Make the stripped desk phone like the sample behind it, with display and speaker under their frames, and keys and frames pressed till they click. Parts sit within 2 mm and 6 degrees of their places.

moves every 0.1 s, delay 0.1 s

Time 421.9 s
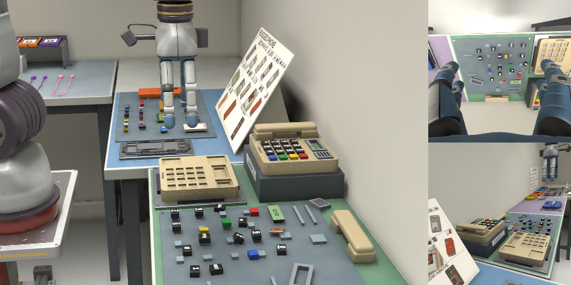C521 R483576493501600500488500599126t518426647i518574647m482574647r482426647e395480507

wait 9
R501501500
R506505499500500502500
R512510497500500504500
R523520495499500508500
R532528493498500511500
R539533492498500513500
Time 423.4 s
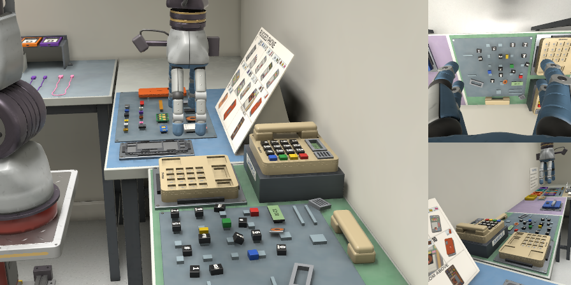C521 R490583491492600499488500599126t518426647i518574647m482574647r482426647e414481504

R539533492499500513500
R539537492499500513500
R535539492499500512500
R526538495499500509500
R515535497499500505500
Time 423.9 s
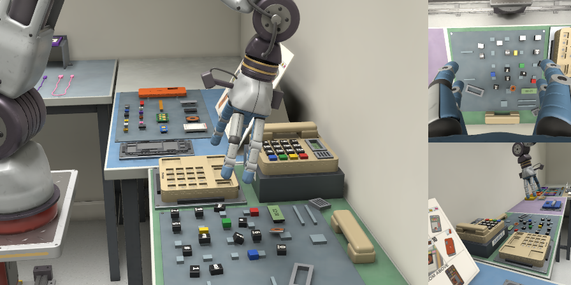C521 R509602487469595497489499599126t518426647i518574647m482574647r482426647e452493499

R506526499
R502518499
R500508500
hold
hold
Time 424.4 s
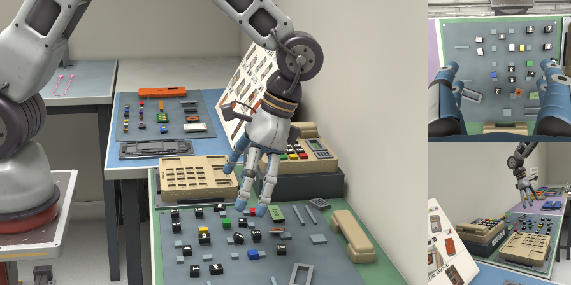C521 R511613486466594496489500599126t518426647i518574647m482574647r482426647e458497499

hold
R502502505t500502500i500499500m500499500r500501500
R505504512t500505500i500495500m500495500r500505500
R509508521t500508500i500492500m500492500r500508500
R512511529t500510500i500490500m500490500r500510500
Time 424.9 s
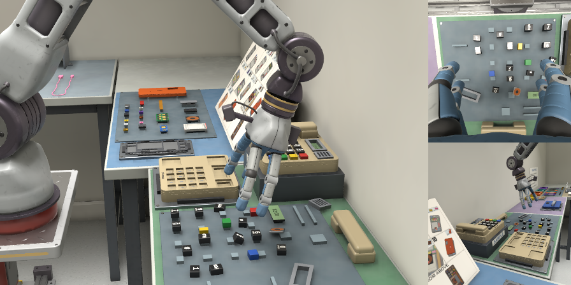C521 R513614490466594496489500599124t518430647i518570647m482570647r482430647e460498501

R514513535t500506501i500494501m500494501r500506501
R515513537t500518503i500471503m500471503r500529503
R515513536500501500500t500497499i500500499m500500499r500500499
R514513533t500497498i500503498m500503498r500497498
R510509525t500497499i500502499m500502499r500498499
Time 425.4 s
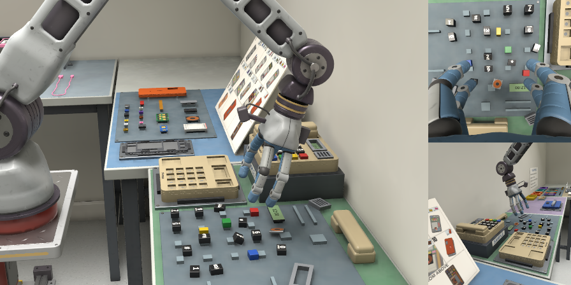C521 R521621508466594496489500599095t518441648i518553649m482553649r482447649e468504509

R507506516t500521501i500469498m500469498r500531498
R503503507t500501500i500503499m500503499r500497499
hold
hold
Rt500496499
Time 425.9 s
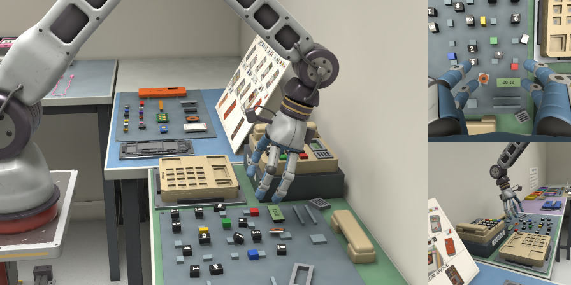C521 R523623514466594496489500599098t518442647i518556647m482556647r482444647e470506511

R500499500t500502499i500499499m500499499r500501499
R500496500t500506500i500494500m500494500r500506500
R500492500t500509500i500491500m500491500r500509500
R500492499501498499500t500510500i500489500m500489500r500511500
R501495499501495499500t500508500i500488499m500488499r500512499
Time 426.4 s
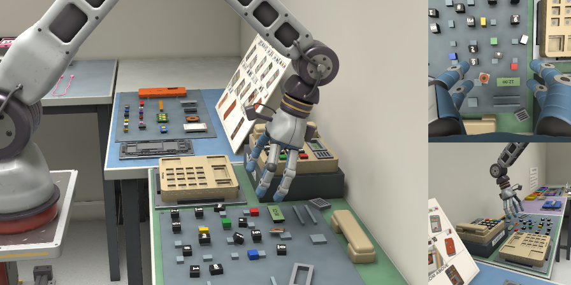C521 R523621514466594497489500599089t518447647i518553647m482553647r482447647e469505511

R501500499502490498500t500505500i500488494m500488494r500512494
R501505499503484497500t500505500i500489490m500489490r500511490
R501508499504478496500t500506496i500490486m500490486r500510486
R502511499505473496500t500507493i500490490m500490490r500510490
R504511498505470495500t500508489i500490494m500490494r500510494
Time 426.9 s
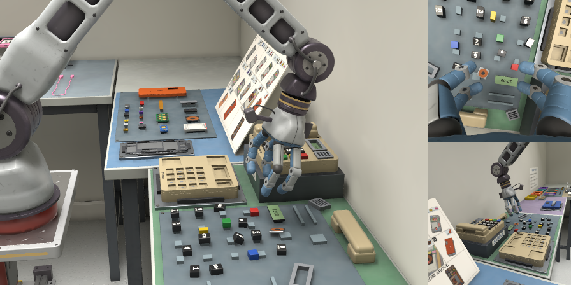C521 R524622514473596493461496592059t518458645i518534634m482534634r482466634e467504512

R504512498504469495500t500509488i500490498m500490498r500510498
R504512499503468495500t500509491i500494499m500494499r500506499
R505513500503467496500t500508495i500495500m500495500r500505500
R506512500502467497500t500507499i500497500m500497500r500503500
R505512500500468497500t500506500
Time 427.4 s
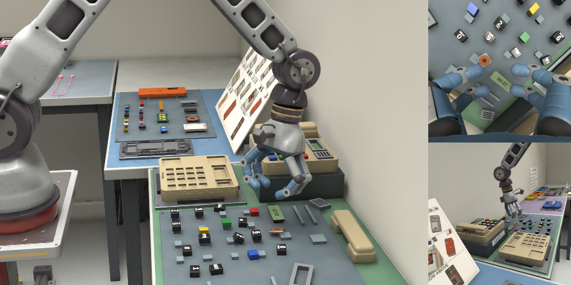C521 R527629513486598487416496554035t518472631i518523631m482523631r482477631e467503514

R505511501499468497500t500505500
R506510501499469498500t500504499i500498499m500498499r500502499
R505509501499474498500t500507497i500491496m500491496r500509496
R504508501498479499500t500501500i500499500m500499500r500501500
R503506501498485499500i500502501m500502501r500498501
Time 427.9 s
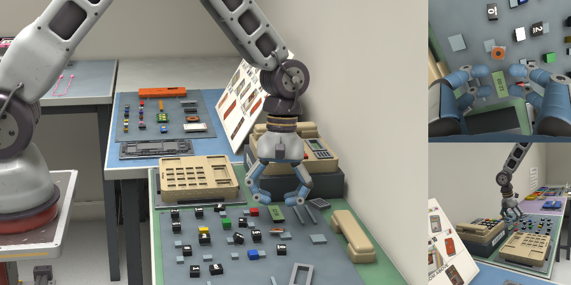C521 R530635513499598481400500502020t518481629i518517629m482517629r482483629e467504516

R502507501499490499500
R500506500500495500500
R500506500
R500503500500500500500
hold
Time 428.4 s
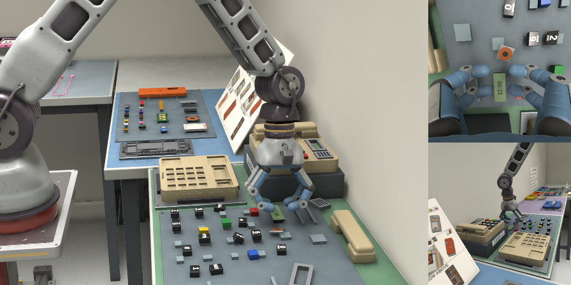C521 R531638513502598480401500489026t518479631i518521630m482521630r482479630e468505517

hold
R500505501499500499500
R500509501499500498500
R501510501
R501507500
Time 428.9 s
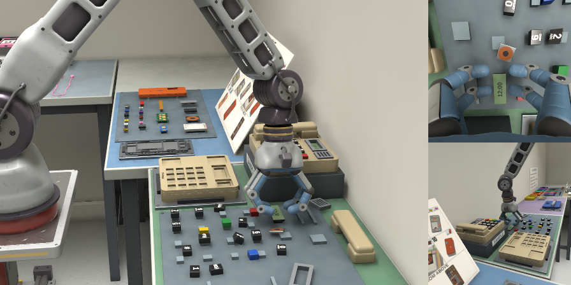C521 R531640514504598479401502489026t518479631i518521630m482521630r482479630e470506518

R501505500
R500503500
hold
hold
hold
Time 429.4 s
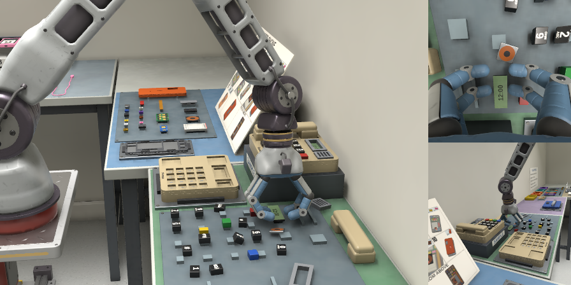C521 R531642514504598479401502489026t518479631i518521630m482521630r482479630e471507518

R500501500t500505500i500497500m500497500r500503500
Rt500506500i500495500m500495500r500505500
R500501500
Rt500503500i500495500m500495500r500505500
Rt500502500i500495500m500499500r500501500
Rt500503500m500500499r500500499
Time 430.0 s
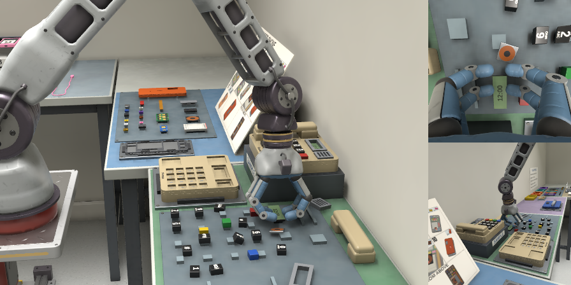C521 R531643514504598479401502489013t518485631i518514630m482517631r482483631e471507518

Rt500499500i500499500m500498499r500502499
R500499500t500500499i500498499m500495498r500505498
R500494500t500502497i500494496m500491496r500509496
R499487500t500505496i500492494m500488494r500512494
R497477504i500493496
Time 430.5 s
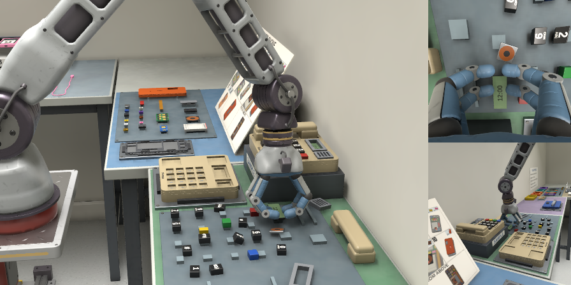C521 R531640514504598479401502489004t518488628i518508627m482517631r482483631e469506517

R493468511499500500500t500502499
R485465522498500500500i500499500
R478467532496500500500
R472474540495500500500
R469482545496500500500
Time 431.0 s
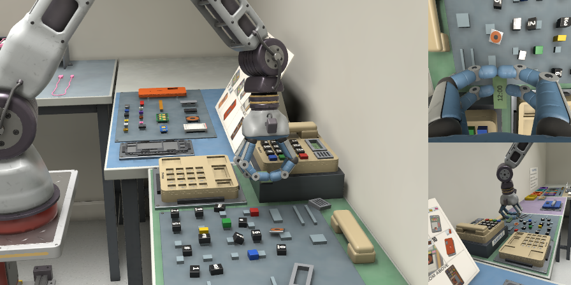C521 R522623527505596474401502489000t518490627i518505626m482517631r482483631e455497524

R468487546496500501500
R468489545495500501500
R470497542496501500500
R474505537497501500500
R483516526498500501500
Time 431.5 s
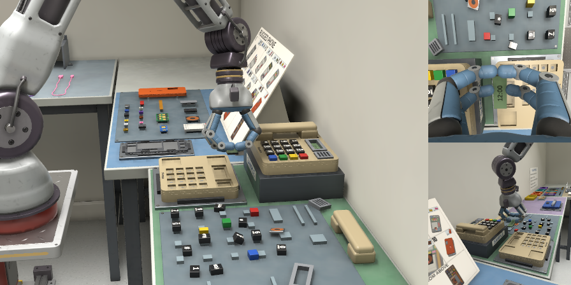C521 R506620550505594467401501490000t518490627i518505626m482517631r482483631e446495535

R490522516499500501500
R495522506
R499516502500500500500
R501509500
hold
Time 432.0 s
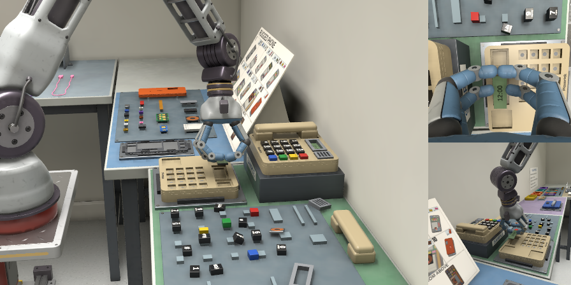C521 R503629554504594465401500490000t518490627i518505626m482517631r482483631e450499541

hold
R499505500500499499500
R498510500
R499510501
R500507500
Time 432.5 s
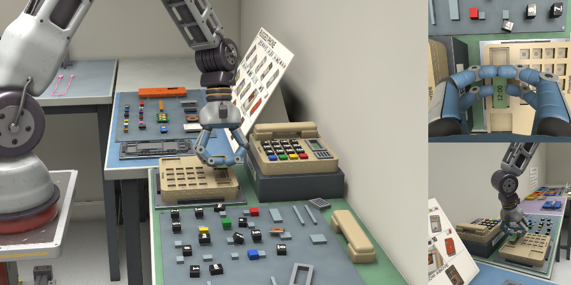C521 R503633555505594465401501489000t518490627i518505626m482517631r482483631e451500542

R500505500
R500505500
R500504500
R500503500
R500503500
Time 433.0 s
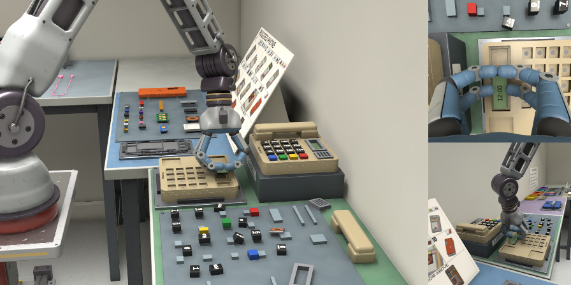C521 R503635555505594465401501489000t518490627i518505626m482517631r482483631e453501543

R500503500
hold
hold
hold
R500499501496500500500
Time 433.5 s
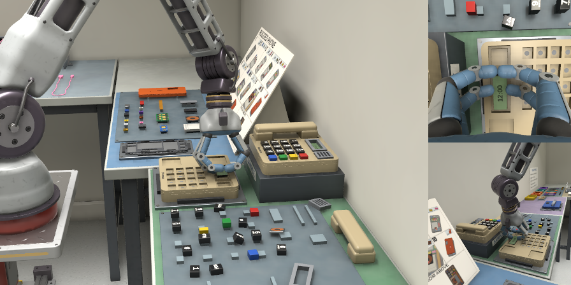C521 R503636555505594465401501489000t518490627i518505626m482517631r482483631e453502544

R500498501492500501500
R500499501493500501500
R500499500
hold
hold
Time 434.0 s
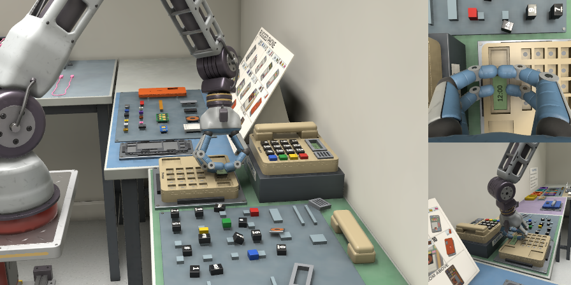C521 R503635555504591458401499489000t518490627i518505626m482517631r482483631e454503546

hold
hold
Rt500497501i500504502m500492496r500508496
Rt500491503i500512504m500500499r500500499
Rt500488504i500517505m500506500r500494500
Rt500490502i500515503m500507500r500493500
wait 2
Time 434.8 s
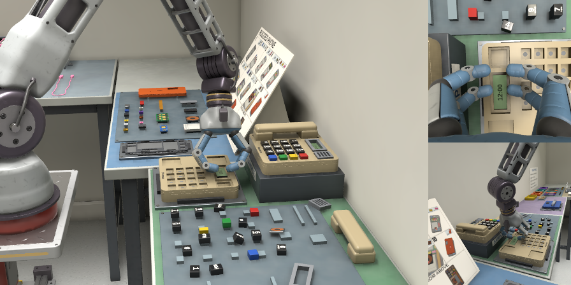C521 R503635555504591458401499489027t518478631i518521630m482522631r482478631e454503546

Rm500501500r500499500
hold
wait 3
R500498500t500498500i500502500m500502500r500498500
R500496500
R500493500t500498500i500502500
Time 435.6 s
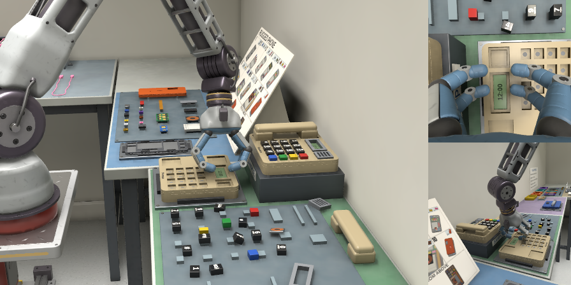C521 R503634555504591458401499489033t518475630i518525630m482525631r482475631e453503546

R500492500
R500491500
R500491500
R501491498501502499500
R502493494501505497500
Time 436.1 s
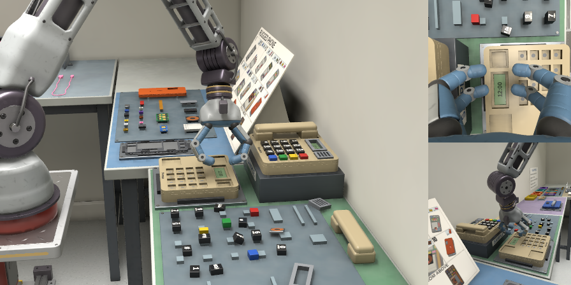C521 R503629554504591458401500490035t518474630i518526631m482526631r482474631e451500544

R504497489502511495500
R506500484503516493500
R508502478504523491500
R510503473504528489500
R512504467505534487500
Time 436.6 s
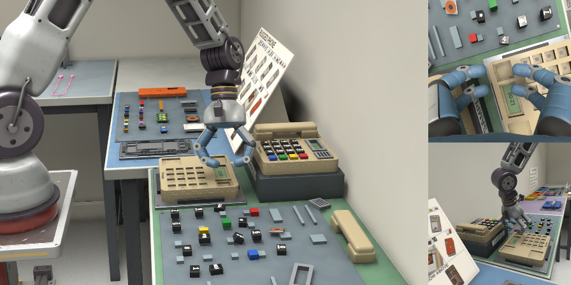C521 R507629545504593462404514525035t518474630i518526631m482526631r482474631e452499537

R513504462507540485500
R515504457507545484500
R516504455507547485500
R516505455507548486500
R516505455507549486500
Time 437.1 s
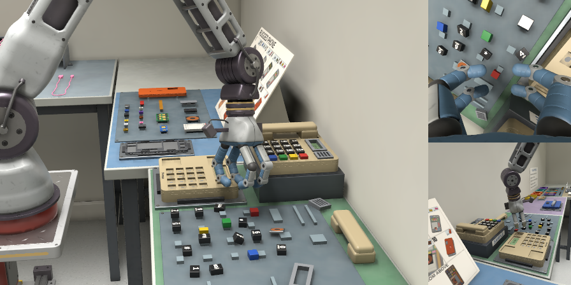C521 R514632522502596473460526588035t518474630i518526631m482526631r482474631e457497523

R516505455507550488500
R516504455507550489500
R517504455506549490500
R517504455506550491500
R517505455506550493500
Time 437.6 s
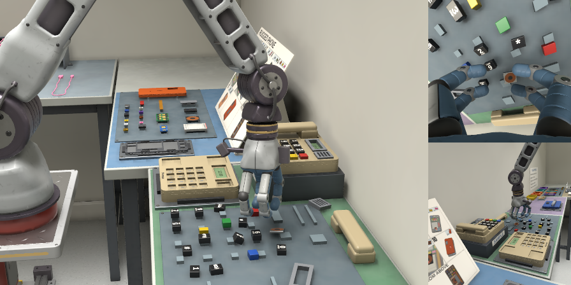C521 R523634498502599484552513585035t518474630i518526631m482526631r482474631e462500507

R516505455506550494500
R515505456506549495500
R515505458505547496500
R514504463505542498500
R512503468504536499500
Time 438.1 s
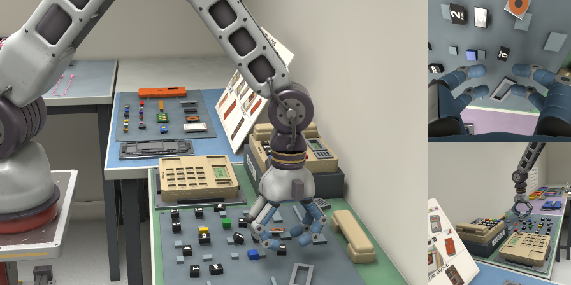C521 R531637475500600495599501514035t518474630i518526631m482526631r482474631e468505492

R509502474503529499500
R507503480502523499500
R506503485502517499500
R504504490501511500500
R502504495500505500500
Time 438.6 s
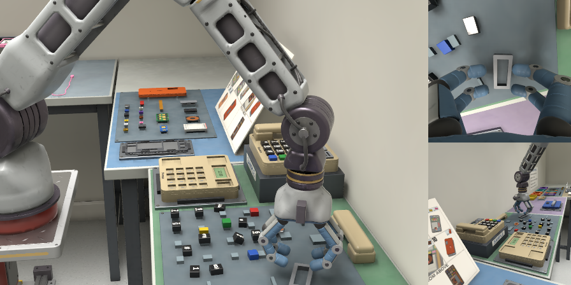C521 R535638465500600500597500474035t518474630i518526631m482526631r482474631e471509485

R500506499
R500504500500500500500
hold
hold
hold
R501504499
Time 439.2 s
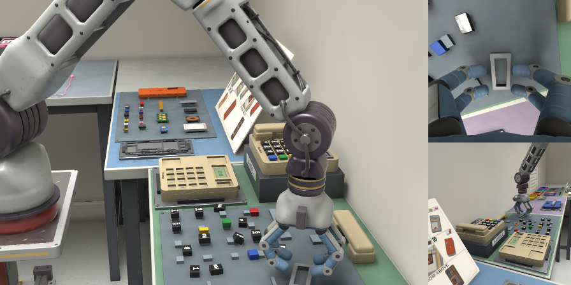C521 R535640464500600500596500473035t518474630i518526631m482526631r482474631e471510484

R502509499
R501510499
R500508499
R500506500
R500504500
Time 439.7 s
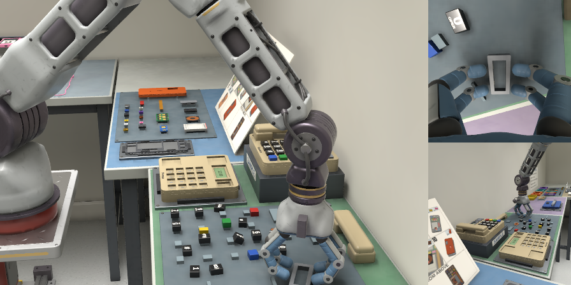C521 R536644464500600500596500473035t518474630i518526631m482526631r482474631e474513483

hold
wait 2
Rt500505500i500497500m500496500r500504500
R500501500t500506500i500495500m500495500r500505500
Rm500495500r500505500
Rt500498500i500495500m500498500r500505500
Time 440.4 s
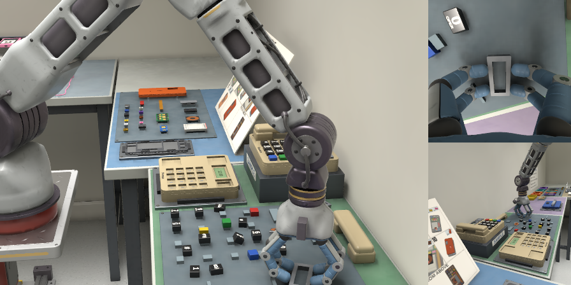C521 R536645464500600500596500473029t518478630i518523631m482523631r482478631e474513483

Rt500499499i500497498m500497498r500503498
Rt500502498i500495497m500494497r500506497
Rt500502499
R500500500
R500496500t500503499i500495498m500493498r500507497
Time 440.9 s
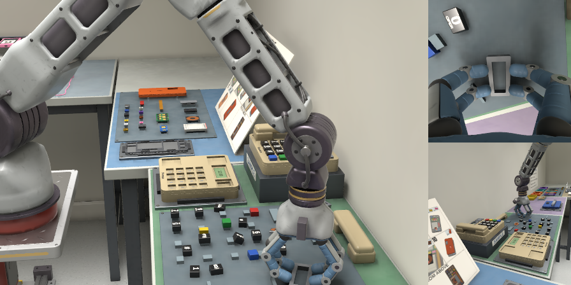C521 R536645464500600500596500473028t518477630i518522630m482522630r482478631e474513483

R500491501i500494498m500493497r500508497
R499488504t500504498i500493497m500492496r500509496
R497488508t500505498i500492497m500491496
R494491516500498500500i500491496m500490496r500510495
R492493525500497500500t500506498r500511495
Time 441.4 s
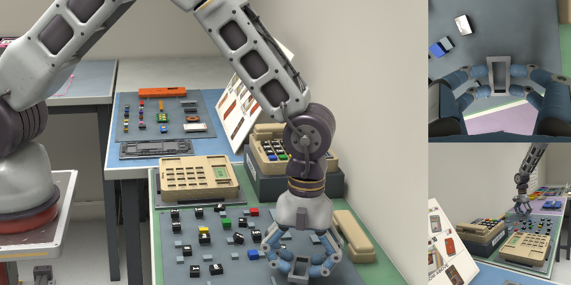C521 R535640466500600500596500473028t518477630i518521630m482522630r482478631e471509486

R489494534500496500500
R485493542500495500500
R482492550500494500500t500506497
R481491555500494500500
R480490557500494501500
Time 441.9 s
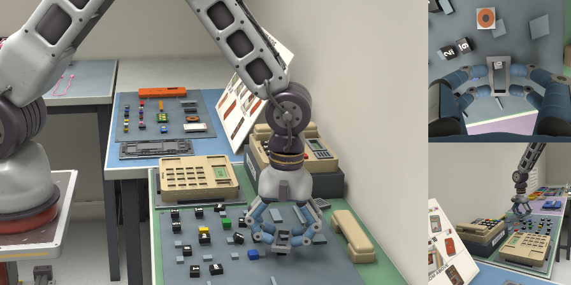C521 R527636488501600499598499482028t518478630i518521630m482522630r482478631e464501499

R480490558501493501500
R479490559501493500500
R479490559501493500500
R480490558500494500500
R480491558500494501500
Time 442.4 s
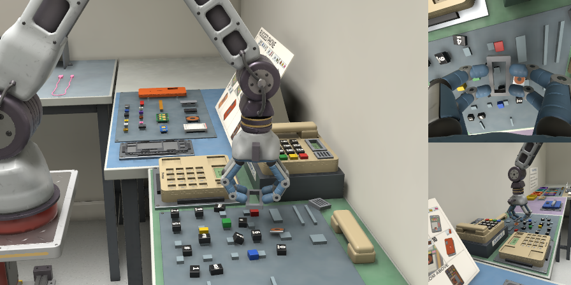C521 R516631520500600500600500495028t518478630i518521630m482522630r482478631e455495515

R480491558501493501500
R480491556501493500500
R482491552501494500500
R484493546501495501500
R488495537501496501500
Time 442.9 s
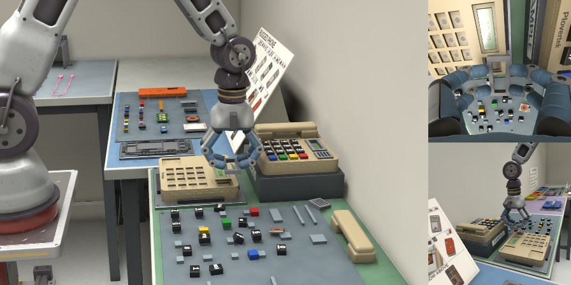C521 R506626550500600500600500506028t518478630i518521630m482522630r482478631e447493527

R490498529500497500500
R494506519500498500500
R496514511501498500500
R499518505
R499515502
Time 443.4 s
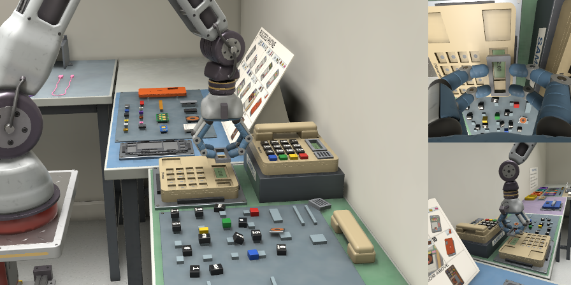C521 R502629562500600500599500511028t518478630i518521630m482522630r482478631e448495533

R500509500
hold
hold
hold
R500504499
R500509499500501499500
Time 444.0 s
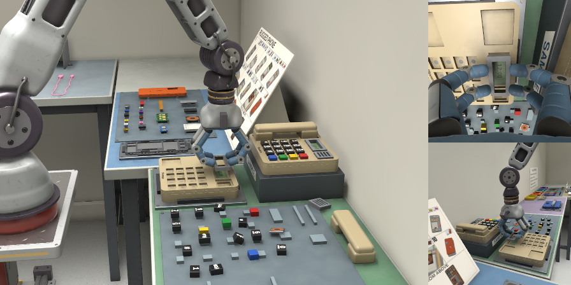C521 R502632562500600500599500511028t518478630i518521630m482522630r482478631e450496534

R500509499
R500506499
R501505500
R500504500
R500503500
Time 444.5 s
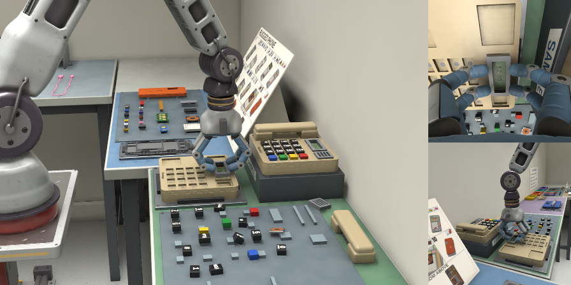C521 R502636562501600500599499510028t518478630i518521630m482522630r482478631e452498535

R500503500
hold
hold
R499501500
R499500500
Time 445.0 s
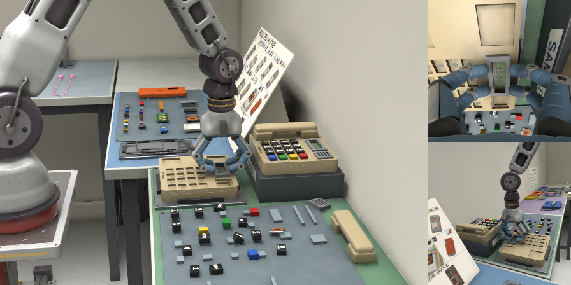C521 R502636562501600500599499510028t518477630i518521629m482521630r482478631e452498535

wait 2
R500500500
hold
R500501500
R500502500
hold
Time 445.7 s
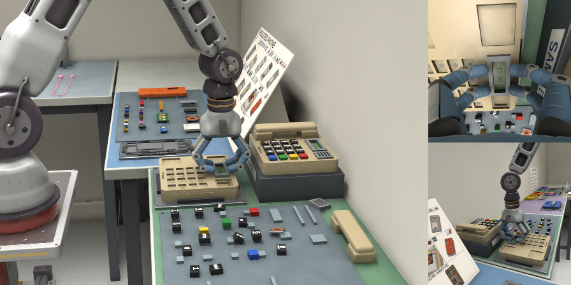C521 R502637562501600500599499510028t518477630i518521630m482522630r482478631e452498535

hold
Rt500505497i500493497m500492497r500509496
Rt500502499i500498499m500497499r500503499
Rt500499500i500501500m500501500r500499500
hold
Rt500498500i500501500m500501500r500498500
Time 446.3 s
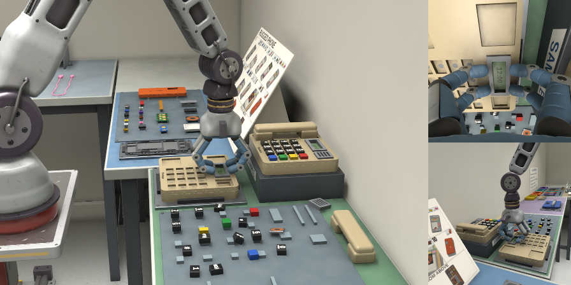C521 R502637562501600500599499510028t518477630i518522630m482522630r482478631e453498535

Rt500498500i500502500m500502500r500498500
Rt500495500i500505500m500505500r500495500
Ri500506501m500506500r500495500
Rt500497501
Rm500502500
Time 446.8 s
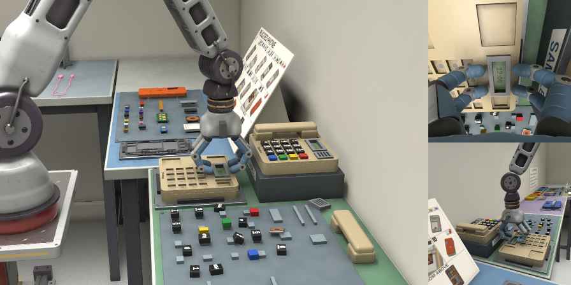C521 R502637562501600500599499510039t518472630i518528631m482528631r482473631e453498535

Ri500501500
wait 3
R500498500t500504500i500496500m500497500r500504500
R500496500501500500500t500508500i500493500m500493500r500507500
Rt500511500i500490500m500490500r500510500
Rt500504500i500495500m500495500r500501500
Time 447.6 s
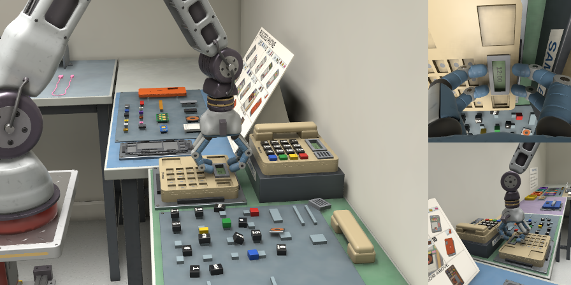C521 R502636562501600501599499510027t518479631i518522631m482523631r482478631e452497534

Rt500499498i500497498m500497498r500503498
R501501500t500495500i500499500m500499500r500502500
Rt500500501i500496500m500496500r500505500
R500501500t500504501i500496501m500496501
Rt500506500r500503500
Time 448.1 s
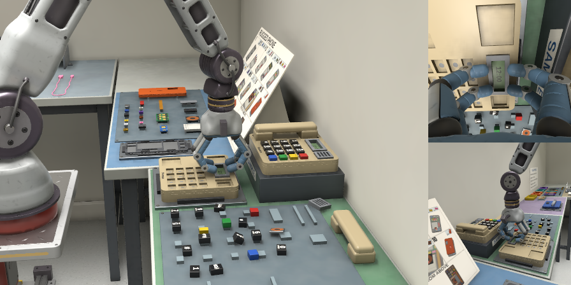C521 R502636562501600501599499510021t518480631i518517630m482517630r482482630e452498534

R500502500t500501499i500499500m500499500
R500505500t500503498i500495498m500495498r500505498
R500508500t500501500i500499500m500499500r500501500
R500512500t500500501i500499500
R500515500t500502500i500496499m500496499r500504499
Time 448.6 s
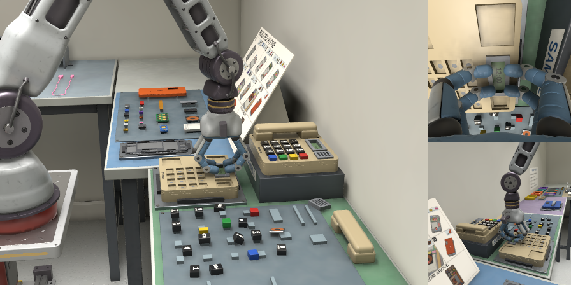C521 R502637562501600501599499510014t518483629i518514629m482514628r482485629e453498535

R499515500t500505499i500492498m500493498r500508498
Rt500506499i500491497m500491498r500509498
hold
R500512499i500498501m500497501
Rt500501503i500503502m500502502r500499502
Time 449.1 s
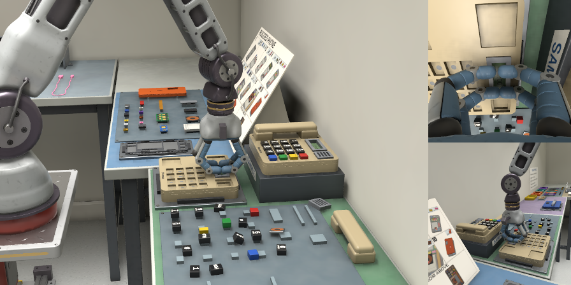C521 R502638562501600501599499511001t518489625i518506625m482507625r482493625e454499535

Rt500500504i500505503m500504503r500497503
R501509500t500499504m500504504r500496504
R501502500t500497504i500507504m500505504r500495504
R501494500t500495505i500509505m500508505r500492505
R500492499t500494504i500509504m500509504r500491504
R500491500i500506502
R500489500m500504501
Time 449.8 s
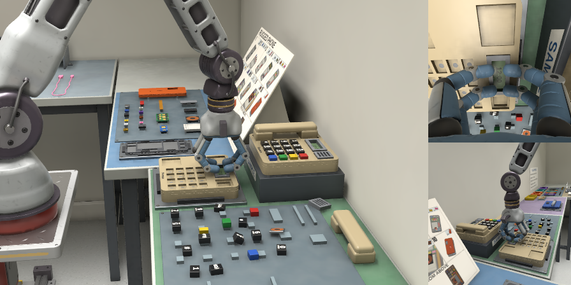C521 R502636562501600501599499510015t518484630i518515630m482515630r482485630e451497534

R501485500r500498501
R502481496
R503479490499500500500
R506486481498501500500
R510495472497502501500
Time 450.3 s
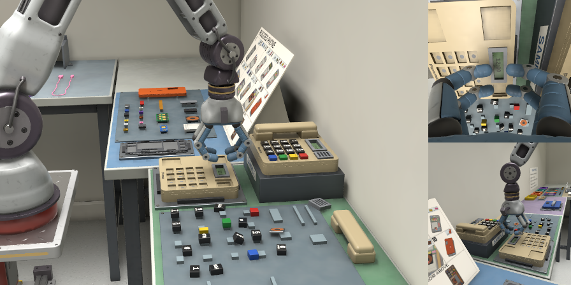C521 R503626559501600500599499510018t518482631i518517630m482517630r482483631e447493529

R513503461497503501500
R516506453496503500500
R519508447496503500500
R520508444495503500500
R520508442495503500500
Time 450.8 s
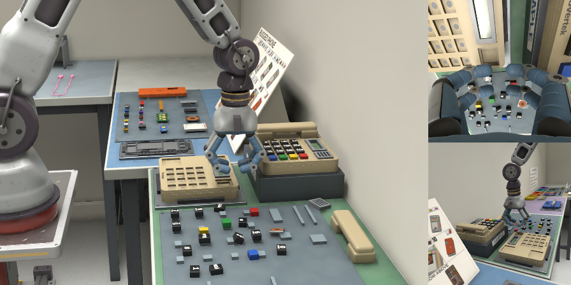C521 R511629535500600494600501505018t518482631i518517630m482517630r482483631e453495520

R519507443495503500500
R520508443495503499500
R520508443494503499500
R520508444494503500500
R518507447495503500500
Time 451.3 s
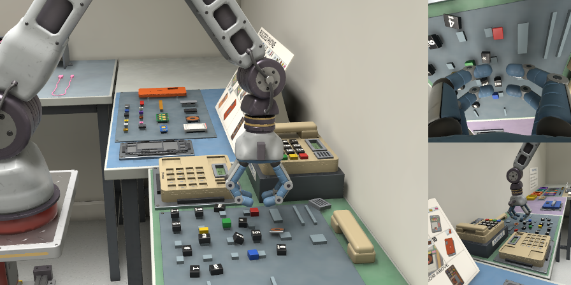C521 R522633503499599485600501499018t518482631i518517630m482517630r482483631e462500508

R516507455496502499500
R513505463496502499500
R510505474
R507505483498501499500
R503506492
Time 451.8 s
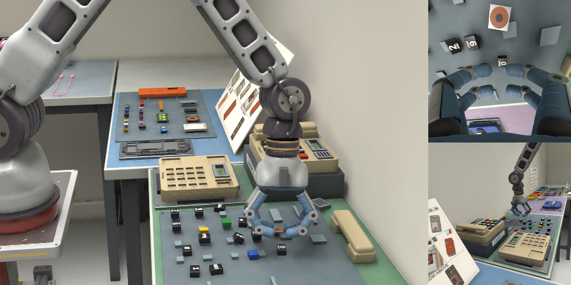C521 R529636483499598480600500495018t518482631i518517630m482517630r482483631e467504500

R501505497
hold
hold
hold
R500505500
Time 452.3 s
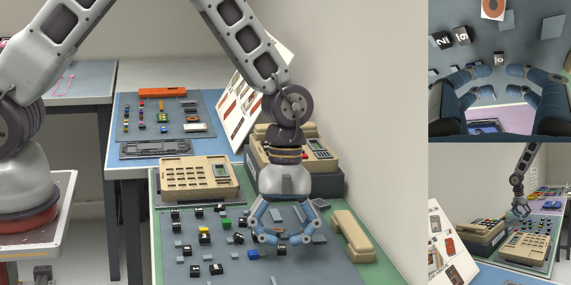C521 R529638481500598479600499495018t518482631i518517630m482517630r482483631e468505500

R500510500500499500500
R500511500
R500508501
R500505500
R500503500
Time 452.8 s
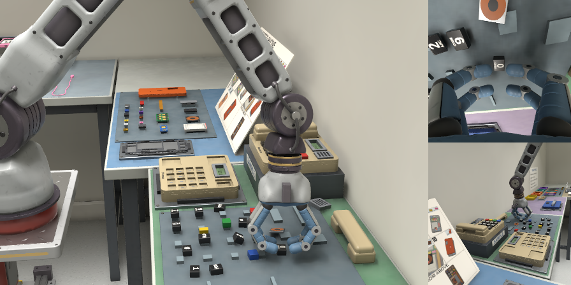C521 R529642481500598479600499496018t518482631i518517630m482517630r482483631e471507500

hold
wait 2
R500501500t500504500i500497500m500497500r500504500
R500502500t500506500i500495500m500496500r500505500
Rm500495500r500505500
Rt500504500i500495500m500495500r500505500
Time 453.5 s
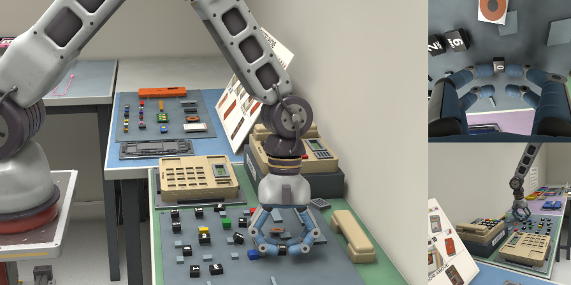C521 R529643481500598479600499496011t518487631i518514631m482515630r482486631e471507500

Rt500498500i500499500m500495501
Rt500500498i500496498m500499499r500502498
Rt500503497i500494496m500497497r500504497
R500499500t500505497i500492496m500495496r500506496
R500493500i500492496
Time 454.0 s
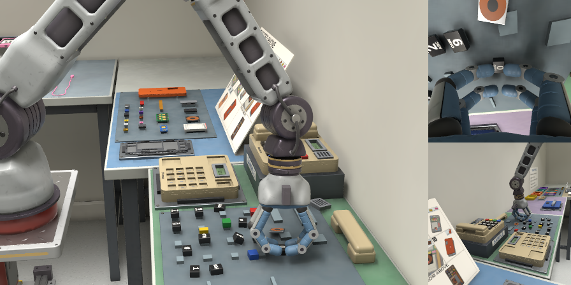C521 R529643481500598479600499496011t518486630i518513630m482510629r482491629e471507500

R500487501t500507497i500491495m500496498r500505498
R497482504500499500500i500490496m500497499
R493481509
R486486517500499500500
R480493525500499500500
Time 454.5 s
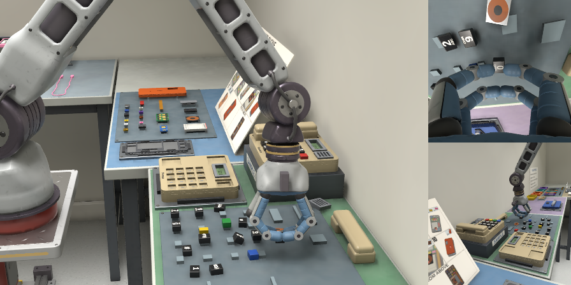C521 R527635484500598479600499497011t518486631i518513631m482507628r482495628e465502502

R473495534500498500500
R467495541500497501500
R462495547500497501500
R460496549500498500500
R460495550500498500500
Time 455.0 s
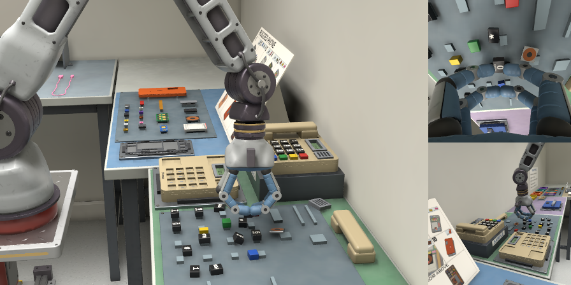C521 R511632505501598479600499501010t518486631i518513632m482507628r482494628e453494514

R461495550501497501500
R460495550501497501500
R460495549500497501500
R461495548500497501500
R463496547501498501500
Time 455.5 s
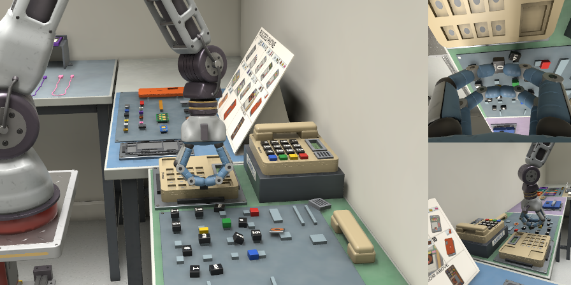C521 R489630532502598478600500507010t518486631i518513632m482507628r482494628e439489526

R468496541501498501500
R474497533
R481499524501499500500
R488502516
R494504508
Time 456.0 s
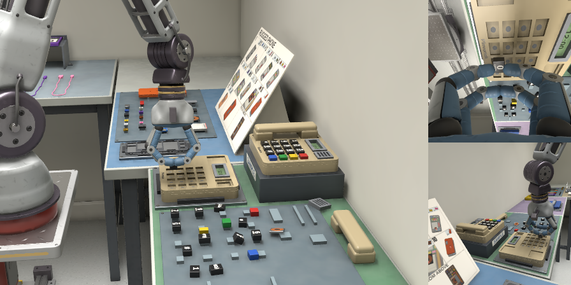C521 R475628550503598479600499510010t518486631i518513632m482507628r482494628e432488532

R499505503500500501500
hold
hold
R500500500
hold
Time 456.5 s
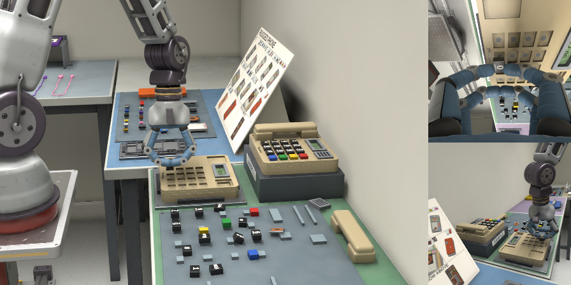C521 R474630552502598479599500510010t518486631i518513632m482507628r482494628e433489533

R500501500
R500505500501500500500
R500509500501500499500
R500509500
R500507500
R500505500
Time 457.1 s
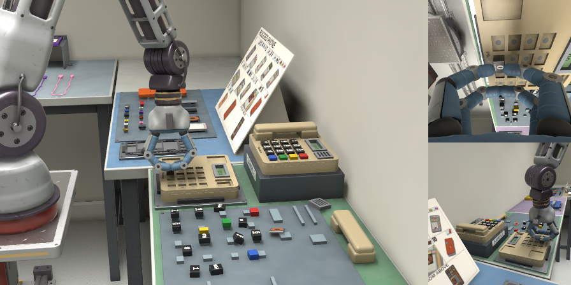C521 R474633552503598480600499510010t518486631i518513632m482507628r482494628e436490535

R500503500
R500502500
R500502500
hold
R500501500
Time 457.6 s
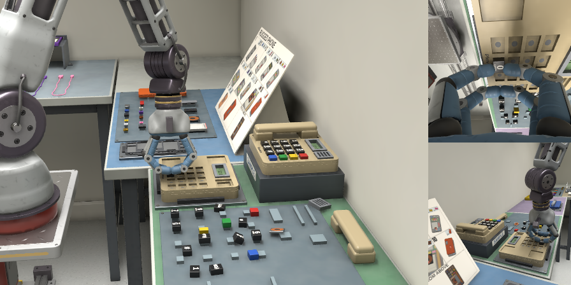C521 R474635552503598480600499510010t518486631i518513632m482507628r482494628e437491536

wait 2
Rt500505497i500492495m500498499r500502499
Rt500502499i500497499m500499500r500501500
Rt500499500i500501500m500501500r500499500
hold
Rt500498500i500502500m500501500r500499500
Rt500497500i500503500m500505501r500494501
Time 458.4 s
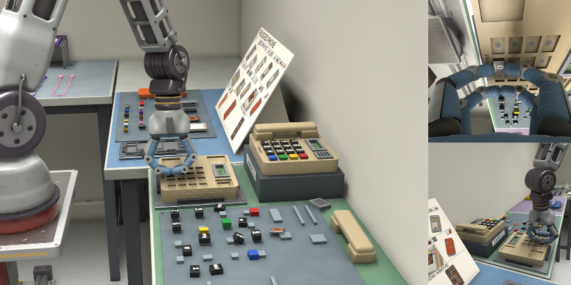C521 R474635552503598480599499510012t518485631i518514632m482508628r482493628e437491536

Rt500495500i500506500m500509502r500489502
Rt500495499i500506499m500510502r500489502
Rt500497499i500504499r500492501
Rm500504501r500496501
hold
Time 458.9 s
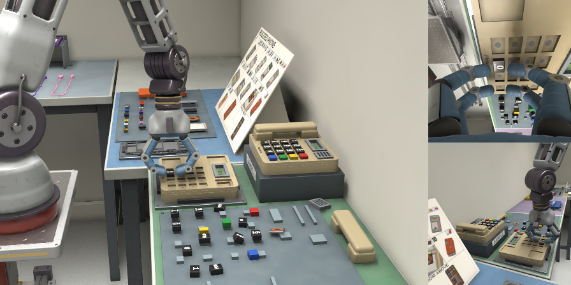C521 R474635552503598480599499510024t518480630i518520631m482518630r482482630e437491536

hold
Rm500501500r500499500
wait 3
R500499499501500500500t500502500i500498500m500498500r500502500
R500497498501499500500t500505500i500495500m500495500r500505500
Ri500495500
R500500499t500504500i500495500m500495500r500505500
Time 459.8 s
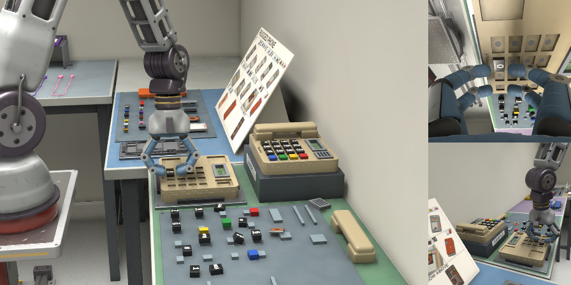C521 R474634551503598481599499511018t518483630i518517631m482517631r482483631e436490535

Rt500503500i500495500m500495500r500505500
R500501500t500503500i500495500m500495500r500505500
Rt500503500i500495500m500495500r500505500
Rt500503500i500495500m500495500r500505500
R500501500t500504500i500495500m500495500r500505500
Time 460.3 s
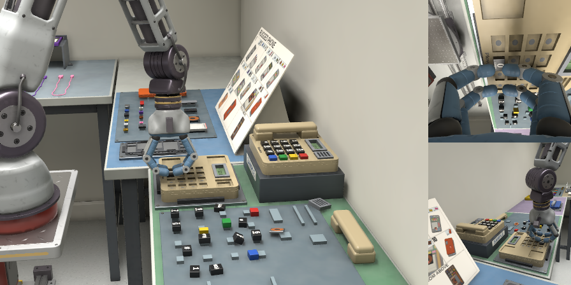C521 R474634551503598481599499511006t518488630i518510631m482510631r482490631e436490535

R500502500t500504500i500495500m500495500r500505500
R500505499t500504500i500496500m500496500r500504500
R500508499t500504500
R500512499
R500515498t500503501
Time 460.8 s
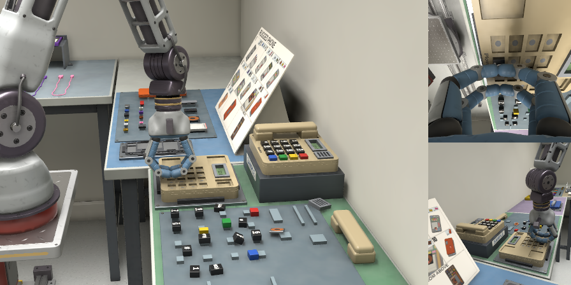C521 R474635551503598481599499511000t518493629i518505629m482507632r482494632e437491535

hold
R500514499t500501503
hold
hold
R500504500t500496504i500505504m500504499r500496499
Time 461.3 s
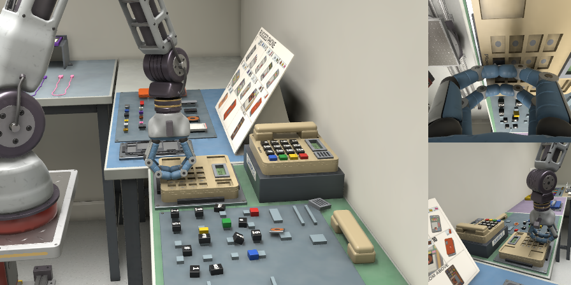C521 R474636551503599484599499511000t518493627i518506627m482507632r482494632e438491535

R500496501t500491504i500510504m500507499r500493499
R500494501t500486504i500515504m500510499r500490499
R500493500t500488502i500510501r500492500
R500492500t500496500i500504500m500505500
R500490499t500501499i500500499
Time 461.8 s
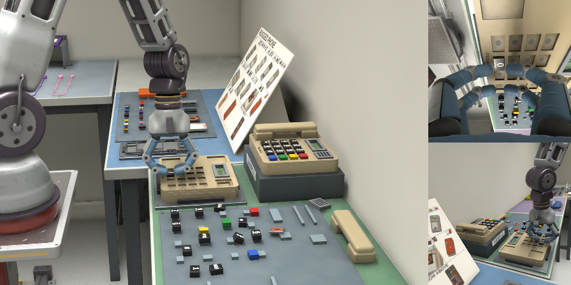C521 R474633551503598481599499511022t518480632i518518631m482516631r482484631e435489534

R501491494
R502494486
R505498472
R508502460
R510505449
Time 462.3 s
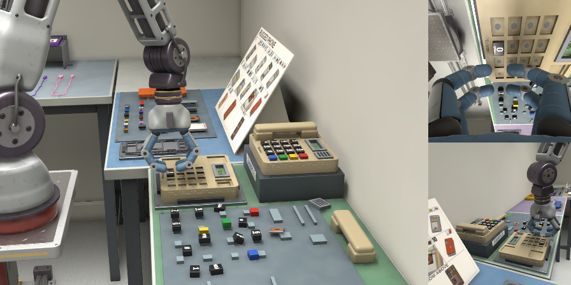C521 R476630542503598481599499511020t518482631i518518631m482517631r482483631e434487527

R510506441
R511505437
R511505437499500500500
R511506437
R512506438
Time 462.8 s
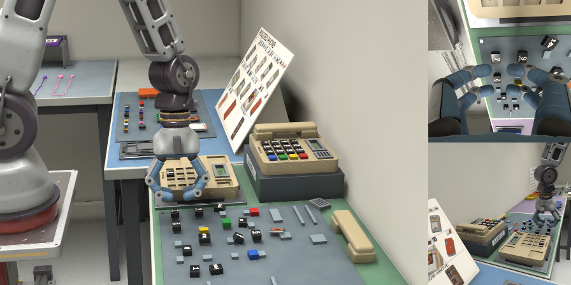C521 R481633510502598481599500511020t518482631i518518631m482517631r482483631e439487512

R511505442
R510504449
R508504462
R505505475
R503506487
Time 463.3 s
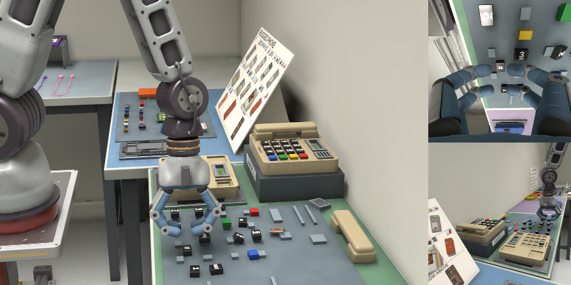C521 R486636484502598480599500511020t518482631i518518631m482517631r482483631e444490500

R502505495
R501503500499500500500
hold
R500500500
hold
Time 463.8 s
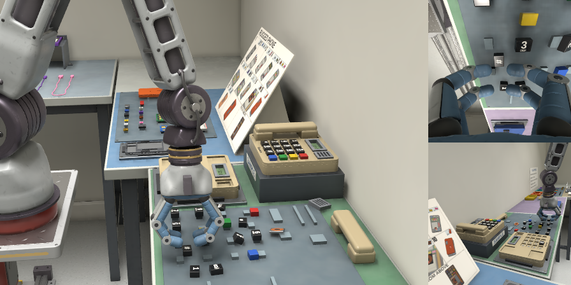C521 R486638481502598479599500511020t518482631i518518631m482517631r482483631e446490500

R500501500
R501505499500499500500
R501509498500497499500
R501510499
R500508500
R500505500
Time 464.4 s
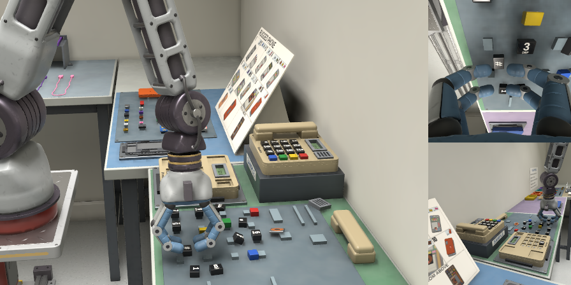C521 R487641481504598479599499514020t518482631i518518631m482517631r482483631e450493499

R500503500
hold
hold
hold
Rt500504500i500496500m500496500r500504500
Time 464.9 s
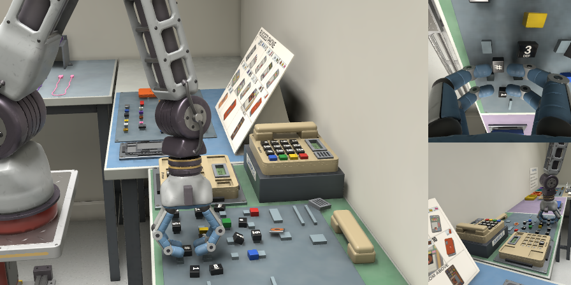C521 R487643481504598479599499513020t518482631i518518631m482517631r482483631e451493499

R500501500t500506500i500495500m500495500r500505500
Ri500495500m500495500r500505500
Rt500504500i500495500m500495500r500505500
Rt500499499i500499499m500499499r500501499
Rt500501498i500495497m500497498r500503498
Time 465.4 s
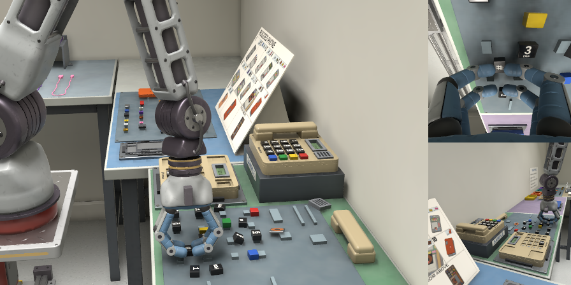C521 R487643481504598480599499513011t518487631i518514631m482511631r482489631e451493499

Rt500503496i500492495m500495496r500505496
Rt500505497i500492496m500494496r500507496
R500496500r500505497
R499491501t500506497i500491496m500496499r500504499
R498487505t500507497
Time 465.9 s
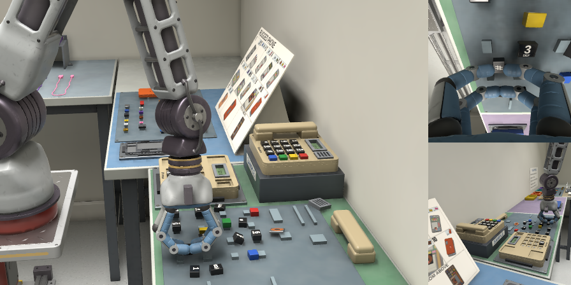C521 R487641481504598479599499513011t518486630i518513630m482507627r482494627e449492499

R498487512
R496489523
R493492535
R491492547500501501500
R490492554
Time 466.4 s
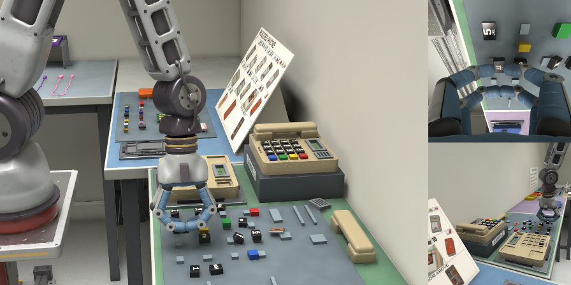C521 R484635496503598479599499513011t518487631i518514631m482506628r482494628e442488508

R489491558
R488491559500501500500
R489491559
R489492558
R490492553
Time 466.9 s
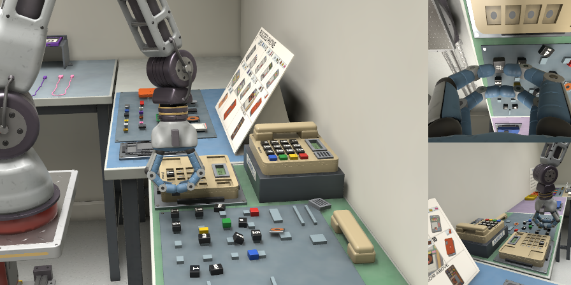C521 R478630528503598478599499512011t518487631i518514631m482506628r482494628e434487522

R491493546501501501500
R494497535
R496501523
R499503511
R500504503
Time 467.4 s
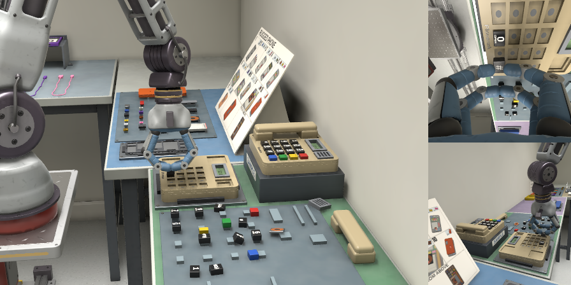C521 R475629544502598479599500511011t518487631i518514631m482506628r482494628e433487529

hold
R500501500
hold
hold
R500505500501500499500
R500509500502501499500
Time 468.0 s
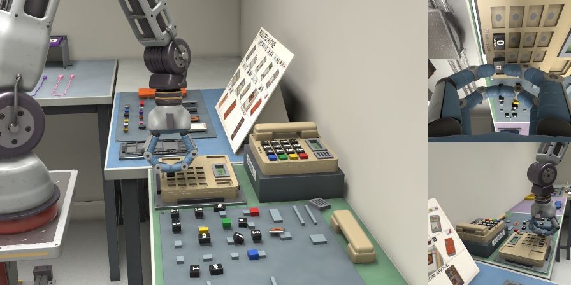C521 R475631544503598480599499511011t518487631i518514631m482506628r482494628e434488530

R500509500
R500507500
R500505500t500506497i500490494
R500503500
R500502500
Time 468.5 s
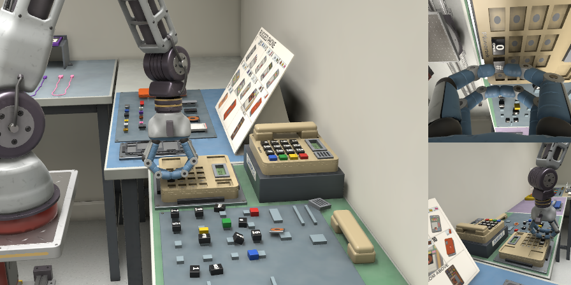C521 R475634545503598481599499510011t518486631i518513631m482506628r482494628e436489531

R500502500
R500502500
hold
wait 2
Rt500503498i500495498m500498499r500502499
Rt500500499i500499500m500499500r500501500
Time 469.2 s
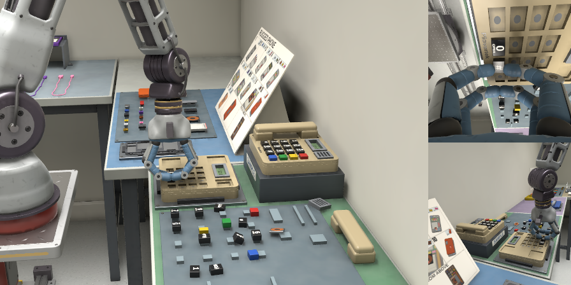C521 R475635545503598481599499510011t518486631i518513631m482506628r482494628e437490532

Rt500499500i500501500m500501500r500499500
hold
Rt500498501i500502500m500501500r500499500
Rt500496500i500504500m500507501r500493501
Rt500494500i500507500m500511502r500489502
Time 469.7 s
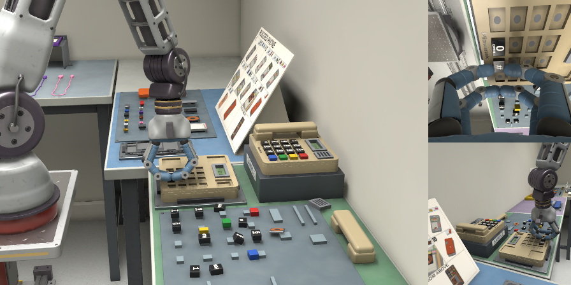C521 R475635545503598481599499510013t518485632i518515631m482508628r482492629e437489532

Rt500496499m500510502r500489502
Ri500503500m500507501r500493501
hold
hold
Rr500499500
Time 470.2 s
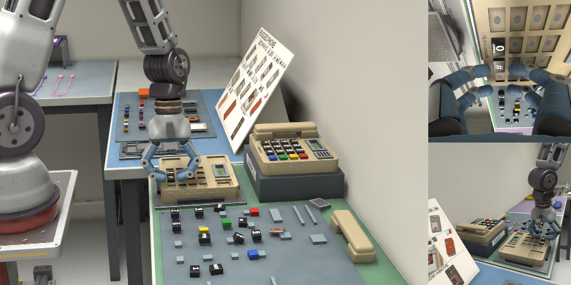C521 R475635545503598481599499510024t518480631i518520631m482520630r482480631e437489532

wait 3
R500498499t500504500i500496500m500497500r500504500
R501497498t500505500i500495500m500495500r500505500
Rt500505500i500495500r500505500
Rt500503500i500495500m500495500r500505500
Rt500503500i500495500m500495500r500505500
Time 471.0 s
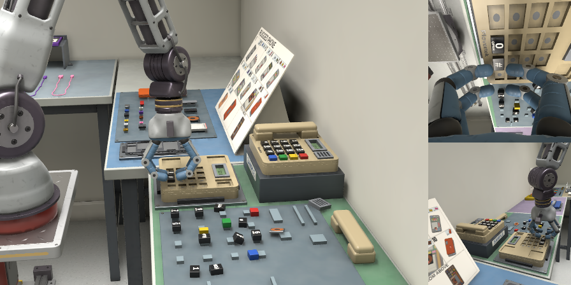C521 R475634544503598481599499510014t518485631i518516631m482515630r482485631e436489531

Ri500495500m500495500r500505500
R500501500t500503500i500495500m500495500r500505500
Rt500504500i500495500m500495500r500505500
R500501500t500504500i500495500m500495500r500505500
R500502500t500504500i500495500m500495500r500505500
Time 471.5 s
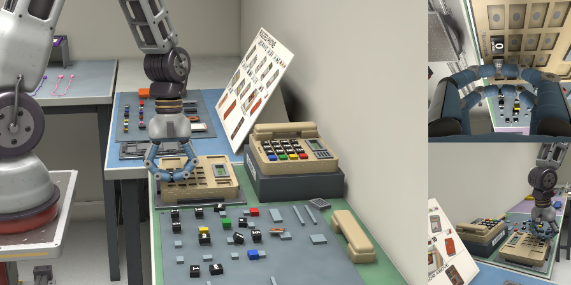C521 R475634544503598481599499510002t518490631i518508631m482508631r482492631e437489531

R500505499t500504500
R500508499t500504500
R500511499t500500499i500498499m500497498r500503498
R499514498t500502499i500494498m500494496r500507496
R500514498t500504499i500491497m500491494r500510494
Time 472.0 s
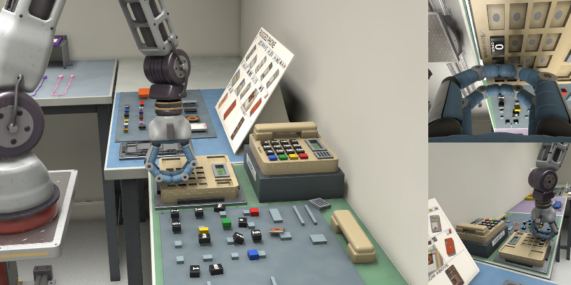C521 R475636544503598482599499510000t518493628i518506628m482506631r482494632e438490532

hold
R499512499r500509494
hold
hold
R499503500t500502501i500493500m500493495r500507495
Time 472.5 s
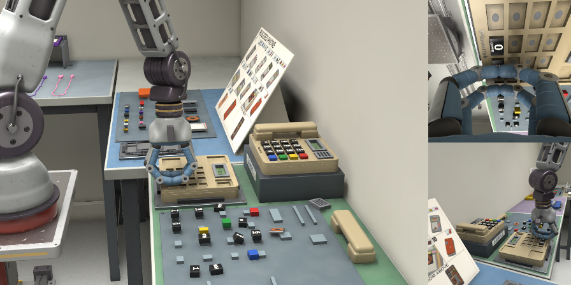C521 R475636544503599484599499510000t518493626i518506626m482506631r482495631e438490531

R499495500t500497503i500501502m500500498r500499498
R499492500t500491503i500510503m500509500r500490500
R500492501t500490502i500513502m500512501r500488501
R500492501m500510501r500490501
R500492500499499500500
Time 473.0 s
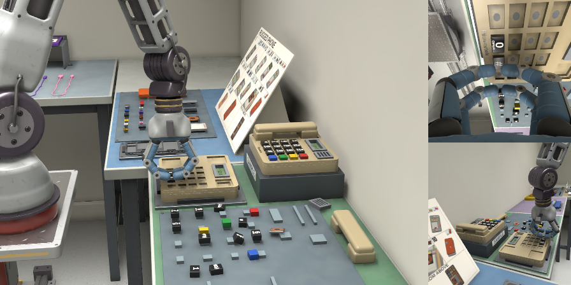C521 R475633544503598481599499510014t518484631i518514630m482515631r482486631e435488530

R502491496500497501500
R505493492500494502500
R509497483501487504500
R515502474502480507500
R520504464503473509500
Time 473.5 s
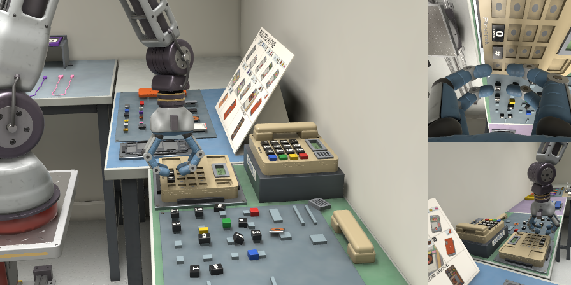C521 R478630539501598482597503525019t518482631i518518631m482518631r482482631e436487525

R524505458504468510500
R525504455505465510500
R526504454505464510500
R528505453506464509500
R529505451506463509500
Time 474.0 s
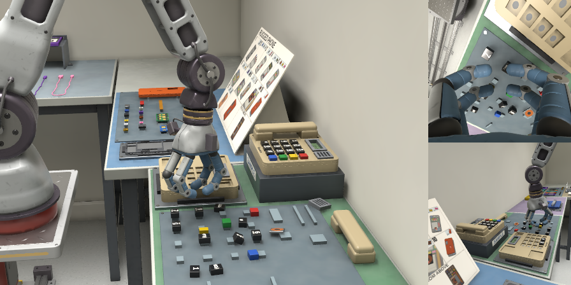C521 R491632515492599488564514576019t518482631i518518631m482518631r482482631e447491513

R530505449507462509500
R531505449508462508500
R530505452509464507500
R526504459508469506500
R520505469506476504500
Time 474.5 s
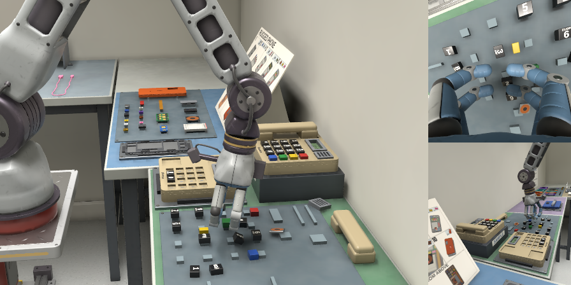C521 R506635489483598495501505600019t518482631i518518631m482518631r482482631e461499498

R514505479504484502500
R508505488502491501500
R503506495
hold
hold
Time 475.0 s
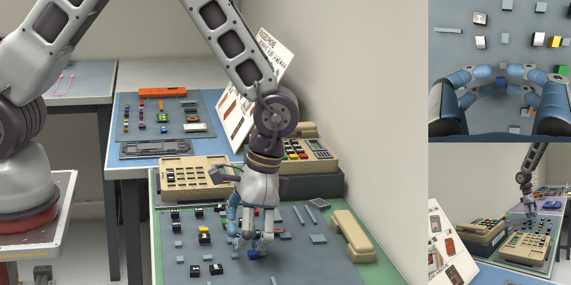C521 R511638480480598496480500598019t518482631i518518631m482518631r482482631e465503494

hold
R500501501
hold
R500504500
R500508501
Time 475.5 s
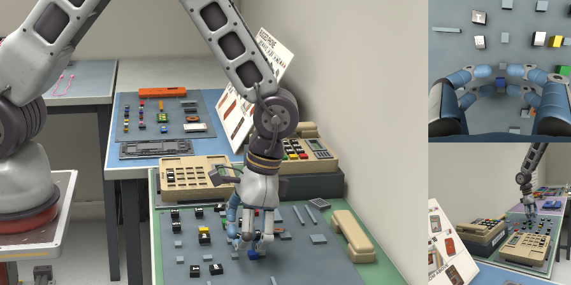C521 R511638481480598496480500598019t518482631i518518631m482518631r482482631e466503494

R500511501499500500500
R500509500
R500506500
R500504500
hold
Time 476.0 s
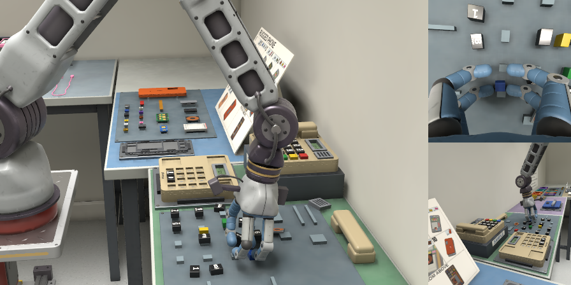C521 R511643481480598495480501598019t518482631i518518631m482518631r482482631e468505494

R500501500
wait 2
Rt500501500i500499500r500501500
R500501500t500505500i500496500m500496500r500504500
Rt500506500i500495500m500495500r500505500
Ri500495500m500495500r500505500
Rt500503500i500495500m500498500r500505500
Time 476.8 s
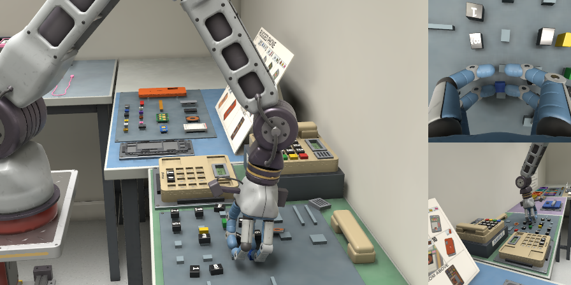C521 R511643481480598495480501598010t518488631i518513631m482515631r482486631e469506494

Rt500499500i500499499m500498499r500502499
Rt500500498i500497497m500495497r500505496
Ri500497497m500494497r500506496
Rt500501498i500497498m500494497
R500496500t500501499i500497499m500493497r500507497
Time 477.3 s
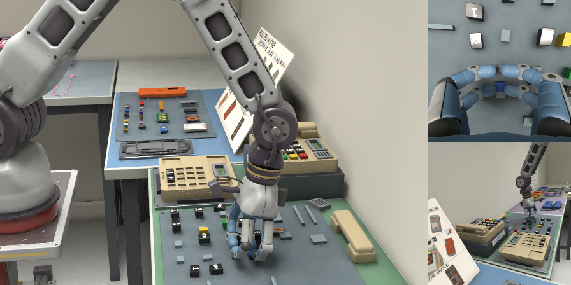C521 R511643481480598495480501598004t518488629i518509628m482515631r482486631e468506494

R499492501t500502499m500492496r500508496
R497488504500501500500i500497499m500491496
R494488508m500491495r500509495
R488489517t500501500
R482493526500501500500
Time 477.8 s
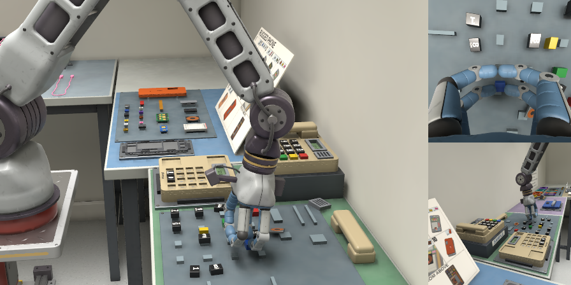C521 R508638485480598495481501598000t518490628i518506627m482515631r482486631e464501496

R476493536
R471493543500502501500
R467492547500502501500
R466492548501502500500
R466491549501502500500
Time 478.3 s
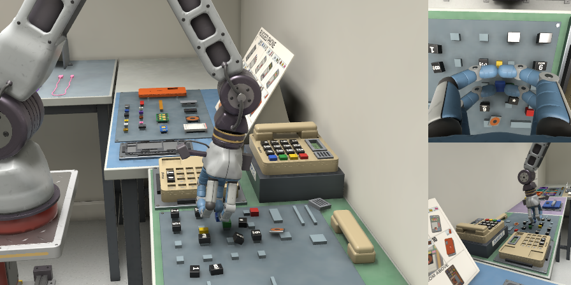C521 R493634508480598496484501599000t518491628i518506627m482515631r482486631e453494508

R467492549500502501500
R467492548500502501500
R467492547501502501500
R471492542501502500500
R477494535501502500500
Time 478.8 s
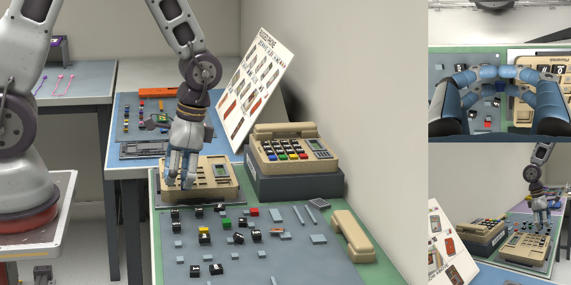C521 R476629533480598496488501599000t518491628i518506627m482515631r482486631e440488520

R483497525
R489501516
R495503508
R499504503
R500503500
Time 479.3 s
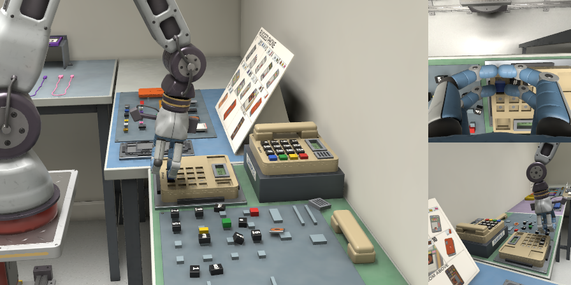C521 R470630541480598497489500599000t518491628i518506627m482515631r482486631e438488523

hold
hold
hold
R501506499
R502511498500499500500
R502510499
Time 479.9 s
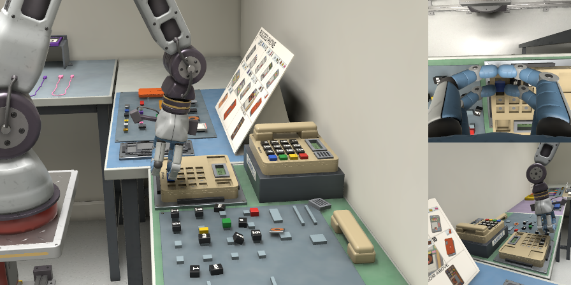C521 R471632541480598497489500599000t518491628i518506627m482515631r482486631e440489524

R500506500
R500505500
R500503500
R500502500
R500503500
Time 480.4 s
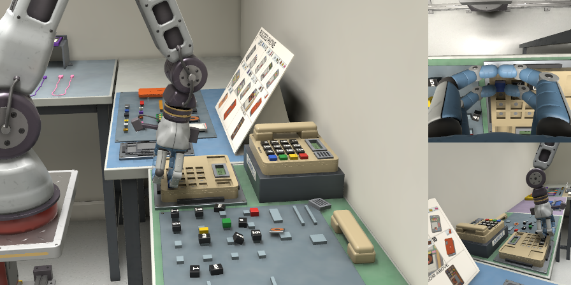C521 R471635541480598497488500599000t518491628i518506627m482515631r482487631e442490525

hold
hold
hold
R500497500
R500495500
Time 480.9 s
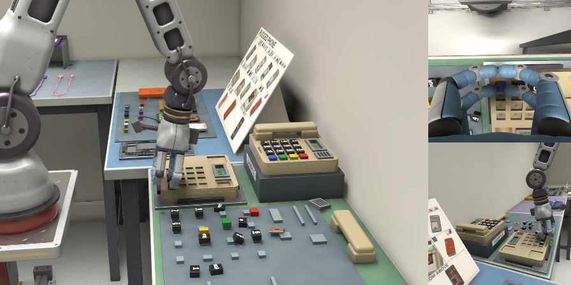C521 R471635541480598497488500599000t518491628i518506627m482515631r482486631e442490525

R500496500
hold
hold
hold
R500501500
R501502500
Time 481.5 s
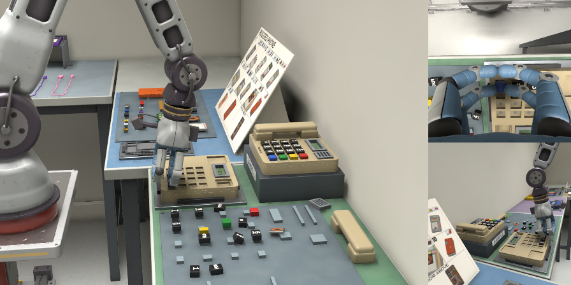C521 R471634541480598497488500599000t518491628i518506627m482515631r482486631e442490524

R500503500
R500502500
R500503500
hold
hold
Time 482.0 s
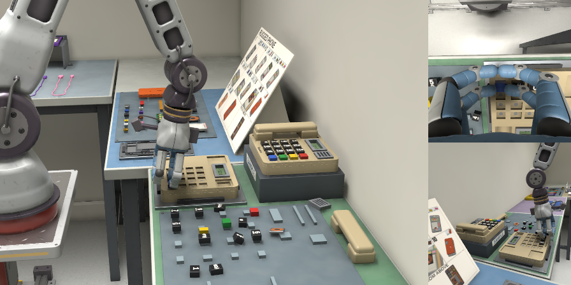C521 R471635541480598497488500599000t518491628i518506627m482515631r482486631e443490525

hold
hold
Rt500497501i500503501m500494497r500505497
Rt500493502i500510503m500501499r500498499
Rt500490502i500514503m500505500r500494500
Rm500506500r500493500
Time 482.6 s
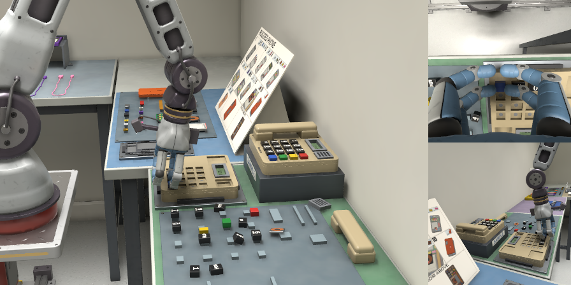C521 R471635541480598497488500599013t518484630i518514629m482516630r482485630e443490525

Rt500495501i500507501
hold
Rm500503501
hold
Rm500504501
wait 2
R499498501t500504500i500497500m500498501r500503500
R497496501501501499500t500506500i500495500m500496501r500505500
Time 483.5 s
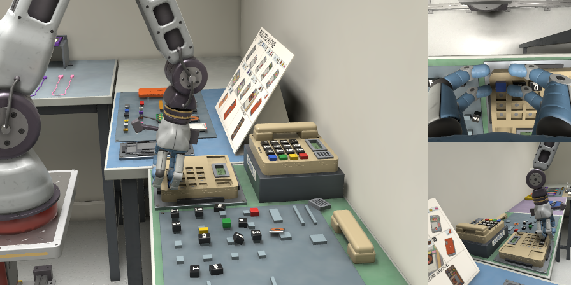C521 R471635540480598497488500599025t518479631i518520630m482519630r482479630e443490525

hold
Rt500504500i500495500m500495500r500505500
R500501500i500495500m500495500r500505500
Rt500503500i500495500m500495500r500505500
R500501500t500503500i500495500m500495500r500505500
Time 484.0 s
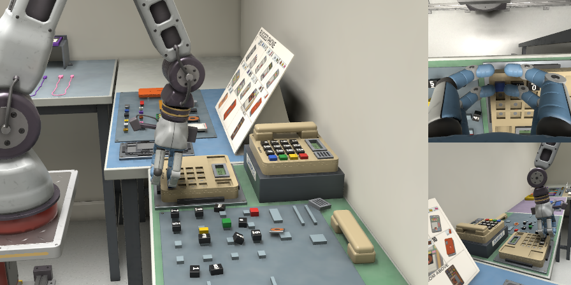C521 R470634541480598498489499599011t518486631i518513631m482513631r482487631e441490524

Rt500504500i500495500m500495500r500505500
R500501500t500504500i500495500m500495500r500505500
R500502500t500504500i500495500m500495500r500505500
R499505500t500504500i500496500r500504500
R499508500t500505500r500503500
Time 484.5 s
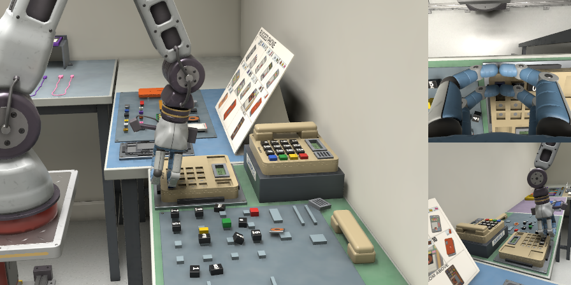C521 R470635541481598498489499599000t518492631i518506631m482506630r482493630e442490524

R499512500t500502498i500497498m500497499r500503499
R498515499i500496497m500496499r500504499
R498515499t500501498i500495497m500495500
Ri500496498
Rm500495502
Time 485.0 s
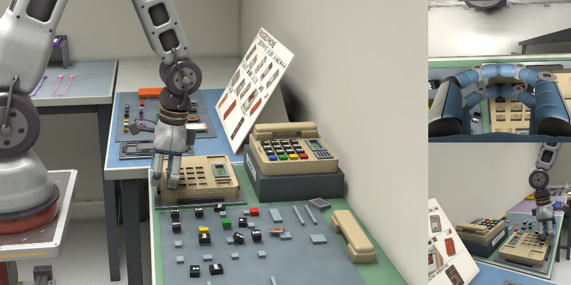C521 R470636541483599499489499599000t518493630i518505630m482506627r482493626e442490525

hold
hold
R500504500t500501499i500498499m500497503r500503503
R500496500t500495500i500505500m500504504r500496504
R500494500t500489500i500513500m500512503r500489503
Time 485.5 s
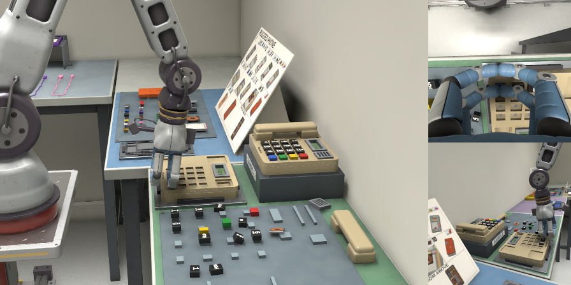C521 R470635541482598499489499599000t518491630i518506630m482506630r482493630e441490524

R500493500t500488501i500514500m500513501r500487501
R500492500t500492500m500510500
R501491498
R502493490
R503497480
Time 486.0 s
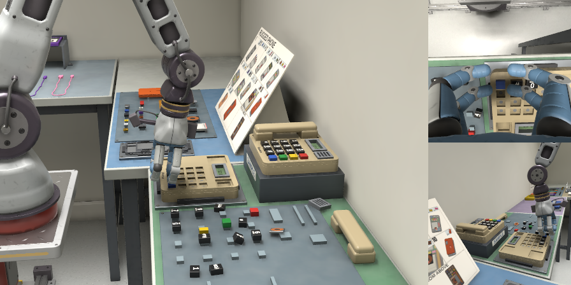C521 R470631539481598498489499599024t518480631i518520630m482519630r482480631e438488522

R505502469500499501500
R506507462
R506510463499499500500
R505510469499499500500
R503509482
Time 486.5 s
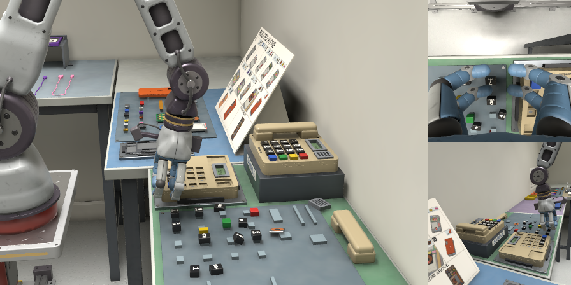C521 R473635521480598498487499599024t518480631i518520630m482520630r482480631e443489515

R502507493
hold
hold
hold
R499505500
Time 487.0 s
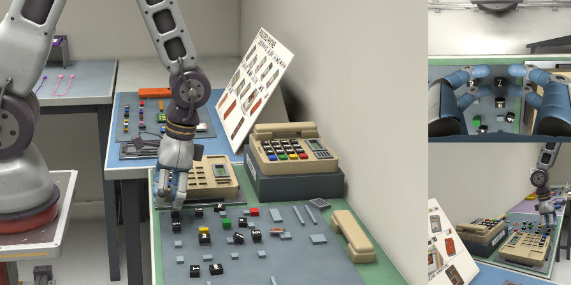C521 R474636519480598497487500599024t518480631i518520630m482520630r482480631e445490514

R498509500499501500500
R499510500
R499508500
R500506500
R500503500
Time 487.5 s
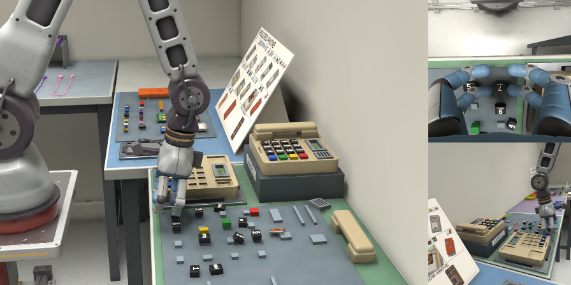C521 R473641519479598497488501599024t518480631i518520630m482520630r482480631e450492515

hold
hold
R500501500t500505500i500497500m500497500r500504500
R500502500t500506500i500495500m500495500r500505500
Rr500505500
Rt500503500i500495500m500495500r500505500
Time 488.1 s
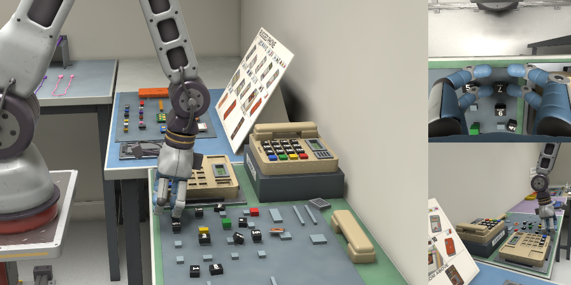C521 R473641519479598497488501599016t518484631i518517630m482517631r482483631e450493515

Rt500502500i500496500m500500501r500501500
Rt500498500i500499500m500499499r500502499
Rt500499498i500498498m500495497r500505497
R500499500t500501499i500497498m500494497r500506497
R500494500t500502499i500496498m500493497r500507497
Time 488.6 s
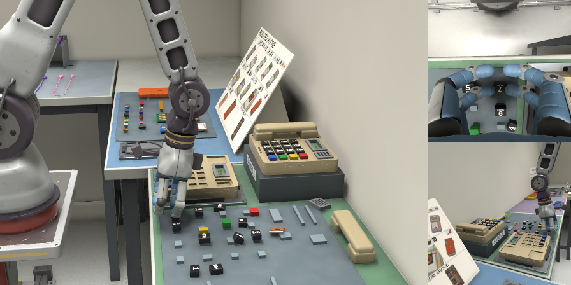C521 R473641519480598497488501599011t518485630i518512629m482516631r482484631e450493515

R500488501t500502499i500497498m500492496r500508496
R500480507t500502499i500497499m500491496
R500476515i500497498m500491495r500509495
R500479530i500498499
R501486544
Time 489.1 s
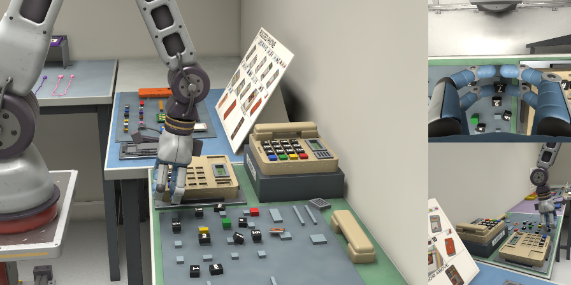C521 R473632524480598497488501599003t518488628i518508627m482516631r482484631e440488517

R501492553500501500500
R501496556
R501498557
R501498554
R501501542
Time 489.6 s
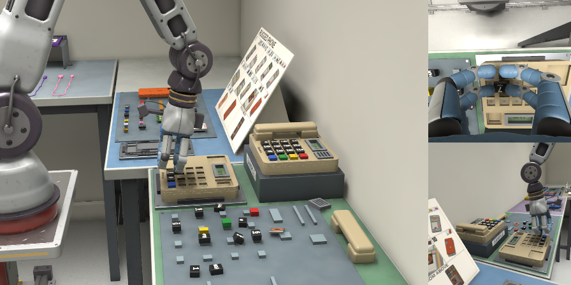C521 R474629553480598496489501599003t518488628i518507627m482516631r482484631e439490530

R501503528
R500504514
R500504505
R501503500501500500500
hold
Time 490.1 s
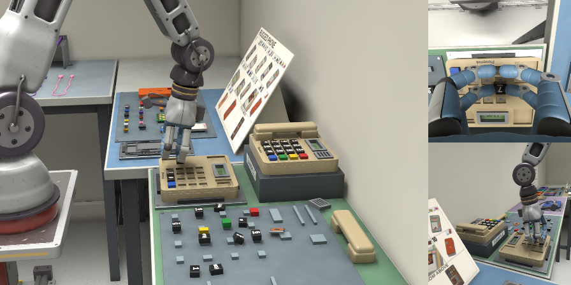C521 R474630564480598497489501599003t518488628i518507627m482516631r482484631e441492534

hold
hold
R499505500
R498509500501500499500
R498509501
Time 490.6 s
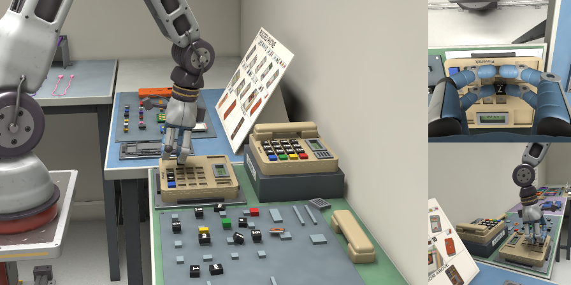C521 R474632564480598498489500599003t518488628i518507627m482516631r482484631e442493535

R499506500
R500505500
R500503500
R500503500
hold
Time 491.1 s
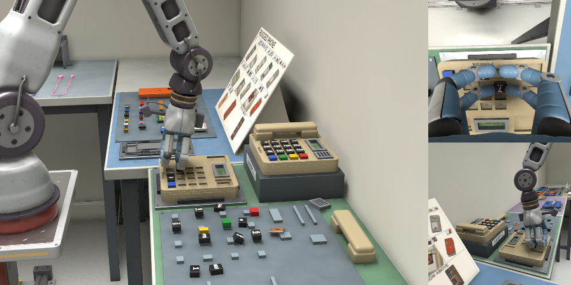C521 R473634564481598498489499599003t518488628i518507627m482516631r482484631e444493536

R500501500
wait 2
Rt500499500i500501501m500492496r500508496
Rt500495501i500507502m500498498r500502498
Rt500491502i500513503m500504499r500496499
Rt500491502i500514503m500506500r500493500
Rm500507500
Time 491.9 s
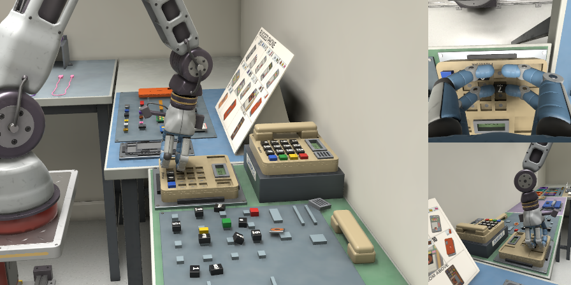C521 R473635564481598498489499599017t518482630i518516629m482517630r482483630e444494536

Rm500504500
Rt500499500m500502500
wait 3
R499499500t500503500i500499500m500499500r500502499
R499497500500501501500t500506500i500495500m500496500r500505499
Rr500505500
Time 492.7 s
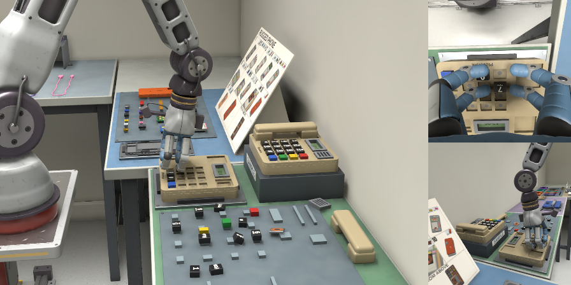C521 R473634564480598498489499599027t518479630i518522630m482522630r482478630e443493536

Ri500495500m500496500r500505500
R499501500t500502500i500495500m500496500r500504500
Ri500495500m500496500r500505500
Rt500502500i500495500m500496500r500505500
R500501500t500503500i500495500m500496500r500505500
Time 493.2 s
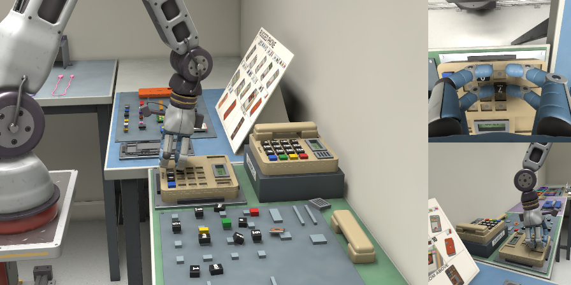C521 R473634564480598499490499599014t518484630i518514630m482516630r482486630e443493536

Rt500504500i500495500m500496500r500505500
R500502500t500504500i500495500m500496500r500505500
R500505500t500504500i500495500m500496500r500505500
R499508500t500504500i500495500m500496500r500505500
R499511500t500504500i500496500m500497501r500503501
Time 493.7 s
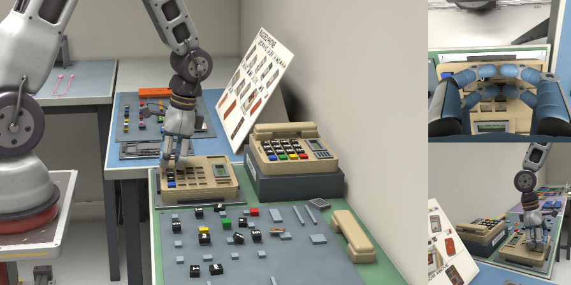C521 R473635564480598499490499599001t518490631i518507631m482510629r482493629e444494536

R498514500t500504500m500497502
R498514500t500505500
Rm500498503
Rt500503499
hold
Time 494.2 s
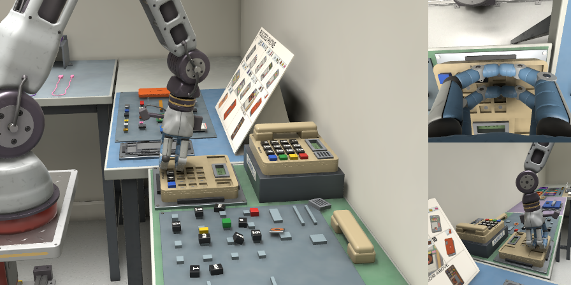C521 R473636564482598499490499599000t518494632i518507632m482509627r482494627e444494537

Rr500496504
Rt500502498i500496498m500501503r500498503
R499511499t500503497i500495497m500501502r500499502
R500503499t500500498i500499497m500503503r500497503
R501495499t500493499i500506498m500506504r500492504
R501492500t500488501i500511500m500508504r500489504
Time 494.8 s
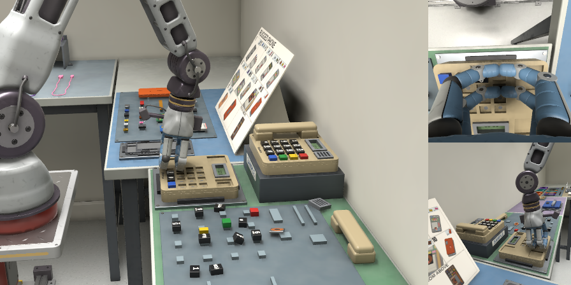C521 R473635564481598499490499599000t518492630i518507630m482511628r482491628e444494536

R500492500t500490500m500507502
R500492500r500495501
R500491499i500503500
R501491496
R502493491
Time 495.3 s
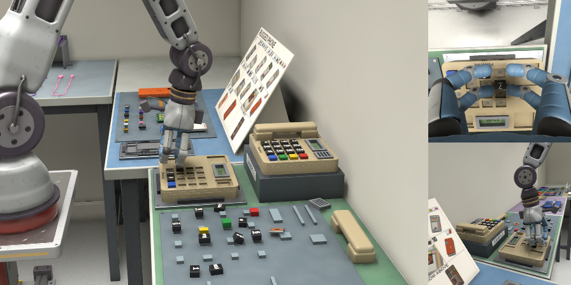C521 R473631563480598499490499599019t518482630i518517631m482517630r482483630e441492534

R504497482500499500500
R506500473
R509502462500498500500
R511503453
R512505446499498500500
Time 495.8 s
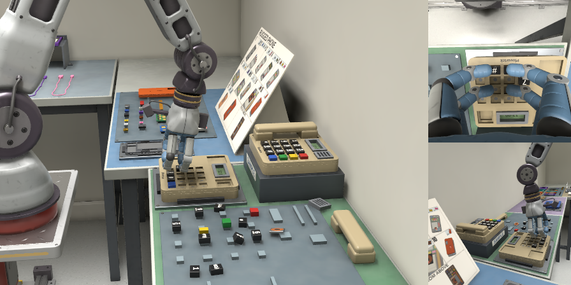C521 R477631546480598498487499599019t518482630i518518631m482518630r482483630e442490526

R513505441499497500500
R513505439
R513504439500498500500
R514504439499497500500
R514504439499497499500
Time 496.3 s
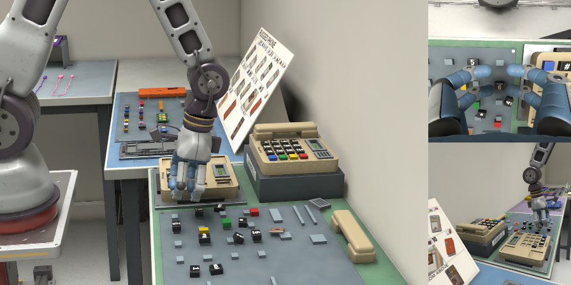C521 R484633514479598498483499599019t518482630i518518631m482518630r482483630e448491511

R514505439499497499500
R514504439499498500500
R514504441499498500500
R513504445499498500500
R511504454499498500500
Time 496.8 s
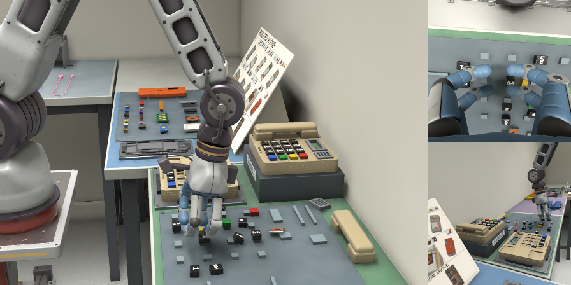C521 R490635482480598497479499598019t518482630i518518631m482518630r482483630e453494495

R509503463499498500500
R507503474
R505504483
R502505492
R500506498
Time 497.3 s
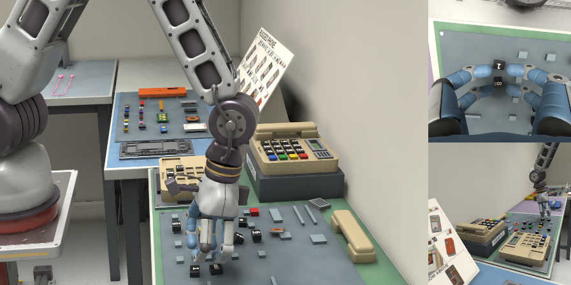C521 R493637469480598496477500597019t518482630i518518631m482518630r482483630e456498488

hold
hold
hold
R502505499499500499500
R503509499
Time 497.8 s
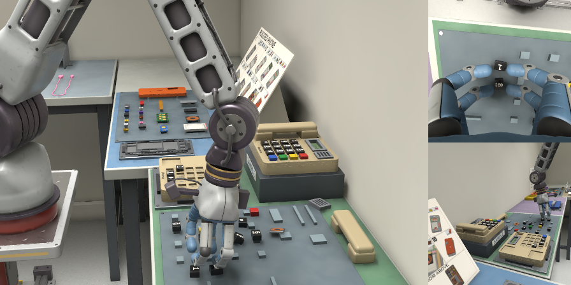C521 R494639469480598495477501597019t518482630i518518631m482518630r482483630e457498488

R502510500
R500508500
R500506500
R500503500
hold
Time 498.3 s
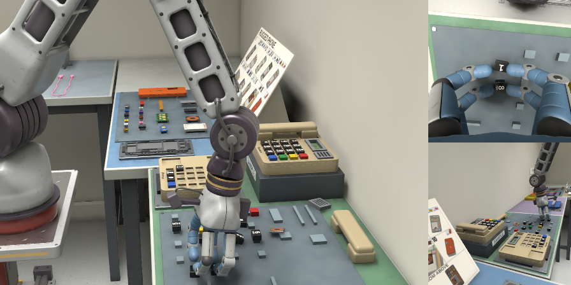C521 R494643469480598495478501597019t518482630i518518631m482518630r482483630e460500487

hold
R500501500t500503500i500498500m500498500r500501500
Rt500506500i500495500m500495500r500505500
R500501500i500495500
Rt500504500i500495500m500495500r500505500
Rt500503500i500495500m500496500r500504500
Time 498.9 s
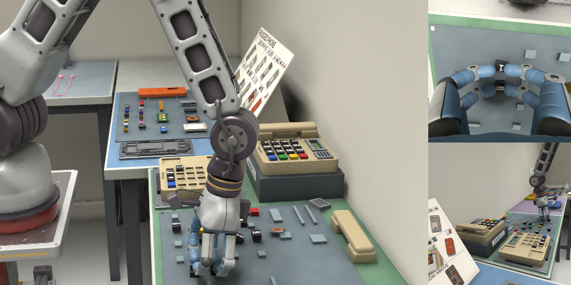C521 R494643469481598495478501597008t518488630i518513631m482514631r482486631e460501487

Rt500498500i500499500m500499500r500501500
Rt500499499i500497498m500496498r500504498
R500500500t500501498i500495496m500493496r500507496
R500496500t500504498i500494496m500491495r500509495
R500491501500501500500t500503498
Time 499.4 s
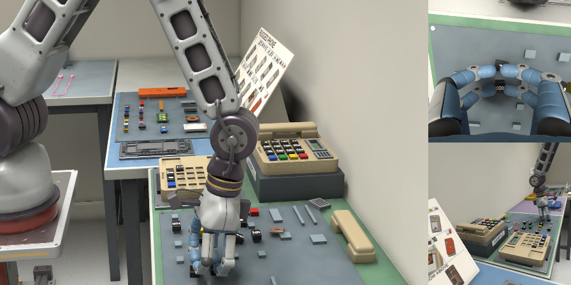C521 R494642469481598495477501597001t518490629i518507628m482514631r482486631e460500487

R498488505499503499500
R497488512499506499500
R495491523500512499500
R493495533500517498500
R490496546499523497500
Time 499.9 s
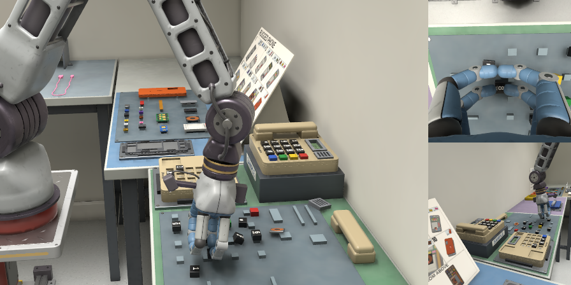C521 R492637478482598497494502600000t518491628i518505627m482514631r482486631e455496492

R488494556499529496500
R487493563500533497500
R487493566501534498500
R488494567502535498500
R488493567502535498500
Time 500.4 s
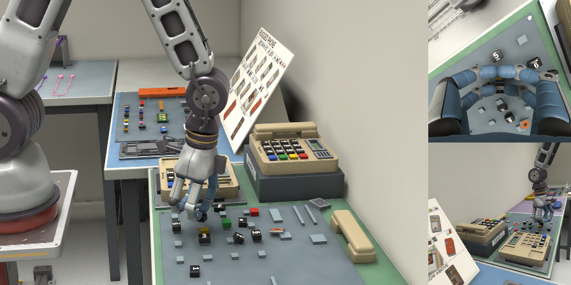C521 R486634512488599505551501586000t518491628i518505627m482514631r482486631e446490507

R489493566502535499500
R489493566503535500500
R490493564504534501500
R491492561504533501500
R493494553504529501500
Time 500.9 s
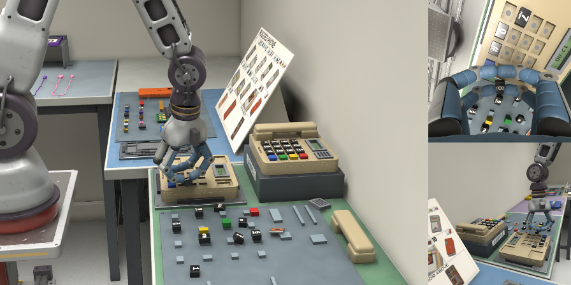C521 R481630547495599515592499539000t518491628i518505627m482514631r482486631e438487520

R494495543504523501500
R497497531503516501500
R498500520502511501500
R499503510502506501500
R500504504
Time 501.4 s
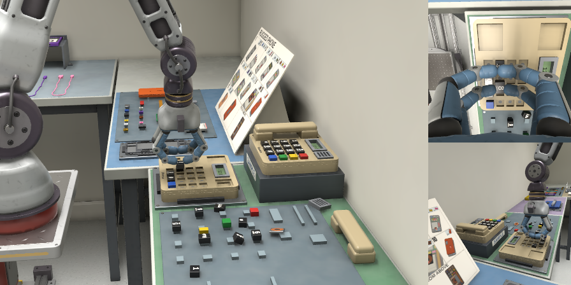C521 R478629562498598520599499511000t518491628i518505627m482514631r482486631e436488526

hold
R500502500
hold
hold
hold
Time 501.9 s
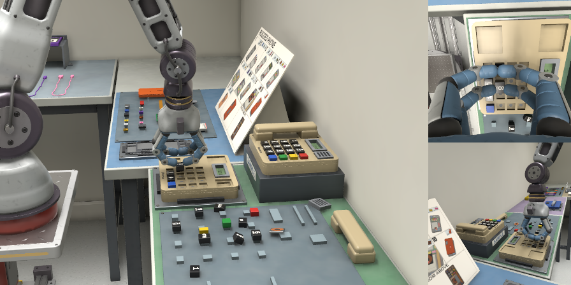C521 R479630562498598521599499511000t518491628i518505627m482514631r482486631e437488526

R500503500
R500507500
R501508500
R501507500
R500505500
R499503500
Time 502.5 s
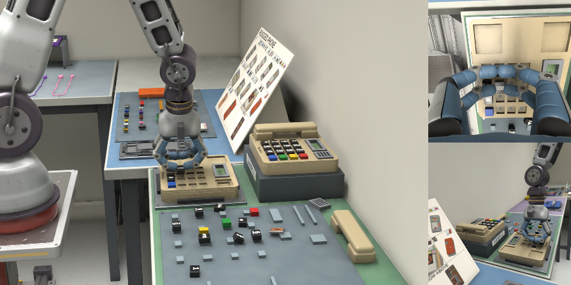C521 R479634562498598521599499511000t518491628i518505627m482514631r482486631e440490528

R500502500
R500502500
R500502500
R500501500
hold
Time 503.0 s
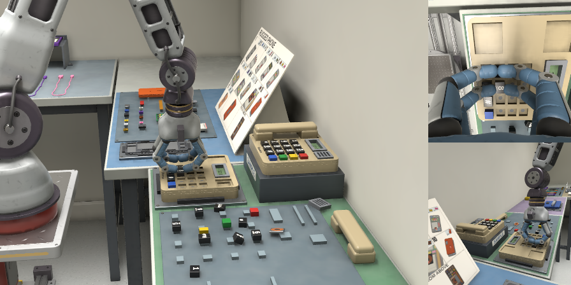C521 R479635562498598521599499511000t518491628i518505627m482514631r482486631e441490528

hold
hold
Rt500498501i500503501m500495496r500505497
Rt500493502i500510503m500501498r500499499
Rt500490503i500514504m500506500r500494500
Ri500512503m500507500r500493500
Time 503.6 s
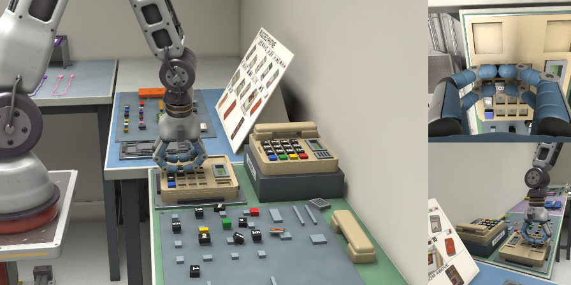C521 R479635562498598521599499511008t518486629i518511628m482514630r482486630e441490528

hold
Rm500502500
hold
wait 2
R500498501t500503500i500498500m500499501r500501501
R500497501501501500500t500506500i500495500m500495500r500504500
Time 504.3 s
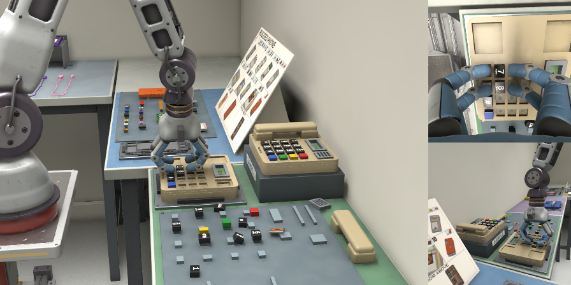C521 R479635562498598521599499511023t518480631i518520631m482520630r482480630e440490528

R500498501m500495500r500505500
Rt500504500i500495500m500495500r500505500
Rt500503500i500495500m500495500r500505500
Ri500495500m500495500r500505500
R500501500t500503500i500495500m500495500r500505500
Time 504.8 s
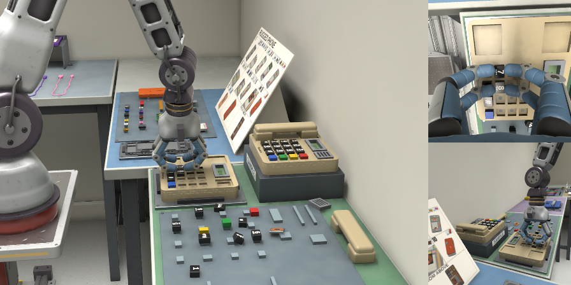C521 R479634562498598521599499511009t518487631i518513631m482513631r482486631e440490528

Rt500504500i500495500m500495500r500505500
R500501500i500495500m500495500r500505500
R500502500t500504500i500495500m500495500r500505500
R500505501t500504500i500496500m500496500r500505500
R500508501t500500499i500499499m500499500r500501500
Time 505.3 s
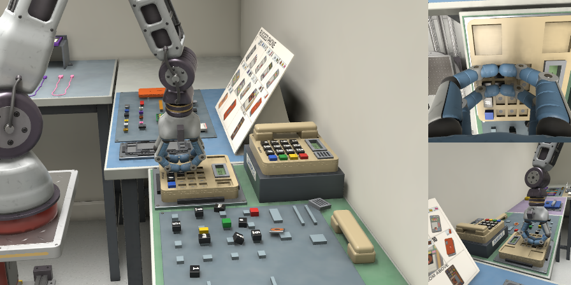C521 R479635562498598521599499510000t518492631i518506631m482506630r482493630e441490528

R500512501t500502498i500496498m500496499r500504499
R500515501m500496499r500504499
R500514501i500496498
hold
hold
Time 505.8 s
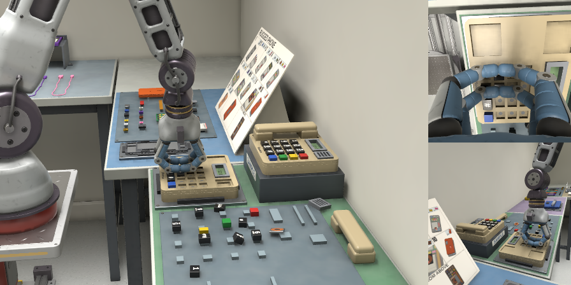C521 R479636563500598519599498510000t518493631i518505631m482506626r482492626e441491530

R499504500m500497503r500505503
R499496499t500499499i500500499m500500503r500501503
R500493499t500494500i500507500m500507503r500495503
R501492499t500491501i500512500m500511501r500490501
R501491500t500492500r500490501
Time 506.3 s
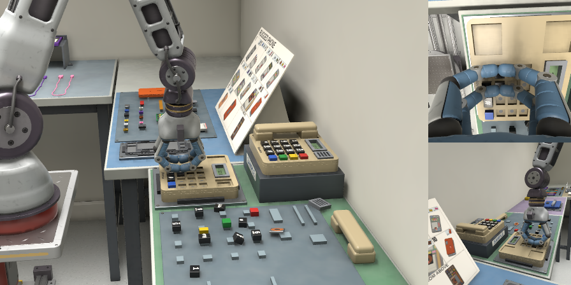C521 R479634562498598521599499511003t518489630i518508630m482509630r482491630e440490527

R500491499
R502492491r500497500
R506495480
R512500465500501500500
R517505452
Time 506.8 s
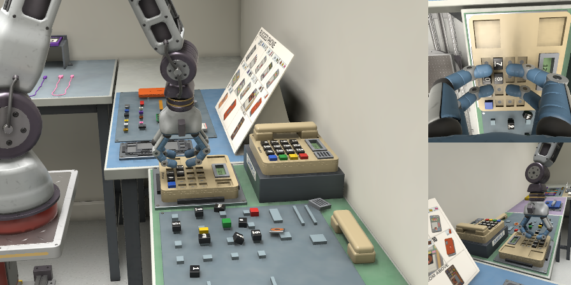C521 R481630556499598522599499510018t518483630i518517631m482517630r482482630e438488522

R519508444
R518508444499501500500
R515508453
R511508465
R506508481
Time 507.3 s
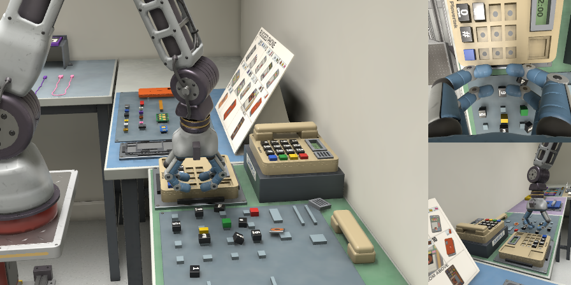C521 R489634529499598521600500509018t518482630i518517631m482517630r482482630e446490510

R502506493499500500500
hold
R500501500
hold
hold
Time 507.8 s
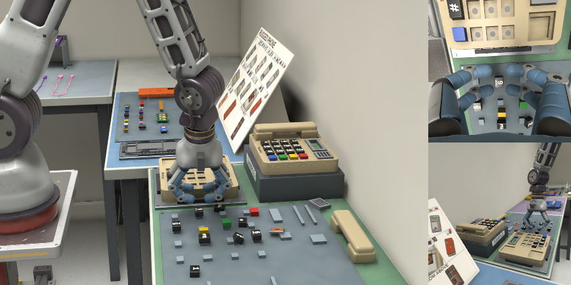C521 R490636526499598521600500509018t518483630i518517631m482517630r482482630e448491510

R499505501500497500500
R498510501500495500500
R499510501500496500500
R500508501
R500505500
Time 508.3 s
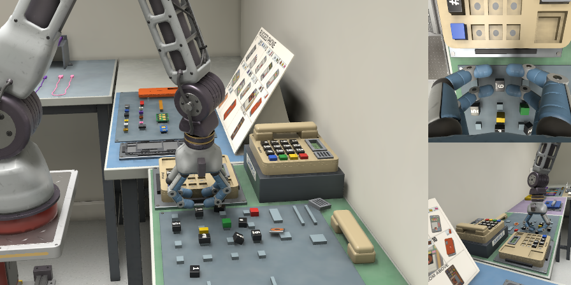C521 R490640526497598520599500514018t518482630i518517631m482517630r482482630e452493510

R500503500
hold
hold
hold
R500501500t500505500i500497500m500497500r500503500
R500502500t500506500i500495500m500495500r500505500
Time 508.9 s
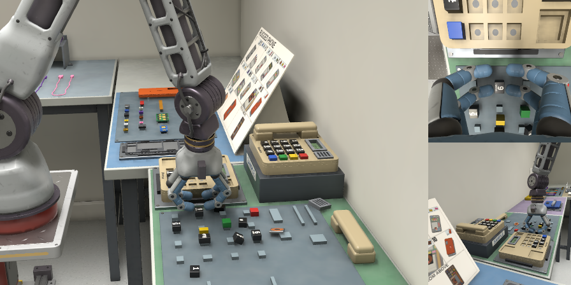C521 R490641526498598520599500514018t518483630i518517631m482517630r482482630e453494510

Ri500495500
Rt500503500i500495500m500495500r500505500
Rt500500501i500499500m500499500r500501500
Rt500499499i500498498m500496498r500504498
Rt500500498i500496497m500494496r500506496
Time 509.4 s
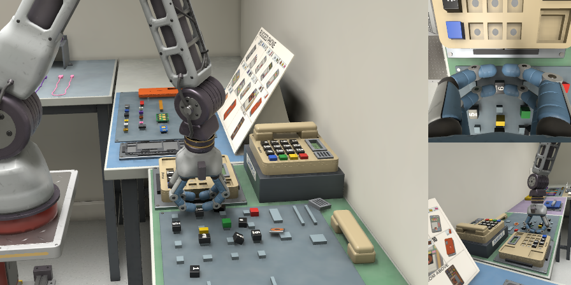C521 R490641526498598520599500514007t518488631i518511631m482514631r482486631e453494510

R500500500t500501498r500506497
R500496500
R499491501r500506497
R497486507t500501499i500498499m500493496r500507496
R494483516t500502499i500498499m500492496r500508496
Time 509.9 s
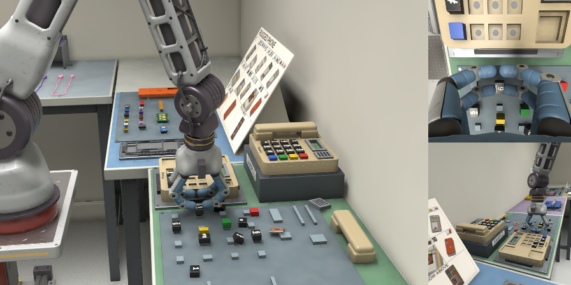C521 R490639527498598520599500514002t518489629i518508628m482513631r482486631e449492511

R489481530500501500500i500498499r500509495
R485480542500502500500
R482480548
R482483546500502501500
R486492535
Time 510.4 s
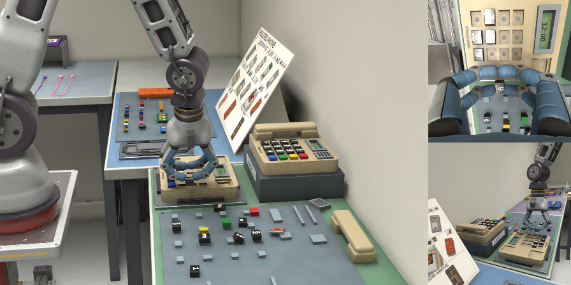C521 R483628546498598520599499512000t518491628i518506627m482513631r482486631e435486519

R492501522
R497507510
R499508503
R500506500
hold
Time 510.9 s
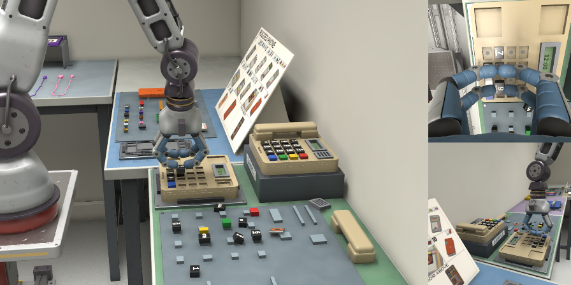C521 R479630555498598520599500511000t518491628i518506627m482513631r482486631e437487523

hold
hold
R500504500
R500509500501501500500
R500509500
R500506500
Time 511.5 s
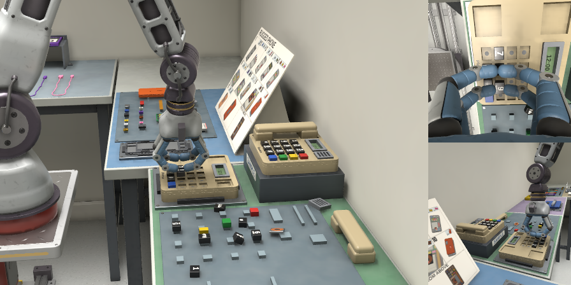C521 R479632555498598521600500510000t518491628i518506627m482513631r482486631e439489523

R500504500
R500504500
R500503500
R500502501
R500501500m500491495
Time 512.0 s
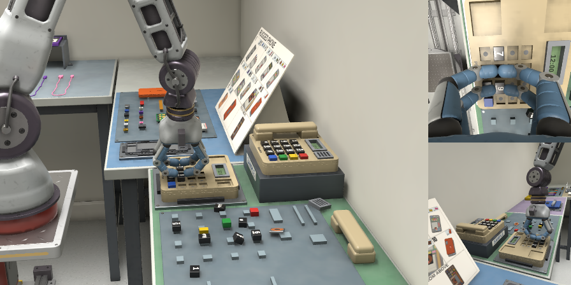C521 R480634555498598521600500510000t518491628i518506627m482514631r482486630e441489524

R500501500
hold
hold
Rr500508496
Rt500498501i500503501m500495497r500505497
Rt500493502i500509503m500501499r500499499
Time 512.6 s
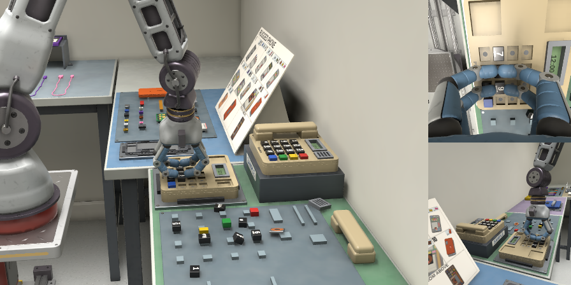C521 R480635555498598521599500510000t518490628i518506627m482514631r482486630e441490524

Rt500490502i500513503m500506499r500494500
Rt500492502i500511503m500507500r500493501
hold
Rm500502501
Rr500499500
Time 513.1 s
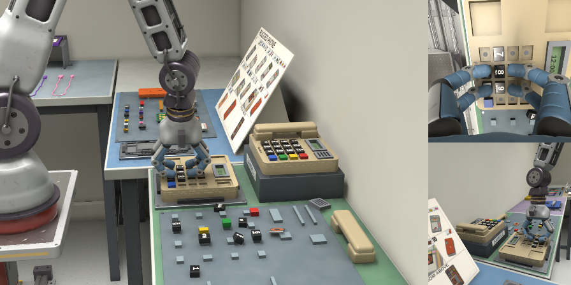C521 R479635555498598521600500510023t518480631i518519631m482520631r482480631e441490524

Ri500501500
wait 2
R500498500t500502500i500498500m500498500r500502500
R500497501500499499500t500505500i500495500m500495500r500505500
Ri500495500m500495500
Rt500504500i500495500m500495500r500505500
Rt500503500i500495500m500495500r500505500
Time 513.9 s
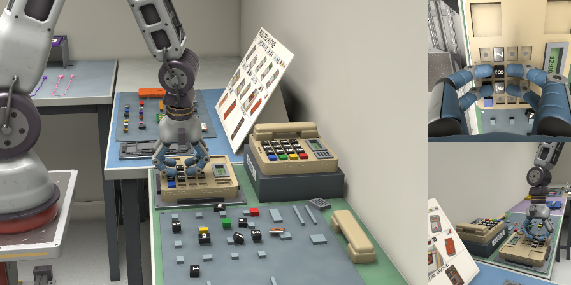C521 R480634555498598521599499511015t518485631i518516631m482516631r482484631e440489524

R500501500t500503500i500495500m500495500r500505500
Rt500503500i500495500m500495500r500505500
R500501500t500503500i500495500m500495500r500505500
R500501500t500504500i500495500m500495500r500505500
R500502500t500504500i500495500m500495500r500505500
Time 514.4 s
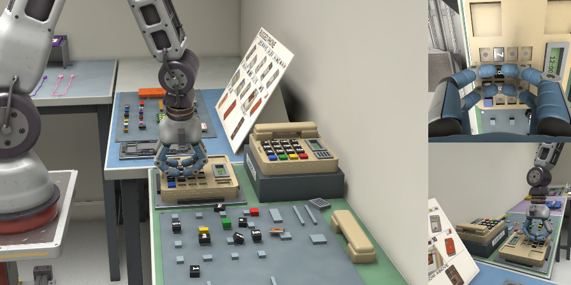C521 R480634555498598521599499511003t518489631i518509631m482509631r482491631e441489524

R500505500t500504500r500504500
R500508500t500505500
R500512501t500502499i500496498m500496499r500503499
R500515501t500501498i500495497m500495499r500504499
R499514501t500501498r500505500
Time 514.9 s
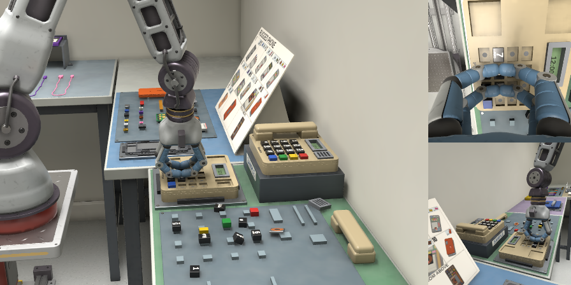C521 R480636555499598520599499511000t518493631i518506632m482506628r482493628e442490525

R499513501t500502498
hold
hold
R499503500m500496503r500505503
R499495499t500499499i500500498m500500503r500501503
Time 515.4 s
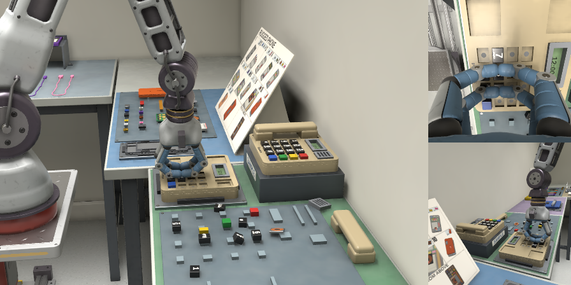C521 R480636555500598519599498511000t518493631i518505631m482506627r482493627e441490526

R499493499t500493500i500508500m500507503r500494503
R500492500t500490500i500512500m500511501r500490501
R500491500r500490501
R501491499t500496500
R504492494i500503500m500503500r500497500
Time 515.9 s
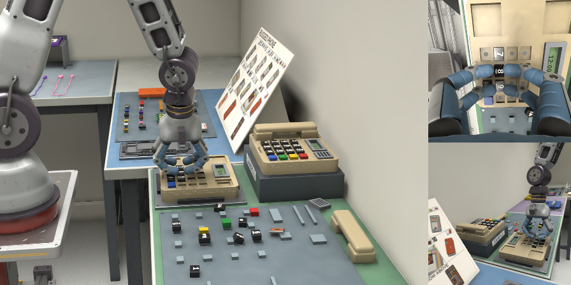C521 R479632555498598521599499511016t518483631i518516631m482516631r482484631e438488523

R509494485
R517499471
R525503459500499500500
R529506452
R531506449500499500500
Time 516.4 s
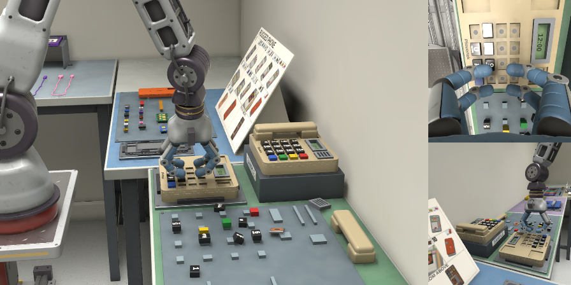C521 R488631541498598522599499512019t518482630i518517631m482517631r482482631e443489515

R530507449
R529506452499499500500
R523507462
R516507473499499500500
R508506486
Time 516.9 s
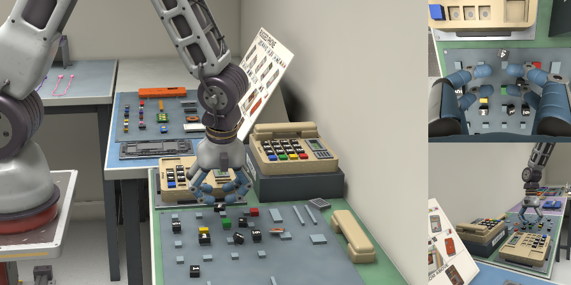C521 R502634516497598521599500513019t518482630i518517631m482518631r482482631e453494504

R503505495
R500503500
hold
hold
hold
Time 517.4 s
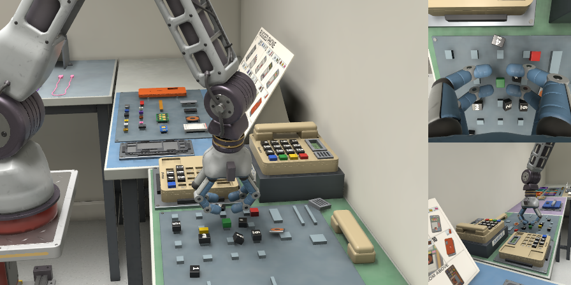C521 R504636514497598521599500513019t518482630i518517631m482518631r482482631e455495503

R501505500
R501510500500501499500
R501511500
R500508500
R500505500
R500503500
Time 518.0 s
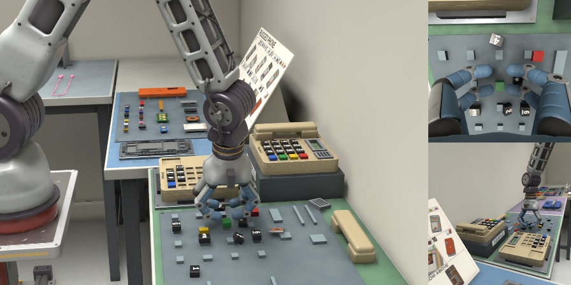C521 R504640514498598521599499513019t518482630i518517631m482518631r482482631e458497503

hold
hold
hold
R500501500t500505500i500497500m500496500r500504500
Rt500506500i500495500m500495500r500505500
R500501500i500495500m500495500r500505500
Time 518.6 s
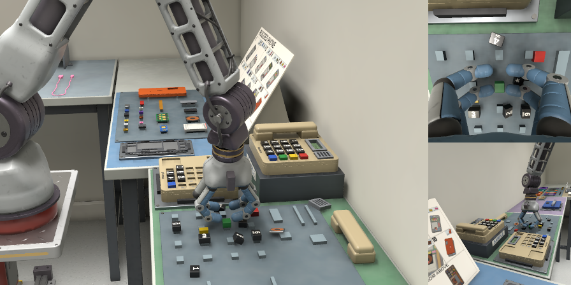C521 R504641514498598521599499513013t518486631i518515631m482515631r482485631e459497503

Rt500504500i500495500m500495500r500505500
Rt500498500i500499500m500499500r500501500
Rt500499499i500498498m500496498r500504498
Rt500500498i500497497m500494496r500506496
R500500500
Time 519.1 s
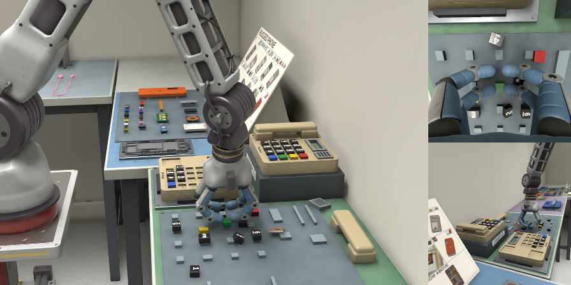C521 R504641514498598521599499513007t518488630i518511629m482514631r482486631e459497503

R500496500t500502499i500497499m500493496r500507496
R499490501i500497499m500492496r500508496
R494486509t500502499i500497499m500492495
R486485519m500491495r500509495
R476485533
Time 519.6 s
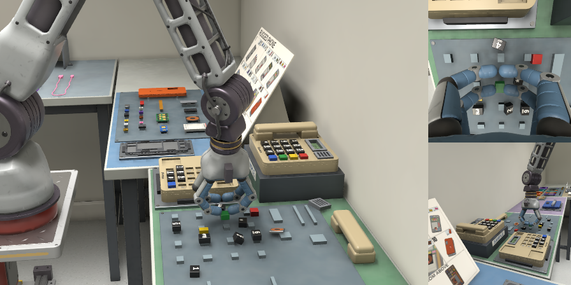C521 R501636518498598521599499513000t518490628i518506627m482514631r482486631e453494506

R468486544500501501500
R464487550
R464488549500501500500
R469491541500501500500
R477495531
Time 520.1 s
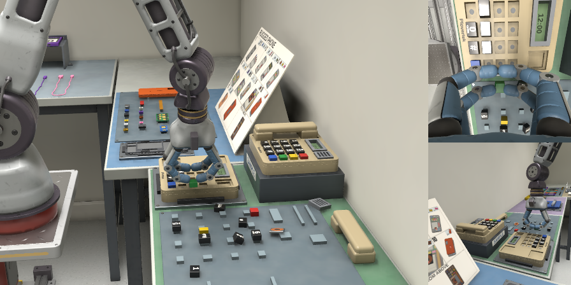C521 R484629542499598520599499511000t518491628i518506627m482514631r482486631e438487517

R488500517
R496503506
R500503501
hold
R500500500
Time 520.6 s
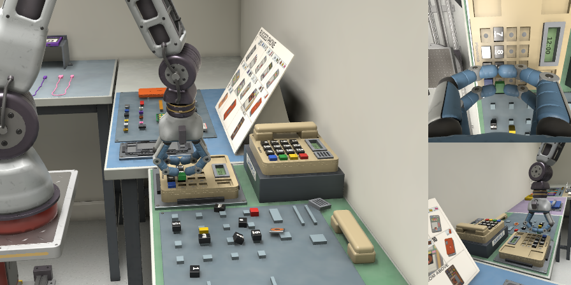C521 R480630547498598521599499511000t518491628i518506627m482514631r482486631e437487519

hold
R500501500
R500505500
R500508499
R500508499
R500507500
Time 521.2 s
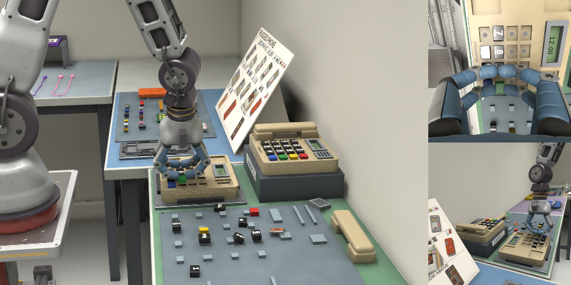C521 R480633547498598521599499511000t518491628i518506627m482514631r482486631e439488520

R500505501
R500503500
R500502500
R500503500
hold
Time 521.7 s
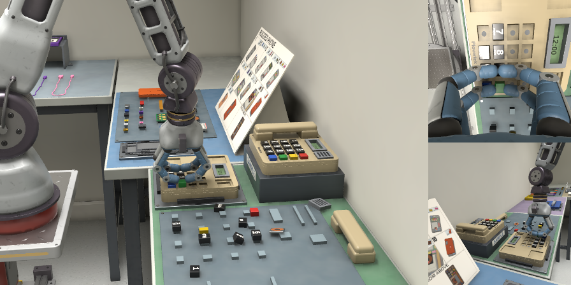C521 R480635547498598521599499511000t518491628i518506627m482514631r482486631e441489520

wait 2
Rt500499501i500501500m500492496r500508496
Rt500495502i500506502m500498498r500502498
Rt500491502i500512503m500504499r500496499
Rt500491502i500512503m500506500r500494500
Ri500509502m500507500r500493500
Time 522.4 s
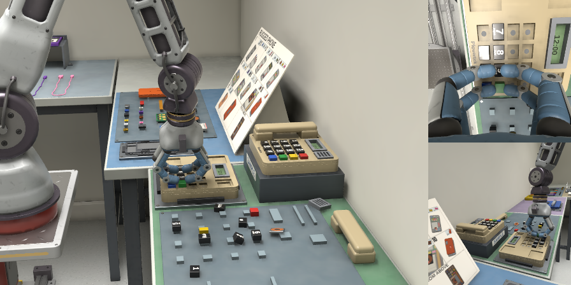C521 R480635547498598521599499511013t518484630i518514629m482515630r482485630e441489520

Rr500496501
Rm500502500
hold
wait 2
R500498501501500500500t500503500i500498500m500499500r500502500
R500497501t500506500i500495500m500495500r500505500
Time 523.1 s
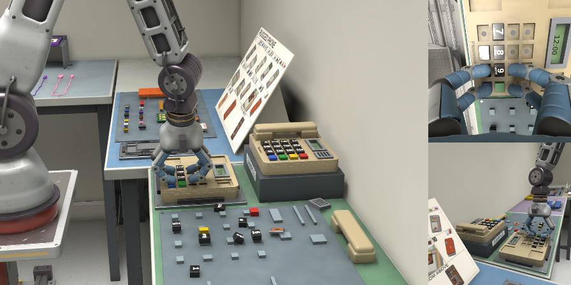C521 R480635547498598521599500511023t518480631i518520631m482520630r482480631e441489520

hold
Ri500495500m500495500r500505500
Rt500502500i500495500m500495500r500505500
Rt500502500i500495500m500495500r500505500
R500501500t500503500i500495500m500495500r500505500
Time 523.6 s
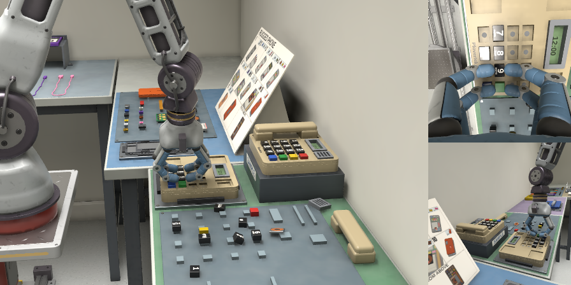C521 R480634547498598521599499511010t518486631i518513631m482514630r482487631e441489520

Rt500504500i500495500m500495500r500505500
R500501500t500504500i500495500m500495500r500505500
R500502500t500504500i500495500m500495500r500505500
R500505500t500504500i500496500m500495500r500504500
R500508501t500504500
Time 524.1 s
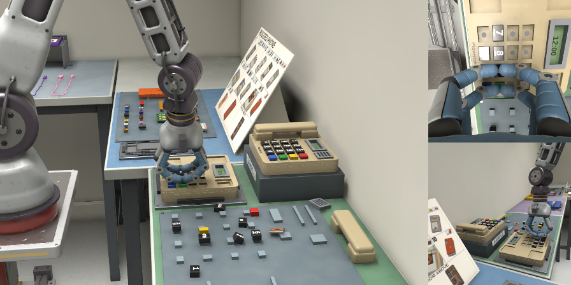C521 R480635547498598521599499511000t518492631i518506631m482507630r482494630e442489520

R500512502t500501499i500497498m500497499r500503499
R500515502500500501500t500502498i500495497m500496499r500504499
R499514501
R499513501i500496498
R499512501
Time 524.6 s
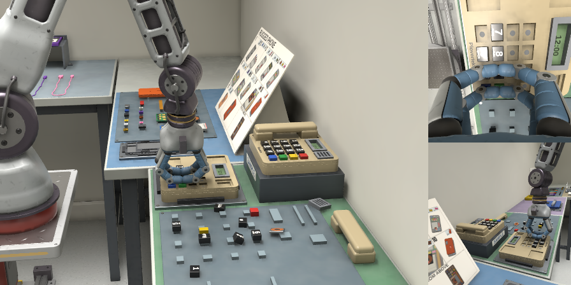C521 R481636547499598519599499510000t518493631i518505631m482507626r482493626e443490522

hold
R499511501503500501500
hold
Rt500501498i500497498
R499510501
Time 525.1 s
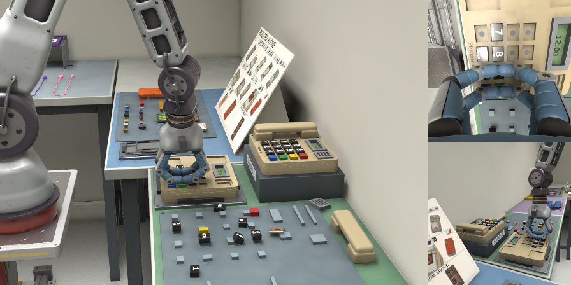C521 R481636547499598518599499510000t518492630i518505630m482507626r482493626e443490522

R499503500t500498499i500501499m500500504r500501504
R499495499t500493500i500508500m500506504r500494504
R500492499t500490501i500513500m500510503r500489503
R500492500i500511501m500510502
R500492500t500497500
R501491499
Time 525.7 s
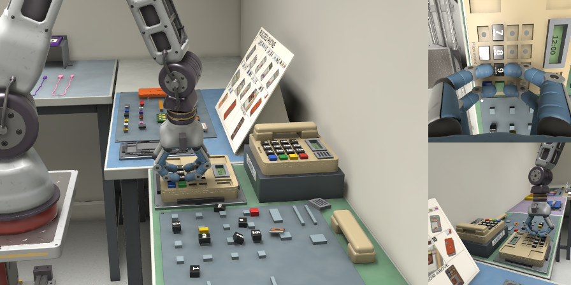C521 R480633547498598521599500510017t518482631i518516630m482516631r482484630e439488520

R505492496500501500500m500501500
R511494490
R523500480500503500500
R533505471500504500500
R539509465500505500500
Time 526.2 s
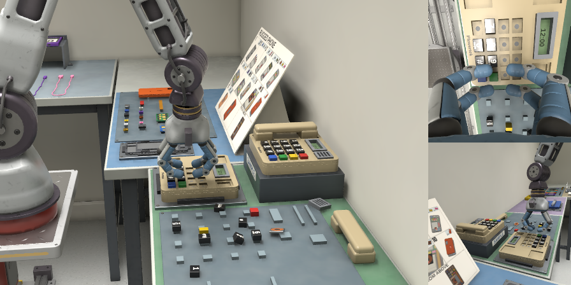C521 R487631541499598521600500507018t518483630i518518631m482517631r482483630e443489515

R542509462500506500500
R542509462500506500500
R540508464499505500500
R531508472499504500500
R521508481
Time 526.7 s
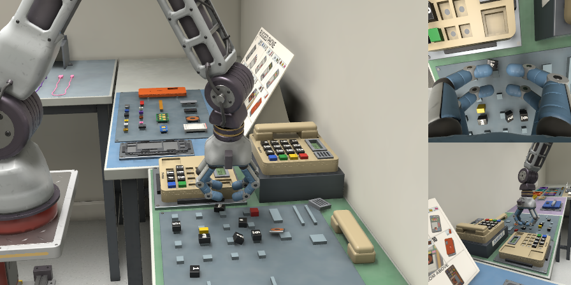C521 R509635521500598521600501498018t518483630i518518631m482517631r482483630e457496506

R511507490500501499500
R504506497
R500503500
hold
hold
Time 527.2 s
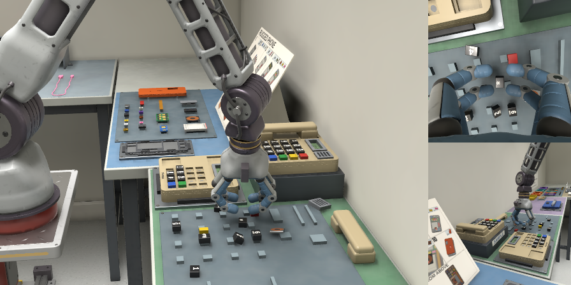C521 R513638517501598521600500496018t518483630i518518631m482517631r482483630e460498505

hold
R500504501500499500500
R500509501500498500500
R500510501
R500508500
R500505500
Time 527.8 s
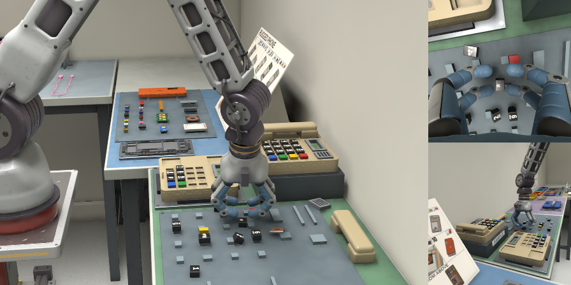C521 R513641518501598521600500498018t518483630i518518631m482517631r482483630e463500505

R500503500
R500502500
hold
hold
hold
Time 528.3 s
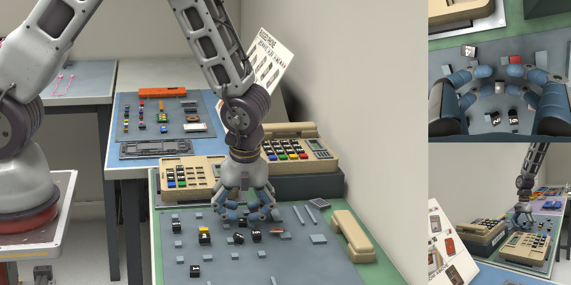C521 R513643518501598521600500498018t518483630i518518631m482517631r482483630e463501505

Rt500504500i500496500m500496500r500503500
R500501500t500505500i500495500m500495500r500505500
Ri500495500m500495500
Rt500503500i500495500m500495500r500505500
Rt500503500i500496500m500499500r500499500
Rt500499500i500499499m500498499r500502499
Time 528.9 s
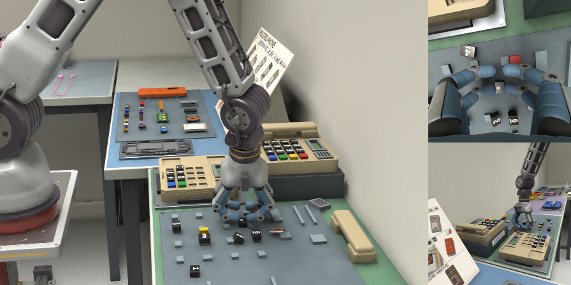C521 R513643518501598521600500498006t518489630i518511631m482513632r482486631e464501505

Rt500500498i500497497m500494496r500505497
R500500500t500502498i500494496m500492495r500509496
R500495500t500503498m500491495r500509495
R500488500i500496498
R499483502500498499500
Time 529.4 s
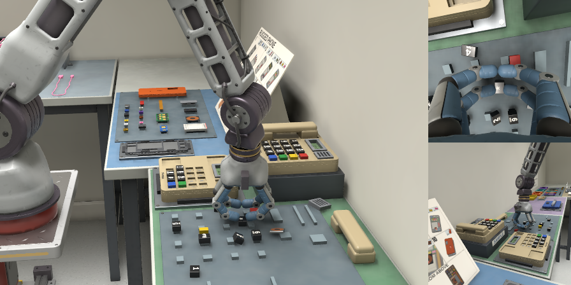C521 R513640518501598521600500498000t518491628i518505627m482513631r482486631e462499505

R497481503499494498500
R493486506498489498500
R490493509498484497500
R487497512497478496500
R483497514496471495500
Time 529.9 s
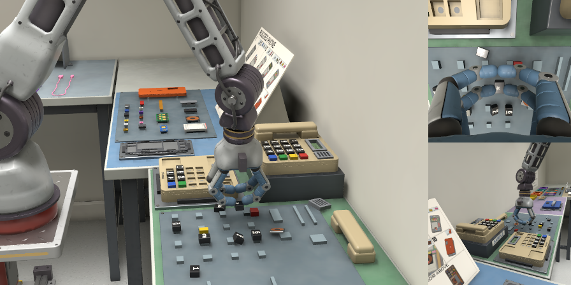C521 R509634521501598518597495522000t518491628i518505627m482513631r482486631e455495508

R480497517495465494500
R477497518495460494500
R476497519494456495500
R475496520494453496500
R476496520494452496500
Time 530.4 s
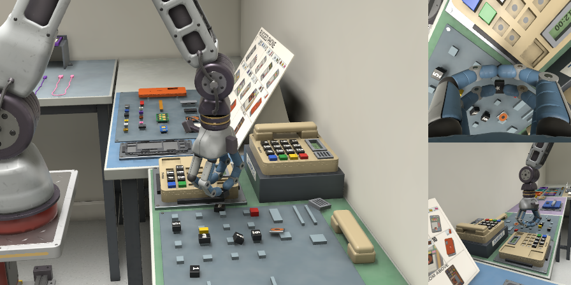C521 R497633531501600508554493584000t518491628i518505627m482513631r482486631e446491516

R477496519494452497500
R478496518493452499500
R479495518493452500500
R481494518494453501500
R483494519494453502500
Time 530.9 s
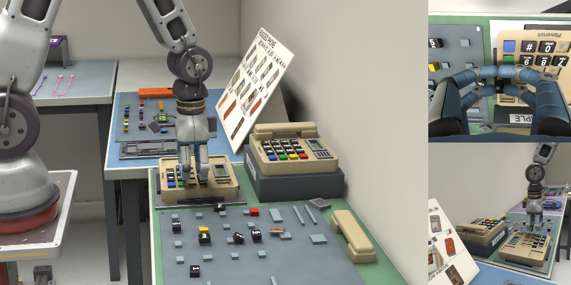C521 R485630541502600496467504594000t518491628i518505627m482513631r482486631e437488523

R484495519493452503500
R485494520493452504500
R486494520493455505500
R488494520494458506500
R490495518495463506500
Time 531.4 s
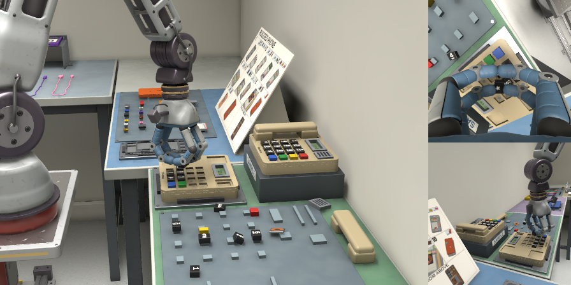C521 R477627552503599485407508536000t518491628i518505627m482513631r482486631e432487530

R491496516496468506500
R493497513496475505500
R495498511497481504500
R497503507498487502500
R498509504499493501500
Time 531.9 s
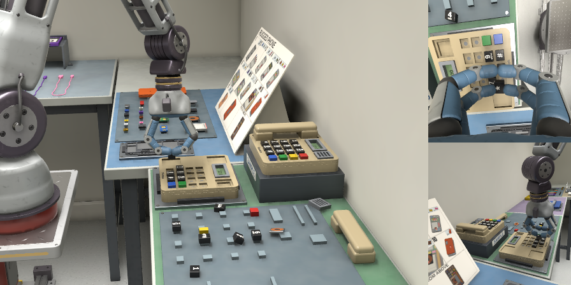C521 R474626558503598479400502493000t518491628i518505627m482513631r482486631e431488534

R499512502500497501500
R499510500
R500506500
R500502500
hold
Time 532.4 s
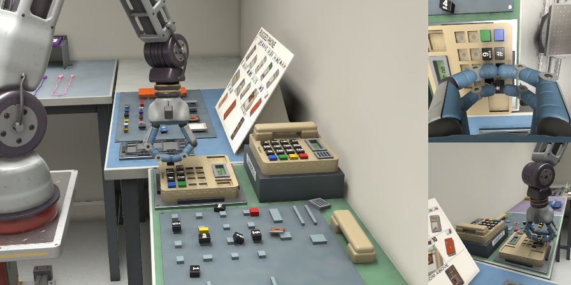C521 R473630559503598479401501490000t518491628i518505627m482513631r482486631e433490537

hold
hold
R499505500
R498509501501499499500
R499509501
R500506500
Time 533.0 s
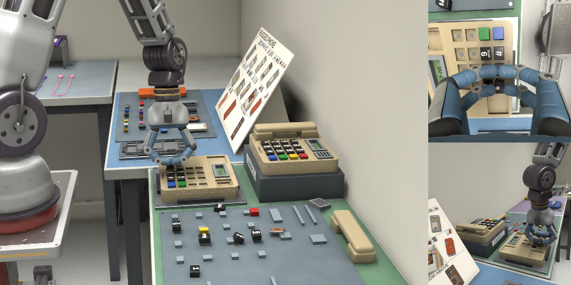C521 R473633559504598480401502489000t518491628i518505627m482513631r482486631e435490538

R500505500
R500503500
R500503500
hold
R500502500
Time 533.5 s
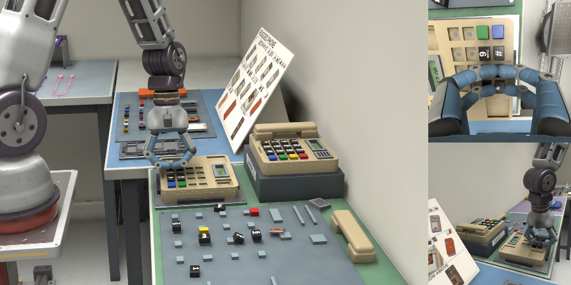C521 R473635559504598480401502489000t518491628i518505627m482513631r482486631e436491539

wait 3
Rt500499500i500501500m500492496r500508496
Rt500495501i500506502m500498498r500502498
Rt500491502i500512503m500504499r500496499
Rt500491502i500513503m500507500r500494500
Ri500510502r500494501
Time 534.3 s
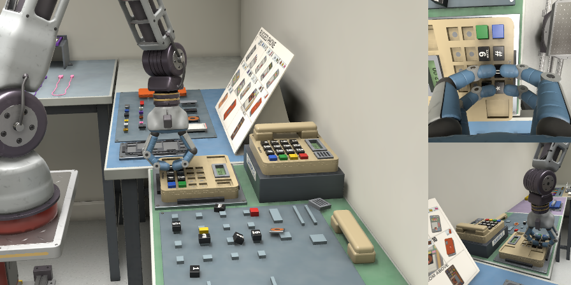C521 R473635559504598480401502489012t518484630i518513629m482515630r482485630e436491539

hold
hold
hold
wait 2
R500498499499500500500t500503500i500499500m500498500r500501500
R500497499t500506500i500495500m500495500r500505500
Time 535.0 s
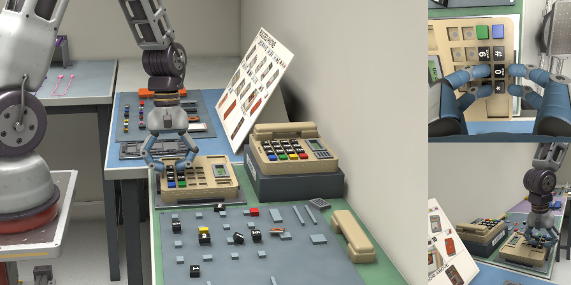C521 R473635559504598480401502489023t518480630i518520630m482520631r482481630e436491539

Rm500495500
Ri500495500m500495500r500505500
Rt500502500i500495500m500495500r500505500
Rt500502500i500495500m500495500r500505500
R501501499t500503500i500495500m500495500r500505500
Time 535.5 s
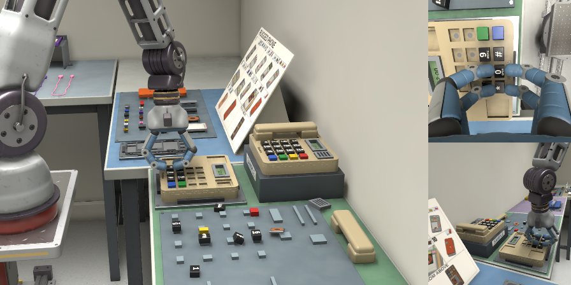C521 R473634559504598480401502489010t518487630i518513630m482513631r482487630e436491539

Rt500503500i500495500m500495500r500505500
R500501500t500504500i500495500m500495500r500505500
R499502500t500504500i500495500m500495500r500505500
R500505500t500504500i500496500m500496500
R500508499t500504500m500497500
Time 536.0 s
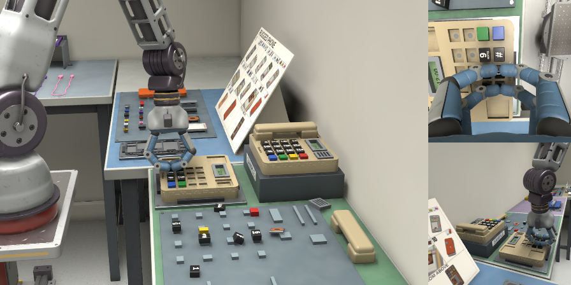C521 R473635558504598480401502489000t518492631i518506631m482506630r482494630e436492539

R500512499t500501499i500498499m500498499r500502499
R501515498t500501498i500496497m500496499r500504499
R501515498t500501498
R500513499i500496498
hold
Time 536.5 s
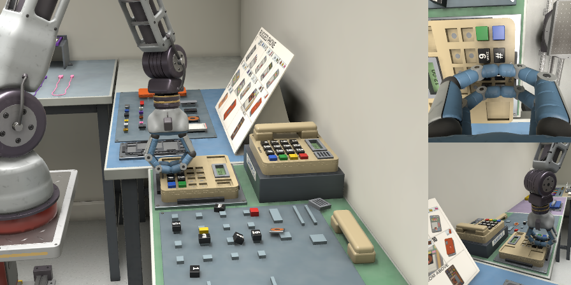C521 R473636558504598482401502489000t518492630i518505630m482507627r482494627e437492539

hold
R500504500t500501500i500499499m500497503r500502503
R500496501t500495500i500505500m500503504r500495504
R500493501t500489501i500512500m500510502r500488502
R500493500t500489500i500514500m500513501r500486501
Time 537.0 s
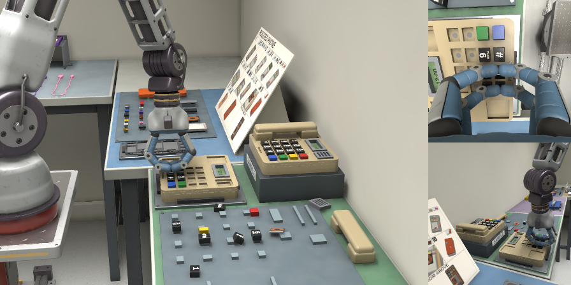C521 R473634559504598480401502489006t518487631i518509630m482510630r482490630e436491539

R500492500
R501491499499501500500
R505492494500502500500t500499500m500502500r500498500
R511494487500504501500
R520498474500507501500
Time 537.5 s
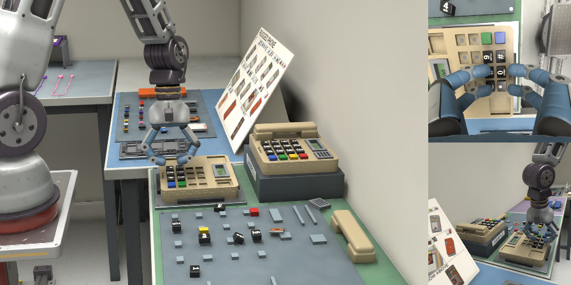C521 R475630556503598480400501492023t518480631i518520630m482520631r482480631e434490535

R529502463500510500500
R535504456500512500500
R536505455500513500500
R535505456500512500500
R533505459499511500500
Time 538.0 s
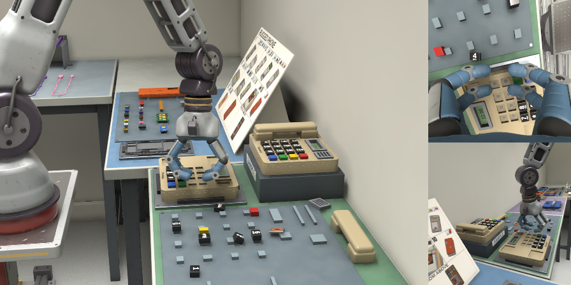C521 R493632533497598480401500513024t518480631i518520630m482520631r482480631e446492525

R525508470499509500500
R515512481499506500500
R507512491
R503511498
R500506501
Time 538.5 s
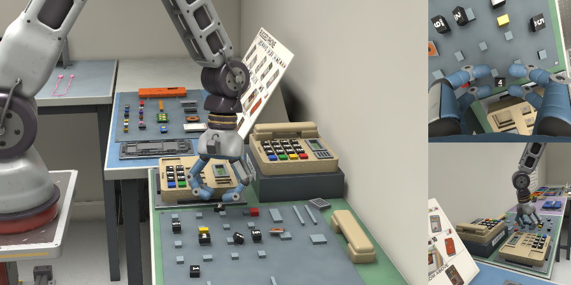C521 R500637524495598480403500523024t518480631i518520630m482520631r482480631e455496522

hold
hold
hold
R500505501500500499500
R500510501500500498500
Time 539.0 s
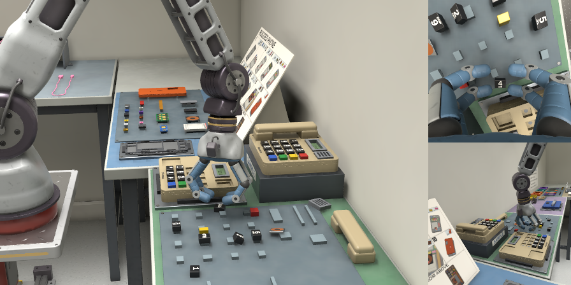C521 R500639524496598480403500522024t518480631i518520630m482520631r482480631e456497523

R500511501
R500508500
R500506500
hold
R500502500
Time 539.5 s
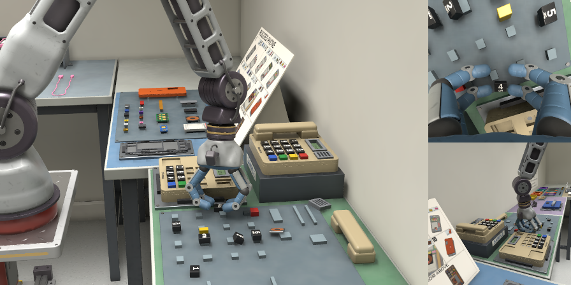C521 R500643524497598480403502522024t518480631i518520630m482520631r482480631e458499524

hold
hold
hold
Rt500505500i500497500m500496500r500504500
R499501500t500506500i500495500m500495500r500505500
Rm500495500r500505500
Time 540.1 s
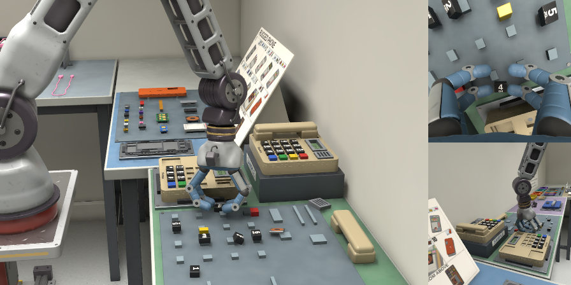C521 R500643524497598480403502523018t518484631i518518630m482517631r482482631e459499524

Rt500503500i500495500m500495500r500505500
Rt500502500i500496500m500499500r500501500
Rt500498499i500499499m500497498r500503498
Rt500500499i500497498m500494497r500506497
R500500500t500500499m500494497r500506497
R500494500t500501499
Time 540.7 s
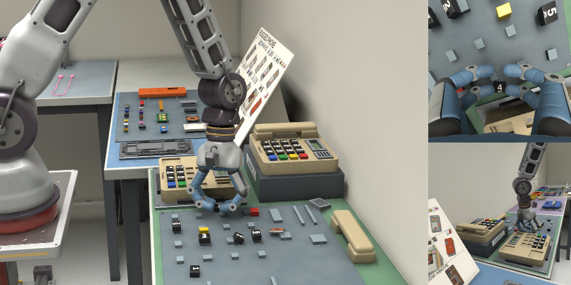C521 R500643524497598480403502522009t518486630i518512629m482516631r482484631e458499524

R500486500t500501499i500497499m500493497r500507497
R500479501500502499500t500502499i500497499m500492496r500508496
R499476501500505499500i500497498m500491495r500509495
R498481502500508498500
R497488504500512497500t500501499i500499499
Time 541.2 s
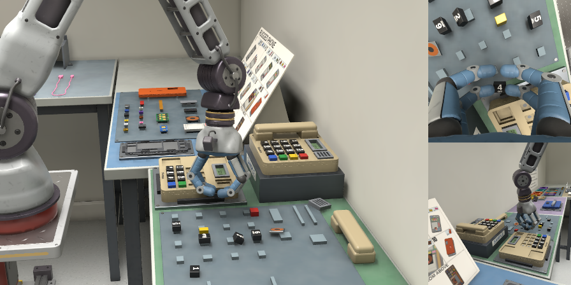C521 R500633525498598480404504529004t518488629i518508627m482516631r482484631e451494522

R495495507500517496500
R493498508501522494500
R493500510501526493500
R492500512501531493500
R491501514502536492500
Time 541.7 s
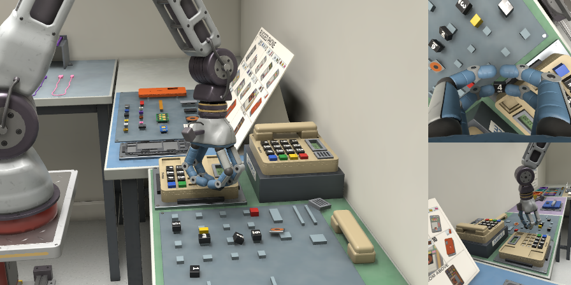C521 R496632529500598482426512567003t518489628i518508627m482516631r482484631e447492523

R490500516502540491500
R491500518503544490500
R491500520503546490500
R492500521504548490500
R494500521505549491500
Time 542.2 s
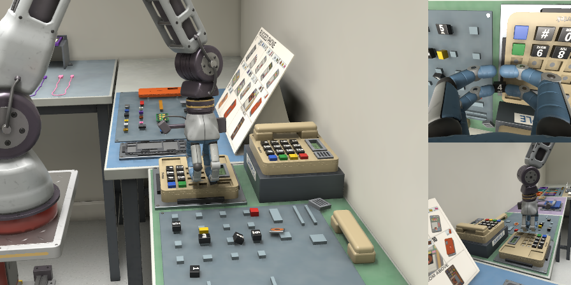C521 R492632540505599486501514599003t518489628i518508627m482516631r482484631e442490526

R495500521505549491500
R496500521505548492500
R497499520506548492500
R499499519507549492500
R499498518507549493500
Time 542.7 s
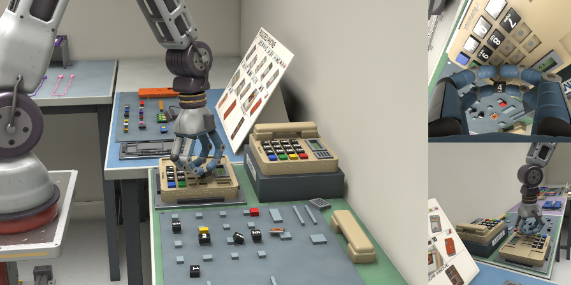C521 R490631551509599491579498561003t518489628i518508627m482516631r482484631e440490530

R500498517508548493500
R501497516508548493500
R501497514509549494500
R500497513509549495500
R500497511509548495500
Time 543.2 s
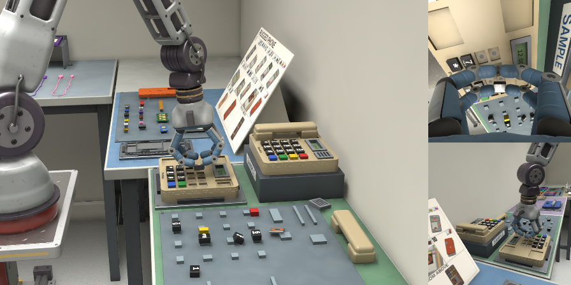C521 R490630559514599496596485475003t518489628i518508627m482516631r482484631e438490532

R500497510510546496500
R499498508510544496500
R498498507509540497500
R498498506508536498500
R498498505507531498500
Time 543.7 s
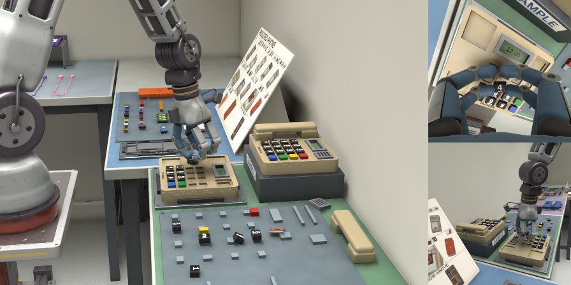C521 R490629564519598500549491413003t518489628i518508627m482516631r482484631e435489532

R498499504506526498500
R498499503505521499500
R498500502504517499500
R498501501503512499500
R499503501502507500500
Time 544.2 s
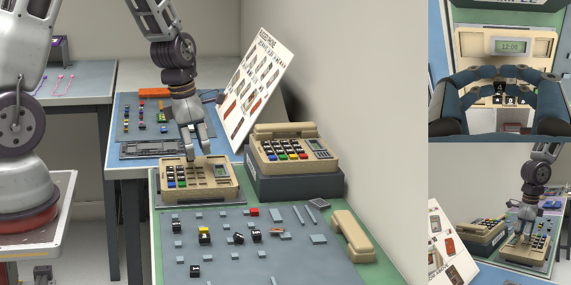C521 R489628565521598501514498401003t518489628i518508627m482516631r482484631e434489532

R500504501501503500500
R500505500501501500500
hold
hold
R500500500
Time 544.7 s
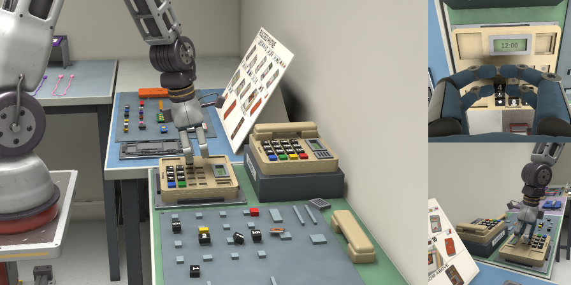C521 R489630565521598502511500401003t518489628i518508627m482516631r482484631e435489533

hold
R500501500
R500504500
R500508501501501499500
R501508501
R500507500500500500500
R500505500
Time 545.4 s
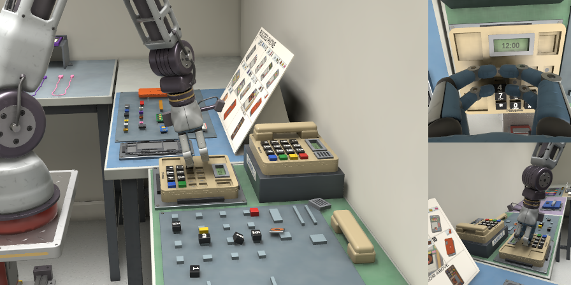C521 R489633566522598503510501401003t518489628i518508627m482516631r482484631e438491535

R500503500
R500502500
R500502500
R500502500
hold
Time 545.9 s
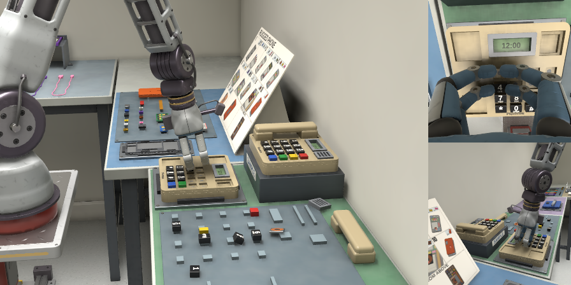C521 R489635566521598503510501401003t518489628i518508627m482516631r482484631e439491536

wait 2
Rt500499501i500501501m500492496r500508496
Rt500495502i500506502m500498498r500502498
Rt500490502i500512503m500504499r500496499
Rt500490502i500513503m500506500r500493500
Rm500507501
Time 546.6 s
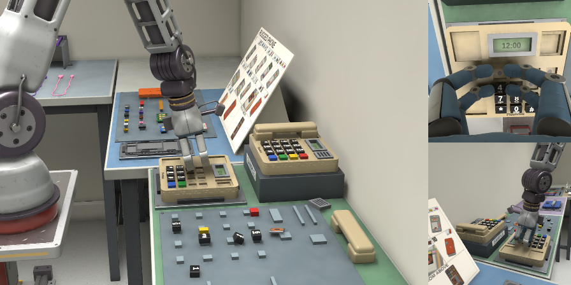C521 R489635566521598503510501401021t518480630i518518629m482519630r482481630e439491536

Rm500504501
hold
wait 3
R501498500t500503500i500498500m500498500r500501500
R502496500t500506500i500495500m500495500r500505500
Rm500495500
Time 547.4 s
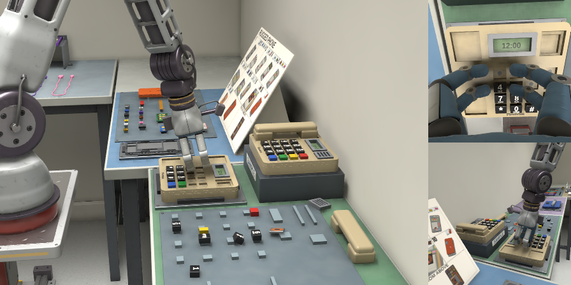C521 R489634566521598503510501401026t518479631i518521630m482522631r482478630e438491535

Ri500495500m500495500r500505500
R500501500t500502500i500495500m500495500r500505500
Rt500502500i500495500m500495500r500505500
R500501500t500503500i500495500m500495500r500505500
Rt500503500i500495500m500495500r500505500
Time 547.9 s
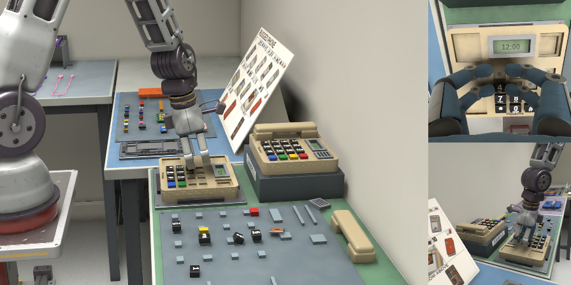C521 R489634566521598503510501401013t518484631i518514630m482514631r482486630e438491535

R500501500t500504500i500495500m500495500r500505500
R500502500t500504500i500495500m500495500r500505500
R500505500t500504500i500495500m500495500r500505500
R500508500t500504500i500495500m500495500r500505500
R501512500t500504500i500497500
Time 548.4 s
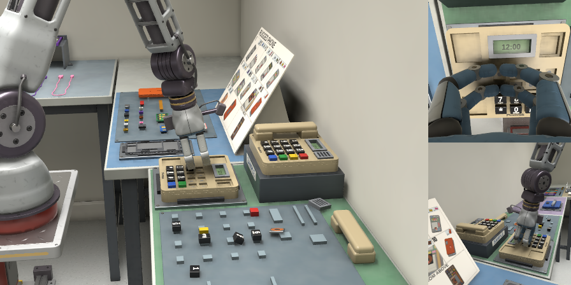C521 R489635566521598503510501401000t518490631i518506631m482507630r482493630e439492536

R502514500t500505500r500503501
R501515499500500499500t500500499i500498499m500500501r500500501
Rt500501498i500496497m500498501r500501501
Rt500501498m500497503
R501511498i500496498
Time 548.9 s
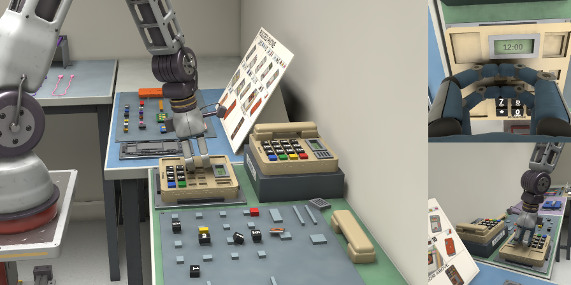C521 R490636566521598504510502401000t518492630i518505630m482507624r482494625e440492537

Rr500502505
hold
R501509499
R500502498t500499499i500501499m500501505r500499505
R499494498t500494500i500508500m500506506r500493506
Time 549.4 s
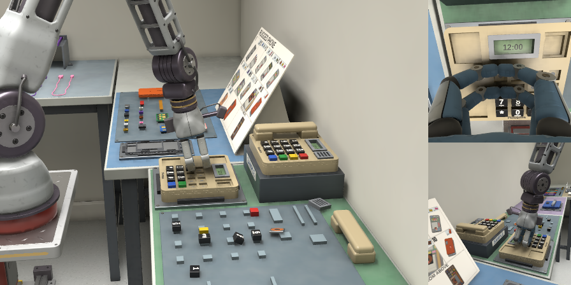C521 R490636566520598504510501401000t518492630i518504630m482507625r482494625e440492536

R500492498t500491501i500512500m500510504r500489504
R501491500t500493500i500511500m500509502r500490502
R500491500t500496500i500507501
R500491499500499500500
R500492494500495500500
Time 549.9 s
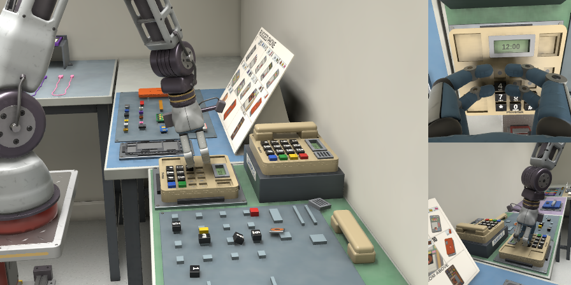C521 R489632566522598503511501401017t518483630i518517630m482517630r482483631e436490534

R499493488499489501500
R497497479498482502500
R496502473498476503500
R496503470499474503500
R496503470499474502500
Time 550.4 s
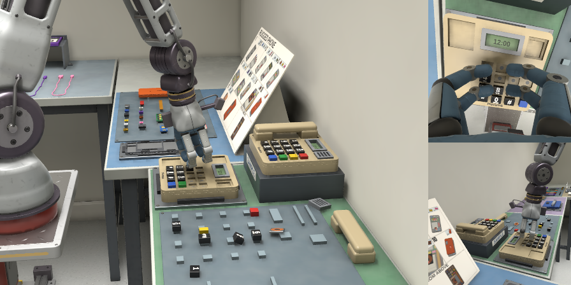C521 R488630556517598507540499408018t518482631i518517631m482517630r482482631e435488526

R495503471499474501500
R495503472500474501500
R494503471500474502500
R494503469500473501500
R494503468500472501500
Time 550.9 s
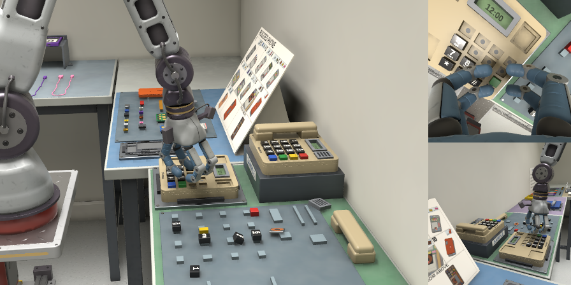C521 R485632540510599512577500436018t518482631i518517631m482517630r482482631e436487517

R494503468501472500500
R493503466501471500500
R492504462502469500500
R492504461503468499500
R493504467503472499500
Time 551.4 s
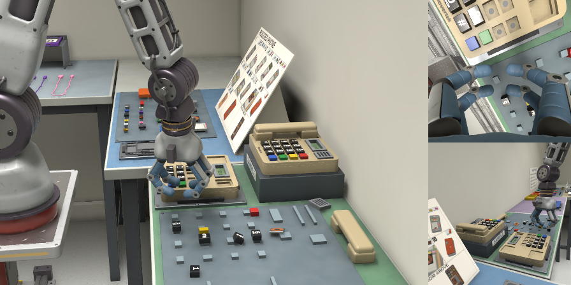C521 R481634521502598518599501485018t518482631i518517631m482517630r482482631e439487507

R495505475502479499500
R497506486500488500500
R499505495
R500504499
hold
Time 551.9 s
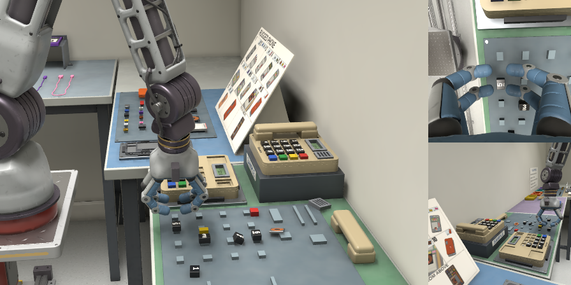C521 R479636512498598520599500511018t518482631i518517631m482517630r482482631e442488502

hold
hold
R501504499500498499500
R501509498501497499500
R501510498
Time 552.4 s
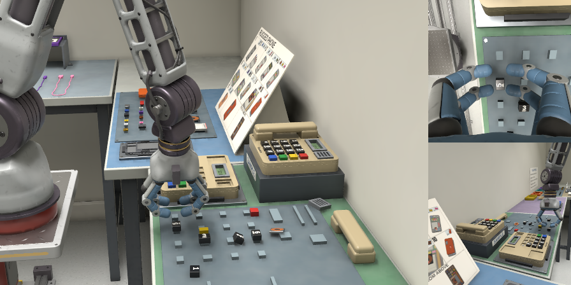C521 R479638511498598521599499513018t518482631i518517631m482517630r482482631e444489502

R501508499
R500506500
hold
R500501500
hold
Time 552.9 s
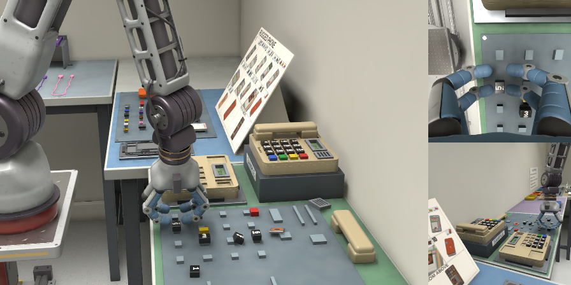C521 R479641511498598521599499513018t518482631i518517631m482517630r482482631e448491501

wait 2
R500501500t500505500i500496500m500497500r500504500
Rt500506500i500495500m500495500r500505500
R500501500i500494500r500505500
Rt500504500i500495500m500495500r500505500
Rt500498500i500499499m500499499r500501499
Rt500500498i500497497m500496497r500504497
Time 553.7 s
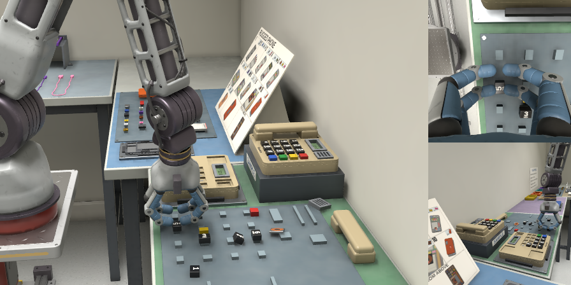C521 R479641511498598521599499513006t518489631i518511631m482514631r482486631e448491501

Rt500502498i500495496m500493496r500508496
Rt500504497i500494496m500491495r500509495
R500495500
R500491500t500501499i500498499
R499488502499497500500i500499500
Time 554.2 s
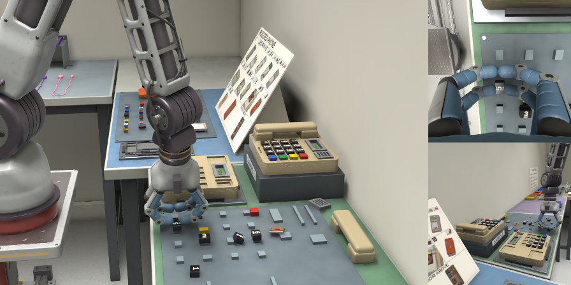C521 R479640511498598521599499513000t518491628i518506626m482514631r482486631e446490502

R499489504499493499500
R499492507499488497500
R498496510498482496500
R497497514497474495500
R497497516496468495500
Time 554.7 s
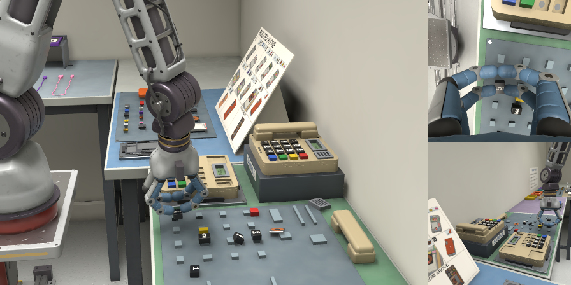C521 R478636515498598517593495535000t518491628i518505627m482514631r482486631e440488506

R497496519496462494500
R498495521496456494500
R498495521495452495500
R499495521494451496500
R501494521494451497500
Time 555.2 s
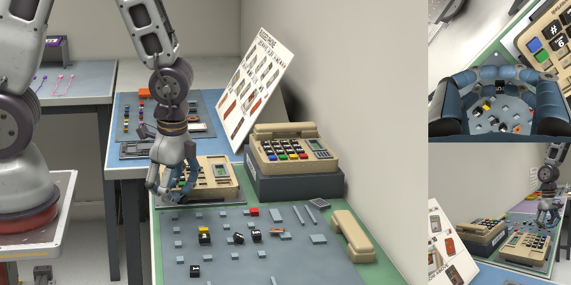C521 R477633525499600507540494591000t518491628i518505627m482514631r482486631e436486514

R502494521495451498500
R503494521495451499500
R505493521494451500500
R506493521494451502500
R507493522494451503500
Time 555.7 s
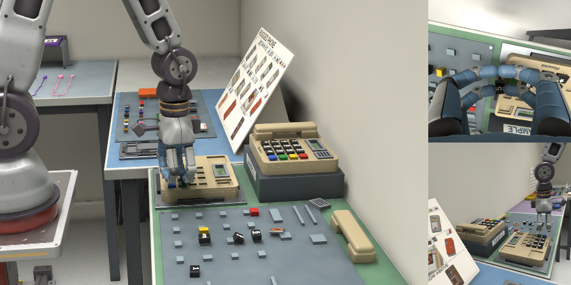C521 R479630536500600494451505587000t518491628i518505627m482514631r482486631e434486522

R508493523494452504500
R508493523493454505500
R508494521494459506500
R508495519495465506500
R506496516496472505500
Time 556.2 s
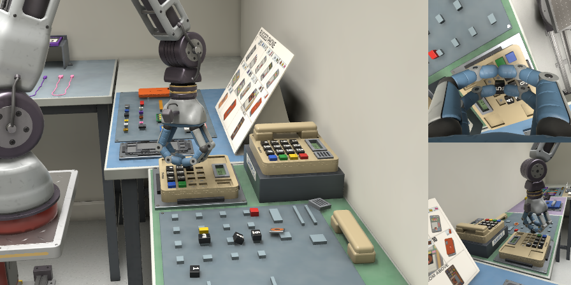C521 R483626548501599483402505521000t518491628i518505627m482514631r482486631e436488529

R505497513497478504500
R503502509498485502500
R502509505499491502500
R501511502500496501500
R500510500
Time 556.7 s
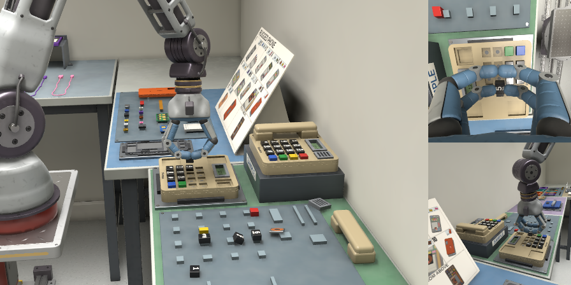C521 R485627553501598479401499490000t518491628i518505627m482514631r482486631e439491534

R499506500
hold
R500500500
hold
R500501500
R501505499500501500500
R501509499499502499500
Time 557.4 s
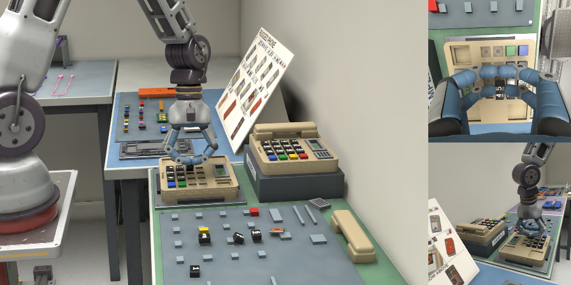C521 R485630553502598479401500490000t518491628i518505627m482514631r482486631e440492535

R501509499
R500507500500500500500
R500505500
R500503500
R500503500
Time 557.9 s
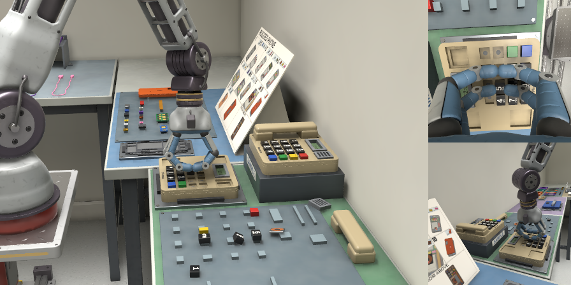C521 R485634553502598478400500491000t518491628i518505627m482514631r482486631e443493537

hold
hold
R500501500
hold
hold
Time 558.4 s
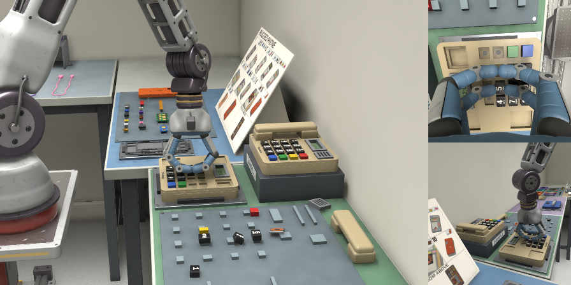C521 R485635553502598478400500491000t518491628i518505627m482514631r482486630e443494537

hold
Rr500508496
Rt500497501i500503501m500495497r500505497
Rt500493502i500510503m500501499r500499499
Rt500490503i500514504m500506500r500494500
Rt500492502r500493500
hold
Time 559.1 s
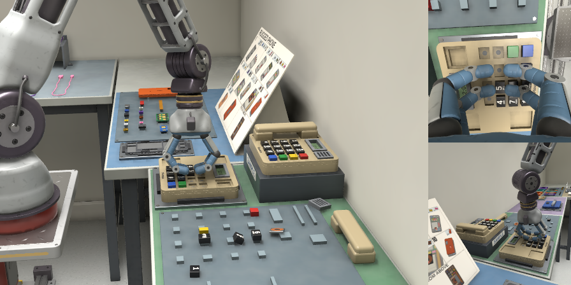C521 R485635553502598478400500491019t518482630i518517630m482518630r482482630e443494537

hold
Rr500499500
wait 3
R500498500500499499500t500504500i500496500m500496500r500503500
R500497499501498499500t500506500i500495500m500495500r500505500
Ri500495500m500495500
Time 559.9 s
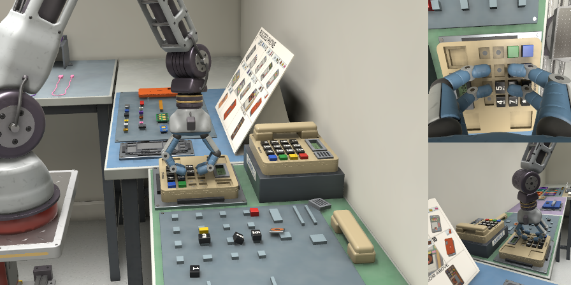C521 R485634553503598479400501490020t518482631i518518631m482518631r482481630e442493536

Rt500503500i500495500m500495500r500505500
R500501500t500502500i500495500m500495500r500505500
Rt500503500i500495500m500495500r500505500
Rt500503500i500495500m500495500r500505500
Rt500504500i500495500m500495500r500505500
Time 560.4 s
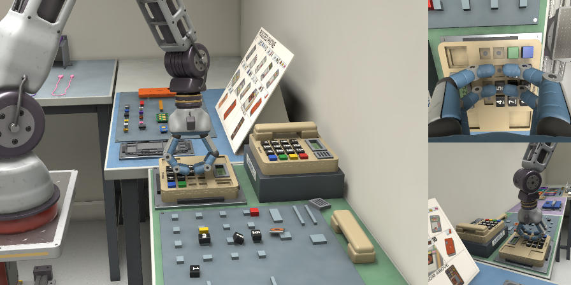C521 R485634552503598479401501489006t518488631i518510631m482511631r482488630e442493536

R500501500t500504500i500495500m500495500r500505500
R500502500t500504500i500496500m500495500r500505500
R500505500t500504500m500497500r500504500
R500508499t500500499i500499499m500499499r500501499
R501512499t500502498i500495497m500496498r500504498
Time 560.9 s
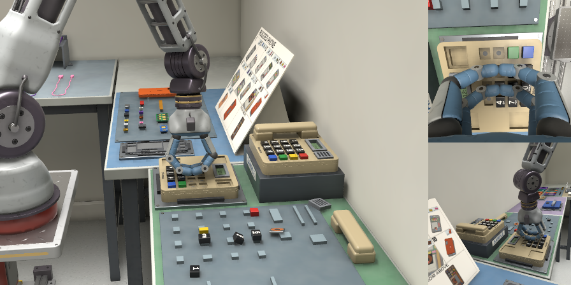C521 R485635553503598479401501489000t518493631i518506632m482506630r482493630e443493537

R501515498
R500514499
Rr500503502
hold
hold
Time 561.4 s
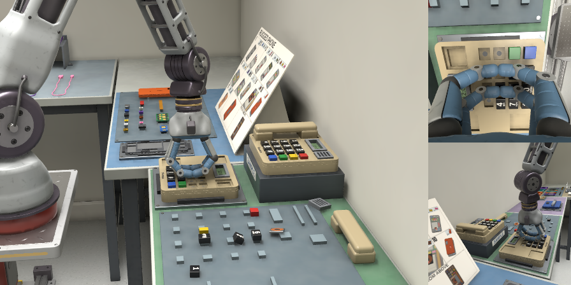C521 R486636552503598482401501489000t518492630i518505631m482506626r482493627e444494536

R500503500t500501500i500498499m500497503r500502503
R500496501t500496500i500505500m500504504r500496504
R500493501t500489501i500513500m500512502r500489502
R500492500t500488502i500514500m500513501r500487501
R500491500t500492500i500511500
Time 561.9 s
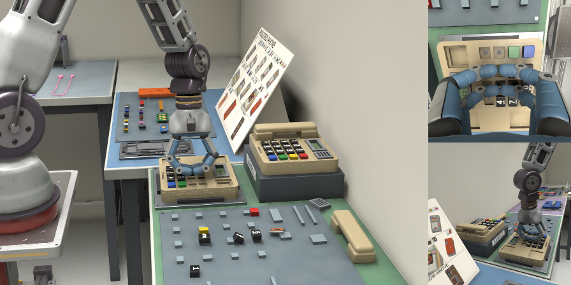C521 R485634553503598480401501489010t518485631i518512630m482512630r482487630e442493536

R500491499
R502492495500504499500m500502500
R506494488501509499500
R511498476502517499500
R515502465503526499500
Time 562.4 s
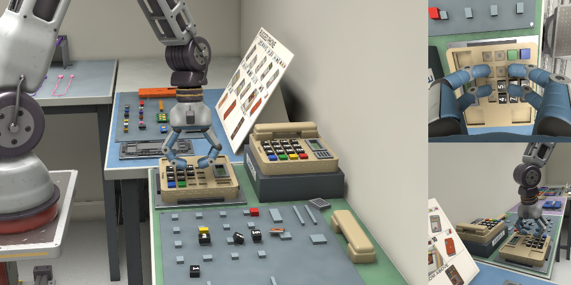C521 R487630549502598480400502499024t518480631i518520630m482520631r482480631e441491531

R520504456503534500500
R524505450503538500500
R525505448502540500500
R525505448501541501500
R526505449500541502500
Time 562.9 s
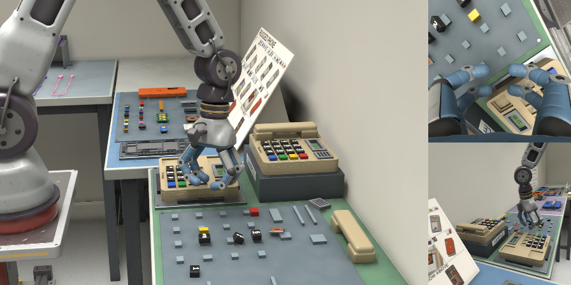C521 R498632524491599488421500561024t518480631i518520631m482520631r482480631e452494517

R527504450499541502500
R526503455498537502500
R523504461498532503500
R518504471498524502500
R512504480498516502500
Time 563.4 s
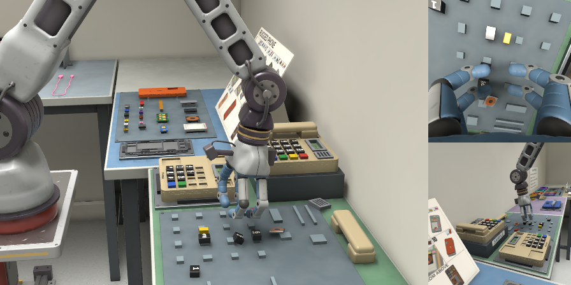C521 R511634499481598497477499597024t518480631i518520630m482520631r482480631e463501503

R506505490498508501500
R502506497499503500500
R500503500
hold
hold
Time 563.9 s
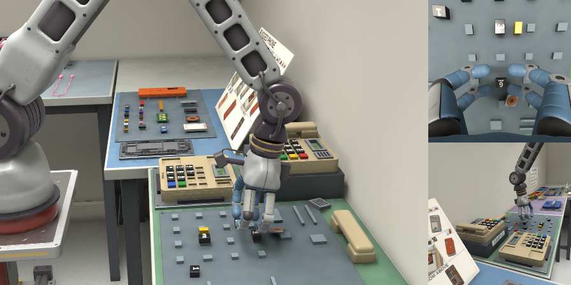C521 R514636496480598497488500599024t518480631i518520630m482520631r482480631e466503502

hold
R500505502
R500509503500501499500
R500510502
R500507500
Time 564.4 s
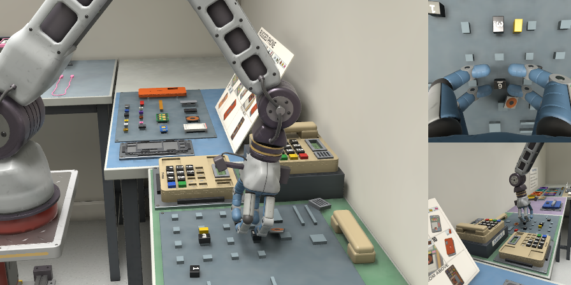C521 R514639496480598497489500599024t518480631i518520630m482520631r482480631e467504502

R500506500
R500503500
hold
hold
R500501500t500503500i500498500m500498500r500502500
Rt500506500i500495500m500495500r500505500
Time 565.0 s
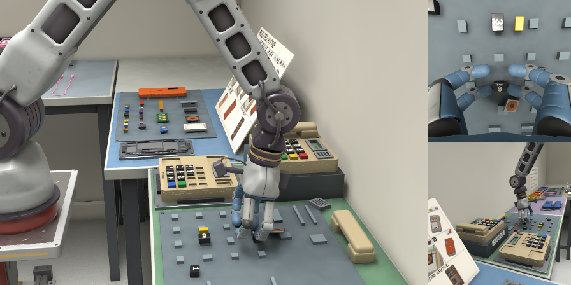C521 R514641496480598497489500599023t518480631i518520630m482519631r482480631e468505502

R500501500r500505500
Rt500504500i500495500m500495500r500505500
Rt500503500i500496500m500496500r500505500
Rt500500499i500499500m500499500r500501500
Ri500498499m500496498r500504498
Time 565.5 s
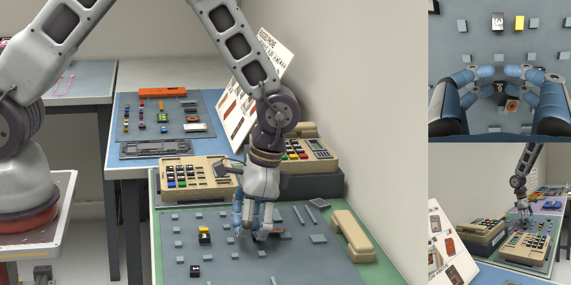C521 R514641496481598497489500599011t518486630i518513630m482516632r482484632e468505502

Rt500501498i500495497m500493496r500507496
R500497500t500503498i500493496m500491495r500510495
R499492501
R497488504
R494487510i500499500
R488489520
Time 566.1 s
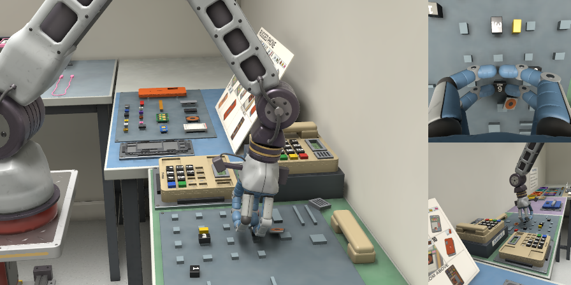C521 R513637498481598497489500599002t518489628i518507627m482516631r482484631e465502503

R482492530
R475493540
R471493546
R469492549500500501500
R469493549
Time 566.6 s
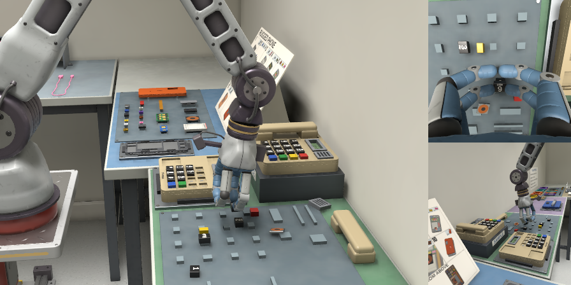C521 R501633517481598497489501599001t518489628i518507627m482516631r482484631e455495514

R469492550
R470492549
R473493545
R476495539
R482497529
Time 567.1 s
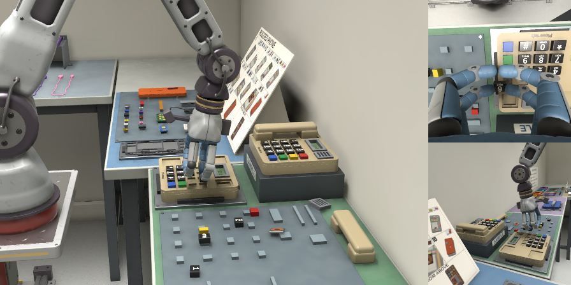C521 R485629543480598497489501599001t518489628i518507627m482516631r482484631e445491525

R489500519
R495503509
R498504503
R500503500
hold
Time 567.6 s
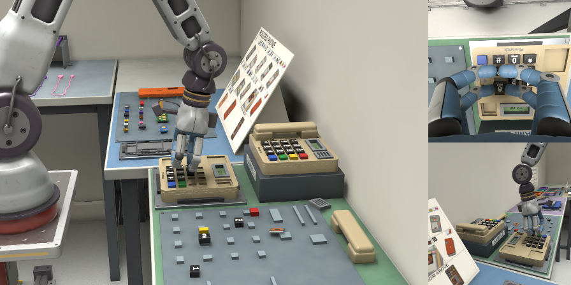C521 R481630550480598497489500599001t518489628i518507627m482516631r482484631e444492528

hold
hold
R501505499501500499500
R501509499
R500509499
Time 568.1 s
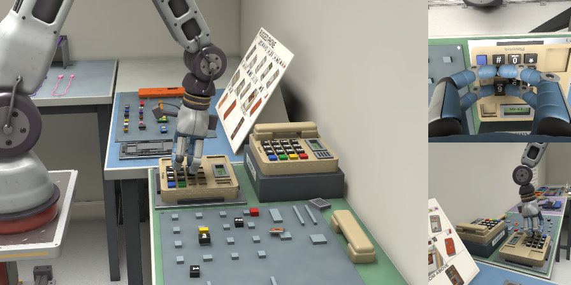C521 R481632550481598498489499599001t518489628i518507627m482516631r482484631e445492528

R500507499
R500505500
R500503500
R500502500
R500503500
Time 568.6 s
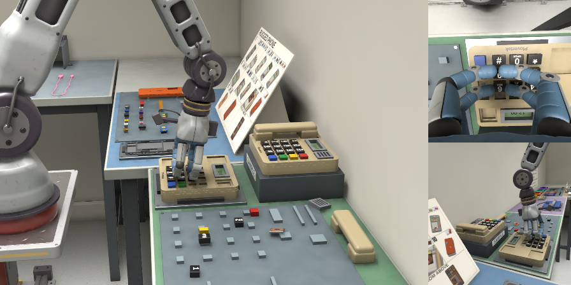C521 R481634550481598498489499599001t518489628i518507627m482516631r482484631e447493529

hold
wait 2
Rt500499500i500502500m500492495r500508495
Rt500495501i500507502m500498497r500502497
Rt500490502i500513503m500504499r500496499
Rt500490502i500514503m500507500r500494500
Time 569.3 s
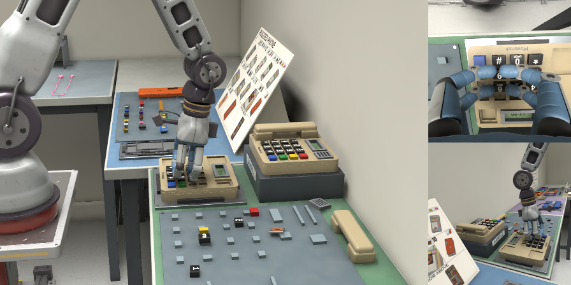C521 R481635550481598498489499599008t518486629i518510628m482516630r482484630e448494529

Rm500507501r500493501
Rr500496501
Rr500498500
Rm500501500
hold
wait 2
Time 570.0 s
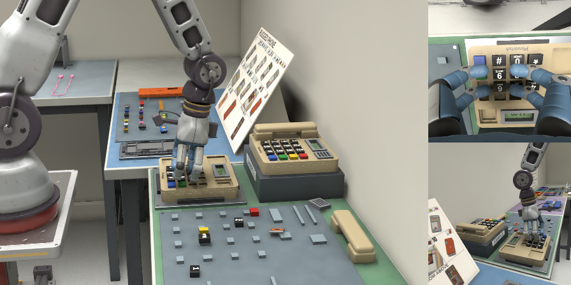C521 R481635550481598498489499599029t518477630i518522630m482523630r482477631e448494529

R499498500t500504500i500497500m500497500r500504500
R498497500499500501500t500505500i500495500m500495500r500505500
Rr500505500
Rt500503500i500495500m500495500r500505500
Ri500495500m500495500r500505500
R500501500t500502500i500495500m500495500r500505500
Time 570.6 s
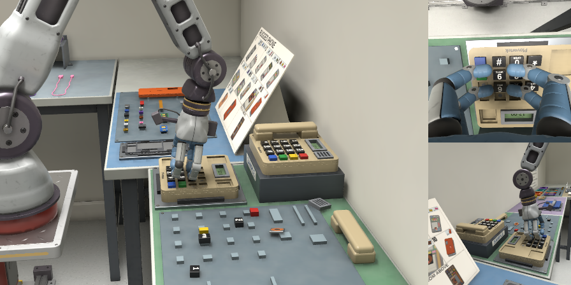C521 R480634550480598498489500599018t518483630i518517630m482517630r482483631e447493529

Rt500503500i500495500m500495500r500505500
R500501500t500503500i500495500m500495500r500505500
R500501500t500504500i500495500m500495500r500505500
R500502500t500504500i500495500m500495500r500505500
R499505500t500504500i500495500m500495500r500505500
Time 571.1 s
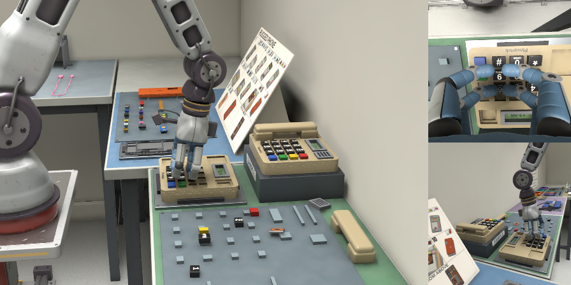C521 R481635550480598498489500599006t518487630i518510630m482510630r482491631e448494529

R499508500t500504500i500495500m500495500r500504500
R498512499t500504500r500503501
R498515499t500504500
Rt500502500i500499500m500500502r500500502
R498514500t500501499i500496498m500498501r500502501
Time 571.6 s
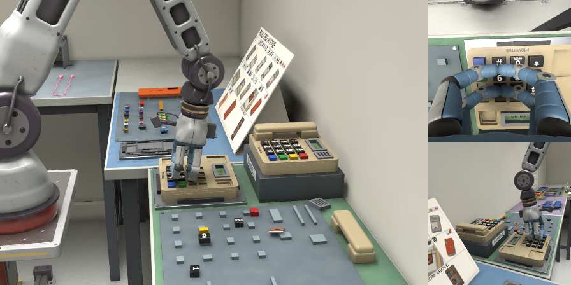C521 R480636550482598498489500599000t518492631i518506631m482507628r482493628e448494529

Rt500501498
hold
hold
R500503500r500502503
R501495500t500498500i500502499m500503504r500498504
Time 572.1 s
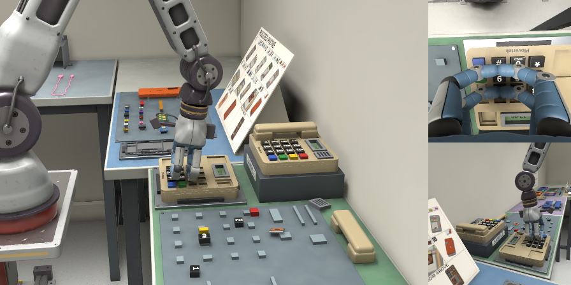C521 R480636550482598498489500599000t518492630i518504631m482506627r482493627e447494529

R501493500t500491500i500511500m500511503r500490503
R500492500t500486500i500517500m500515501r500485501
R500492500i500516501m500513501r500486501
R501491499i500510500
R504492496500497500500
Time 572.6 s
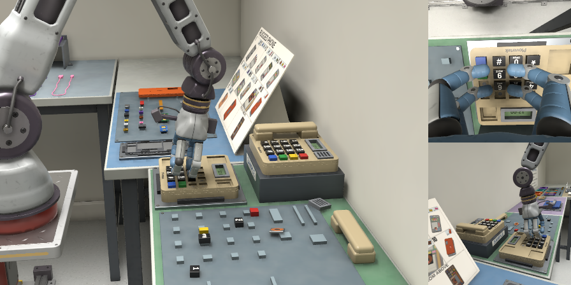C521 R481632550480598498489500599027t518478630i518521631m482521631r482478631e445492528

R508493491499493500500r500499500
R517498481498487499500
R525503471497480498500
R534506462495473499500
R540506457494468500500
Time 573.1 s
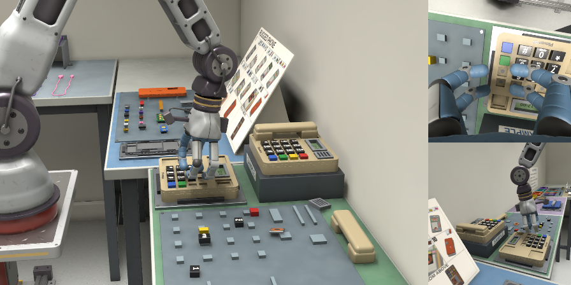C521 R491631537484598488460505592029t518477630i518523630m482523631r482477631e449494525

R543506454493466501500
R544506453493466502500
R545506453492466503500
R545506455491467504500
R542505460491470505500
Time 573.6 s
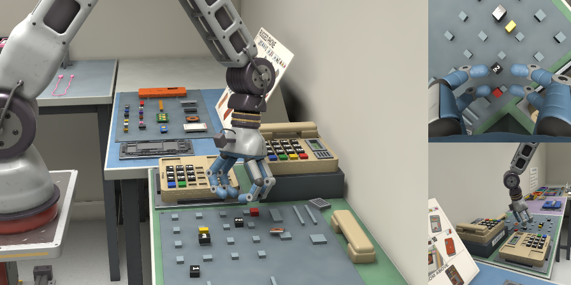C521 R515634512492594467414511550029t518477630i518523630m482523631r482477631e463501520

R537504465492474505500
R527504474493481504500
R518505483495487503500
R509506492
R503505498499498500500
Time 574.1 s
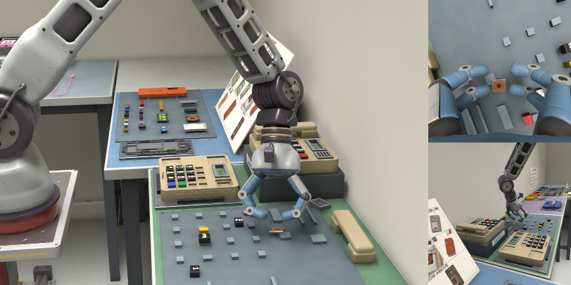C521 R528637499497590457402507521029t518477630i518523630m482523631r482477631e471507517

hold
R500501500
hold
hold
R499505501499499496500
R499509501498499493500
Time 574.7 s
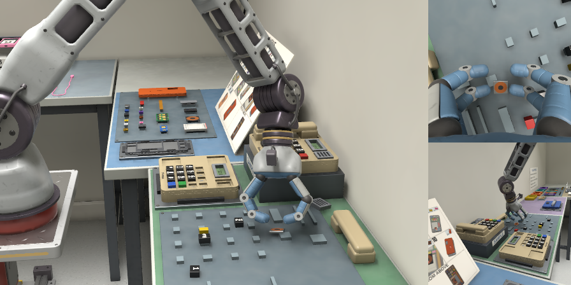C521 R528638499500590456402510520029t518477630i518523630m482523631r482477631e471507517

R499509500498499495500
R500508499
R500505499
R500503499
R500501499
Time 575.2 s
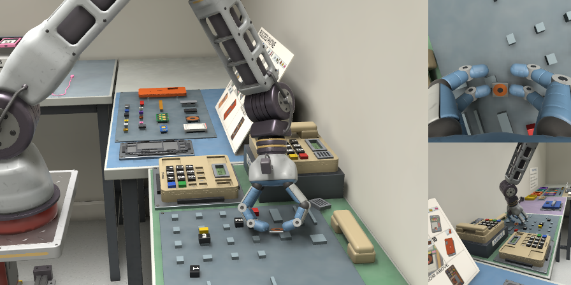C521 R528642499504589454403514519029t518477630i518523630m482523631r482477631e472509518

hold
hold
R500501500t500502500i500498500m500498500r500502500
Rt500506500i500495500m500495500r500505500
Rr500505500
Ri500495500m500495500r500505500
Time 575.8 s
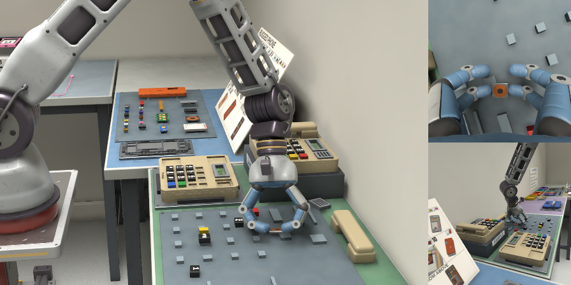C521 R528642498504589454403514519021t518482630i518519630m482519631r482481631e472509518

Rt500502500i500496500m500499500r500501500
Rt500502500
Rt500498500i500499500m500498499r500503499
Rt500500499i500497498m500494497r500506497
R500496500i500496498r500507497
R500491501t500502499i500496498m500493497
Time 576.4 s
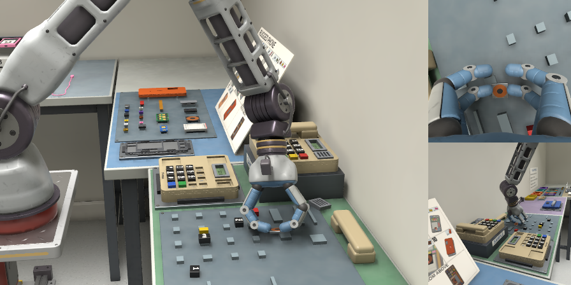C521 R528642498504589454403514519015t518483630i518515630m482519631r482481631e472508518

R496487506500499500500t500502499m500492497r500508497
R491486515501497501500i500497499m500491496r500509496
R483486529501494503500t500502499i500497499
R477488542502491505500t500501499m500490495r500510495
R472489549502489506500i500499499
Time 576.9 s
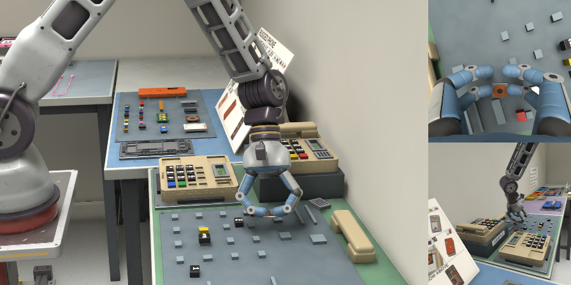C521 R523635508505589455401511513008t518486629i518510628m482519631r482481631e464503523

R471489551502489505500
R470489551503490505500
R472489549503490505500
R477493539502492505500
R485497528502494503500
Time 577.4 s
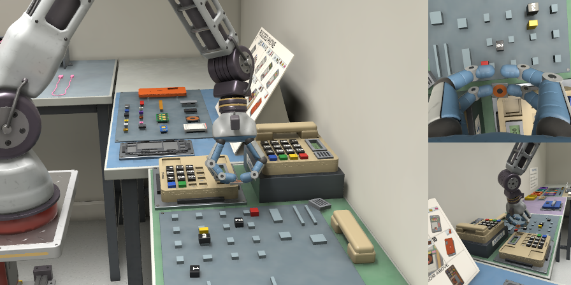C521 R507629535505591460400502493007t518486628i518509627m482519631r482481631e452497534

R493502514501497502500
R497504505
hold
hold
hold
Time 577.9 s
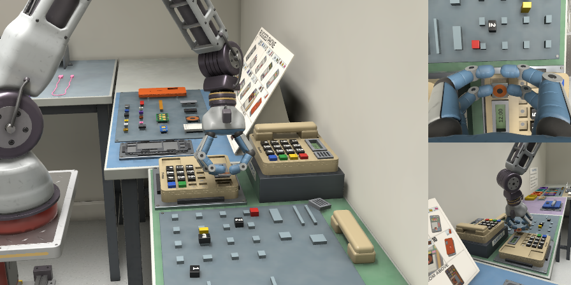C521 R504630540504592461401500489007t518486628i518509627m482519631r482481631e452498536

R501504501497499499500
R501508503493498499500
R500509503494499499500
R500507500
R500506499
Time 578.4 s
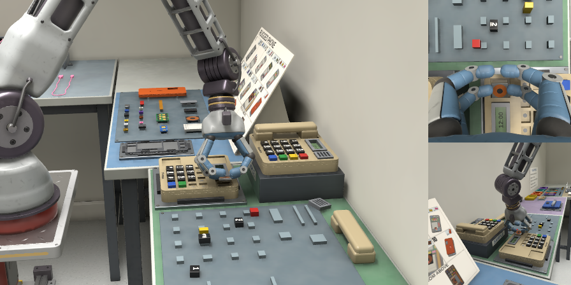C521 R505633541506589455401501488007t518486628i518509627m482519631r482481631e454501540

R500505500
R500504500
R500503500
hold
hold
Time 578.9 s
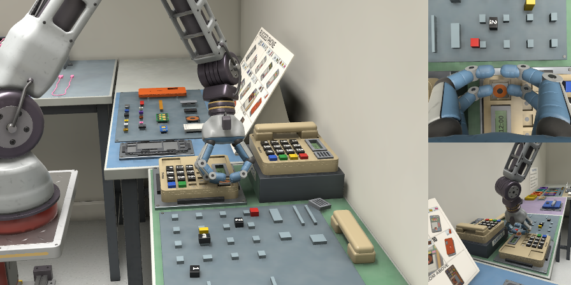C521 R505635541506589455401501488007t518486628i518509627m482519631r482481631e455502540

hold
R500499501495501501500
R500497502491501503500
R500498502493500502500
R500501500
hold
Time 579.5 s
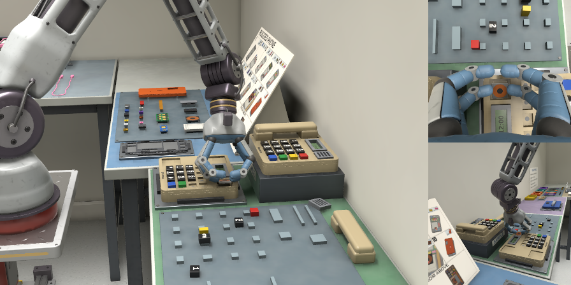C521 R505634541504585447401497489007t518486628i518509627m482519631r482481631e457504544

R500501500
R500501500
hold
hold
R500500500
R500499500
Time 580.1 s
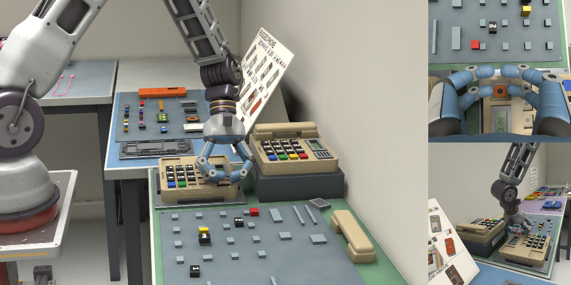C521 R505635541504585447401497489007t518486628i518509627m482519631r482481631e457504544

hold
R500500500
R500501500
R500502500
hold
hold
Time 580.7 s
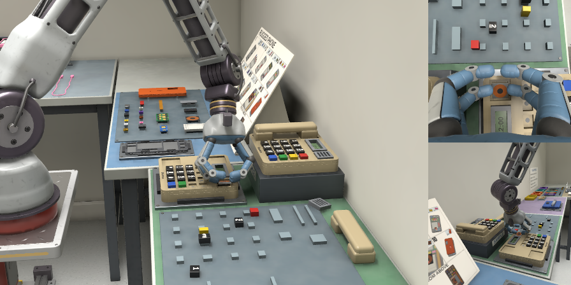C521 R505635541504585447401497489007t518486628i518509627m482519631r482481630e457504544

hold
R500500500
R500499500
hold
R500500500
R500501500
R500501500
R500501500
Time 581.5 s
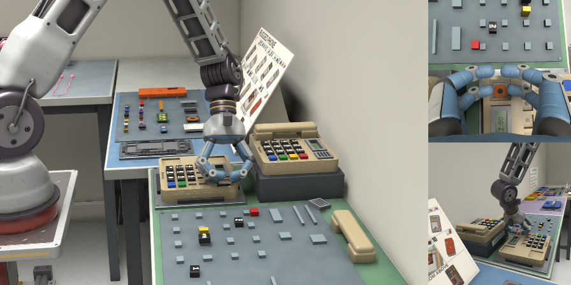C521 R505635541504585447401497489007t518486628i518509627m482519631r482481630e457504544

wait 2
Rt500499501i500501501m500491496r500508497
Rt500495501i500507502m500497497r500502498
Rt500490502i500514503m500504499r500496500
Rt500490502i500515503m500506500r500493500
Rm500507501r500492501
Ri500505501r500493502
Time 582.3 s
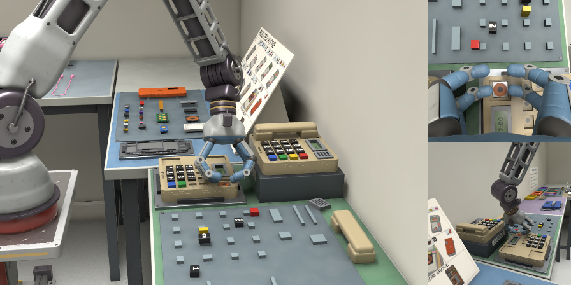C521 R505635541504585447401497489030t518476630i518522630m482523630r482478630e457504544

Rm500502500r500494501
hold
Rr500495502
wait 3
Rr500497502
hold
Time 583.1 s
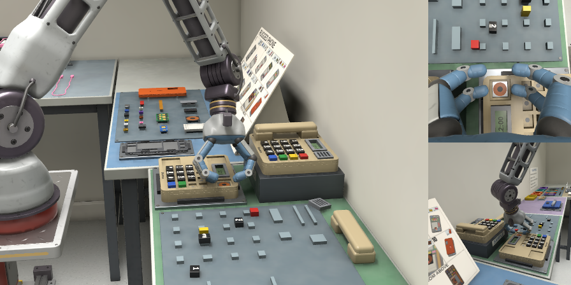C521 R505635541504585448401497489034t518474631i518525631m482526631r482474630e457504544

hold
R500499500t500504500i500496500m500496500r500502501
R500496500t500505500i500495500m500495500r500504501
R500494500i500495500m500495500r500505500
R500492500t500503500i500495500m500495500r500505500
R500491500m500496500r500505500
R500491499t500502500r500504500
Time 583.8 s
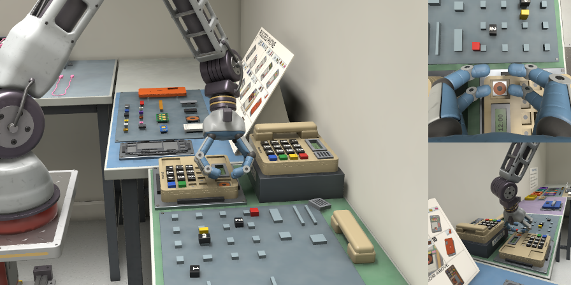C521 R504631541504585447401497489022t518480631i518518631m482519631r482479631e455502543

R499492495t500498500r500501500
R497494488501501500500t500501499i500496498m500496498r500504498
R495498476503501500500t500501500i500499500m500499500r500501500
R494502465505501500500t500501500i500499500m500499500r500502500
R492504453507502500500t500503499i500497499m500497499r500504499
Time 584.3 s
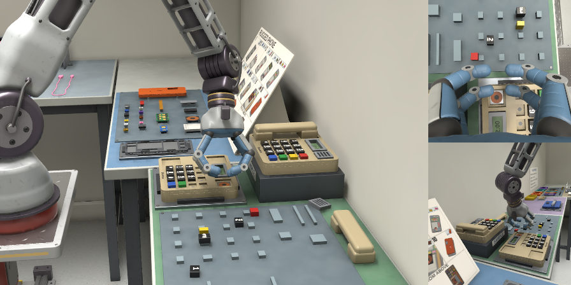C521 R503629531503587451401498490019t518481630i518516630m482516630r482483630e452498535

R490505445507503499500t500501500i500501500m500501500r500500501
R488505440508503499500
R488506439508503500500t500500501i500503501r500498501
R488506438508503500500
R488507438508503500500
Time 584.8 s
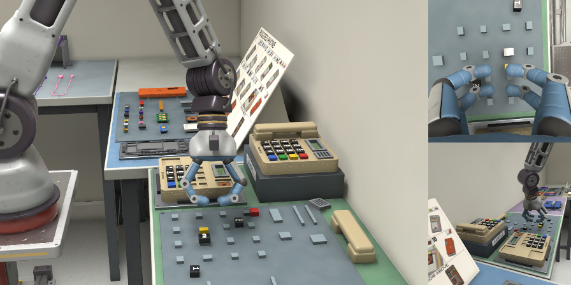C521 R497633500501593464400500495018t518482631i518517630m482517630r482483631e449492514

R488506438508503500500
R489506440507503500500
R490505447506502499500
R492504456505502499500
R494504468504502500500
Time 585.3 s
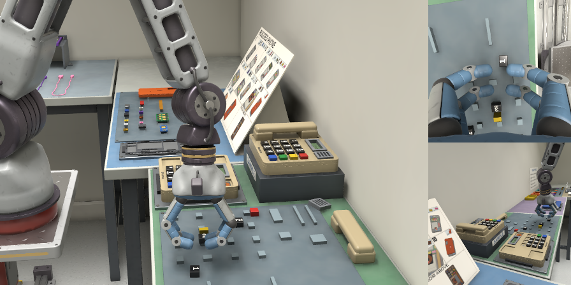C521 R491636470501597477400501500019t518482631i518518630m482517630r482483631e447491495

R496505479
R498505490501500500500
R500505497
hold
R500501500
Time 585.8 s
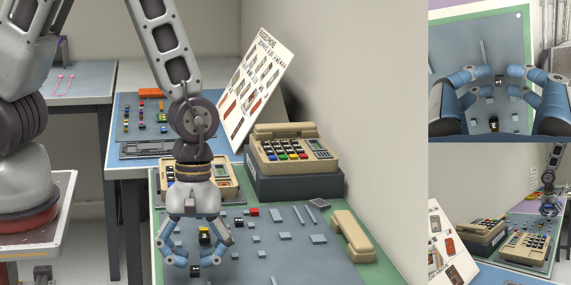C521 R490638464500598480400500500019t518482631i518518630m482517630r482483631e449493490

R500500500
hold
hold
R501504499
R501509497499500499500
R501510498
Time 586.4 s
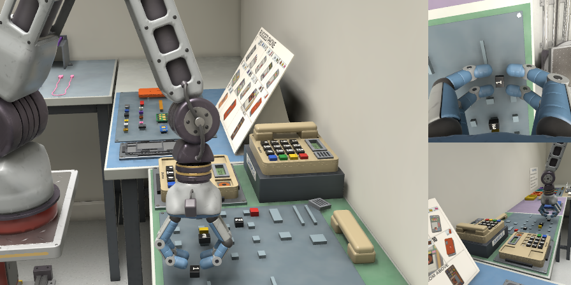C521 R490639464501598479400501500019t518482631i518518630m482517630r482483631e450494490

R500508500
R500505500
R499503500
hold
hold
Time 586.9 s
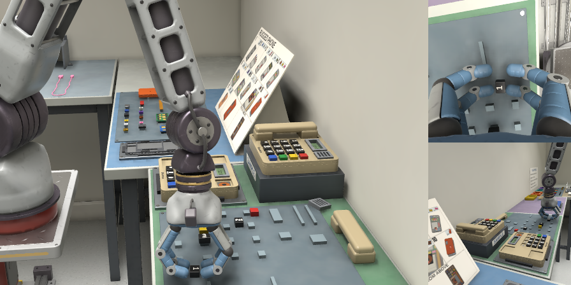C521 R490643464501598479400501500019t518482631i518518630m482517630r482483631e453495489

hold
R500501500t500504500i500497500m500497501r500504500
Rt500506500i500495500m500496501r500505500
Rm500495500r500505500
Rt500504500i500495500m500495500r500505500
Rt500498500i500499500m500499499r500501499
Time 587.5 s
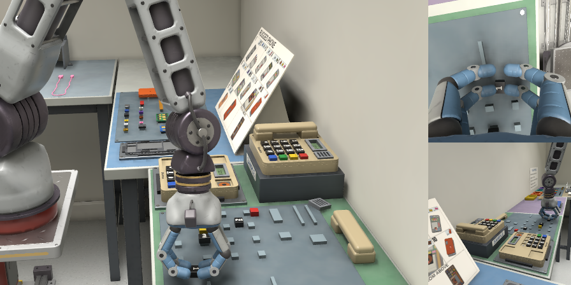C521 R490643464501598479400501500008t518488631i518513630m482514631r482487631e453495489

Rt500500498i500497498m500496497r500504497
Rt500501498i500497497m500494496r500506496
Ri500496497
R500496500t500502499m500492496r500508496
R500491501i500497499
R500487504t500502499i500497499m500491495r500509495
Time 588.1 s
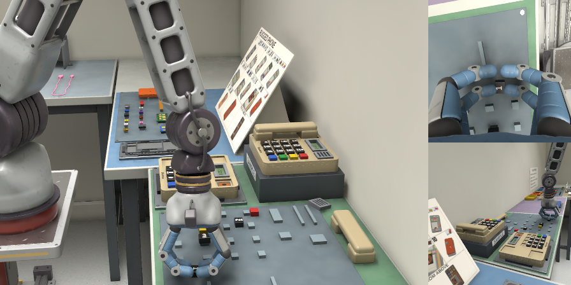C521 R490642464501598479400501500002t518490629i518508627m482514631r482487631e451494490

R501487510
R500491519
R500494529500499500500
R500495541
R500493550500498501500
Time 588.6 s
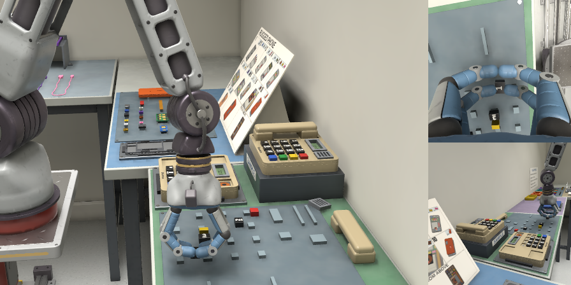C521 R490637474502598478400502500000t518491628i518506627m482514631r482487631e447491498

R500492557
R500492562501498500500
R500492564501498500500
R500492564501498500500
R501492564501498501500
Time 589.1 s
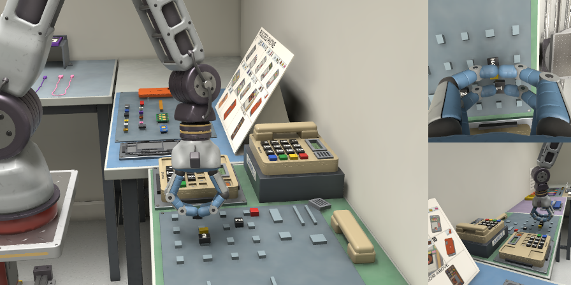C521 R490632506502598478400501496000t518491628i518506627m482514631r482487631e442489514

R501492564501498501500
R500492564501498500500
R500492563501498500500
R501493560501498500500
R502494555501498501500
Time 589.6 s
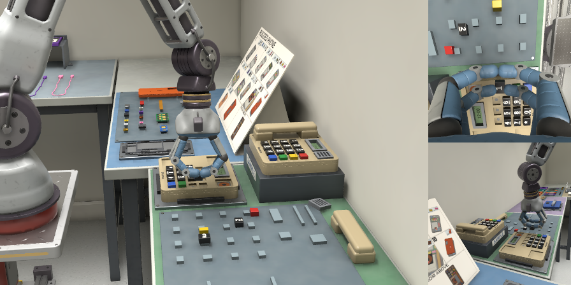C521 R490628540503598479400501492000t518491628i518506627m482514631r482487631e440490529

R501494545501498501500
R501496535
R500501524
R500508515
R500511506
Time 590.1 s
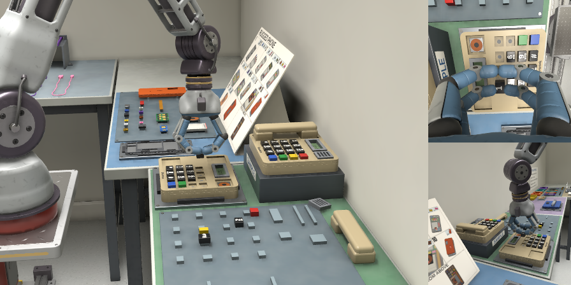C521 R490626560502598479401500490000t518491628i518506627m482514631r482487631e441493537

R501511502500499500500
R500507500
hold
hold
hold
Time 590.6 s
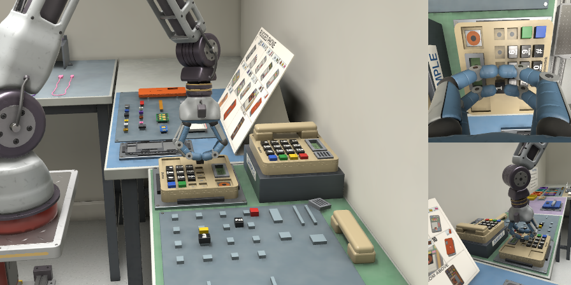C521 R491630561502598479401500489000t518491628i518506627m482514631r482487631e443494539

R500504499501500499500
R499508499502500499500
R499509499
R500507500
R500505500
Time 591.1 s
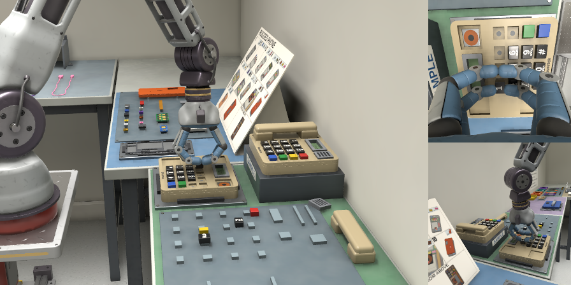C521 R490633561503598481401501489000t518491628i518506627m482514631r482487631e444495540

R500504500
R500503500
R500502500
hold
Rr500509496
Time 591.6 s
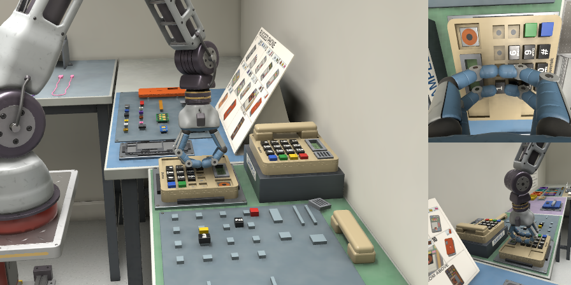C521 R490635561503598481401501489000t518491628i518506627m482514631r482487630e445496540

hold
hold
R501499500
R500498500
R500498500
hold
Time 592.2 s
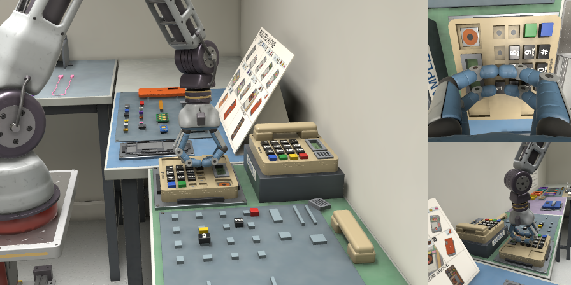C521 R490634561503598481401501489000t518491628i518506627m482514631r482487631e445495540

R500501500
R500502500
R500503500
R500502500
hold
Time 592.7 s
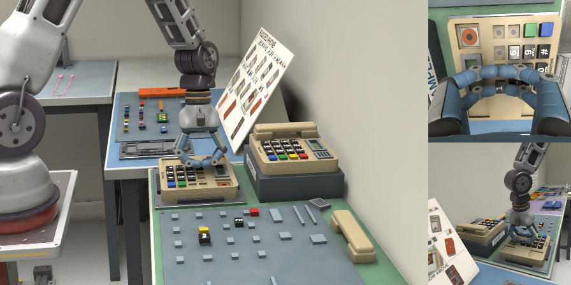C521 R490635561503598481401501489000t518491628i518506627m482514631r482487631e445496540

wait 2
Rt500497501i500503501m500494497r500505497
Rt500492502i500509503m500500499r500498499
Rt500490503i500513504m500505500r500494500
Rt500492502i500511503m500506500r500493500
hold
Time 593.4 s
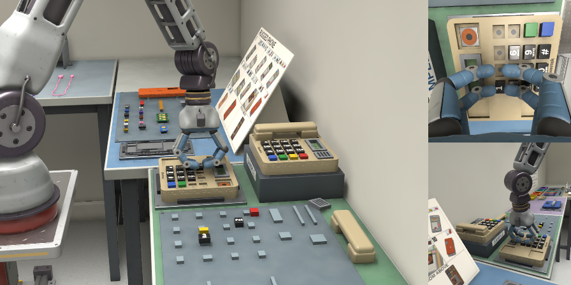C521 R490635561503598481401501489016t518483630i518515630m482516630r482484630e445496540

hold
Rm500501500
Ri500501500
R500501500
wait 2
R500498499499500499500t500502500i500498500m500499501r500502500
R500496498t500505500i500495500m500496501r500505500
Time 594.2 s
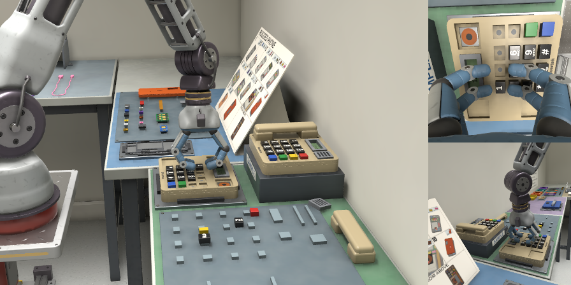C521 R490635561503598481401501489024t518480631i518520631m482520630r482480631e445496540

R499497499499500500500t500505500m500495500
Rt500504500i500495500m500495500r500505500
Rt500503500i500495500m500495500r500505500
Rt500503500i500495500m500495500r500505500
R501501500t500503500i500495500m500495500r500505500
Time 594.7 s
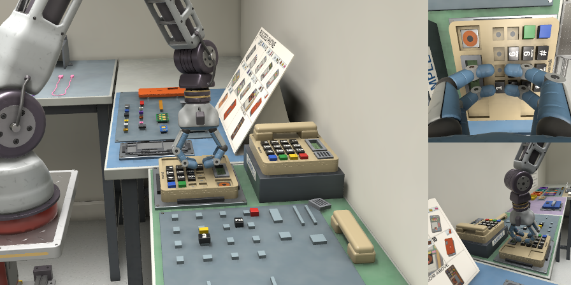C521 R490634561504598480401501489010t518486631i518513631m482513631r482487631e445495540

Rt500504500i500495500m500495500r500505500
R500501500t500504500i500495500m500495500r500505500
R499502500t500504500i500495500m500495500r500505500
R500505499t500504500i500496500m500496500r500504500
R500508499t500505500
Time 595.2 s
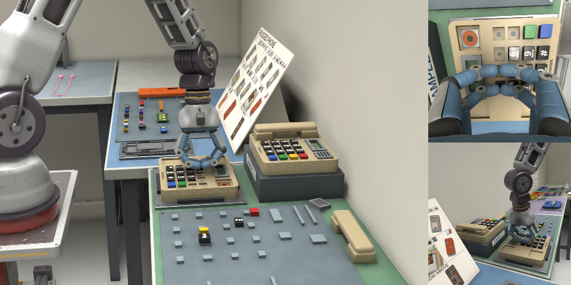C521 R490635561504598480401501489000t518492631i518506631m482507631r482493631e445496541

R500512498t500502498i500496497m500496498r500504498
R500515498t500502498i500495497m500495499
Rr500504500
R500513499
hold
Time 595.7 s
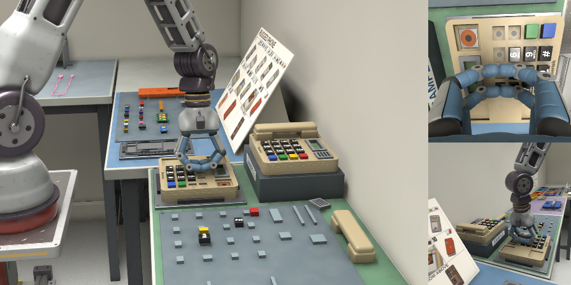C521 R490636560504598482401502489000t518493631i518505631m482507627r482494627e446496540

hold
R500504499t500500498i500498498m500497502r500503502
R500496500t500494499i500505499m500504503r500496503
R500493501t500489500i500513500m500512502r500488502
R500492501t500488501i500515501m500513501r500486501
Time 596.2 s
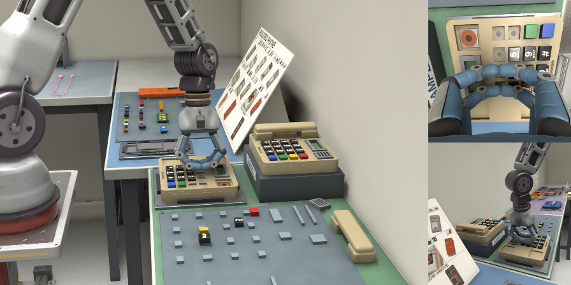C521 R490635560503598481401501489001t518489630i518507630m482508630r482492630e445495540

R500492500t500493501i500511501r500490501
R500492499t500497500i500505500
R500491496
R501492490r500499500
R502496479
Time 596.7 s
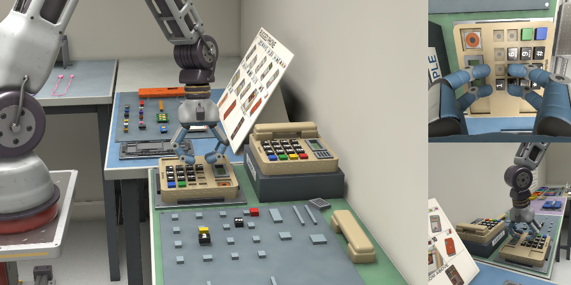C521 R490630559504598480401501489024t518480631i518520630m482520631r482480631e442493537

R502501469
R502503457
R503504449500501500500
R503504443
R503504442
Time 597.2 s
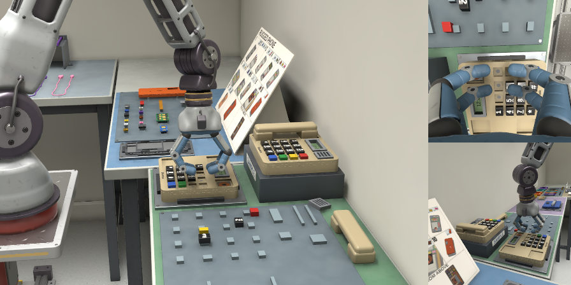C521 R492631538503598480401501490024t518480631i518520630m482520631r482480631e443491526

R503504442
R504504442499500501500
R504503442
R504504444
R503503450
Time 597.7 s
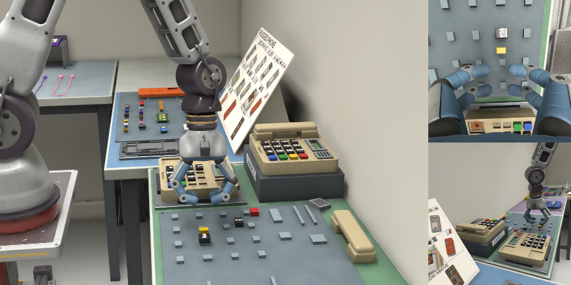C521 R493633506502598480401500490024t518480631i518520630m482520631r482480631e446490511

R503503458500501500500
R502504471
R502505481
R501505491
R501504497
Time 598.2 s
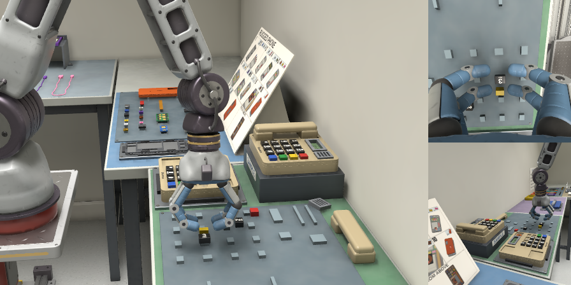C521 R494635489502598480400500491024t518480631i518520630m482520631r482480631e448491504

R500503500
hold
hold
hold
R500504501499499499500
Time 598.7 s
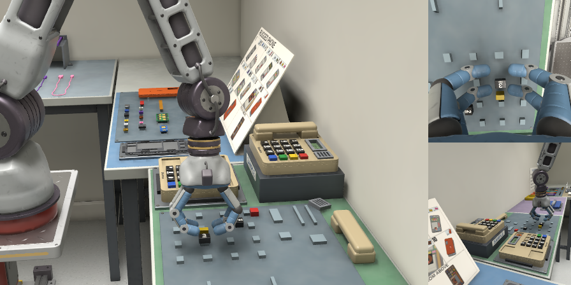C521 R495636489502598480400500491024t518480631i518520630m482520631r482480631e449492504

R499508501
R499510501
R500508501500500499500
R500505501
R500503500
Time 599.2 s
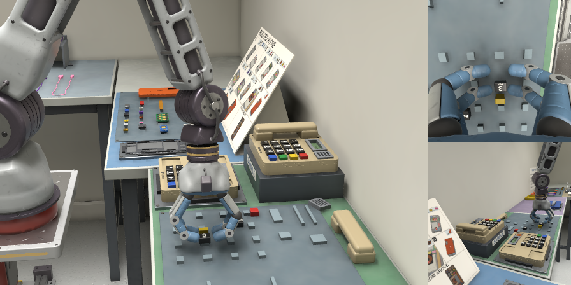C521 R494640489504598479401502490024t518480631i518520630m482520631r482480631e452493504

hold
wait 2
R500501500t500504500i500497500m500496500r500504500
Rt500505500i500495500m500495500r500505500
R500501500t500505500m500495500r500505500
Rt500503500i500495500m500495500r500505500
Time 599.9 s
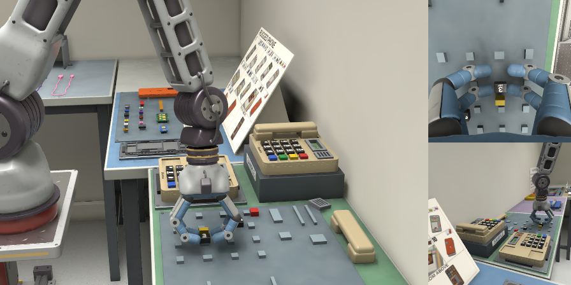C521 R494641489504598479401502490017t518484631i518517630m482516631r482483631e453494504

Rt500503500i500496500m500499500r500501500
Rt500500499i500499500r500501499
R500501500i500498499m500496498r500505498
R500500500t500501498i500495497m500492496r500508496
R500496500t500503498i500493496m500490495r500510495
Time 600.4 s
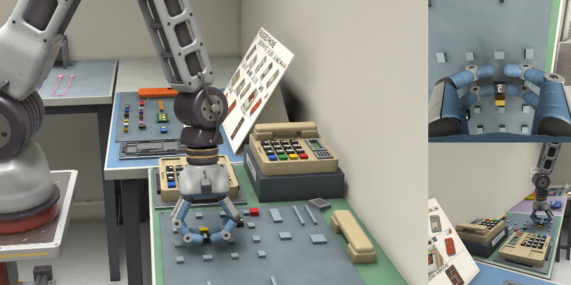C521 R494641489504598479401502490010t518486630i518512629m482516631r482484631e453494504

R500491501500501500500i500495497
R499488507501505500500
R497487515502511500500
R495489529503523499500
R493492543503534499500
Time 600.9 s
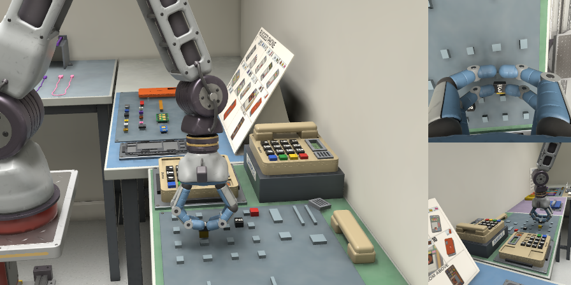C521 R493635496501598481400503509002t518489628i518507627m482516631r482484631e447491507

R491493555503542500500
R491492562503547501500
R491491566502549501500
R492491566501548502500
R493491564500546503500
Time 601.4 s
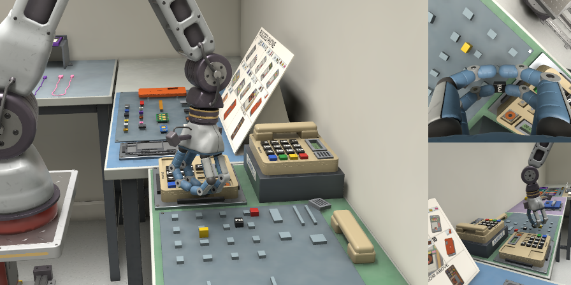C521 R488631529488599490440501580002t518489628i518507627m482516631r482484631e445491520

R495493560500543504500
R496495547499533504500
R498499531499522503500
R499502515500512501500
R500504505
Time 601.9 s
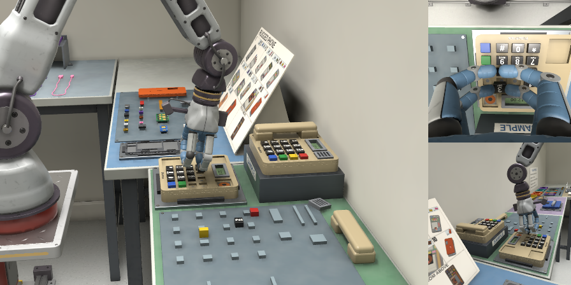C521 R486629551479598497489501599002t518489628i518507627m482516631r482484631e447493528

R501503501
R501502500
hold
hold
R500505499
R500509499499499500500
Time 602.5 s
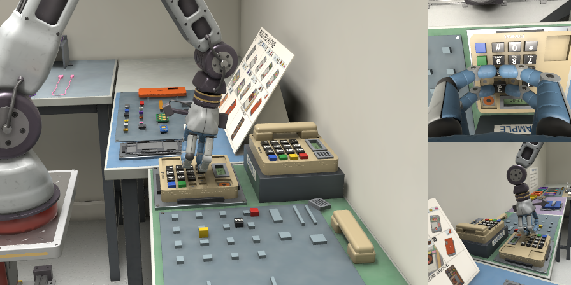C521 R486630551480598498489500599002t518489628i518507627m482516631r482484631e448493528

R500509499
R500507500
R500505500
R500503500
R500502500
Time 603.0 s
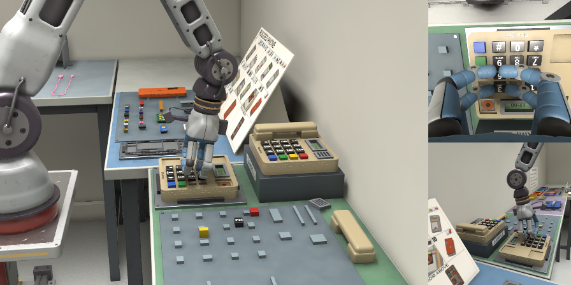C521 R486634551480598497488501599002t518489628i518507627m482516631r482484631e450495530

R500502500
R500502500
hold
hold
hold
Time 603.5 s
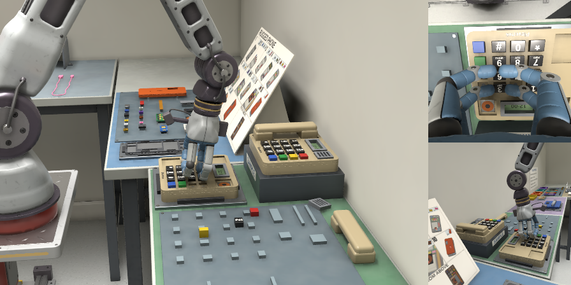C521 R486635551480598497488501599002t518489628i518507627m482516631r482484631e451495530

Rt500499501i500501501m500492496r500509496
Rt500495501i500507502m500498497r500503497
Rt500491502i500513503m500504499r500496499
Rt500490502i500514503m500507500r500494500
Rr500493500
hold
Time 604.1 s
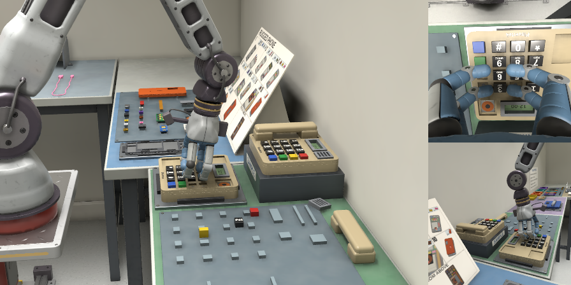C521 R486635551480598497488501599026t518478631i518521630m482521631r482479631e451495530

Rr500498500
hold
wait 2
R500498500t500503500i500499500m500498500r500502500
R499497500501501500500t500506500i500495500m500495500r500505500
Rm500495500
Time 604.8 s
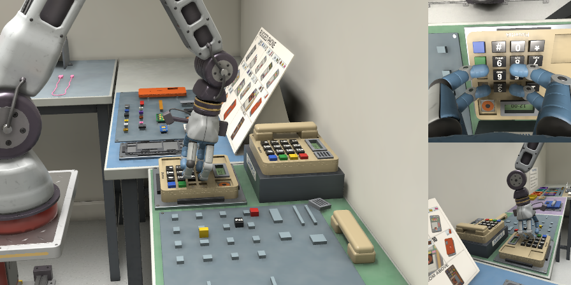C521 R486634551480598497489501599025t518480631i518521630m482521631r482479630e450495530

Rt500504500i500495500m500495500r500505500
Rt500502500i500495500m500495500r500505500
Rt500502500i500495500m500495500r500505500
R500501500t500503500i500495500m500495500r500505500
Rt500503500i500495500m500495500r500505500
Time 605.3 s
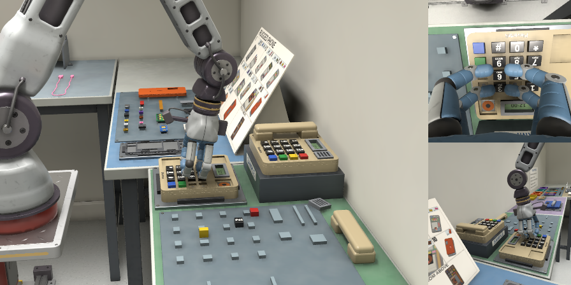C521 R486634551480598498489500599012t518485631i518513630m482513631r482486630e450495530

R500501500t500504500i500495500m500495500r500505500
R500502500t500504500i500495500m500495500r500505500
R499505500t500504500i500495500m500495500r500505500
R499508500t500504500i500495500m500495500r500505500
R498511499t500504500
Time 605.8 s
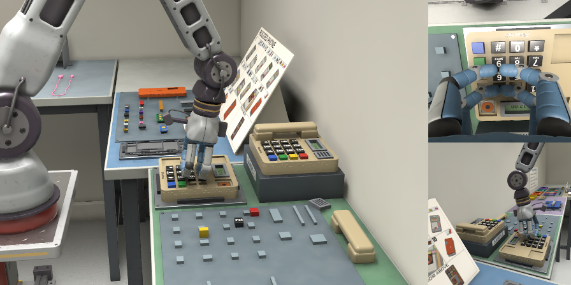C521 R486635551480598498489500599000t518491631i518506630m482507630r482493630e451495530

R498514499t500505500r500503501
R498514499t500501499i500498499m500499501r500501501
R498514499t500501498i500496498m500497501r500503501
R498513499499500503500t500501498r500503501
Ri500496498
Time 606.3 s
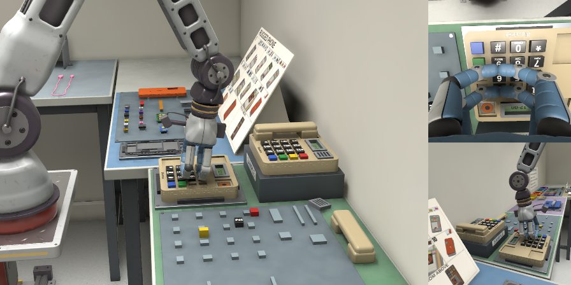C521 R486636551482598498489500599000t518492631i518505631m482507627r482493627e450495530

Rm500497502
hold
R498510499
R499503499t500499499i500501499m500500503r500499503
R500495500t500494500i500508500m500507504r500493504
R500493500t500491500i500513500m500511503r500489503
R501492500t500492500r500490501
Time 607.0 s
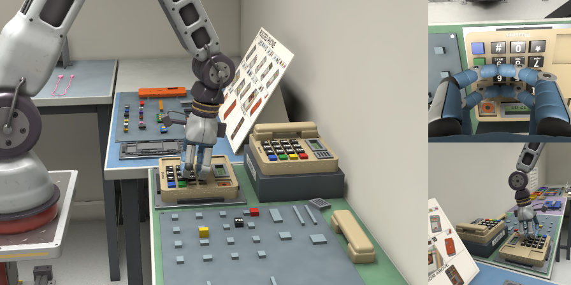C521 R486635551480598497489500599004t518489631i518509630m482510630r482490630e450495530

R501492500
R501491499r500497500
R507492493
R516496485
R529503473500501500500
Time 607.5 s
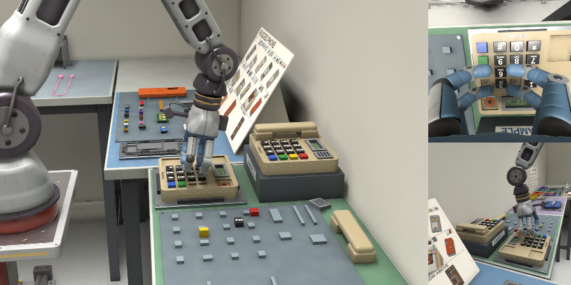C521 R488630549480598497489500599019t518482630i518518631m482518631r482482630e449494527

R539508464
R545510459501501500500
R544510459
R536510465
R527510474
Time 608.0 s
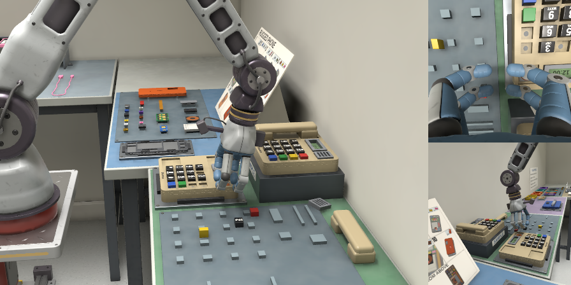C521 R509635529479598499491499600019t518482630i518518631m482518631r482482630e464502517

R515508486
R506506495
R501503500
hold
R499500500500501500500
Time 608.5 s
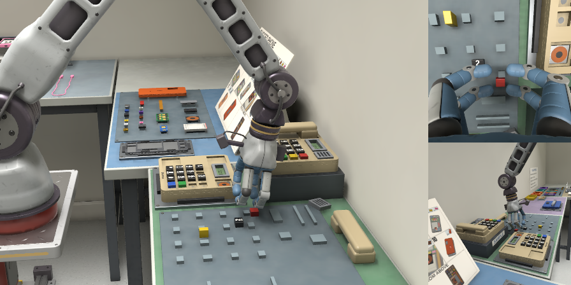C521 R515638523479598498491500600019t518482630i518518631m482518631r482482630e467504516

hold
R500501500
R500505501499501500500
R499509501499502499500
R499510501
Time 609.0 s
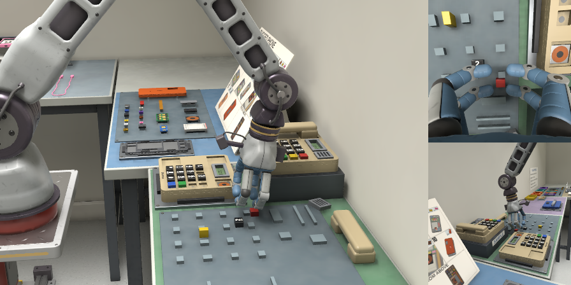C521 R515639523479598498492500600019t518482630i518518631m482518631r482482630e468505516

R499508500
R500506500
R500503500
hold
hold
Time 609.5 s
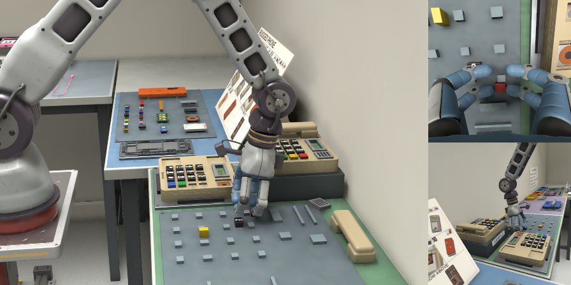C521 R514643524480598498493501600019t518482630i518518631m482518631r482482630e470506516

R501501500t500503500i500498500m500498500r500501500
Rt500506500i500495500m500495500r500505500
R500501500
Rt500504500i500495500m500495500r500505500
Rt500503500i500496500m500499500r500502500
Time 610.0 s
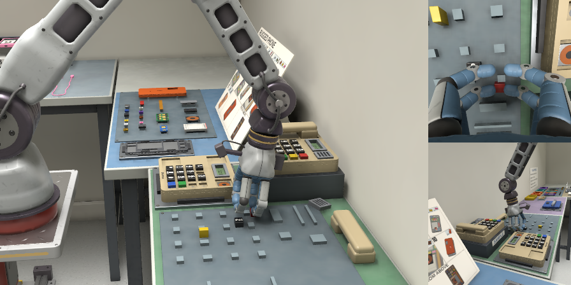C521 R514643524480598498493501600009t518488630i518513631m482514631r482485631e470506516

Rt500499500i500498499m500497499r500503499
Rt500500498i500496497m500494496r500506496
R500500500t500502497i500494496m500491495r500509495
R500496500
R499491501
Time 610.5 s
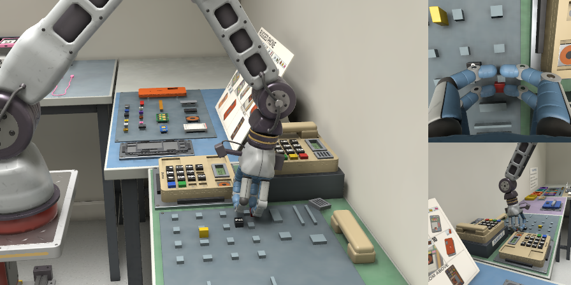C521 R514642524480598498493501600000t518490628i518506627m482514631r482486631e470506516

R494486505
R486484510500499500500
R473483518
R462484526500499501500
R457483531500499501500
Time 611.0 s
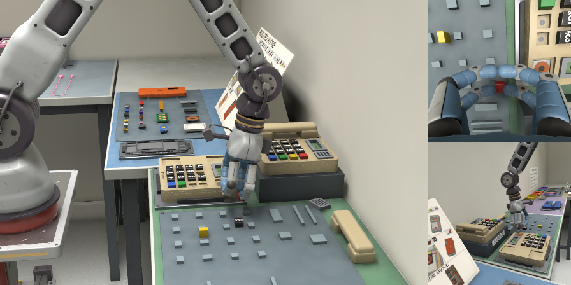C521 R503634531480598498492501600000t518491628i518506627m482514631r482486631e459498520

R457484530500498501500
R464489525
R474495518
R486500509
R495502503501500500500
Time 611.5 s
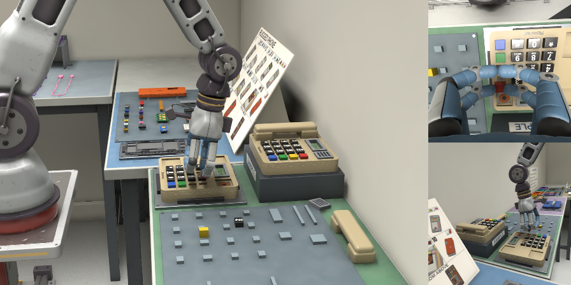C521 R487629543480598497490501600000t518491628i518506627m482514631r482486631e447492524

R500503501
hold
hold
hold
R501505499
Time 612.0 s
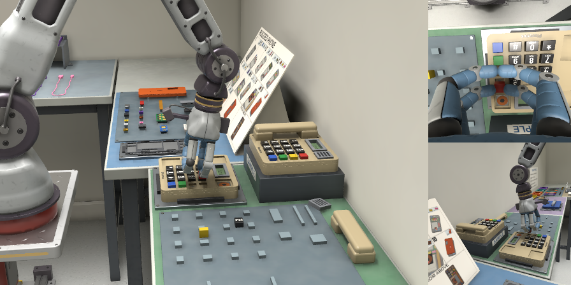C521 R487630543480598498490500600000t518491628i518506627m482514631r482486631e447492524

R501509499499499500500
R501509500
R500506500
R500505500
R500503500
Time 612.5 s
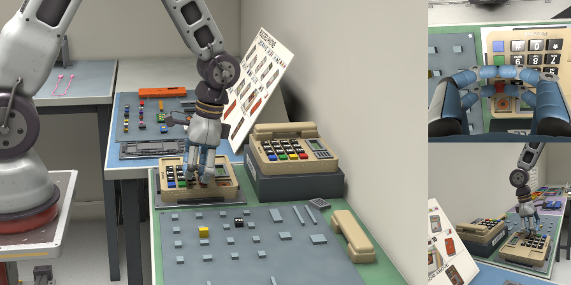C521 R487634543479598497489501599000t518491628i518506627m482514631r482486631e451494526

R501503500
R500502500
R500501500
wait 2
Rt500499501i500501501m500492496r500507496
Rt500495502i500507502m500498498r500502498
Rt500491502i500513503m500504499r500496499
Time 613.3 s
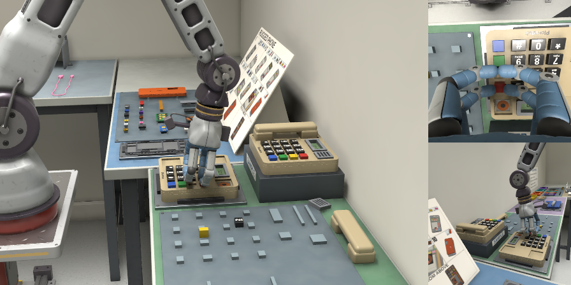C521 R487635543480598497489501599000t518490628i518506627m482514631r482486631e451495526

Rt500490502i500513503m500507500r500494500
hold
hold
hold
hold
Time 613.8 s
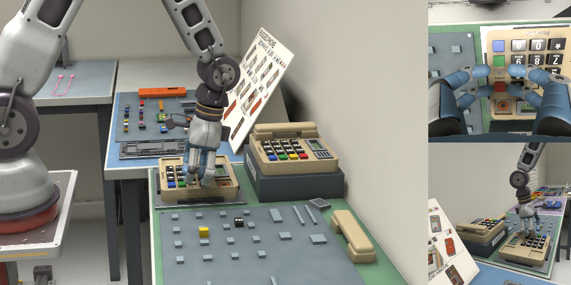C521 R487635543480598497489501599024t518479630i518520630m482520631r482480631e451495526

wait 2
R499499500t500503500i500498500m500498500r500502500
R499497500t500506500i500495500m500495500r500505500
R499498500m500495500
Rt500504500i500495500m500495500r500505500
Rt500502500i500495500m500495500r500505500
R500501500t500502500i500495500m500495500r500505500
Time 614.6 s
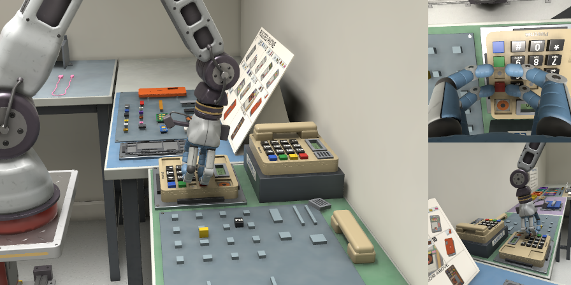C521 R487634543480598497489501599013t518485631i518515630m482515631r482485631e450494526

Rt500503500i500495500m500495500r500505500
Rt500504500i500495500m500495500r500505500
R500501500t500504500i500495500m500495500r500505500
R500502500t500504500i500495500m500495500r500505500
R499505500t500504500i500496500m500496500r500504500
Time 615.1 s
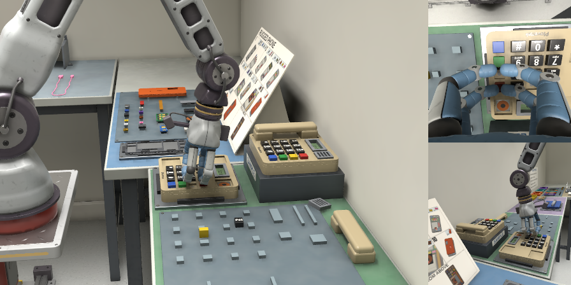C521 R487635543480598497489501599001t518490631i518507631m482508631r482492631e451495526

R499508499t500504500m500497500
R498512499t500500499i500499499m500499499r500501499
R498515499t500502498i500496497m500496498r500504498
Rm500495500r500504500
R499513499t500502499i500496498m500495502
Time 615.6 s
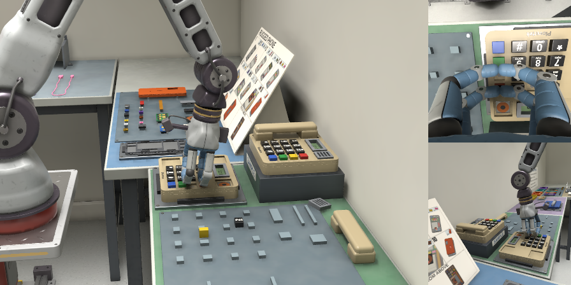C521 R487636543482598497489501599000t518492630i518505630m482507627r482494627e451495526

hold
hold
R500503499t500500499i500498499m500497503r500502503
R501496500t500495500i500505500m500503504r500496504
R501493500t500490501i500512500m500511502r500488502
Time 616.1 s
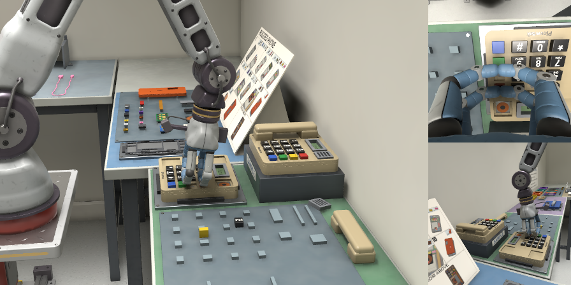C521 R487635543482598497489501599000t518492630i518505630m482507629r482494629e451494526

R500493500t500489502i500514501m500513501r500487501
R500492500t500493500m500510500r500490500
R501492499i500506500
R505493492t500499499
R510495484
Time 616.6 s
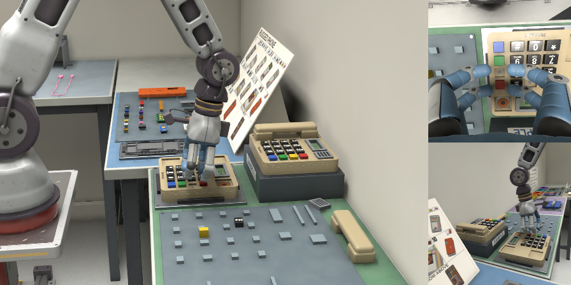C521 R487631542480598497489501599022t518481631i518519631m482520630r482481630e449493524

R518501471500502500500
R526507459
R530511452501502500500
R529511453501502500500
R524510461500502500500
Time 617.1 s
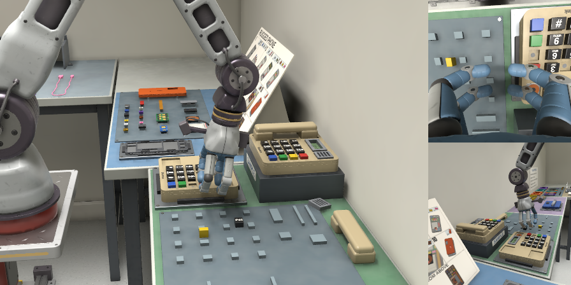C521 R499634523479598499492499600024t518480631i518520630m482520630r482480630e458497514

R518509472
R510508484
R504506494
R500503500
hold
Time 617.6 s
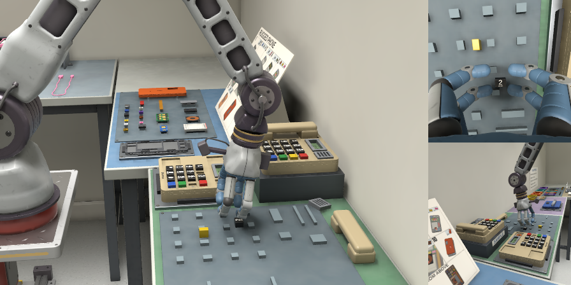C521 R506638512479598499493500600024t518480631i518520630m482520630r482480630e463500510

hold
hold
R500505500500499500500
R501510500499498500500
R501511500
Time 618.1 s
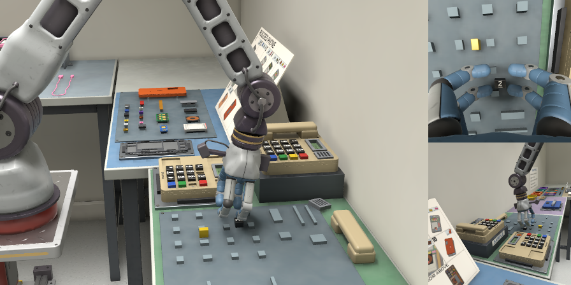C521 R506640512479598498492500600024t518480631i518520630m482520630r482480630e464501510

R500508500
R499505500
R500503500
hold
hold
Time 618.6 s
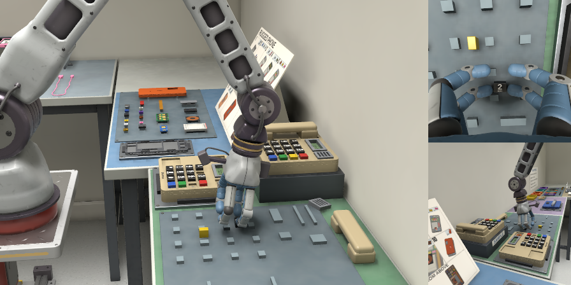C521 R506642512479598497492501600024t518480631i518520630m482520630r482480630e466503511

hold
R500501500t500505500i500497500m500497500r500503500
R500502500t500506500i500495500m500495500r500505500
hold
Rt500503500i500495500m500495500r500505500
Rt500502500i500496500m500500501r500500501
Rt500499499i500499499m500498499r500502499
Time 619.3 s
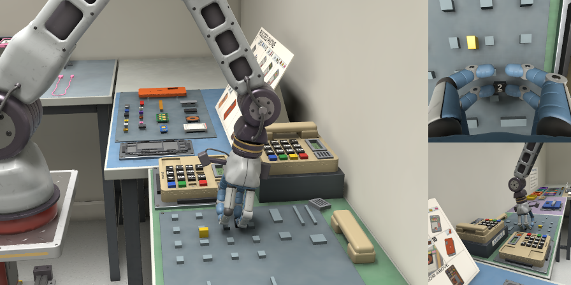C521 R506643512479598497492501600012t518486631i518514631m482516631r482484631e466503511

Rt500500498i500497498m500494497r500506497
R500500500i500497498
R500496500t500501499i500497498m500494497r500506497
R500491500i500497498m500493496r500507496
R499488502500502499500t500502500m500492496r500508496
R498488504499506499500t500502499i500497499m500491495r500509495
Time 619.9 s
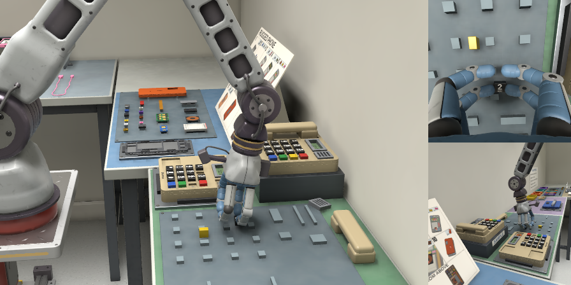C521 R506640513480598497492501600007t518487629i518510628m482516631r482484631e464501511

R497491508498512498500
R496495512497519497500
R495496517496526496500
R494497521495532495500
R493496526494539494500
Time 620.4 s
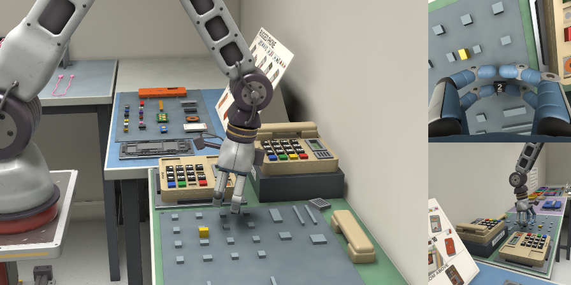C521 R504637519484599498526506596002t518489628i518507627m482516631r482484631e459498514

R493495529495544493500
R494494529496548493500
R494494529497550493500
R495494528498550493500
R495493527500550493500
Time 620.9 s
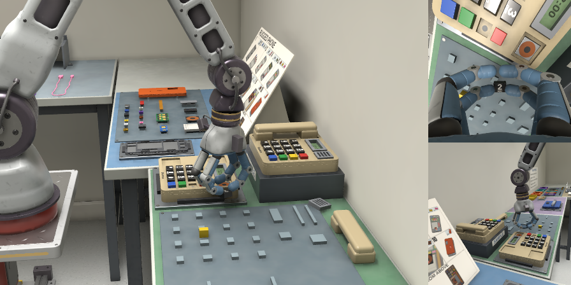C521 R501634535496600499590504544002t518489628i518507627m482516631r482484631e450493521

R496493525501550494500
R497493524502549494500
R497493522503547494500
R496493520504546494500
R495492518505545494500
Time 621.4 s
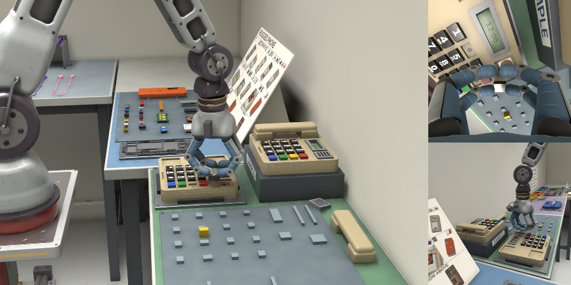C521 R499630548508600501590493457002t518489628i518507627m482516631r482484631e443491525

R495492517506545495500
R495493516506543495500
R494494514506538496500
R494495511506532496500
R496496509505526497500
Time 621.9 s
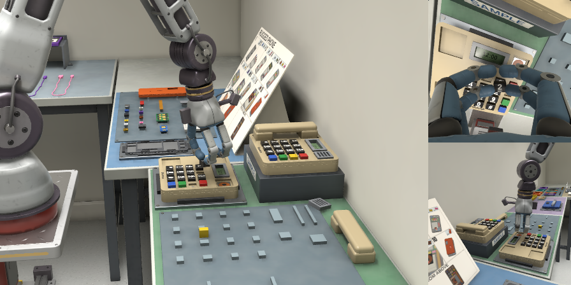C521 R497626556518598502535496406002t518489628i518507627m482516631r482484631e436488527

R497500507504518498500
R498506504503511499500
R498510501502506499500
R499511500
R500508500
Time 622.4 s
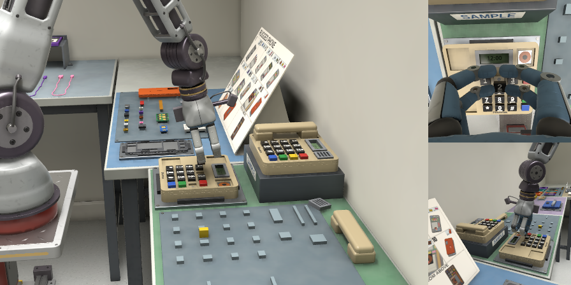C521 R495628559522598503510501401002t518489628i518507627m482516631r482484631e437489529

hold
R500501500
hold
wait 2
R500504501
R499508502
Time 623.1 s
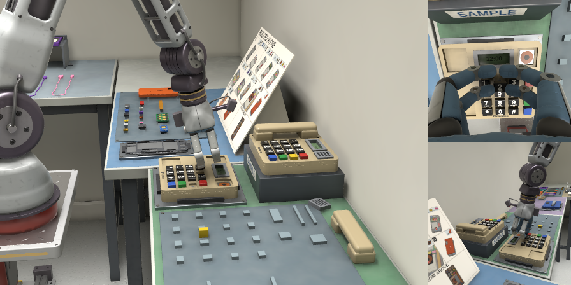C521 R495631559522598503510501401002t518489628i518507627m482516631r482484631e439490530

R499509501
R500507500
R501505500
R500503500
R500502500
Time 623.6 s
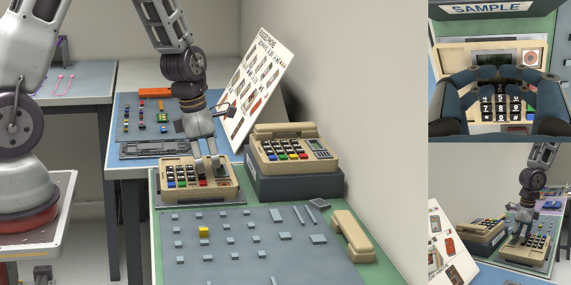C521 R495634559522598503510501401002t518489628i518507627m482516631r482484631e441491532

R500502500
hold
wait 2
Rt500499501i500502501m500493496r500508496
Rt500495502i500507502m500498498r500502498
Rt500491502i500513503m500504499r500496499
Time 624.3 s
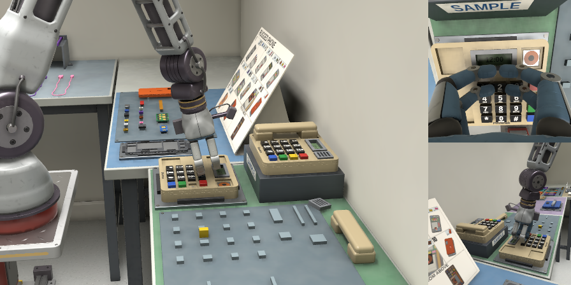C521 R495635559522598503510501401006t518487629i518509628m482516631r482484631e442492532

Rt500490502i500513503m500506500r500493500
Rm500507501
Rm500504501
hold
hold
hold
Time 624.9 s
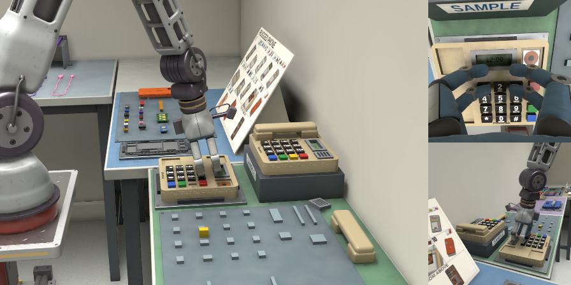C521 R495634559522598503510501401028t518477631i518522630m482522631r482477631e442492532

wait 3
R501499500499500500500t500505500i500497500m500496500r500504500
R501497500t500506500i500495500m500495500r500505500
Rm500495500r500505500
Rt500503500i500495500m500495500r500505500
R501501500500499500500t500502500i500495500m500495500r500505500
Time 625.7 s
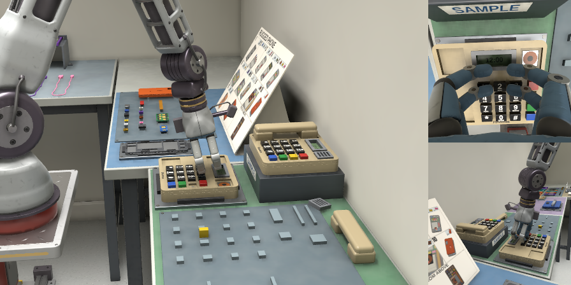C521 R496634559522598502510500401018t518483631i518517630m482517631r482483631e441491532

Rt500502500i500495500m500495500r500505500
R500501500t500503500i500495500m500495500r500505500
Rt500504500i500495500m500495500r500505500
R500501500t500504500i500495500m500495500r500505500
R500502500t500504500i500495500m500495500r500505500
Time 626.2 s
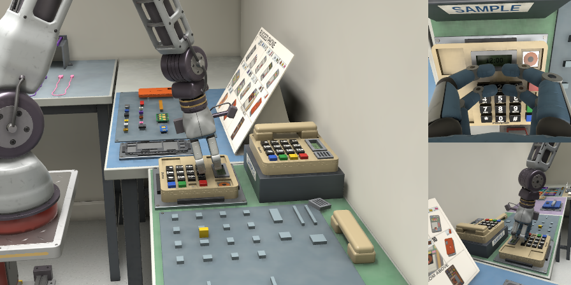C521 R496634559522598502511500401006t518488631i518510631m482510631r482490631e442492532

R501505500t500504500i500495500m500495500r500505500
R501508500t500504500i500496500m500496500r500504500
R501512500t500505500
R501515500t500502500i500499500m500500501r500500501
R501515499t500501498i500496498m500497500r500503500
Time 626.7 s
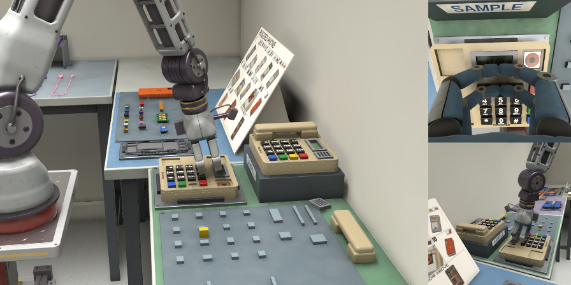C521 R496635560521598503512500401000t518493632i518506631m482508628r482494627e443492533

Rt500501498
Rr500502503
hold
Ri500497498
hold
R501510498
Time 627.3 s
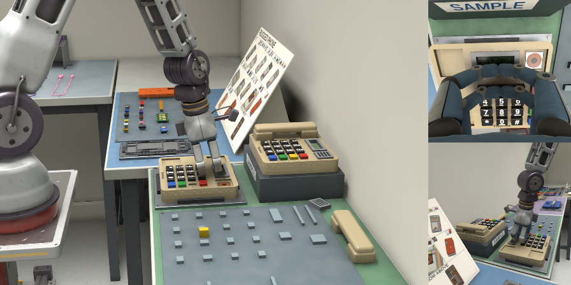C521 R496636560520598503511501401000t518492631i518505630m482508625r482494625e444493533

R500503498t500499499i500501499m500499504r500498504
R499495498t500494500i500508500m500506505r500492505
R499492498t500491500i500512500m500510504r500488504
R500491499t500492501i500511501m500510502
R500492500t500495500r500494501
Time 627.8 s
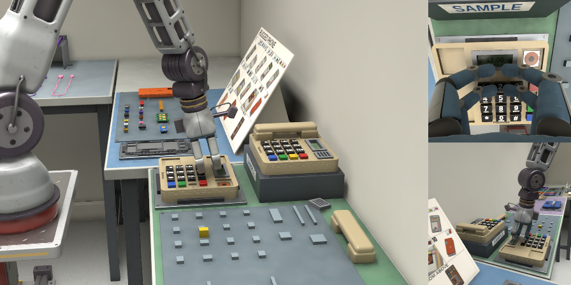C521 R496633559521598502511500401014t518484631i518515630m482515631r482485630e441491532

R500491499r500497500
R500492492500495501500
R499494484499489502500
R498498473498482502500
R498501464497476503500
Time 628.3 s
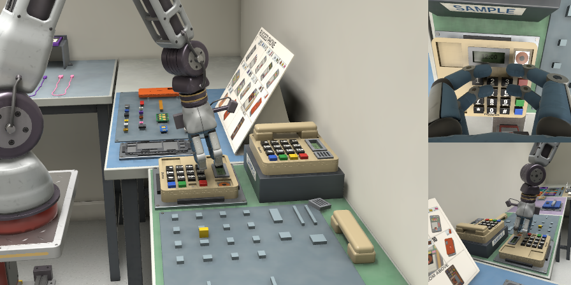C521 R495630553519598504527499404019t518482631i518517631m482518631r482482631e438489527

R498504460497473503500
R498504461498472502500
R498504462499472502500
R499504462499472502500
R499505460498471502500
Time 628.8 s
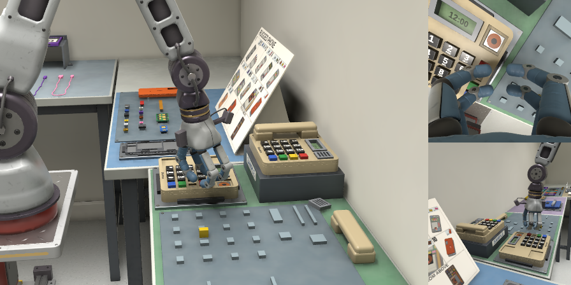C521 R494632532512599508570497428019t518482631i518517631m482518631r482482631e440488516

R499505459499469502500
R500505458500468502500
R500505456500466501500
R500506453501464501500
R500507456501466501500
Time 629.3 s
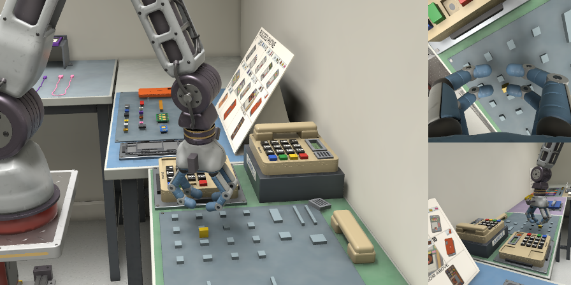C521 R493635508503599513598499481019t518482631i518517631m482518631r482482631e446490503

R501507466501474500500
R500506480500483500500
R500506492
R500505498
R500502500500500500500
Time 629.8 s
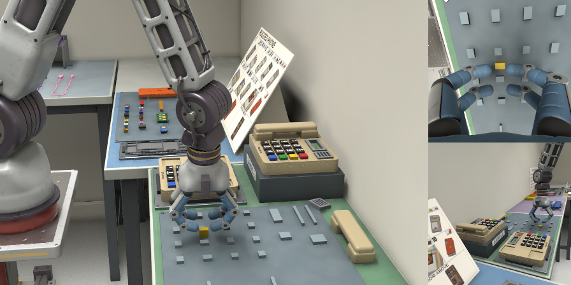C521 R493638498499599514600500507019t518482631i518517631m482518631r482482631e450493497

R500500500
hold
hold
R501505500
R501510499500499500500
R501511499
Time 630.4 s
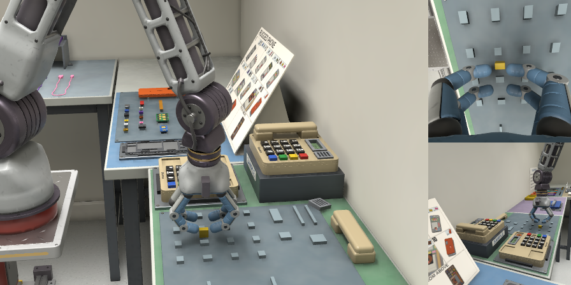C521 R494640498499599514600500508019t518482631i518517631m482518631r482482631e452494497

R501508499
R501505500
R500503500
hold
hold
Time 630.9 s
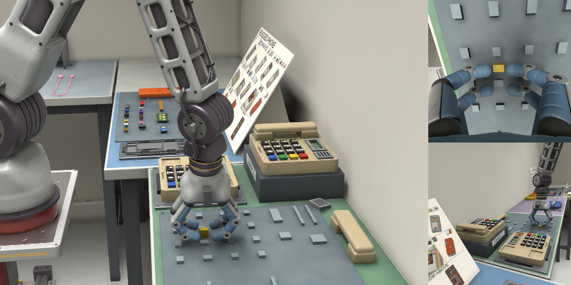C521 R494643497499599514600500508019t518482631i518517631m482518631r482482631e455495496

hold
R500501500t500505500i500496500m500496500r500503500
R500502500t500506500i500495500m500495500r500505500
Rt500506500i500495500m500495500r500505500
Rt500504500i500495500m500495500r500505500
Rt500500499i500498499m500499499r500501499
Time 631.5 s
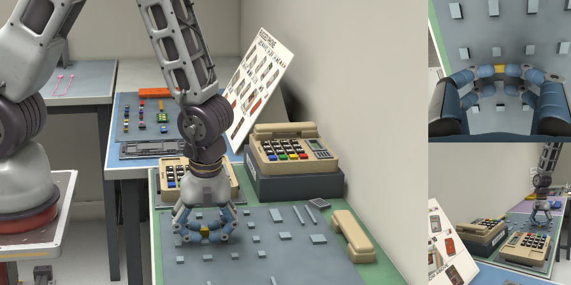C521 R494643497499599514600500508012t518486632i518514632m482513631r482487631e455496496

Rt500502498i500494497m500497498r500503498
Rt500504496i500491494m500494496r500505496
R500499500r500506497
R500496500t500507496i500490495m500494497r500506498
R500492500m500497499
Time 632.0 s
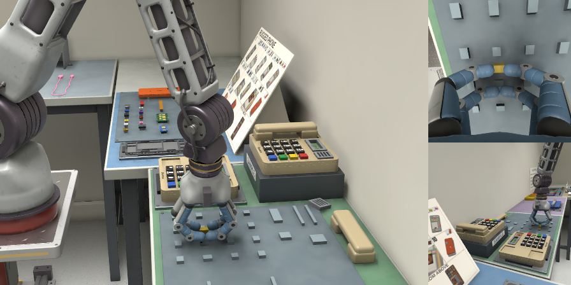C521 R494643497499599514600500508012t518485631i518513631m482507627r482493627e454495496

R500491500497500500500
R499492500494500500500r500502499
R499495500489500499500
R499497500485500499500
R500497501482500499500
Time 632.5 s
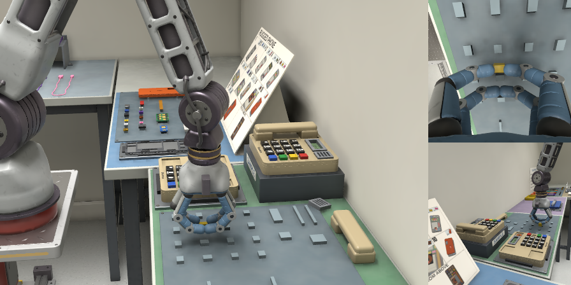C521 R493639497500600499600500508012t518486631i518514631m482507627r482494627e450492502

R501497501481500498500
R501498500479500498500
R500498500477500498500
R500497501475500498500
R501496502475500497500
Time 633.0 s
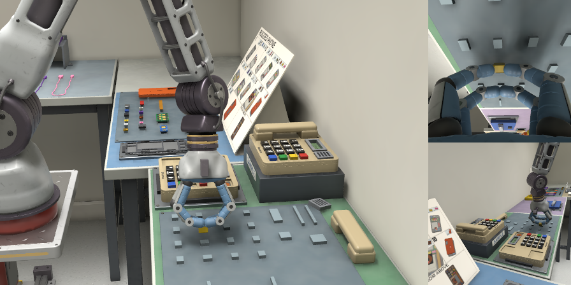C521 R493638497502592461600501508012t518486631i518514631m482507627r482494627e453494515

R501497502476500497500
R501498502479500498500
R501500502483500498500
R500503501489500498500
R500506500494500499500
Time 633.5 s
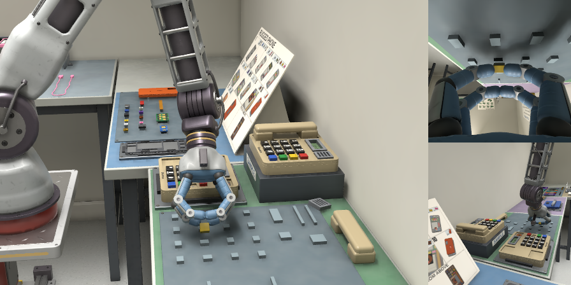C521 R494637497506573432600500508012t518486631i518514631m482507627r482494627e461501529

R500509500
R499508500
hold
R500501500
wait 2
Rt500504498i500494497m500499499r500501499
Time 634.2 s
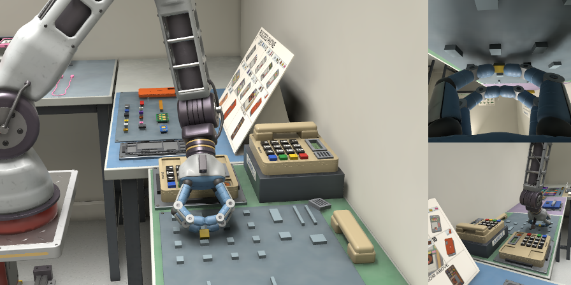C521 R494640497506572431600500508012t518486631i518514631m482507627r482493627e464504530

Rt500501500i500499500m500499500r500501500
Rt500499500i500501500m500501500r500499500
hold
Rt500498500i500502500m500502500r500498500
Rt500496500i500504500m500507501r500493501
Rt500494500i500507500m500511502r500489502
Rm500510502r500489502
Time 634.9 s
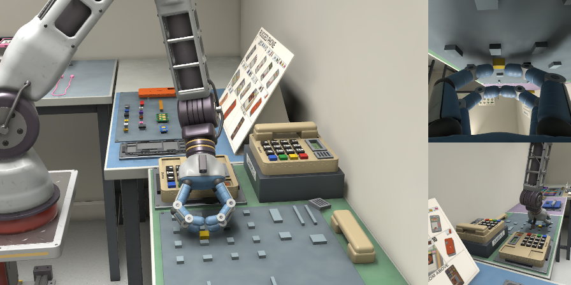C521 R494640497506572431600500508018t518482631i518516631m482511628r482489628e464504530

Rt500498500i500503500m500507502r500493502
hold
hold
hold
Rr500499500
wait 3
R500498500t500501499i500499499
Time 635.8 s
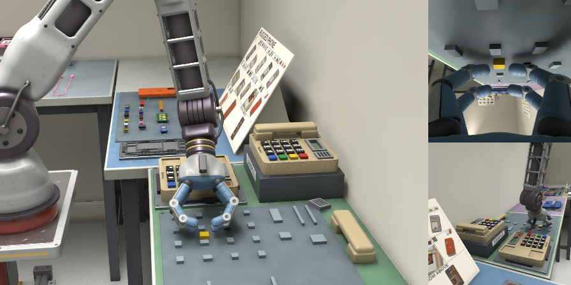C521 R494640497506572431600500508025t518479631i518521631m482520631r482480631e464504530

R500495500t500503499i500496498m500496499r500504499
R500493500t500502500i500498500m500499500r500501500
R500492500t500501499i500498499m500498499r500502499
R500492500t500503498i500496498m500496498r500504498
R500491500t500499500i500499500m500499500r500501500
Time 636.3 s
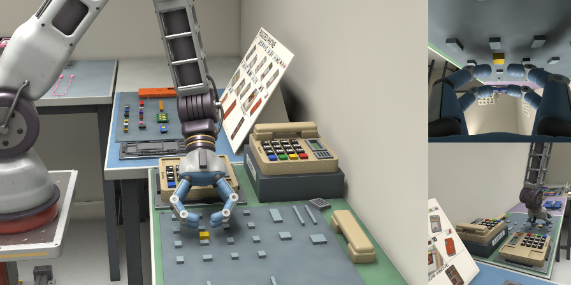C521 R494636497506572431600500508020t518482630i518518630m482518630r482482630e461502529

R500491501501500500500t500501500i500497499m500497499r500503499
R500493501504500501500t500499502i500502502m500502502r500499502
R500497502508501501500t500500501m500502501
R499500503512501501500i500502501r500498501
R499502504517500502500
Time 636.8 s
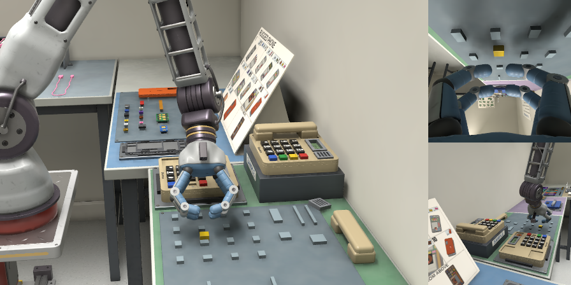C521 R494633498505578437600500508019t518482631i518518631m482517630r482483631e455497525

R499502504521500502500
R499502505523500502500
R499502505523500502500
R500502505523501502500
R500502505523501502500
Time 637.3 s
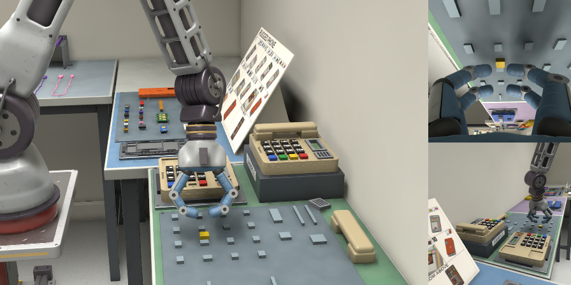C521 R493635501502596471600500508020t518482631i518518630m482518630r482482630e448491512

R500502504523500502500
R500502504522500502500
R500502504520500501500
R500501503517500501500
R501502502513499501500
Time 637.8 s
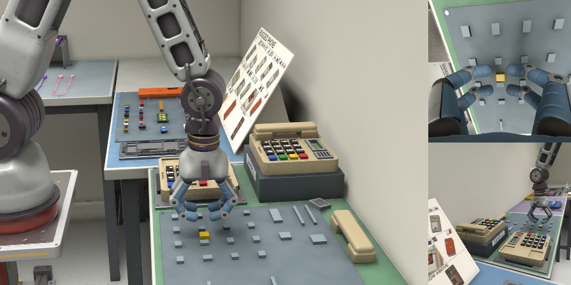C521 R493636504499600509600500507020t518482631i518518630m482518630r482482630e448491501

R501503502509499500500
R500505502505500500500
R499505501
R500504500501500500500
hold
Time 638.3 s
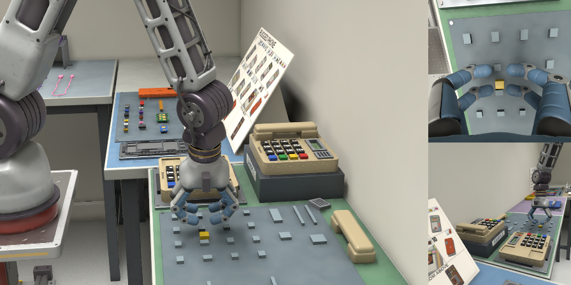C521 R493638505499598520600500508020t518482631i518518630m482518630r482482630e451493499

hold
hold
R499504498
R499509496
R500510497
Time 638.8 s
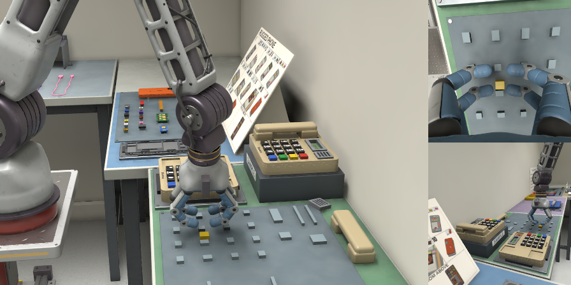C521 R493640504499598521600500508020t518482631i518518630m482518630r482482630e453494498

R500508499
R500505500
R500503501
hold
R500501500
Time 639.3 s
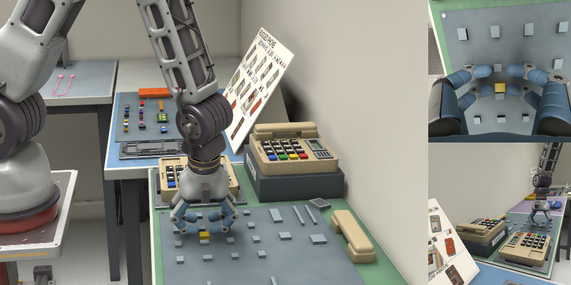C521 R493643504499598521600500508020t518482631i518518630m482518630r482482630e455495497

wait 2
Rt500503500i500498500m500498500r500502500
R500501500t500506500i500495500m500495500r500505500
hold
Rt500504500i500495500m500495500r500505500
Rt500503500i500496500m500496500r500505500
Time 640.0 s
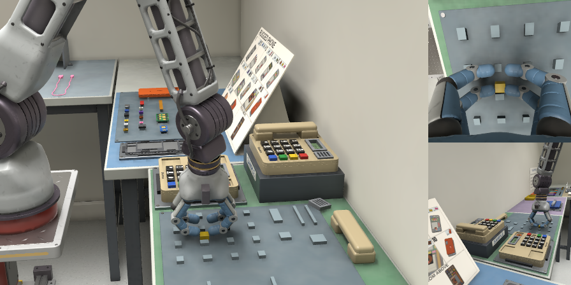C521 R493643504499598521600500508010t518487631i518514630m482514631r482486631e455496497

Rt500499499i500498499m500497499r500503499
Rt500500498i500496497m500494496r500506496
R500500500t500502497i500494496m500491495r500508495
R500496500i500495497
R500491501500499500500
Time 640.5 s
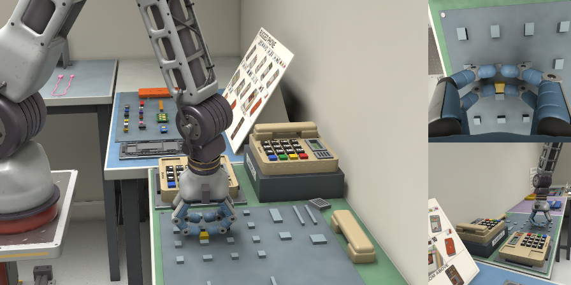C521 R493643504499598521600500508002t518490628i518508627m482514631r482486631e455495497

R498487505499495500500
R496486511499488499500r500509495
R493488522498476499500
R490491532497465499500
R488491538497458499500
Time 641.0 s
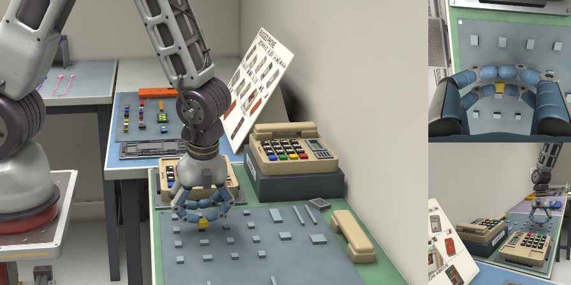C521 R491636511495598517594499534000t518491628i518506627m482514631r482486631e448491505

R487490540498453499500
R487490541499451500500
R488490541500451502500
R490489538501453504500
R492490535501457504500
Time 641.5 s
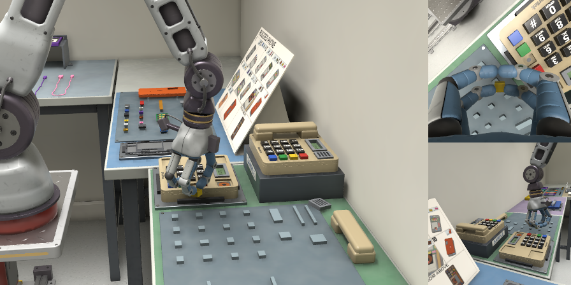C521 R484631532485599504534501594000t518491628i518506627m482514631r482486631e444490518

R494494527502468504500
R497498518502479503500
R498502508501489502500
R499504503
hold
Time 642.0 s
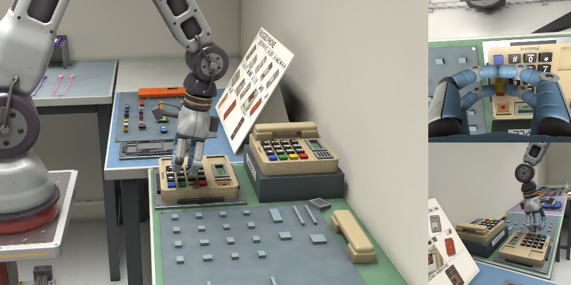C521 R481629543479598497490500599000t518491628i518506627m482514631r482486631e444491524

hold
hold
R501505499500500500500
R502510498500499499500
R502510499
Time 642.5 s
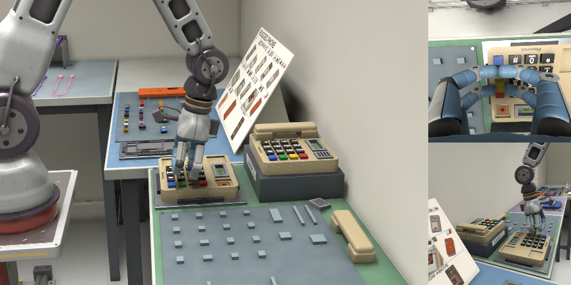C521 R482632542480598497489500599000t518491628i518506627m482514631r482486631e446492525

R500507499
R500505500
R500503500
R500502500
R500502500
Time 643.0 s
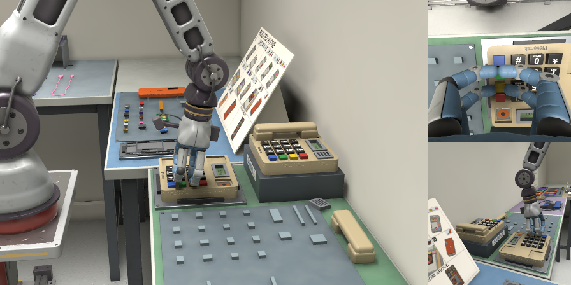C521 R482634542480598497489500599000t518491628i518506627m482514631r482486631e448493525

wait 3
Rt500499501i500501501m500493496r500507496
Rt500495501i500507502m500498497r500502497
Rt500491502i500512503m500504499r500496499
Rt500490502i500513503m500506500r500494500
Rm500507501r500493501
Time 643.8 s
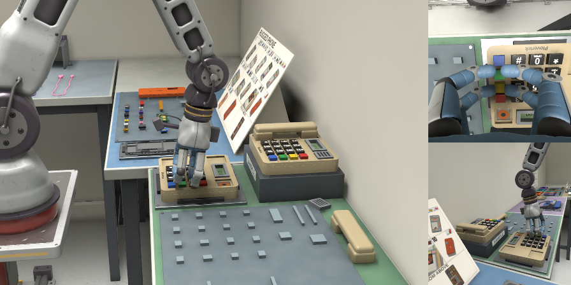C521 R482635542480598497489500599013t518484629i518514629m482515630r482485630e448493525

Rm500504501r500496501
hold
hold
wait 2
R499498500t500503500i500499500m500498500r500502500
R498497500t500506500i500495500m500495500r500505500
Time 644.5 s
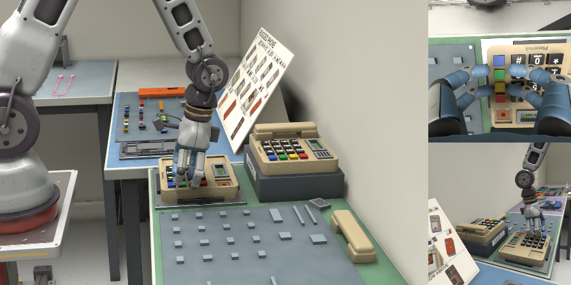C521 R482635542480598497489500599024t518480630i518520630m482520631r482480631e448493525

Rm500495500r500505500
Rt500504500i500495500m500495500r500505500
Rt500502500i500495500m500495500r500505500
Rt500502500i500495500m500495500r500505500
Rt500503500i500495500m500495500r500505500
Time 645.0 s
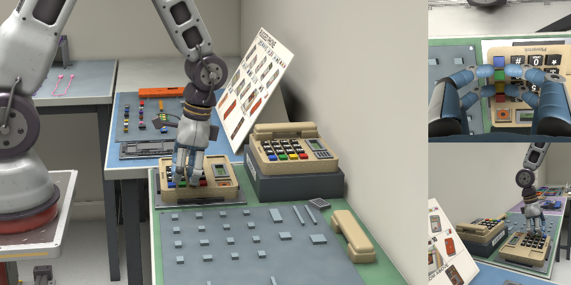C521 R481634542480598497489500599010t518486630i518513630m482513631r482487631e447493525

R500501500t500503500i500495500m500495500r500505500
Rt500504500i500495500m500495500r500505500
R500502500t500504500i500495500m500495500r500505500
R500505500t500504500i500495500m500496500r500505500
R499508500t500504500i500497500
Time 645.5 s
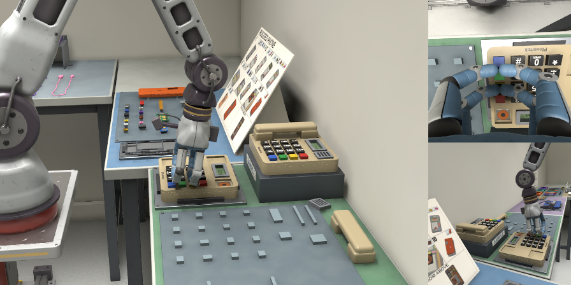C521 R481635542480598498489500599000t518492631i518506631m482506631r482493631e448493525

R498512499t500502500i500499500m500499500r500501500
R498515499t500502498i500496497m500496498r500504498
Ri500496497
R498513500m500495501r500504501
hold
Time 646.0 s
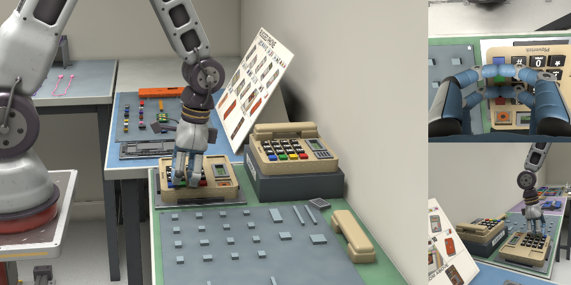C521 R481636542482598498489500599000t518493630i518505630m482507627r482494627e448493526

hold
R500503499t500497504i500501503m500500507r500499507
R501495499t500476516i500525517m500524520r500476520
R500493500t500449519i500557519m500556521r500444521
R499494500t500445511i500560511m500562515r500438515
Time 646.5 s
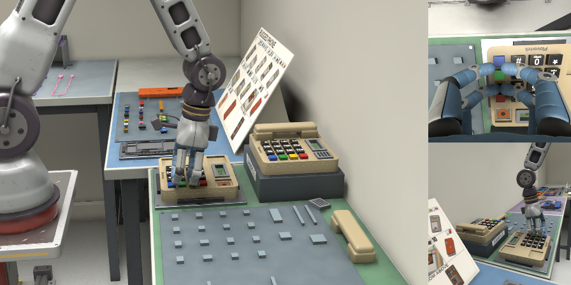C521 R482632542482598498489500599042t518468647i518527647m482516642r482482643e446492525

R499496500t500461501i500547500m500561503r500442503
R499493502t500479496i500534492m500569492
R502487502t500491498i500512497m500576484r500490498
R507484499i500503499m500570477
R516487491500499499500i500498501m500507496r500501500
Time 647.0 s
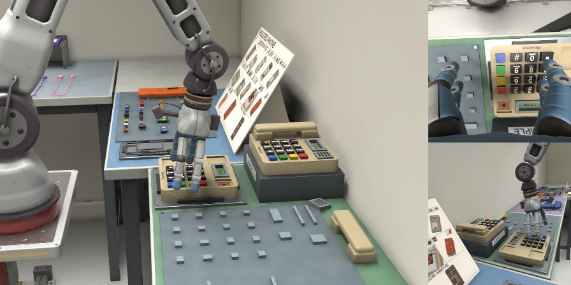C521 R483626541480598498489500599126t518426647i518577646m482593637r482425647e442490522

R525494486500500497500m500483509
R535500481500501496500m500479512
R542502476500501496500m500488506
R548502472501501495500m500494502
R552502471501501494500m500497501
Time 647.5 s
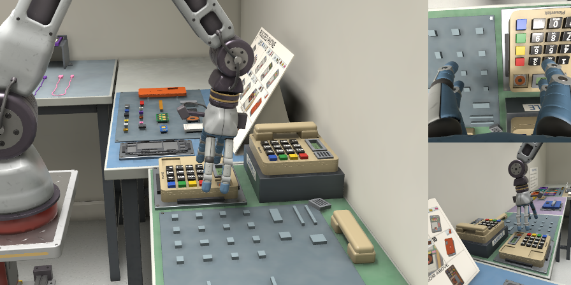C521 R503625530487599499491500600126t518426647i518575646m482575646r482426646e449492517

R554502470500500493500
R555503469500500493500
R555503469500501494500
R555503470500501494500
R554502470501501493500
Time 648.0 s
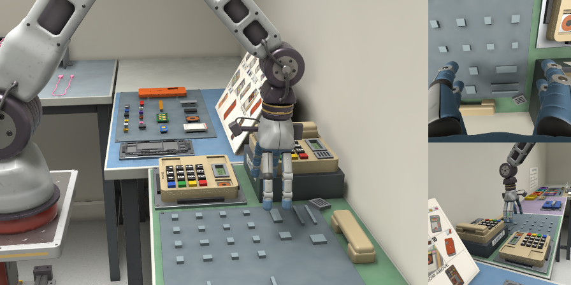C521 R532626513498600499492500600126t518426647i518575646m482574647r482426646e463501510

R553502469501501493500
R550502471500501494500
R546502475500501494500
R538502479500501495500
R530502483500500496500
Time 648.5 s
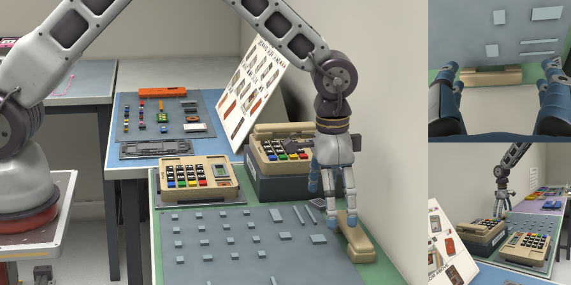C521 R558627498508600501493500600126t518426647i518575646m482574647r482426646e475511502

R520503489500500497500
R512504493
R505505498
R501506500
hold
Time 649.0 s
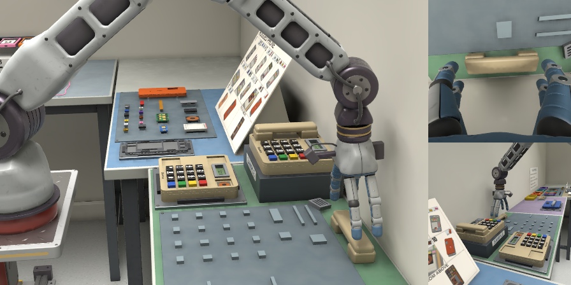C521 R564629495510599501493500600126t518426647i518575646m482574647r482426646e479515500

R500502500
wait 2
Rr500499500
Rt500496497i500504498m500505498r500495498
Rt500486492i500513493m500514493r500486493
Rt500478485i500522487m500523486r500478487
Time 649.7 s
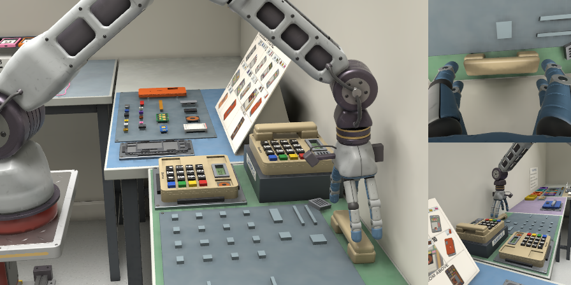C521 R564630495510599501493500600126t518424645i518577645m482576646r482424645e479515500

Rt500479483i500523484m500523484r500477484
Rt500486488i500516488m500516488r500484488
hold
hold
hold
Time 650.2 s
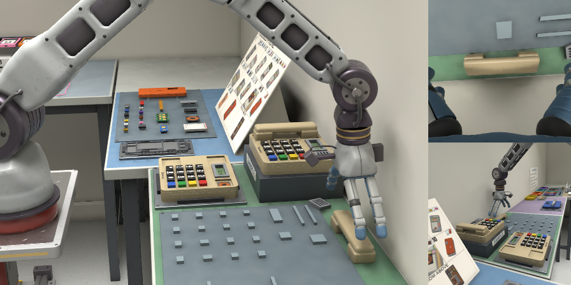C521 R564630495510599501493500600126t518399627i518601629m482602629r482399630e479515500

R500505502500499499500t500502501i500498501m500499500r500502501
R500511503501498499500t500506505i500494504m500494504r500506504
R501515502t500509507i500490505m500491505
R501516500i500494503m500494503r500506503
R500514500t500505504i500495503m500495503r500505503
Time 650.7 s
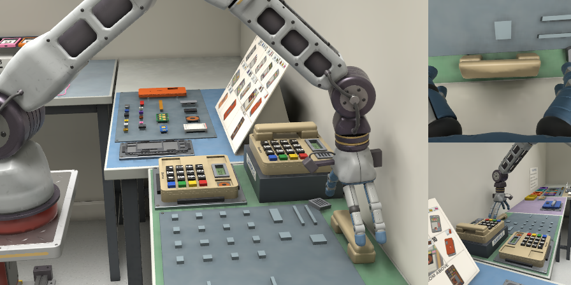C521 R564635496511599502492499600126t518406633i518593634m482595633r482404633e481518500

R500510500t500504503i500497502m500496503r500505503
R500506500t500501500i500496502m500496502r500502501
R500504500t500504502i500491505m500491505r500507504
Rt500501501i500500501m500499501r500501501
R500501500i500499501m500497502r500504502
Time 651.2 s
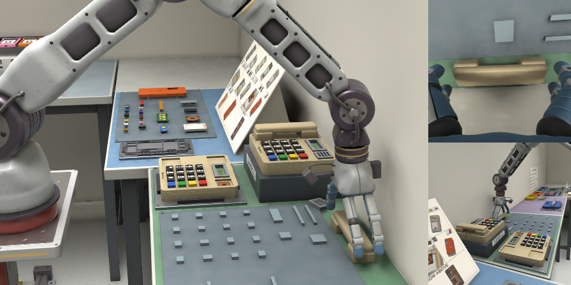C521 R564639496511599502492499600126t518411636i518586638m482587638r482412637e483519500

Rt500503502i500495503m500493504r500508504
Rt500498499i500501499m500501499r500499500
Rt500499500i500501500m500502499r500498499
R499501500t500502502i500499501m500500501r500500501
R499502500t500507506i500494505m500494505r500506505
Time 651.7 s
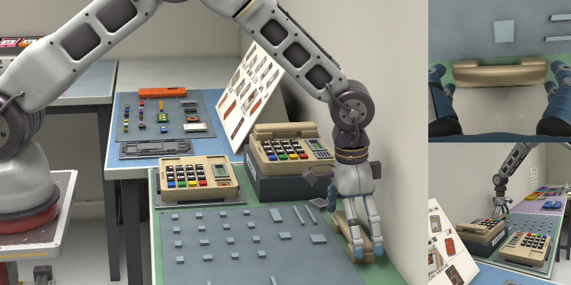C521 R564639496511599502492499600126t518411637i518587638m482587638r482413638e483519500

R500502500t500510507i500490507m500490507r500509507
Rt500506504i500497502m500495503r500505503
Rt500503501i500495502m500495502r500507503
Rt500510503i500483506m500483506r500518506
Rt500517506i500471509m500471509r500528509
Rt500520507i500468509m500468509r500532509
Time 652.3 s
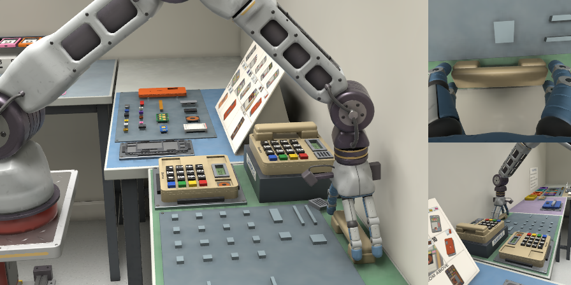C521 R564639496511599502492499600126t518418642i518581642m482581642r482418642e483519500

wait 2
R500501500
R500500500
R500498500
R500496500
R499493500
R498493500
R499495500
hold
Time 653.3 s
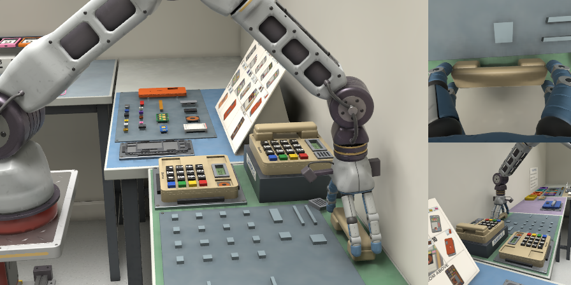C521 R564637496511599502492499600126t518418642i518581642m482581642r482418642e481518500

R500499500
hold
R500498500
R498493500
R495486500500499500500
R487481501499496500500
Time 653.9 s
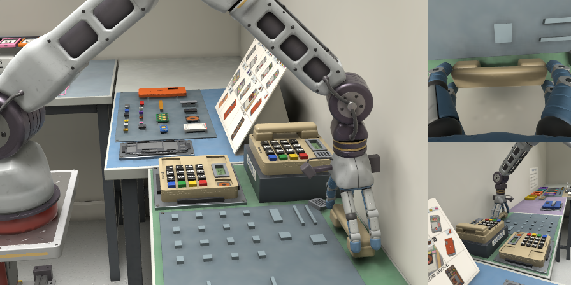C521 R563634496511599502491499600126t518418642i518581642m482581642r482418642e480516500

R479480501499493501500
R467482503500489501500
R458485505500485501500
R451485509499482501500
R449488512499481501500
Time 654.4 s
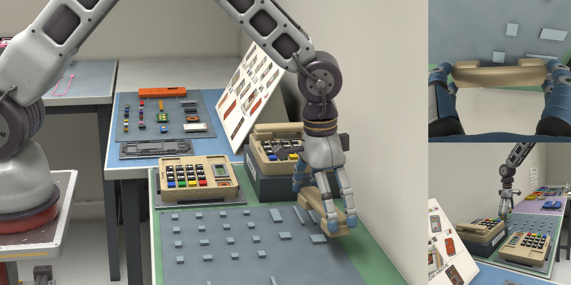C521 R544625498510600502469501595126t518418642i518581642m482581642r482418642e465502502

R448493516500481502500
R450497519500481502500
R452499524500481501500
R454499528500480501500
R457500532500480501500
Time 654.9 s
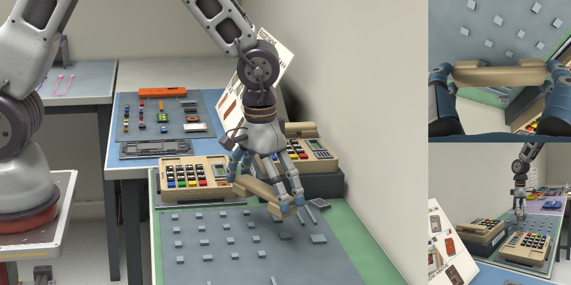C521 R517623510507600504437501577126t518418642i518581642m482581642r482418642e449491507

R460500536500481501500
R464500540501481501500
R468500542501481501500
R472500545501481501500
R475500547501481501500
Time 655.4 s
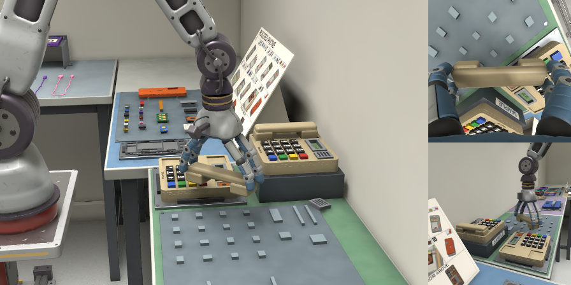C521 R499623532504600507413500550126t518418642i518581642m482581642r482418642e438487515

R479499549501481501500
R481499550501481501500
R485500552501481500500
R487500552502481500500
R490500548502481500500
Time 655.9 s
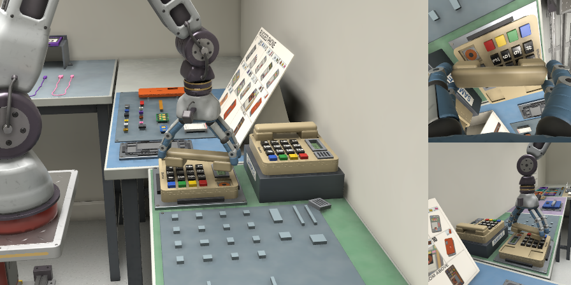C521 R489623560501600508401500516126t518418642i518581642m482581642r482418642e436488526

R493500543502481500500
R496502535502484500500
R498504525501489500500
R499506516501493500500
R499506509
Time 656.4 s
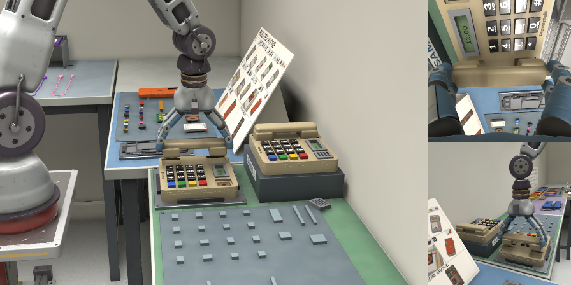C521 R486625577499600510400500490126t518418642i518581642m482581642r482418642e438491534

R500506504
R500505501
R500503500
hold
hold
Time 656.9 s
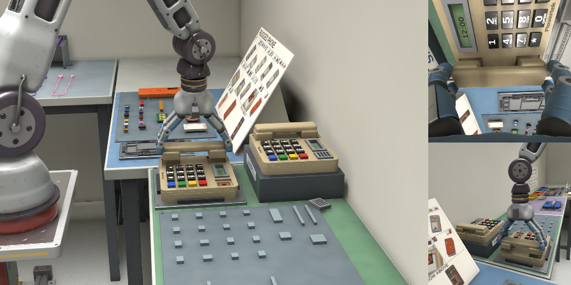C521 R486627578499599510400500490126t518418642i518581642m482581642r482418642e439492536

hold
R499502500500499500500
R499504501
R499505501
R499504501
R500503500
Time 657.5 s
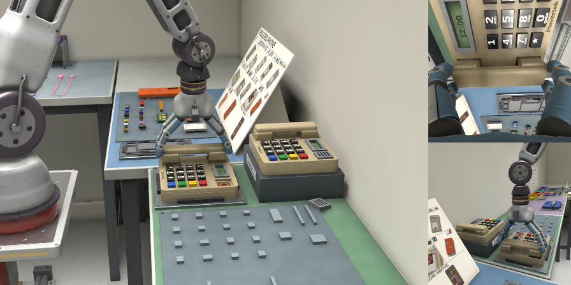C521 R486629578499599510401500489126t518418642i518581642m482581642r482418642e440492537

R500503500
R500503500
R500502500
hold
hold
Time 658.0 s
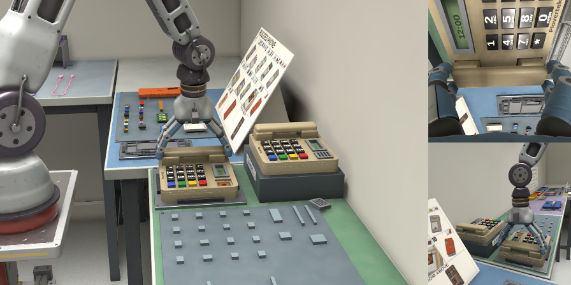C521 R486631578499599510401500489126t518418642i518581642m482581642r482418642e441493537

R500500500t500515506i500478508m500477508r500523508
Rt500505502i500493503m500493503r500508503
Rt500499500i500501500m500501500r500499500
hold
Rt500499500i500500499m500500499r500500499
Rt500500499i500500499m500500499r500500499
Rt500498498i500502498m500502498r500498498
Rt500493494i500508495m500507495r500493495
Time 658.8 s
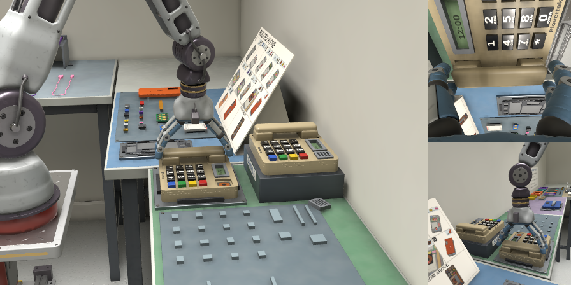C521 R486631578499599510401500489126t518416641i518583640m482583641r482416640e441493537

Ri500508495m500507495r500493495
Ri500505497
Rt500499499
hold
Rm500501500
hold
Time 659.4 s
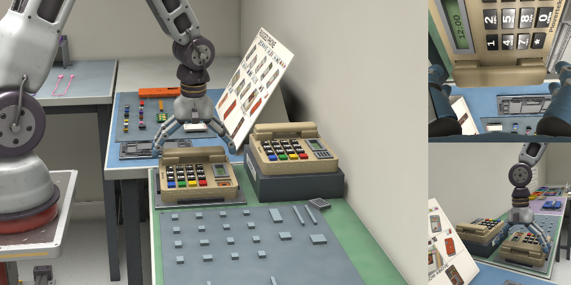C521 R486631578499599510401500489126t518409635i518591636m482591636r482409635e441493537

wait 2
R500494500t500502502i500496503m500496503r500503502
R500488500t500506505i500493505m500492505r500507505
R500481500t500509507i500490507m500490507r500510507
R500478499t500511507i500489507m500489507r500511507
R501481492499503499500t500511507i500488507m500489507r500511507
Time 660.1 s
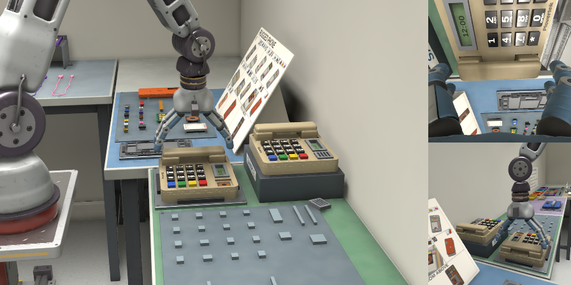C521 R486623578499599510401500489126t518418642i518581642m482582642r482418641e437490534

R503489483498507499500t500509504i500494503m500495503r500509505
R506495469498512499500t500501500i500495502m500495502r500503502
R509498458498516499500t499500500m500497501r500503502
R512501451498518498500t500499500r500502501
R516504448497519498500t500503502
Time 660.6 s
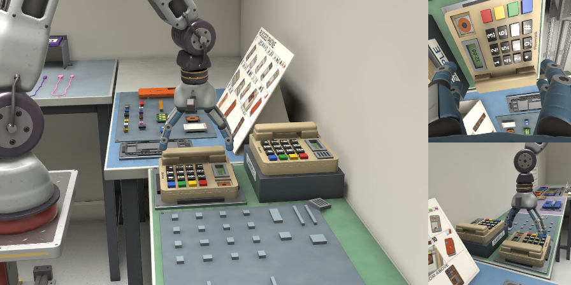C521 R490621560503600507401502513126t518424646i518573646m482574646r482426646e434487525

R520505448497519497500t500504502i500492503m500492503r500507503
R524505449497519497500t500502500i500499500m500499500r500501500
R528504452498519497500i500501500
R534505455498519497500t500499500m500503499
R539505460498519496500
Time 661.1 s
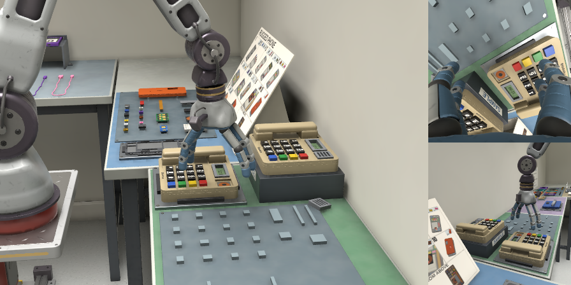C521 R504623533509600502412507547126t518427646i518572647m482572647r482428647e439488517

R543505465498519496500
R548505471498519496500
R551506477499519496500
R554507484499519495500
R555506490499519495500
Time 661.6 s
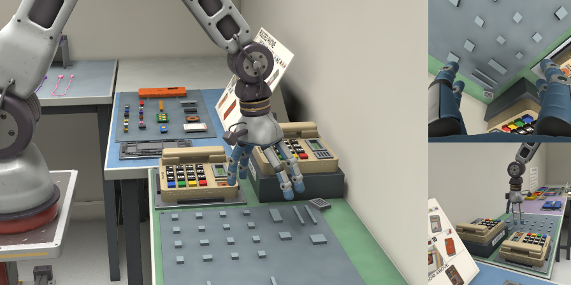C521 R530626518516599496434514574126t518426647i518573647m482573647r482427647e455495513

R555500497500519495500
R553494501500519495500
R547499505500519494500
R538508506501519494500
R528512506501519494500
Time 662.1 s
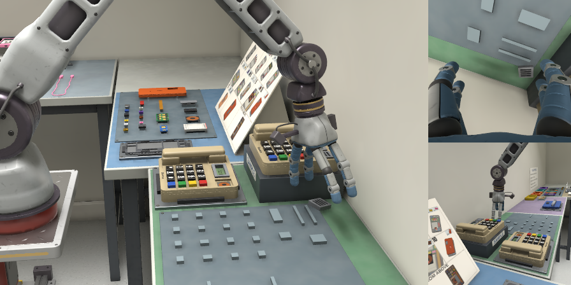C521 R556627518522597490466517592126t518426647i518573647m482573647r482427647e470506515

R519513504501518494500
R511512503501514495500
R505509502501509496500
R502505501
hold
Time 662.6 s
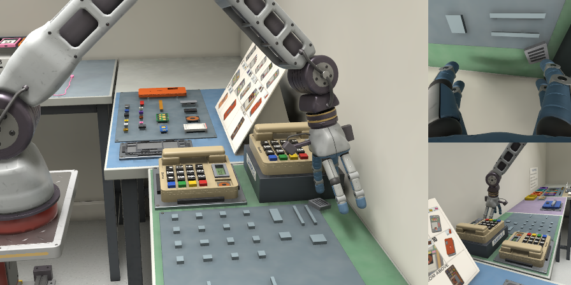C521 R562632520526596486488517598126t518426647i518573647m482573647r482427647e474511517

hold
hold
hold
Rr500499500
Ri500501500m500501500
Rr500499500
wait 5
R498503501500501500500t500503500i500496500m500496500r500504500
R497507501t500507500i500493500m500493500r500507500
R498509501t500509500i500491500m500491500
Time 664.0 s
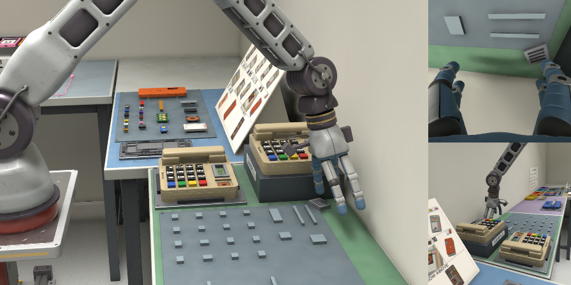C521 R561633520526596486489517598124t518430647i518570647m482570647r482430647e475511518

R500508500t500503500i500496500m500496500r500505500
R500506500t500501500i500496500m500496500r500505500
R500505499t500501500
R500504500r500502500
R500504499t501500500i500498500m500498500r500502500
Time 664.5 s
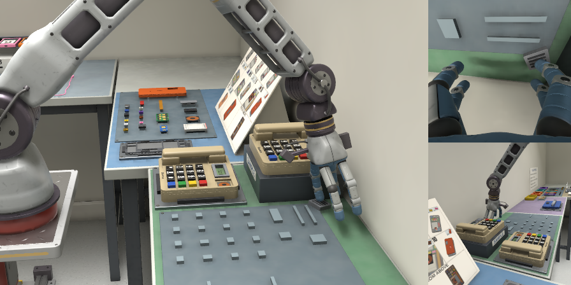C521 R561636520526596486489517598112t518436647i518564647m482563647r482437647e476512518

R500504498500500500500t500507501i500487502m500488502r500512502
R500504496t500515502i500475503m500476502r500523502
R500503493t500521501i500466501m500470500r500529500
R500503489t500495498i500501500m500511498r500489498
R499501487i500518498
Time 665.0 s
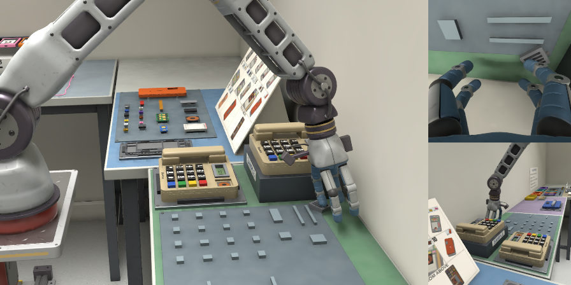C521 R561637517526596487489516598075t519451649i518542648m482540649r482459648e476513516

R499500486i500523498
R498501486i500519496
R497502486t500498500i500515496
R496501486t500498500i500511497
R495501487t500499500i500507498
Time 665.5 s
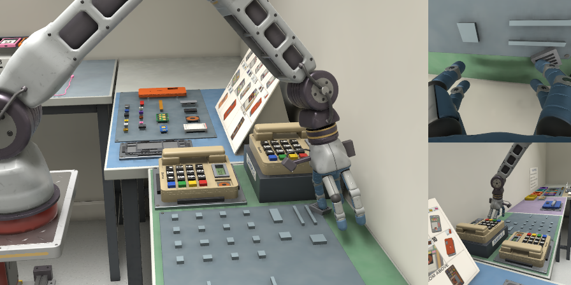C521 R561636510527595487490516598114t519436647i518567645m482563647r482437646e476512512

R496501488t500501500i500504499
R498501490t500501500i500500501
R498501494i500496502
Ri500493502
Ri500491503
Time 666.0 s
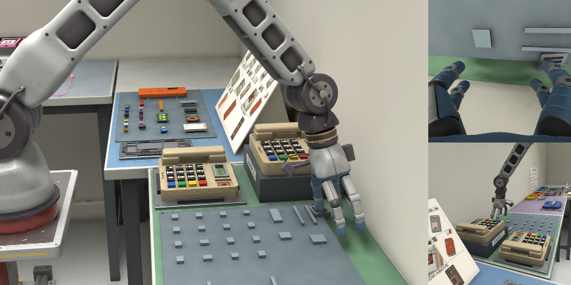C521 R560637506526596487489516598119t519437646i518572644m482563647r482437646e475511510

Ri500490503
Ri500490503
Ri500490503
Ri500490502
Ri500491502
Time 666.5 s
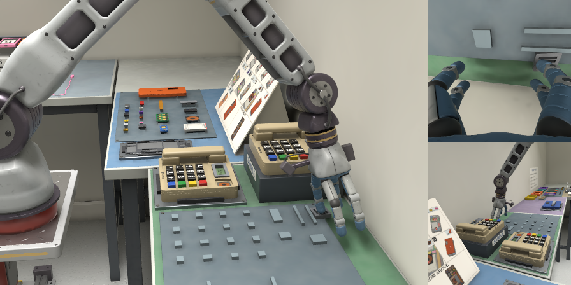C521 R560636506526596487489516598111t519437647i518565646m482563647r482437646e475511510

Ri500492502
hold
hold
hold
Ri500498501
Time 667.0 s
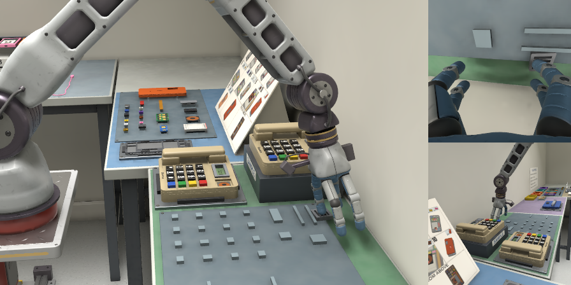C521 R560636506526596488489516598106t519437647i518560647m482563647r482437646e475511510

hold
Ri500499500
Ri500499500
Ri500501500
R500501500t500503500i500498500m500498500r500503500
R500499500t500506500i500495500m500494500r500506500
R500496500t500509500i500492500m500491500r500509500
R501492500t500510500i500490500m500489500r500511500
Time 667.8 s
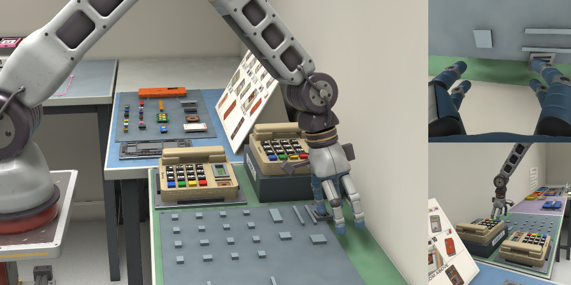C521 R560636506526596487489517598097t519443647i518556647m482558647r482443646e475511510

R501490500t500508500i500489500m500489500r500511500
R500490500t500506500i500489497m500489499r500512498
R500491501t500505500i500489492m500489494r500512493
R500492501t500506500i500489488m500489490r500512489
R499493502501500501500t500507496i500490487m500489487r500510487
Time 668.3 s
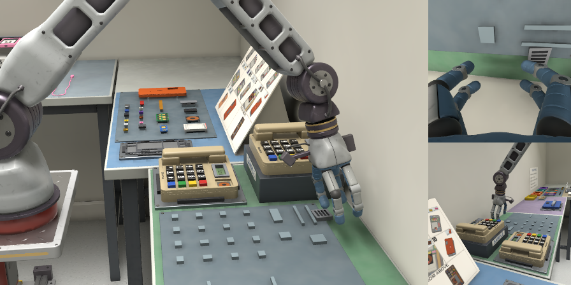C521 R560631506526596486489517598067t519454647i518538640m482539641r482462640e473508510

R498497504501500503500t500508492i500490491m500490489r500510490
R497502506501499504500t500508489i500496496m500495494r500504495
R495505508502499505500t500509488i500497499m500497498r500503499
R494505509502499506500t500510492i500497500m500497500r500503500
R494505510502499507500t500506499i500497499m500497499r500502499
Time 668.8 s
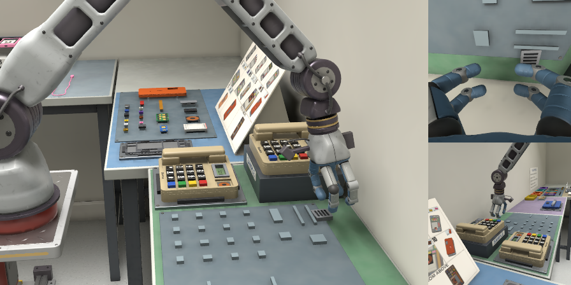C521 R557631509519598489486513598044t518469632i518529631m482529631r482471631e474509511

R494505511502499507500t500500504i500492497m500492497r500508497
R493506511503499507500t500495502i500499500m500499500r500501500
R493506511503499507500t500499497
R494505511503499507500t500503495i500503501
R494506511502499507500t500505497m500501500
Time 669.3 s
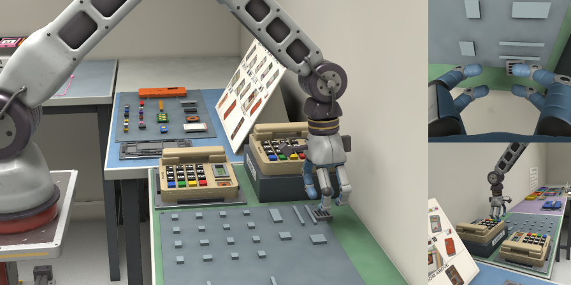C521 R554634515506600494483507598040t519469632i518526631m482527631r482474630e477512513

R494506510502499507500t500503499
R494505510503499507500t500502500
R495504508503500506500
R496504506502500504500
R497504504501500503500
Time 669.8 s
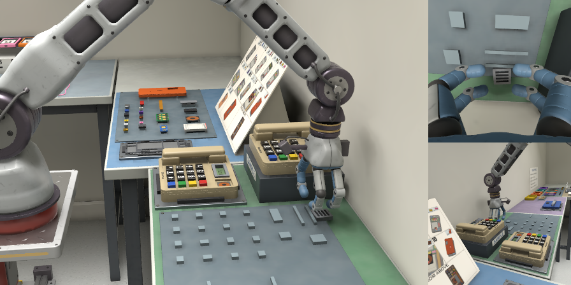C521 R550637520495600498482501598038t519473631i518527630m482527630r482473631e480516514

R498505503
R499506501
R500505500
hold
hold
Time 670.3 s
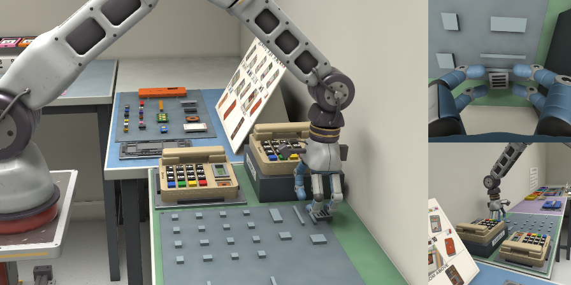C521 R550639521494600499482500598038t519473631i518527630m482527630r482473631e481517514

hold
R499505499500499500500
R498509498500498500500
R499510499
R500507500
R500505500
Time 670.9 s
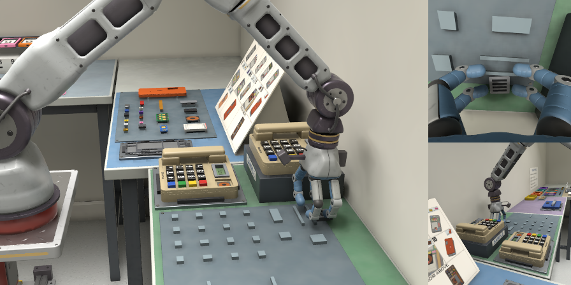C521 R550643521494600499480500598038t519473631i518527630m482527630r482473631e482519514

R500503500
R500502500
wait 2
R500501500t500502500i500498500m500498500r500502500
Rt500505500i500495500m500495500r500505500
R500501500
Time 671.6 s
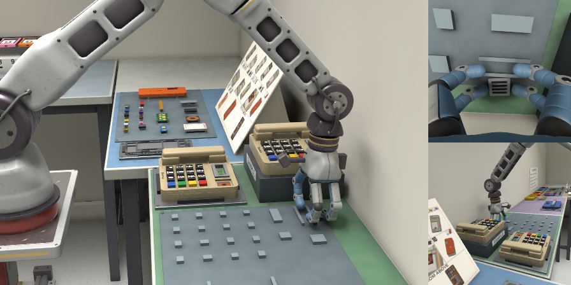C521 R550644521494600499480500598036t519474631i518526630m482526630r482474631e483519514

Rt500504500i500495500m500495500r500505500
Ri500495500m500495500r500505500
Rt500502500m500501500r500500499
Rt500503500m500500499r500500499
R500500500t500499500m500498499r500502499
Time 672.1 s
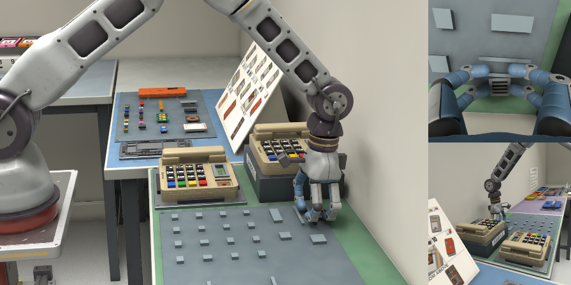C521 R550644521494600499480500598023t519479631i518519630m482523631r482477631e483519514

R500493500t500500499i500497499m500494499r500505499
R499483500t500501499i500495498m500493498r500507498
R493471503t500502498i500495497m500492497r500508497
R485463507500501500500t500502498i500496497m500491496r500509496
R472461514500502500500t500502499i500497499m500490496r500510496
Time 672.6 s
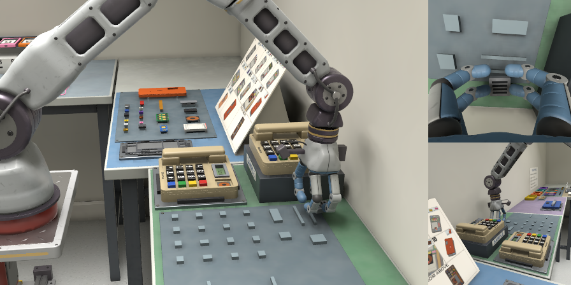C521 R547635521494600499480500598017t518481629i518514628m482523631r482477631e476512515

R460465520500502501500i500497499m500489495r500511495
R450472525500502501500t500502500i500497499r500512495
R446479526500503501500t500502499m500488494
R444482527500503500500i500498499
R445486527500503501500
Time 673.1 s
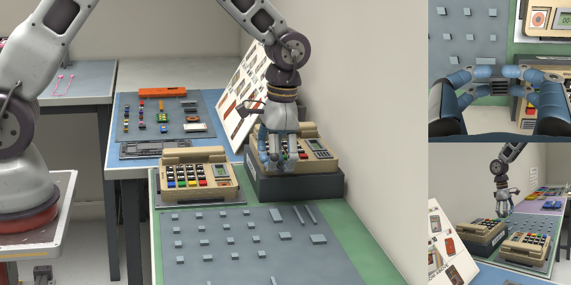C521 R523620533494600499485500599010t518484628i518510626m482523631r482477631e454495519

R448497525500503501500
R454510522
R467523516500501501500
R480530510500501501500t500498503i500509504m500495499r500505499
R491528504m500494499r500506499
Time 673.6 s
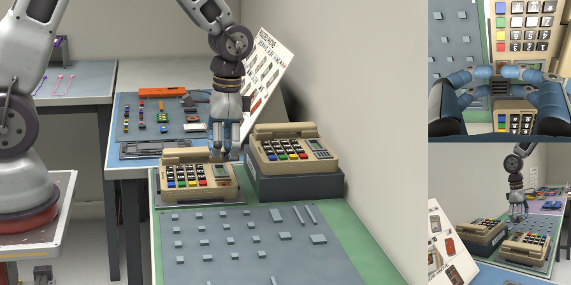C521 R500624545493600499489501599009t518484628i518509626m482523631r482477631e446492524

R496520501m500493499r500507499
R500512500
Ri500501501m500492498r500508498
Rm500491497r500509497
Rr500510496
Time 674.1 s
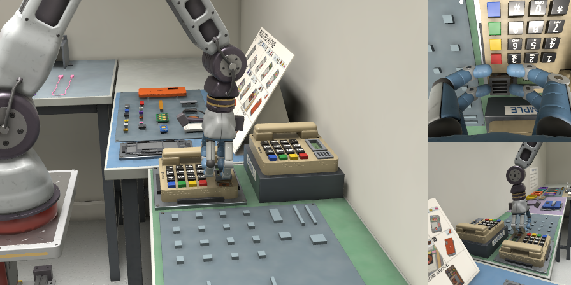C521 R499631545493600499489500599020t518482631i518518631m482522633r482478633e450494525

R500500500m500490496r500511496
R501504500500500499500m500489495r500511495
R502508500499500499500m500488495r500512495
R502508500m500487494r500513494
R501506500r500513493
R500504500m500486493r500514493
R500504500m500485492r500515492
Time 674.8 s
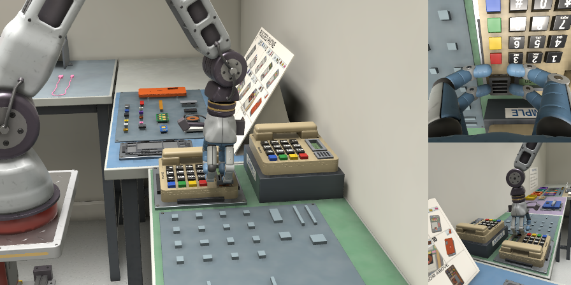C521 R499635545494600498489501599020t518482631i518518631m482522633r482478633e452495527

hold
R500502500m500484492r500516491
Rm500483491r500517490
Rr500518490
Rm500482490
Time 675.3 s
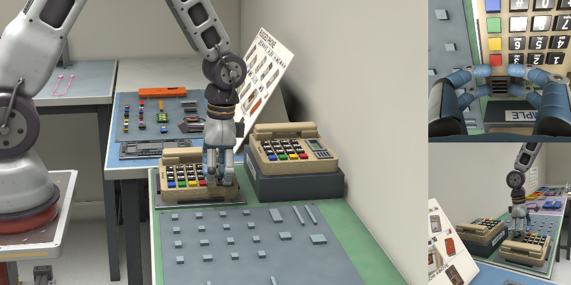C521 R499635546494600498489501599020t518482631i518518631m482522632r482478632e453496527

Rm500481490r500519489
R501500500499500501500m500481489
R501498500498500505500m500480489r500520488
R502496501497501509500m500479488r500521487
R502497501497501507500
Rm500478487r500522486
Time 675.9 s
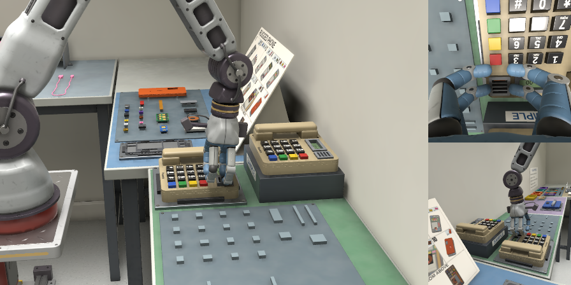C521 R500634546486599495490503599020t518482631i518518631m482522632r482477632e455498528

R500501500r500523486
R500502500m500477486r500523485
R500502500r500524485
R500502500m500476485r500525484
Rr500525483
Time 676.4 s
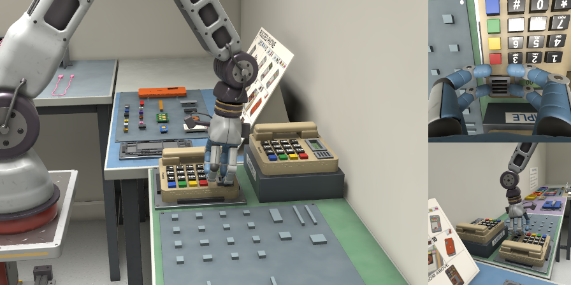C521 R500635546485599494489504599020t518482631i518518631m482522632r482477632e456498528

Rm500475485r500526483
Rr500527482
Rm500474484
Rr500528481
Rm500473483r500528480
R500500500r500529480
Rm500472483
R499500500m500472482r500530479
Rm500471482
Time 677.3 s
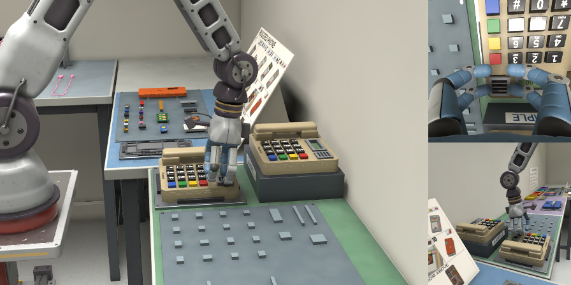C521 R500635546485599494490504599020t518482631i518518631m482522631r482477632e456498528

R500501499m500471481r500531479
Rm500470481
R500501500
Rm500470480
hold
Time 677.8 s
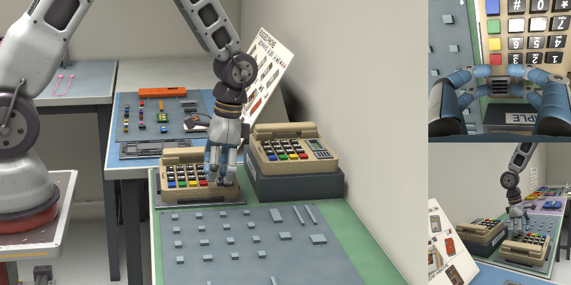C521 R499635546485599494489504599020t518482631i518518631m482522632r482477632e456498528

hold
Rt500497500i500503500m500472480r500528480
Rt500493500i500506500m500476482r500525481
Rt500490500i500510500m500480483r500521483
Rt500491500i500509500m500482485r500518484
Rt500495500m500483486r500517486
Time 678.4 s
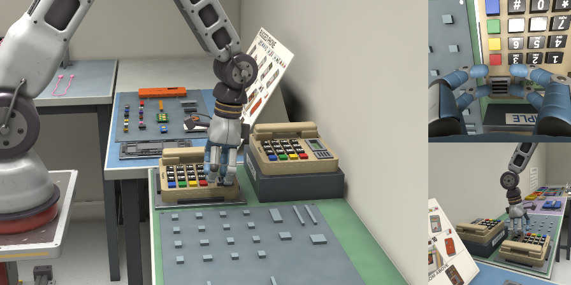C521 R499635546485599494490504599035t518474631i518525631m482523630r482477630e456498528

Rm500484488r500516488
Rm500485490r500515490
Rm500486491r500514491
Rm500486493r500513493
Rm500487494r500512494
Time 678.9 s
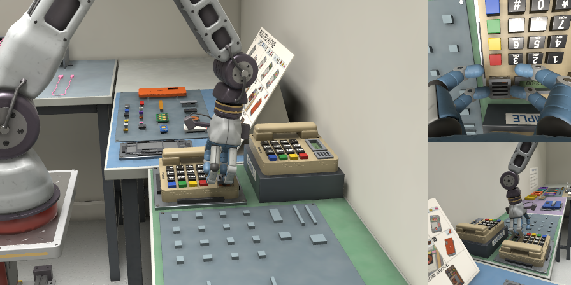C521 R500635546485599494490504599043t518470631i518529631m482523627r482477627e456498528

Rm500488495r500511495
Rm500489496r500510496
Rm500490497r500509497
Rm500492497r500508498
Rm500493498r500507498
Rm500494498r500506499
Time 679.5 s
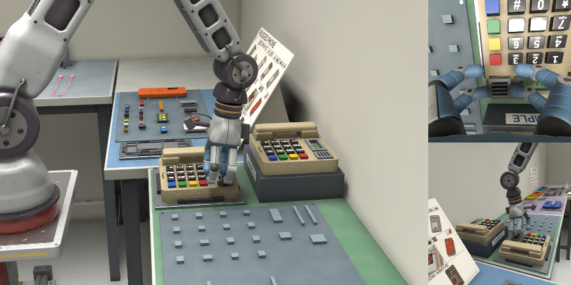C521 R500635546485599494490504599043t518470631i518529631m482523628r482477628e456498528

Rm500495499r500505499
Rm500497500r500504500
Rm500498500r500502500
Rm500499500r500501500
Rt500501500i500499500m500499500
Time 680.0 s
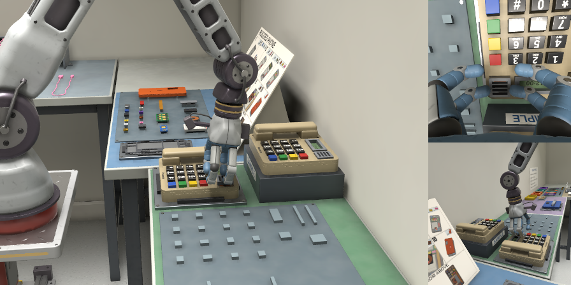C521 R499635546485599494490504599043t518470631i518529631m482523629r482477629e456498528

Rt500498500i500502500m500503501r500497501
Rt500498500m500505501r500495501
Rm500507501r500493501
Rm500506501r500494501
hold
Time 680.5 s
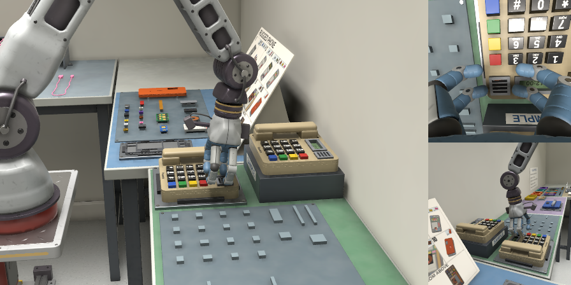C521 R499635546485599494490504599046t518469631i518531631m482529630r482471630e456498528

hold
R499499499502500503500i500498500m500498500r500502500
R498497499503500505500t500504500i500495500m500495500r500505500
R499498499502500504500i500495500
R499499500t500504500i500495500m500495500r500505500
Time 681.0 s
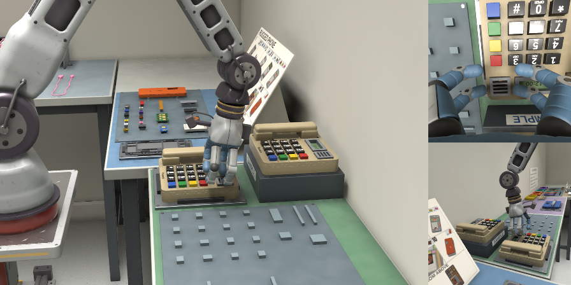C521 R499634545480598497489501599040t519471631i518528631m482527630r482473631e457498527

Rt500505500i500495500m500495500r500505500
Ri500495500m500495500r500505500
R500501500t500503500i500495500m500495500r500505500
Rt500503500i500495500m500495500r500505500
R500501500t500503500i500495500m500495500r500505500
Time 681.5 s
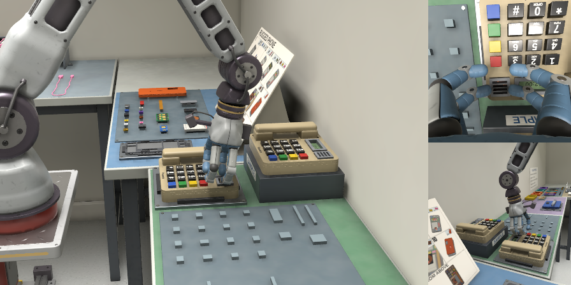C521 R499635545480598497489501599027t519477631i518521631m482520630r482480631e457499527

Rt500504500i500495500m500495500r500505500
R500501500t500504500i500495500m500495500r500505500
R500502500t500504500i500495500m500495500r500505500
R500505500t500504500i500495500m500495500r500505500
R499508500t500504500i500495500m500495500r500505500
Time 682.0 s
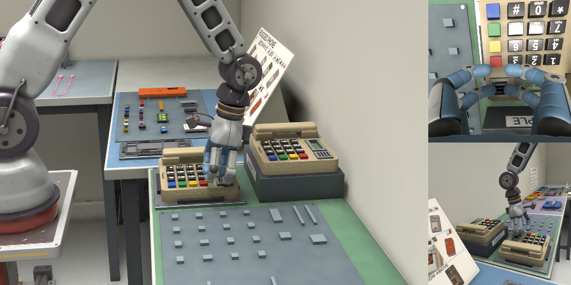C521 R499635545480598497489501599014t518483631i518513631m482513630r482487630e458499527

R498511500t500504500i500495500m500496501r500504501
R498514499t500505500i500495500m500497502r500503502
R497513499t500505500i500495500m500498503r500502503
Rt500505500i500495500r500501504
Rt500505500
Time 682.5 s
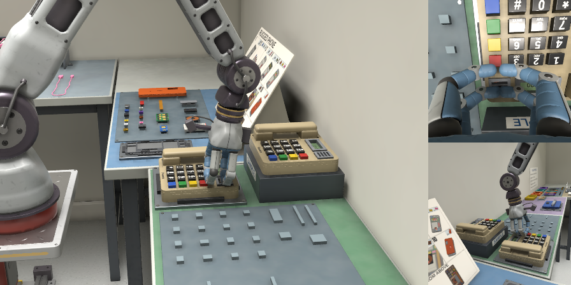C521 R499637545482598497489501599000t519490631i518506631m482506626r482494626e458499528

Rt500505500
Rt500505499
hold
Rt500503499
Rt500501499i500497498m500503504r500497504
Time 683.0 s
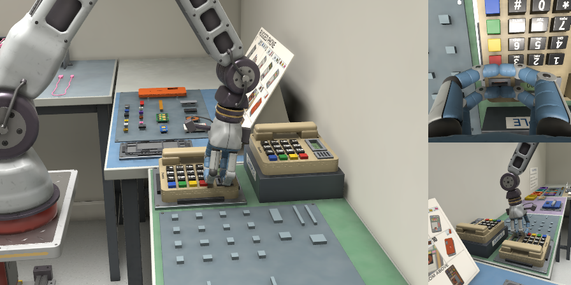C521 R499637545482598497489501599000t519494631i518506632m482506626r482494626e458499528

R497513499t500504497i500493496m500499502r500501502
R496515499t500506495i500489493m500496500r500504500
R496515499t500507495i500488493m500494500r500506500
hold
R496514499
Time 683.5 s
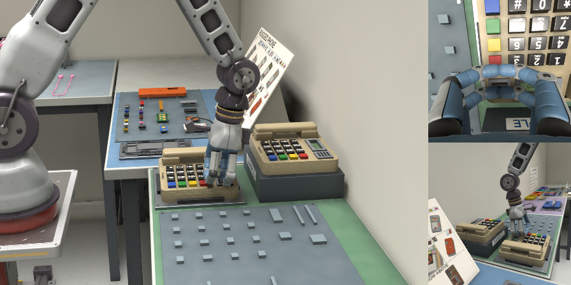C521 R499637546482598498490501599000t519494630i518505630m482506625r482493625e458500528

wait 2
R498503499t500505497i500490495m500496501r500504501
R499493499t500494501i500503500m500506505r500494505
R499490500t500479504i500520503m500520507r500480507
R500489501t500473505i500529503m500527506r500473506
R500487500t500479501
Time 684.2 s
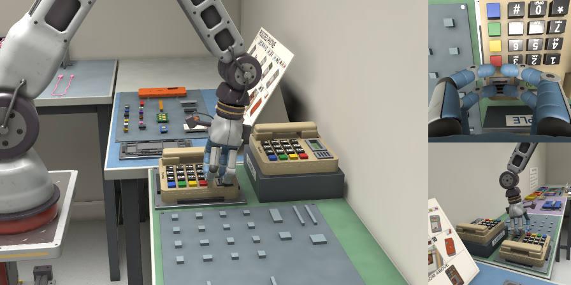C521 R499634545480598497489501599028t519476634i518520633m482522632r482478633e456498527

R499480501t500490500m500512501r500488501
R493462508500500501500t500497499
R486446517500500502500
R478442525500500503500
R475449529500500504500
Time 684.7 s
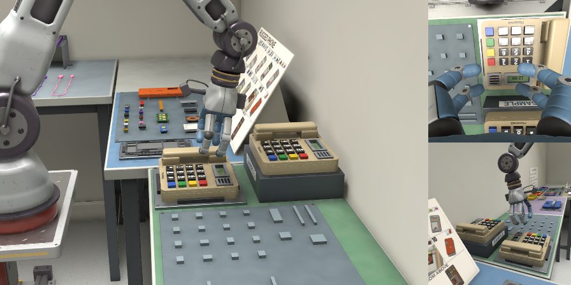C521 R493612552478597497490500599052t519466633i518534633m482534633r482466634e441490525

R476461527
R483474520500500503500
R491486511
hold
hold
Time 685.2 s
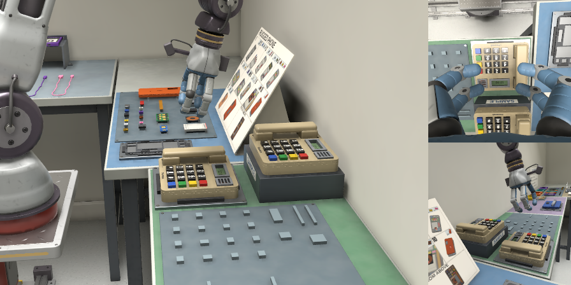C521 R485599561474597497489500599052t519466633i518534633m482534633r482466634e433486524

hold
hold
hold
hold
hold
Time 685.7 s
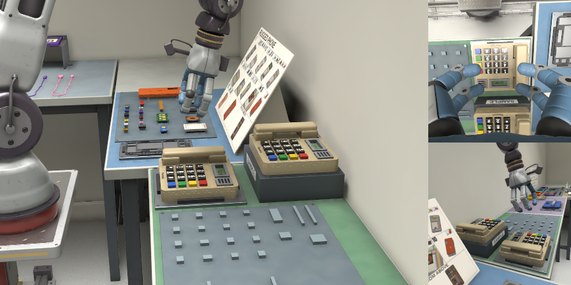C521 R485599561474597497489500599052t519466633i518534633m482534633r482466634e433486525

hold
hold
hold
hold
hold
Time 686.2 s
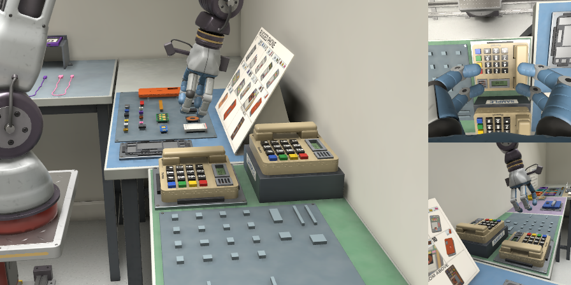C521 R485600561474597497489500599052t519466633i518534633m482534633r482466634e433486525

done
